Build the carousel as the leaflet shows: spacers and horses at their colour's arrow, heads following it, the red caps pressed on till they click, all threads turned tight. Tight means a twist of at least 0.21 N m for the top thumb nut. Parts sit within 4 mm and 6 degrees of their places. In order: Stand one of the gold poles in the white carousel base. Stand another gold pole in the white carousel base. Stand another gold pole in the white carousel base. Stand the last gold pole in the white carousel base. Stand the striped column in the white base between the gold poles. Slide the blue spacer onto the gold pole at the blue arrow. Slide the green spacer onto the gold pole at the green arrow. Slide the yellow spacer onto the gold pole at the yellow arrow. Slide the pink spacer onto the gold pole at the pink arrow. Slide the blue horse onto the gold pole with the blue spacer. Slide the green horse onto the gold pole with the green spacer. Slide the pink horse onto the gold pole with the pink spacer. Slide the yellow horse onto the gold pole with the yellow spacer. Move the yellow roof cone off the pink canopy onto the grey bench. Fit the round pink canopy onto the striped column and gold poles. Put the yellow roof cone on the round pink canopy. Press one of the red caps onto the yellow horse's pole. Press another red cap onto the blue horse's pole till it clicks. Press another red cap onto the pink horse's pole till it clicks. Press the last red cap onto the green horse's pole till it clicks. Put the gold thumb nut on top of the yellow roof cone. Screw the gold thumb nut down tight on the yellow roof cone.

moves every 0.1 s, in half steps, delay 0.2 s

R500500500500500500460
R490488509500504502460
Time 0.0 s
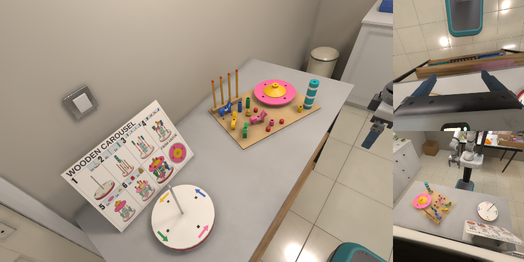C548 R612638357500600500430500429110e642515297

R471472524503508503460
R445458545508514506460
R422454565510520508460
R407454580511524510460
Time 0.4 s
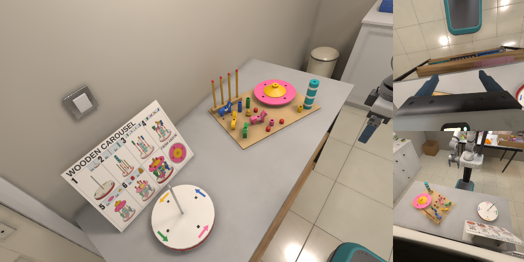C548 R607633362498600502426500433090e641515297

R402456585513526509460
R405460580513526511460
R412464574513524509462
R427470562510520508500
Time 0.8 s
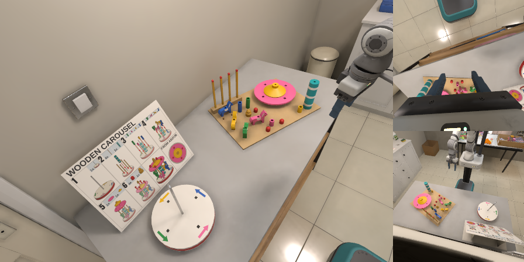C548 R585624380493599512414500449049e635518304

R446478547510514506500
R468486527507508504500
R485492512
hold
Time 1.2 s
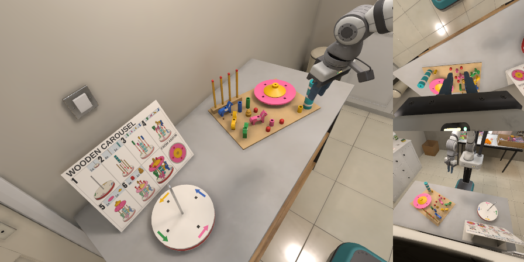C548 R576620388491598519410500456025e629521308

hold
R500500502
hold
hold
hold
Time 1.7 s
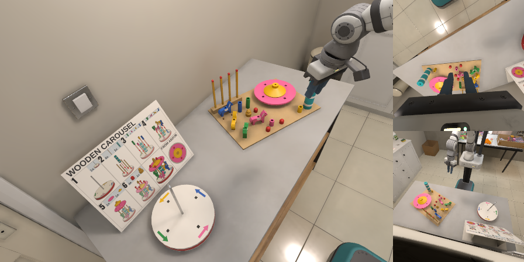C548 R575620389491598519410500456025e629521309

hold
B502500498
B508500491
R500500500 B517500481
B526499469
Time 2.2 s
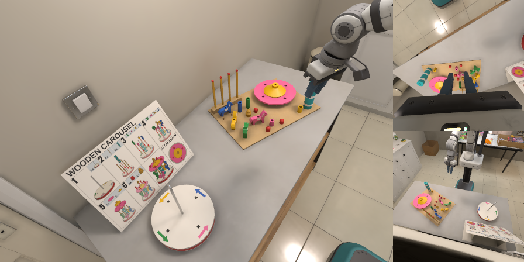C548 R575619389491598519410500456025e628521310

R499502504 B533499458
R500500502500502500500 B539498447
R502500501 B544497440
B548496436
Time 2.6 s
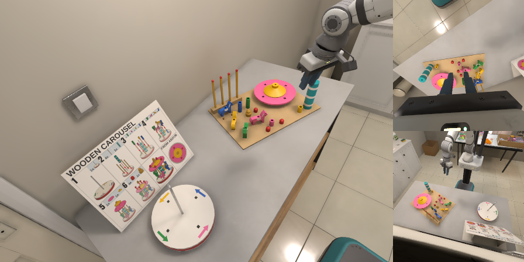C548 R575619404492598520407500463025e623521321

B548495434
B547494436
B545492443
B541491455
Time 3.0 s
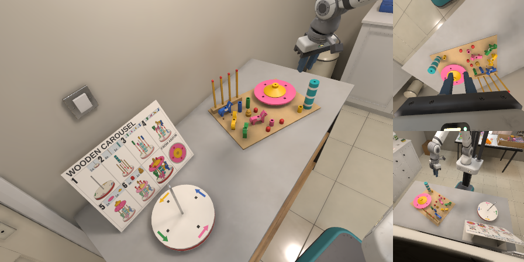C548 R586620433496598521402500481025e618521340

B534489466
R500498498 B527488479
B518487494
R497498497
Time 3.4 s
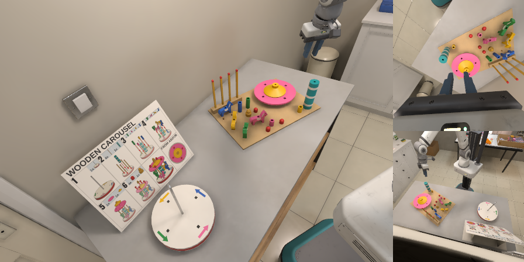C548 R595620448498598521400500492025e617521354

hold
hold
hold
hold
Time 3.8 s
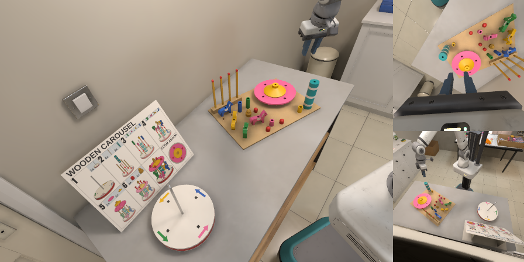C548 R594619449498598521400500491025e616521356

hold
hold
R472502505502496500500 B500500500
R441506511502494500500
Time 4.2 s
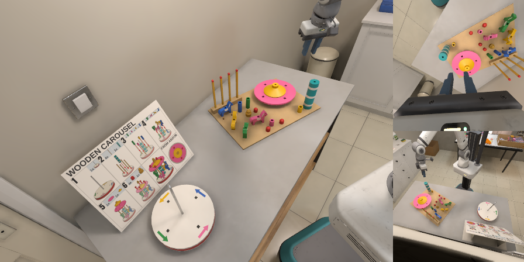C548 R593620449498598521400500491025e616521356

R406510514504490501500
R383514520504486501500
R370518523504484501500
R369514521504484501500
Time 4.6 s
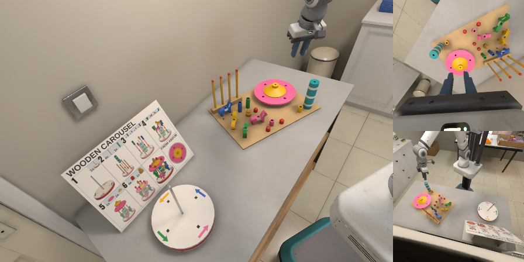C548 R577621452497597523401500485025e609524359

R371512521505486503500
R372514523505486503500
R370516523507484502500
R369514521507484502500
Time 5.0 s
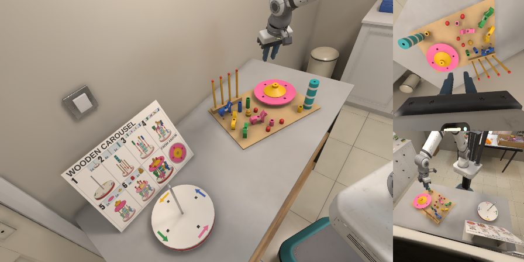C548 R551624457494597525403500475025e597532367

R369514521505484505500
R370516523505486503500
R370520523505486503500
R374528522505484503500
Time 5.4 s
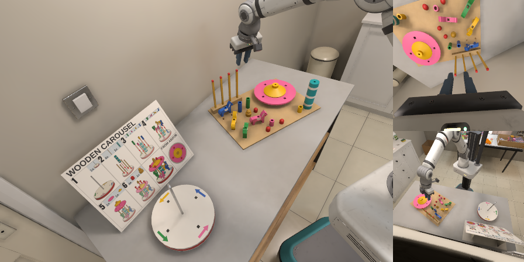C548 R524628461490595528407500464025e583544373

R387540519505486505500
R409552515505488503500
R443554511
R472548505502496501500
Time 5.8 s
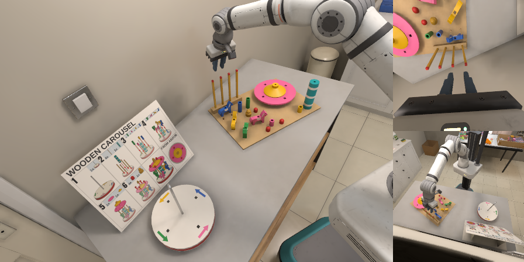C548 R501635465486594529410500456025e570561379

R495530503
R502514500
hold
R500500500
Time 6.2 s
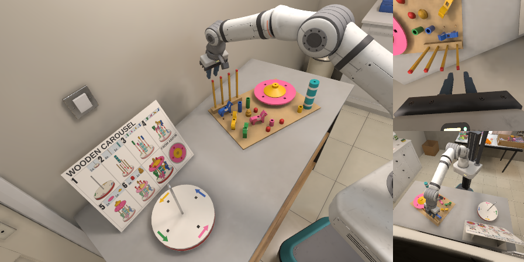C548 R498642466485594530411500454025e567566380

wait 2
R500516500
R502532500
R502546501
R500546502
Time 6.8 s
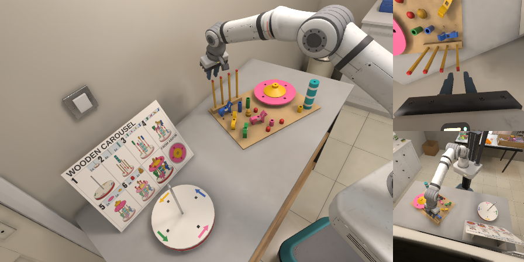C548 R498646466485594530411500454025e567567380

R500540500
R500530500
hold
R500506500
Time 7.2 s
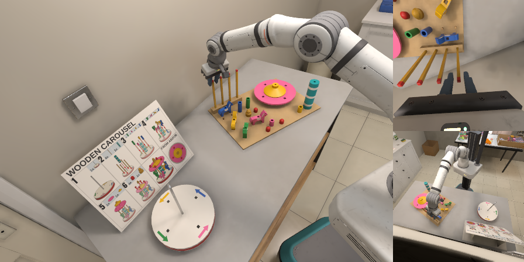C548 R498654466485594530411500454025e566570382

hold
R500500500500500500476
hold
hold
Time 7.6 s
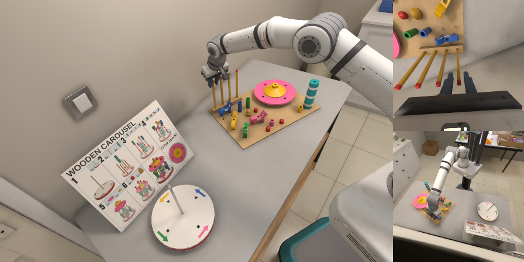C548 R498654466485594530411500454025e566571382

hold
hold
hold
hold
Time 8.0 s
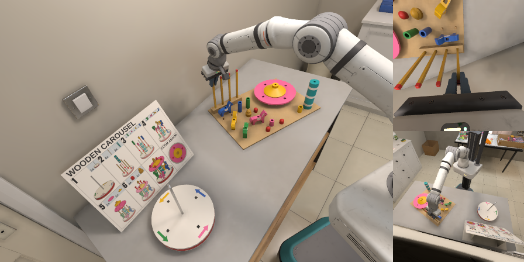C548 R498654466485594530411500454007e566571382

hold
R500476500
R500454498
R500434498
R498432490500496500500
R486434469500486500500
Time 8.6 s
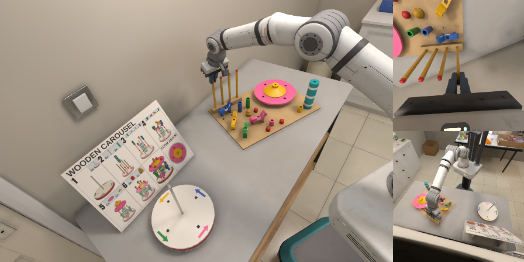C548 R498647466484594530411500454007e567568381

R474442440500474500500
R460458409500460500500
R451472391500452500500
R446488380500448500500
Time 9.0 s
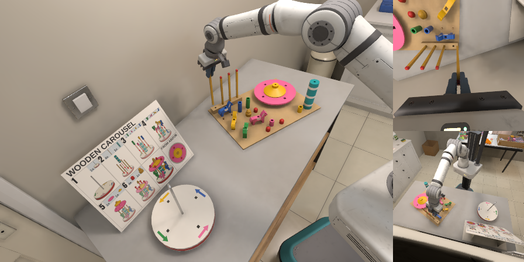C548 R493635455480594528420500440007e568558374

R448494377500448500500
R448498377498446500500
R448498379498446500500
R448500379498446500500
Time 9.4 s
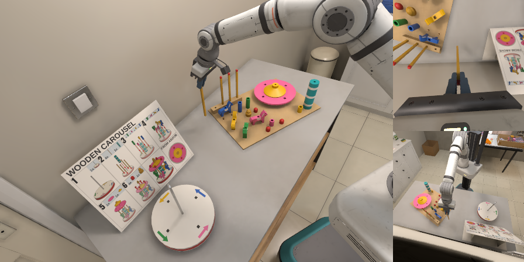C548 R481634428470594517451500413007e567549363

R448500377500448500500
R448500377500448500500
R450500377500448500500
R450500379498446500500
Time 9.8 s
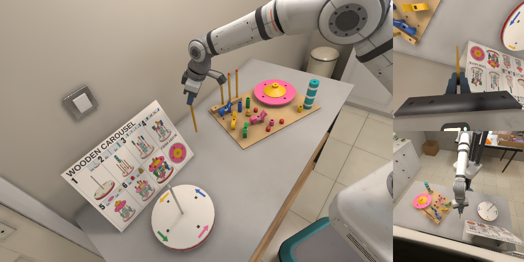C548 R471634406466594507481500402007e564546355

R450500377498446500500
R450500379500446500500
R450500379500448500500
R450498379500448500500
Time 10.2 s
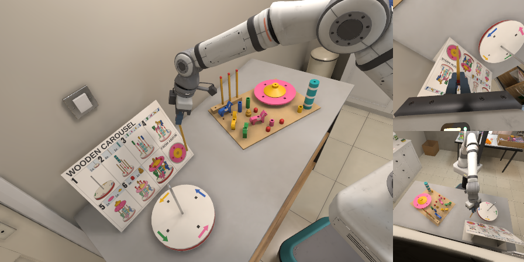C548 R461634382466594494519500402007e559546347

R452502378498448500500
R452506378498446500500
R453512382498448500500
R459526395500454500500
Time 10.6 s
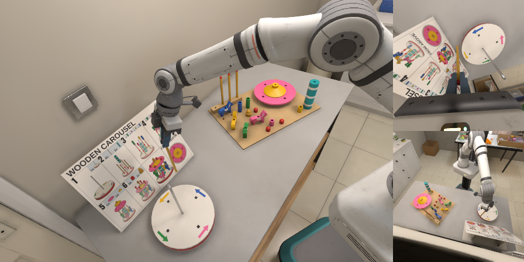C548 R451634357471594482553500415007e552551339

R466540414500462500500
R479546443500474500500
R489542472
R498528490498496500500
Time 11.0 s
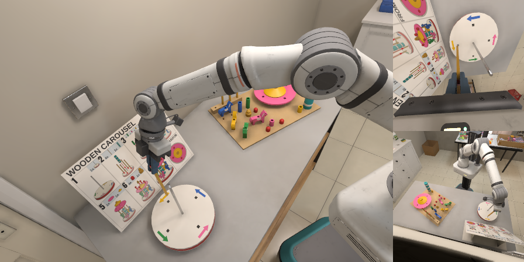C548 R444641339478594475574500433007e544559333

R501512498
hold
R500500502
hold
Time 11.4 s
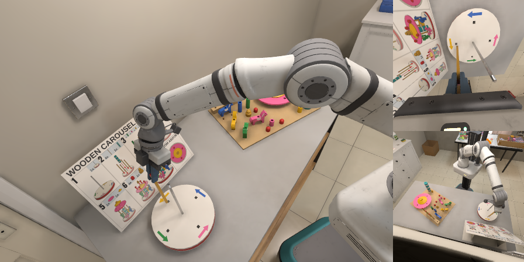C548 R444645338478594474575499434007e543561333

hold
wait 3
R501506506
R505512513
R505512511
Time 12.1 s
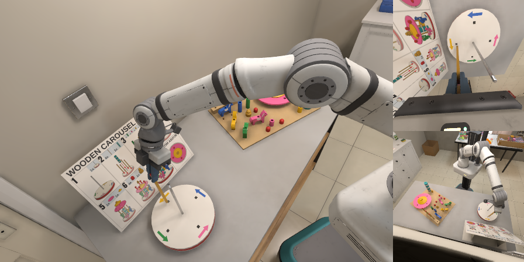C548 R443645339478594474575499434007e543562333

R501508506
R500506500
R500508500
R502508500
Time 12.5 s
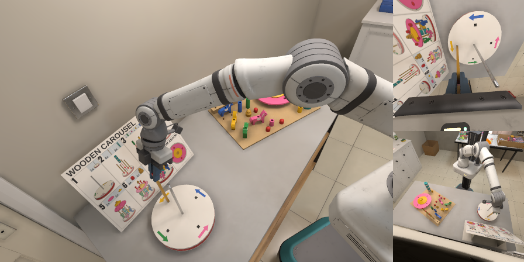C548 R444648340478594474575499434007e543562334

R502508500
hold
R500502500
hold
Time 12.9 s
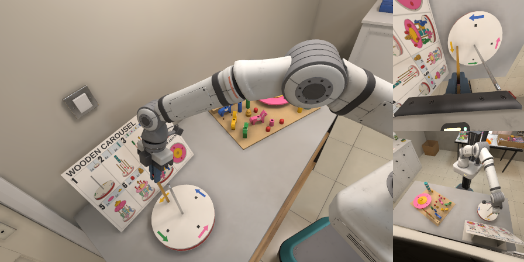C548 R444649340478594474575500434007e542562334

hold
hold
R500508500
R500518500
R500520500
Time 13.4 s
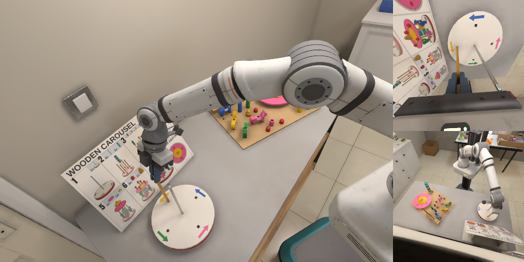C548 R444650340478594474575499434007e542563334

R500514500
R500506500
hold
hold
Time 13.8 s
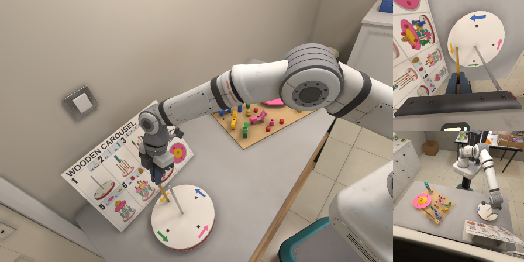C548 R444653340478594474575499434007e541564334

hold
R500500500502500501513
hold
R500498500500500500500
R500498500
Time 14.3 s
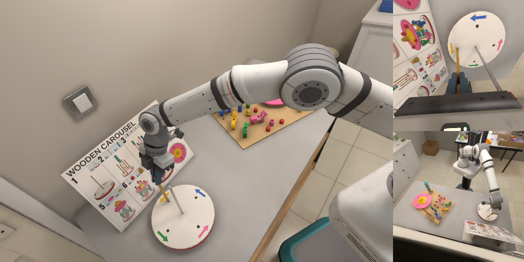C548 R444653340477594474575500434012e542564334

hold
hold
R500486500
R500460500
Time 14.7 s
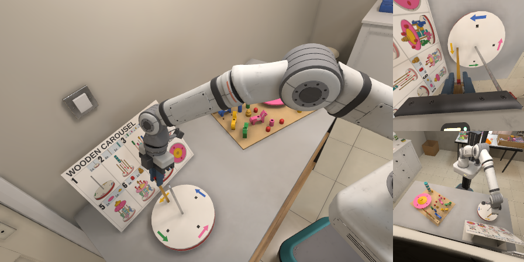C548 R444653340478594474575500434020e542564334

R503436503500502500500
R507424511500506500500
R520430536502516500504
R534442568502528500500
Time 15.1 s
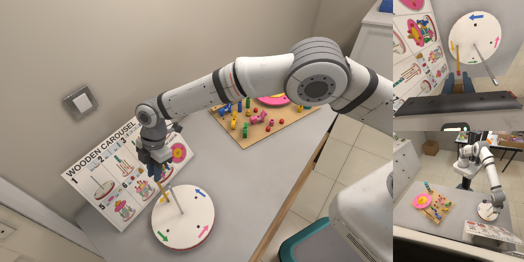C548 R445642341477594474574500433020e544559334

R549460595501538498500
R555476610501542496500
R558488613503546495500
R558494615503546495500
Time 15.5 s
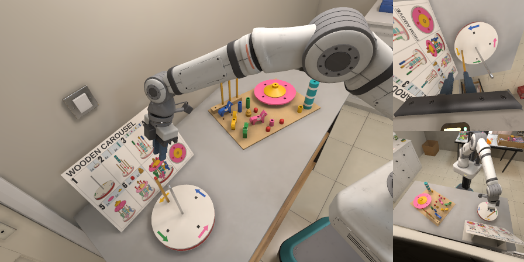C548 R453633358473594481556500417024e553550339

R562496614503546495500
R561498617503546495500
R561498617501548496500
R560498615501548496500
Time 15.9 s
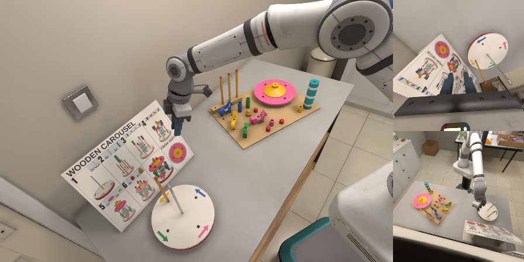C548 R465633381472596492527500404024e560545347

R562498614501546496500
R560498615501546496500
R563496616501546496500
R563496616501548496500
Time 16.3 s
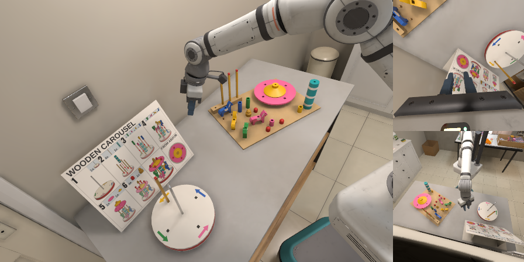C548 R479632407474596502490499401024e566543355

R562498614499548496500
R562498614499546496500
R562498614499546494500
R562496614499546494500
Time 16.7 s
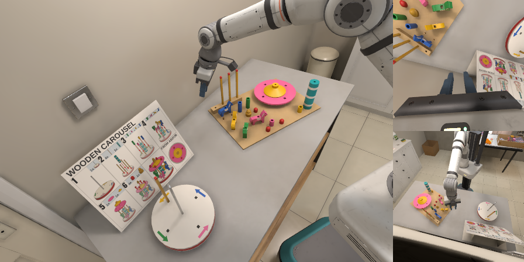C548 R491632428477597508462499408024e570546364

R562498612499548496500
R562498614499546496500
R564502614499546496500
R562508612497546497500
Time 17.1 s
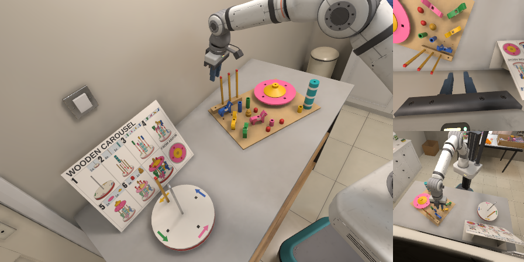C548 R505631453485598514431500427024e573553374

R557520603498544499500
R550534588498538499500
R535544563500528498500
R519546534500514498500
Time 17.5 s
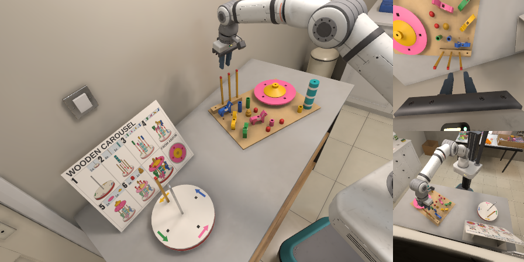C548 R517636473491598515413500450024e575567387

R507538513500506500500
R502522501
hold
hold
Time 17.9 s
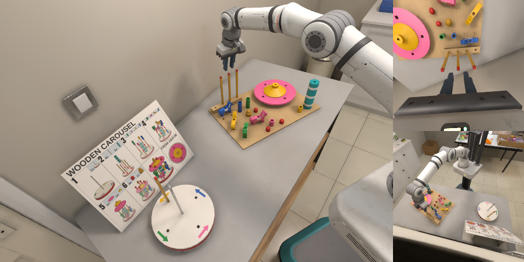C548 R518643476492599515411500454024e575574390

hold
R500500500
hold
R500502500
R500516500
R500532500
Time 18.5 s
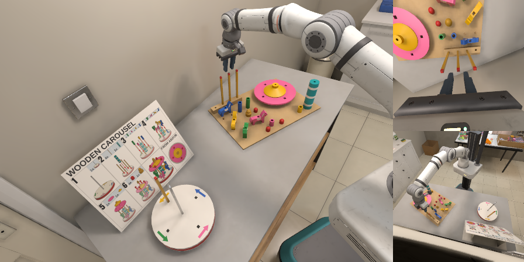C548 R518643476492598515411500454024e575574390

R500546498502498500500
R500546498
R501538498
R502528500
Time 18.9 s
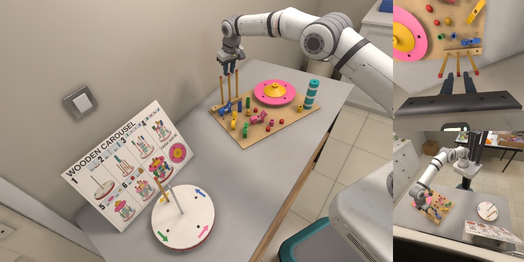C548 R518651476492598516412500453024e574575391

R500516500
hold
hold
R500500500500500500476
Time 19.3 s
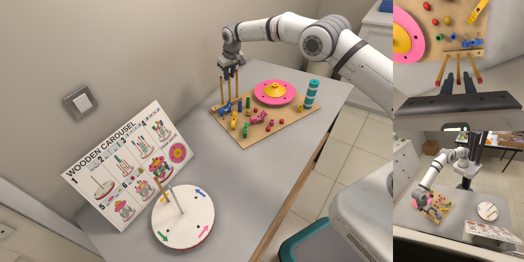C548 R518655476492598516412500453024e574576391

hold
hold
R502498500
hold
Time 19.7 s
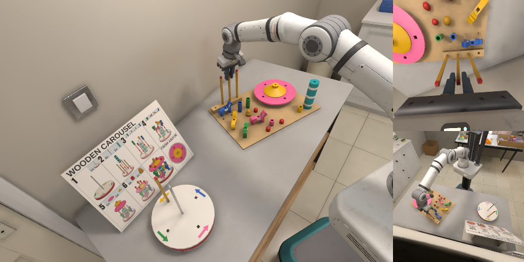C548 R518655476492598516412500453008e574577391

hold
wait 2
R500476500
R500450498
R498420492500496500500
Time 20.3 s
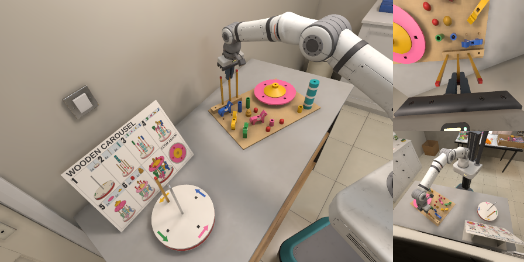C548 R518655476492598516412500453007e574576391

R493410481500490500500
R482410455500478500500
R472422423500468498500
R462444394500458498500
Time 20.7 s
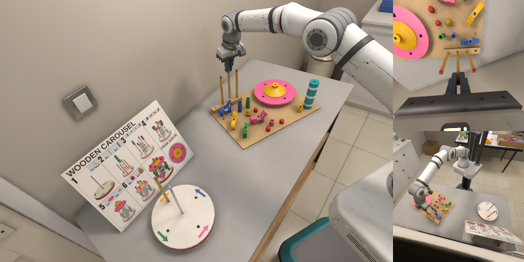C548 R517639474491598516414500449007e575567387

R458466379500452500500
R455486373498448500500
R455494371498448500500
R454500369500448500500
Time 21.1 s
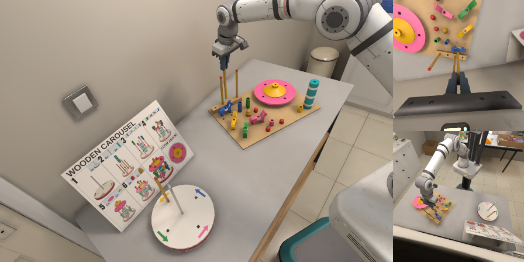C548 R509629452487598513433501426007e575550373

R454500369500448500500
R456500369500448500500
R455500371498448500500
R455500371498448500500
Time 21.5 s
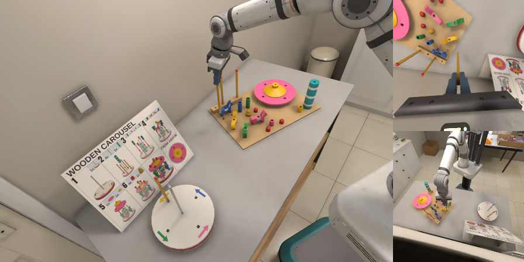C548 R500629426483598508464501407007e574541360

R456498371498448499500
R456498371500448500500
R456500371500448500500
R455500371500448500500
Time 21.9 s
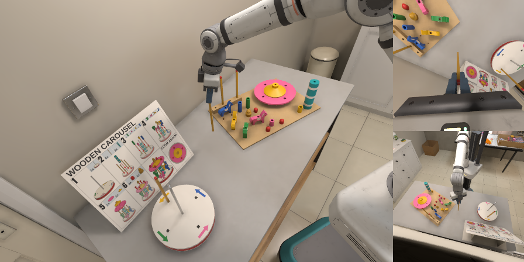C548 R489629397482598500504501400007e572536350

R456500371498448500500
R456500371498448500500
R456502371498448500500
R457512373500448500500
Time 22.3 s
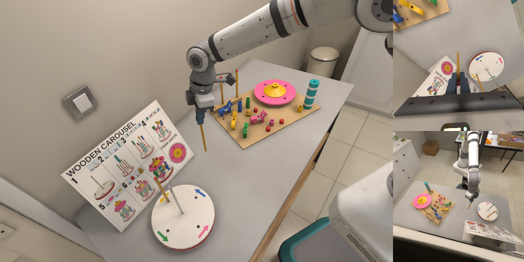C548 R481629374483598494536501407007e568535340

R458526377500450500500
R465548395500456500500
R473564420498466500500
R486566454498480500500
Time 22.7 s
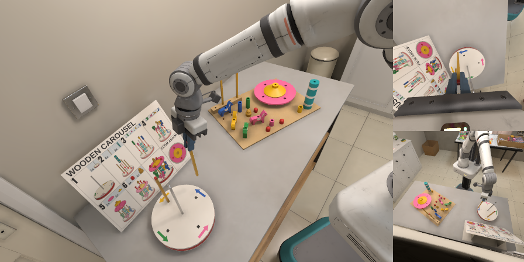C548 R472633349486598489566501425007e562538331

R495554481498490500500
R499532496
R500516500
hold
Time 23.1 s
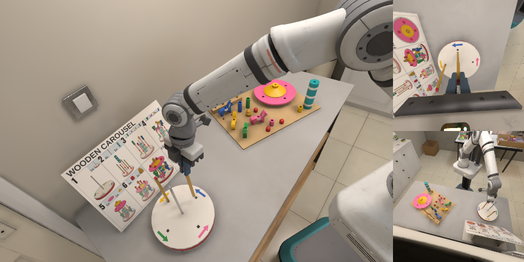C548 R470645340488598486576500435007e556543330

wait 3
R500500500
hold
hold
R506506507
R509510512
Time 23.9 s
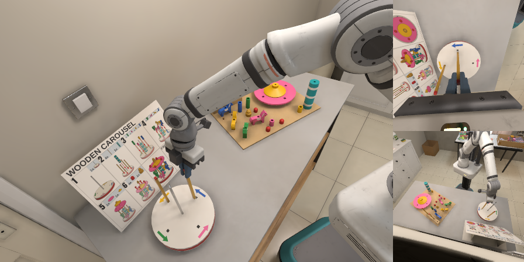C548 R470646341488598486575500434007e556543330

R507510511
R503506503
R500506500
R500506500
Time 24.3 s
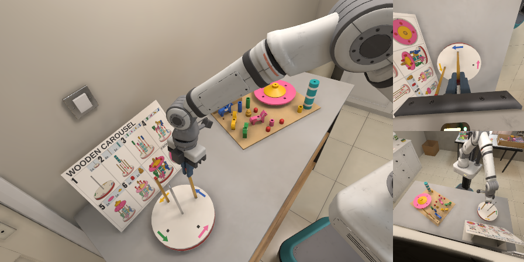C548 R471648342488598486576500434007e556543331

R500508500
R500510500
hold
hold
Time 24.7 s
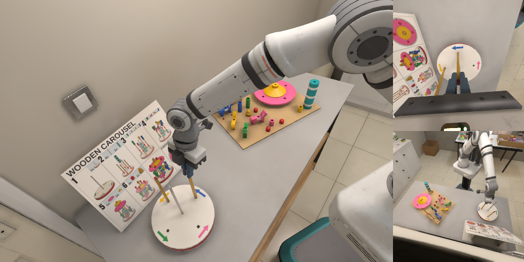C548 R471650342488598486575500434007e556544331

hold
R502510500
R501518498
R501520498
R501514498
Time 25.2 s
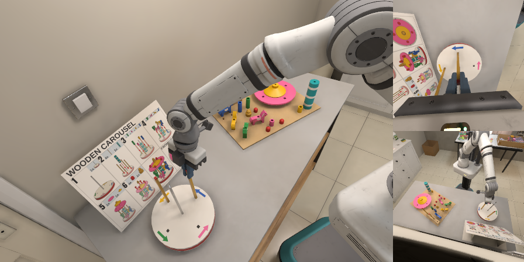C548 R471651342488598486575500434007e555545331

R502508500
hold
hold
R500498500500500500513
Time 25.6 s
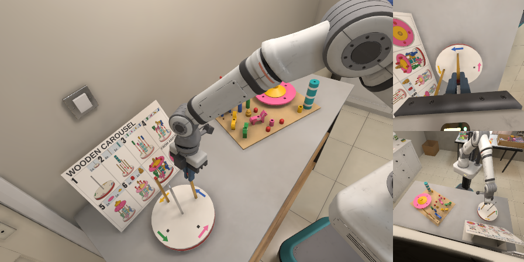C548 R471654342487598486575500434007e554545331

hold
hold
R500500500
R500496500
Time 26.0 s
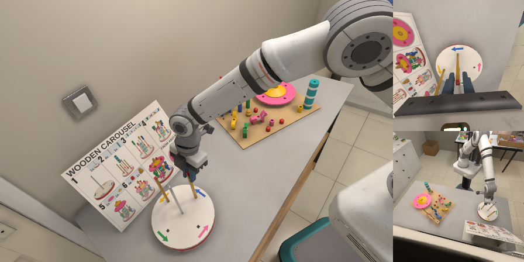C548 R471654342487598486575500434020e554545331

R500472500
R500444502
R503426512500506500500
R509424527500514500504
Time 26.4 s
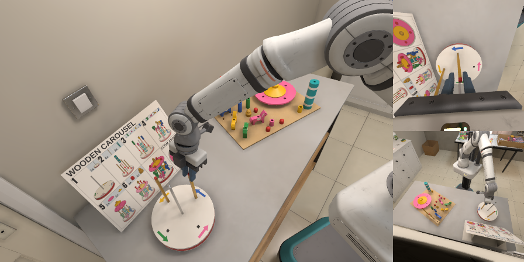C548 R471648342487598486575501434020e556543331

R518436561500528500500
R526452594500540500500
R532472618500550498500
R532484626500554498500
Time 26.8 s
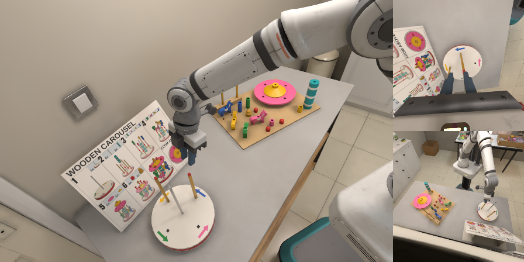C548 R474635353485598489563501422024e563537334

R533492630500556500500
R536494631502556500500
R536496631502556500500
R535496629500556500500
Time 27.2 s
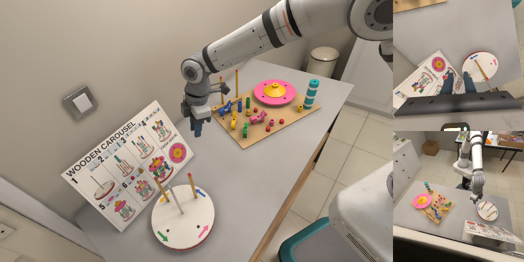C548 R481633379482598495529500404024e567537344

R535498629500556500500
R536496631502556500500
R535496629502554500500
R537496629500554500500
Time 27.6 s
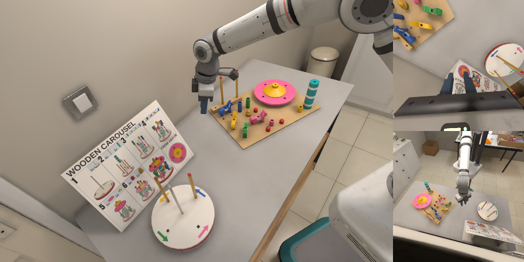C548 R489632405482598502490500401024e570540354

R537496629500556500500
R537496629500556500500
R535496629502556500500
R537498629502556500500
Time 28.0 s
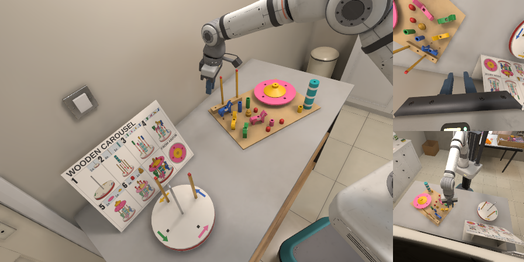C548 R496632431484598508453500412024e571547366

R537502629500556500500
R536510625500554500500
R533524613500548500500
R526540592502540500500
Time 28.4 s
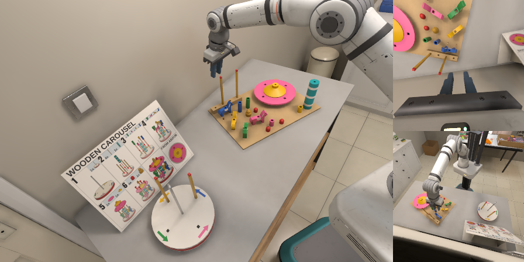C548 R505632460489598514420500440024e571561379

R517548558502526500500
R507546527502512500500
R502530508
R500514500
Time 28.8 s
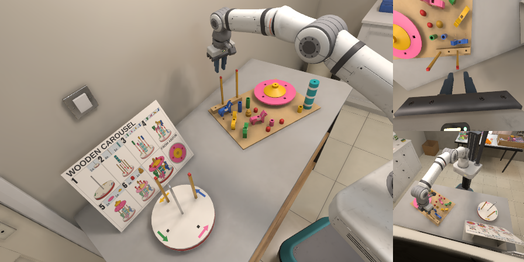C548 R508641471492598516412500453024e569576388

R500504498500500500500
hold
hold
hold
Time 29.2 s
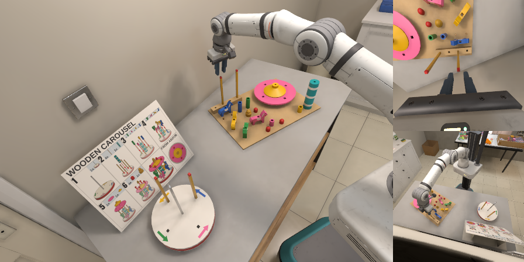C548 R508643471492598516411500454024e569577388

R500516500
R500534500500502500500
R500548500
R500546500
R500538498
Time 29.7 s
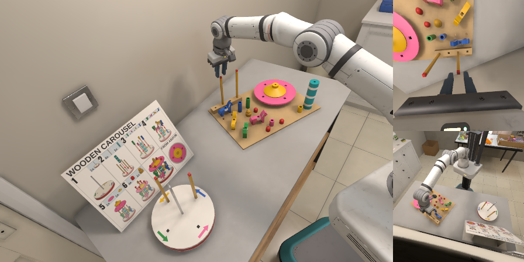C548 R508648471492598516411500455024e569578388

R500528498
R500516500
hold
hold
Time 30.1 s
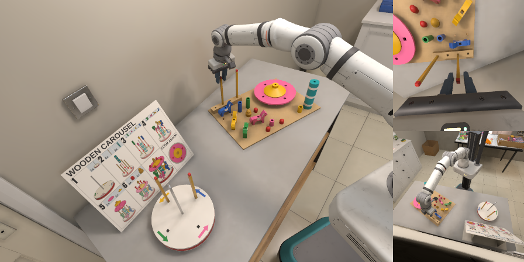C548 R508655471492598516411500454024e568580389

R500498498500502502476
hold
R502498500500500500500
hold
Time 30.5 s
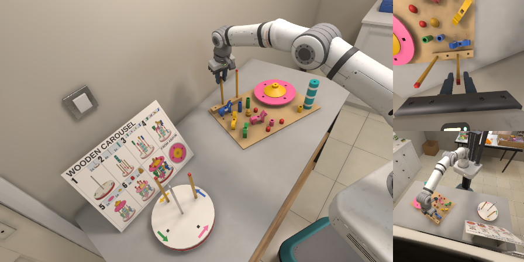C548 R508655471492598516411500455017e569580389

R500500500
hold
hold
hold
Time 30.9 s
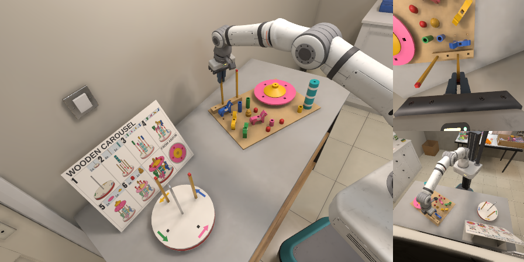C548 R508655471492598516411500455007e568580389

R500476500
R500452500
R500430498
R498428490500496500500
R487428464500486500500
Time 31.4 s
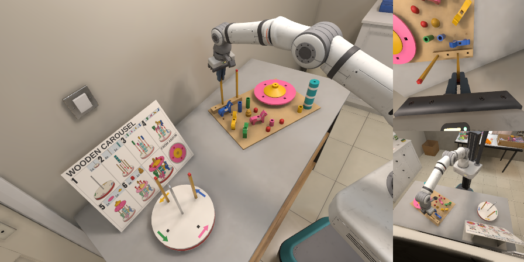C548 R508649471492598516411500455007e569577388

R474440432500476500500
R460454401500466500500
R453472382500460500500
R452488376500456500500
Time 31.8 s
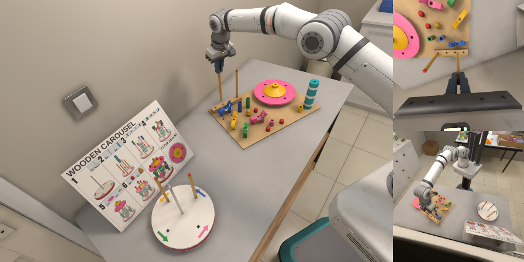C548 R503635459490598515419500442007e569564380

R451496374500454500500
R451498372500456498500
R449500373500456498500
R451500374498456500500
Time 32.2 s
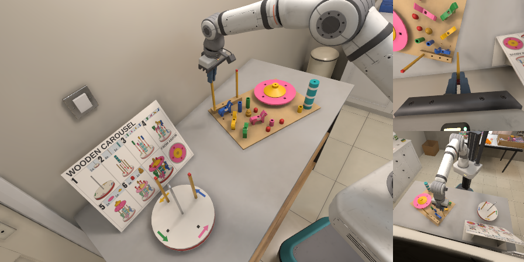C548 R493633434486598511440501420007e568551367

R451500374498456500500
R451498374498456500500
R451500372500456500500
R451500372500456500500
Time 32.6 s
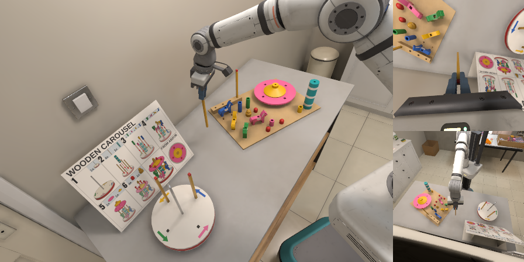C548 R482633408483598506467501405007e565545355

R451500372500456500500
R451498374498454500500
R451498374498454500500
R451500374500456500500
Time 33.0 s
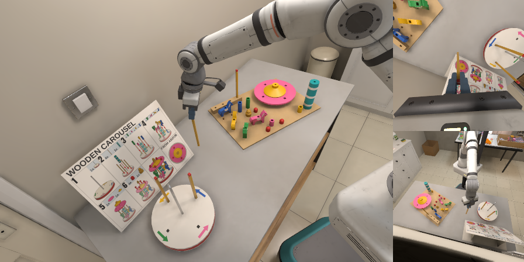C548 R473633386482598502494501400007e562543344

R451500372500456500500
R451500374500456500500
R453498374498456500500
R453500374498456500500
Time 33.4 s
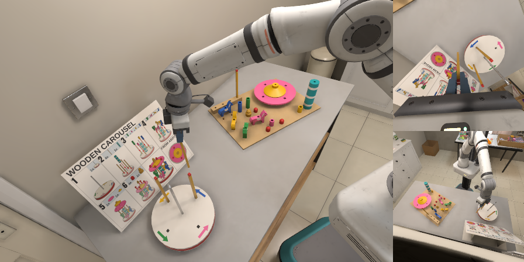C548 R463633360483598496526501403007e556544334

R451502374500456500500
R451506374500456500500
R454514378500458500500
R460530391498462500500
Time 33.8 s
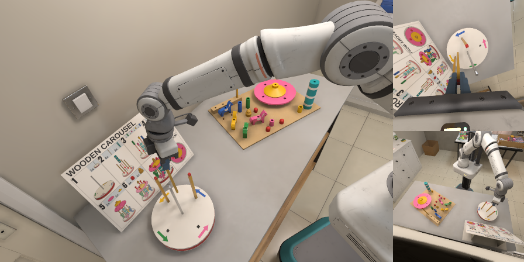C548 R454633335485599491554501416007e549550324

R466544410498468500500
R477550444498478500500
R489544474500488502500
R498528492
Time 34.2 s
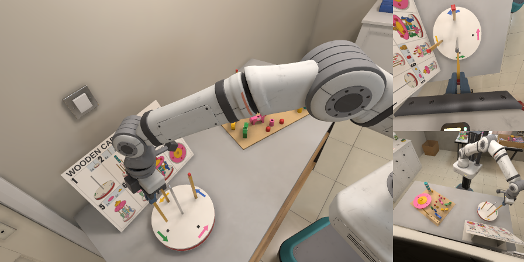C548 R446640314488599487573500432007e542559317

R501514498
R500504500
hold
hold
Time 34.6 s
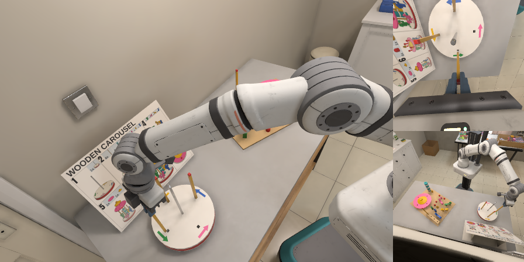C548 R445645312488598487575501434007e541560316

hold
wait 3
R505506503
R510512508
R508512508
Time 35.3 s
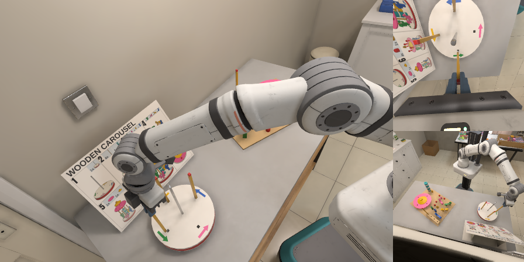C548 R445646313488598487575501434007e541560316

R503506503
R500506500
R501508498
R502508500
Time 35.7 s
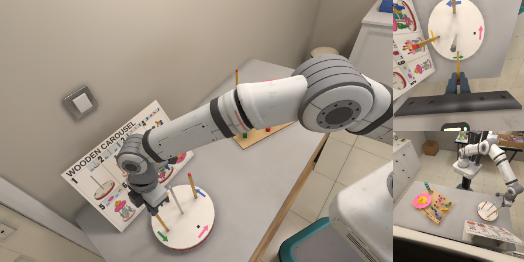C548 R446648314488598487575501434007e542560317

R500508500
hold
R500502500
hold
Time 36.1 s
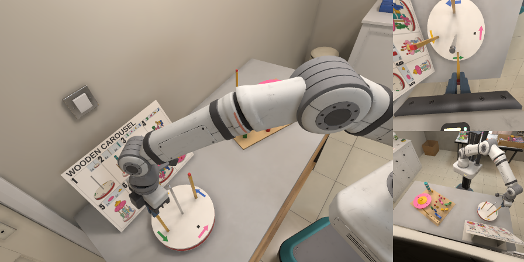C548 R446650313488598487575501434007e541561317

hold
R500510500
R502518500
R502520500
R502514500
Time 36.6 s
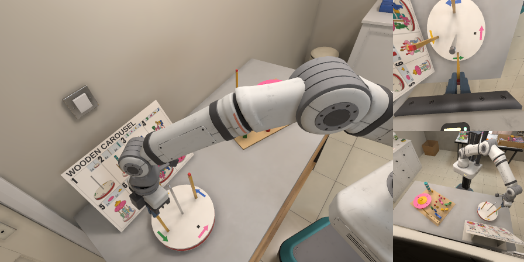C548 R446652313488598487575501434007e541561317

hold
R500504500
hold
R500500500
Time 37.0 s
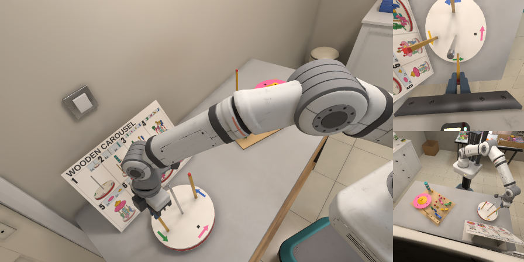C548 R446653313488598487575501434007e541562317

hold
R500498500500500500513
hold
hold
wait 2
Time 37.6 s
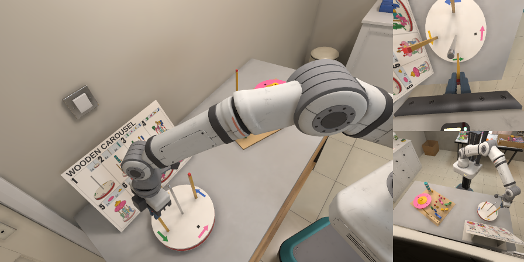C548 R446653313488598487575501434017e540562317

hold
R500486500
R500458500
R503430505500502500504
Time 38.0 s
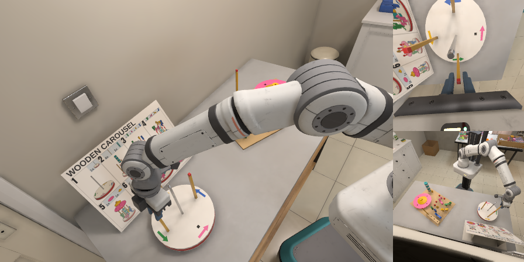C548 R446653313488598487575501434020e541562317

R508412515500506500500
R520416538500514500500
R532428568500524500500
R546450598500532498500
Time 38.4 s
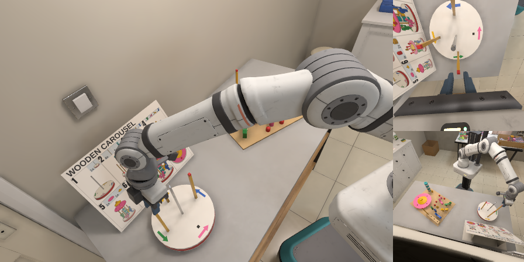C548 R447639315487598488573501432024e545554318

R552470615500538498500
R556488620500540500500
R558496621500540500500
R560498621500540500500
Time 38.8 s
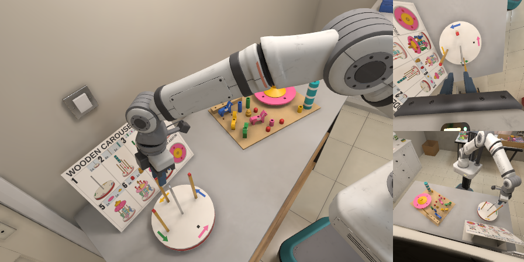C548 R456630335485598490556500417024e554544327

R558498621500540500500
R556500622500540500500
R558500621500540498500
R558500621501540498500
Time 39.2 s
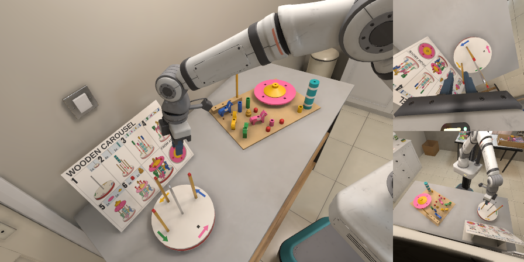C548 R468630359482598495531500405024e562539336

R558500619502540500500
R558500619502540500500
R558500621500540500500
R558500621500540500500
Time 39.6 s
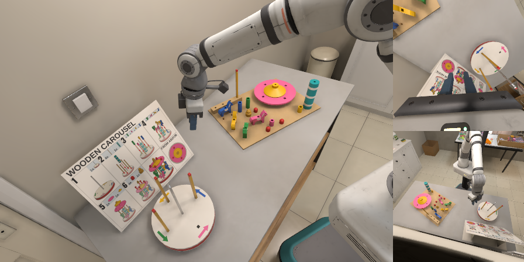C548 R482630387482598500499500400024e568537345

R558500621500540500500
R558500621502540500500
R558500621502540500500
R558500621500540500500
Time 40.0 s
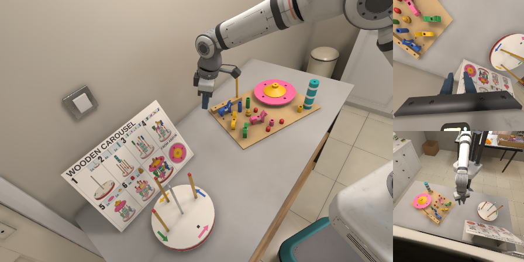C548 R492630408483598504475500403024e573539355

R560498621500540500500
R560500621500540500500
R558498619502540500500
R558500619502540500500
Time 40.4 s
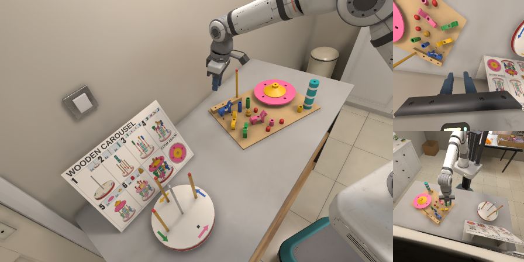C548 R504630433484598509449500414024e576543366

R558500621500540500500
R560504621500540500500
R560510621500540500500
R553524610502536500500
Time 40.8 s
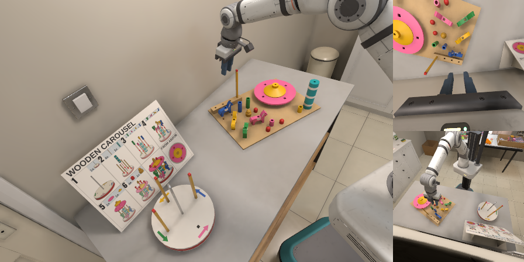C548 R516630457488598513427500432024e579553379

R545540594502532500500
R531550566500522500500
R517550535500512500500
R505540513502506500500
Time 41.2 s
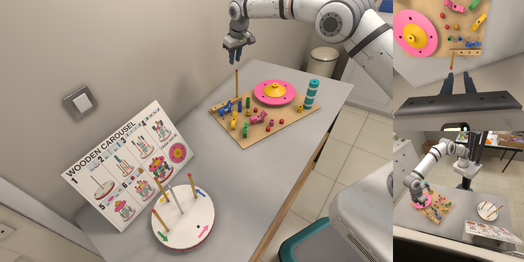C548 R527636478491598515413500451024e580568391

R500522502
R502510500
R502502500
hold
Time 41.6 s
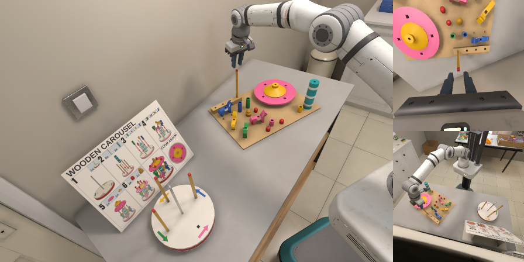C548 R528643481492598516411500455024e580571392

hold
hold
R500516500
R500532500
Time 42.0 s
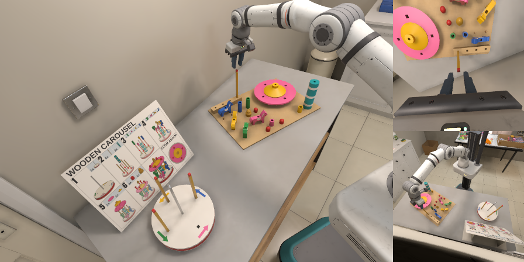C548 R528643481492598516411500455024e580571392

R500546498
R498544499
R500538498
R500528500500498500500
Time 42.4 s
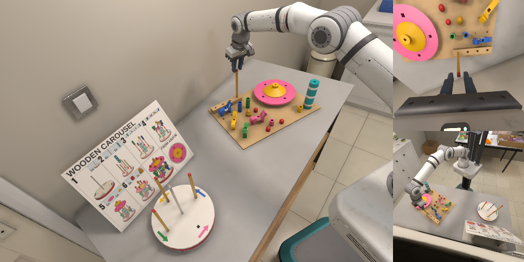C548 R528651481492598516411500455024e579573393

R500516500
hold
hold
R500498500500500500476
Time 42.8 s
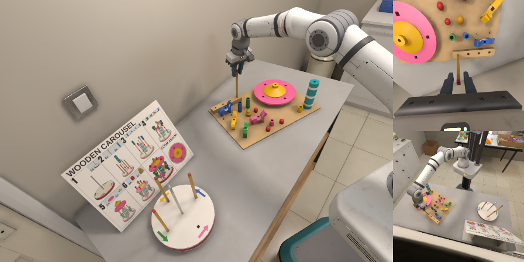C548 R528655481492598516411500454024e579575394

hold
hold
hold
hold
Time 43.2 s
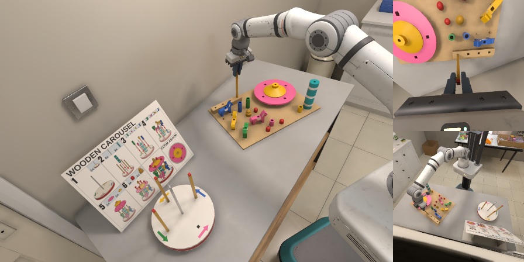C548 R528655481492598516411500454008e579575394

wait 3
R500476500
R500452498
R498430492500498500500
R496428483500494500500
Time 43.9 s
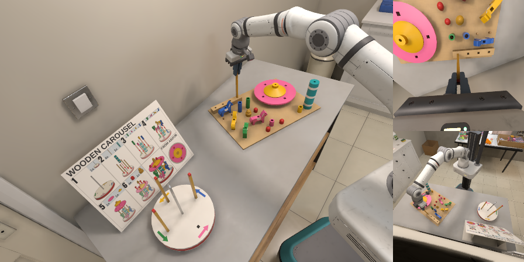C548 R528649481492598516411500454007e579574393

R485430456500484500500
R475440426500474500500
R465456397500466500500
R462474384500462500500
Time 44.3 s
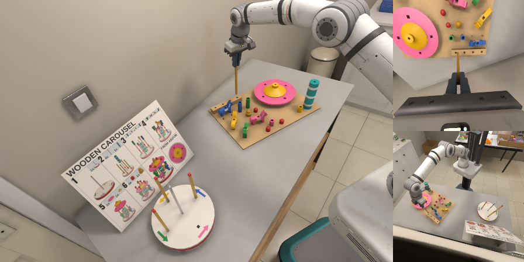C548 R525637473491598515416500445007e580562387

R458490379498460500500
R458496377498460500500
R460498376498460499500
R460498378500460498500
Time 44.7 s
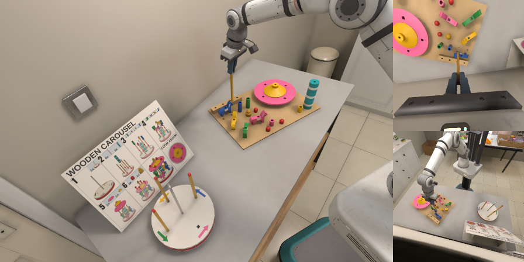C548 R517634449486598512434500425007e580546373

R460500378500460500500
R458500379500460500500
R460498376498458500500
R458498379498458500500
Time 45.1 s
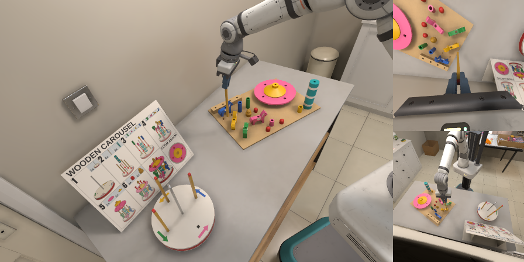C548 R508634425484598508458501409007e579538360

R460500378498460500500
R460500378500460500500
R460498376500460500500
R458498377500460500500
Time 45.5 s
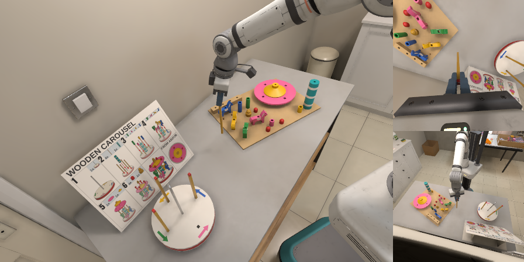C548 R500634400483598503485501401007e577533350

R460500378498460500500
R460500378498458500500
R460500378498458500500
R460498378500460500500
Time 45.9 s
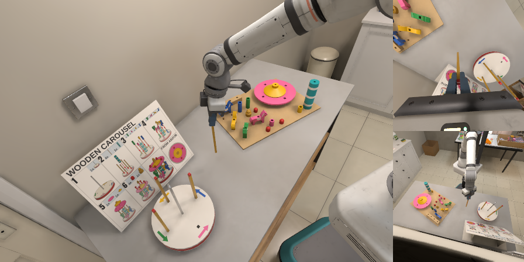C548 R491634375482598498514501401007e575530340

R460500378500460500500
R460500378500460500500
R460500378498460500500
R460500378498460500500
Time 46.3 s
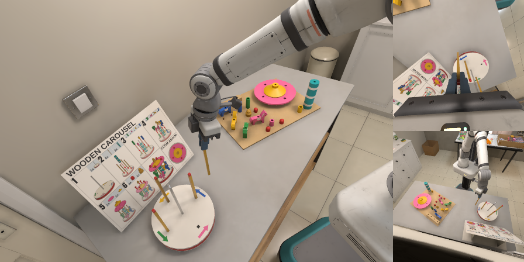C548 R483634350484598494541501409007e571531331

R460506378500460500500
R461516382500460500500
R467532397500464500500
R475544418498472500500
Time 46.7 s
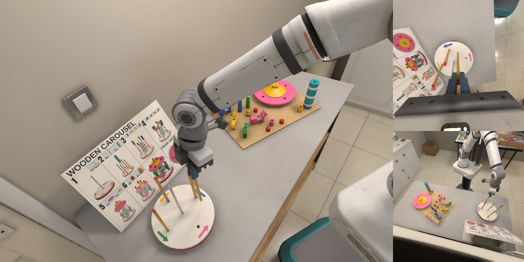C548 R474636323487599489567501426007e565534321

R483546451498482500500
R492542477
R499528494
R500514498500500500500
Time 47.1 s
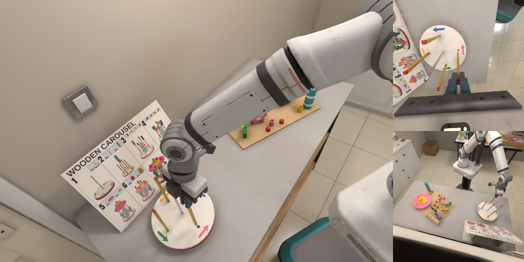C548 R471644314488598487575500434007e558539317

R500504500
hold
hold
hold
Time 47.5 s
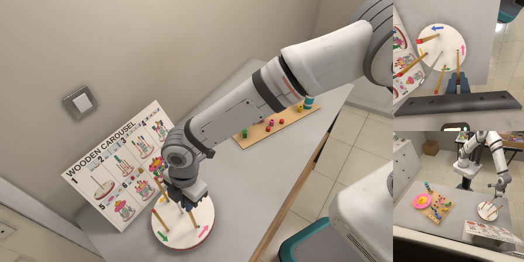C548 R471646314488598487575500434007e558540317

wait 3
R507508504
R510514508
R508514508
R503508503
R500506500
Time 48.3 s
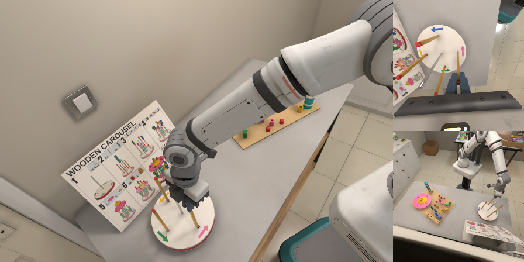C548 R472647315488598487575500434007e558540318

R500506500
R500508500
R500508500
R502506500
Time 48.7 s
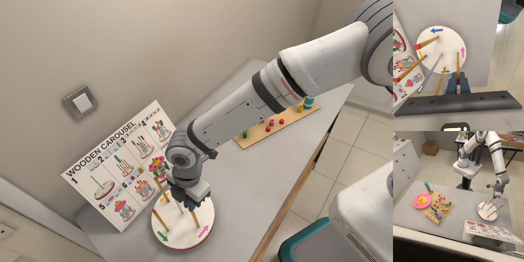C548 R472649315488598487575500434007e557540318

hold
hold
hold
R500508500
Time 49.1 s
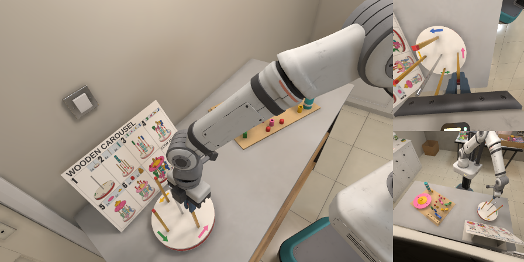C548 R472650315488598487575500434007e557541318

R500518500
R500520500
R498514500
R500506500
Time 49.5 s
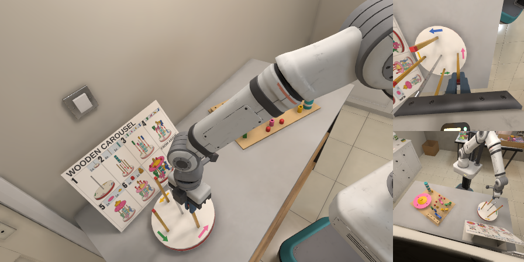C548 R472653315488598487575500434007e556542318

hold
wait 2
R500500500500500500513
hold
hold
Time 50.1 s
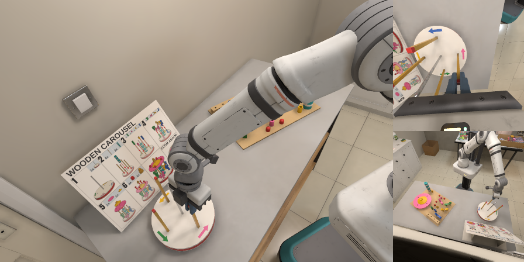C548 R472654315488598487575500434007e555542318

hold
hold
hold
R500486500
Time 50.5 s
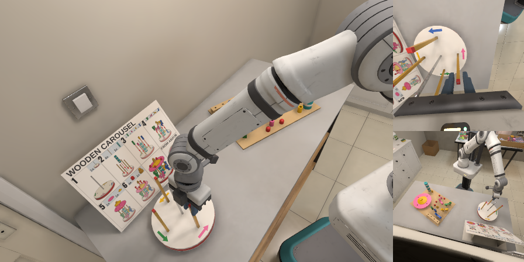C548 R472654315488598487575500434020e555542318

R500460500
R503436503
R511424510500502500500
R528432530501506498538
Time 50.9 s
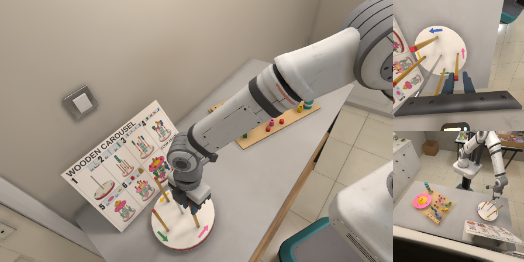C548 R472649315488598487575500434020e558539318

R554448556505510497500
R576468580507514494500
R587482591506518492500
R592496594506518492500
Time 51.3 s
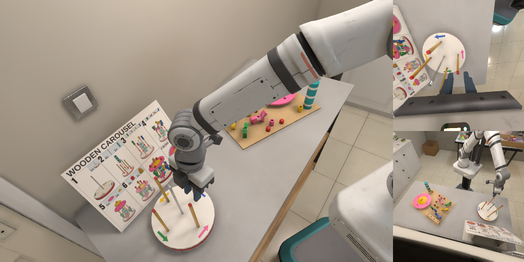C548 R480636323489599490572501430034e568531321

R593504596508518492500
R593506596508518490500
R593506596506518490500
R593506596506518490500
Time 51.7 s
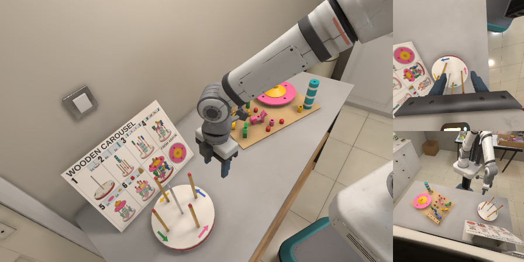C548 R498635342493600495563501422058e579525327

R595506595506518490500
R593506596508518490500
R593506596508518490500
R593506596506518490500
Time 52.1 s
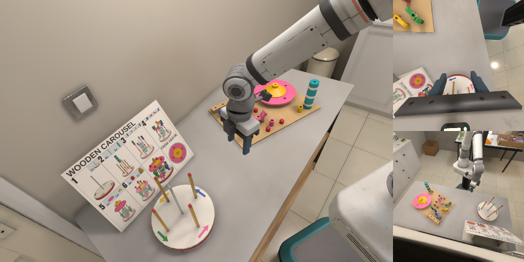C548 R517637361499600499552500415058e587522332

R595506595506518490500
R594506594506518490500
R594506594505518488500
R592506594503518489500
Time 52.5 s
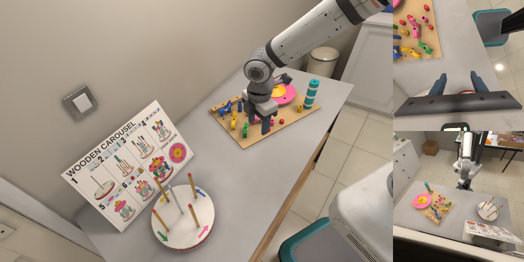C548 R536638380505600503541500409058e594520338

R593506596503518489500
R593506596505518488500
R593504596505516488500
R592506594503518489500
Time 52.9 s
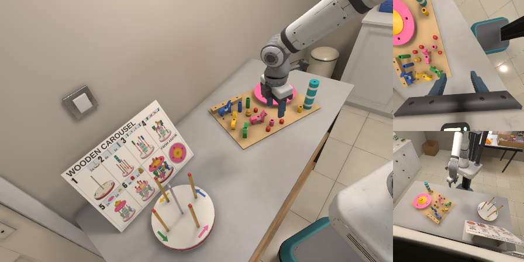C548 R557639401514599504528500404058e598521346

R593506596503518489500
R595506595503518489500
R595504595503518489500
R594506594501518489500
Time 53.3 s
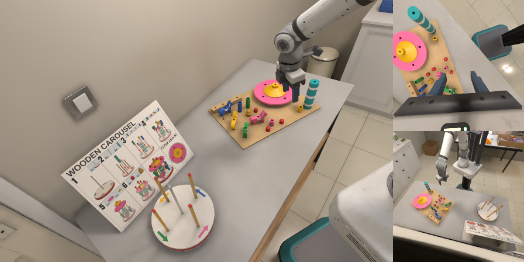C548 R574640417520598503517500401058e602524356

R592506594501518489500
R592510594501518489500
R592514594501516489500
R586526587501516489500
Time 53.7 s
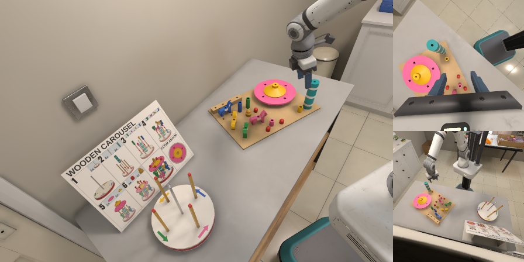C548 R593641436527596501504500400058e606530367

R575540576501514489500
R553550554502510493500
R528552530501506496500
R511542512
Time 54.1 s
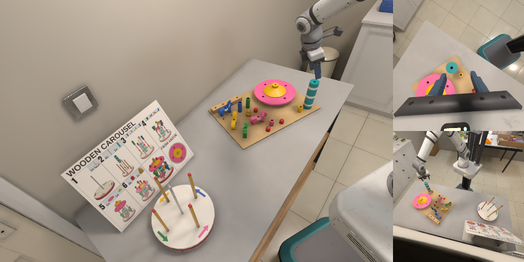C548 R609647452533594498494500400058e610539380

R501524504
R500510502
hold
hold
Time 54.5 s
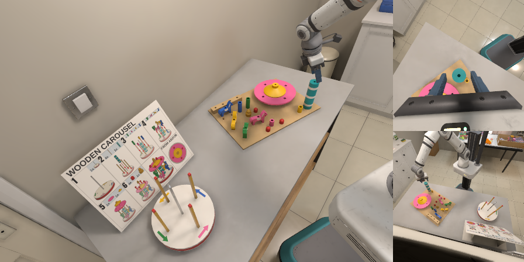C548 R612654454534594497492500400058e609542384

hold
R498520499
R497538497
R497546497
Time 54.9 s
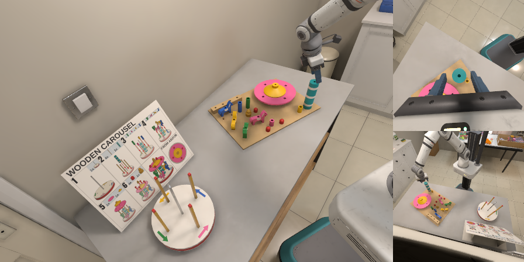C548 R612655454534594498492500400058e609543384

R500536500
R502522500
R500508500
hold
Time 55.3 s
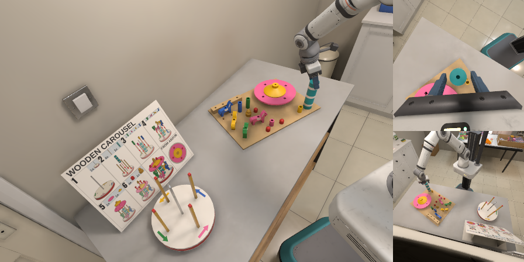C548 R611663454534594497492500400058e608546387

R500498498500500500460
R502500500500500500460
R502500500500500500460
R500500500500500500460
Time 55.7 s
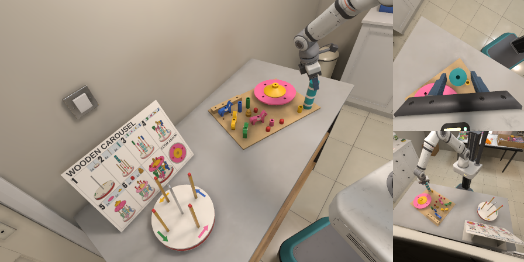C548 R611663454534594497492500400056e608546387

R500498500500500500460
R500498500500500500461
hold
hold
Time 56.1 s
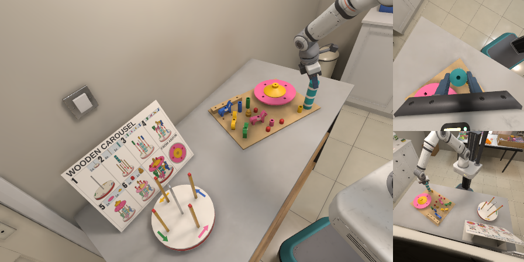C548 R611663454534594497492500400039e608546387

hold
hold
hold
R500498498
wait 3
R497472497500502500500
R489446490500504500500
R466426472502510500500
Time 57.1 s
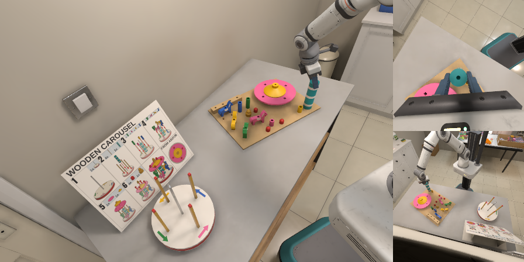C548 R611663454534594497492500400039e608545387

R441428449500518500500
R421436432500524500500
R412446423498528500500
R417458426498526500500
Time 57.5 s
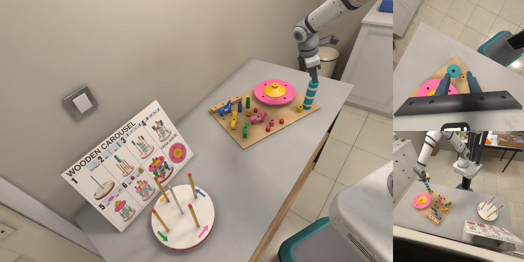C548 R603649447534594495483501401032e605537377

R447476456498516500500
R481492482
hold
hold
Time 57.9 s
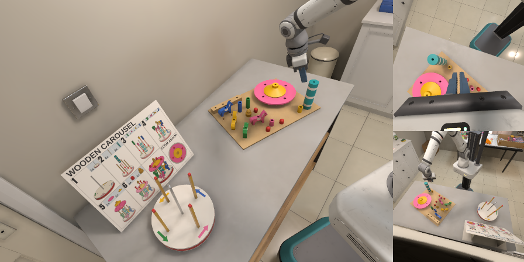C548 R589641435533594490469501405000e601533371

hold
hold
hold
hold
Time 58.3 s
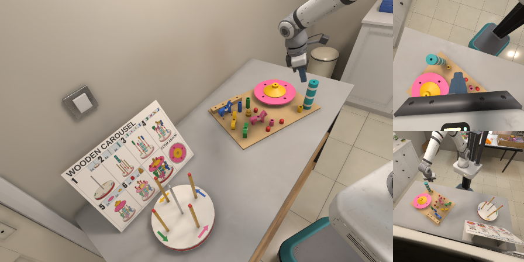C548 R590642435533594490469500405000e602533371

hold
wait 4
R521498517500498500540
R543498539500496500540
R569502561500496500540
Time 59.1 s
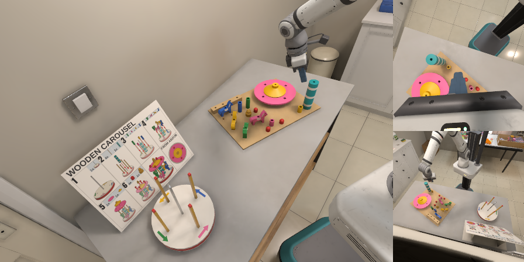C548 R591642436533594490470500405000e602534371

R582508572500494500540
R579526568500494500540
R564546558500494500537
R538554534
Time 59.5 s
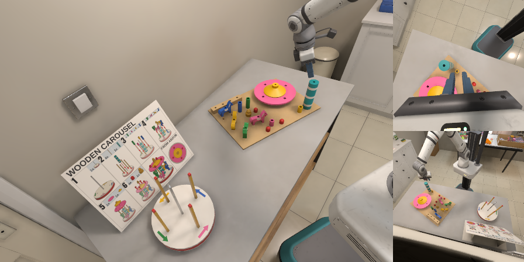C548 R604643448533594490473500404026e608538379

R516548514
R502530501
R500516498
hold
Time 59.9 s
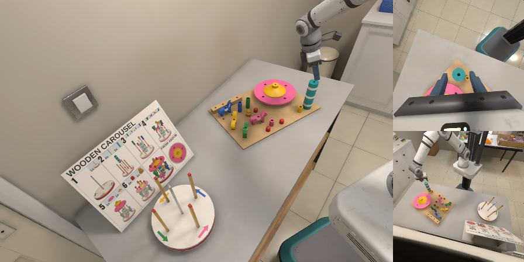C548 R611653454533594491475500403058e609544385

hold
R500498500
hold
hold
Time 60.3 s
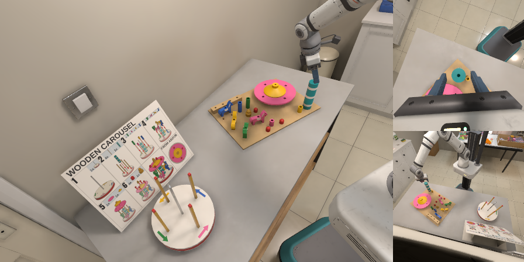C548 R611654454533594491475500403058e609544385

R500520500
R500540500
R500548500
R500538500
R501522498
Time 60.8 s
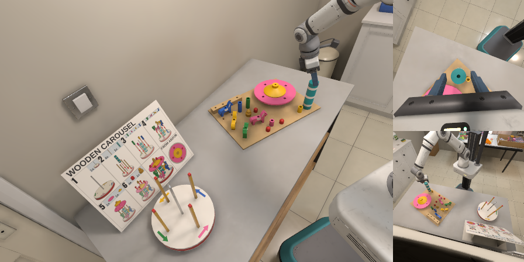C548 R611661454533594491475500403058e609547388

hold
hold
R500498500502500500460
R500498500502500500460
R500498500500500500460
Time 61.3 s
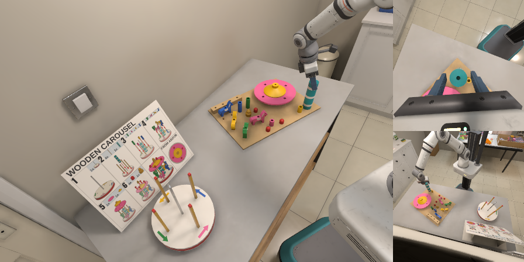C548 R611663454533594491475500403058e608548389

R500500500500500500460
R500500500500500500460
R500500500500500500490
R500500500500500500490
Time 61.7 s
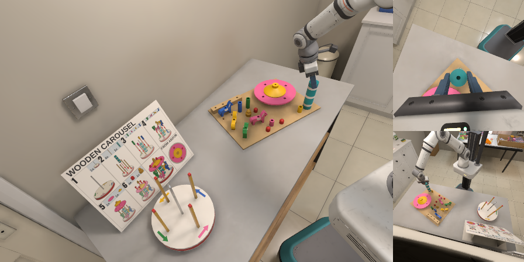C548 R611663454533594492475500403039e608548389

R500500500500500500490
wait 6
R500502500
hold
hold
R497476497
R489450490500504500500
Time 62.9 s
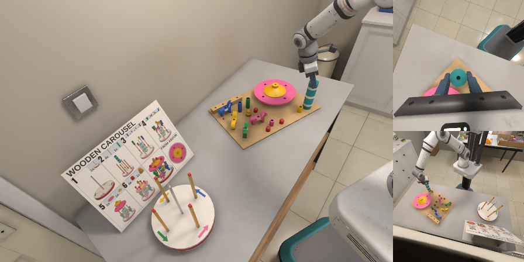C548 R611663454533594492475500403039e608548389

R466428472500510500500
R441426449500516500500
R421432434500520500500
R414442423500524500500
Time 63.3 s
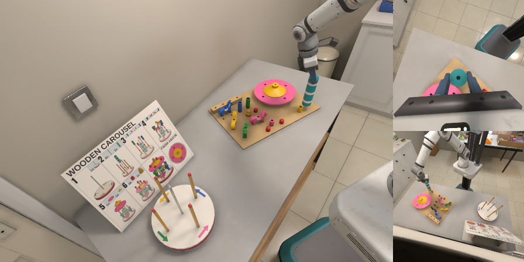C548 R605651449533594490469501405039e607541382

R409452418498526500500
R406458417498526500500
R404460417498526500500
R404460417500526500500
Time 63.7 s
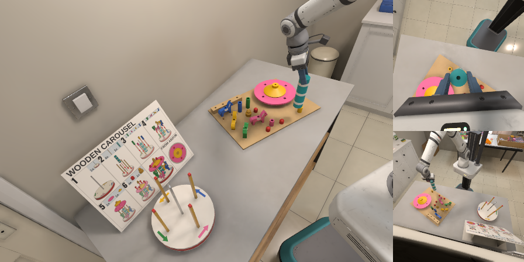C548 R586641433531594485454501411039e601534371

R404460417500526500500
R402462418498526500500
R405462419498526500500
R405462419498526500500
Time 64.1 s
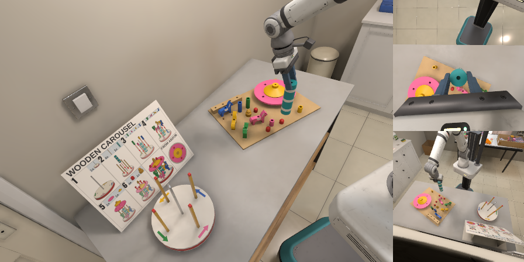C548 R567633417528594480439501421039e595530362

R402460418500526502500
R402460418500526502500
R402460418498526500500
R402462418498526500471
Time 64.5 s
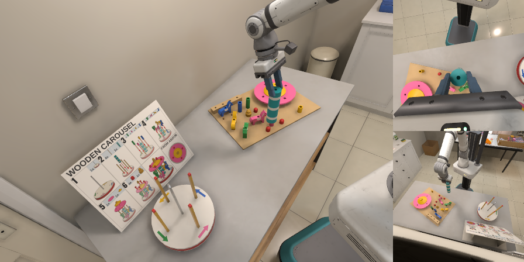C548 R548625400523594476426501433029e590527353

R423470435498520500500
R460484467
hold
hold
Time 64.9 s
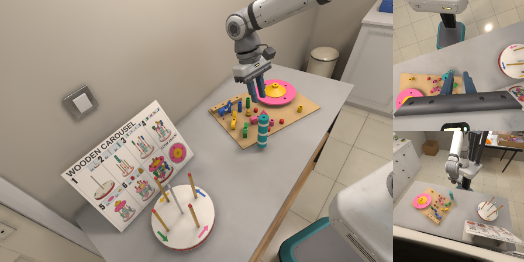C548 R533619388520594472418501443015e586527348

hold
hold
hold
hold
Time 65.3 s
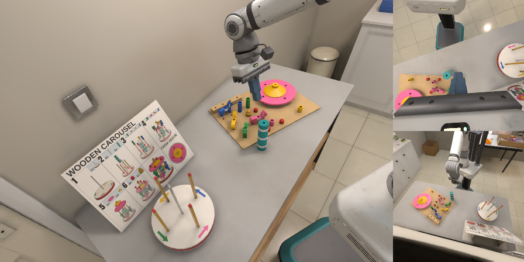C548 R533619388520594472418500443000e586527349

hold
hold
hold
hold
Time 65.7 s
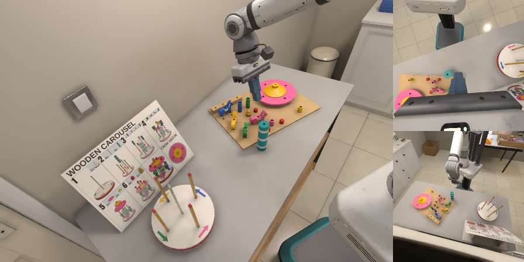C548 R533619388520594472418500443000e586527349

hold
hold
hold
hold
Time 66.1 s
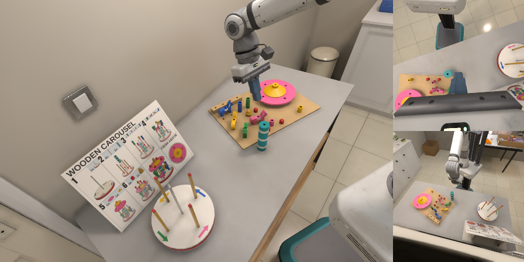C548 R533619388520594472418500443000e586527349

hold
R508518508500494498540
R519540516498488499540
R530566527495480497540
R538580534495474495540
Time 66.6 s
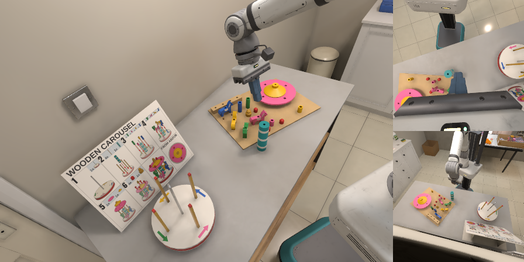C548 R534622390521594472420500440000e585528350

R538592536494470493540
R538596534494470493540
R529592526495472495500
R521582517497476497500
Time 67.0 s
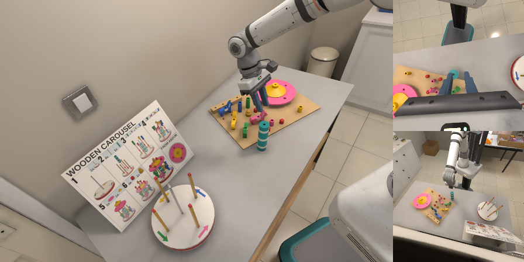C548 R542640396530591473433500426037e580535358

R510564508499482496500
R503546503500490498500
R500526500
R500512500
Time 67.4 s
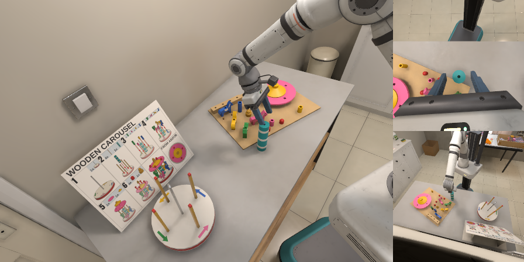C548 R544654399536590475443500418059e575542363

R500504500
hold
hold
hold
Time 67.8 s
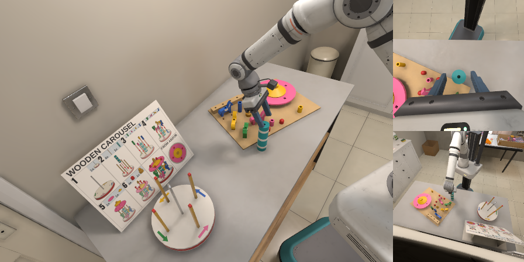C548 R544656399536590475443500418059e575543364

R502516500
R500534500
R500548500
R500548500
R500542500
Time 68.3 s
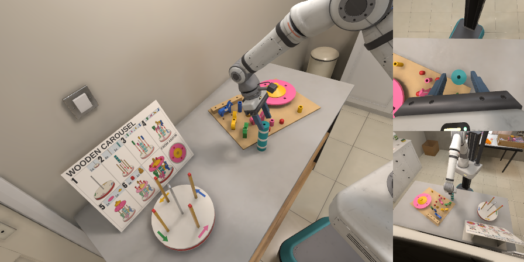C548 R544662399536590475443500418059e573546366

R500532500
R500516500
hold
hold
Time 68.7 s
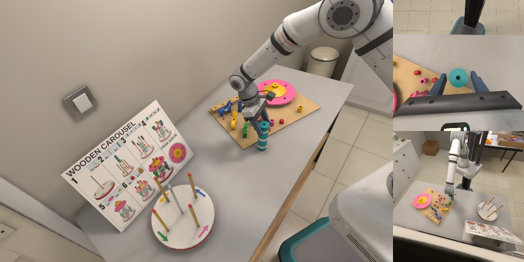C548 R544668399536590475443500418059e571549368

R500500500500500500460
R500500500500500500460
R500500500500500500460
R500500500500500500460
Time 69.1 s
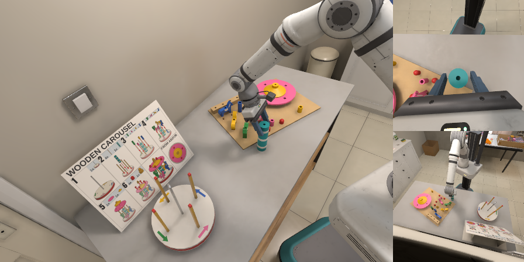C548 R544668399536590475443500418048e571549368

R500500500500500500460
hold
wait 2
R500480500
R500464500
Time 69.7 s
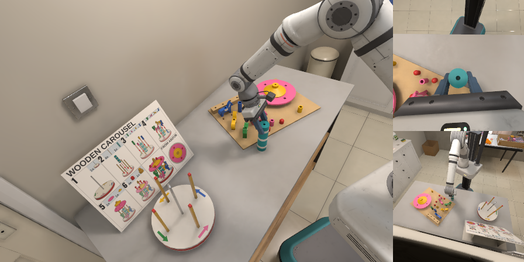C548 R544668399536590475443500418040e571549368

R500466500
R500482500
R500494500
hold
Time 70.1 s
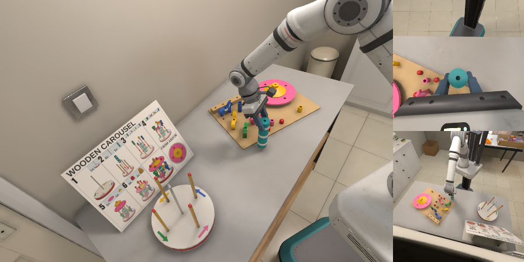C548 R544663399536590475443500418040e572546366

hold
hold
R495474497
R489444490500504500500
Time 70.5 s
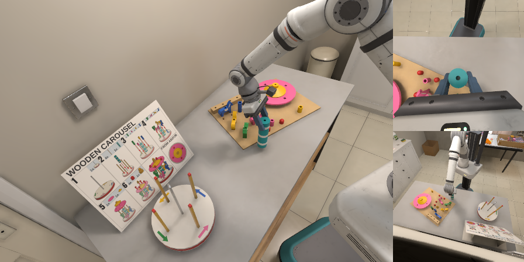C548 R544663399536590475443500418040e572546366

R468420473500512500500
R449414453500520500500
R428418438500526498500
R420424430500528500500
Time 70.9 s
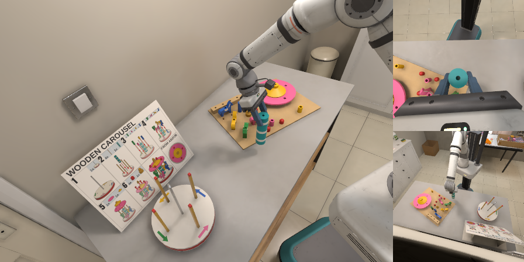C548 R537647393533590472435500424040e574540360

R415432427500530500500
R413436425500532500500
R412440423498532500500
R412440423498532500500
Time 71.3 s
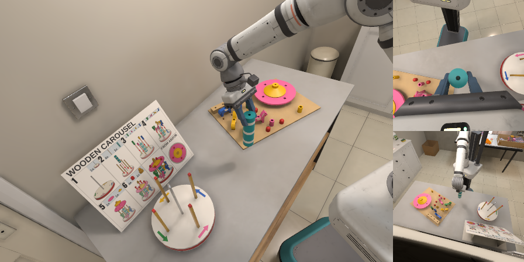C548 R522635380528590467423501437040e572537352

R412438423500532500500
R412438423500532500500
R411440426499530502500
R411440426499530502500
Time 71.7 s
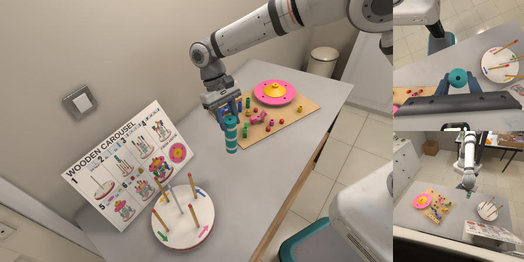C548 R502621362519590461410501457040e569537345

R411440426500532500500
R410438424500532500500
R411440426499532502500
R411440426499532502500
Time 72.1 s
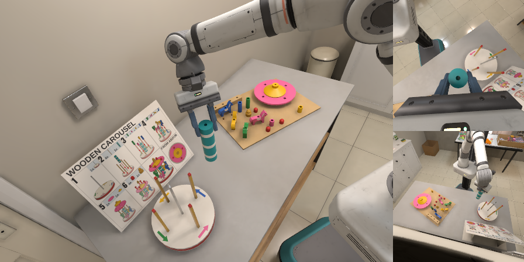C548 R486611349512590458403501475040e564539339

R411446426500532500500
R413454427500530500500
R424474437499526502500
R440496449499522502500
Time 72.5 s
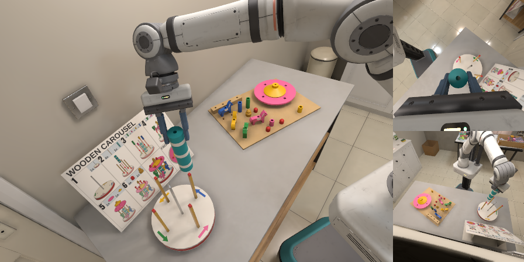C548 R468600334502590457400501497040e556544334

R461518469499514502500
R480530485500508500500
R495524497
R500512500
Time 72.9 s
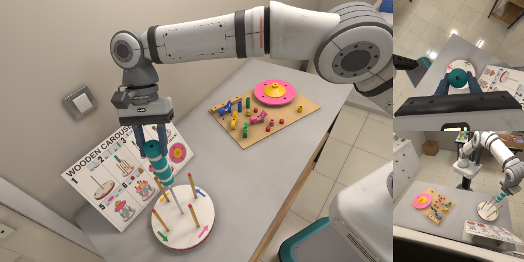C548 R459602327497590457400500508040e552548331

hold
hold
hold
hold
hold
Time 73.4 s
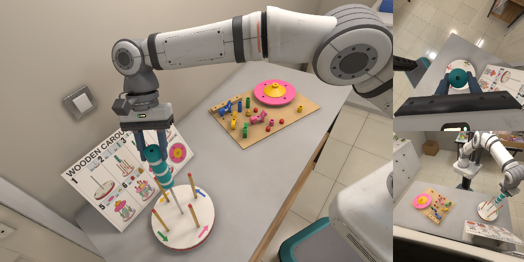C548 R459604327497590457400500508040e551549331

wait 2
R502500501
R502504501
R502508501
R500510502
R500512502
R502512500
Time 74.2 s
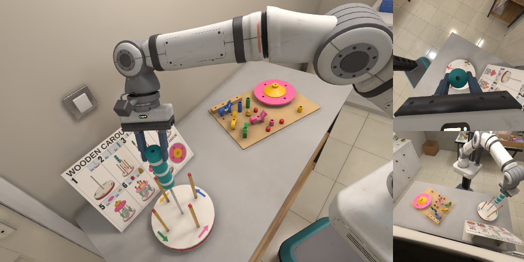C548 R459605327497590457400500508040e552548331

R502510500
R500508500
R500512500
R500500500
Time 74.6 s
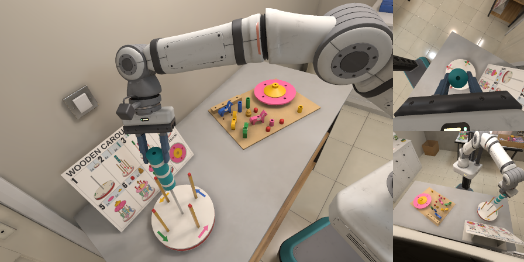C548 R459607327497590457400500508040e552548331

hold
hold
hold
hold
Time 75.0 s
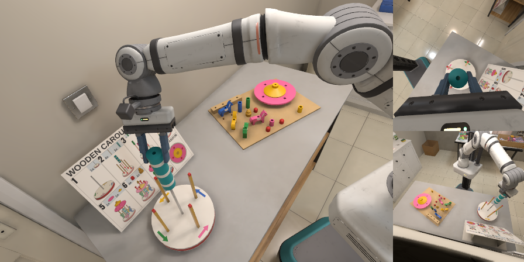C548 R459607327497590457400500508040e552548331

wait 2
R500498500
R500496500
hold
R500496498
R500502498
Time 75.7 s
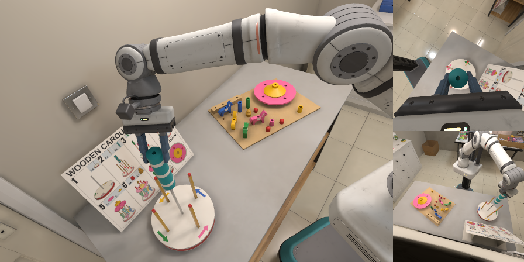C548 R459607327497590457400500508040e552548331

R500506498
R500510500
R502510500
R502510500
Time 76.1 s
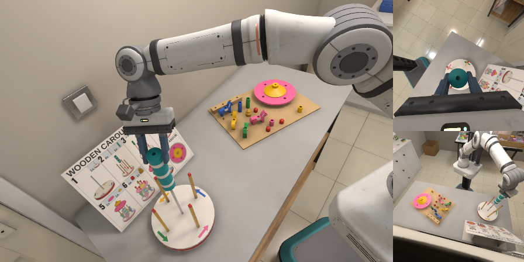C548 R459608327497590457400500508040e551549331

R500508500
R500508500
R500510500
R502510500
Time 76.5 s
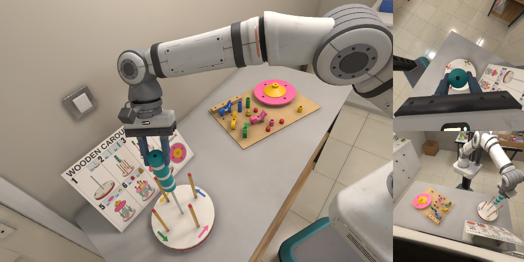C548 R459610327497590457400500508040e551549331

R502510500
R500498500
hold
hold
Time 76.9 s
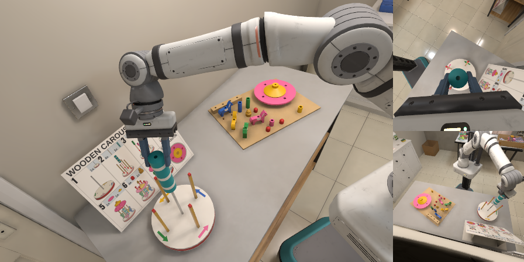C548 R459610327496590457400500508040e551549331

hold
R502498500
hold
hold
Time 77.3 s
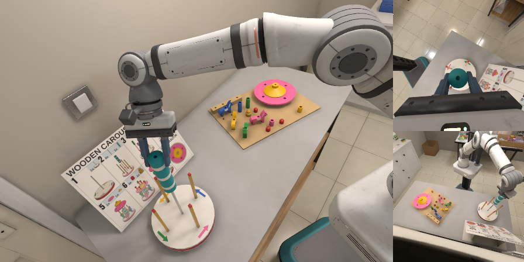C548 R459610327497590457400500508040e551549331

R500498500
R500496500
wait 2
R500500500
R500504500
R500508500
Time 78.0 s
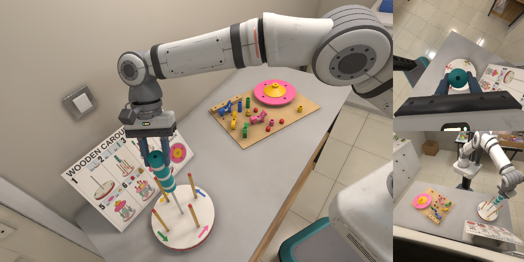C548 R459610327497590457400500508040e551549331

R502510500
hold
R502502500
hold
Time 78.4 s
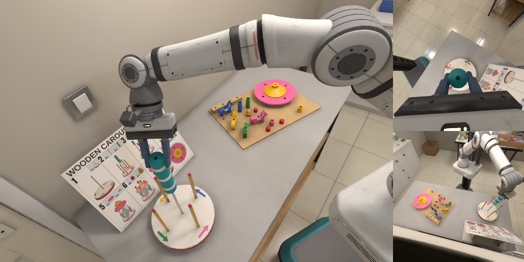C548 R459612327497590457400500508040e551549331

hold
R500522502
R500548502
R500568502
R500572500
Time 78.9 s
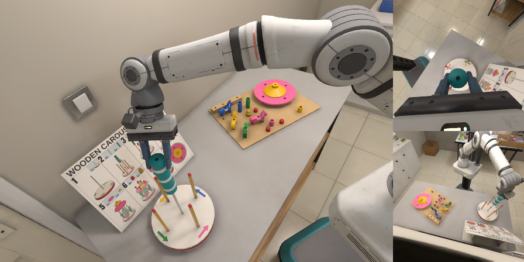C548 R459616327496590457400500508040e551550331

R502574500
R502576500
R500576500
R500574500
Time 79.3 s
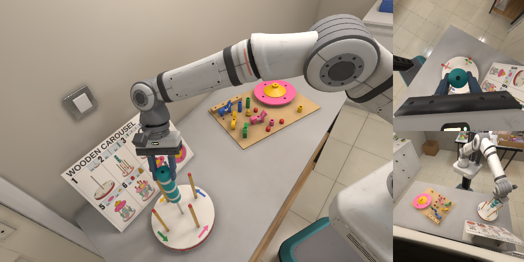C548 R459632327496590457400500508040e548553332

R500576500
R500576500
R502574501
R502568501
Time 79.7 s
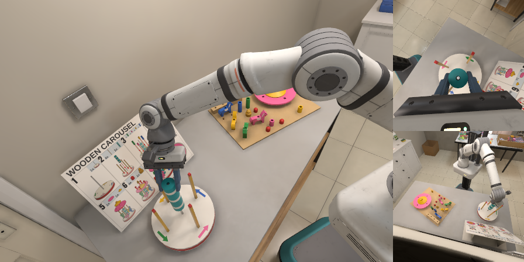C548 R459647327497590457400500508040e544559333

R502554500
R502538500
R502518500
hold
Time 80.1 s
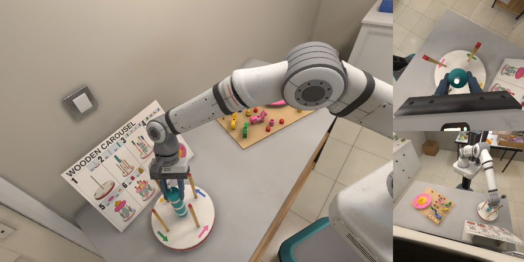C548 R459659327497590457400500508040e542564333

hold
R500498502500500500513
hold
hold
hold
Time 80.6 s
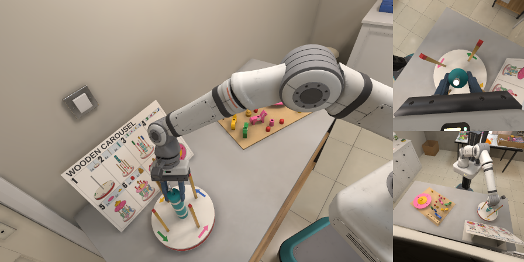C548 R459660327497590457400500508042e541564334

R500496498
R500472498
R500444500
R502418500
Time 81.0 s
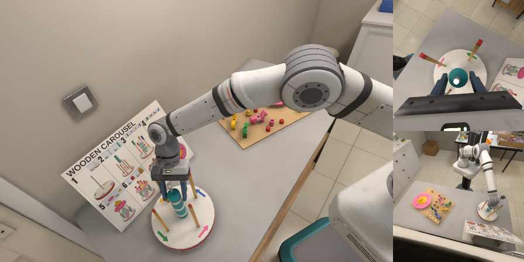C548 R459659327497590457400500508053e542563333

R502408500
R500404500500498500500
R503410505500496500485
R515428525500488500500
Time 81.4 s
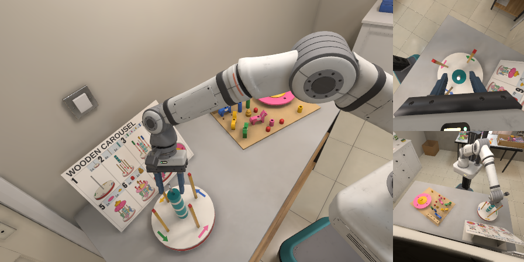C548 R459643327496590457400500508053e546556332

R529450548500480500500
R546480581500466498500
R557502603500456498500
R562522614500452500500
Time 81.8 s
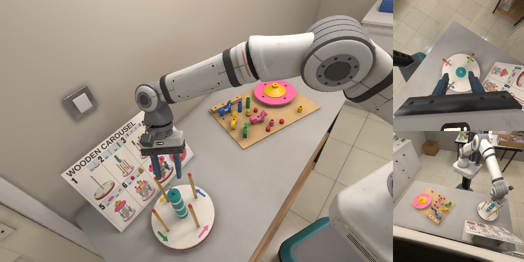C548 R463630334500590457400500498038e549553336

R565530616500452500500
R565534616500452498500
R563536616500452498500
R563538616502450500500
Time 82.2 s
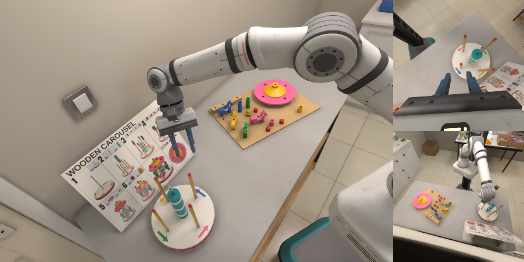C548 R476634357514590459406500466038e550557347

R565536616502450500500
R565534616502452500500
R563536618500452500500
R561536618500452500500
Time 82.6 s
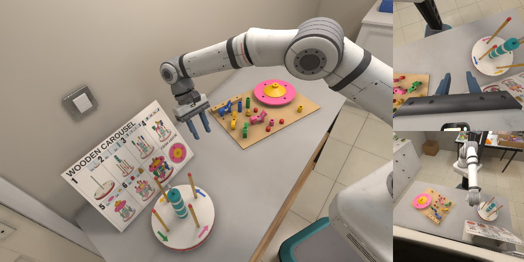C548 R489641380528590466423500436038e551564357

R561536618502450500500
R561534618502450500500
R561534618502450500500
R561534618502452500500
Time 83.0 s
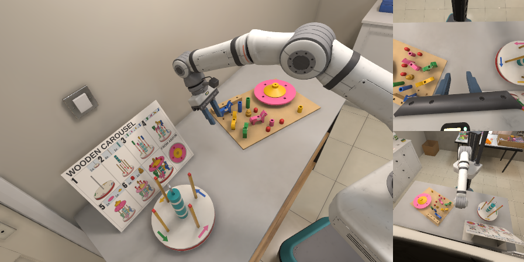C548 R501648404537590477449499414038e553570367

R559536619502452500500
R559536619502452500500
R559538619502450500500
R557540618502452500500
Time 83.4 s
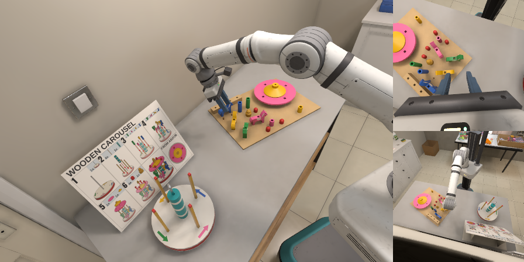C548 R514655427543590490479499402038e557576376

R554546614502452501500
R547558602502458501500
R538566583502464501500
R524564552502476500500
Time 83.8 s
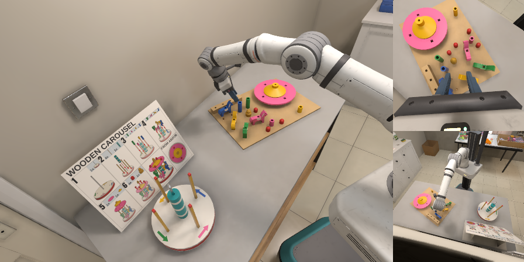C548 R527665453543590506516499401038e561584384

R510554524502488500500
R502534508
R499516502
R498504500
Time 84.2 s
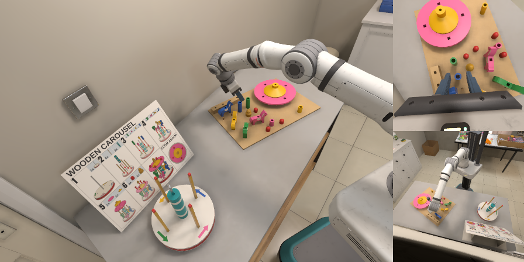C548 R530676460543590511526499403038e562591387

hold
hold
hold
hold
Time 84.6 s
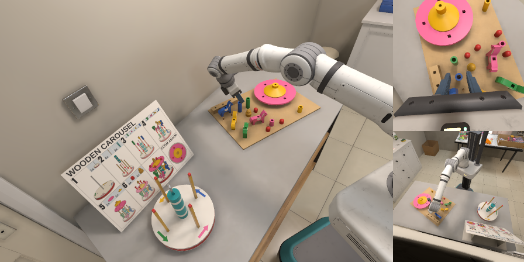C548 R530677460543590512526500403038e562591387

R500514500
R500530500
R500542498
R500540500
R500532498
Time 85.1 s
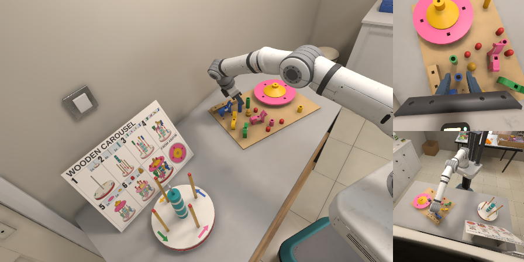C548 R530682460543590511526500403038e562595388

R500524500
R500512500
R500506500
hold
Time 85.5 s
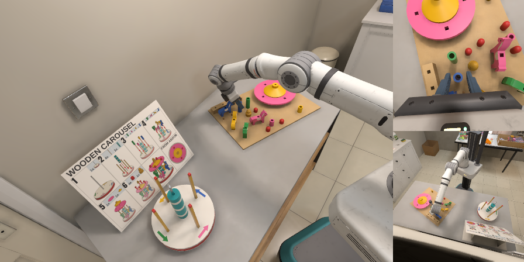C548 R530687460543590511526500403038e561599388

R500500500500500502463
hold
hold
hold
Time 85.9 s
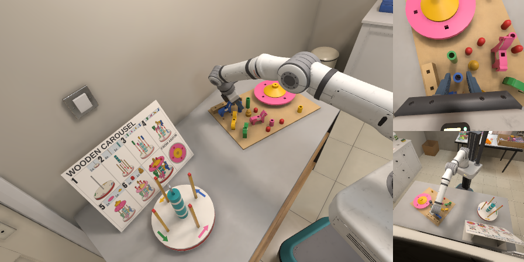C548 R530687460542590512526500403030e561598388

hold
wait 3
R500474498
R499448494
R490422476500506500500
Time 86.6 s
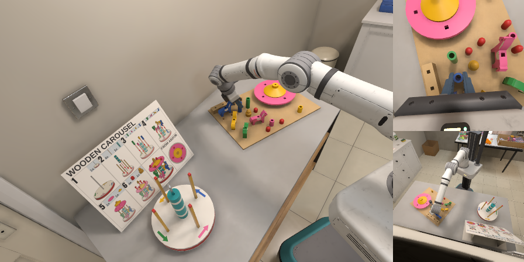C548 R530686460542590512526500403019e561597388

R477418450500516498500
R462420423500524498500
R453430405500530500500
R450440393500532500500
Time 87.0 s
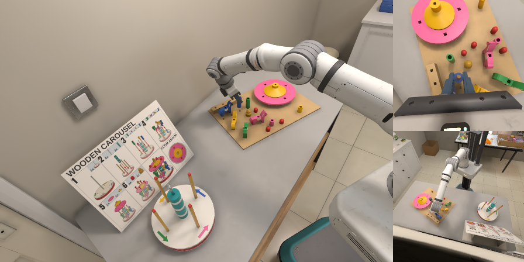C548 R526672454543590509520501402019e560585383

R446448388498534500500
R444452386498534500500
R444452386498534500500
R443452384498534500500
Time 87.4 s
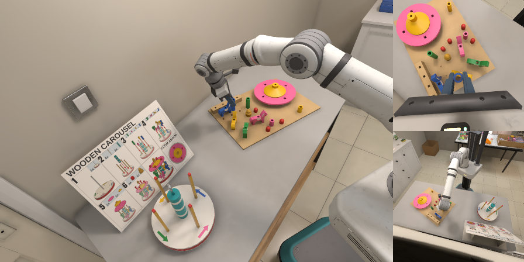C548 R516661432543590500498501400019e556575374

R442452385498534500500
R442454387498534500500
R444454386498536499500
R442452387500536500500
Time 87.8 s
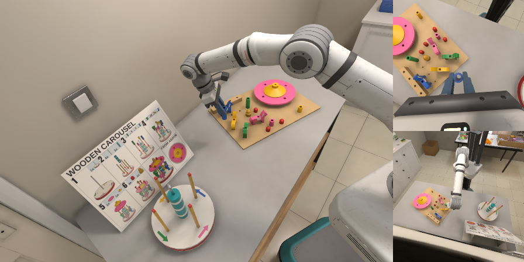C548 R504651410542590490475501403019e552568364

R442452385500534500500
R442454385498534500500
R442454387498534500500
R440454387498534500500
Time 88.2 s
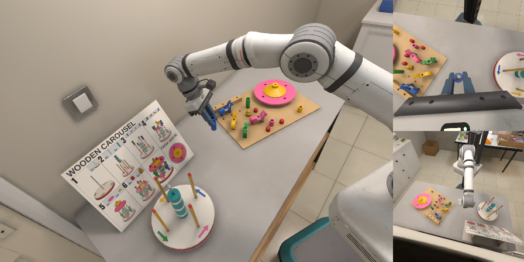C548 R492641387538590481453501412019e549564354

R440454387498534500500
R440458387498534500500
R441466389500534500500
R447484400500530500500
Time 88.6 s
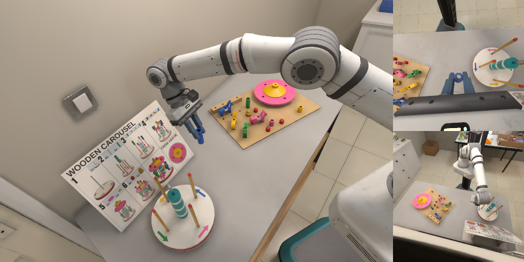C548 R480632364533590472433501425019e546563345

R458504418498526500500
R473524449499518502500
R486534477
R496528493
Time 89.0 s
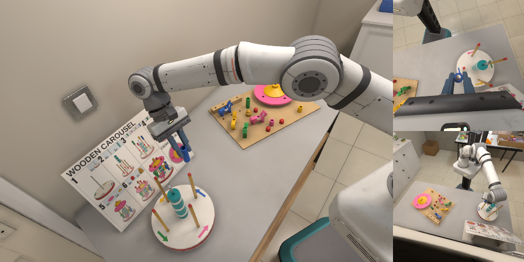C548 R471630346527590466420501440019e543564339

R500514498500500500500
hold
hold
hold
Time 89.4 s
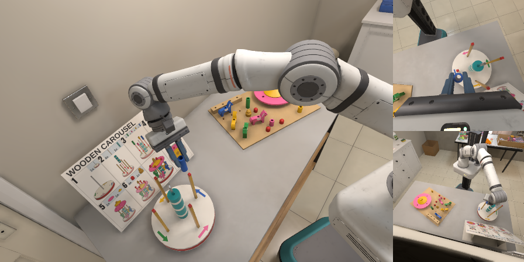C548 R469635344525590465419500442019e542564338

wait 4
R510502491
R518506483
R520506482
R514506488
R505506495
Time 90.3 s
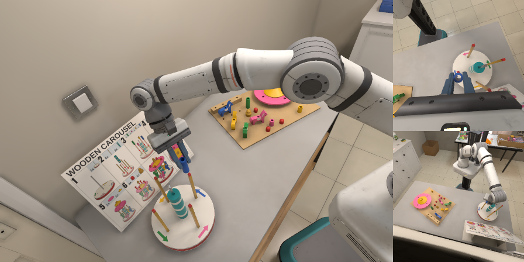C548 R472636342525590465419500442019e544561337

R501506498
R500506500
R500508500
R500508500
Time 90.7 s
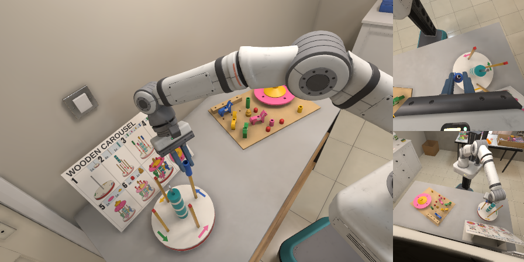C548 R473637341525590465419500442019e544560336

R500508500
hold
hold
hold
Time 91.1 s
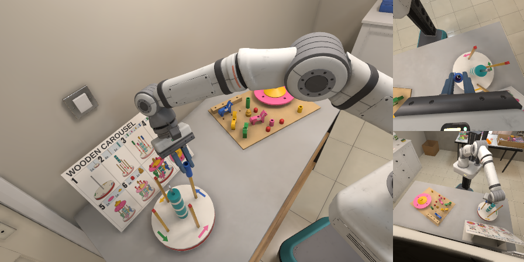C548 R473639341525590465419500442019e544561337

R499524502
R495550505
R495572505
R497576503
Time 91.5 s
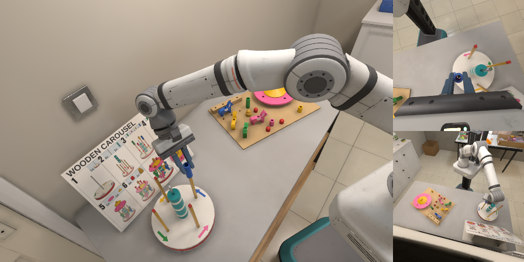C548 R472643341525590465419500442019e543563337

R500580500
R500580500
R500580500
R500578500
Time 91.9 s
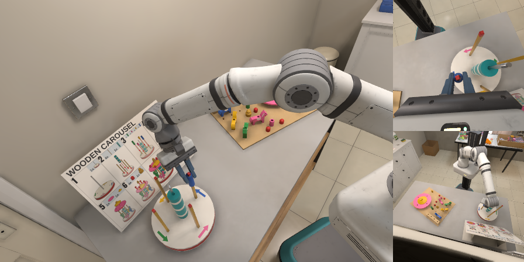C548 R472661342526590465419500441019e539570338

R500578500
R500576500
R500560500
R500540500
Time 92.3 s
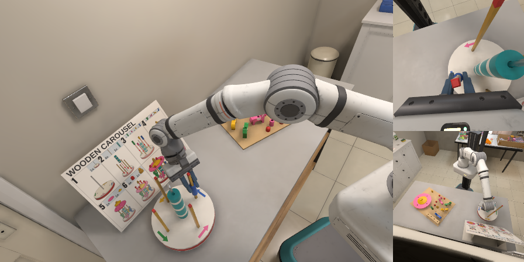C548 R472675342526590465419500441019e536579339

R500520500
hold
hold
hold
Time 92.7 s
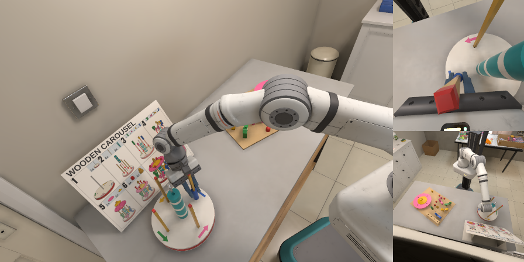C548 R472681342525590465419500441019e535582339

R502500500500500500511
hold
hold
R500498500
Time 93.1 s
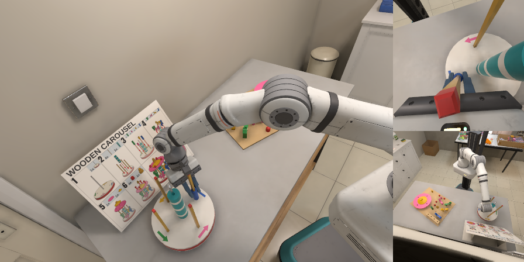C548 R472681342525590465419500442029e535582339

R495486505
R489462515
R483440523
R480426528
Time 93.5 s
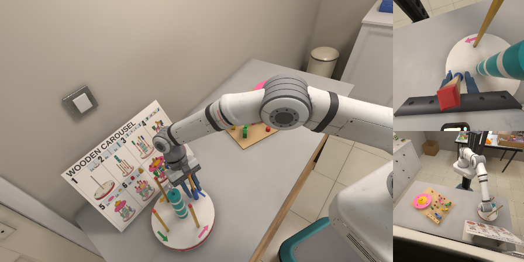C548 R471678343525590465419500442030e535582340

R492426533500496500507
R511432545500488500500
R537448565500478500500
R556466589500470500500
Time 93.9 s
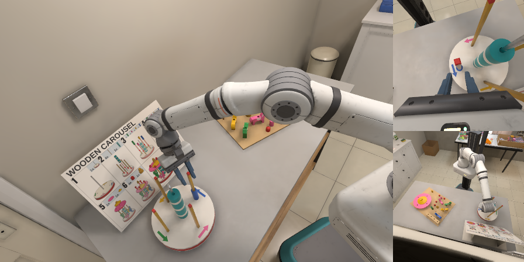C548 R470664350526590466421500439037e537578342

R569484606500464498500
R573496614500462498500
R573504615500462500500
R573506615502460500500
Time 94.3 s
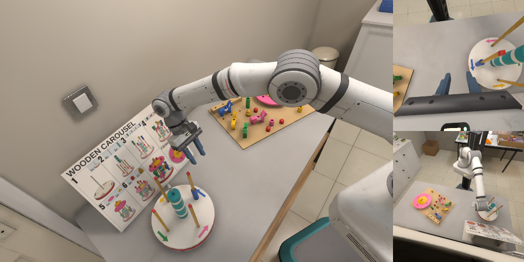C548 R482659370533590473437500422037e542573350

R571506616502460500500
R569506616502460500500
R569506616500462500500
R571506616501462498500
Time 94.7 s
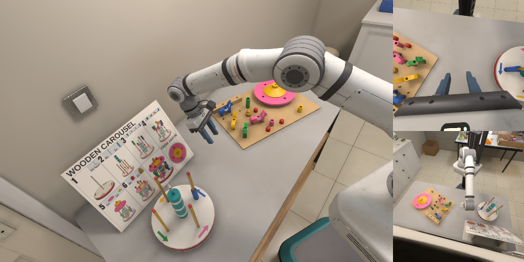C548 R497660393539590483460500408037e548571359

R571508616501460498500
R569508615502460500500
R569506616500460500500
R569506616502462500500
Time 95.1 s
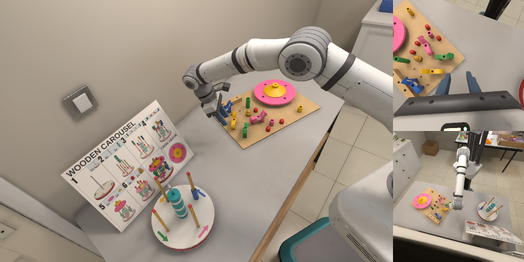C548 R511662416543590494486500401037e554571368

R569508616502462500500
R569508615502460500500
R567510615502460500500
R567514615502462500500
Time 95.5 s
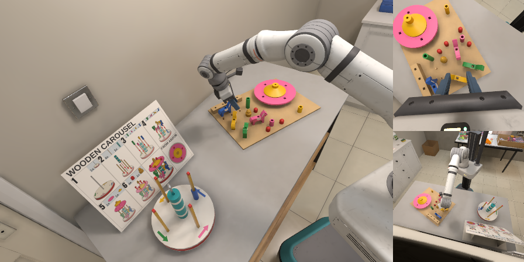C548 R525663440543590505513500401037e561572377

R561526608500464500500
R553540594500468500500
R538550567502476500500
R520552536502486501500
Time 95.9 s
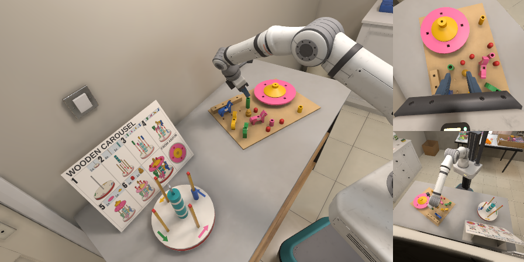C548 R538668461541590515537499407037e567576386

R505542513502494501500
R501524504
R500508500
hold
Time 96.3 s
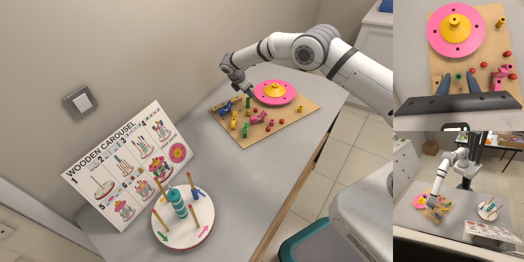C548 R541677466540590519543500410037e568581389

hold
hold
R500516500
R500530500
R500542500
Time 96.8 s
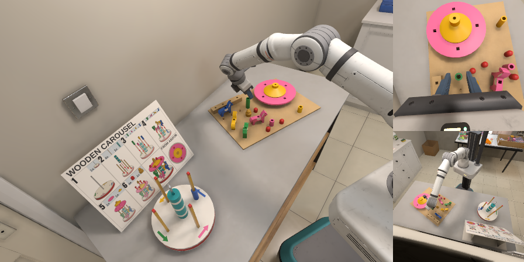C548 R541677466540590519543501410037e568582389

R500540500
R500534498
R500526498
R498514500
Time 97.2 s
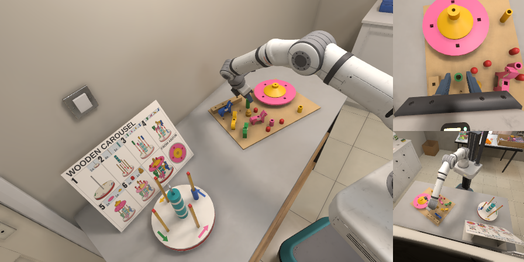C548 R541686466540590519543500410037e567587390

hold
hold
R501500498500500500463
hold
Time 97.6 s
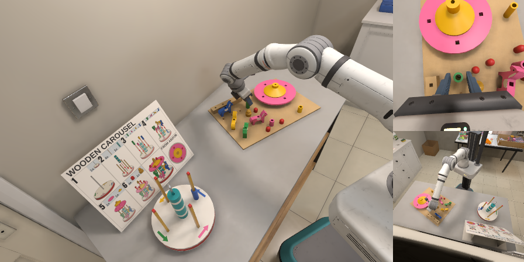C548 R541687466540590519543500410037e567588390

hold
hold
hold
hold
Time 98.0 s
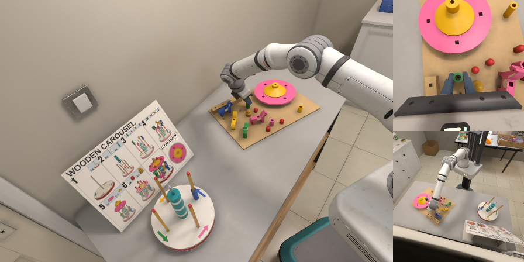C548 R541687466540590519543500410020e567588390

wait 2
R500472500
R500444500
R500406498500498500500
R499386494500496500500
R493370489500492500500
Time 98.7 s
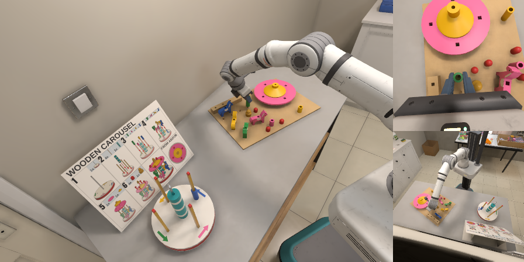C548 R541680466539590519543501410020e568582389

R489368482500490500500
R484370471500488498500
R477376458498484499500
R466390441498480500500
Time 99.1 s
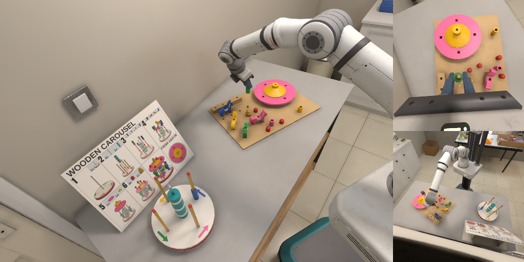C548 R539655463538590522548501412020e571564382

R458406424500476500500
R447434406500470500500
R438460396500466498500
R434482389500464498500
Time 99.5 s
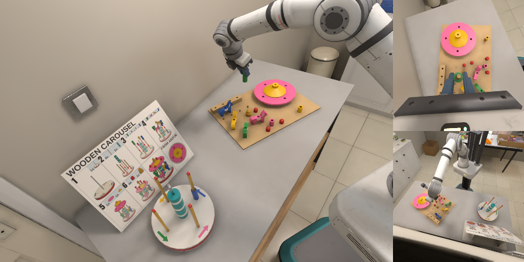C548 R532634451534590527561501421020e572548369

R433490385500464500500
R433492383498464500500
R433492385498464500500
R431494385498464500500
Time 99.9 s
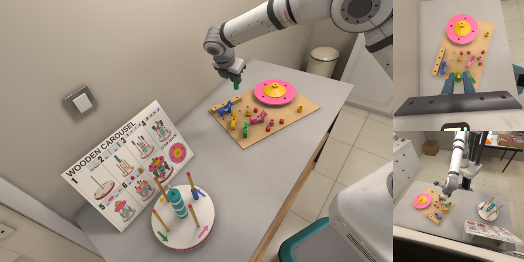C548 R518630428527590535579500438020e571540354

R431494385500464500500
R433494383500462500500
R433494383500462500500
R433494383498464500500
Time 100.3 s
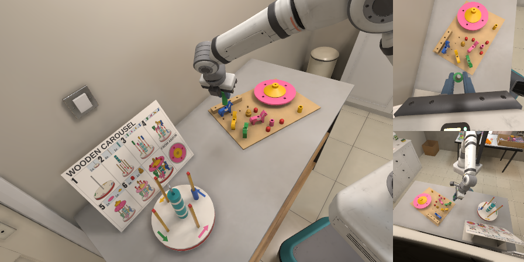C548 R504628405518589541592500460020e569535341

R431492384498464500500
R433494383498464500500
R432494381500462500500
R432494381500462502500
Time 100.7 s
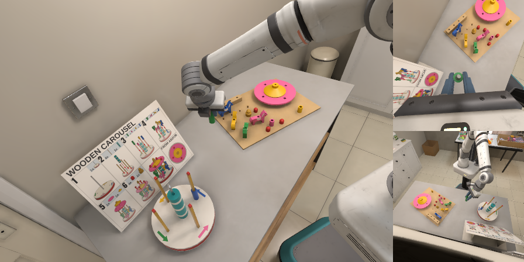C548 R490627381507590544599500485020e566534330

R430494382499464502500
R431494384498464500500
R431494384500464500500
R432494381500462500500
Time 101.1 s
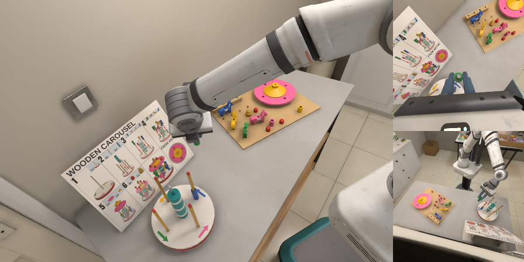C548 R476626358495590544599500511019e563535320

R432494381500462500500
R432498381498464500500
R433506383498464500500
R440520394498466500500
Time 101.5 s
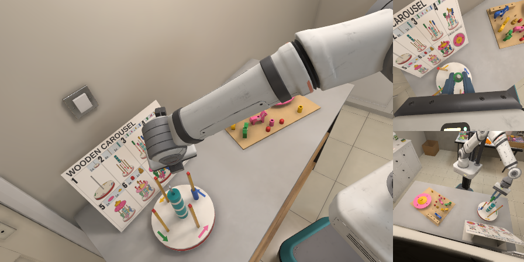C548 R462625334484590542593499536019e558540310

R450532410500472502500
R467544442500482502500
R482544471500490500500
R494530493498496500500
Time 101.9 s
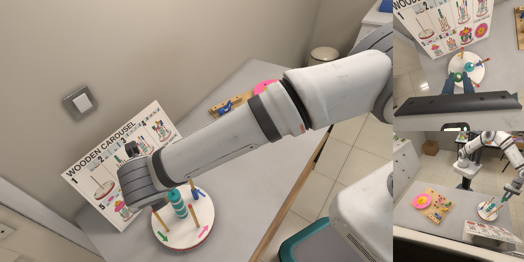C548 R451629313476590537583499555019e552547303

R500514500
R502504500
hold
hold
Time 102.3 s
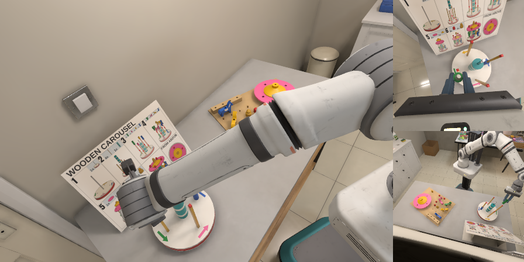C548 R449635311474590536582500558019e551548302

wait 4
R490502509
R482504517
R480508520
R485508514
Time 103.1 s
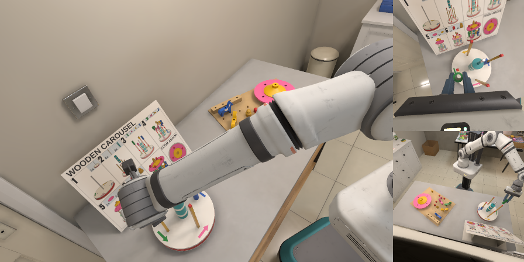C548 R448635312475590536582500558019e549550303

R491504506
R497506503
R500506500
R502506500
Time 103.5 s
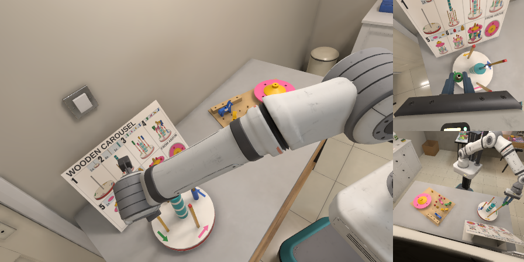C548 R446637315475590536582500558019e548552304

R502508500
R500510500
hold
hold
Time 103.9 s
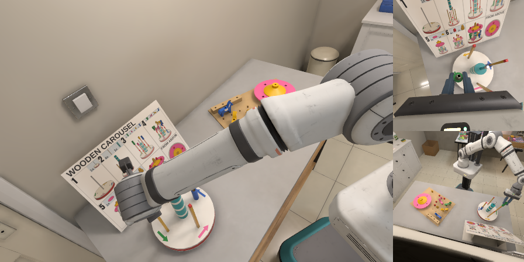C548 R446639315475590536582500558019e547552304

hold
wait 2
R502524500
R502550500
R502574500
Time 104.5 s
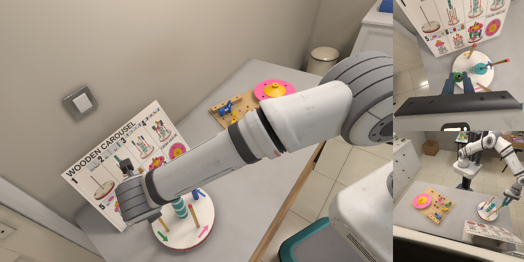C548 R446639315474590536582500558019e547553304

R500578500
R502580500
R500580500
R500580500
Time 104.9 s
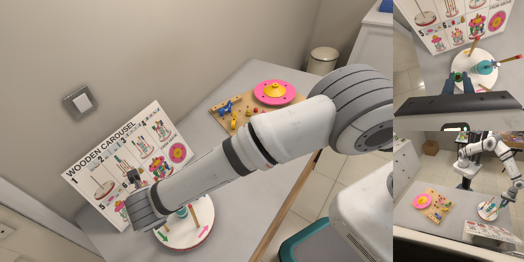C548 R446653315475590536582500558019e543559303

R500580500
R500578500
R500574500
R500558500
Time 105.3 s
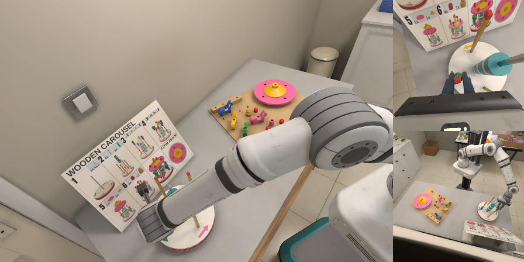C548 R446670315475590536582500558019e538567302

R500540500
R502520500
hold
hold
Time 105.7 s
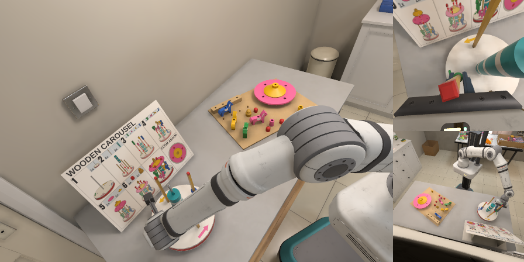C548 R446681315475590536582500558019e536573302

hold
hold
R500500500500500500511
hold
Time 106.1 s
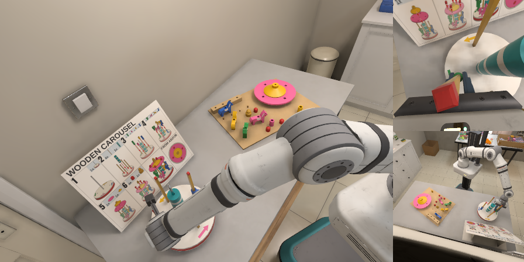C548 R446681315474590536582500558019e536573302

hold
hold
hold
R508486490
R520466472
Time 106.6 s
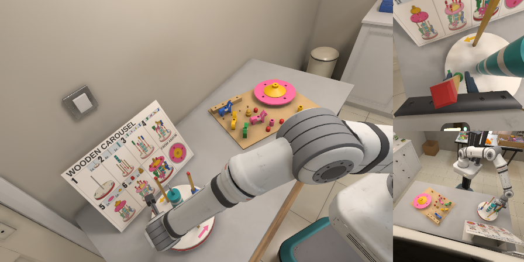C548 R446681315474590536582500558030e536573302

R529448460
R532442457500500500507
R524432471
R514418490500504500500
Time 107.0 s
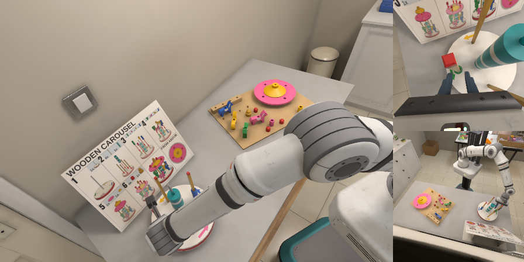C548 R450674309474590536582500558030e540565299

R515398511500508500500
R525386525502512500500
R542388543502518500500
R559402561502524501500
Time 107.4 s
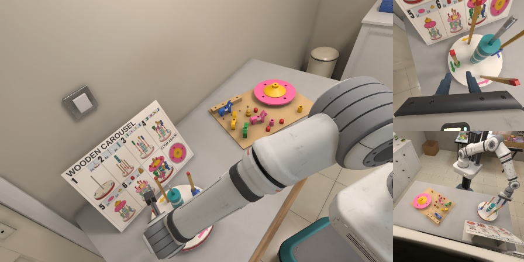C548 R454656308475589537583500555037e548552300

R576430580504530501500
R587458589504532501500
R595482595504536501500
R597494597504536501500
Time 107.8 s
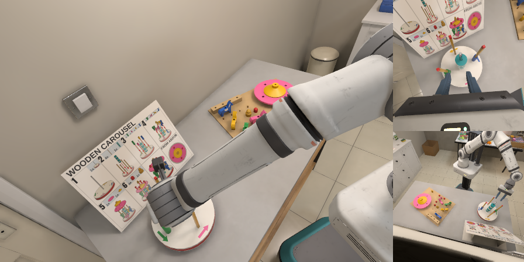C548 R467639320481588543592501540037e559539306

R598498599504536499500
R598500599506536499500
R598502599506536499500
R600502598506536499500
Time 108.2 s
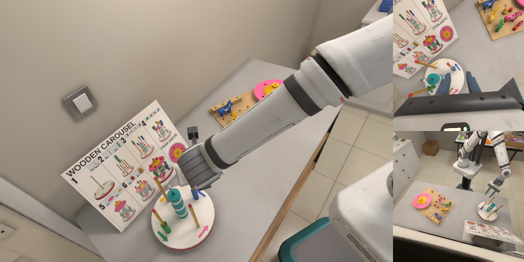C548 R486637340491587548599501517037e568531313

R599500596504536499500
R599498596506536499500
R599500596506536499500
R599500596506536499500
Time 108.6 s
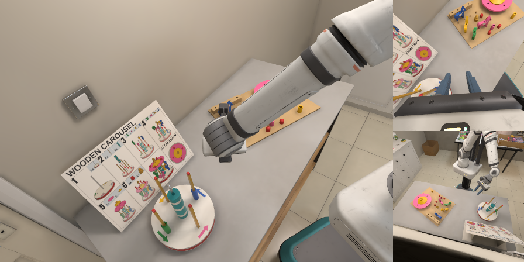C548 R506637359504586551600500492037e576526321

R597500597504536499500
R599500594504536499500
R599500594505536497500
R599500594505536497500
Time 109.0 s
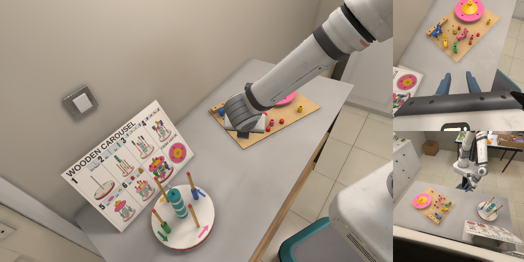C548 R526637378517584551595501468037e582524329

R597500595505536497500
R599500594505536497500
R599500594505536497500
R599500594503536497500
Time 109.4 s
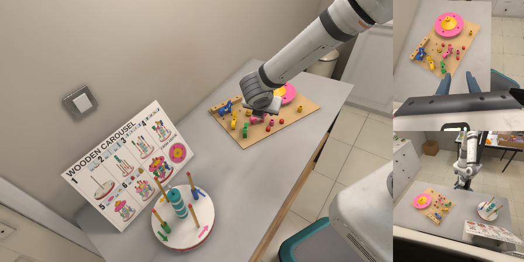C548 R546637397531582548584501445037e587523338

R597500595503536495500
R596498593503536495500
R596498593505536495500
R598500593505536495500
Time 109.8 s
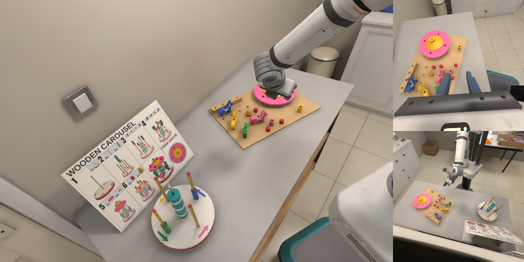C548 R568637418545580539565500424037e590525349

R596514591503534495500
R591532588503532495500
R580558579503530495500
R568584565503526497500
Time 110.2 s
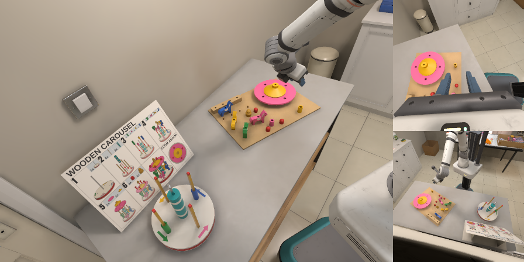C548 R585638433555579529547500412037e594530362

R550608549501520498500
R536622534501516498500
R522624521501510498500
R511620512502506500500
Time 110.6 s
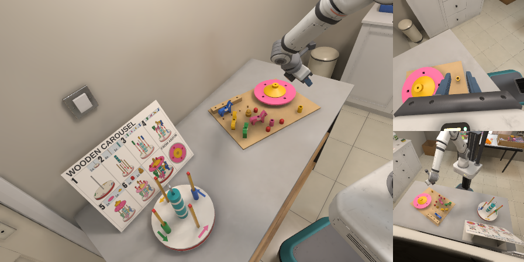C548 R598655445561577520531500405037e592544379

R505598505502504500500
R502572501
R500542500
R500522500
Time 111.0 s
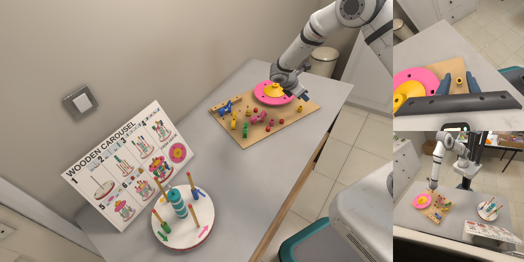C548 R600678448562576517527500404037e588558389

hold
hold
hold
hold
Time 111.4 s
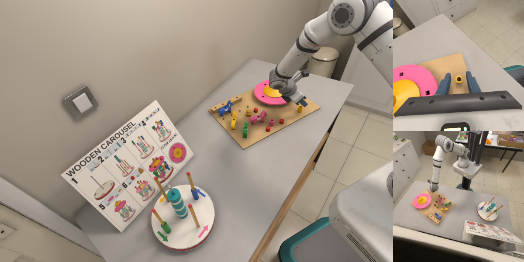C548 R601682448562576518527501404037e588560390

R500514500
R500530500
R500542500
R500540500
R500534498
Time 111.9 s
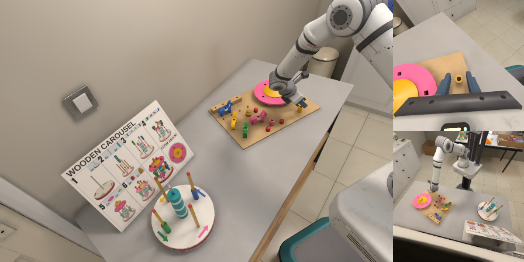C548 R600686448562576518527501404037e587564392

R500526498
R500514500
hold
hold
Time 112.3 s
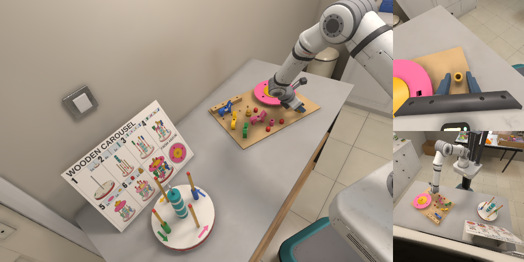C548 R600692448562576518527501404037e586568394

R500498500498502500463
hold
R500500500500500500500
hold
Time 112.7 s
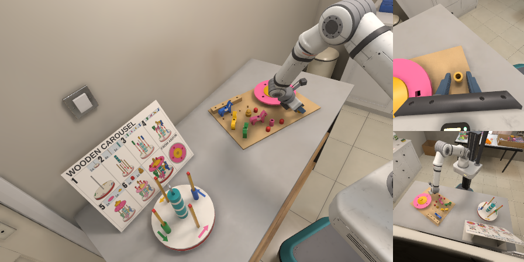C548 R600692448562576517526500403030e586568394

hold
hold
hold
hold
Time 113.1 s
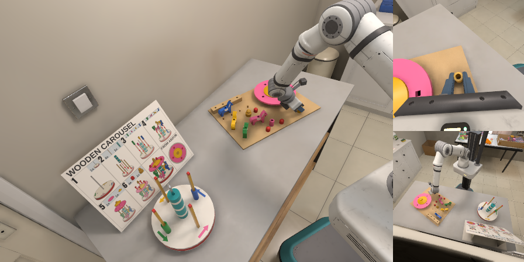C548 R600692448562576517526500404019e586568394

R500474498
R497448495500502500500
R479426483500512500500
R456422466500524500500
R428428446500534500500
R410438432500542500500
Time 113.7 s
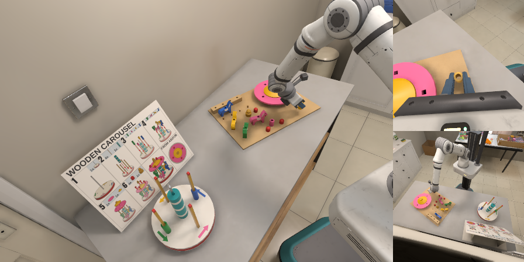C548 R598682446563576514522501402019e585560389

R398450423498546500500
R393458420498548500500
R390464419498550500500
R390464419498550500500
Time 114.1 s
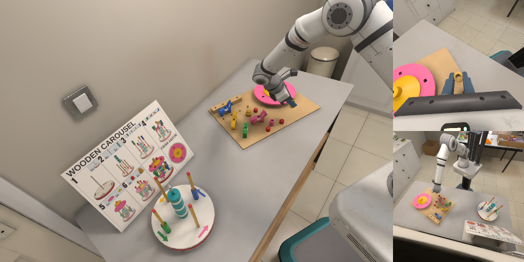C548 R577669430564577494489501401019e577557381

R390464419498550500500
R390464419498550500500
R388464419498550500500
R388464419498550500500
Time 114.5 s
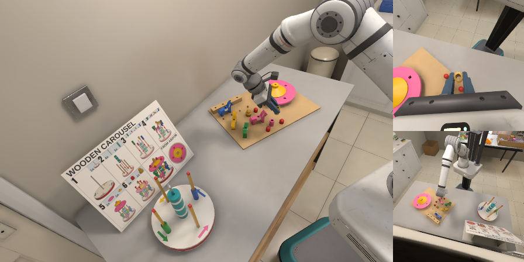C548 R558662416559577475461500408019e570558376

R388464419500550500500
R386464420500550500500
R387464422498550500500
R387464422498550500500
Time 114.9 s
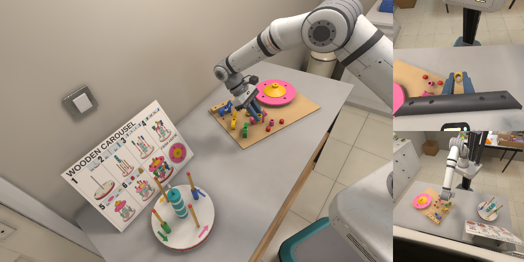C548 R535655400547577457432501426019e564559371

R386464424498550500500
R385462422498550500500
R384464425498550500500
R384464425500550500500
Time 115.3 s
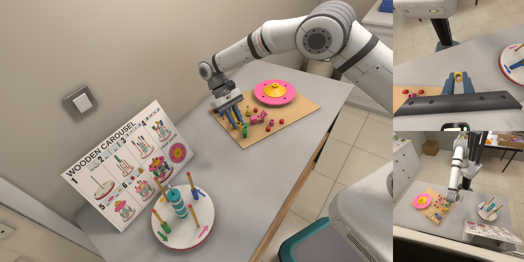C548 R512647385531577444412500453019e559560366

R384464425500550500500
R384462425500552502500
R384464427499552502500
R384464427499550502500
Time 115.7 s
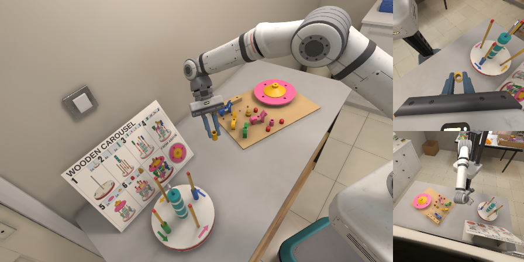C548 R489640370511577437401501484019e555559359

R382468427498550500500
R383474429500550500500
R395494436500546502500
R412512448500538502500
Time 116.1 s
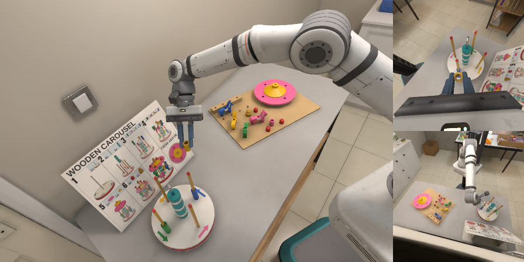C548 R466633355489577437402501518019e551559351

R444530467500526502500
R469536483500516500500
R489530497
R498516499
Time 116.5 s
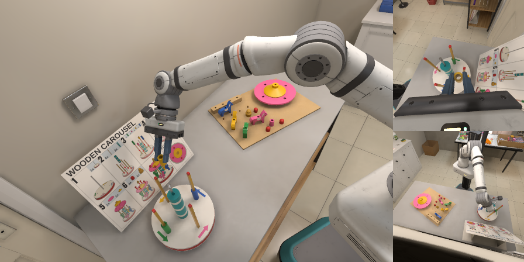C548 R451636346474577441408500540019e547561346

R500506500
hold
hold
hold
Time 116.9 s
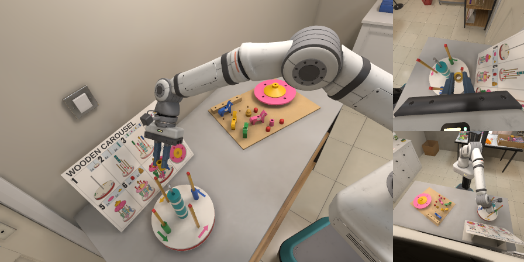C548 R450639346473577442409500542019e547562346

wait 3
R491502490
R482502480
R476504471
R477504473
R482506480
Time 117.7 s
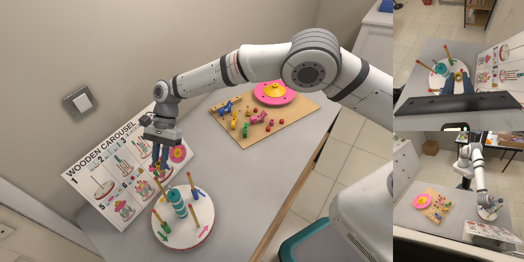C548 R447640342474577442409500541019e545564345

R488510486
R494508493
R498506499
R500504500
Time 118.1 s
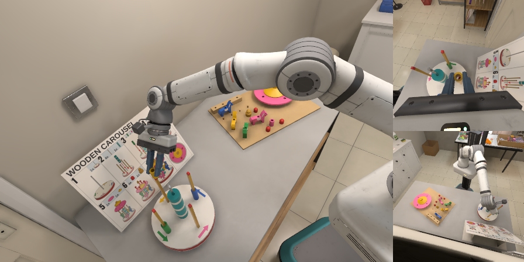C548 R444641339473577442409500541019e543566344

R500506500
R500508500
R500508500
hold
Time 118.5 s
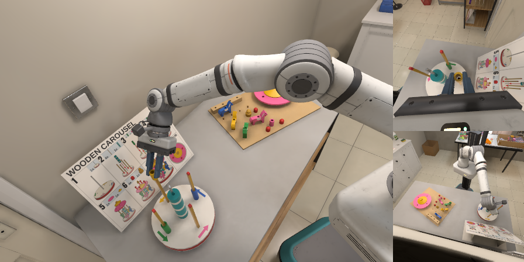C548 R444642339473577442409500541019e543567344

hold
hold
R502526500
R502552500
R502574500
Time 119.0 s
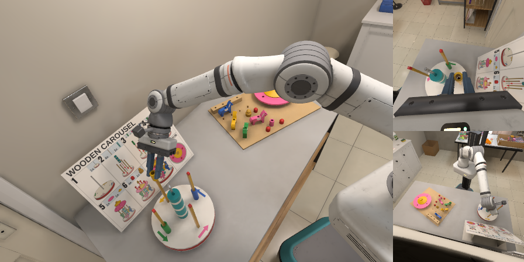C548 R444643339473577442409500542019e542568344

R500576500
R502580500
R500580498
R500580500
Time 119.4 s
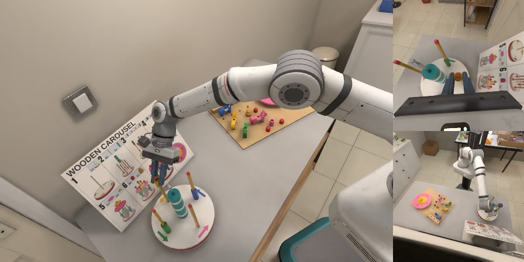C548 R444658339473577441409500541019e539575345

R500580500
R500578500
R500576500
R500560500
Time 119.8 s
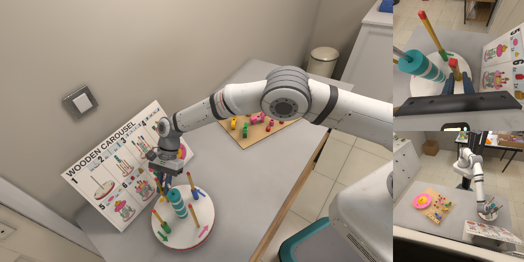C548 R444674339473577441409500541019e536585346

R500542500
R500518500
hold
R500500500
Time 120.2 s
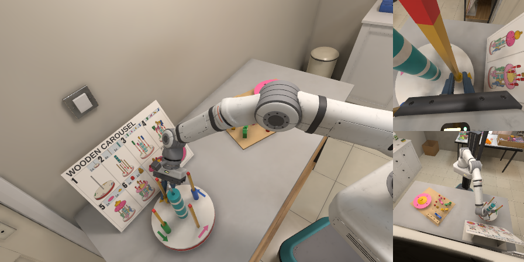C548 R444685339473577441409500541019e535592346

hold
hold
hold
R502500500500500500512
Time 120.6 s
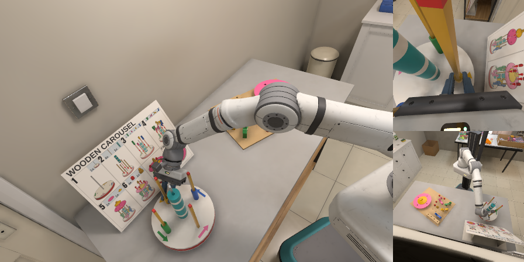C548 R444686339473577442409500542019e535592346

hold
hold
R500498500
R500492502
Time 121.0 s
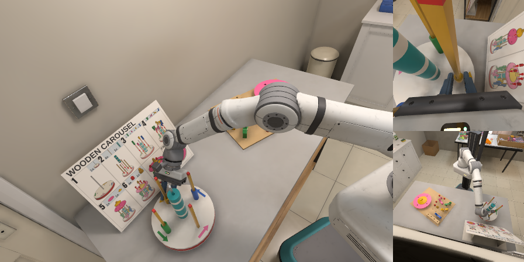C548 R444686339473577442409500542031e535592346

R505472513
R510448524
R514426531
R521420532500502500507
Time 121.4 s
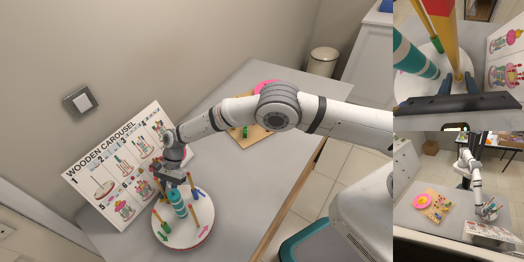C548 R445683341473577442409500542031e536588347

R537428538502508500500
R558442547504514499500
R579460560503520497500
R595478573505526497500
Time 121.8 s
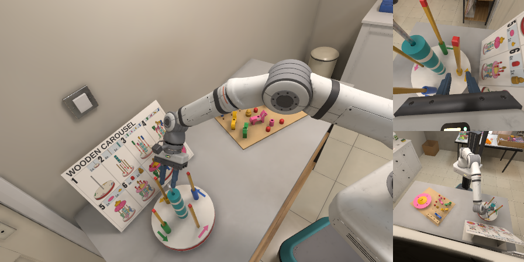C548 R452667349470577444411499546038e543572350

R605494580505528495500
R608502582505528495500
R608506582505528495500
R608506582507528494500
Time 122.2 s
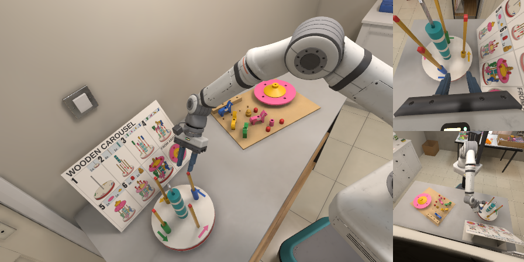C548 R470664363463579451420500560038e555556356

R608504582505528495500
R608506582505528495500
R608508582504528493500
R608506582504528493500
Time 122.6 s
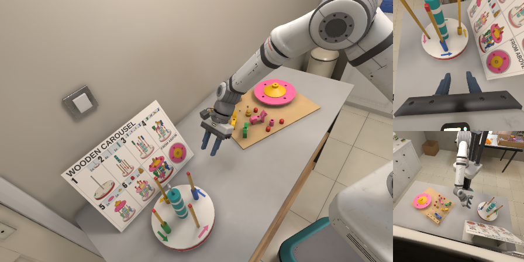C548 R491665379457582462434500575038e568547363

R610506581504528493500
R610506581504528493500
R608506582504528493500
R608506582504528493500
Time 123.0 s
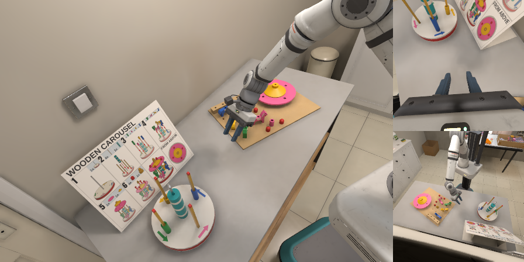C548 R514666395454585473450500587038e580542369

R608506582502528493500
R610508581502530493500
R608512582502530493500
R607520578502528493500
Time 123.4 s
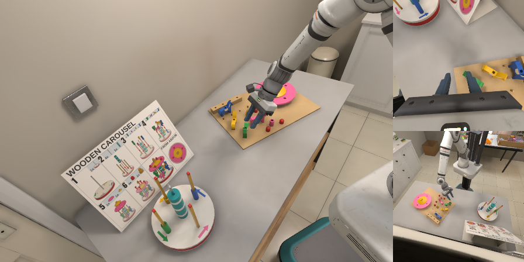C548 R538668414453587486471500596038e592540375

R595534571500524494500
R577546557500520494500
R546552534501512496500
R521546517501506498500
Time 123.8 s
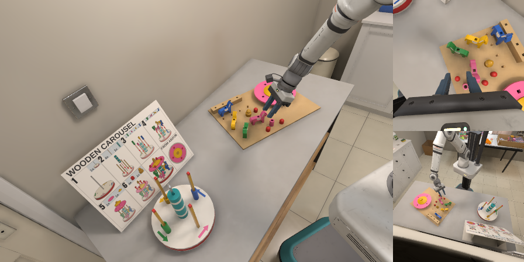C548 R556673427455589493486500599038e602544383

R505532505
R500516502
hold
R500500498
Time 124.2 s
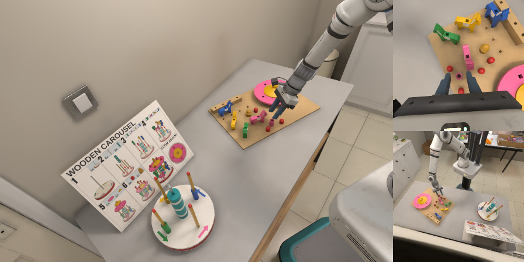C548 R561681430456589495490500600038e602548387

hold
hold
R500502500
R500514498
R501528498
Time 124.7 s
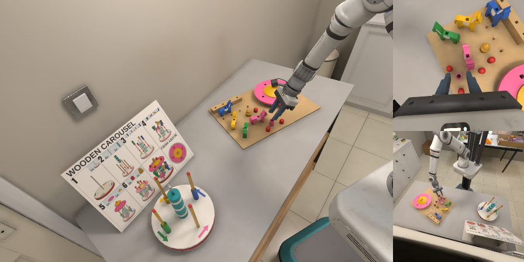C548 R560681430456590496490500600038e602548387

R501538498
R500540500
R500534500502500500500
R500526500
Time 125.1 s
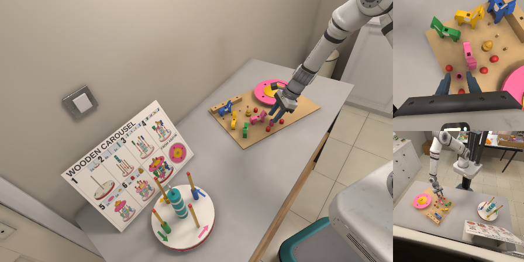C548 R561687430456590496490500600038e600553391

hold
R500504500
hold
R500500500500500500463
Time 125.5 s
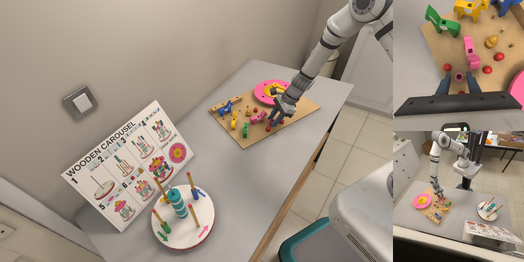C548 R561692430456590496490499600038e600555392

hold
hold
hold
hold
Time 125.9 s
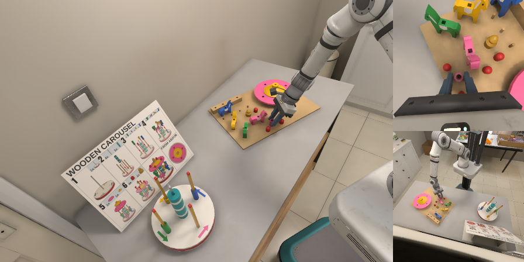C548 R561692430456590496490499600020e600556392

hold
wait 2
R500476500
R500454498
R500434498
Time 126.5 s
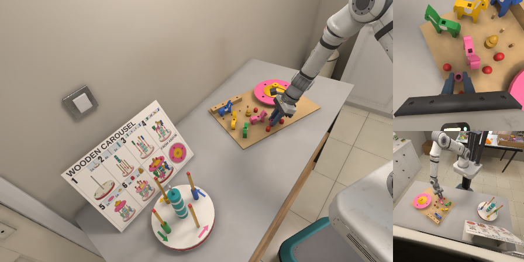C548 R561691430456590496490499600020e600555392

R496430491
R481426474500494500500
R462426450500490500500
R444432428500486500500
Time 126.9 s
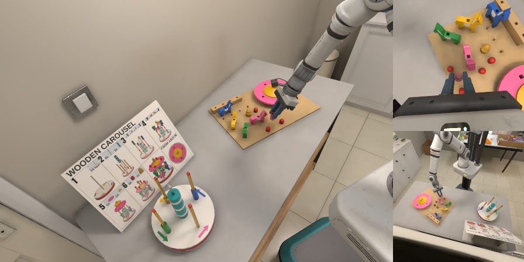C548 R559677428456590496489499599020e601545384

R434442414498484500500
R429452407498484500500
R428458403498484500500
R428460403500482500500
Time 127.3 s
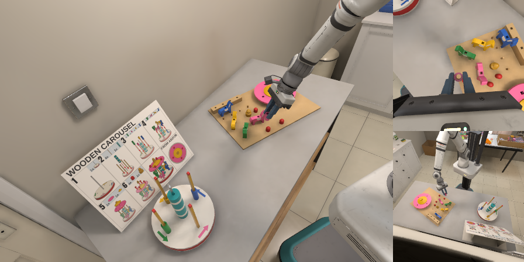C548 R547664412457590491479499598020e597535370

R428460403500482500500
R426460403498482500500
R426462403498482500500
R426462403498482500500
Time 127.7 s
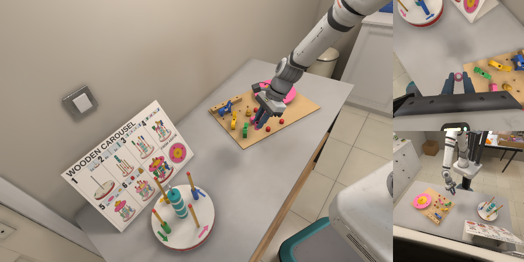C548 R532656392458590486467499595020e591529357

R428462403498482500500
R428460403499482502500
R428460405500482502500
R426460405500482500500
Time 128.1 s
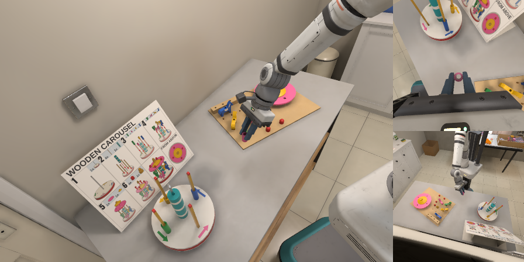C548 R515648370461590480454500589020e587525346

R426460403498484500500
R426462403498484500500
R428462405499482502500
R428462403500482500500
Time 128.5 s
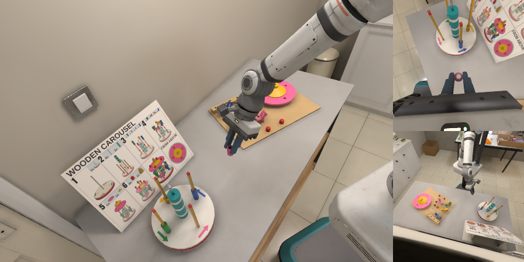C548 R502641353463590476446500584020e584524336

R428464403500482500500
R426468403498482500500
R429476407499484502500
R435492417499486502500
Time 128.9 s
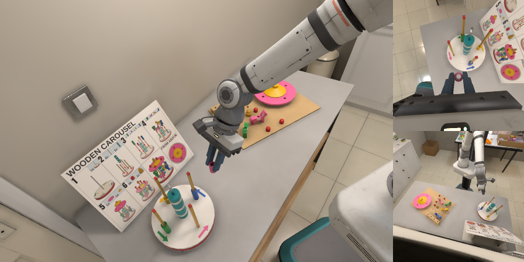C548 R487634334467590472435500576020e578526328

R449510430500488500500
R468526457500492500500
R484534479
R495526495499498502500
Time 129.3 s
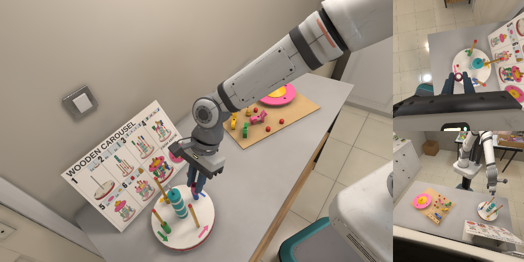C548 R476635319469590470429500571020e570530324

R498514500
hold
hold
hold
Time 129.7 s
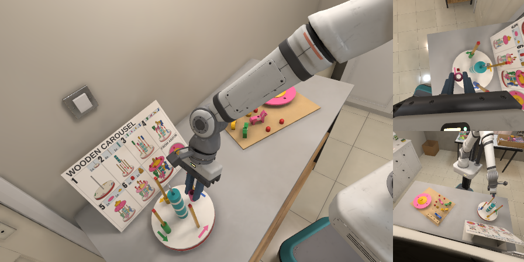C548 R475639319469590469429499570020e568531324

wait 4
R493502489
R484506479
R482510478
R486510485
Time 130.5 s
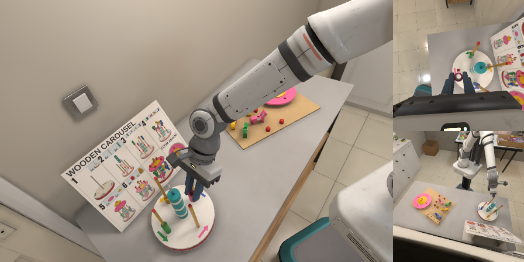C548 R474639317469590469429500570020e567532323

R494506493
R500504498
R500506500
R500508500
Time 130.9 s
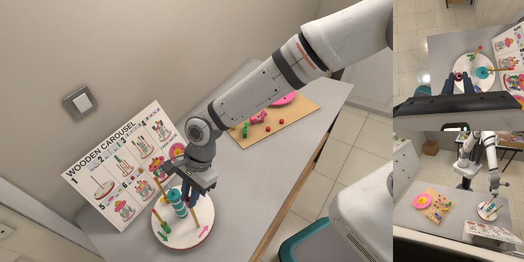C548 R472641315469590469429500570020e565533322

R500508500
R500508500
hold
hold
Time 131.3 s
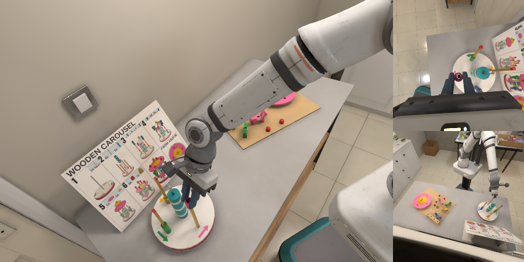C548 R472642315469590469429499570020e565534322

hold
R502524500
R502552500
R502574500
R500578502
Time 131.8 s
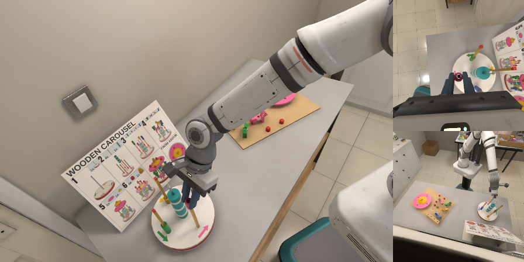C548 R473646315469590469429500570020e562536323

R500578502
R500578500
R500580500
R500580500
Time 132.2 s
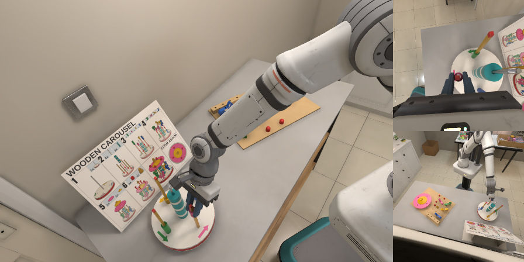C548 R472663315469590468429500570020e555543324

R500578502
R500574500
R500560500
R500542500
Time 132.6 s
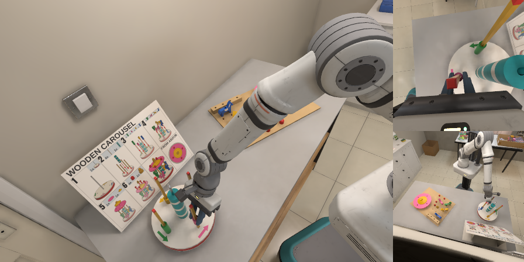C548 R472678315469590468429500570020e547553325

R500520500
hold
hold
hold
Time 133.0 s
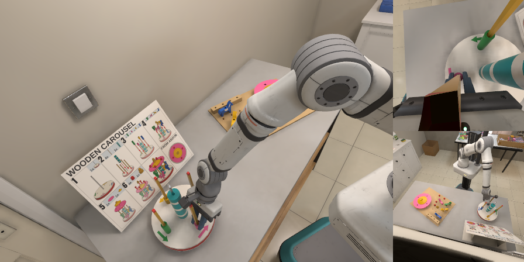C548 R472685315468589468429500570020e544557325

R502500500500500500510
hold
hold
hold
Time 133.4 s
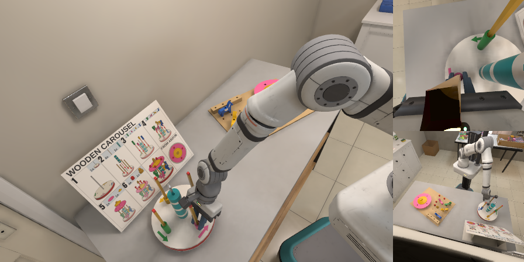C548 R472685315468589468429499570024e544557325

R503486505
R512464514
R520440522
R525424525
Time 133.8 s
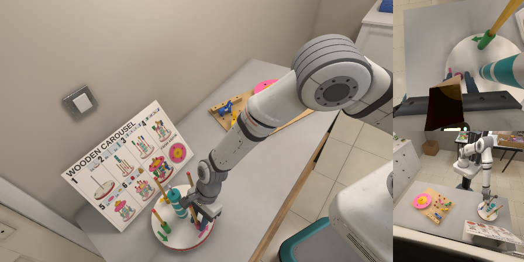C548 R473684316468590469429500570030e546554326

R525424533500502498504
R522430546
R526446570500504498500
R538462593500506500500
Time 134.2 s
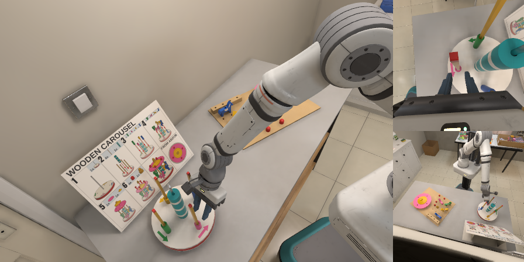C548 R478669321468590469429500571031e555544329

R553478608500508500500
R562488612500508500500
R567496609502508500500
R571498608502508500500
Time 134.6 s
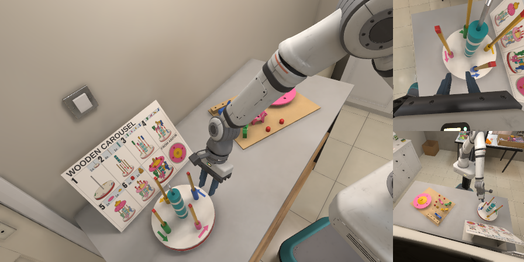C548 R488662343467589470433500574034e564538338

R571498608500506498500
R568500611500506498500
R560500615502508500500
R553500617502508500500
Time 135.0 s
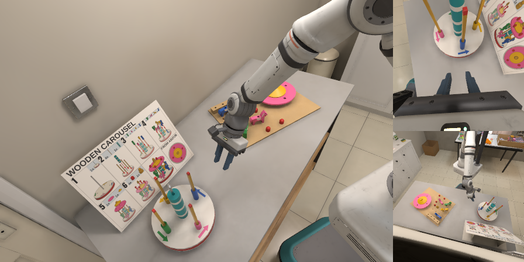C548 R502661365466590472437500577034e571537350

R542498621500508500500
R528500625500508500500
R516500628500508500500
R504500627501508498500
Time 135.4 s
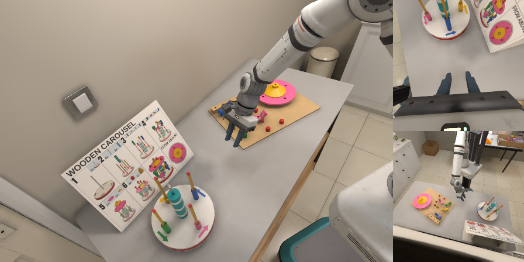C548 R511661386464589474440500580034e577539362

R494500630501508498500
R487500627502508500500
R485498628500508502500
R483498628500508500500
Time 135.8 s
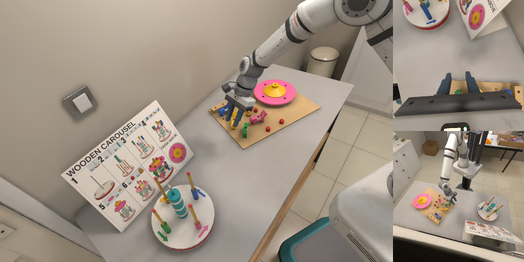C548 R511661413464590476445500583034e578549374

R486504630500508500500
R492510628502508500500
R499520618502508501500
R505532602500508502500
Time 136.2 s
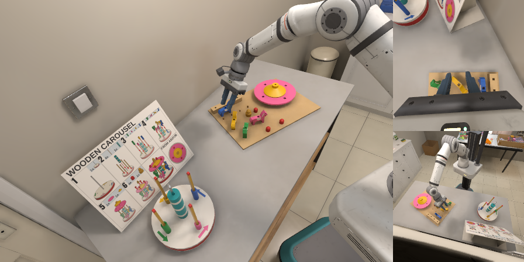C548 R509662439463590477449501586034e577565387

R506546571
R506550540
R501538512502502500500
R500520502
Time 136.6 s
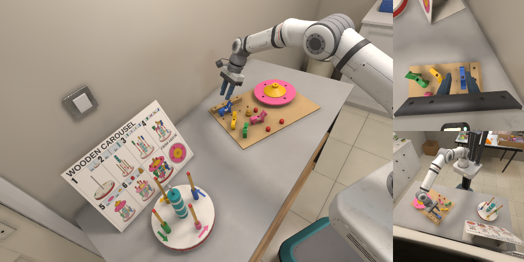C548 R510669457461590479453501588034e577582396

R500508500
hold
hold
hold
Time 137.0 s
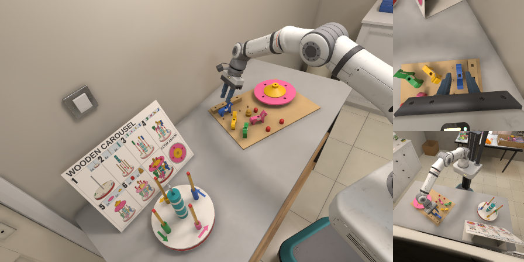C548 R510673458462590480454500589034e577584396

hold
R500520498
R500540498
R498556499
R498554500500498502500
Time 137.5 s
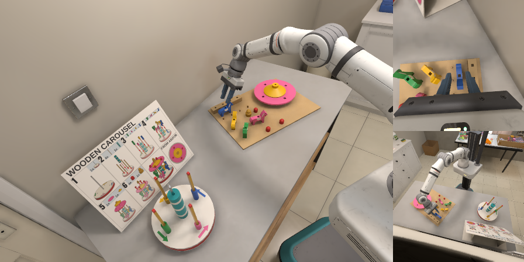C548 R510677457462590480454500589034e576586396

R500548500
R500538500
R500522500
hold
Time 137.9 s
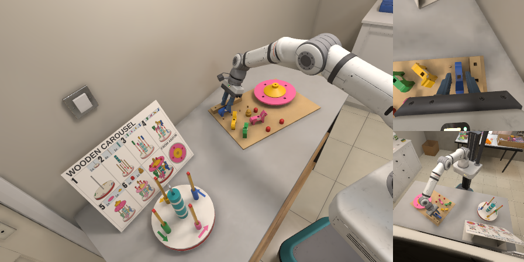C548 R510687458461590479453500588034e576593398

hold
R500498500500500500466
hold
hold
hold
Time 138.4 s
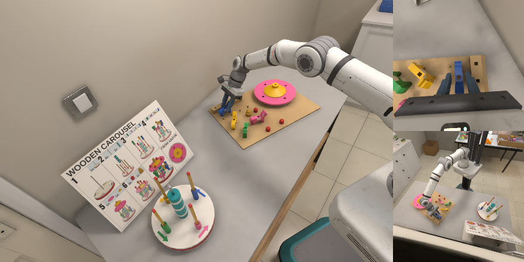C548 R510688458461590479453500588030e576594398

hold
hold
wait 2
R499472494500498500500
R496444485500492500500
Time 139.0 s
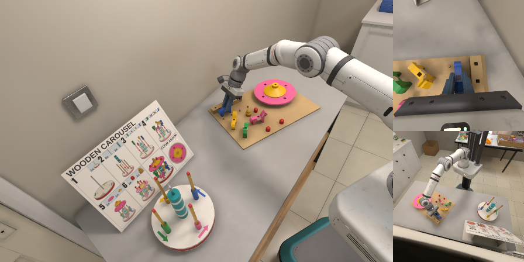C548 R510688458461590479453500588018e576594398

R485420456502478500500
R475418426500462500500
R465422404500452498500
R462432394500446498500
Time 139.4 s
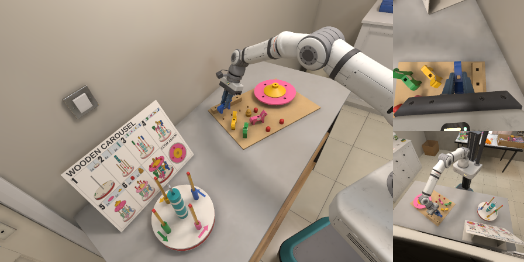C548 R507674450464590475441499581018e574582394

R460440386498444500500
R460444384498442500500
R460444384498442499500
R460446384500442498500
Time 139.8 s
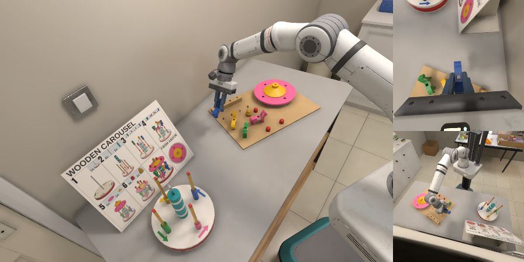C548 R499662428476590463415499553018e568572384

R460446386500442500500
R461446388500442500500
R461446388498444499500
R461446388498444499500
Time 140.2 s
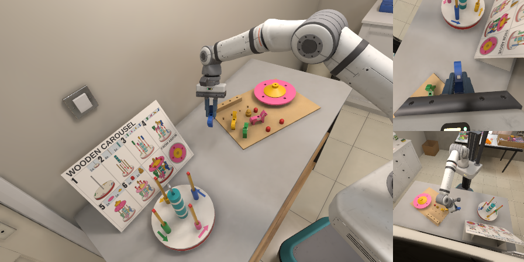C548 R491651405493590457401499516018e560565372

R461446388500444500500
R461446390500442500500
R460446391500442500500
R460448391498444499500
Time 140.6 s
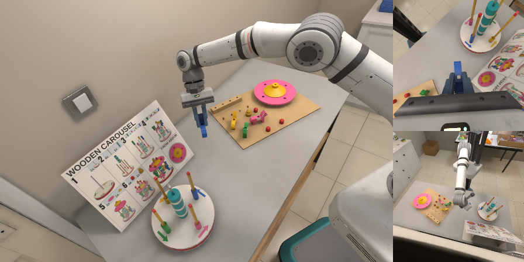C548 R483640383510590458403500476018e553563360

R460452391500444498500
R461460395500444500500
R465480406500450500500
R472500425498460500500
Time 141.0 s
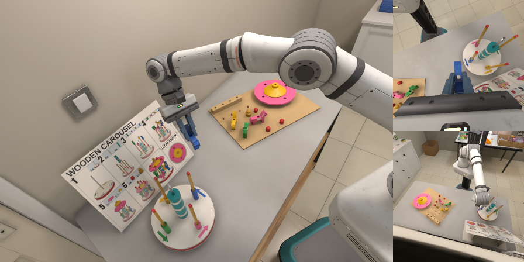C548 R474630361526590465420500440018e544566347

R482520453498474500500
R490532478500486500500
R498526492
R500514498
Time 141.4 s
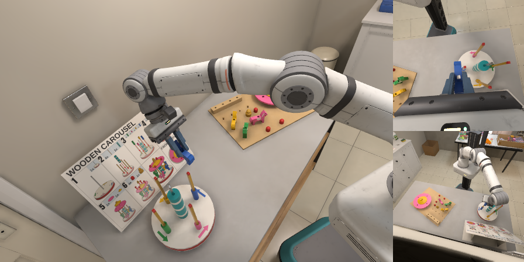C548 R470633350533590471434500425018e539571340

hold
hold
R500500500
hold
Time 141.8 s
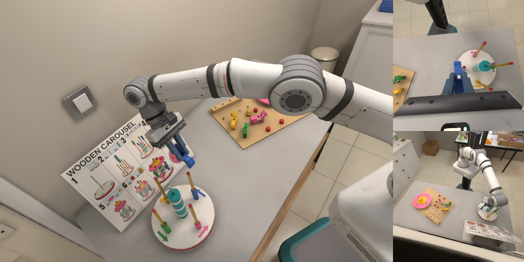C548 R470635350533590471434500425018e539572340

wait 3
R505502480
R511506462
R513512455
R509520465
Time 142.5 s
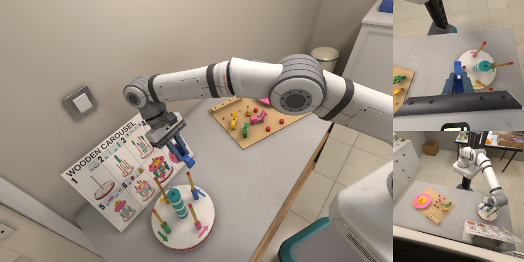C548 R470635348533590471434500425018e540569338

R506530482
R502532493
R502524500
R500512500
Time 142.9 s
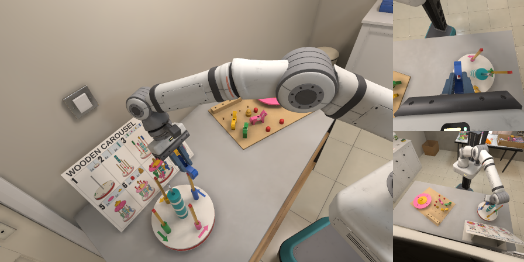C548 R472640342533590471434500425018e540567336

R500506500
R500506500
R500508500
R500508500
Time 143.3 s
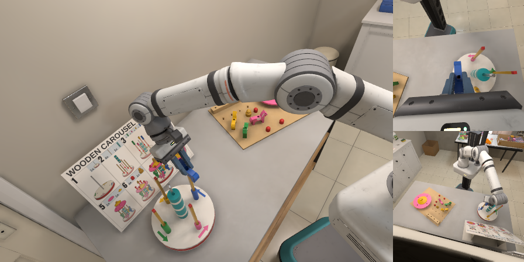C548 R472643342533590471434500425018e540567336

R500506500
hold
hold
hold
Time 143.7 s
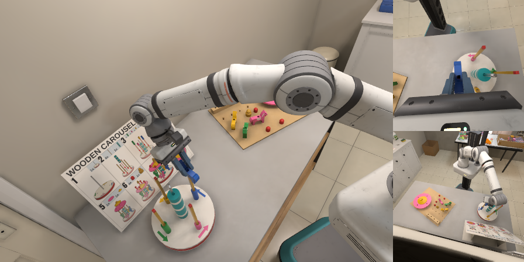C548 R472644342533590471434500425018e540568336

R500522500
R500546500
R500566500
R500570500
R502574500
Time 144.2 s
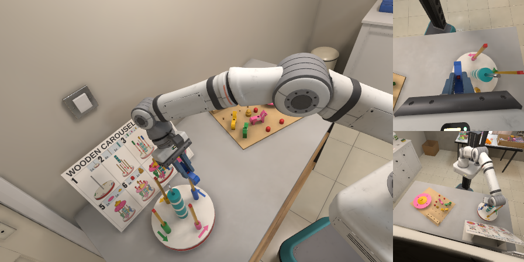C548 R472650342533590471434500425018e538571336

R500572500
R500564500
R500552500
R500532500
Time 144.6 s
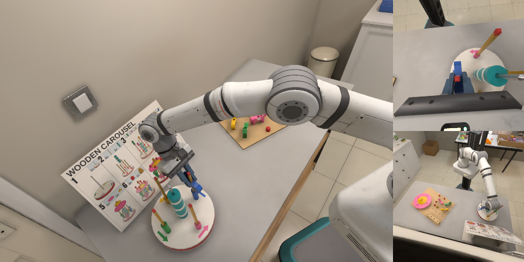C548 R472667342533590471434500425018e536578337

R500516500
hold
hold
hold
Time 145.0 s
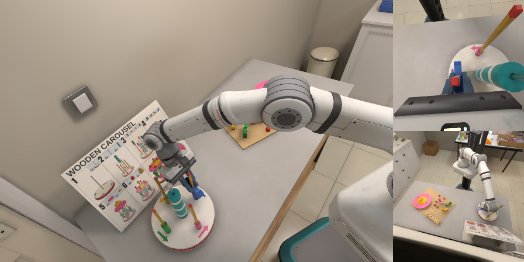C548 R472671342533590471434500425018e535581337

hold
hold
hold
R500500500
R500502500500500500511
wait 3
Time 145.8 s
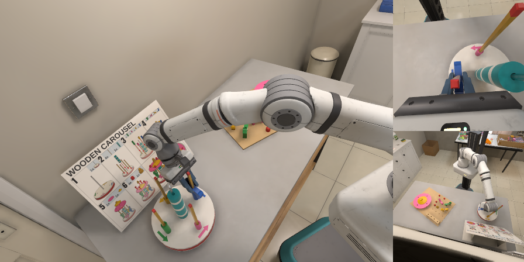C548 R472671342533590471434500425028e535581337

R499496502
R485478514
R472458526
R463446532
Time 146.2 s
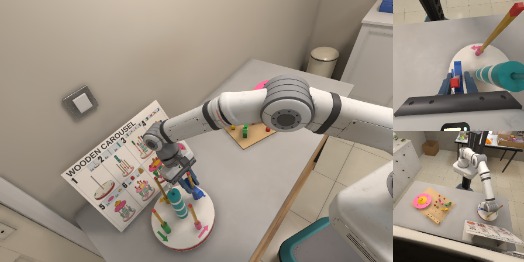C548 R470669344533590472434500425029e535581337

R465446534500498500506
R488446534500488500500
R520448538500474500500
R559458559500452500500
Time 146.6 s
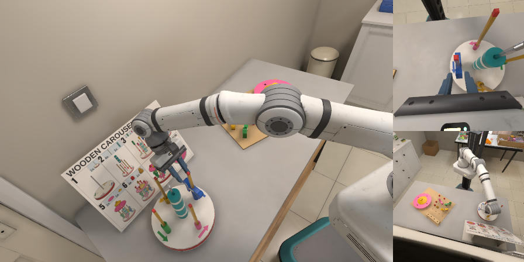C548 R466658351534590473438500421034e533589340

R583476584500434500500
R594496600500424498500
R597506603501420498500
R597512603502418500500
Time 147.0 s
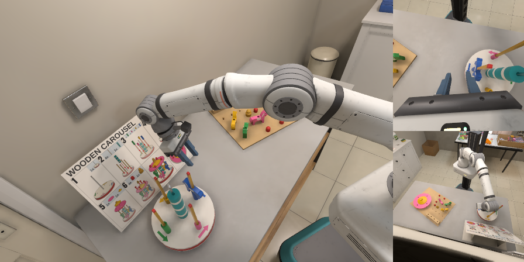C548 R479654365542590488472500404035e539574343

R595514606502418500500
R593516606500418500500
R591516605500418500500
R590514603502418500500
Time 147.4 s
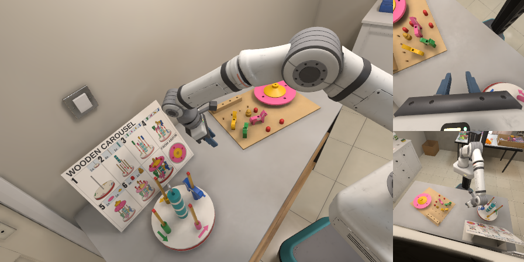C548 R498657386542590512527500404035e549559347

R590516601502420500500
R588522601502420500500
R585530598500422500500
R576540586500428500500
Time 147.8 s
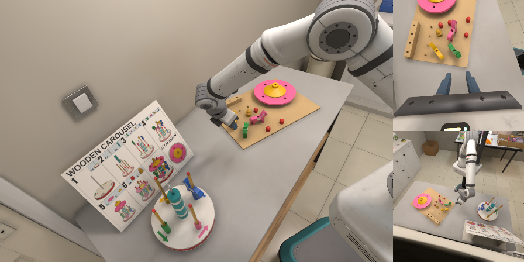C548 R519661409527590535579500438035e561547352

R564552570502440500500
R538556544502460501500
R518552520500480502500
R503534505
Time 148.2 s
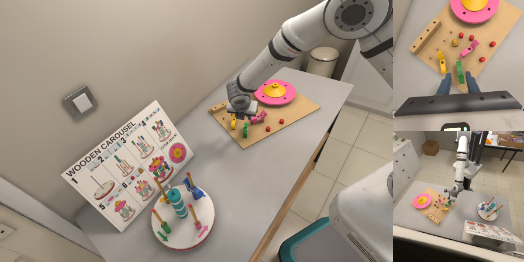C548 R529670421514590542595500469035e568545359

R502518501
hold
hold
hold
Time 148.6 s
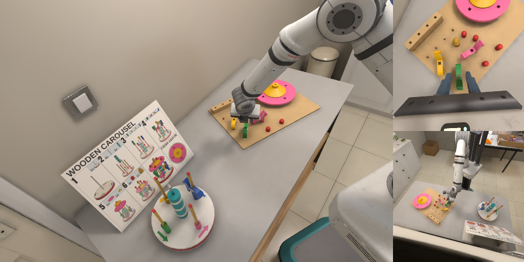C548 R530675422512590542596500471035e567547361

R498518499
R500540498
R500556500
R500554502
R500546500
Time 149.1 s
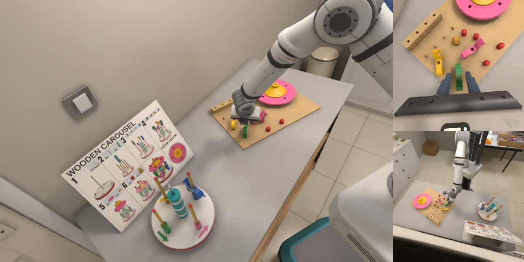C548 R530680421512590542596500471035e564552363

R500536498
R500522498
R500508500
hold
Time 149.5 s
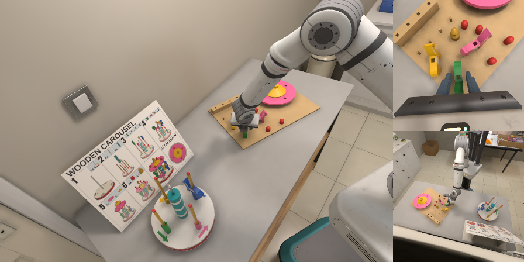C548 R530689422512590542596500471035e561557366

R500498500500500500466
hold
R500500500
hold
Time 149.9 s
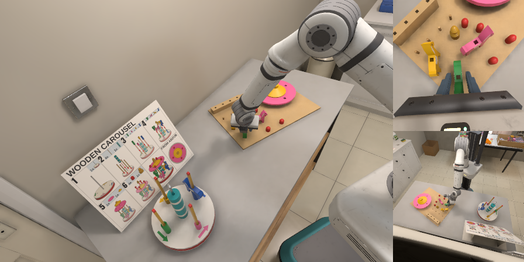C548 R530689422512590542596500471028e561557366

hold
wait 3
R497472503502500501500
R491442506505500503500
R482406511508498508500
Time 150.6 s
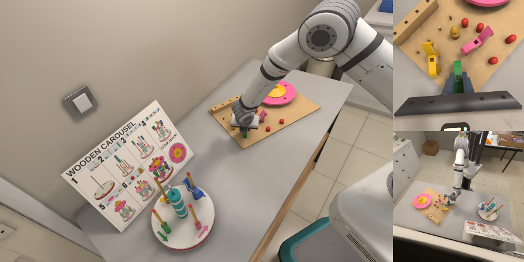C548 R529688422512590543596501471018e561556365

R472388513509498512500
R464376511512496515500
R460374506512494515500
R456376497514492513500
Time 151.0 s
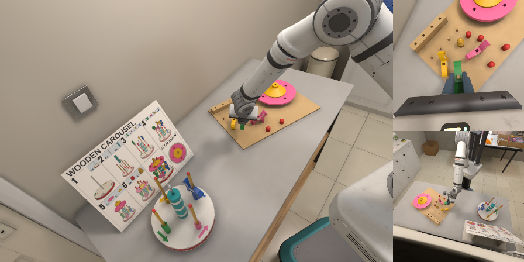C548 R525670424506588548596508472018e569544359

R449378488512490514500
R443388471511486512500
R439398454508484508500
R433418433507478502500
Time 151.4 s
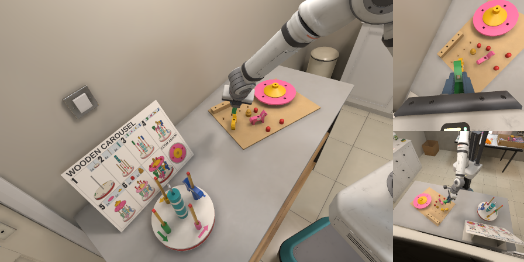C548 R516645423494583555596520480018e577533349

R429440415504474499500
R431466400500472494500
R435482391498470490500
R436494386497468488500
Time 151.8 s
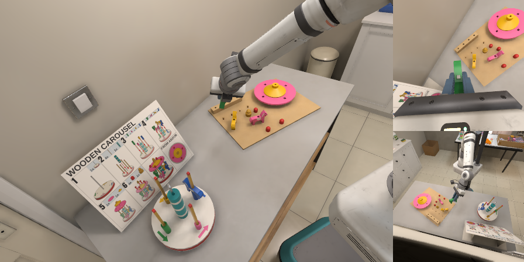C548 R502630408485581557598521496018e578528338

R435496384497468488500
R435496384498470490500
R435496384498470490500
R436496386498470492500
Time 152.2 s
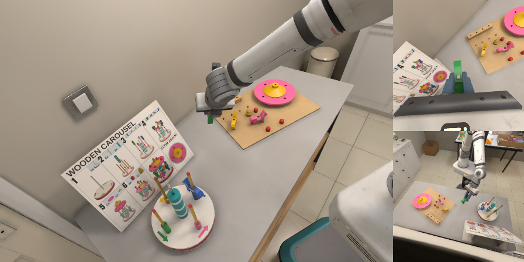C548 R489628385480583552598513517018e575528329

R436494386498468492500
R435494384498470492500
R435494384499470494500
R435494384499470496500
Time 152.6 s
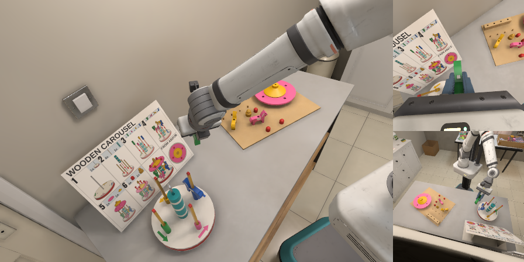C548 R474627359474585545592507539018e570530321

R437492384499470496500
R437492384497472497500
R435496384497472497500
R437502384497472497500
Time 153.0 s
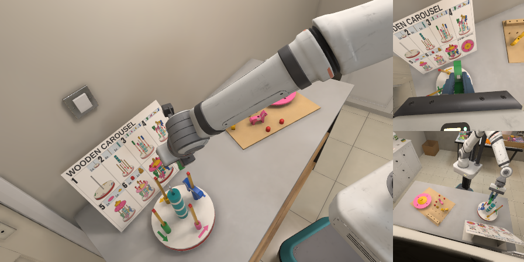C548 R463626339469586540583505555018e564534313

R444510386497472497500
R455524398499476494500
R469536419498480492500
R485544450500488492500
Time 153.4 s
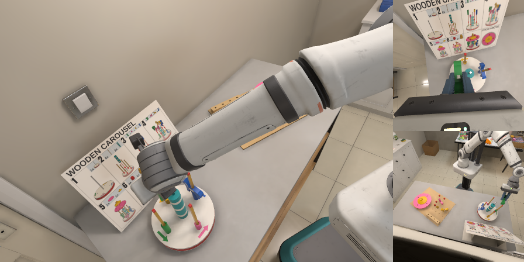C548 R451627316465588532571503570018e557541305

R498542478500494494500
R504530493
R503514497
hold
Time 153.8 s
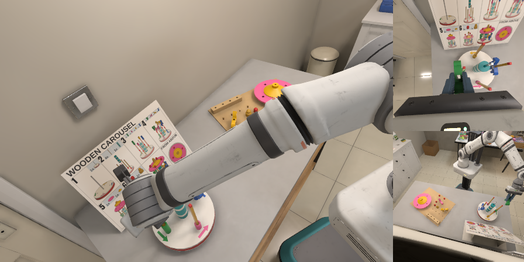C548 R448635306467590529566500575018e552546302

hold
R500500502
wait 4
R495502514
R493504529
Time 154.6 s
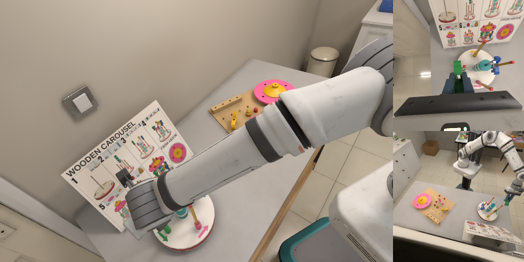C548 R448636306467590529566500575018e552546302

R490506540
R489506538
R492514527
R497526513
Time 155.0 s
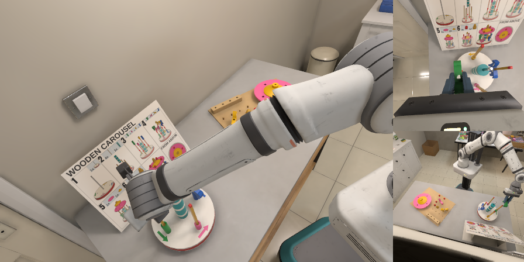C548 R446637313467590529566500575018e551548305

R499530504
R500526502
R500516500
R500510500
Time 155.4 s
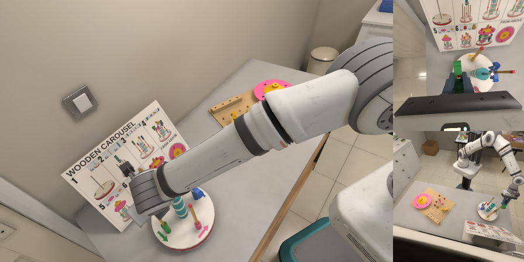C548 R446643315467590529566500575018e549550306

R500506500
R500506500
R500506500
R500508500
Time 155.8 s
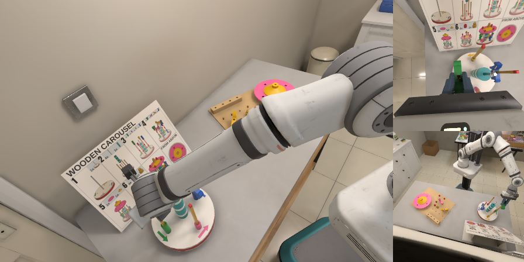C548 R446644315467590529566500575018e548550305

hold
hold
hold
R502522500
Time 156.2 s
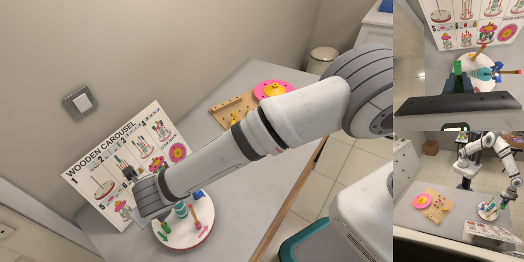C548 R446646315467590529566500575018e548551305

R502546500
R501568498
R500572498
R500574500
R500572500
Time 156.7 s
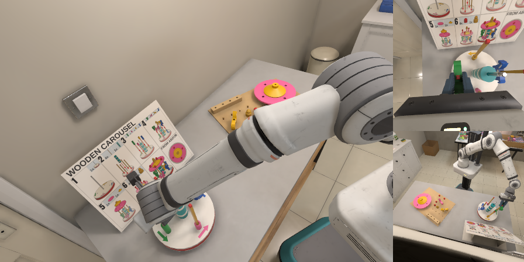C548 R446655315467590529566500575018e544556305

R500566500
R500554500
R500532500
R500514500
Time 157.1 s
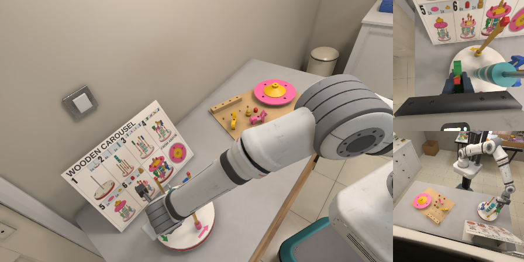C548 R446671315467590529566499575018e540563304

hold
hold
hold
hold
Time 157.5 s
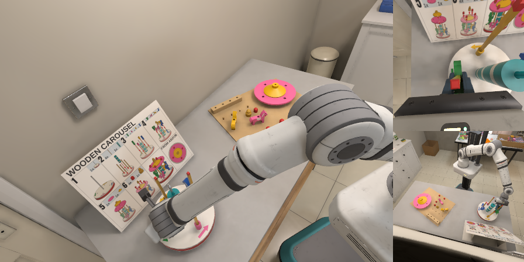C548 R446672315467590529566500575018e540564304

R500502500
R498502500500500500511
hold
R500500502
hold
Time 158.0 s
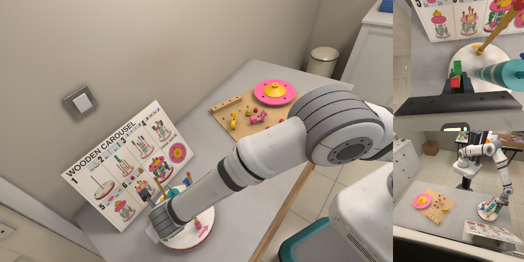C548 R445673315467590529566500575018e539565304

R504498499
R517478485
R530458474
R541442465
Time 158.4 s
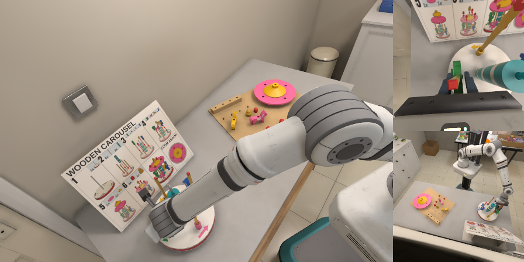C548 R446673315467590529566500575029e540563304

R541440467500500500506
R529428482500504500500
R517412502500508498500
R520398528500516498500
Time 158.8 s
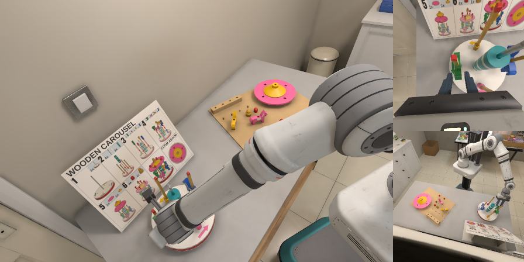C548 R453661308467590530566500575029e548552301

R531396550500524500500
R550410574500536500500
R565434593500544500500
R573464607500550498500
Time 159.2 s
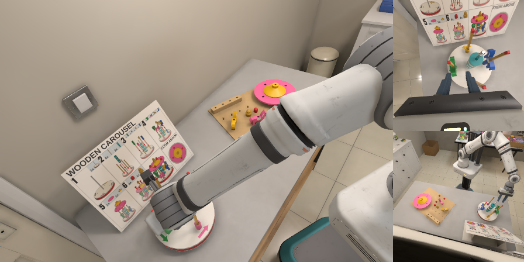C548 R460639317472590534578500563035e557541305

R576484613500552498500
R579496614500554500500
R581500613500554500500
R581500613502554500500
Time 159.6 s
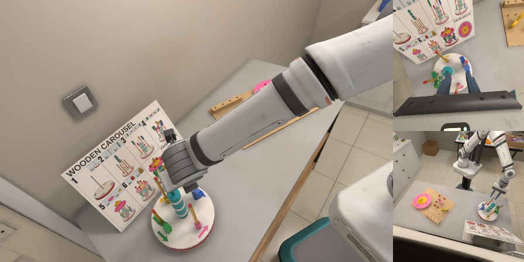C548 R473634336484590540593500537035e564534314

R581500613501554498500
R580500612501552498500
R580500610500552500500
R580500610500554500500
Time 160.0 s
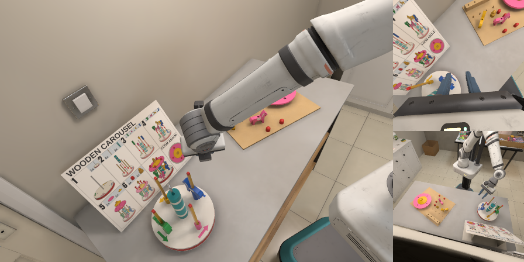C548 R490634358500590544600500500035e568531323

R580500610500554500500
R578500610501552498500
R580500610501552498500
R579500608500552500500
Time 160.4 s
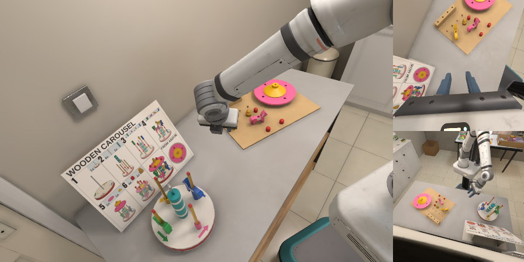C548 R508635383517590540592500460035e572531333

R579500606500554500500
R579500606502552500500
R577500606501552498500
R577506606500552500500
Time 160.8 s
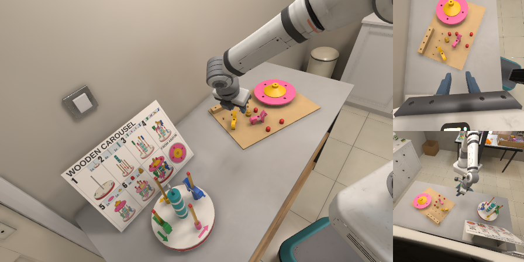C548 R522635402529590532574500432035e574533345

R574518603500552500500
R568544594502548500500
R560570582501542498500
R547596562500534498500
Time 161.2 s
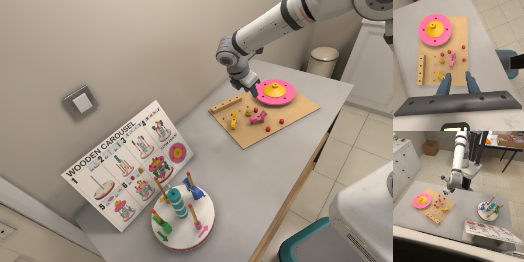C548 R538637423539590519545500411035e576539360

R532612545500526500500
R519618526502518500500
R512610514502512500500
R505588505
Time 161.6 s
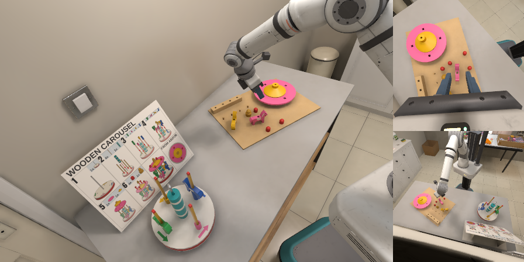C548 R547657435543590510523499403035e572553374

R502562501500502502500
R500534500
R500516500
hold
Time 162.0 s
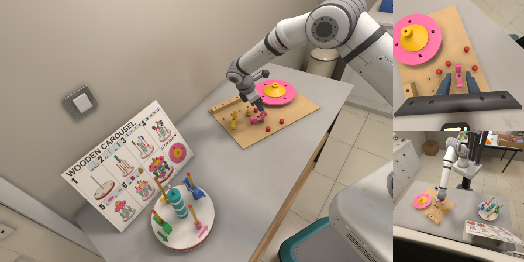C548 R548673436543590508519500402035e569561378

hold
hold
hold
R500520500
R500540500
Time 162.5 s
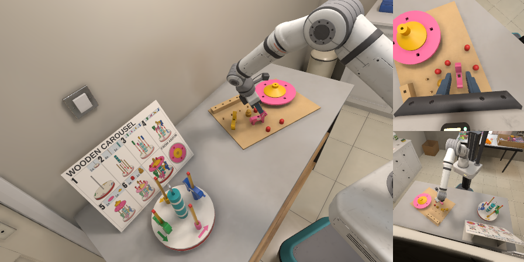C548 R548675436543590509519500402035e569561378

R502556500
R500554500
R502548500
R500536500
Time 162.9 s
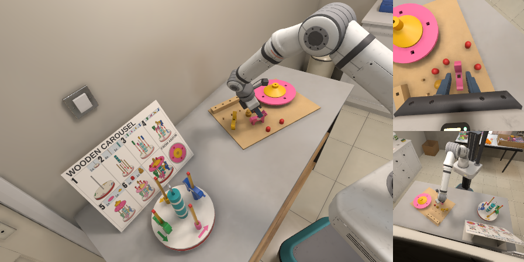C548 R548684436543590508519500402035e567567381

R502522500
hold
R500500498
R500498498500500500466
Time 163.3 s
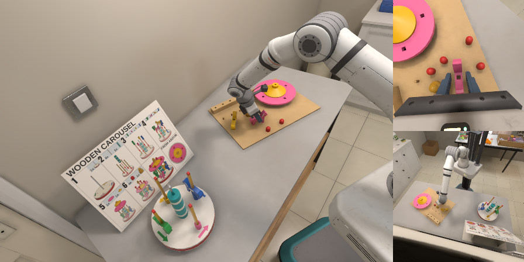C548 R548689436543590509519500402035e566570382

hold
hold
hold
R500500500
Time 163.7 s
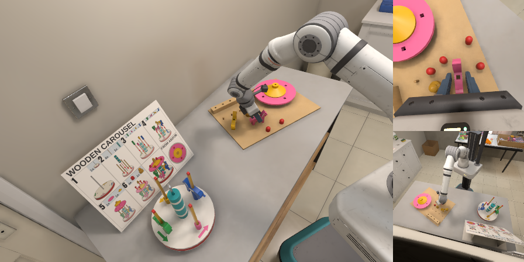C548 R548689436543590509519500402024e566570382

hold
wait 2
R497474497
R491446488500498500500
R474424461500494500500
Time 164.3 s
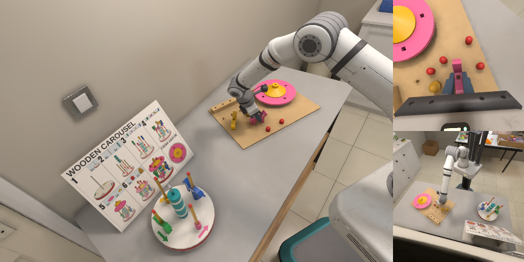C548 R548689436543590508519500402017e566569381

R458422432500490500500
R442428412500486500500
R436440403500484500500
R435450399500484500500
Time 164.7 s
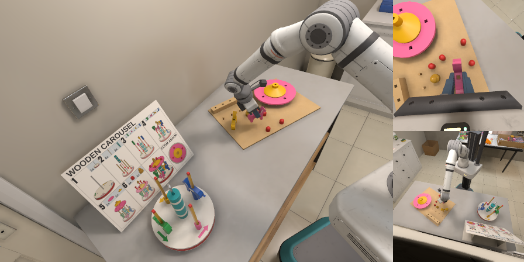C548 R541675427542590511524501403017e565557371

R432454398500486498500
R432454396500486498500
R430456396498484500500
R432456396498484500500
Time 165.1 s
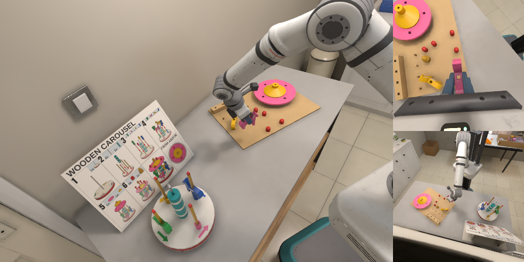C548 R526663404541590517536501407017e561549356

R432456396500484500500
R430456396500486500500
R430456396500484500500
R430456398498484500500
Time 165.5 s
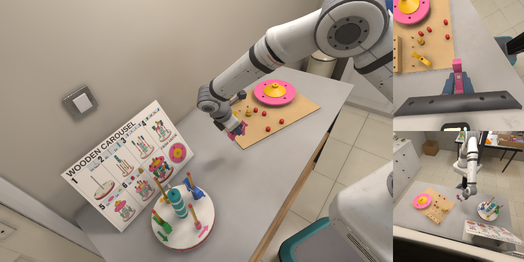C548 R514655386539590521545501411017e558545342

R432456398498484500500
R432456396500484500500
R432456396500484500500
R430456396500484500500
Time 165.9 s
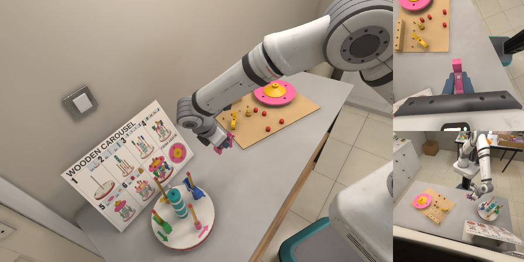C548 R498645362536590525556501417017e555545330

R430456398500486500500
R430456398500486500500
R432458396500484500500
R432462396498484500500
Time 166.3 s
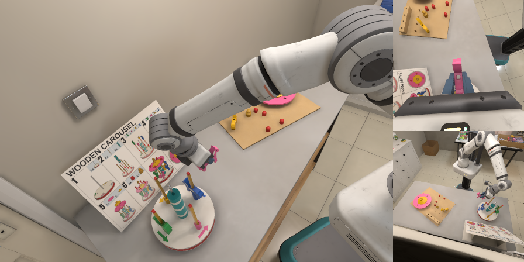C548 R485637344534590529563501423017e550548318

R432470396498484500500
R437488409500486500500
R448508425500488500500
R467526453500492500500
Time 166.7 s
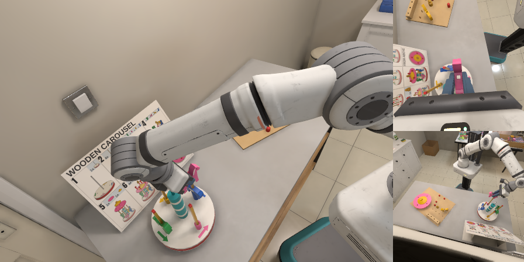C548 R471630323530590532572500430017e543558308

R483534475
R496526493
R500514498
hold
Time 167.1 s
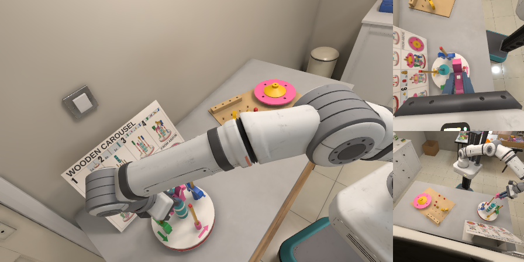C548 R465635314529590533575500434017e539565304

hold
hold
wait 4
R516502504
R529504509
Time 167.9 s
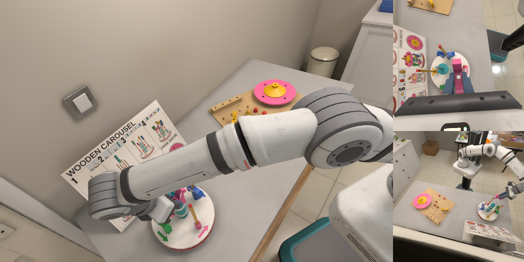C548 R465636314529590533575500434017e539565304

R538504513
R538506511
R527516508
R513526503
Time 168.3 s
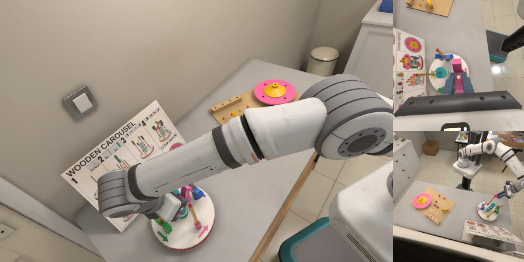C548 R471637316529590533575501434017e544557305

R502530501
R500528500
R500516500
R500508500
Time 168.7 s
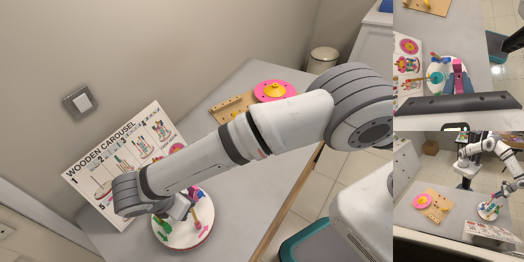C548 R473642317529590533575500434017e543558305

R500504500
R500506500
R500508500
R500508500
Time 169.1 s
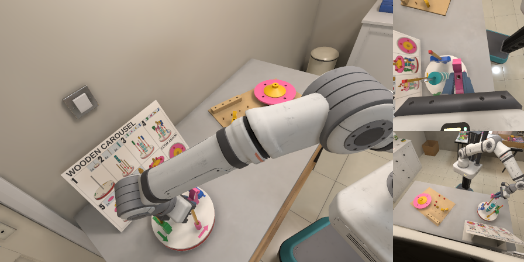C548 R473644317529590533575501434017e543558305

R502506500
hold
hold
hold
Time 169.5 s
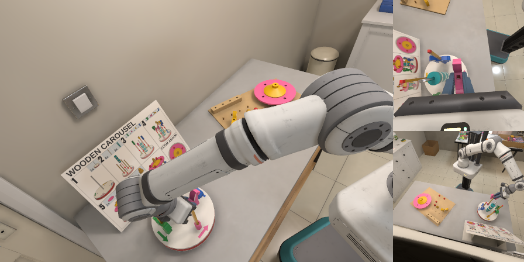C548 R473646317529590533575500434017e543559305

R498522499
R498544499
R498566499
R500570500
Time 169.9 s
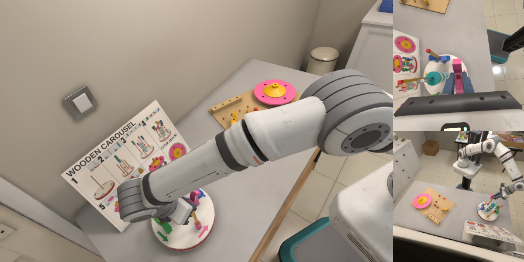C548 R473650316529590533575500434017e542561305

R502574500
R500572500
R500574500
R500570500
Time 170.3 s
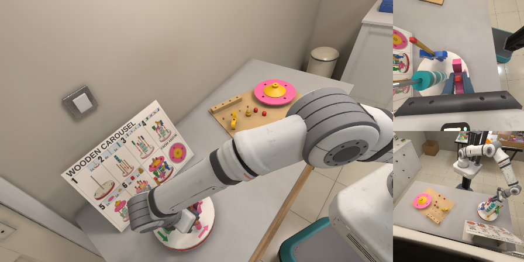C548 R473665316529590533575500434017e538568304

R500562500
R500550500
R500532500
R500516500
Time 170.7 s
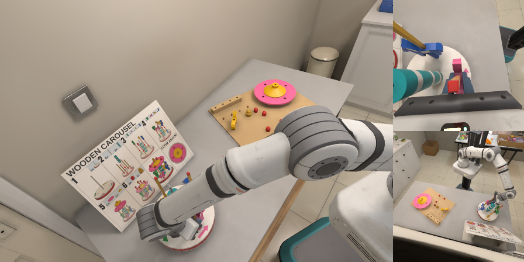C548 R473677316529590533575500434017e535575304

hold
hold
hold
hold
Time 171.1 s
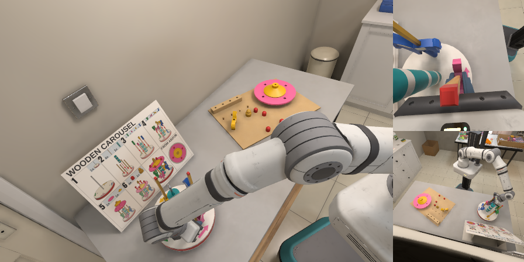C548 R473680316529590533575501434017e534576304

R502500501
hold
R500502502500500500511
R500502500
hold
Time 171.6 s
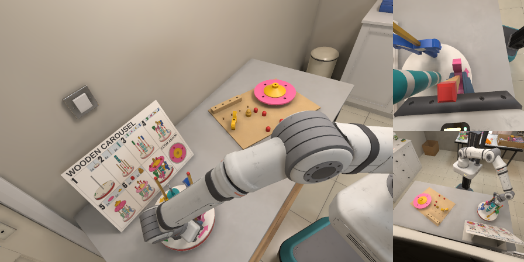C548 R473680317529590533575501434018e534576304

hold
R500494498
R494472493
R489446488
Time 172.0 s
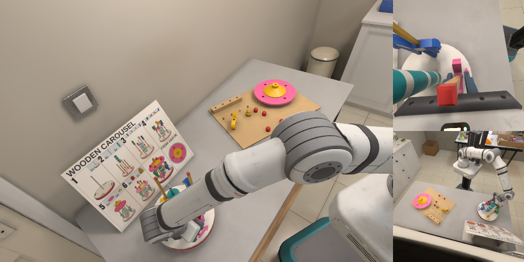C548 R473680317529590533575500434028e534576304

R485422483
R484412479
R482410480
R485410483500498500506
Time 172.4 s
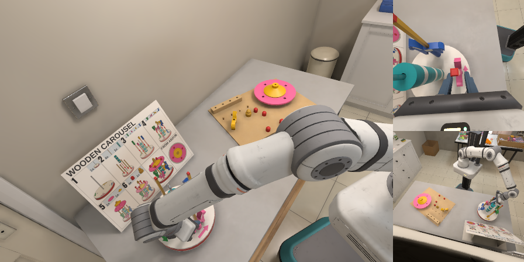C548 R471666314529590533575501434028e536571303

R496406501
R508402523500496500500
R523410556498494500500
R531426581498492500500
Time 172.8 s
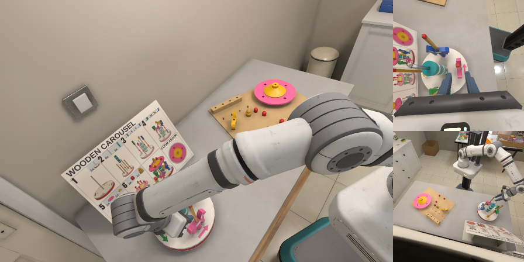C548 R469647313528590534576501435034e540563303

R539450604498490500500
R543470613498490500500
R547488618498490500500
R547496618498488500500
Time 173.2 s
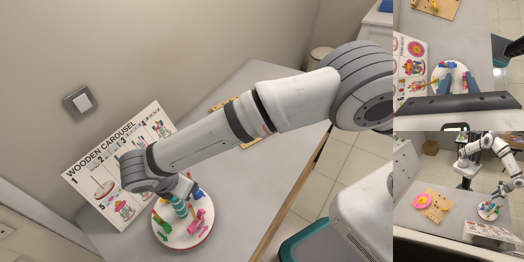C548 R477636332525591534580500440034e549549313

R547498618499488502500
R547498618499488502500
R547498620499488502500
R547500620498488500500
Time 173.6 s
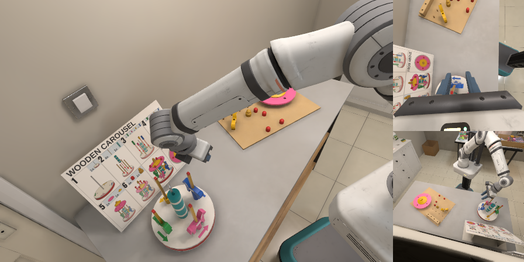C548 R486636356521592534585500447034e557541324

R547500618498488500500
R547500618498488500500
R547498618498488500500
R547498618499490502500
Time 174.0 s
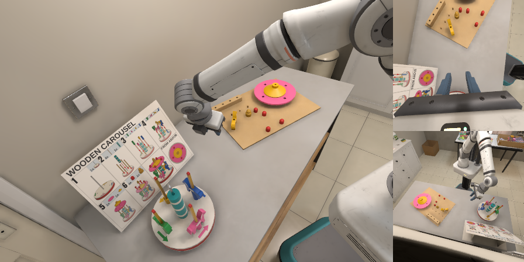C548 R496636380518592534589500454034e564537334

R547500618499488502500
R547502618498488500500
R547508618498488500500
R544520617498490500500
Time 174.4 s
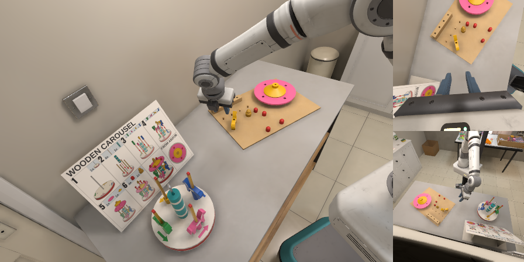C548 R506636404514593533592500462034e569536345

R541544605500490500500
R536568592500490500500
R528594569500492502500
R521608550500494502500
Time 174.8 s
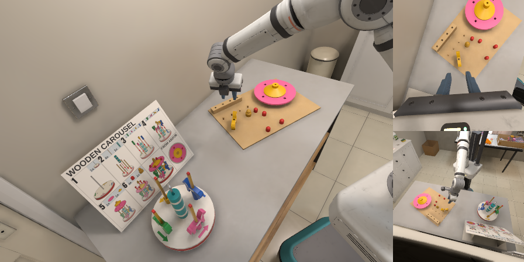C548 R514644426512594533595499468034e571541357

R514614530500496500500
R506606517
R502586508500498500500
R500560502
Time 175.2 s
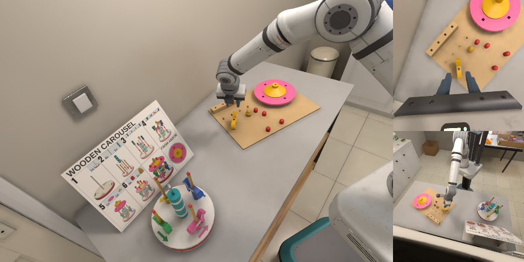C548 R518666434510594533596499471034e566552366

R500532500
R500514498
hold
hold
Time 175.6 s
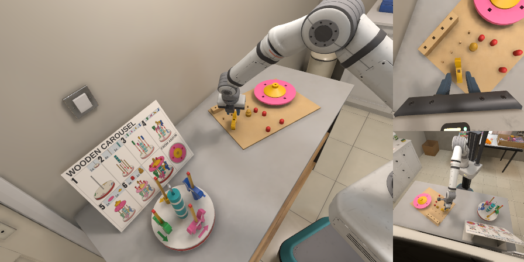C548 R518675434510594533596500472034e564557369

hold
R502520500
R502540500
R502556500
R500554500
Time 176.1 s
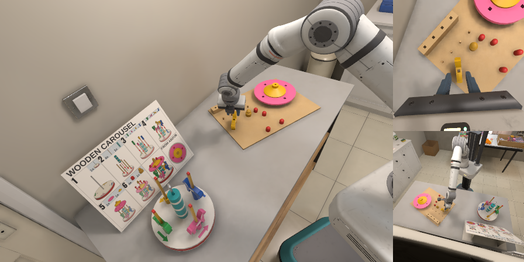C548 R518677434510594533596500472034e563559370

R500548498
R500538498
R500520500
hold
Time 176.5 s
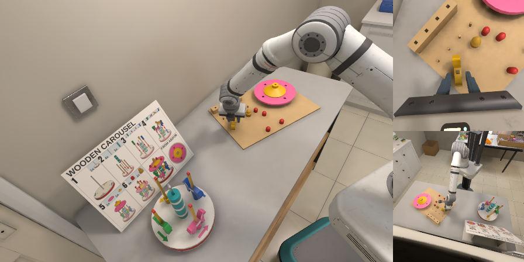C548 R518688434510594533596499472034e560565372

R500498500
R500500500500500502466
hold
R500498500
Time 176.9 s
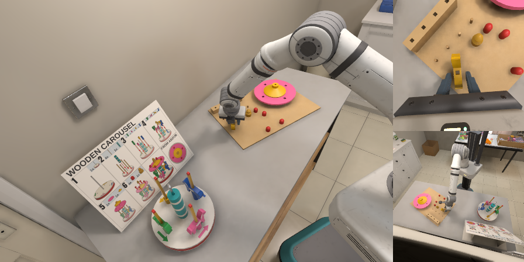C548 R518689434510594533596500472034e560566372

hold
hold
hold
hold
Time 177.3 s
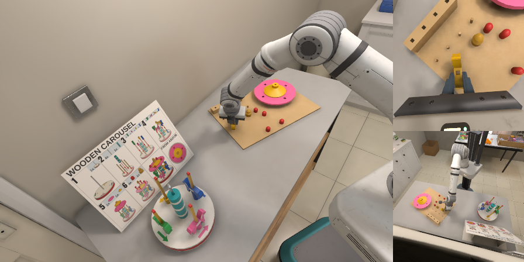C548 R518689434509594533596500472017e560566372

hold
R495472497501508504500
R488446493502518510500
R473428476503540518500
R463434460500560525500
R454440450497572530500
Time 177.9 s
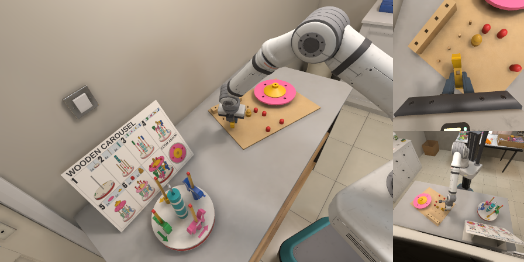C548 R516682433508594534593505464017e561560369

R455450445497574530500
R456456441495574528500
R455460437493576529500
R453462438490576527500
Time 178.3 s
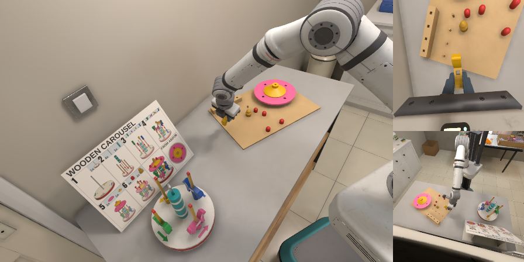C548 R507671423505595530562521425017e561554362

R453462438490576525500
R452464434489576523500
R450466432488576524500
R450464432487576522500
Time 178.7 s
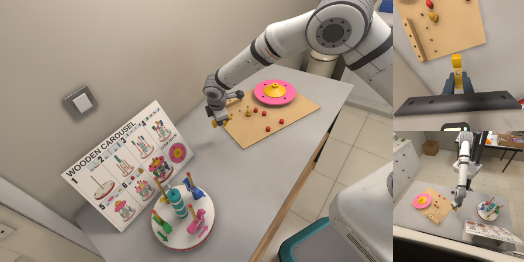C548 R498663410501597523511523403017e560550355

R450464432485576520500
R447464431482576519500
R447462429482576519500
R444460428480576518500
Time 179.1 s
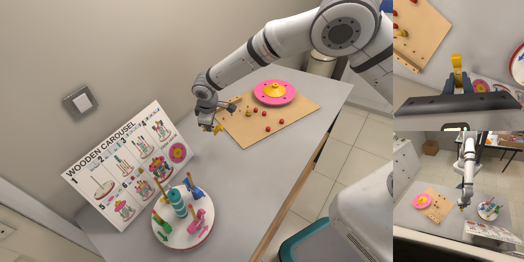C548 R487656396496599515457512410017e559548349

R446460427479576516500
R444460426477576514500
R443458424474576513500
R441456422472576511500
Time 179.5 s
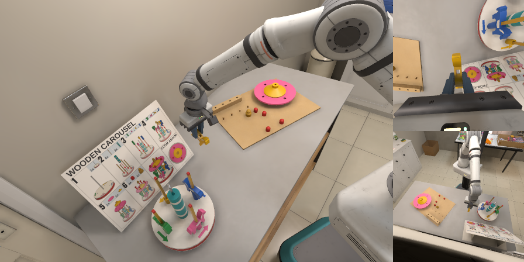C548 R476648382490599506417494445017e557546344

R441456422471574509500
R442458420469574506500
R443458415468574504500
R443460415466572503500
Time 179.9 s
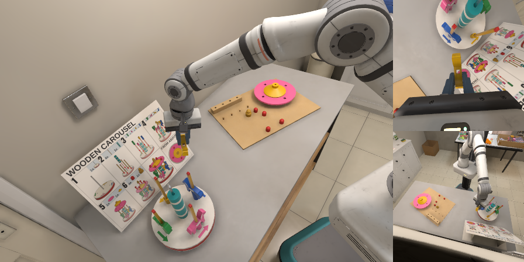C548 R463639364481598493402482503017e555547339

R444466417465570501500
R454480427466562496500
R467496436471550493500
R487516456479532491500
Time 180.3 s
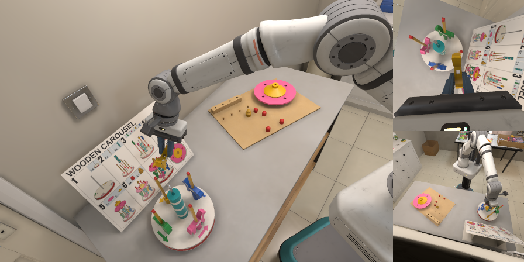C548 R453632349475595482413487548017e552549334

R500526475487518491500
R504522491495508495500
R501512498
hold
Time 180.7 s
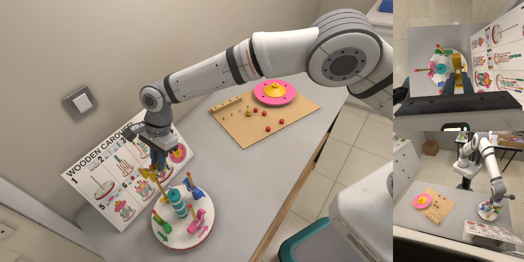C548 R450635341477594475425499566017e550551333

hold
hold
hold
hold
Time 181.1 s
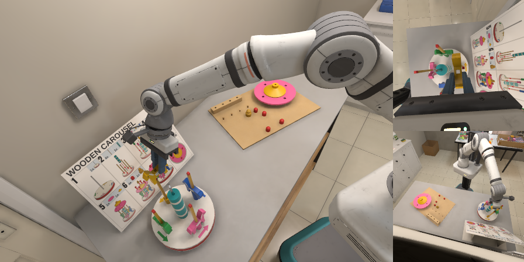C548 R450637341477594475425499566017e550552333

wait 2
R486504503496500501500
R475510506493500504500
R477522508
R486528503
R496528499498500500500
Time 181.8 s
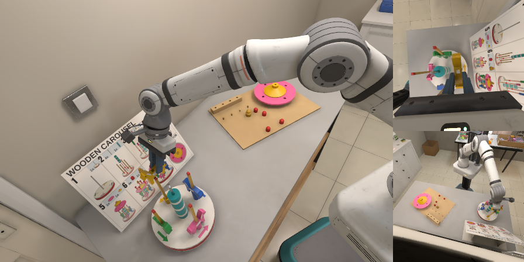C548 R447639342475593472425500566017e547556335

R500524498
R500518502
R500508502
R500506500
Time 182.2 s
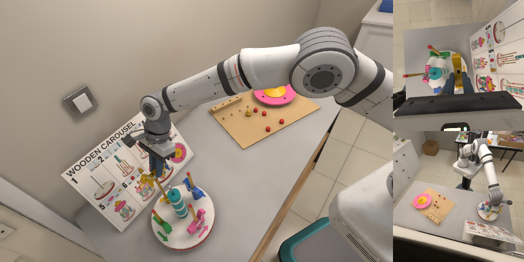C548 R446644342475592471425500566017e545558336

R500506500
R502508500
R502508500
hold
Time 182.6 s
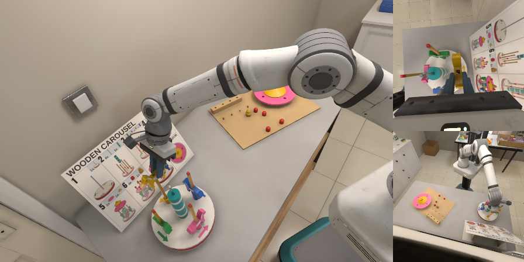C548 R446645342475592471425500566017e545559336

hold
hold
R500522500
R500544500
R500566500
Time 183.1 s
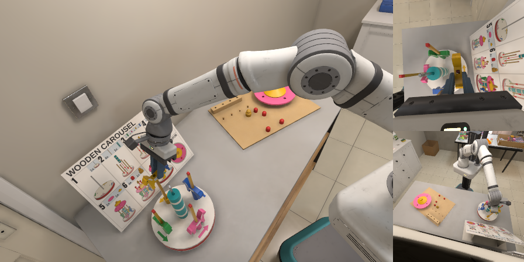C548 R446647342475592471425500566017e545559336

R498568500
R500572500
R500574500
R500574500
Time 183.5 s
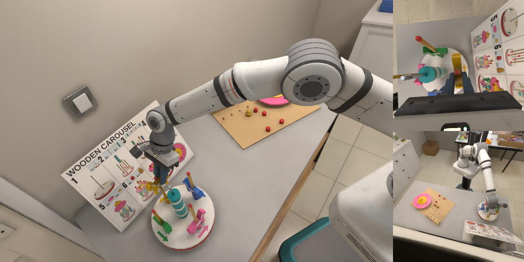C548 R446659342475592471425501566017e541566337

R500572500
R500562500
R502552500
R500530500
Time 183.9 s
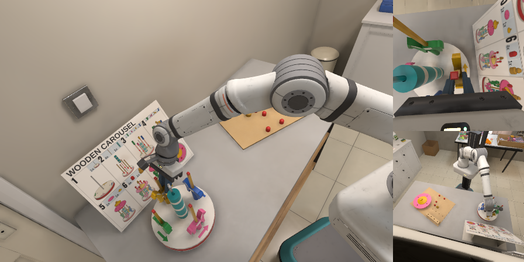C548 R446674342475592471425501566017e538573338

R500514500
hold
hold
hold
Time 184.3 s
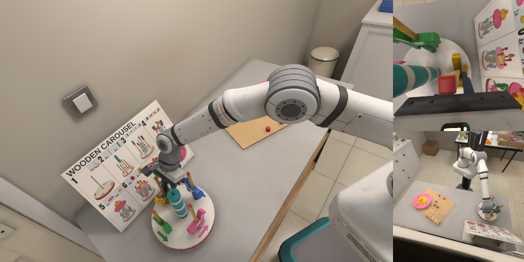C548 R446680342475592471425500566017e537576338

hold
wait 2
R501500498
R501502498500500500511
hold
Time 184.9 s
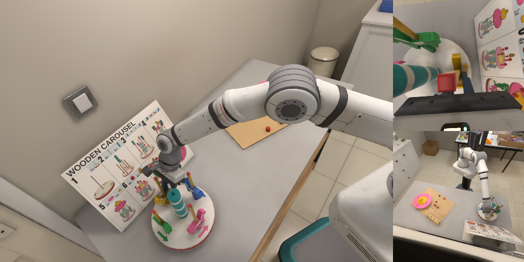C548 R446680342475592471425500566017e537576338

hold
hold
R500496502
R507474511
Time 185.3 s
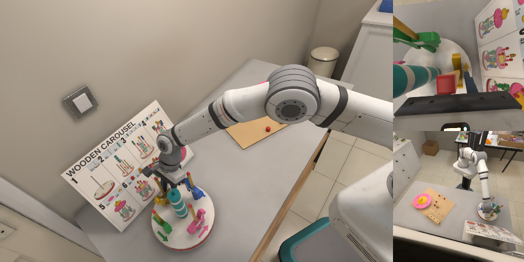C548 R446680342475592471425500566028e537576338

R515450519
R523428525
R526422528500500500520
R532426537500504500500
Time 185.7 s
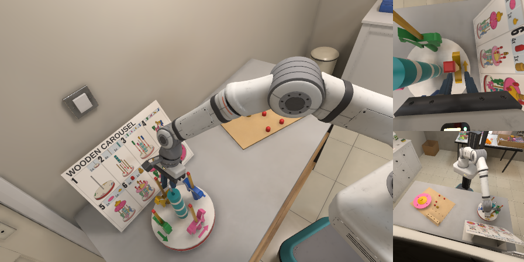C548 R449672345475592471425500566028e540569339

R543438547500508500500
R563456567500514500500
R577472581500516500500
R585486592498518500500
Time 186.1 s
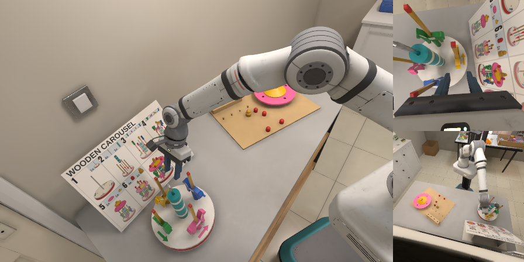C548 R457659355473592473428500570048e548557343

R586494594498518500500
R586500596500518500500
R586502596500518500500
R588502595500518500500
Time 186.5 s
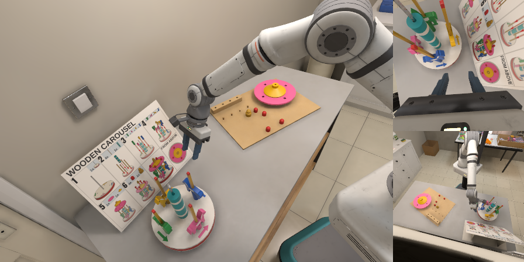C548 R475657373469592475438500578048e559549351

R588502595500518500500
R588502593500518500500
R586502594500520502500
R586502596500520502500
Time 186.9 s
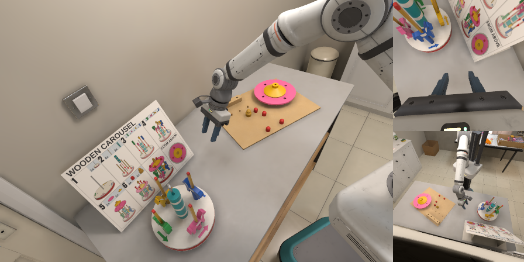C548 R492658393465591479448500586048e569544360

R586502596500518500500
R586502596500518500500
R588502593500518500500
R588502593500518500500
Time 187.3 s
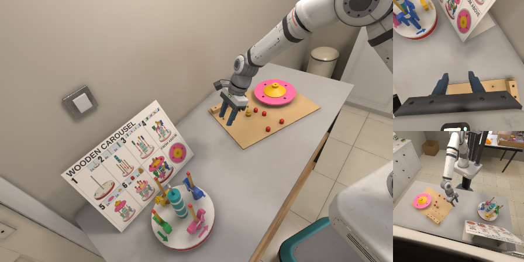C548 R510658412462591484460500592048e579543368

R588502595500518500500
R586502596500518500500
R588502595500520502500
R586502596500520502500
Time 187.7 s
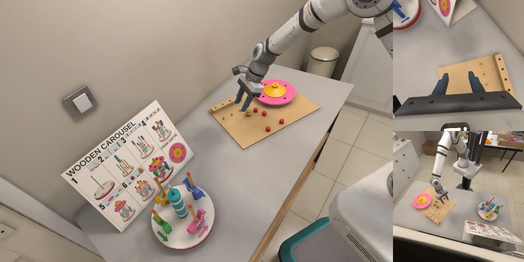C548 R528659431459591488472500596048e588544377

R588502593500518500500
R586502596500518500500
R588502595500518500500
R588502595500518502500
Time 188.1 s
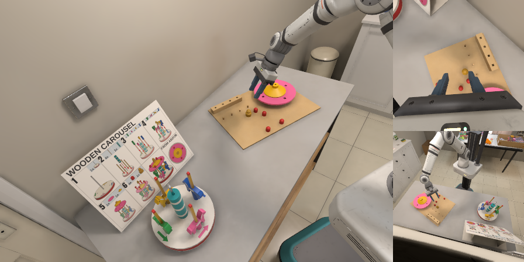C548 R546659450457590494485500599048e598548386

R586504596500518502500
R586510594500520502500
R585516592500520500500
R575530582500516500500
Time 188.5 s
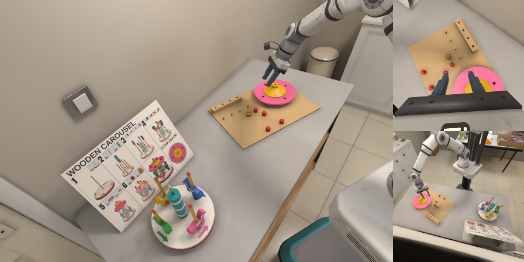C548 R564660469456590499498500600048e608555394

R560542565500512500500
R537550540502508500500
R517546518502506500500
R503530503
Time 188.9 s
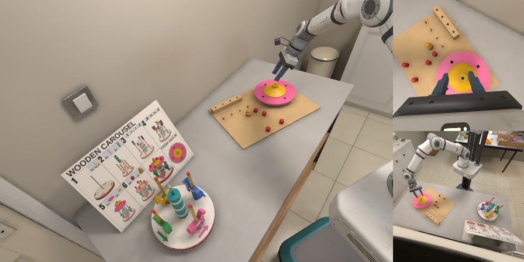C548 R577668483456590503507500600048e614566402

R500514502
R500504500
hold
hold
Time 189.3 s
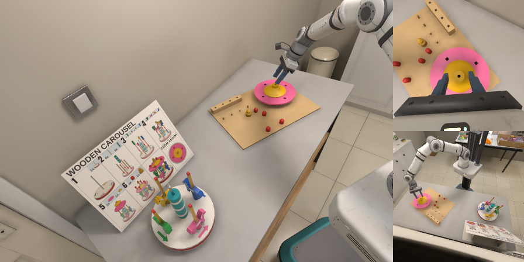C548 R577672483456590504508500600048e614569404

hold
hold
R500518500
R500538500
R500546500
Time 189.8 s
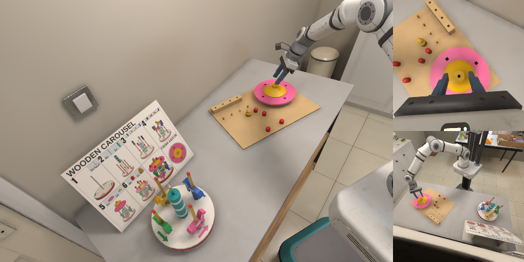C548 R577673483456590504508500600048e614569404

R498536500
R500518498
R500506498
hold
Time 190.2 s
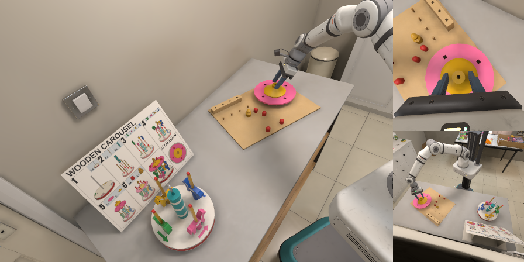C548 R577680483456590504508500600048e613574406

R500500500500500500460
R500500500500500500460
R500500500500500500460
R500498500502500500460
R500498500502500500464
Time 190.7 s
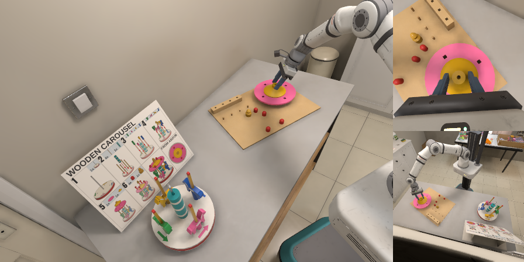C548 R577680483456590504508500600037e613574406

hold
hold
hold
R502476493500496500500
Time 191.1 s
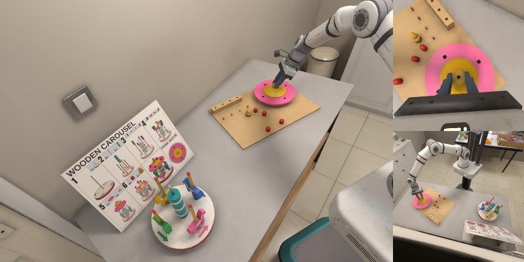C548 R577680483456590504508499600029e613573406

R506456484500492500500
R515448455500478500500
R525460421498464500500
R535478394498452500500
R543494377500444500500
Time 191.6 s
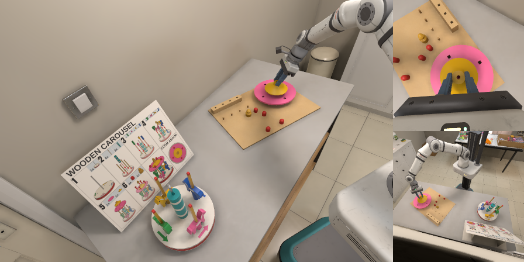C548 R578673477456590500498499600029e615564401

R545506371500440500500
R545512371498440500500
R545518371498440499500
R546524373498442499500
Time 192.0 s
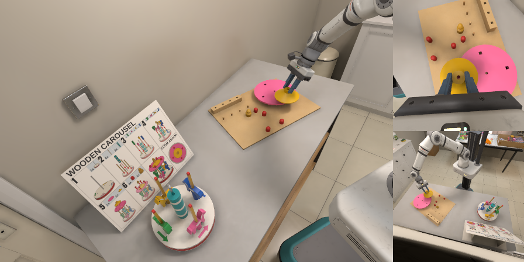C548 R586672453459590484461498592029e618554395

R545532377500442500500
R541542388500446500500
R532554415498458499500
R519560446498474499500
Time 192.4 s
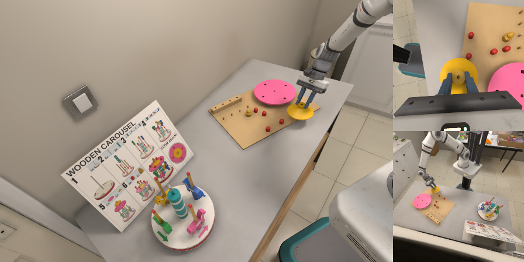C548 R595678429468590470428498570029e619549392

R508552475500486500500
R504536491
R501518498
R500510500
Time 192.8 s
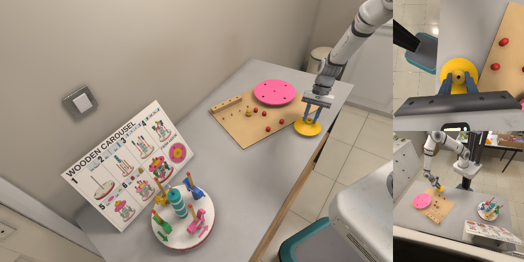C548 R598688419474590464418499557029e618554396

hold
hold
R500500500
hold
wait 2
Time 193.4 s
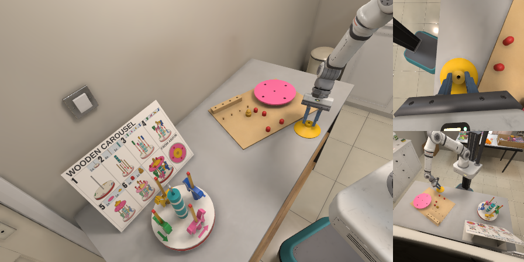C548 R599690419474590464417499556029e618555396

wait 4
R500498500500500500515
R500500500
hold
hold
hold
R500484500
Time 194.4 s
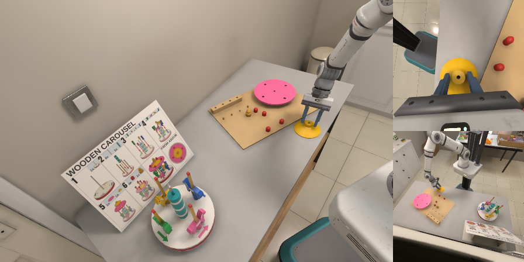C548 R599690419474590464417499556044e618555396

R500458502500502502518
R500440516511506512500
R499436537526514528500
R498448556536520542500
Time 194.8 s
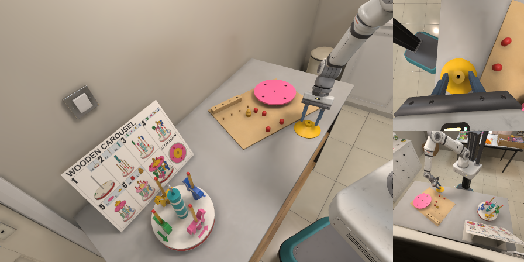C548 R598685419473590465418498557058e620550393

R499464568543522547500
R500480572547522546500
R502486572548522543500
R504492571550522543500
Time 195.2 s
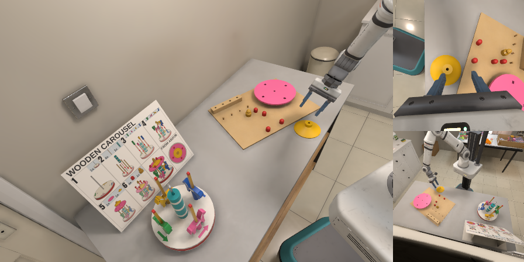C548 R598675431446584493432461562062e630545389

R507492575552522542500
R508496579558524541500
R509500582564526541500
R510512578563526537500
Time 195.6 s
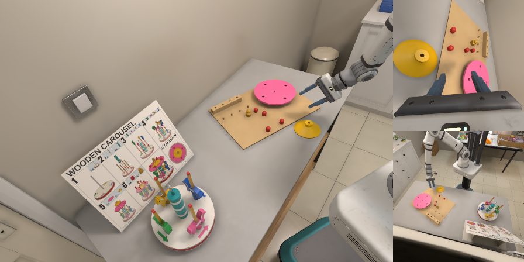C548 R599673446426560529457424549062e638553395

R514524571560526532500
R510536549545520523500
R505544526528512513500
R500538508514506507500
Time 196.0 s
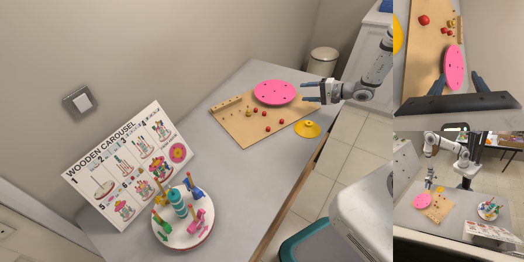C548 R602676461423523560484403517062e643574406

R499522502
R498508500
hold
hold
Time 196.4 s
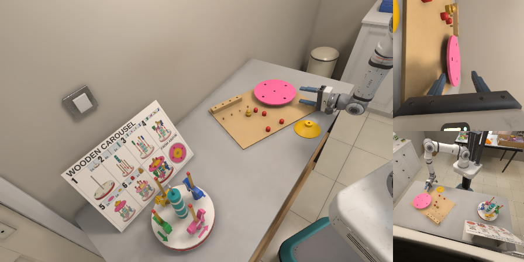C548 R602682463425514565489401509062e643582409

hold
hold
R493510506
R485520514
R474518521
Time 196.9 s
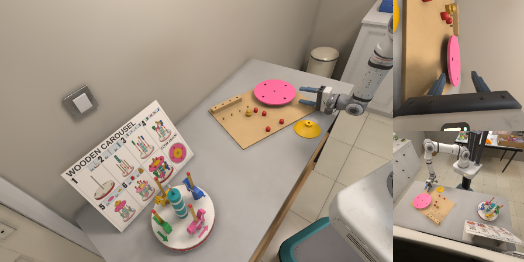C548 R602683463425514565489401509062e642583409

R472506526
R470498526
R470498526
R473500523
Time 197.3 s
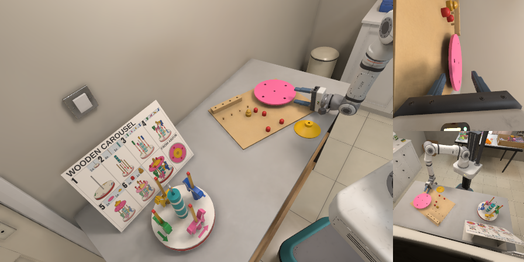C548 R595685469425514564489401509062e637586410

R478500518
R488498509
R495498503
hold
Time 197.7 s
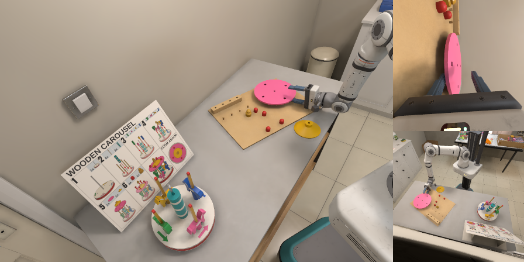C548 R591685472425514564489401509062e633586411

R500500500500500500460
R500500500500500500460
R500500500500500500460
R500498500500500500460
R500498500500500500460
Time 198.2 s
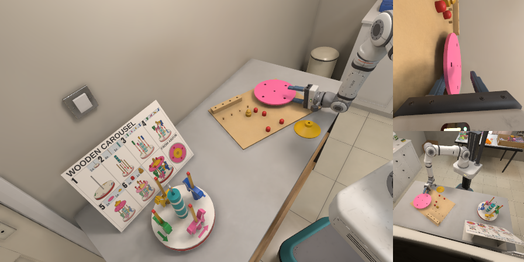C548 R591685472425514564489401509048e633586411

R500498500500500500466
R500500500
hold
hold
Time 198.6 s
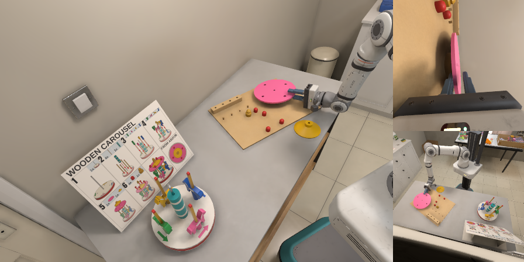C548 R591685472425514564489401509012e633586411

hold
hold
hold
R502480500
R500460498500498502500
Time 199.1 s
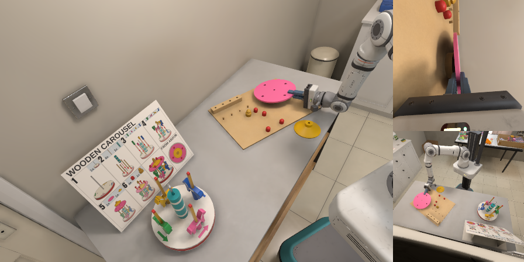C548 R591685472425515564488401509008e633586411

R491438490500494502500
R478428477500490502500
R452426457503480503500
R427432434503470503500
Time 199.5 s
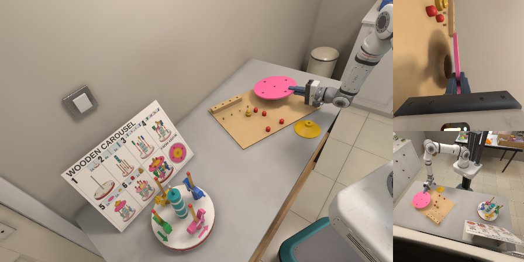C548 R589675470423515562488401509008e633576408

R413442419503464503500
R407450410503460503500
R404458407503460505500
R404464407501460506500
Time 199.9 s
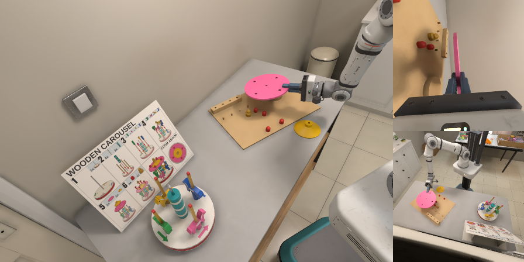C548 R573663455410513543488401505008e626566403

R404466407501460504500
R404464407501458504500
R403464405501458506500
R406464406501460506500
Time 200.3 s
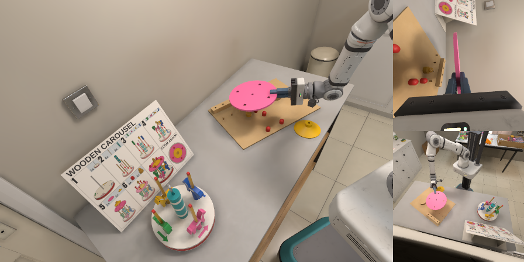C548 R554656437402511516489401502008e615560399

R408464406501460504500
R408464406499460504500
R408464406499460504500
R410464407499460504500
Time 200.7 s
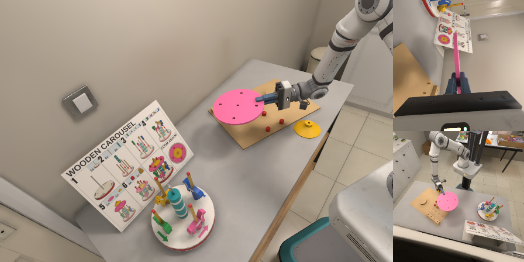C548 R532648415402509485492400498008e602556393

R412462407500460506500
R412464407500460506500
R410466407499460504500
R413464409499460504500
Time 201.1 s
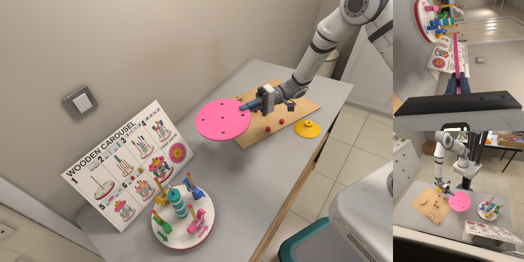C548 R517642399408506461494400497008e589554386

R415464408497460505500
R415464410497460503500
R415464410497460503500
R415462410497462503500
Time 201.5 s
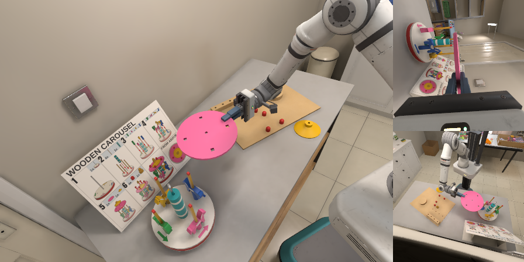C548 R499635381423505437497400497008e576554378

R417464410497462503500
R416464412497462503500
R416472412497460503500
R418480414497462503500
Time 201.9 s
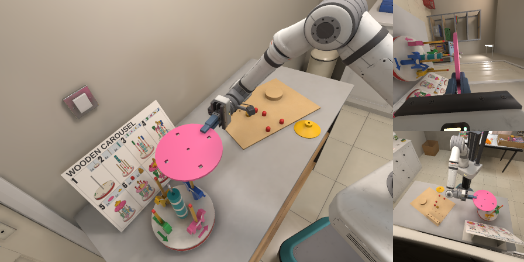C548 R481628363443503418499400497008e563558369

R429498425497468503500
R445514440497474503500
R466532465496484501500
R483538484
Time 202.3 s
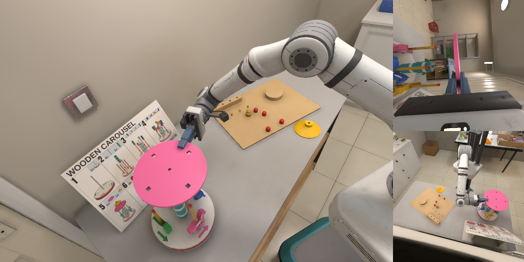C548 R467627347465501406501400498008e550570362

R497528497498500500500
R502512500
hold
hold
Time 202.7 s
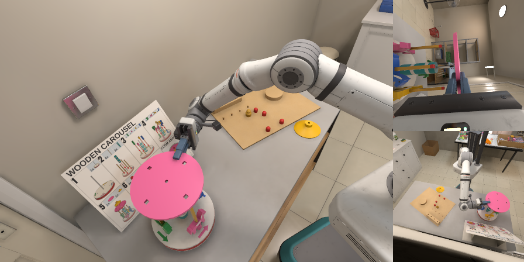C548 R465633345468501405500400499008e547576362

R500498500498500500500
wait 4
R500500500498498500500
R500502500
R500504500496498501500
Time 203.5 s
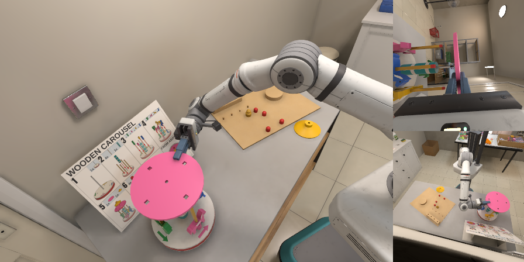C548 R465633345468500405500400499008e547576362

R500504502
R500506502
R500506500
R500508500
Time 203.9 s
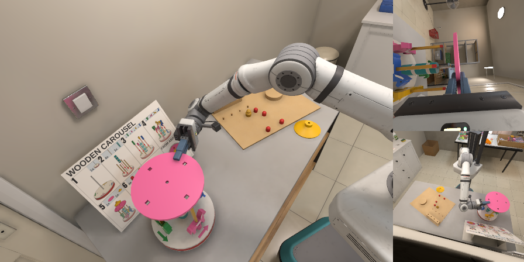C548 R465634346469499405501400501008e546578363

R500510500
R500510500
R500510500
R500510498
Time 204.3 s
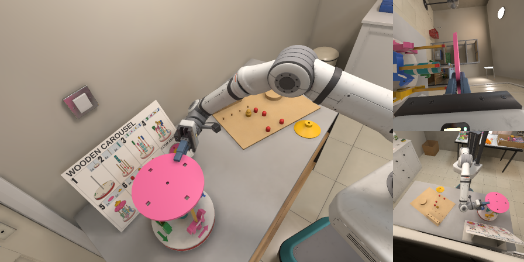C548 R465636346469499405501400501008e546580363

R500510500
R500508500
R500496500
hold
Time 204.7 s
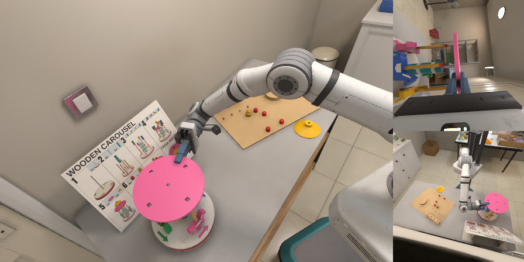C548 R464638346469499405501400501008e545582363

hold
hold
hold
hold
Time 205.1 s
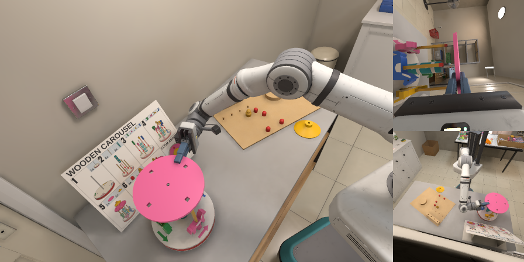C548 R464638346469499405501400501008e545581363

R502500500
R500502500
R500504500
R500506500
R500508500
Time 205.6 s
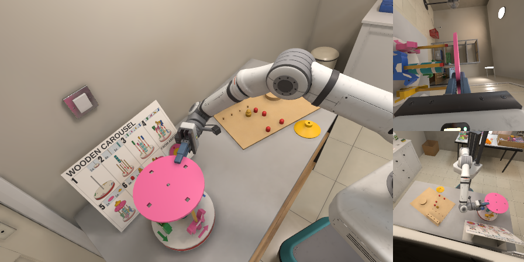C548 R464639346469499405501400501008e545582363

R500510500
R500510500
R500514500
R500498500502500500500
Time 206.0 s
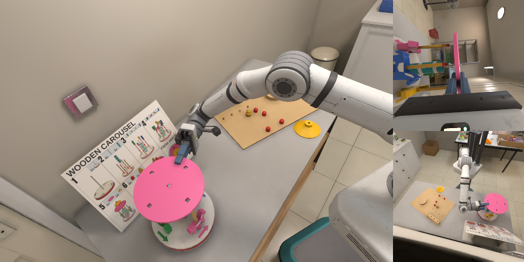C548 R464640346469497405502400502008e545584363

hold
hold
hold
hold
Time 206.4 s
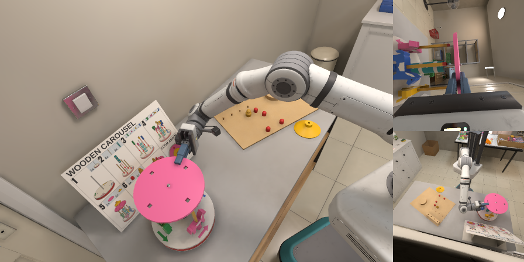C548 R464640346469499405501400501008e545583363

hold
hold
R502500500
R502504500
R500508500
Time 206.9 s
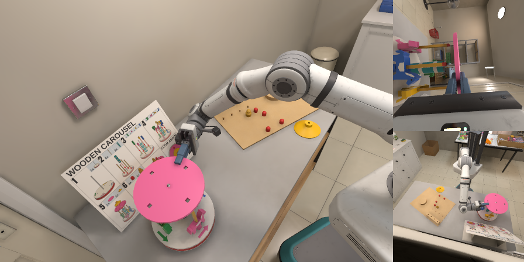C548 R464640346469499405501400501008e545583363

R500510500
R500508500
R500508500
R500508500
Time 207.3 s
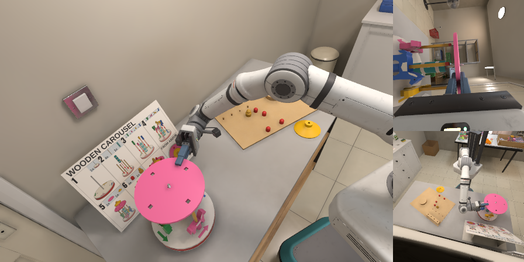C548 R464642346469499405501400501008e545584363

R500510500
R500510500
R502510500
R502510500
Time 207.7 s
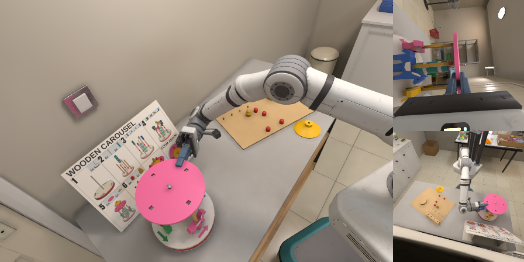C548 R464644346469499405501400501008e544586364

R500510500
R500510500
R500510498
R500510498
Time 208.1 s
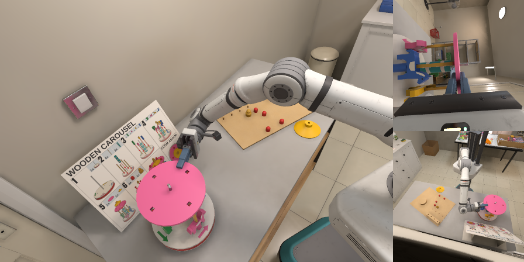C548 R464647346469499405501400501008e544588364

R500508500
R500510500
R502508500
R502510500
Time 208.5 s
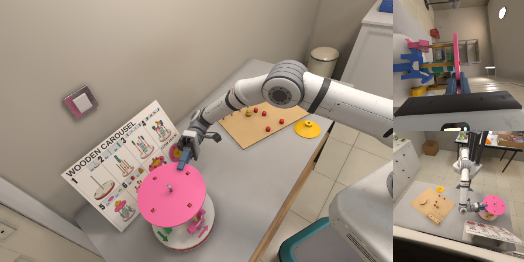C548 R464649346469499405501400501008e543590364

R502508500
R500510500
R500506500
R500504498
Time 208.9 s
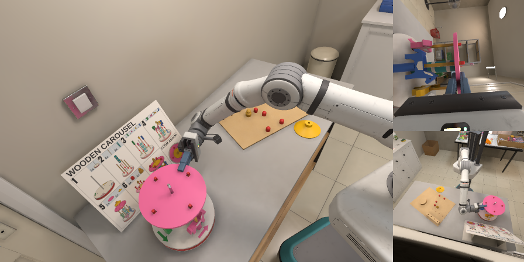C548 R464651346469499405501400501008e543591364

hold
hold
R502500500500502500516
hold
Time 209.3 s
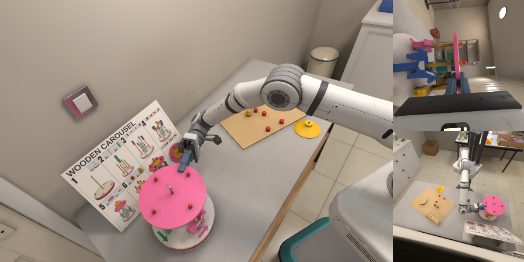C548 R464652346469499405501400501008e543592364

hold
hold
R500498502
R508498523
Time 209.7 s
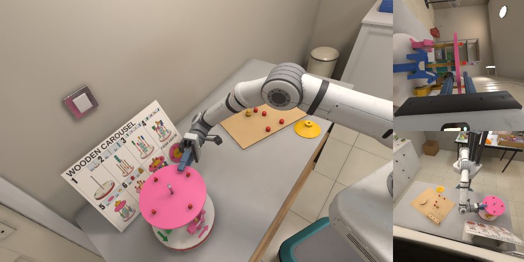C548 R464652346468499405501400501024e543591364

R516498545
R518494555
R521486548501500498524
R537474538508498492500
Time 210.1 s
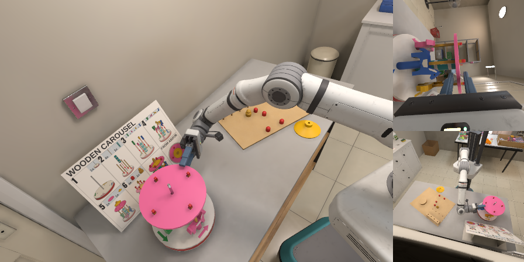C548 R467651353468499405501400501024e545593368

R558468535515500486500
R587478542524500479500
R610496550528500474500
R624514557531498469500
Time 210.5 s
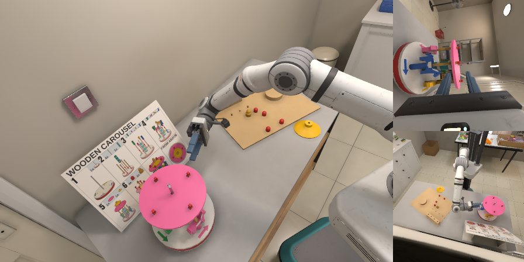C548 R481646362468513406490401489048e552580372

R626524558531498469500
R626528558531498469500
R625528559531498469500
R625528561533498469500
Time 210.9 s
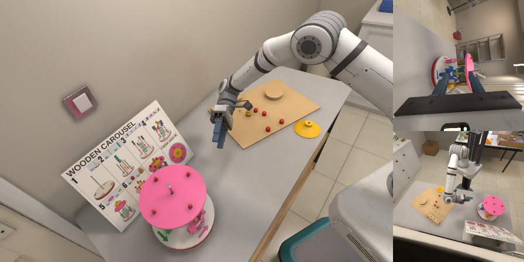C548 R503650372473536411472408472048e565564377

R627530560533498469500
R627530560533500469500
R627528560531500469500
R627526562531498469500
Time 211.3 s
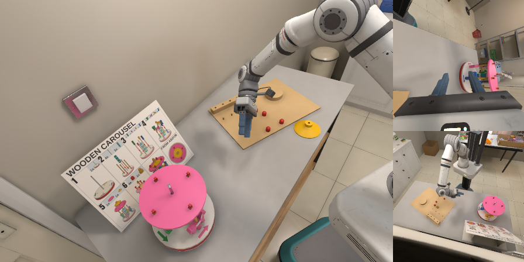C548 R528656384483559421454424453048e577554379

R627526562531498467500
R627526562533498467500
R628526564533498469500
R628524564533498469500
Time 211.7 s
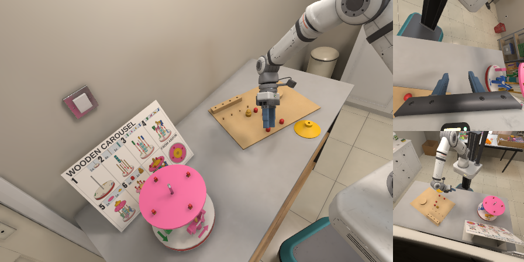C548 R553661396498576435440447440048e587548380

R628526564531500469500
R626528565531500469500
R626534563531500469500
R613544556530498472500
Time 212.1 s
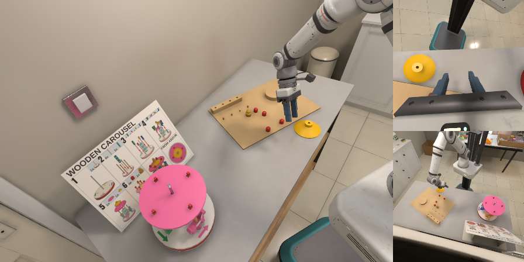C548 R582667411517588455431478431048e596544381

R595556548525498475500
R562560532516498483500
R529556517510500489500
R510538506
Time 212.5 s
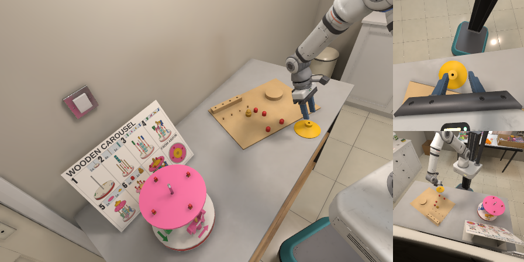C548 R598676418529590467430497429048e600548386

R502518501
R500504502
hold
hold
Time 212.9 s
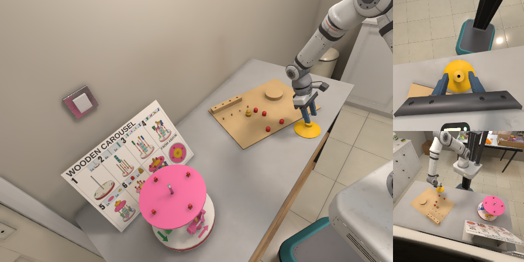C548 R600681419531590469430500429048e599551389

R500520500
R502540500
R502546500500498500500
R500536502
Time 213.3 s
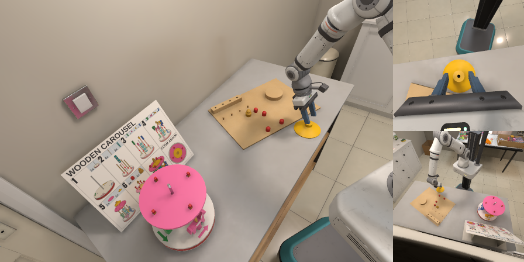C548 R600685419531590469430500429048e598554390

R500520500
hold
hold
R500498500500500500460
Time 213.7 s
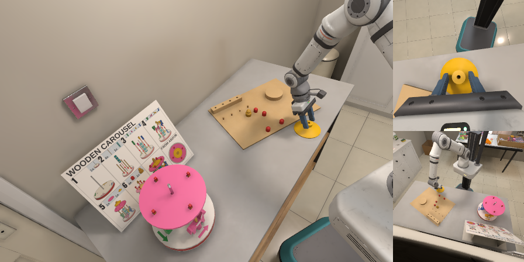C548 R600690419531590469430500428048e598557393

R500500500500500500460
R500500500500500500460
R500500500500500500460
hold
hold
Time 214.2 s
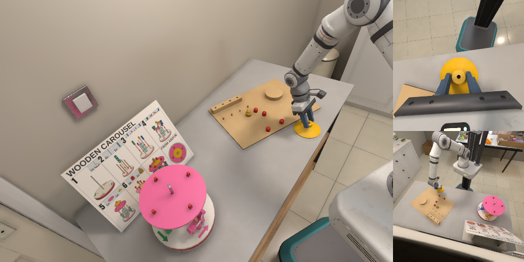C548 R600690419531590469430500428031e598557393

hold
hold
R495472497500502500500
R487446491500504500500
R464424474500508500500
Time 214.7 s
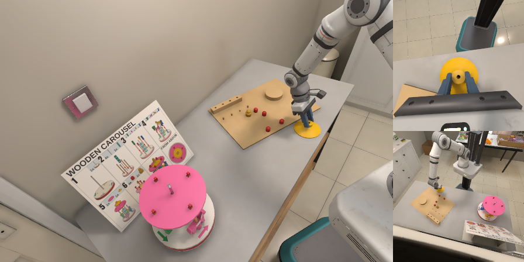C548 R600689419531590469430500429031e598556392

R439422456500510500500
R415428443500514500500
R405438436500518500500
R402446432498520500500
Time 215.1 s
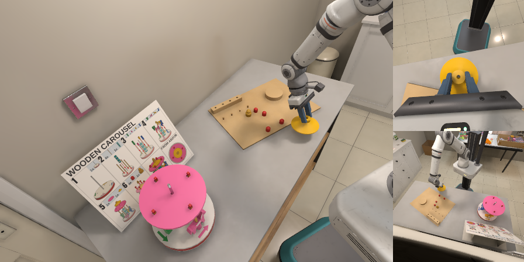C548 R588674412529590468425500433031e595545381

R400450433498518500500
R398452431498518500500
R398452431500518500500
R398454431498520500500
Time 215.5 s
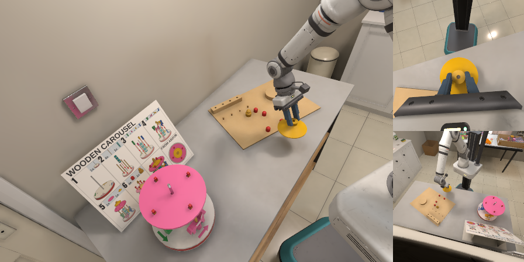C548 R568664399525590464418500443031e588539370

R398454431499520502500
R396454432499520502500
R396452432500518500500
R398452431500518500500
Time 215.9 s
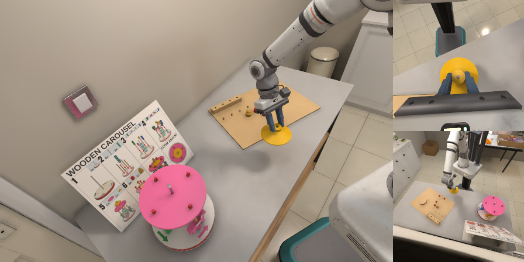C548 R548654385520590461411500455031e582535360

R396452432498518500500
R396452432499520502500
R396454432498520500500
R398454431500520500500
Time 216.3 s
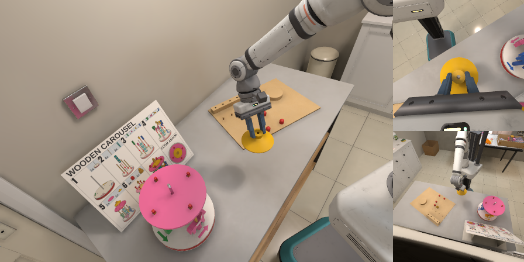C548 R527645371515590459406500466031e577534351

R396454432498518500500
R396452432499518502500
R396454434499518502500
R396454434500520500500
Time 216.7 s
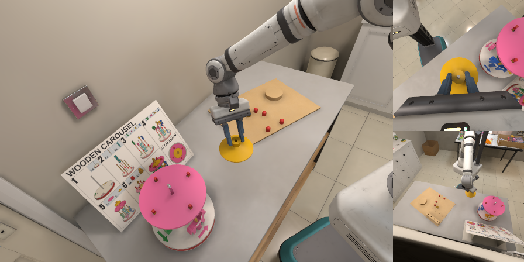C548 R503634356509590457402500480031e571535344

R396454432500520500500
R396454432500518500500
R398454433499518502500
R398458433499518502500
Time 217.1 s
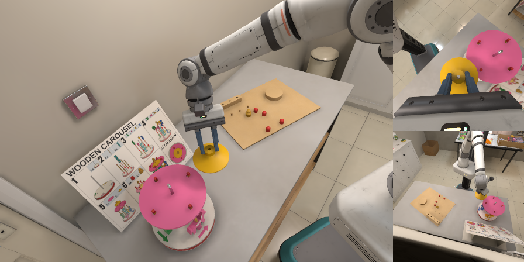C548 R483625342504590457400501492031e564538338

R398466433499518502500
R408486441500516500500
R425506451500514500500
R453524471498510500500
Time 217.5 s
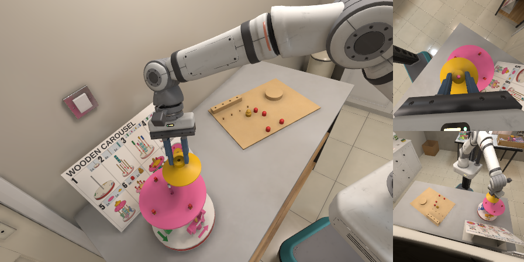C548 R465620331499590457400500503031e554546333

R478532485499506502500
R493526498
R498512500
R500504500
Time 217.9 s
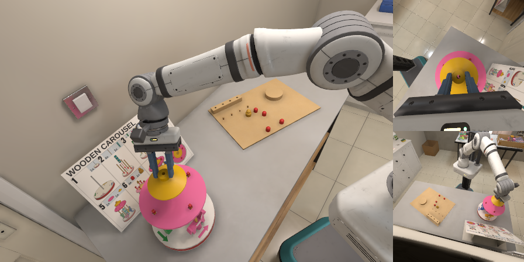C548 R459625327496590456400500508031e550551331

hold
hold
hold
hold
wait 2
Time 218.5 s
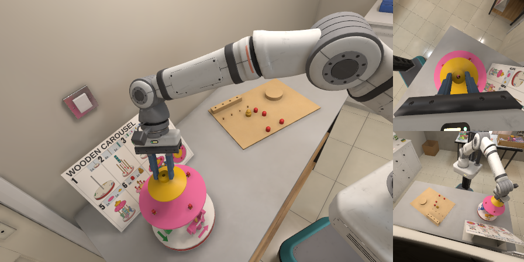C548 R459625327496590457400499508031e549551332

R500502502
R501504504
R501508504
R500510502
R500512500
R500510500
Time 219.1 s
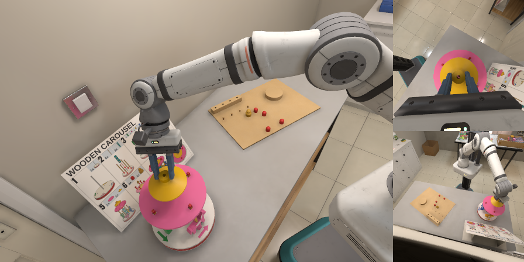C548 R459627328496590457400499508031e549552332

R500510500
R500510500
R500510500
R500510500
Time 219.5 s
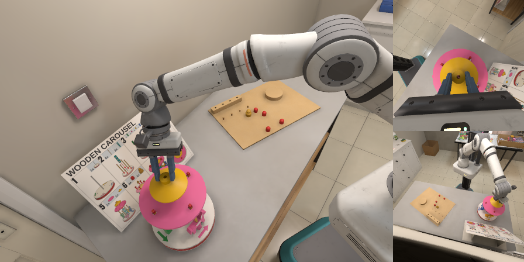C548 R459630328496590457400500508031e549552332

R502510500
R502512500
R500510500
R500510500
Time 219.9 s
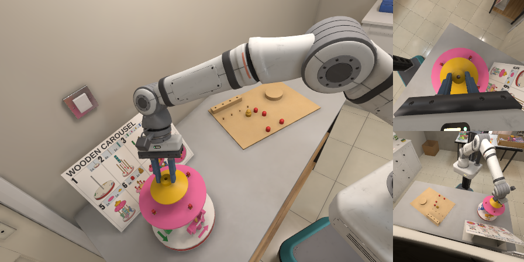C548 R459632328496590457400499508031e548553332

R500510502
R500500500
hold
hold
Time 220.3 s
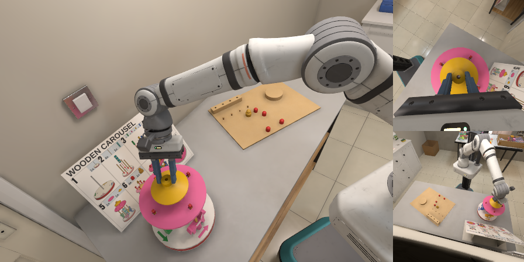C548 R459632328496590456400499508031e548553332

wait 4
R500500502
R502504501
R502506501
R502504501
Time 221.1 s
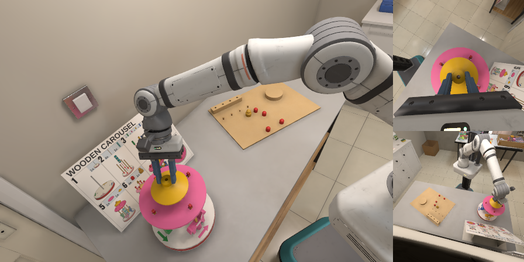C548 R459633328496590457400499508031e548553332

R500502500
hold
hold
hold
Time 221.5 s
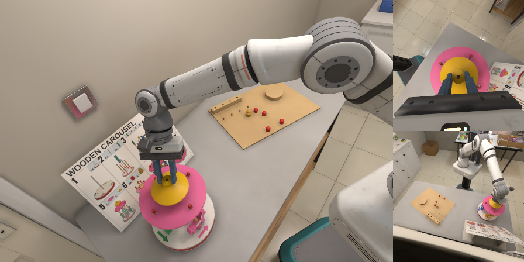C548 R459634328496590457400499508029e548553332

R500520498
R500540498
R500546498
R500532498
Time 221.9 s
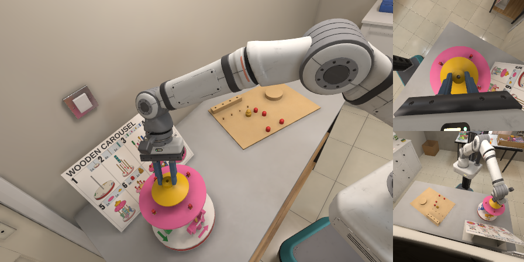C548 R459638328496590457400499508029e547555332

R501516498
hold
hold
R501500498500500500515
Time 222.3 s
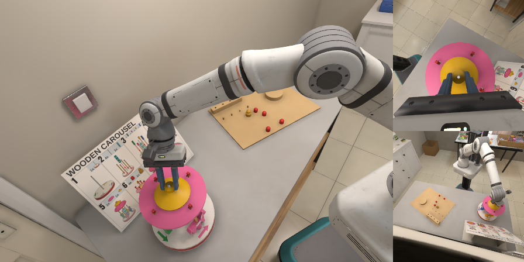C548 R459642328496590457400499508029e546556333

hold
hold
hold
hold
hold
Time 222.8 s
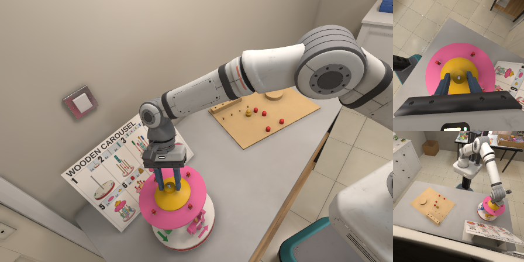C548 R459642327496590457400499508044e546556332

R500496502
R500476502
R501452504500500500491
R514444513502502500500
R530454529504506499500
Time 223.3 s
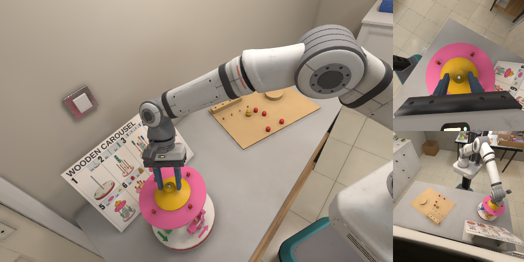C548 R459639328496590457400499508044e547554332

R555480554506508499500
R573502574510510499500
R583524584512512499500
R586534585512514497500
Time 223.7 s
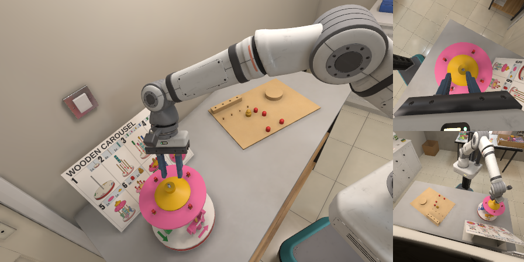C548 R466632335495591460401499512035e555545335

R588540587512514497500
R586542587512514497500
R586542585512514497500
R586542585511514495500
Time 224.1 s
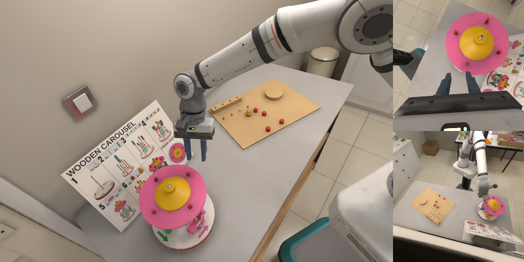C548 R484639352492594468402499521035e565538340

R586542585513512495500
R586540587513512495500
R588542585514514497500
R586542585511514495500
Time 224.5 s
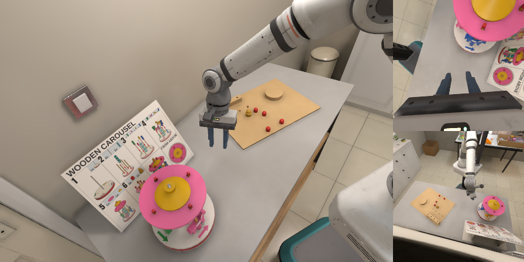C548 R501648370492597476405500530035e572535347

R586542585511514495500
R586542585511512495500
R588542585511512495500
R588542585511514495500
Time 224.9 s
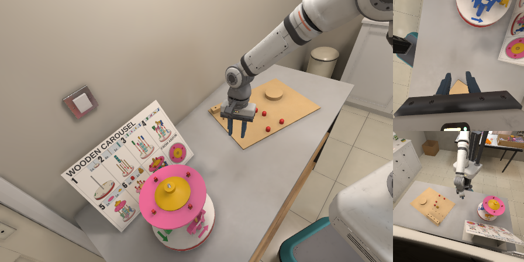C548 R519656387493598484408500539035e577535355

R586542587513514493500
R586544585513514493500
R585548583511514493500
R582554580511512493500
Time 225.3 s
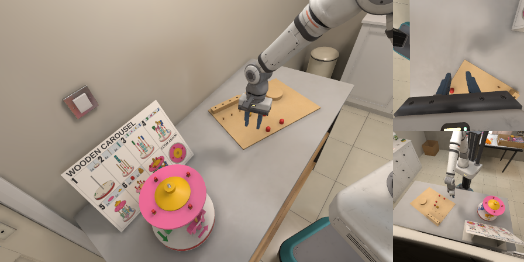C548 R537665404496600492412500548035e582538364

R572562570509510494500
R556568556507510496500
R534564535505506497500
R515552517
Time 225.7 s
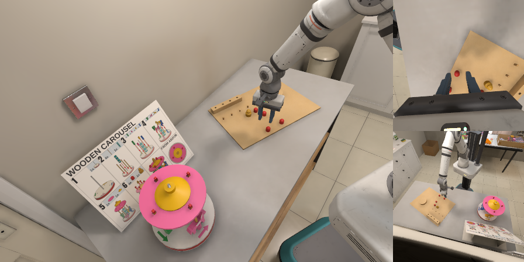C548 R552676419499600498416500555035e585545375

R503530503502500500500
R502514500
hold
hold
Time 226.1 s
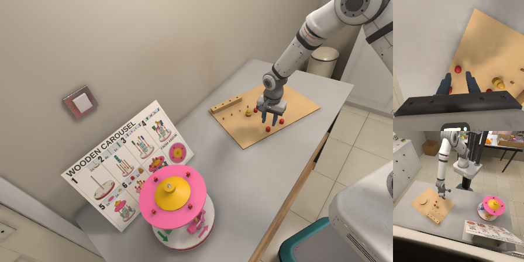C548 R556686423500600500417500556035e584549379

R498500499
hold
hold
R500514500
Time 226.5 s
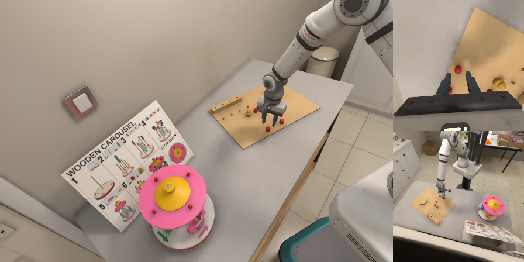C548 R556686422500600500417500556035e584549379

R500528500
R500538498
R500538498
R500532498
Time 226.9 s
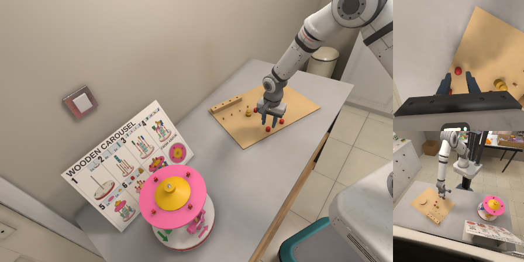C548 R555690422500600500417500556035e582552381

R500522500
R500510500
hold
hold
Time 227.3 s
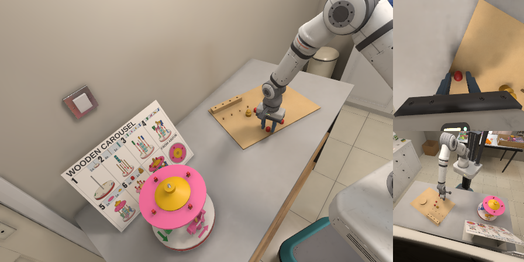C548 R555696422500600500417500556035e581556383

R500500500502500500465
hold
hold
hold
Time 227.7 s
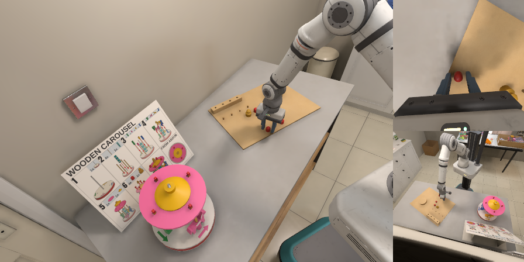C548 R555696422500600501418500557031e581556383

hold
hold
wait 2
R497474497500498500500
R489448490500494500500
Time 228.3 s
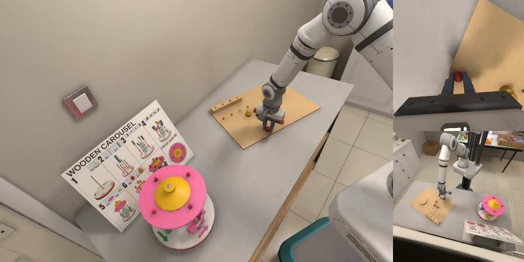C548 R555696422500600501417500556020e581556383

R465426476500484500500
R442426457500472500500
R422430444500462500500
R411440436498458500500
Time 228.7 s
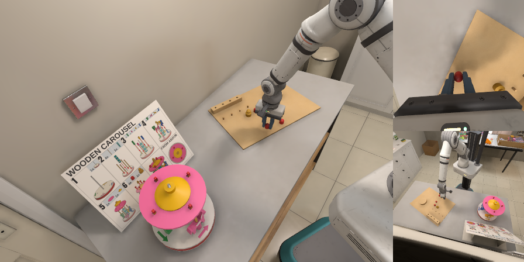C548 R551685419500600501414499550020e580547375

R406448431498456500500
R404454432500456500500
R404454430500454500500
R404454430500454500500
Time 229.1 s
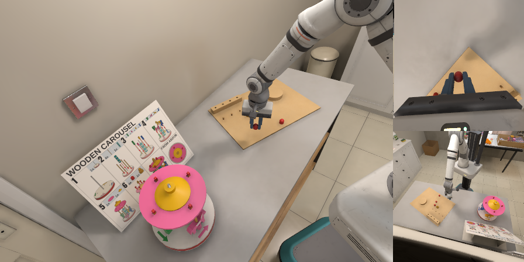C548 R533673406500600501403500523020e574542363

R404456430498454500500
R402456432500456500500
R402456432500456500500
R404456430500456500500
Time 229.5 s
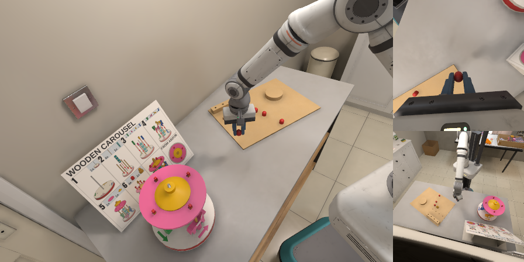C548 R513664392500600501400500491020e568541352

R404456430498454500500
R404456430498454500500
R404456430500456500500
R404456430500456502500
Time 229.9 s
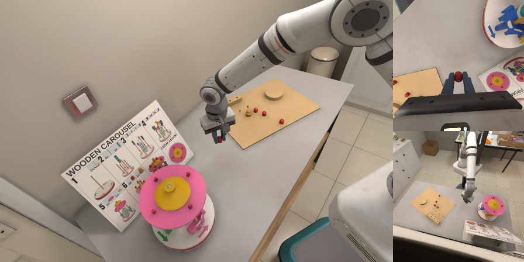C548 R494655378500600501408500460020e561543344

R404456430500456502500
R404456432500456500500
R402456432500454500500
R402458430500454500500
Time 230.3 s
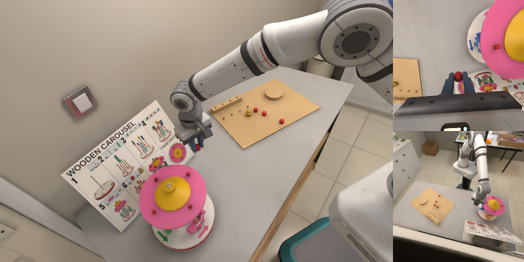C548 R474646364500600501425500434020e553548336

R404462430500454500500
R404470432500456500500
R414490439499462502500
R432510451499470502500
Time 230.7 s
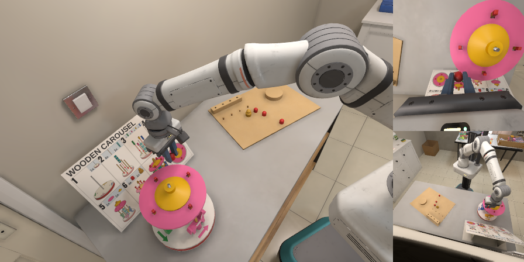C548 R452637349500600501453501412020e542562330

R457526470500480502500
R478532485500488500500
R493526496
R498514500
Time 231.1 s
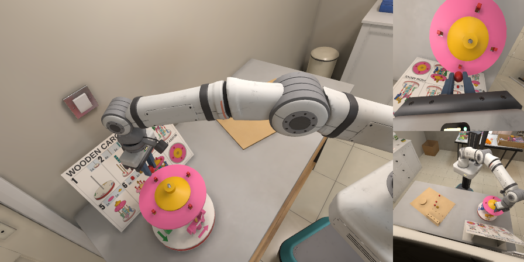C548 R442641341499600501468501405020e534577327

hold
hold
hold
hold
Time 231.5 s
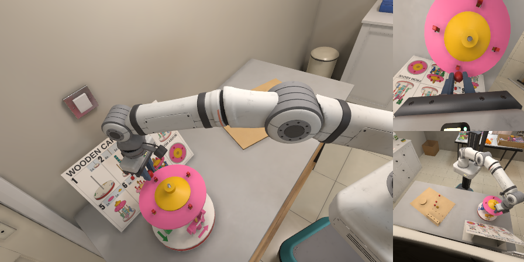C548 R442643341499600501468500405020e534578327

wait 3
R510502498
R519506495
R519508495
R512508497
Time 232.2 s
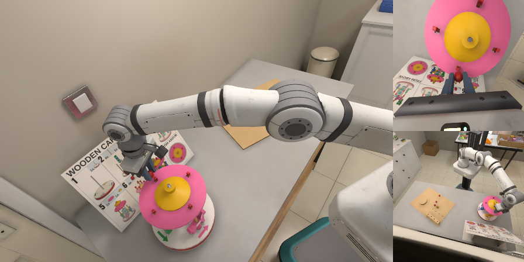C548 R443643341499600501468500405020e535574327

R504508499
R502506500500502500500
R502504500500516500500
R500504500500532500500
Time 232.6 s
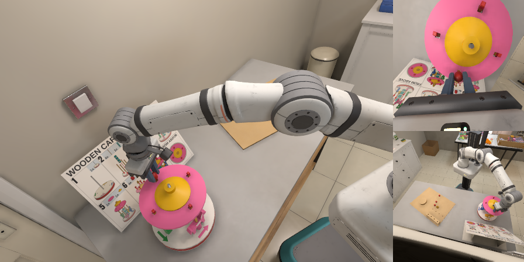C548 R445645341499600501467500406020e536572327

R500504500500546500500
R500504500500554500500
R500504500500556500500
R500506500500554500500
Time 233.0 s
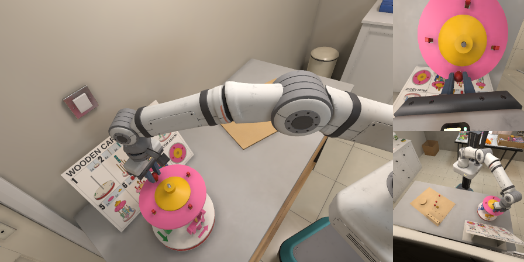C548 R445646341500600501442500418020e536572326

R500506500500544500500
R502508500500530500500
R500506500500516500500
hold
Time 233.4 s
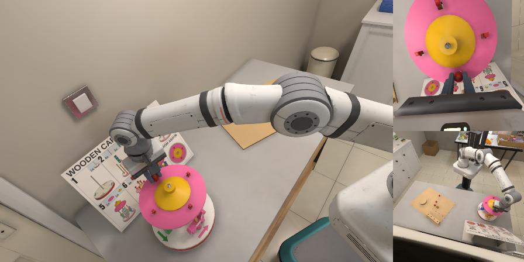C548 R445647341500600501419501441020e536573326

hold
hold
R500504500
R500510500
R500514500
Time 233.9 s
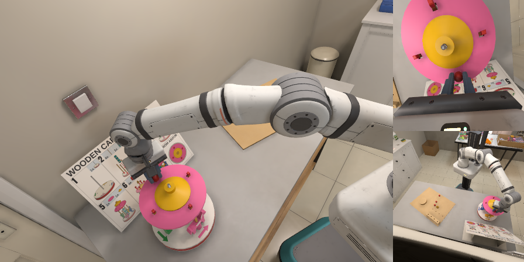C548 R445648341500600501418500442020e536573326

R502518500
hold
hold
hold
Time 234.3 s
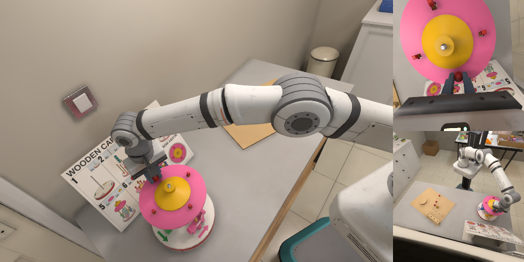C548 R445648341499600501418500442020e536573326

hold
R500508500
R500500500500500498511
hold
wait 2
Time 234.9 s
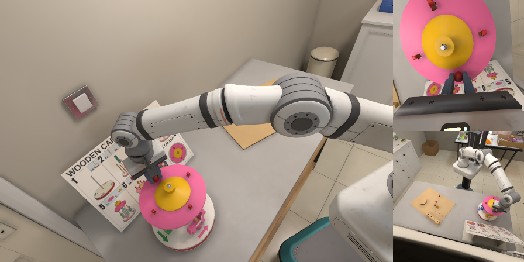C548 R445648340500600501418500442020e536573327

R500498500
hold
R500494500
R500472500
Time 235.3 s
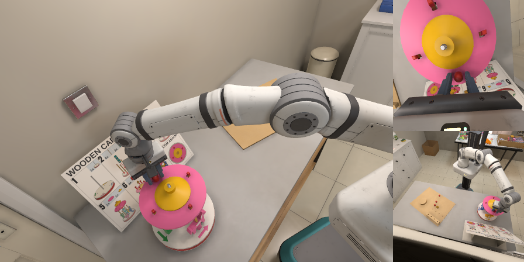C548 R445648341500600501418500442031e536573327

R502448501500502500504
R516438513500508502500
R533446531500516500500
R558470555500528500500
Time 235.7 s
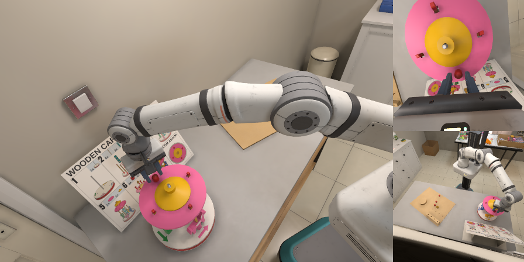C548 R445642341500600501418500443033e537569327

R577494575500538500500
R590514586500542500500
R593524590500544500500
R591532590500546498500
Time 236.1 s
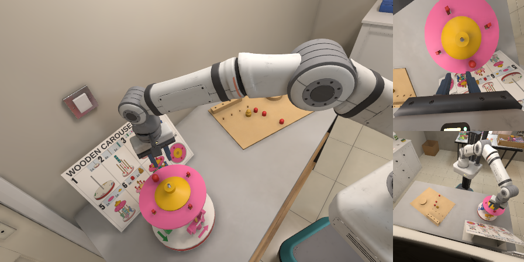C548 R457637353499600501408500461035e547554333

R591534588500546498500
R593534588500546500500
R593534588500544500500
R593534590500544500500
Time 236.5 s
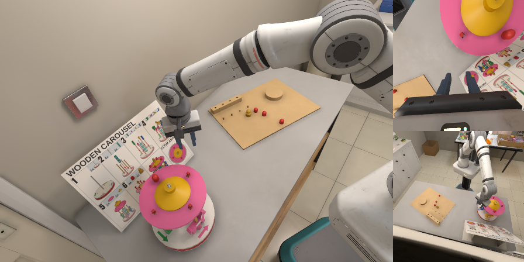C548 R478644373500600501400500496035e557546341

R591534590500544500500
R591534588502544500500
R591532588502544500500
R591534588500546498500
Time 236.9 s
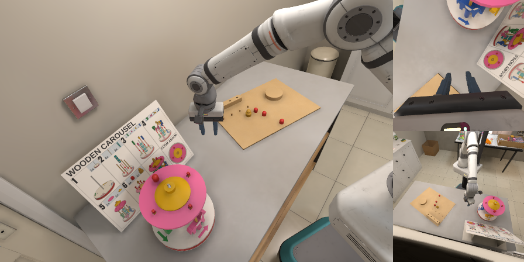C548 R495650389500600500403500523035e565542350

R593534590500546498500
R593536588500544500500
R591534588502544500500
R591534588500544500500
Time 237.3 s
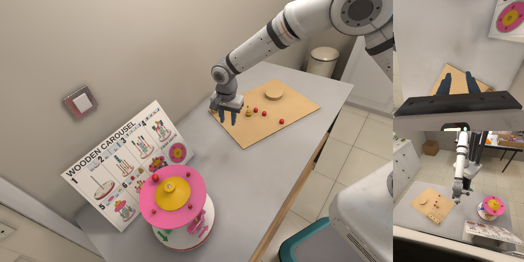C548 R513657407500600500415500552035e572542360

R591534588500544500500
R593534588500544500500
R593534588502544500500
R588538587502544500500
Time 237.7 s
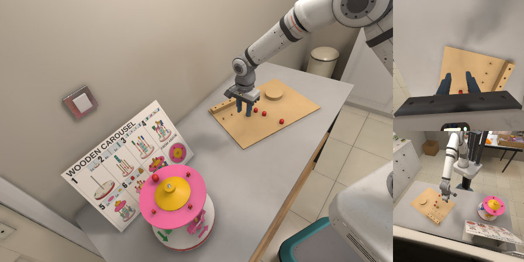C548 R532665424500600500435500576035e579546372

R586546585500544500500
R577558575500540500500
R565566562502532500500
R540562537502520500500
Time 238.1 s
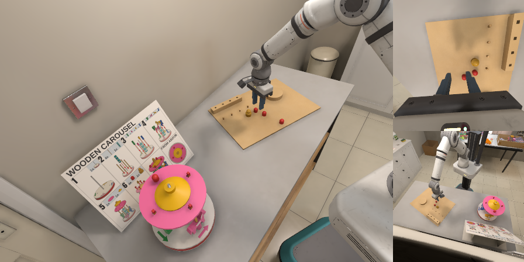C548 R550673441500600499461500592035e586553384

R517552518502510500500
R503534503
R500516500
hold
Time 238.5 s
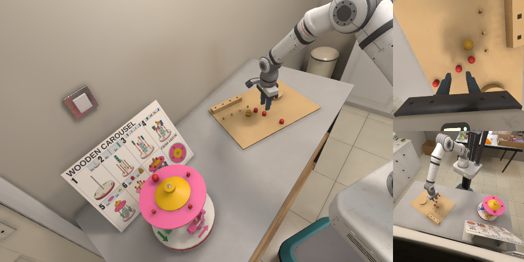C548 R557685448500600500473500596035e587560390

hold
hold
hold
R502522500
R502542500
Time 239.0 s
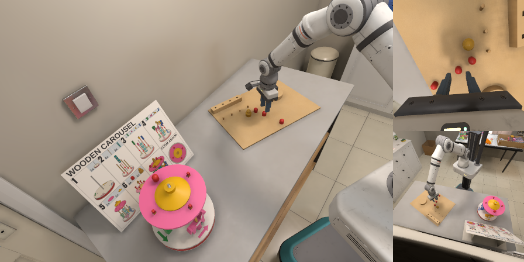C548 R557686448500600501473499596035e587560390

R500552500
R498540500
R500522498
hold
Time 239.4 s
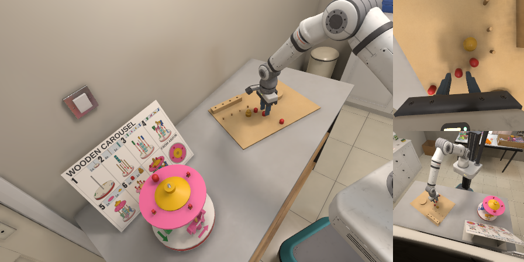C548 R557694448500600500473500596035e586566393

hold
R500500500500500500465
hold
hold
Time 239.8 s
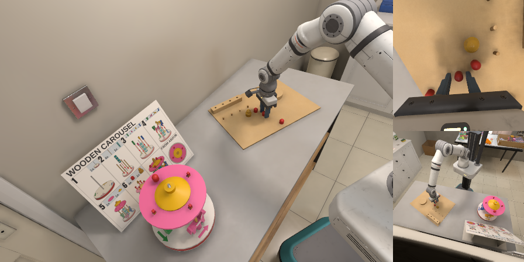C548 R557696448500600500473500596035e585567393

hold
hold
hold
hold
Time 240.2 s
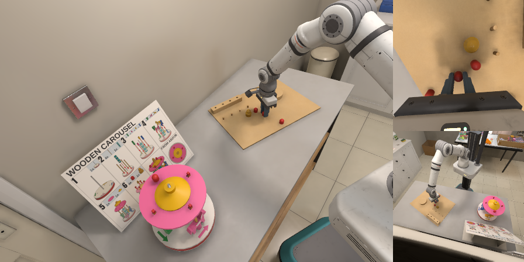C548 R557696448500600500473500596020e585567393

hold
R497472495500498500500
R491444488500494500500
R472422464500484500500
R451422438500474500500
R434428420500466500500
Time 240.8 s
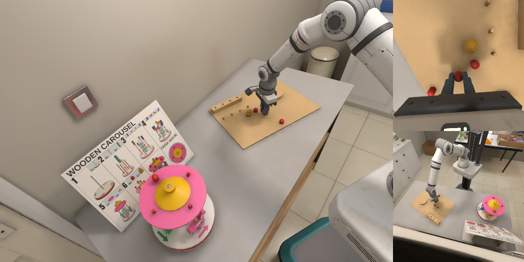C548 R556689447500600501471499596020e585560389

R428436411500464498500
R425444408498462499500
R422450404498460500500
R422452404498460500500
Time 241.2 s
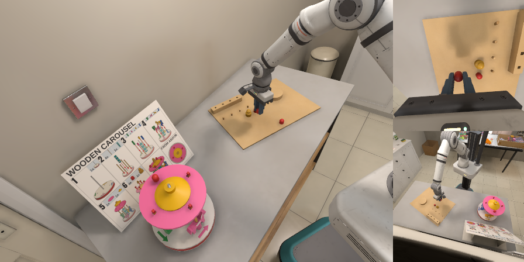C548 R543675431500600501449499586020e580548375

R422452404500460500500
R422450404498460500500
R422452404498460500500
R422452404498460500500
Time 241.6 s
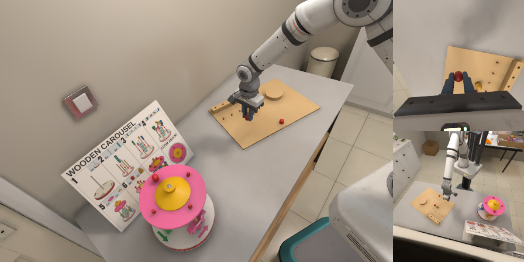C548 R527665412500600501427500569020e575541362

R422452404500460500500
R422452404500462500500
R422450404500462500500
R422452404498460500500
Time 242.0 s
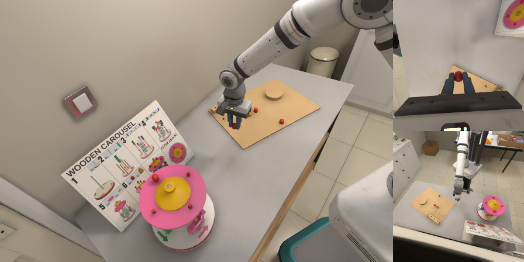C548 R511655392500600501411500546020e570537350

R422452404498460500500
R422452406498460500500
R422452404500460500500
R422458404500460500500
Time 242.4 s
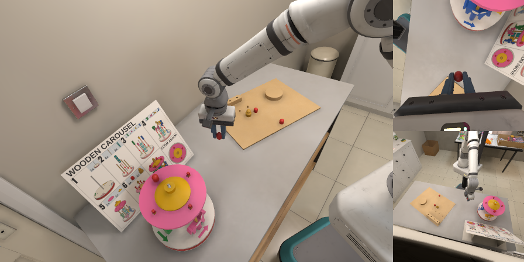C548 R493644371500600501401500516020e566537339

R424466404498462500500
R431484417498466500500
R443502430498472500500
R464524456500480500500
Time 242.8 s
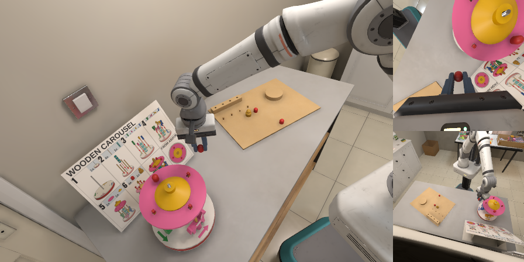C548 R479637354500600500400500492020e560540331

R482532478
R495528495500496502500
R498514499
hold
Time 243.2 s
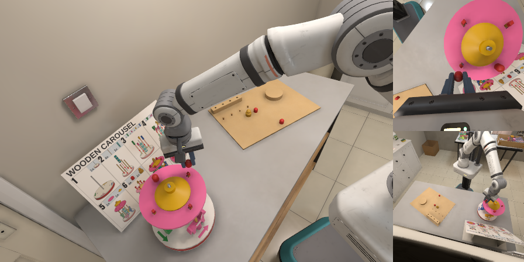C548 R472642346500600500402500481020e555544328

hold
hold
hold
hold
hold
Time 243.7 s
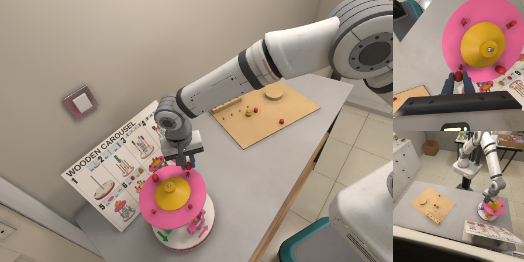C548 R472643346500600501402500480020e555544328

hold
R499502490
R497506482
R495508481
R497508488
R499506496
R500506500500504500500
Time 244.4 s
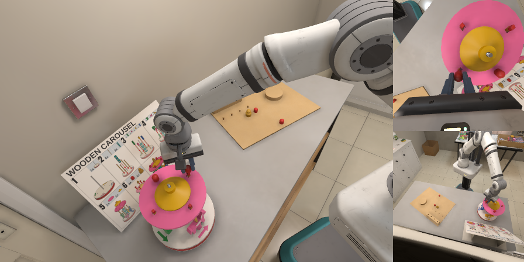C548 R471644343500600501402500480020e554545327

R500506500500516500500
R500506500500530500500
R500504500500546500500
R502502500500556500500
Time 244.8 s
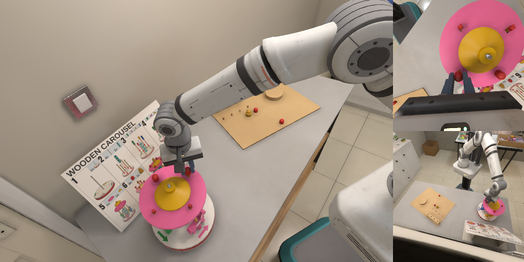C548 R471645343500600501401500487020e553545327

R500504500500558500500
R500504500498552500500
R500506500500542500500
R502508500500530500500
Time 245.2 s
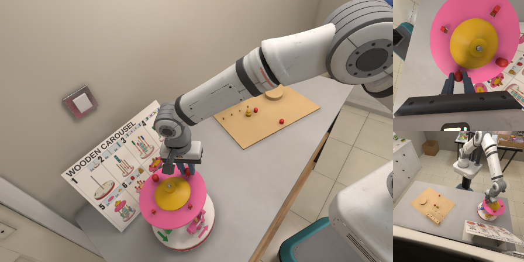C548 R471646343500600501403500524020e553546327

R502506500500516500500
hold
hold
hold
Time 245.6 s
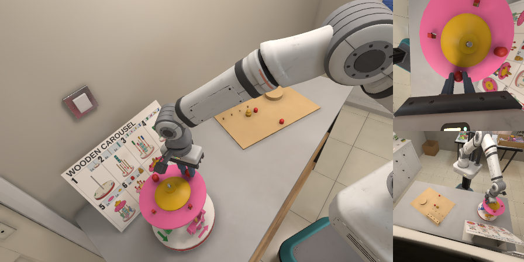C548 R471647343500600500409500542020e553546327

hold
R500504500
R500510500
R500514500
R500518500
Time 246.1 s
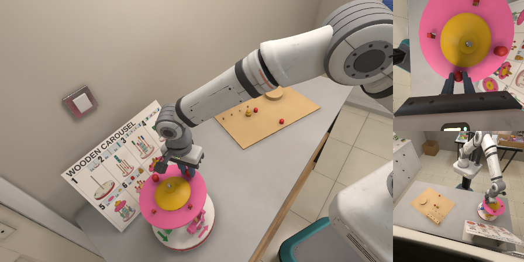C548 R471648343500600500409500541020e553546327

hold
hold
hold
R502508500
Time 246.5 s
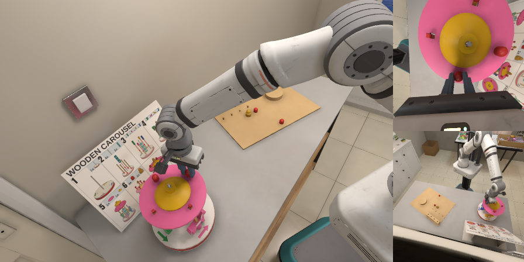C548 R471648343499600500409499541020e553546327

R502500500500500498511
hold
hold
R500498500
R500494500
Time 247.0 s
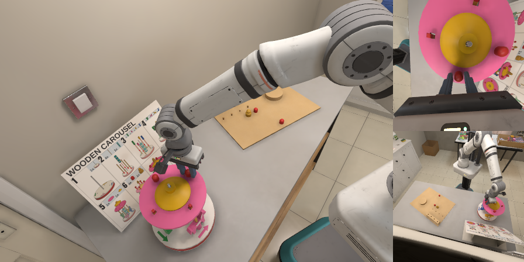C548 R471648343500600500409500541031e553546327

R500472500
R502450501500502500504
R510440514500504500500
R523448533500508500500
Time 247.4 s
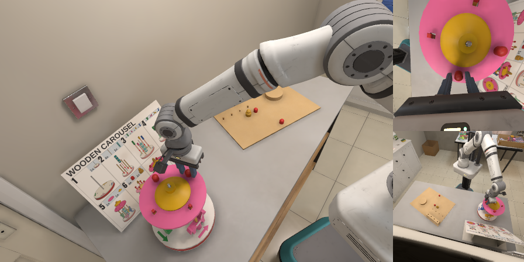C548 R471645343500600500409500541031e554544327

R541472562500514500500
R557496585500518500500
R567516600500520500500
R570528604500522500500
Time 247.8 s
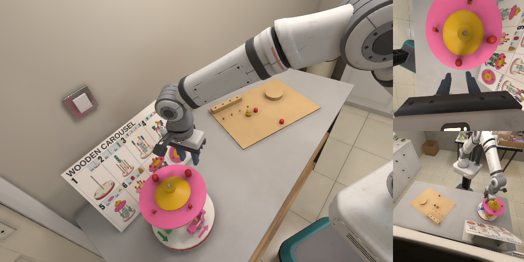C548 R479637354500600500413500550035e561539331

R570534602502524500500
R570538602502522500500
R568538602500522500500
R568538604500522500500
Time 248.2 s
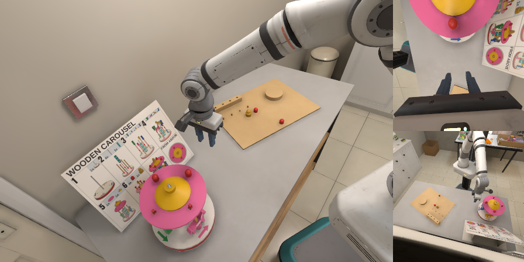C548 R491642372500600500421500561035e566537341

R570538602500522498500
R570538602501522498500
R570538602502522500500
R568536602502522500500
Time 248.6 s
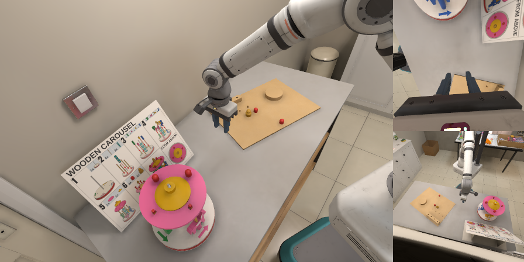C548 R505650392500600499431501572035e570539352

R570538602500524500500
R568538602500524500500
R570538602502522500500
R570536602502522500500
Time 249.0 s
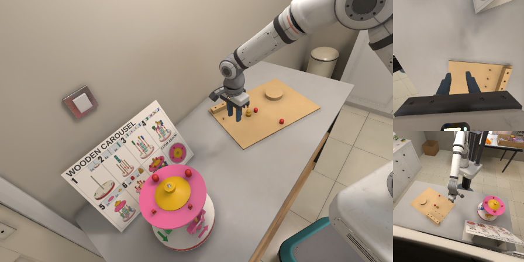C548 R521659416500600499445500584035e574543365

R568538602502522500500
R568540602500522500500
R567544600500522500500
R566550595502522500500
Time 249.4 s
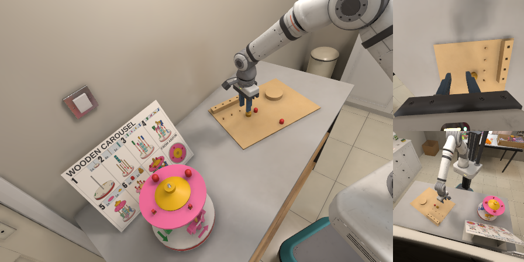C548 R533666434500600500457500590035e579551377

R557560585502518500500
R547566569502514500500
R527562543500510500500
R513552517
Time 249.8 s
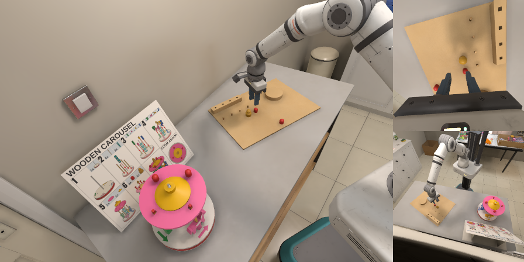C548 R546677452500600500470500595035e583563390

R503532503
R500514500
hold
R500500500
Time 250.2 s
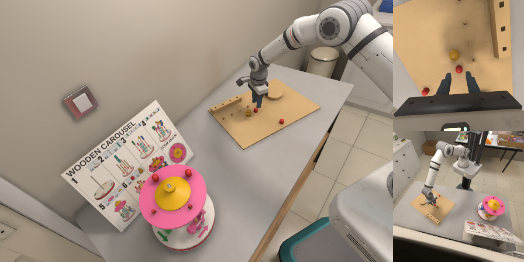C548 R549686456500600499473501596035e583568393

R500500500
hold
hold
R500520498
R500542500502502500500
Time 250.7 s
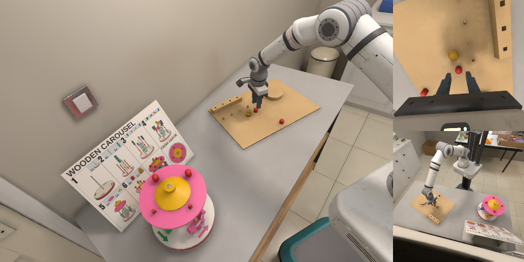C548 R549686456500600500473500596035e583568393

R500550500
R498540500
R500522500
hold
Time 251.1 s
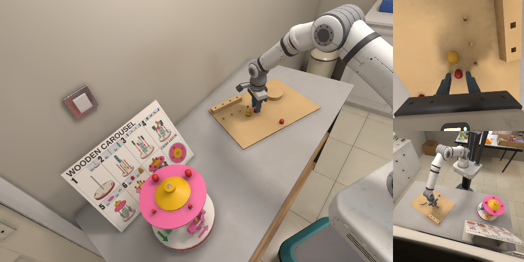C548 R548694456501600500474500597035e582574395

hold
R500498500500500502465
hold
hold
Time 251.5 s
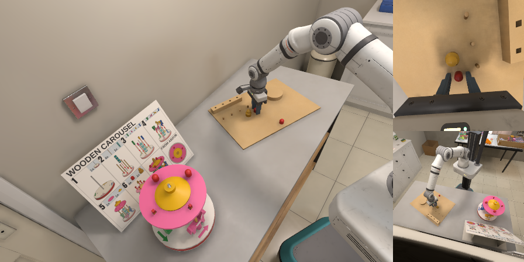C548 R548696456500600501474500597035e582574395

hold
hold
hold
hold
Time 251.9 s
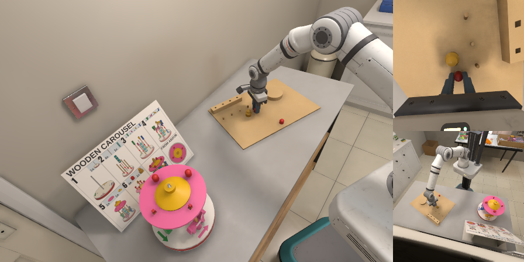C548 R548696456500600501474499597020e582574395

hold
R497474495500496500500
R492448485500490500500
R477426460500478500500
R464426433500464500500
R450432410500452498500
R445442398500446498500
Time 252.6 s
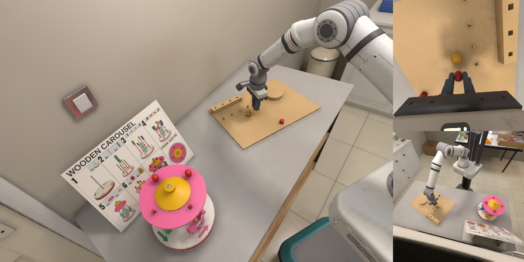C548 R545685451499600501464499593020e581563388

R440452394498444499500
R440458394498444500500
R439460392498444500500
R441458391500444500500
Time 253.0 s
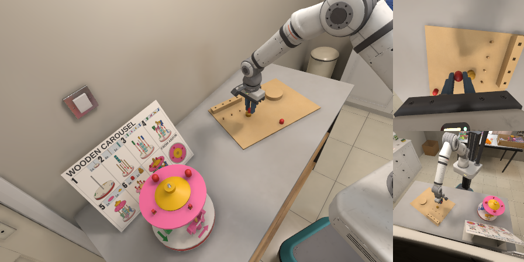C548 R534674431500600501432500574020e576551375

R439458392500442500500
R439458392498442500500
R439460392498444499500
R441460391498444499500
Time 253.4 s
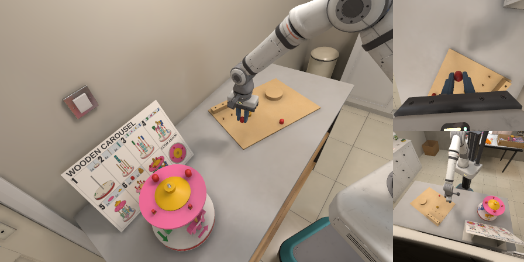C548 R520665407500600501407499537020e572543361

R439460392500444500500
R439458392500444500500
R441458391498444500500
R439460392498442500500
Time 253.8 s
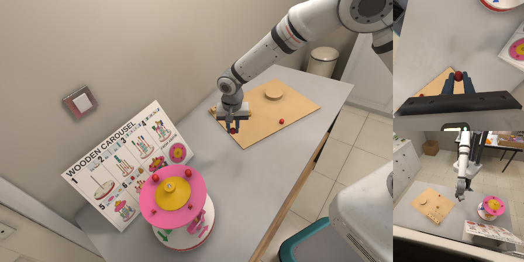C548 R509658388500600501400500503020e569538348

R439460392498442500500
R439458392500444500500
R439458392500444500500
R440460394500444500500
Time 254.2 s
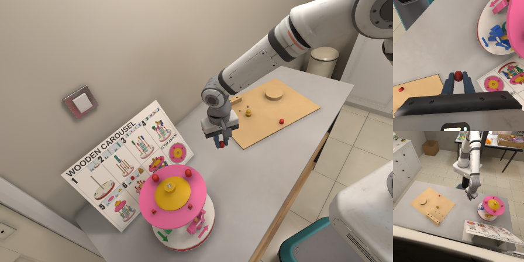C548 R497649366500600500407500463020e566535336

R439460392498442500500
R439462392498442500500
R439466392500444500500
R442474393500444500500
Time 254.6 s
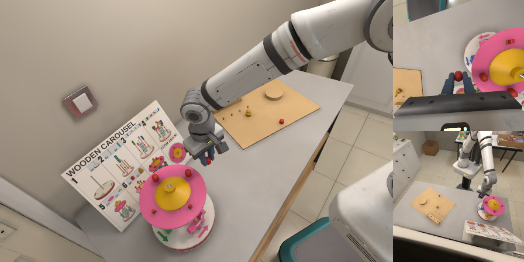C548 R484641344500600500429500430020e563536326

R447490404500450500500
R457508422498458500500
R473526451498474500500
R485534475500486500500
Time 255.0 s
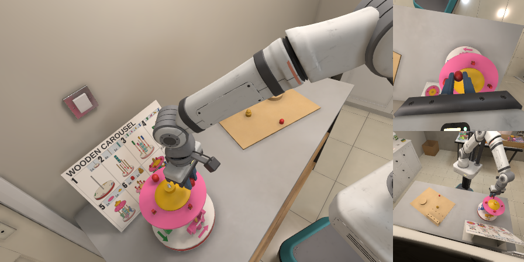C548 R473637323500600501459501409020e557541317

R496526491
R500514498
R500504502
hold
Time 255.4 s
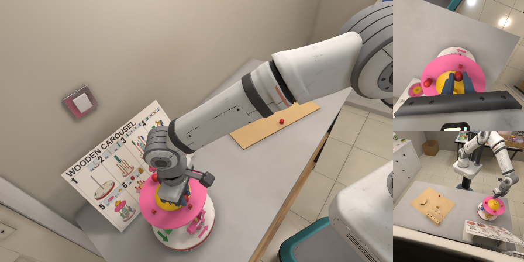C548 R470643318500600501468501405020e554543315

hold
hold
hold
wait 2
R508502492
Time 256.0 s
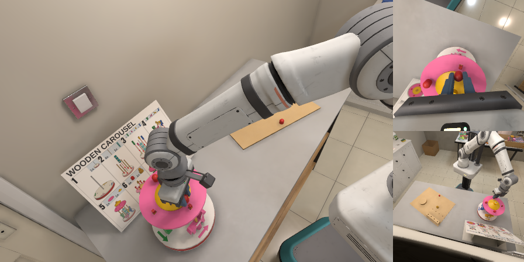C548 R470643319500600501468501405020e554544316

R515504486
R514506484
R510508491
R503508495
R501506498498502500500
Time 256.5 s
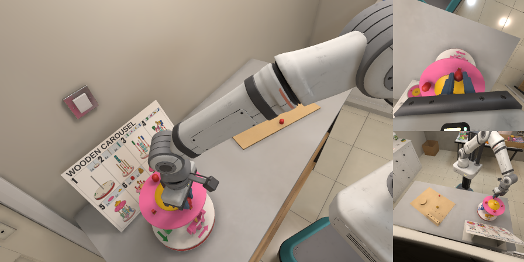C548 R472644316500600501468501405020e555542314

R502506500498514500500
R502506501500530500500
R500504500500546500500
R500504500500556500500
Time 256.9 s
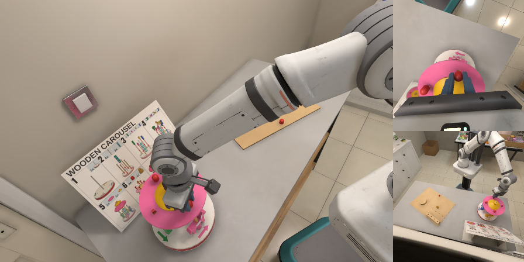C548 R473645316500600500458500409020e555543315

R500504500500558500500
R500504502500554500500
R500506500500542500500
R500508500500530500500
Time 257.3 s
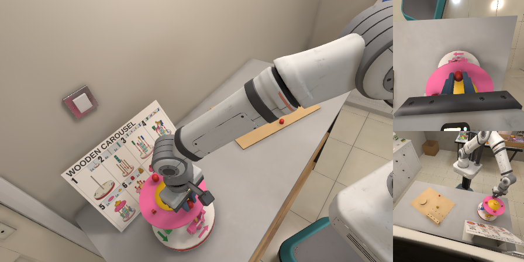C548 R473646316500600500427500431020e555543314

R500506500500516500500
hold
hold
R500504500
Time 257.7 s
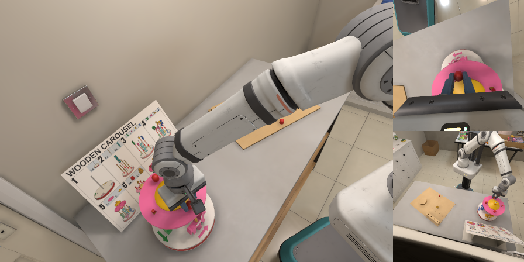C548 R473648316500600500418500442020e554543314

R500508500
R500512500
R502516500
R502518500
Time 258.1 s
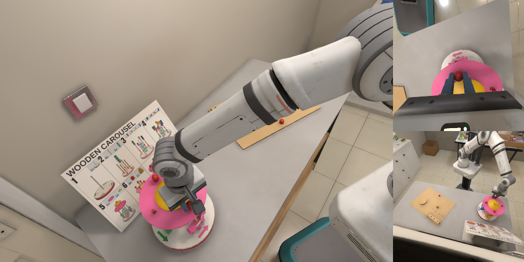C548 R472648316500600500418500442020e554543315

hold
hold
R500508500
R500502500500500498511
R500500500
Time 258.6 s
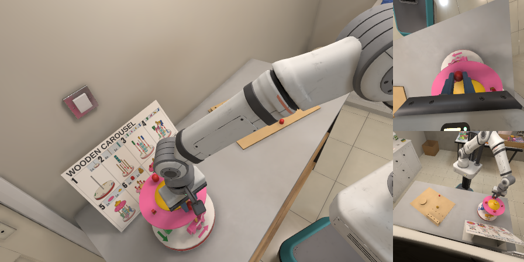C548 R473648316500600500418500442020e554544314

hold
hold
R500494500
R500472500
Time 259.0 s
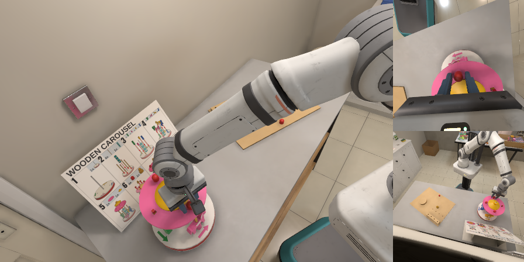C548 R473648316500600500418500442031e554544315

R500448502500500500504
R512438515500504500500
R529448532500508500500
R550472559500512500500
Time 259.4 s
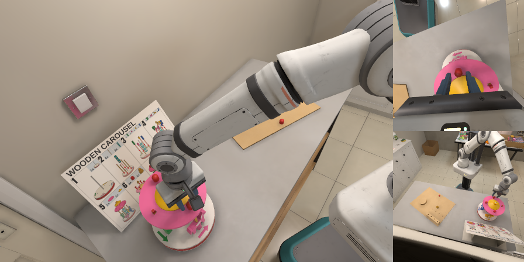C548 R473640317500600500418500443035e557540315

R570494579500516500500
R580514593500520500500
R583524596500522500500
R583532596502520500500
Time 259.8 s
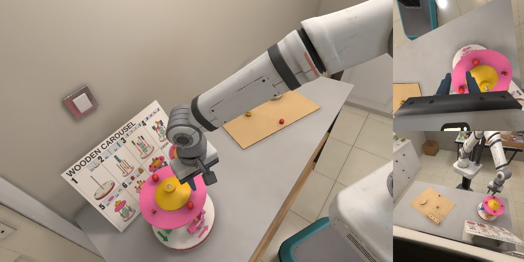C548 R486637331500600500412500452035e566532321

R585534596502520500500
R582534595500520500500
R582536595500520498500
R582536595500520498500
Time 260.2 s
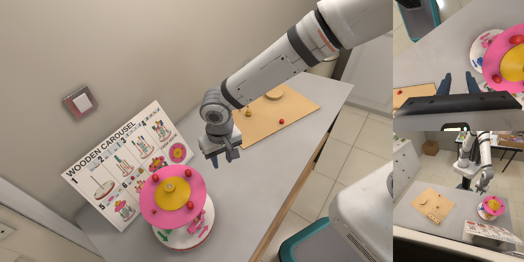C548 R503644351499600500406499465035e574528329

R583534596502520500500
R585534596502522500500
R585534596502520500500
R582536595500520500500
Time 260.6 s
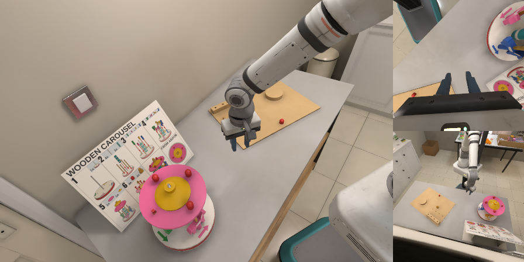C548 R520651370499600500402499479035e579528339

R582534595502520500500
R582534595501522498500
R582534595501520498500
R581534597500520500500
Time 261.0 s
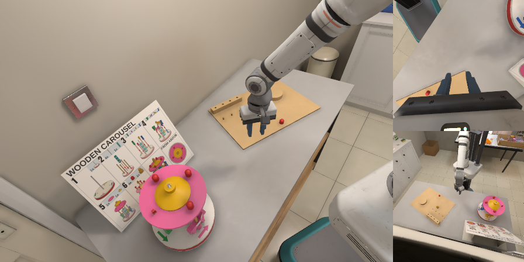C548 R536658389500600500400500493035e583529350

R583534596500520500500
R583534596502520500500
R582536595502520500500
R580540595502520500500
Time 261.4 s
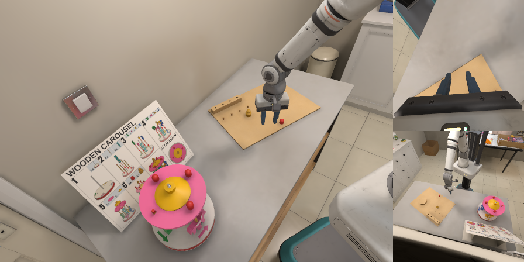C548 R555666411500600500400500509035e589533363

R577546592502520500500
R570558581501518498500
R556566566501514498500
R535564541500510500500
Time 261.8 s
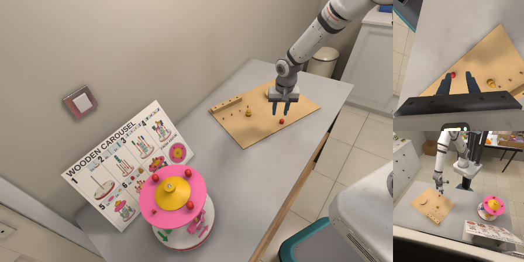C548 R569675426500600500402500521035e594541377

R515552519
R503532503
R498514500
R500504500
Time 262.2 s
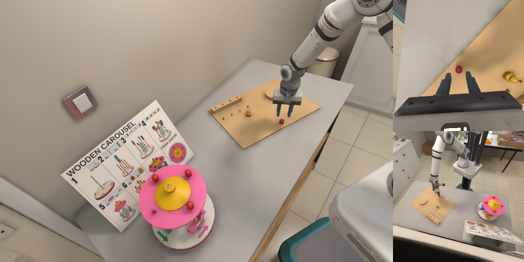C548 R574686432500600499403500525035e595549385

hold
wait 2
R498520500
R498542500
R500550500
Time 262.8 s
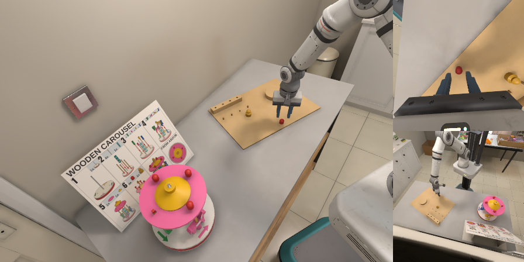C548 R574686432500600500403500525035e594550386

R500540500502500500500
R500522498
hold
R500500500
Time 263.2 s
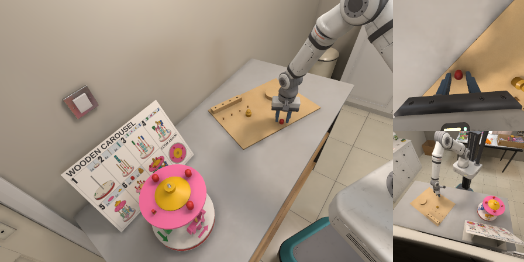C548 R574696432500600500403500525035e592556390

R502498500500500500465
hold
hold
hold
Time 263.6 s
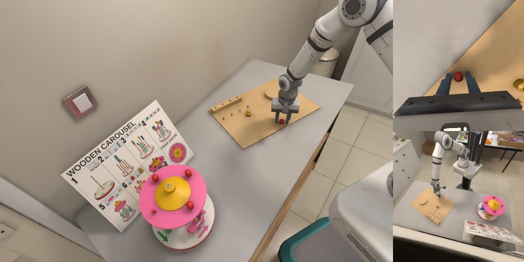C548 R574696432500600500403500525028e593556390

hold
hold
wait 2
R500470500
R498438500500498500500
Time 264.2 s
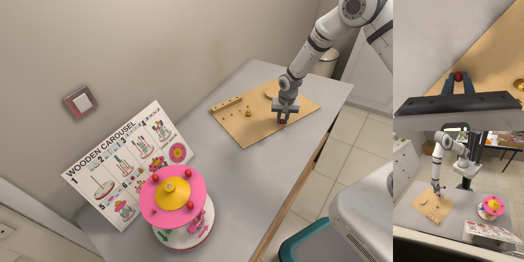C548 R574696432500600500403500525020e593556389

R495402497500496500500
R494384493500494500500
R489370490500492500500
R485370483498490499500
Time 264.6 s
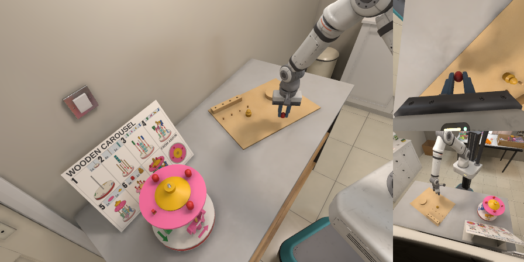C548 R573675431500600501403500522020e596544381

R475374475498486499500
R465380468500482500500
R449392455500478500500
R436408442500474500500
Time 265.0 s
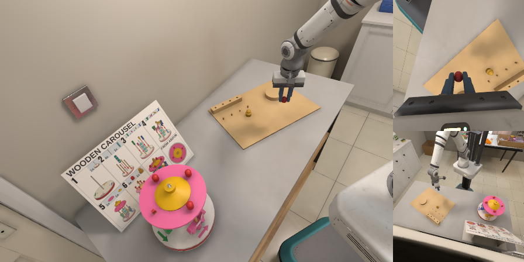C548 R568653427500600501401500514020e600531366

R420436430498470500500
R412462421498466500500
R406482415498464500500
R403492411500462500500
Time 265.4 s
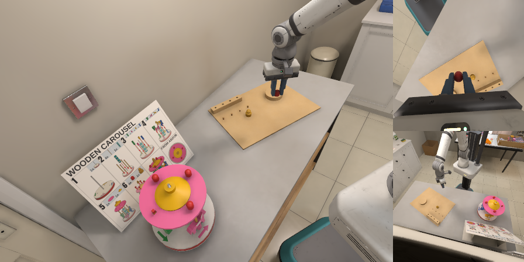C548 R553639414500600501400500493020e598524353

R400494410500462500500
R401494412500462500500
R401494412498462500500
R403496411498460500500
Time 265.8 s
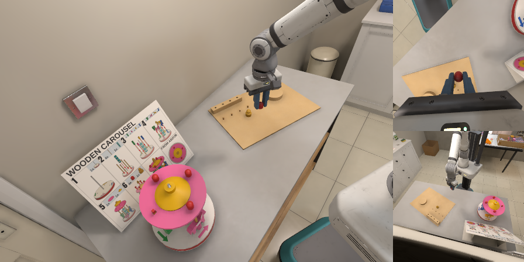C548 R533637396501600501405501467020e590524345

R401494412499462502500
R401494412499462502500
R401494412500462500500
R401496412500462500500
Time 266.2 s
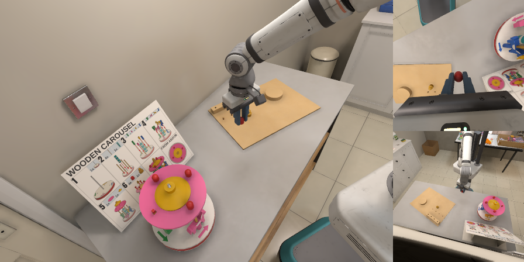C548 R513636378500600501418500443020e582526339

R400494410498462500500
R403494411499462502500
R403494411499462502500
R403494411500462500500
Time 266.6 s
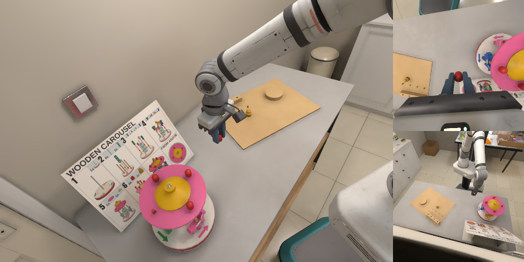C548 R493635360500600501436501423020e571531333

R400494410500462500500
R400494410500462502500
R401494412499462502500
R403496411498462500500
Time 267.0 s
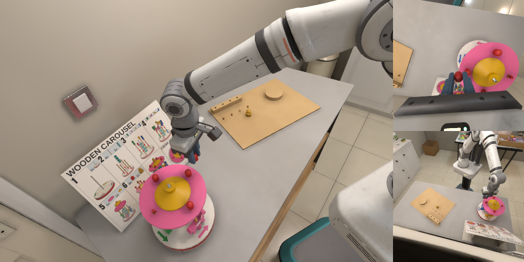C548 R473633342500600501458501409020e558540326

R401500412500462500500
R403508413500462502500
R414520421500466502500
R427534434498472500500
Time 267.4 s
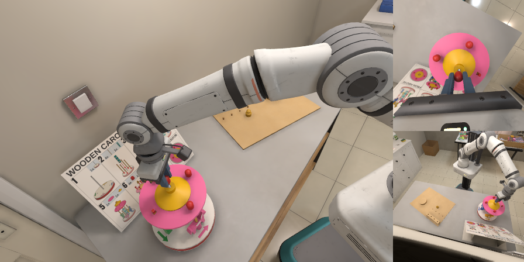C548 R454633324500600501484501401020e545555318

R452544459498482500500
R476544479499490502500
R492528494
R500514498
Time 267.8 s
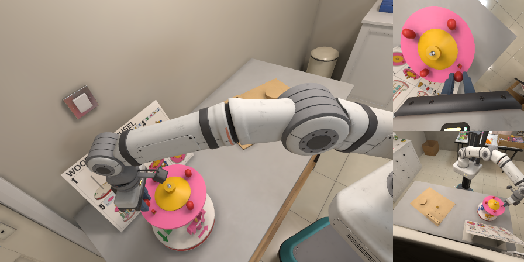C548 R443641315500600500498500400020e536571314

hold
hold
hold
hold
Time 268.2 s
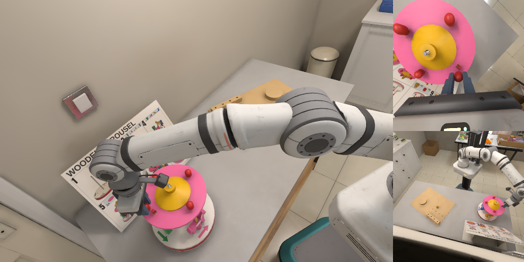C548 R443643315499600500499500400020e535572314

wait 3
R510502499
R520504497
R522506496
R514506497
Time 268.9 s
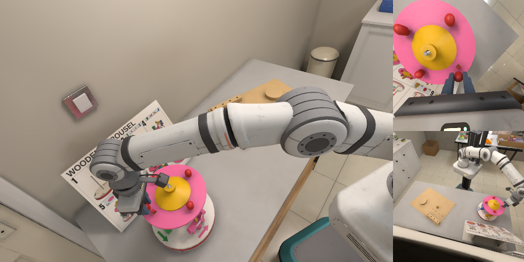C548 R444644314499600500499500400020e537569314

R506508499
R502506500500498498500
R502504500500484500500
R500506500500468500500
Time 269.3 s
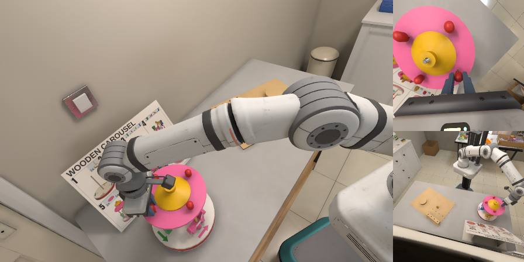C548 R446645314499600500499500400020e538567313

R500504500500454500500
R500504500500446500500
R500504500500444500500
R500504500500446500500
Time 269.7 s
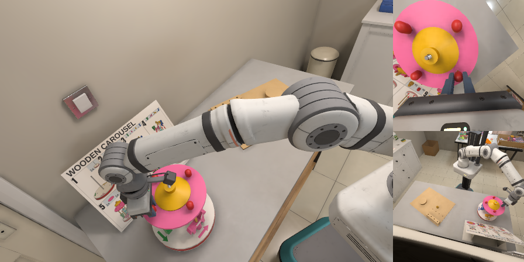C548 R446646314500600500523500403020e538567313

R500506500502458500500
R500508500502470500500
R500506500500484500500
R500502500
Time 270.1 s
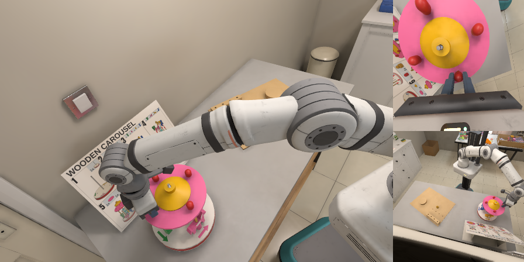C548 R446647314500600500555500417020e537568313

hold
hold
R500504500
R500510500
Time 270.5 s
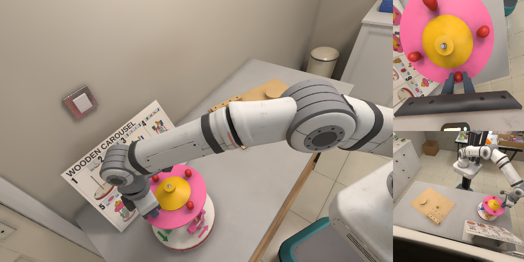C548 R446647314500600500557500418020e537568313

R500514500
R502518500
hold
hold
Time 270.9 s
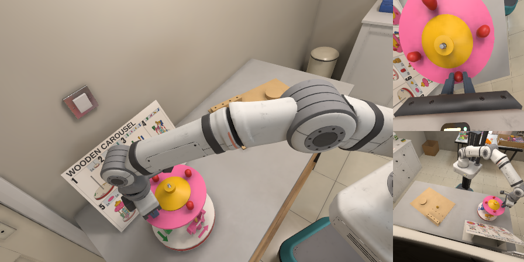C548 R446648314499600500557500418020e537568313

R500518500
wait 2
R500508500
R500502500500500498511
R500500500
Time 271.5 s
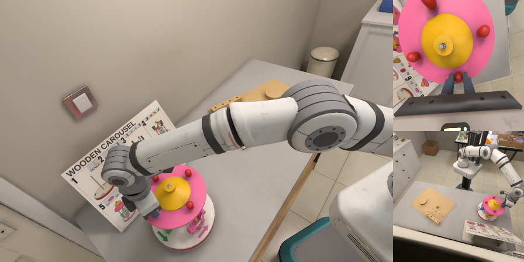C548 R446648314499600500557500418020e537568313

hold
hold
hold
hold
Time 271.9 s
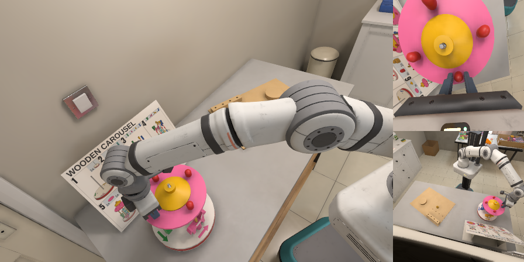C548 R446648314500600500557500418031e537568313

R500494500
R500472500
R503448503500500500513
R513434517500502500500
R526438539500506500500
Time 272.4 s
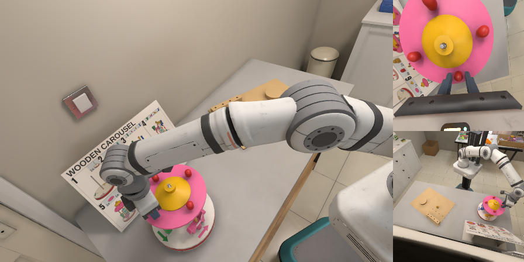C548 R446645314500600500557500418031e538566314

R545454569500512500500
R561472594500518500500
R571488608500520500500
R573498609500520500500
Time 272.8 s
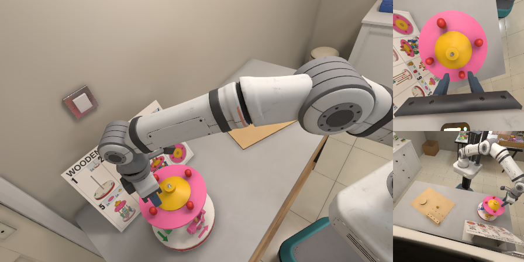C548 R453634324500600500553500415044e545554319

R573506607502518500500
R573508607502518500500
R572508610502520500500
R572508610500520498500
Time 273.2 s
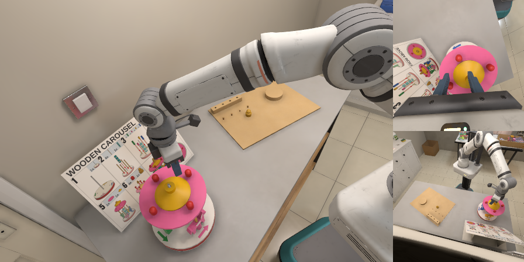C548 R469634348499600500539500408044e555544329

R572508610500520498500
R573508609500520500500
R573506609502520500500
R573508609502518500500
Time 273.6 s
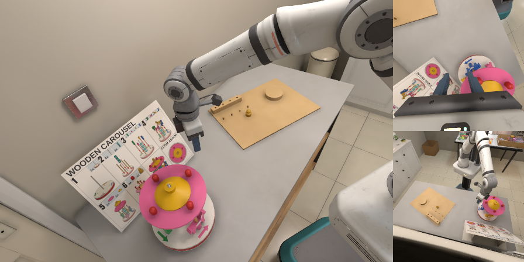C548 R482636367500600500528500404044e563539339

R571508608502518500500
R571510608500520500500
R573508609500520498500
R573508609500520498500
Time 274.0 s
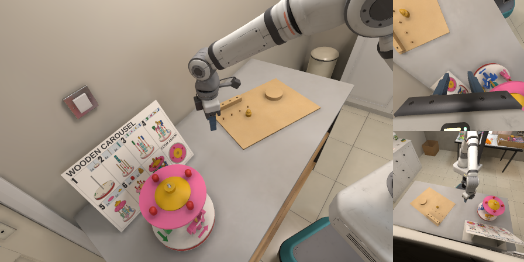C548 R497637389499600500515500401044e570537348

R572508610502518500500
R571508608502520500500
R571508608502520500500
R571510608500520500500
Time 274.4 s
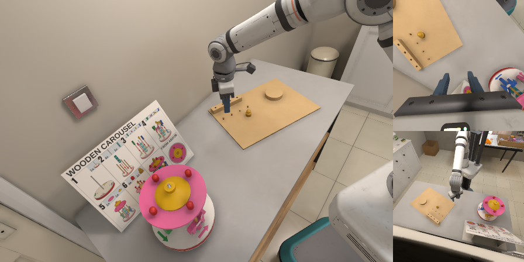C548 R512639411500600500501500400044e576538359

R571518608500518500500
R570530604502518500500
R563554593502516500500
R553578579502514500500
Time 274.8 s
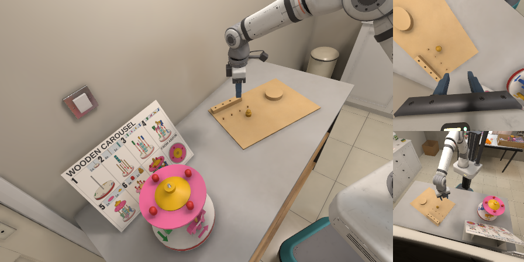C548 R526642433500600500487500401044e581543371

R541602562500512498500
R528614546500510500500
R517616527502508500500
R510608514
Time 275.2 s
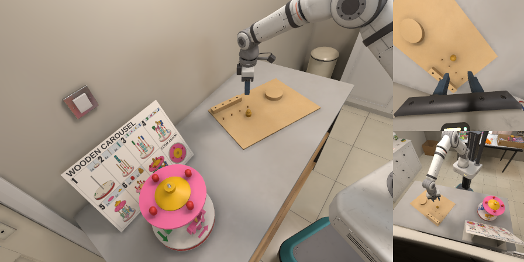C548 R536659448500600499478499402044e581555383

R503586505502502500500
R502562501
R502534500
R502516500
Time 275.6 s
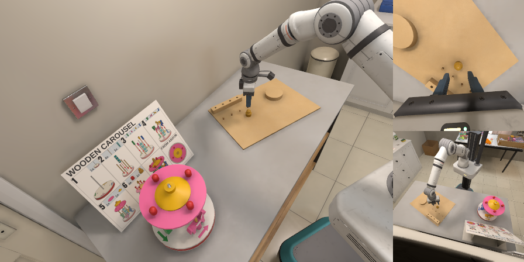C548 R538679451500600500475500403044e578565388

hold
R500500500
hold
hold
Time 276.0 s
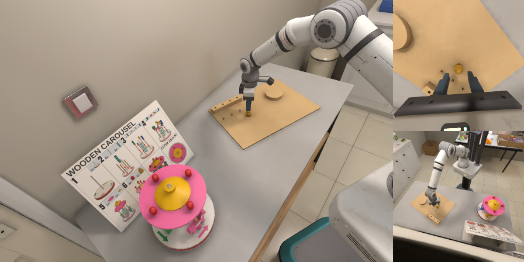C548 R538683451500600500475500403044e578567389

R500516500
R500534500
R500548498
R498548499
R500542498
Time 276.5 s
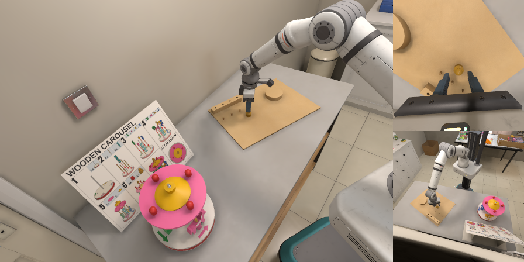C548 R538687451500600500475500403044e577570390

R500532500
R500518500
R500506500
hold
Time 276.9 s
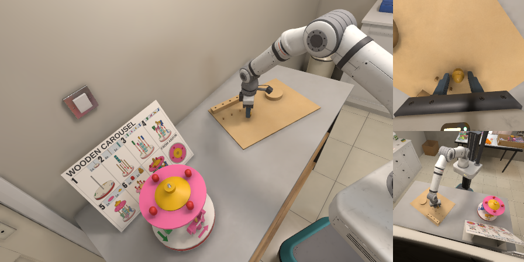C548 R538695451500600500475500403044e576575392

R500498500500500500460
R500498500498500500460
R500498500498500500460
R502500500
R502500500500500500466
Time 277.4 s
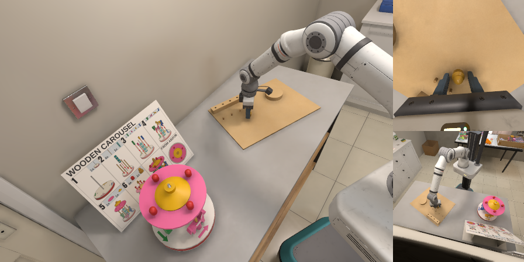C548 R538695451500600500475500403039e576575392

hold
hold
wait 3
R497472495500496500500
R492444485500490500500
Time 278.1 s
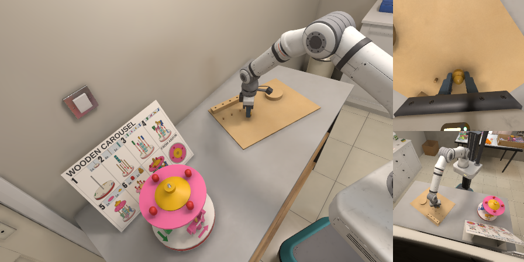C548 R538695451500600500475500403028e576575392

R475420461502472501500
R460420434500454500500
R447424414500438500500
R442432403500432498500
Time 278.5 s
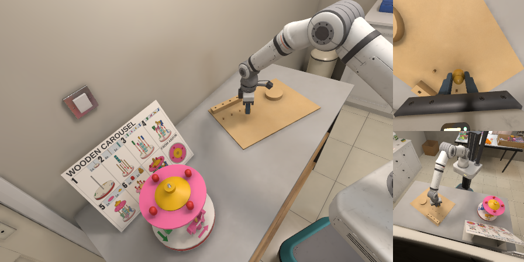C548 R534682444500600500493500400028e576564385

R441440398500430500500
R438444396500430500500
R438448396498428500500
R436448397498428499500
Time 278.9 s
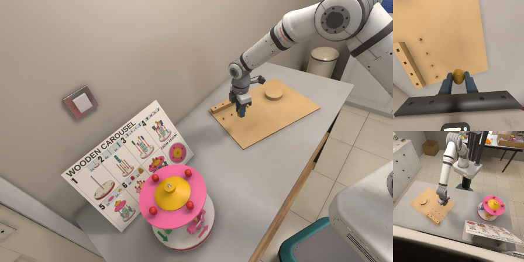C548 R520668422500600501546501411028e572551371

R436448397500428498500
R436446397500428500500
R438448396500428500500
R438448396498428500500
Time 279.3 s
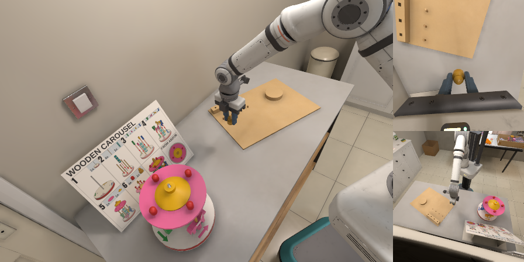C548 R509659403500600501580500440028e568544358

R438448396498428500500
R438446396500430500500
R438446396500430500500
R436448397500428500500
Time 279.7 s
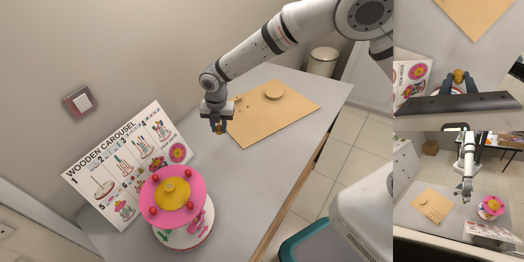C548 R496648382500600501599500486028e566539345

R436448397498428500500
R438448396498428500500
R438448396498428500500
R436450397500428500500
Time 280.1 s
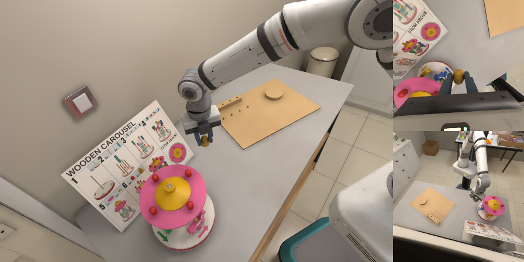C548 R483637361500600501594500535028e563538335

R436454397500428500500
R439460398500430500500
R446480409498438500500
R456502425498450500500
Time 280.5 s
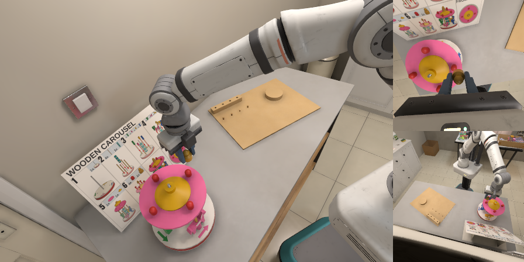C548 R470628341500600501565499576028e558540325

R472522454498466500500
R486530477500482502500
R496526493
R498514499500498500500
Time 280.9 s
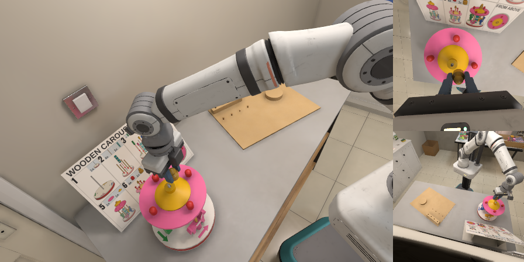C548 R464631330500600500542500591028e553545321

R500504500
hold
hold
hold
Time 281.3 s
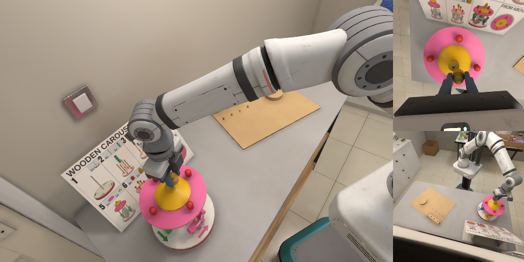C548 R464633329500600500542500591028e552546320

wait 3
R487502497500500502500
R476506494501500504500
R473510492501500504500
R482510494
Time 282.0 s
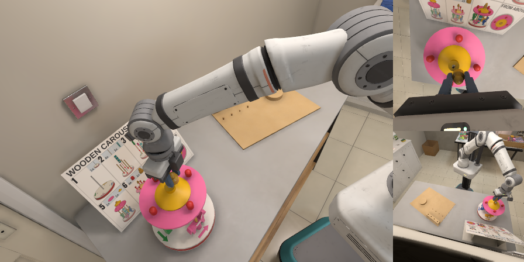C548 R462633329499600501542500591028e551547320

R491506498500500502500
R498506499
R500506500
R500506500
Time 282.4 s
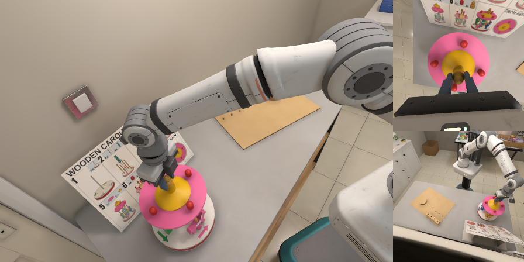C548 R459635328498600501542500591028e549549320

R500508500
R500508500
hold
hold
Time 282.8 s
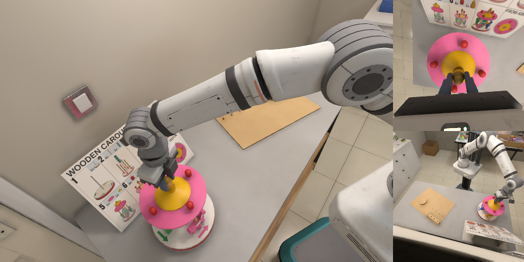C548 R459636328498600501542500591028e549550320

R502500500
hold
R500500500
R500500500
R500502500
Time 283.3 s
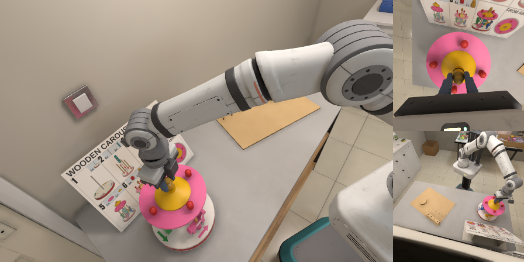C548 R459637328498600501542500591028e549550320

R500502500500524500500
R500502500498566500500
R500500500498600500500
R500500500496614501500
R500500500497614503500
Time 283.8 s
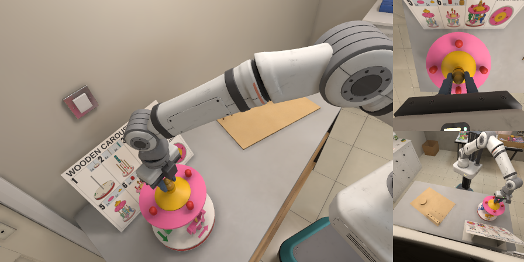C548 R459637328498600502573500569028e549550320

R500500500497614503500
R502500500497614503500
R502500500497616503500
R502500501497616503500
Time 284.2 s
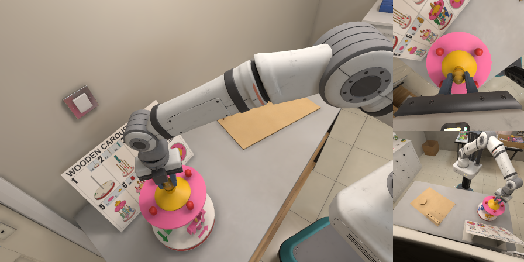C548 R459637328498600502600502496028e548550320

R502500501497614503500
R502500501497614503500
R502500500496616501500
R504500499496616501500
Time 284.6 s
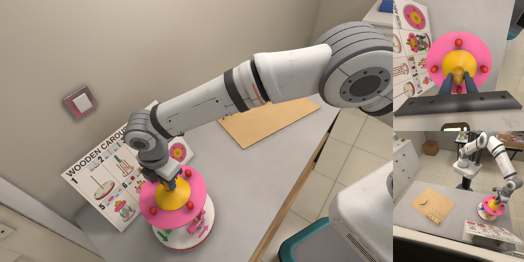C548 R458637328498600501567503426028e549550320

R504500499496614501500
R504500499496614501500
R504500499496614501500
R504500499496616501500
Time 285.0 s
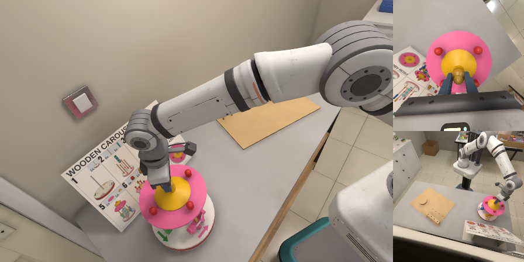C548 R458637328497600501493501400028e549550320

R504500499496616499500
R503500497494614501500
R503500497494614501500
R503500497494614501500
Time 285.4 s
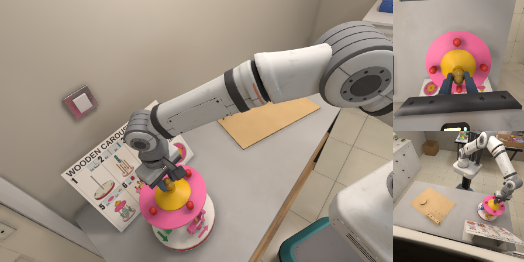C548 R458637328498600502423499436028e549550320

R501500498494616501500
R501500498497616503500
R501500498497614503500
R501500498497614503500
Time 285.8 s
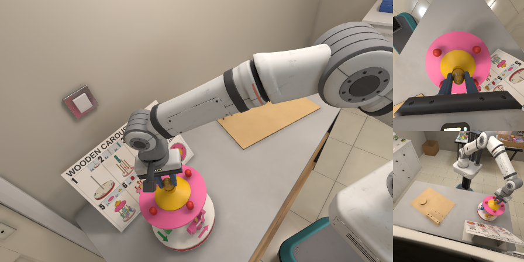C548 R459637328498600502401498510028e548550320

R501500498495614503500
R501500498497616503500
R501500498497616503500
R501500498499590502500
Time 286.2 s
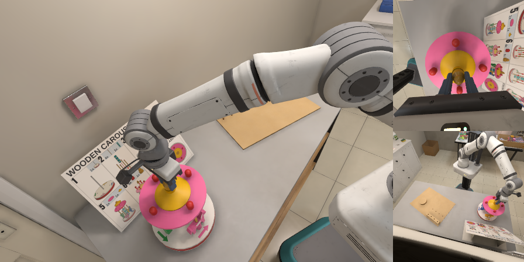C548 R459637328498600501446498584028e548550320

R501500498499548502500
hold
hold
hold
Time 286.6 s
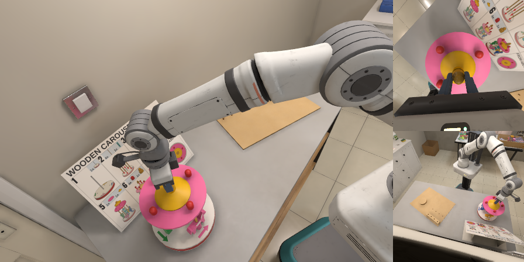C548 R459637328497600501475498597028e549550320

R501500498502454500510
R501500498504410499500
R501500498504384499500
R500500500504382499500
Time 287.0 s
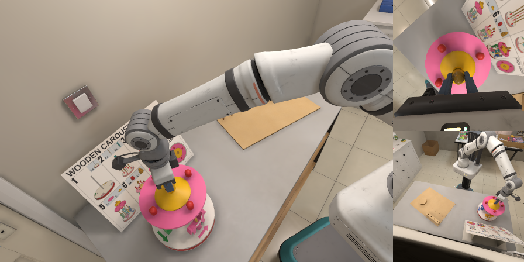C548 R459638328497600501449498586033e549550320

R498498500504382499500
R500498500503384497500
R500498500503384497500
R500500500502384500500
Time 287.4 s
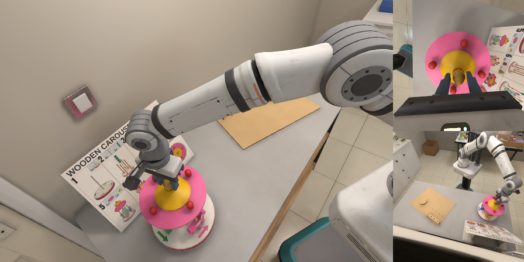C548 R459637328497600502402497521038e549550320

R500500500502384500500
R502500500504384499500
R500500500504384499500
R500500500503384497500
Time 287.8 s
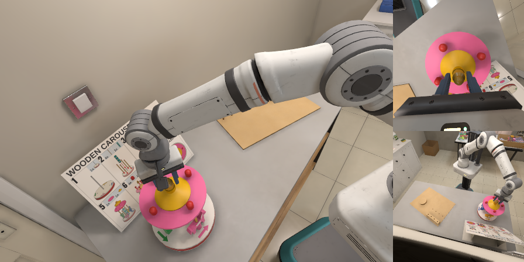C548 R459637328497600501417498444038e549550320

R500500502503386497500
R500500500504384499500
R500500500502384500500
R500498500504384499500
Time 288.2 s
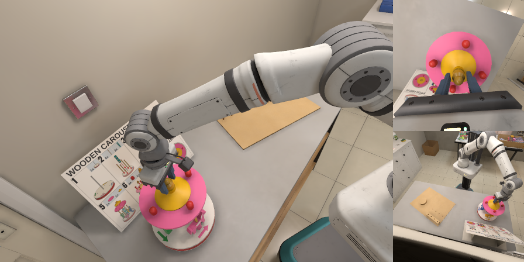C548 R459638328498600501483501401038e549550320

R500500500504384499500
R501500498504384499500
R502498500503384497500
R500498500503384497500
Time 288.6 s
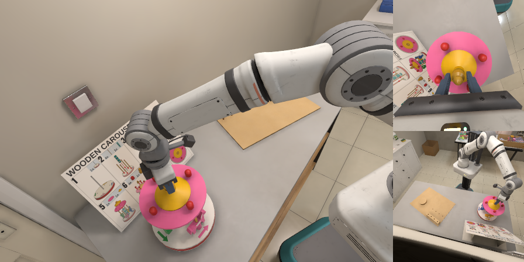C548 R459638328497600501560503420038e549550320

R498500500504384499500
R500500500502384500500
R502500500502384500500
R500500500504386499500
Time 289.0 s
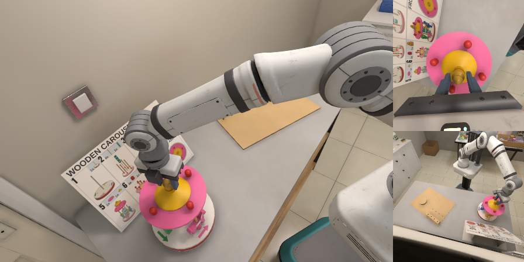C548 R459637328498600501600502498038e549550320

R500500500504386499500
R500498500504384499500
R500498502504384499500
R500500500504392499500
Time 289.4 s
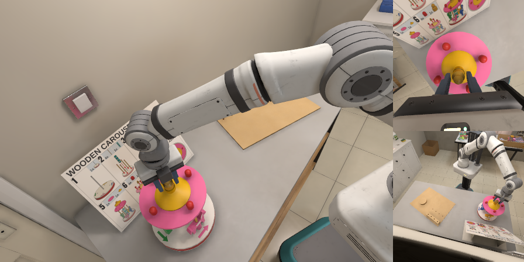C548 R459637328497600502571501570038e549550320

R500500500501428498500
hold
hold
hold
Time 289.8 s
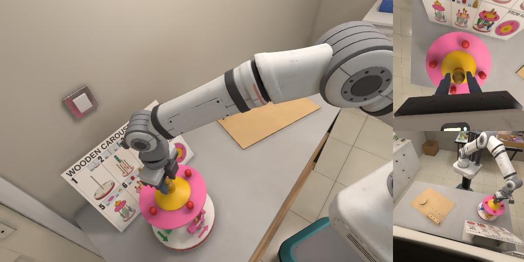C548 R459637328498600501536499593038e548550320

R500500500500500500462
hold
hold
hold
R502500500500508502500
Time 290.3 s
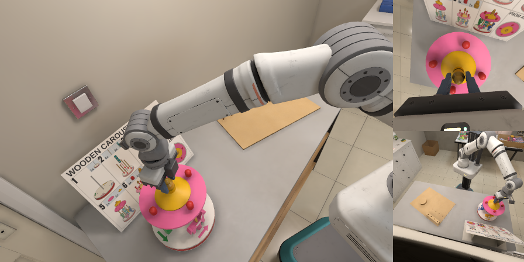C548 R459637328498600501536499593030e548550320

R502500500499544502500
R502500500498586500500
R502500500496612501500
R502500500496612501500
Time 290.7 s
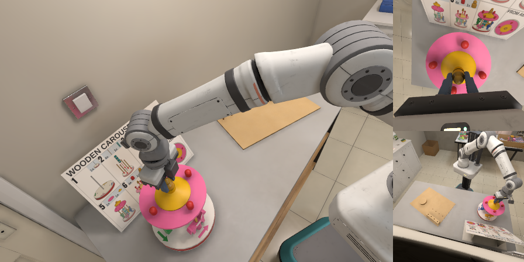C548 R459638328497600502553500585029e549550320

R502500500496586501500
R502500500496558501500
R502500500497542503500
R502500500499540502500
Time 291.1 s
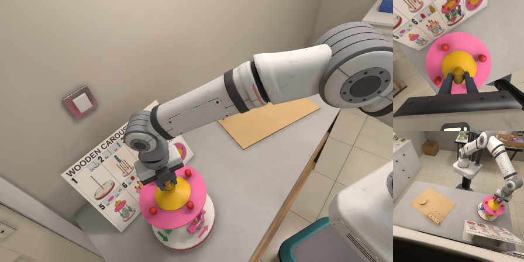C548 R459638328498600502594501533029e548550320

R502500500499538502500
R502500500498544500500
R502500500499568502500
R502500500497596503500
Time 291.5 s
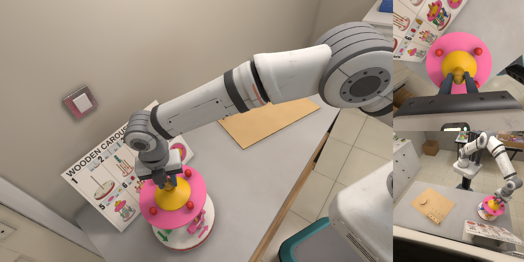C548 R459638328498600502600502506029e548550320

R502500500497612503500
R502500500497616503500
R502500500497616503500
R502500500497616503500
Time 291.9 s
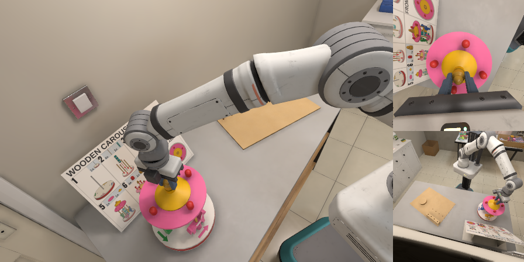C548 R459638328498600501582502443029e548550320

R502500500496616501500
R502500500496616501500
R504500499496616501500
R504500499496616501500
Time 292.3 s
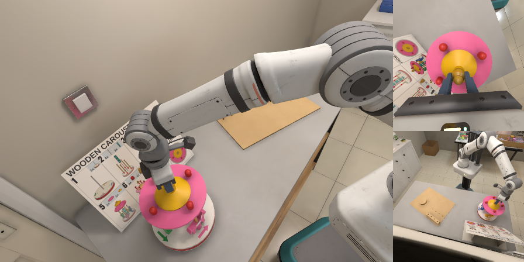C548 R458638328497600502506502400029e548550320

R504500499496616501500
R502500500496616501500
R501500498496616501500
R501500498494616501500
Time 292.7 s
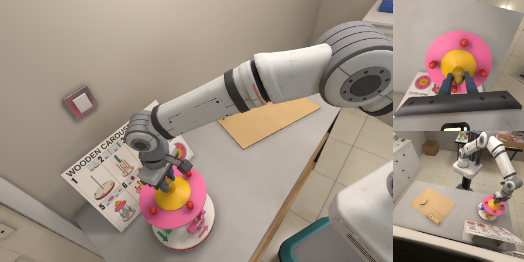C548 R458638328497600502440500420029e548550320

R501500498495616503500
R501500498495616503500
R501500498497616503500
R501500498497616503500
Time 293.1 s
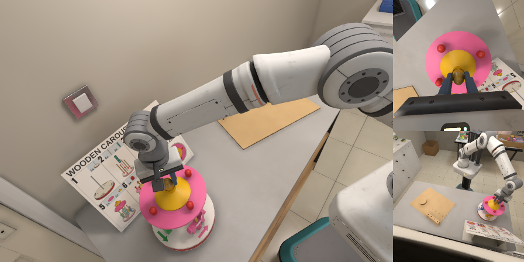C548 R459638328498600502400498498029e548551320

R501500498497616503500
R501500498497616505500
R501500498497616505500
R501500498497610503500
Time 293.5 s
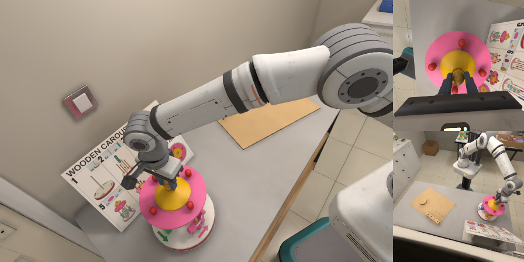C548 R459638328499600501423498564029e548551320

R502500500499572502500
hold
R502498500500504500500
hold
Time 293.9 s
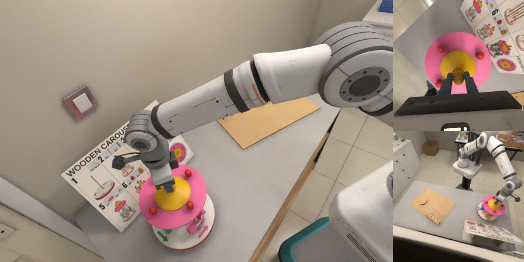C548 R459638328497600501474498597029e549550320

hold
R501498498502456500510
R501498498502410500509
R502498500504384499500
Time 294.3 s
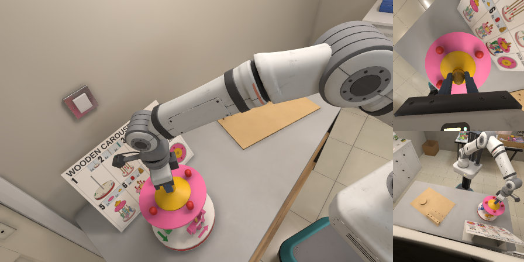C548 R459638328497600501466498594029e549550320

R500500500504382499500
R500500500504382499500
R500500500503384497500
R500498500504384499500
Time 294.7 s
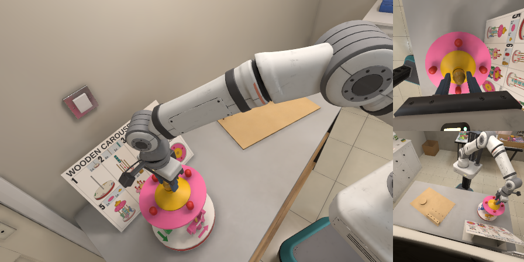C548 R459638328497600501409497541038e549550320

R500500500504384499500
R500500500504384499500
R500500500503384497500
R500500500503384497500
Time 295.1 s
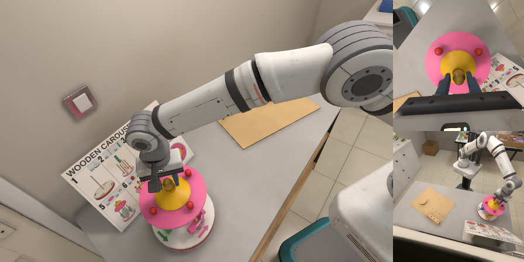C548 R459638328497600502412498453038e549550320

R500500500501384498500
R500498500502384500500
R500498500504386499500
R500500500504386499500
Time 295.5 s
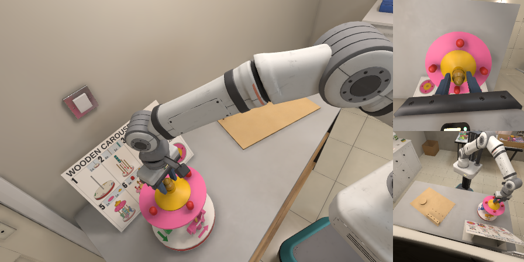C548 R459638328498600501464500407038e549550320

R500500500503384497500
R500500500503384497500
R500500500504384499500
R502500500502384500500
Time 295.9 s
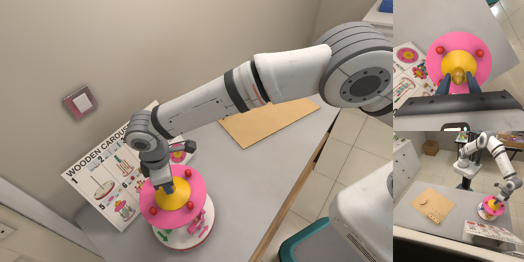C548 R459638328498600501542502409038e548550320

R502498500502384500500
R500498500504384499500
R500500500504384499500
R500500500504384499500
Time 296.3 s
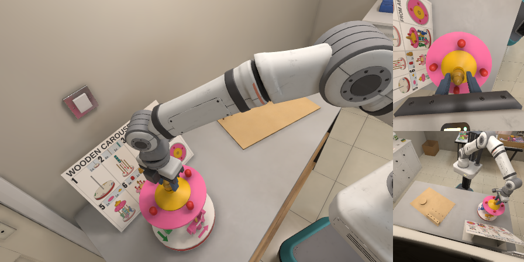C548 R459638328497600501597503477038e549550320

R500500500504384499500
R500498500504384499500
R500500500503384497500
R500500500501384498500
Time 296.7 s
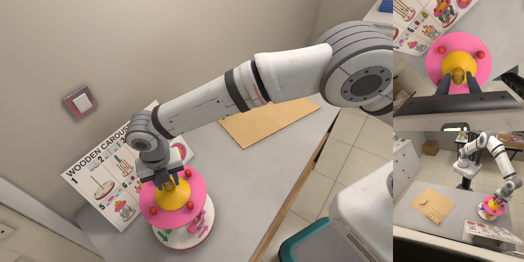C548 R459638328497600502589502546038e549550320

R500500500502392500500
R500498500502430500500
hold
R500500500500494500500
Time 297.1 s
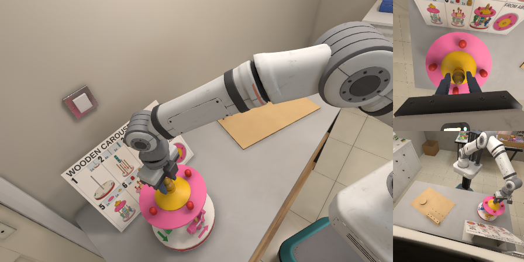C548 R459638328498600501538500592038e549550320

hold
hold
hold
R500500500500502500462
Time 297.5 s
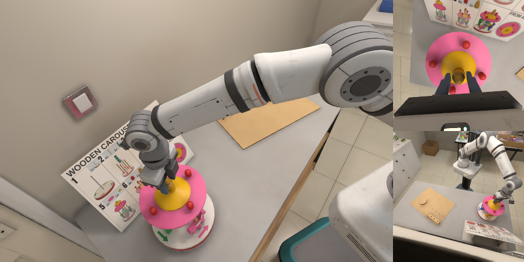C548 R459638328498600501536500593038e549550320

hold
hold
hold
hold
hold
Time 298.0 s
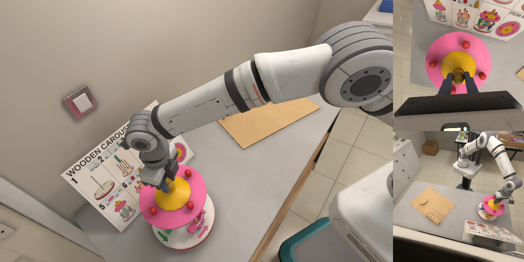C548 R459638328498600501537500593029e549550320

R500500500500524500500
R500500500498566500500
R500500500496600501500
R500500500496614501500
R500500500497616503500
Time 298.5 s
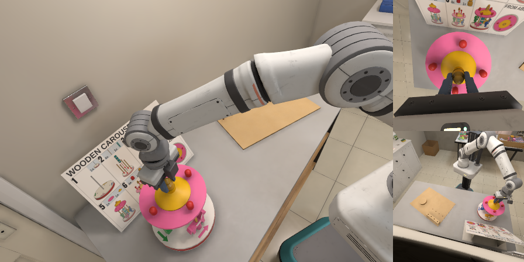C548 R459638328498600502569500572029e548550320

R500500500497616503500
R500500500497616503500
R502500500497616503500
R502500500497616503500
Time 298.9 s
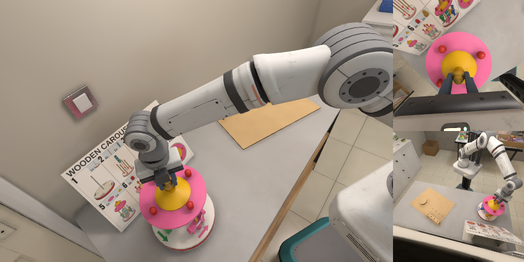C548 R459638328498600501599502510029e548551320

R502500500497616503500
R502500500499616502500
R502500500499616502500
R502500500498616500500
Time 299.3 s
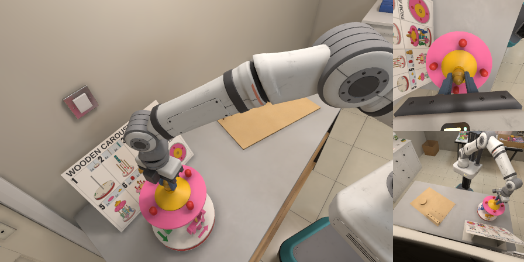C548 R458638328498600501576502435029e548550320

R502500500496616501500
R504500499496616501500
R504500499496616501500
R504500499496616501500
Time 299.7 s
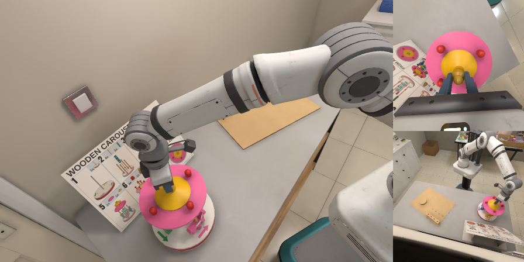C548 R458638328497600501506502400029e548550320

R502500500496616501500
R502500500496616501500
R502500500496616501500
R501500498497616503500
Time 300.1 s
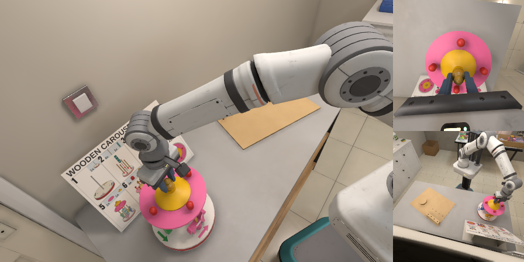C548 R459638328498600502432500427028e548550320

R501500498497616503500
R501500498497616503500
R502500500497616503500
R502500500497616503500
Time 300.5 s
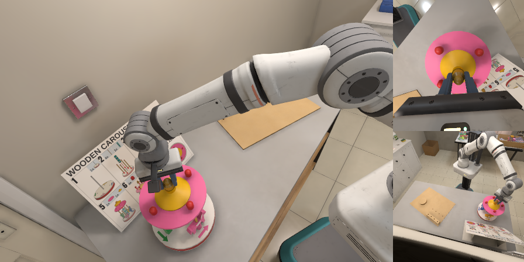C548 R459638328498600502400499499028e548551320

R502500500497616505500
R501500498497616503500
R502500500499616502500
R502500500498592500500
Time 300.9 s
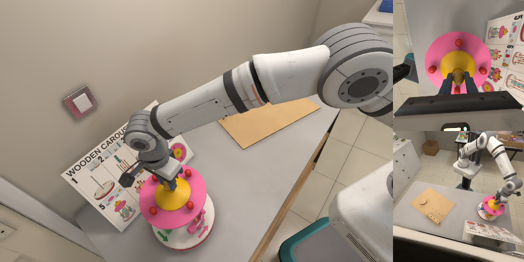C548 R459638328498600501430498571028e548550320

R502500500498550500500
hold
R502500500500502500500
hold
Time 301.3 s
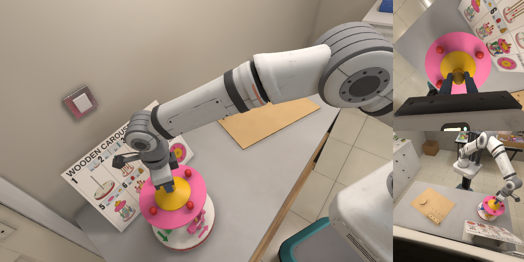C548 R459638328498600501475498597028e548550320

hold
R502500500502454500510
R502500500502410500500
R502500500504384499500
R500500500504384499500
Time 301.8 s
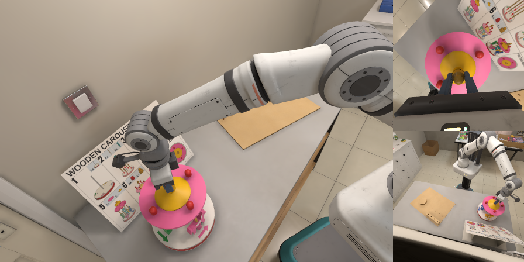C548 R459638328498600501458498591034e549550320

R498500499504384499500
R498500499503384497500
R500498500503384497500
R500500500502384500500
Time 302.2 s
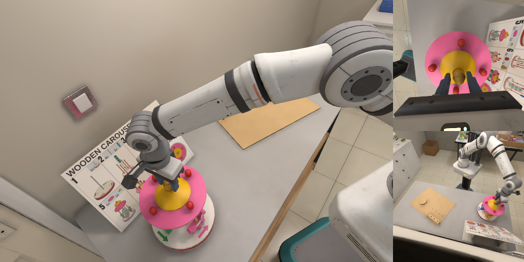C548 R459638328497600502405497532038e548550320

R502500500502384500500
R500500500504384499500
R500498500504384499500
R500498500503384497500
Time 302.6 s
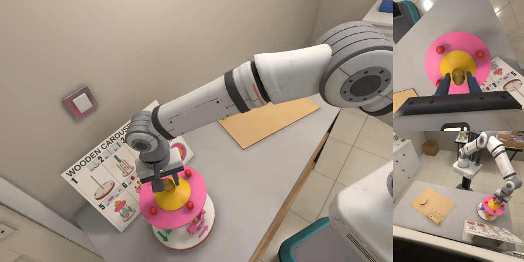C548 R459638328497600501412498453038e549550320

R500498502503384497500
R500500500504384499500
R500500500502384500500
R502500500504384499500
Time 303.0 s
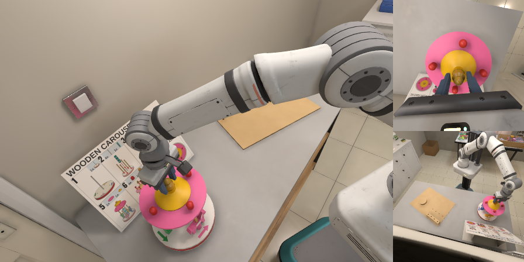C548 R459638328498600502473501404038e548550320

R500500500503384497500
R500500500503384497500
R500500500504384499500
R500500500502384500500
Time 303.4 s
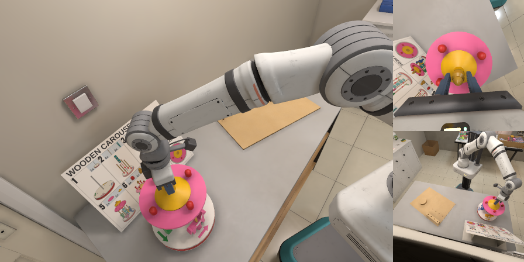C548 R459638328498600501551502414038e548550320

R500498500502384500500
R500500500504384499500
R502500500504384499500
R502500500504384499500
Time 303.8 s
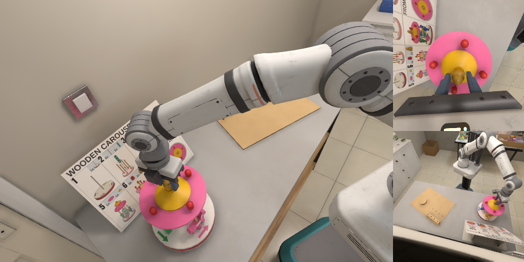C548 R459638328497600501597503477038e548550320

R500498500504384499500
R500500500504384499500
R500498500504384499500
R500500500501392498500
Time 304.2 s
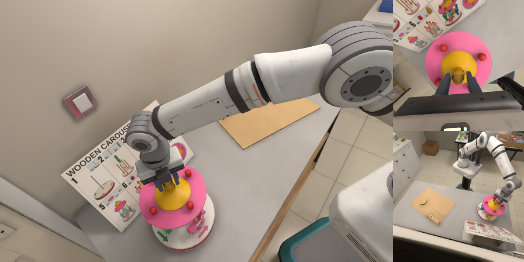C548 R459638328497600502578501563038e549550320

R500500500501430498500
R500500500500470500500
hold
hold
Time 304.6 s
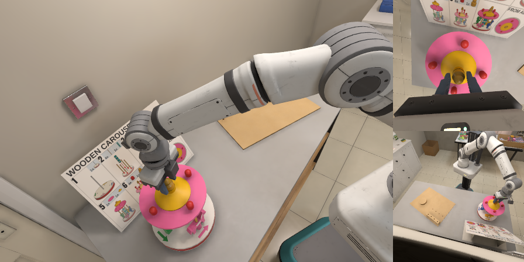C548 R459638328498600501536500593038e548550320

hold
R498500500500502500462
R500500500
hold
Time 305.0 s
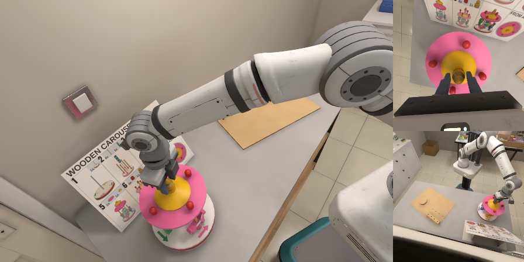C548 R459638328497600501536500593038e549550320

hold
hold
hold
R500500500500524500500
R500500500498566500500
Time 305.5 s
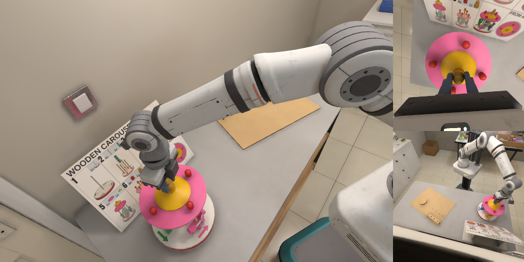C548 R459638328497600501536500593029e548550320

R500500500498600500500
R500500500496614501500
R500500500497616503500
R500500500497616503500
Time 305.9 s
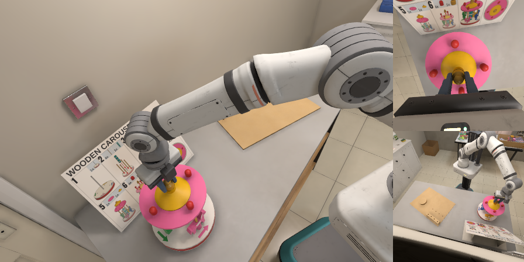C548 R459638328498600502582500557029e548551320

R502500500497616503500
R502500500497616503500
R502500500497616505500
R502500500497616503500
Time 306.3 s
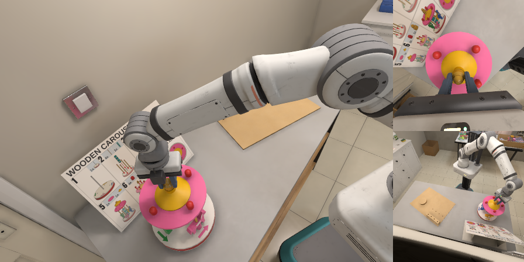C548 R459638328499600502598502480029e548551320

R502500500497616503500
R502500500497616503500
R502500500499616502500
R502500500498618500500
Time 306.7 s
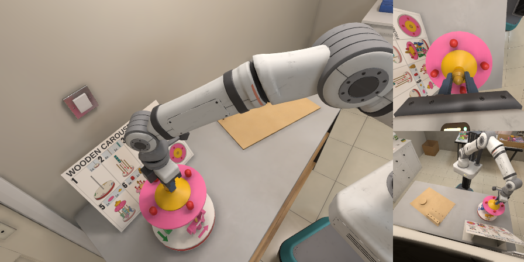C548 R458638328498600501554502416029e548550320

R502500500496618501500
R502500500496616501500
R502500500496616501500
R502500500496616501500
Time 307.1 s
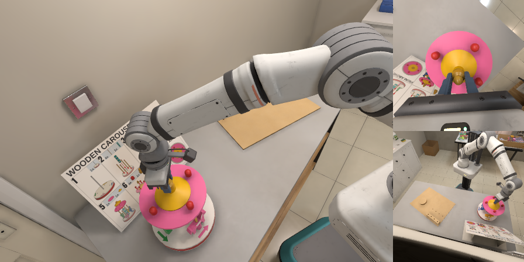C548 R458638328498600502475501403029e548550320

R502500500495616503500
R501500498495616503500
R501500498495616503500
R501500498497616503500
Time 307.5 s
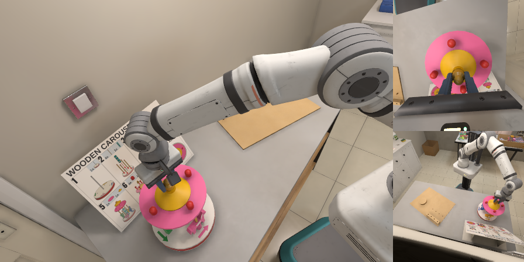C548 R459638328498600502413499451029e548551320

R501500498497616503500
R501500498497616503500
R501500498495616503500
R501500498497616505500
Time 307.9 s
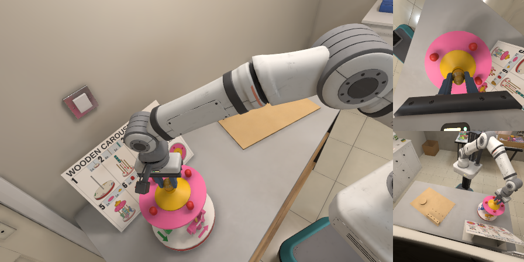C548 R459638328499600502404498529029e548551320

R501500498497616503500
R501500498499616502500
R500500498499592502500
R500500498499550502500
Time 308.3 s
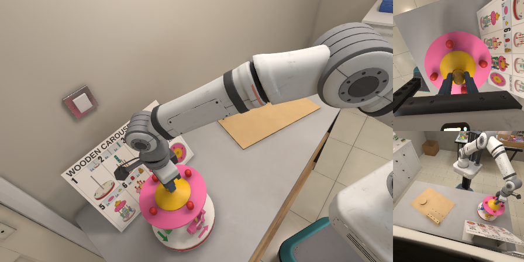C548 R459638328498600501455498589029e548550320

hold
hold
hold
R501500498502454500510
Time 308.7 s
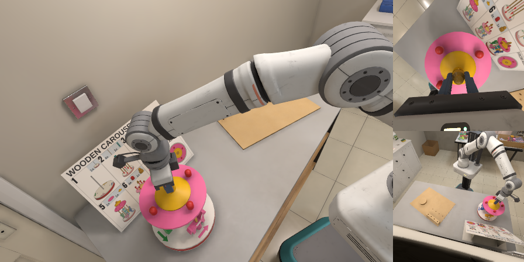C548 R459638328497600501476498597029e548550320

R501500498502408500500
R500500498503382497500
R500498500504380499500
R500500502504380499500
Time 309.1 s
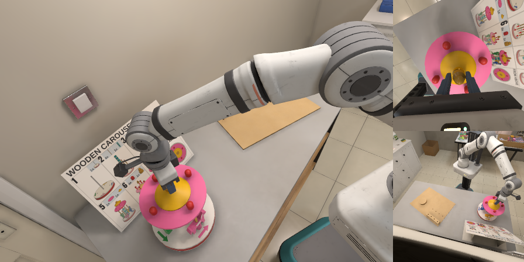C548 R459639328498600501425497566039e548550320

R500500502504380499500
R500500500504380499500
R500500500503380497500
R500498500503382497500
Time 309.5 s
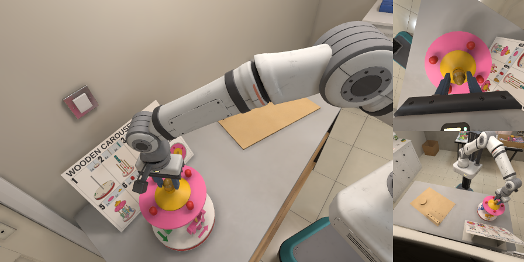C548 R459639328497600502400497499039e548550320

R500498500501382498500
R500500500502382500500
R500500500504380499500
R500500500504380499500
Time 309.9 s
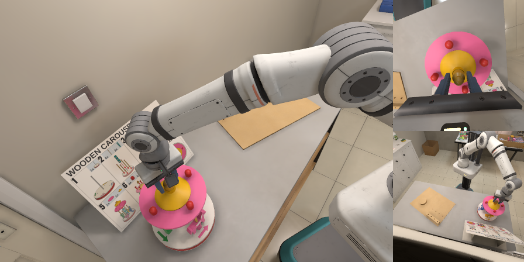C548 R459639328498600501433499426039e548550320

R500500500503382497500
R500500500503382497500
R500498500504380499500
R502498500502380500500
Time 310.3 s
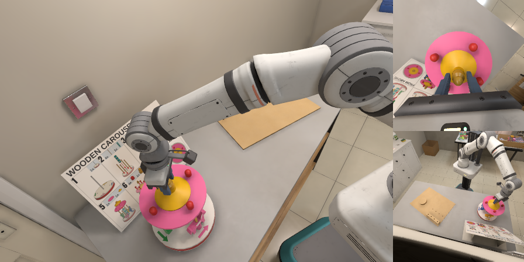C548 R459639328498600501520502402039e548551320

R502500500502382500500
R500500500504382499500
R498500500504382499500
R500498500504380499500
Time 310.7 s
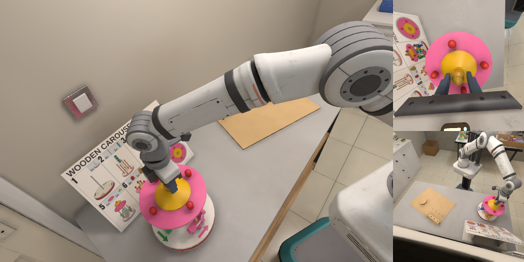C548 R459639328497600501580503440039e548550320

R500500500504380499500
R500500500504380499500
R500500500504390499500
R500500500502428500500
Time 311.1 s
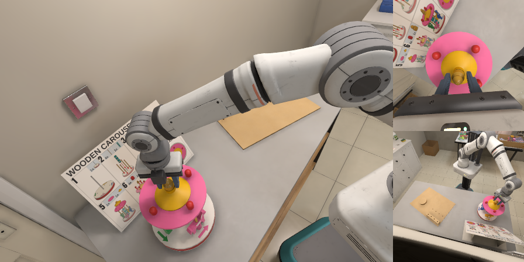C548 R459639328497600501598502519039e548550320

R500498500500470500500
hold
R500500500
hold
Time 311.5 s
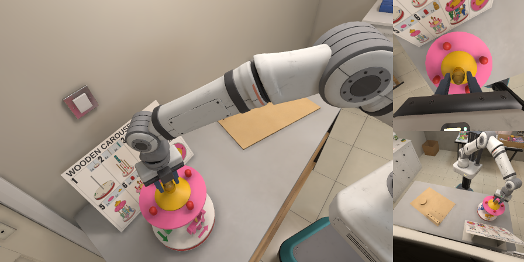C548 R459639328497600501587502549039e548550320

R502500500500500500461
hold
hold
hold
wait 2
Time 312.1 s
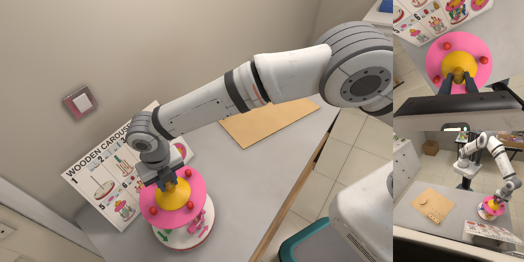C548 R459639328497600501587502549029e548550320

R500500502500526500500
R500500502498570500500
R500500502498604500500
R500500502496616501500
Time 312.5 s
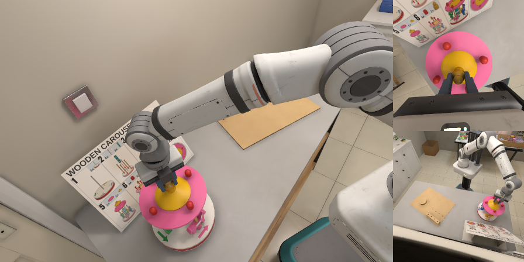C548 R459639328497600501592502539028e548550320

R500500502497620503500
R502500501497620503500
R502500501499620502500
R502500501498620500500
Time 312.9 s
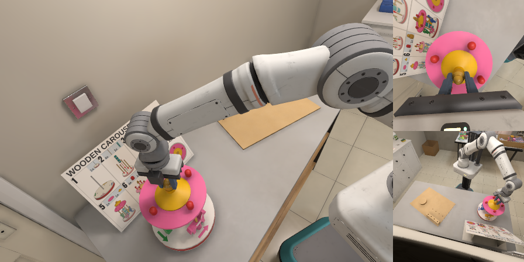C548 R458639328498600501592502461028e548551320

R502500501498620500500
R504500501496620501500
R504500499496620501500
R504500499496620501500
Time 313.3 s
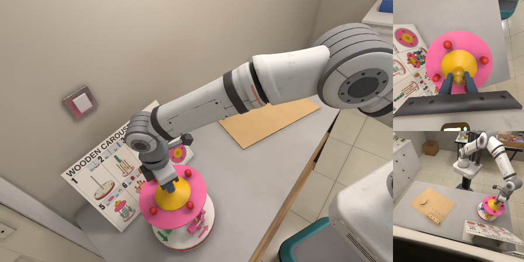C548 R458639328498600501534502406028e548550320

R504500499498604500500
R504500499498574500500
R504500499498550500500
R503500497496542501500
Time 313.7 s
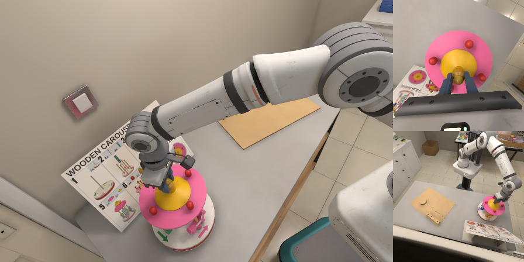C548 R458639328497600502456501410028e548550320

R503500497496540501500
R503500497498540500500
R503500497498556500500
R503500497496586501500
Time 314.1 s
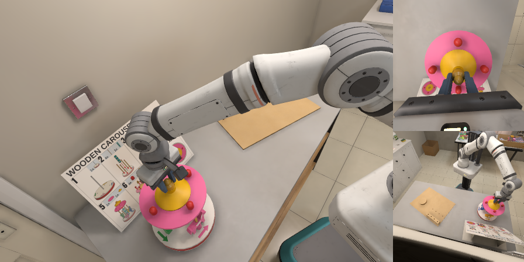C548 R458639328497600502435500424028e548550320

R501500498494610501500
R501500498495618503500
R502498500500482500500
hold
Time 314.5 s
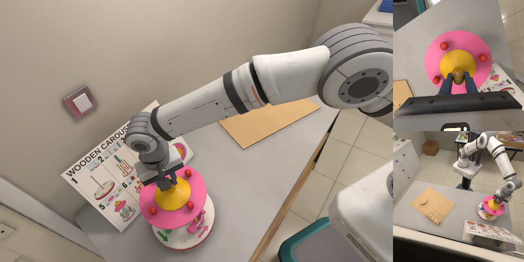C548 R459639329498600502401498484028e548551320

R500498500502444500500
hold
hold
R500498502500514500500
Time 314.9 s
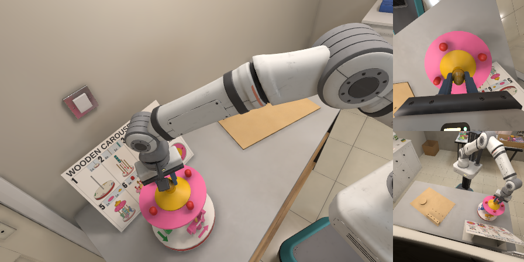C548 R459639328498600502409499458028e548551320

R500498502500528500500
R500498500500538502500
R500498500500538502500
R500498500500526502500
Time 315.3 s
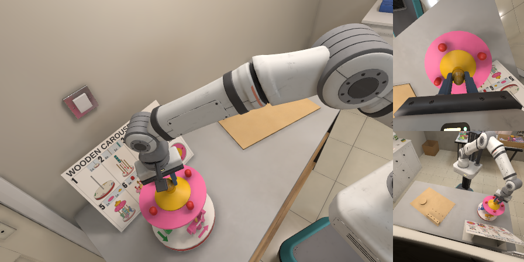C548 R459639328498600502405499468028e548551320

hold
hold
R500498500498502500500
hold
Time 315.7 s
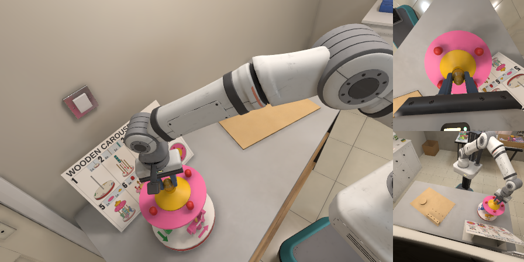C548 R459639328498600503402499481028e548551320

R500498500498502500516
hold
hold
hold
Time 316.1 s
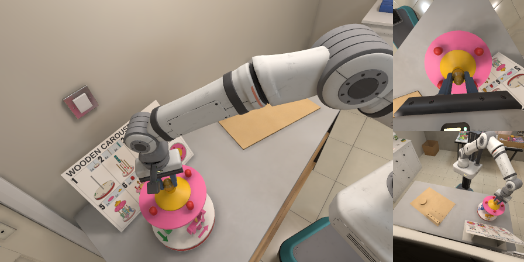C548 R458638328498600502402499482036e548551320

hold
hold
R502486500
R502460500
R506430500
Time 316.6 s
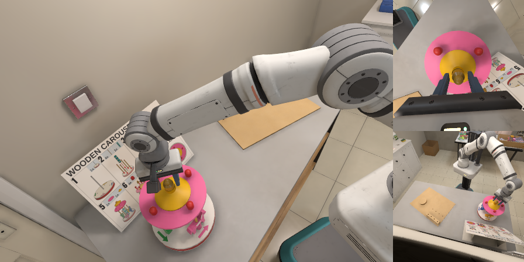C548 R459638328498600502402499482044e548550320

R514412498
R540416494500500500526
R577438486
R603462484
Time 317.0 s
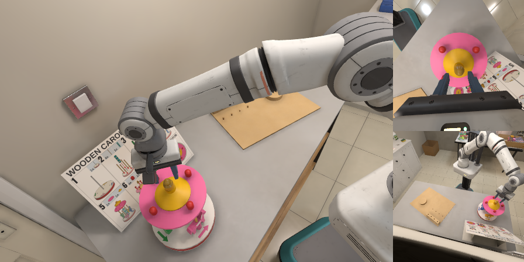C548 R460624328498600502402498482044e554543319

R605480483
R585494486
R559500489
R535500493
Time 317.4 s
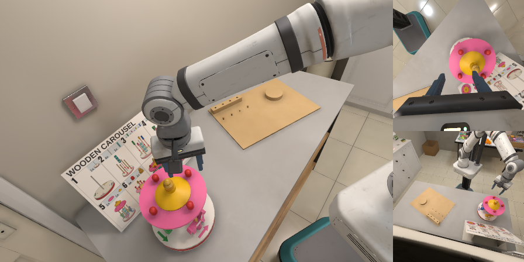C548 R480617325497600502402498482070e571529317

hold
hold
hold
hold
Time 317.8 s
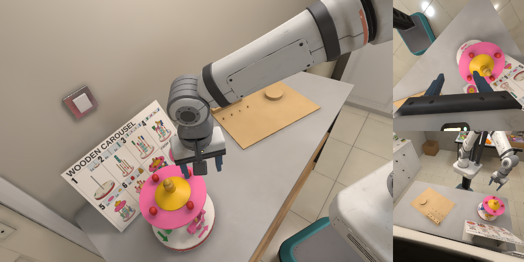C548 R486617324498600502402498482070e575527317

hold
hold
hold
hold
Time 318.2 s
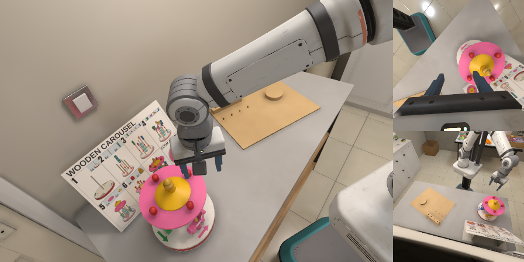C548 R486617324498600502402498482070e574527317

hold
hold
hold
hold
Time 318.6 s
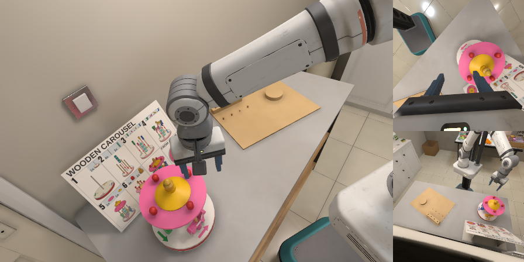C548 R486617324498600502402498482070e574527317

done
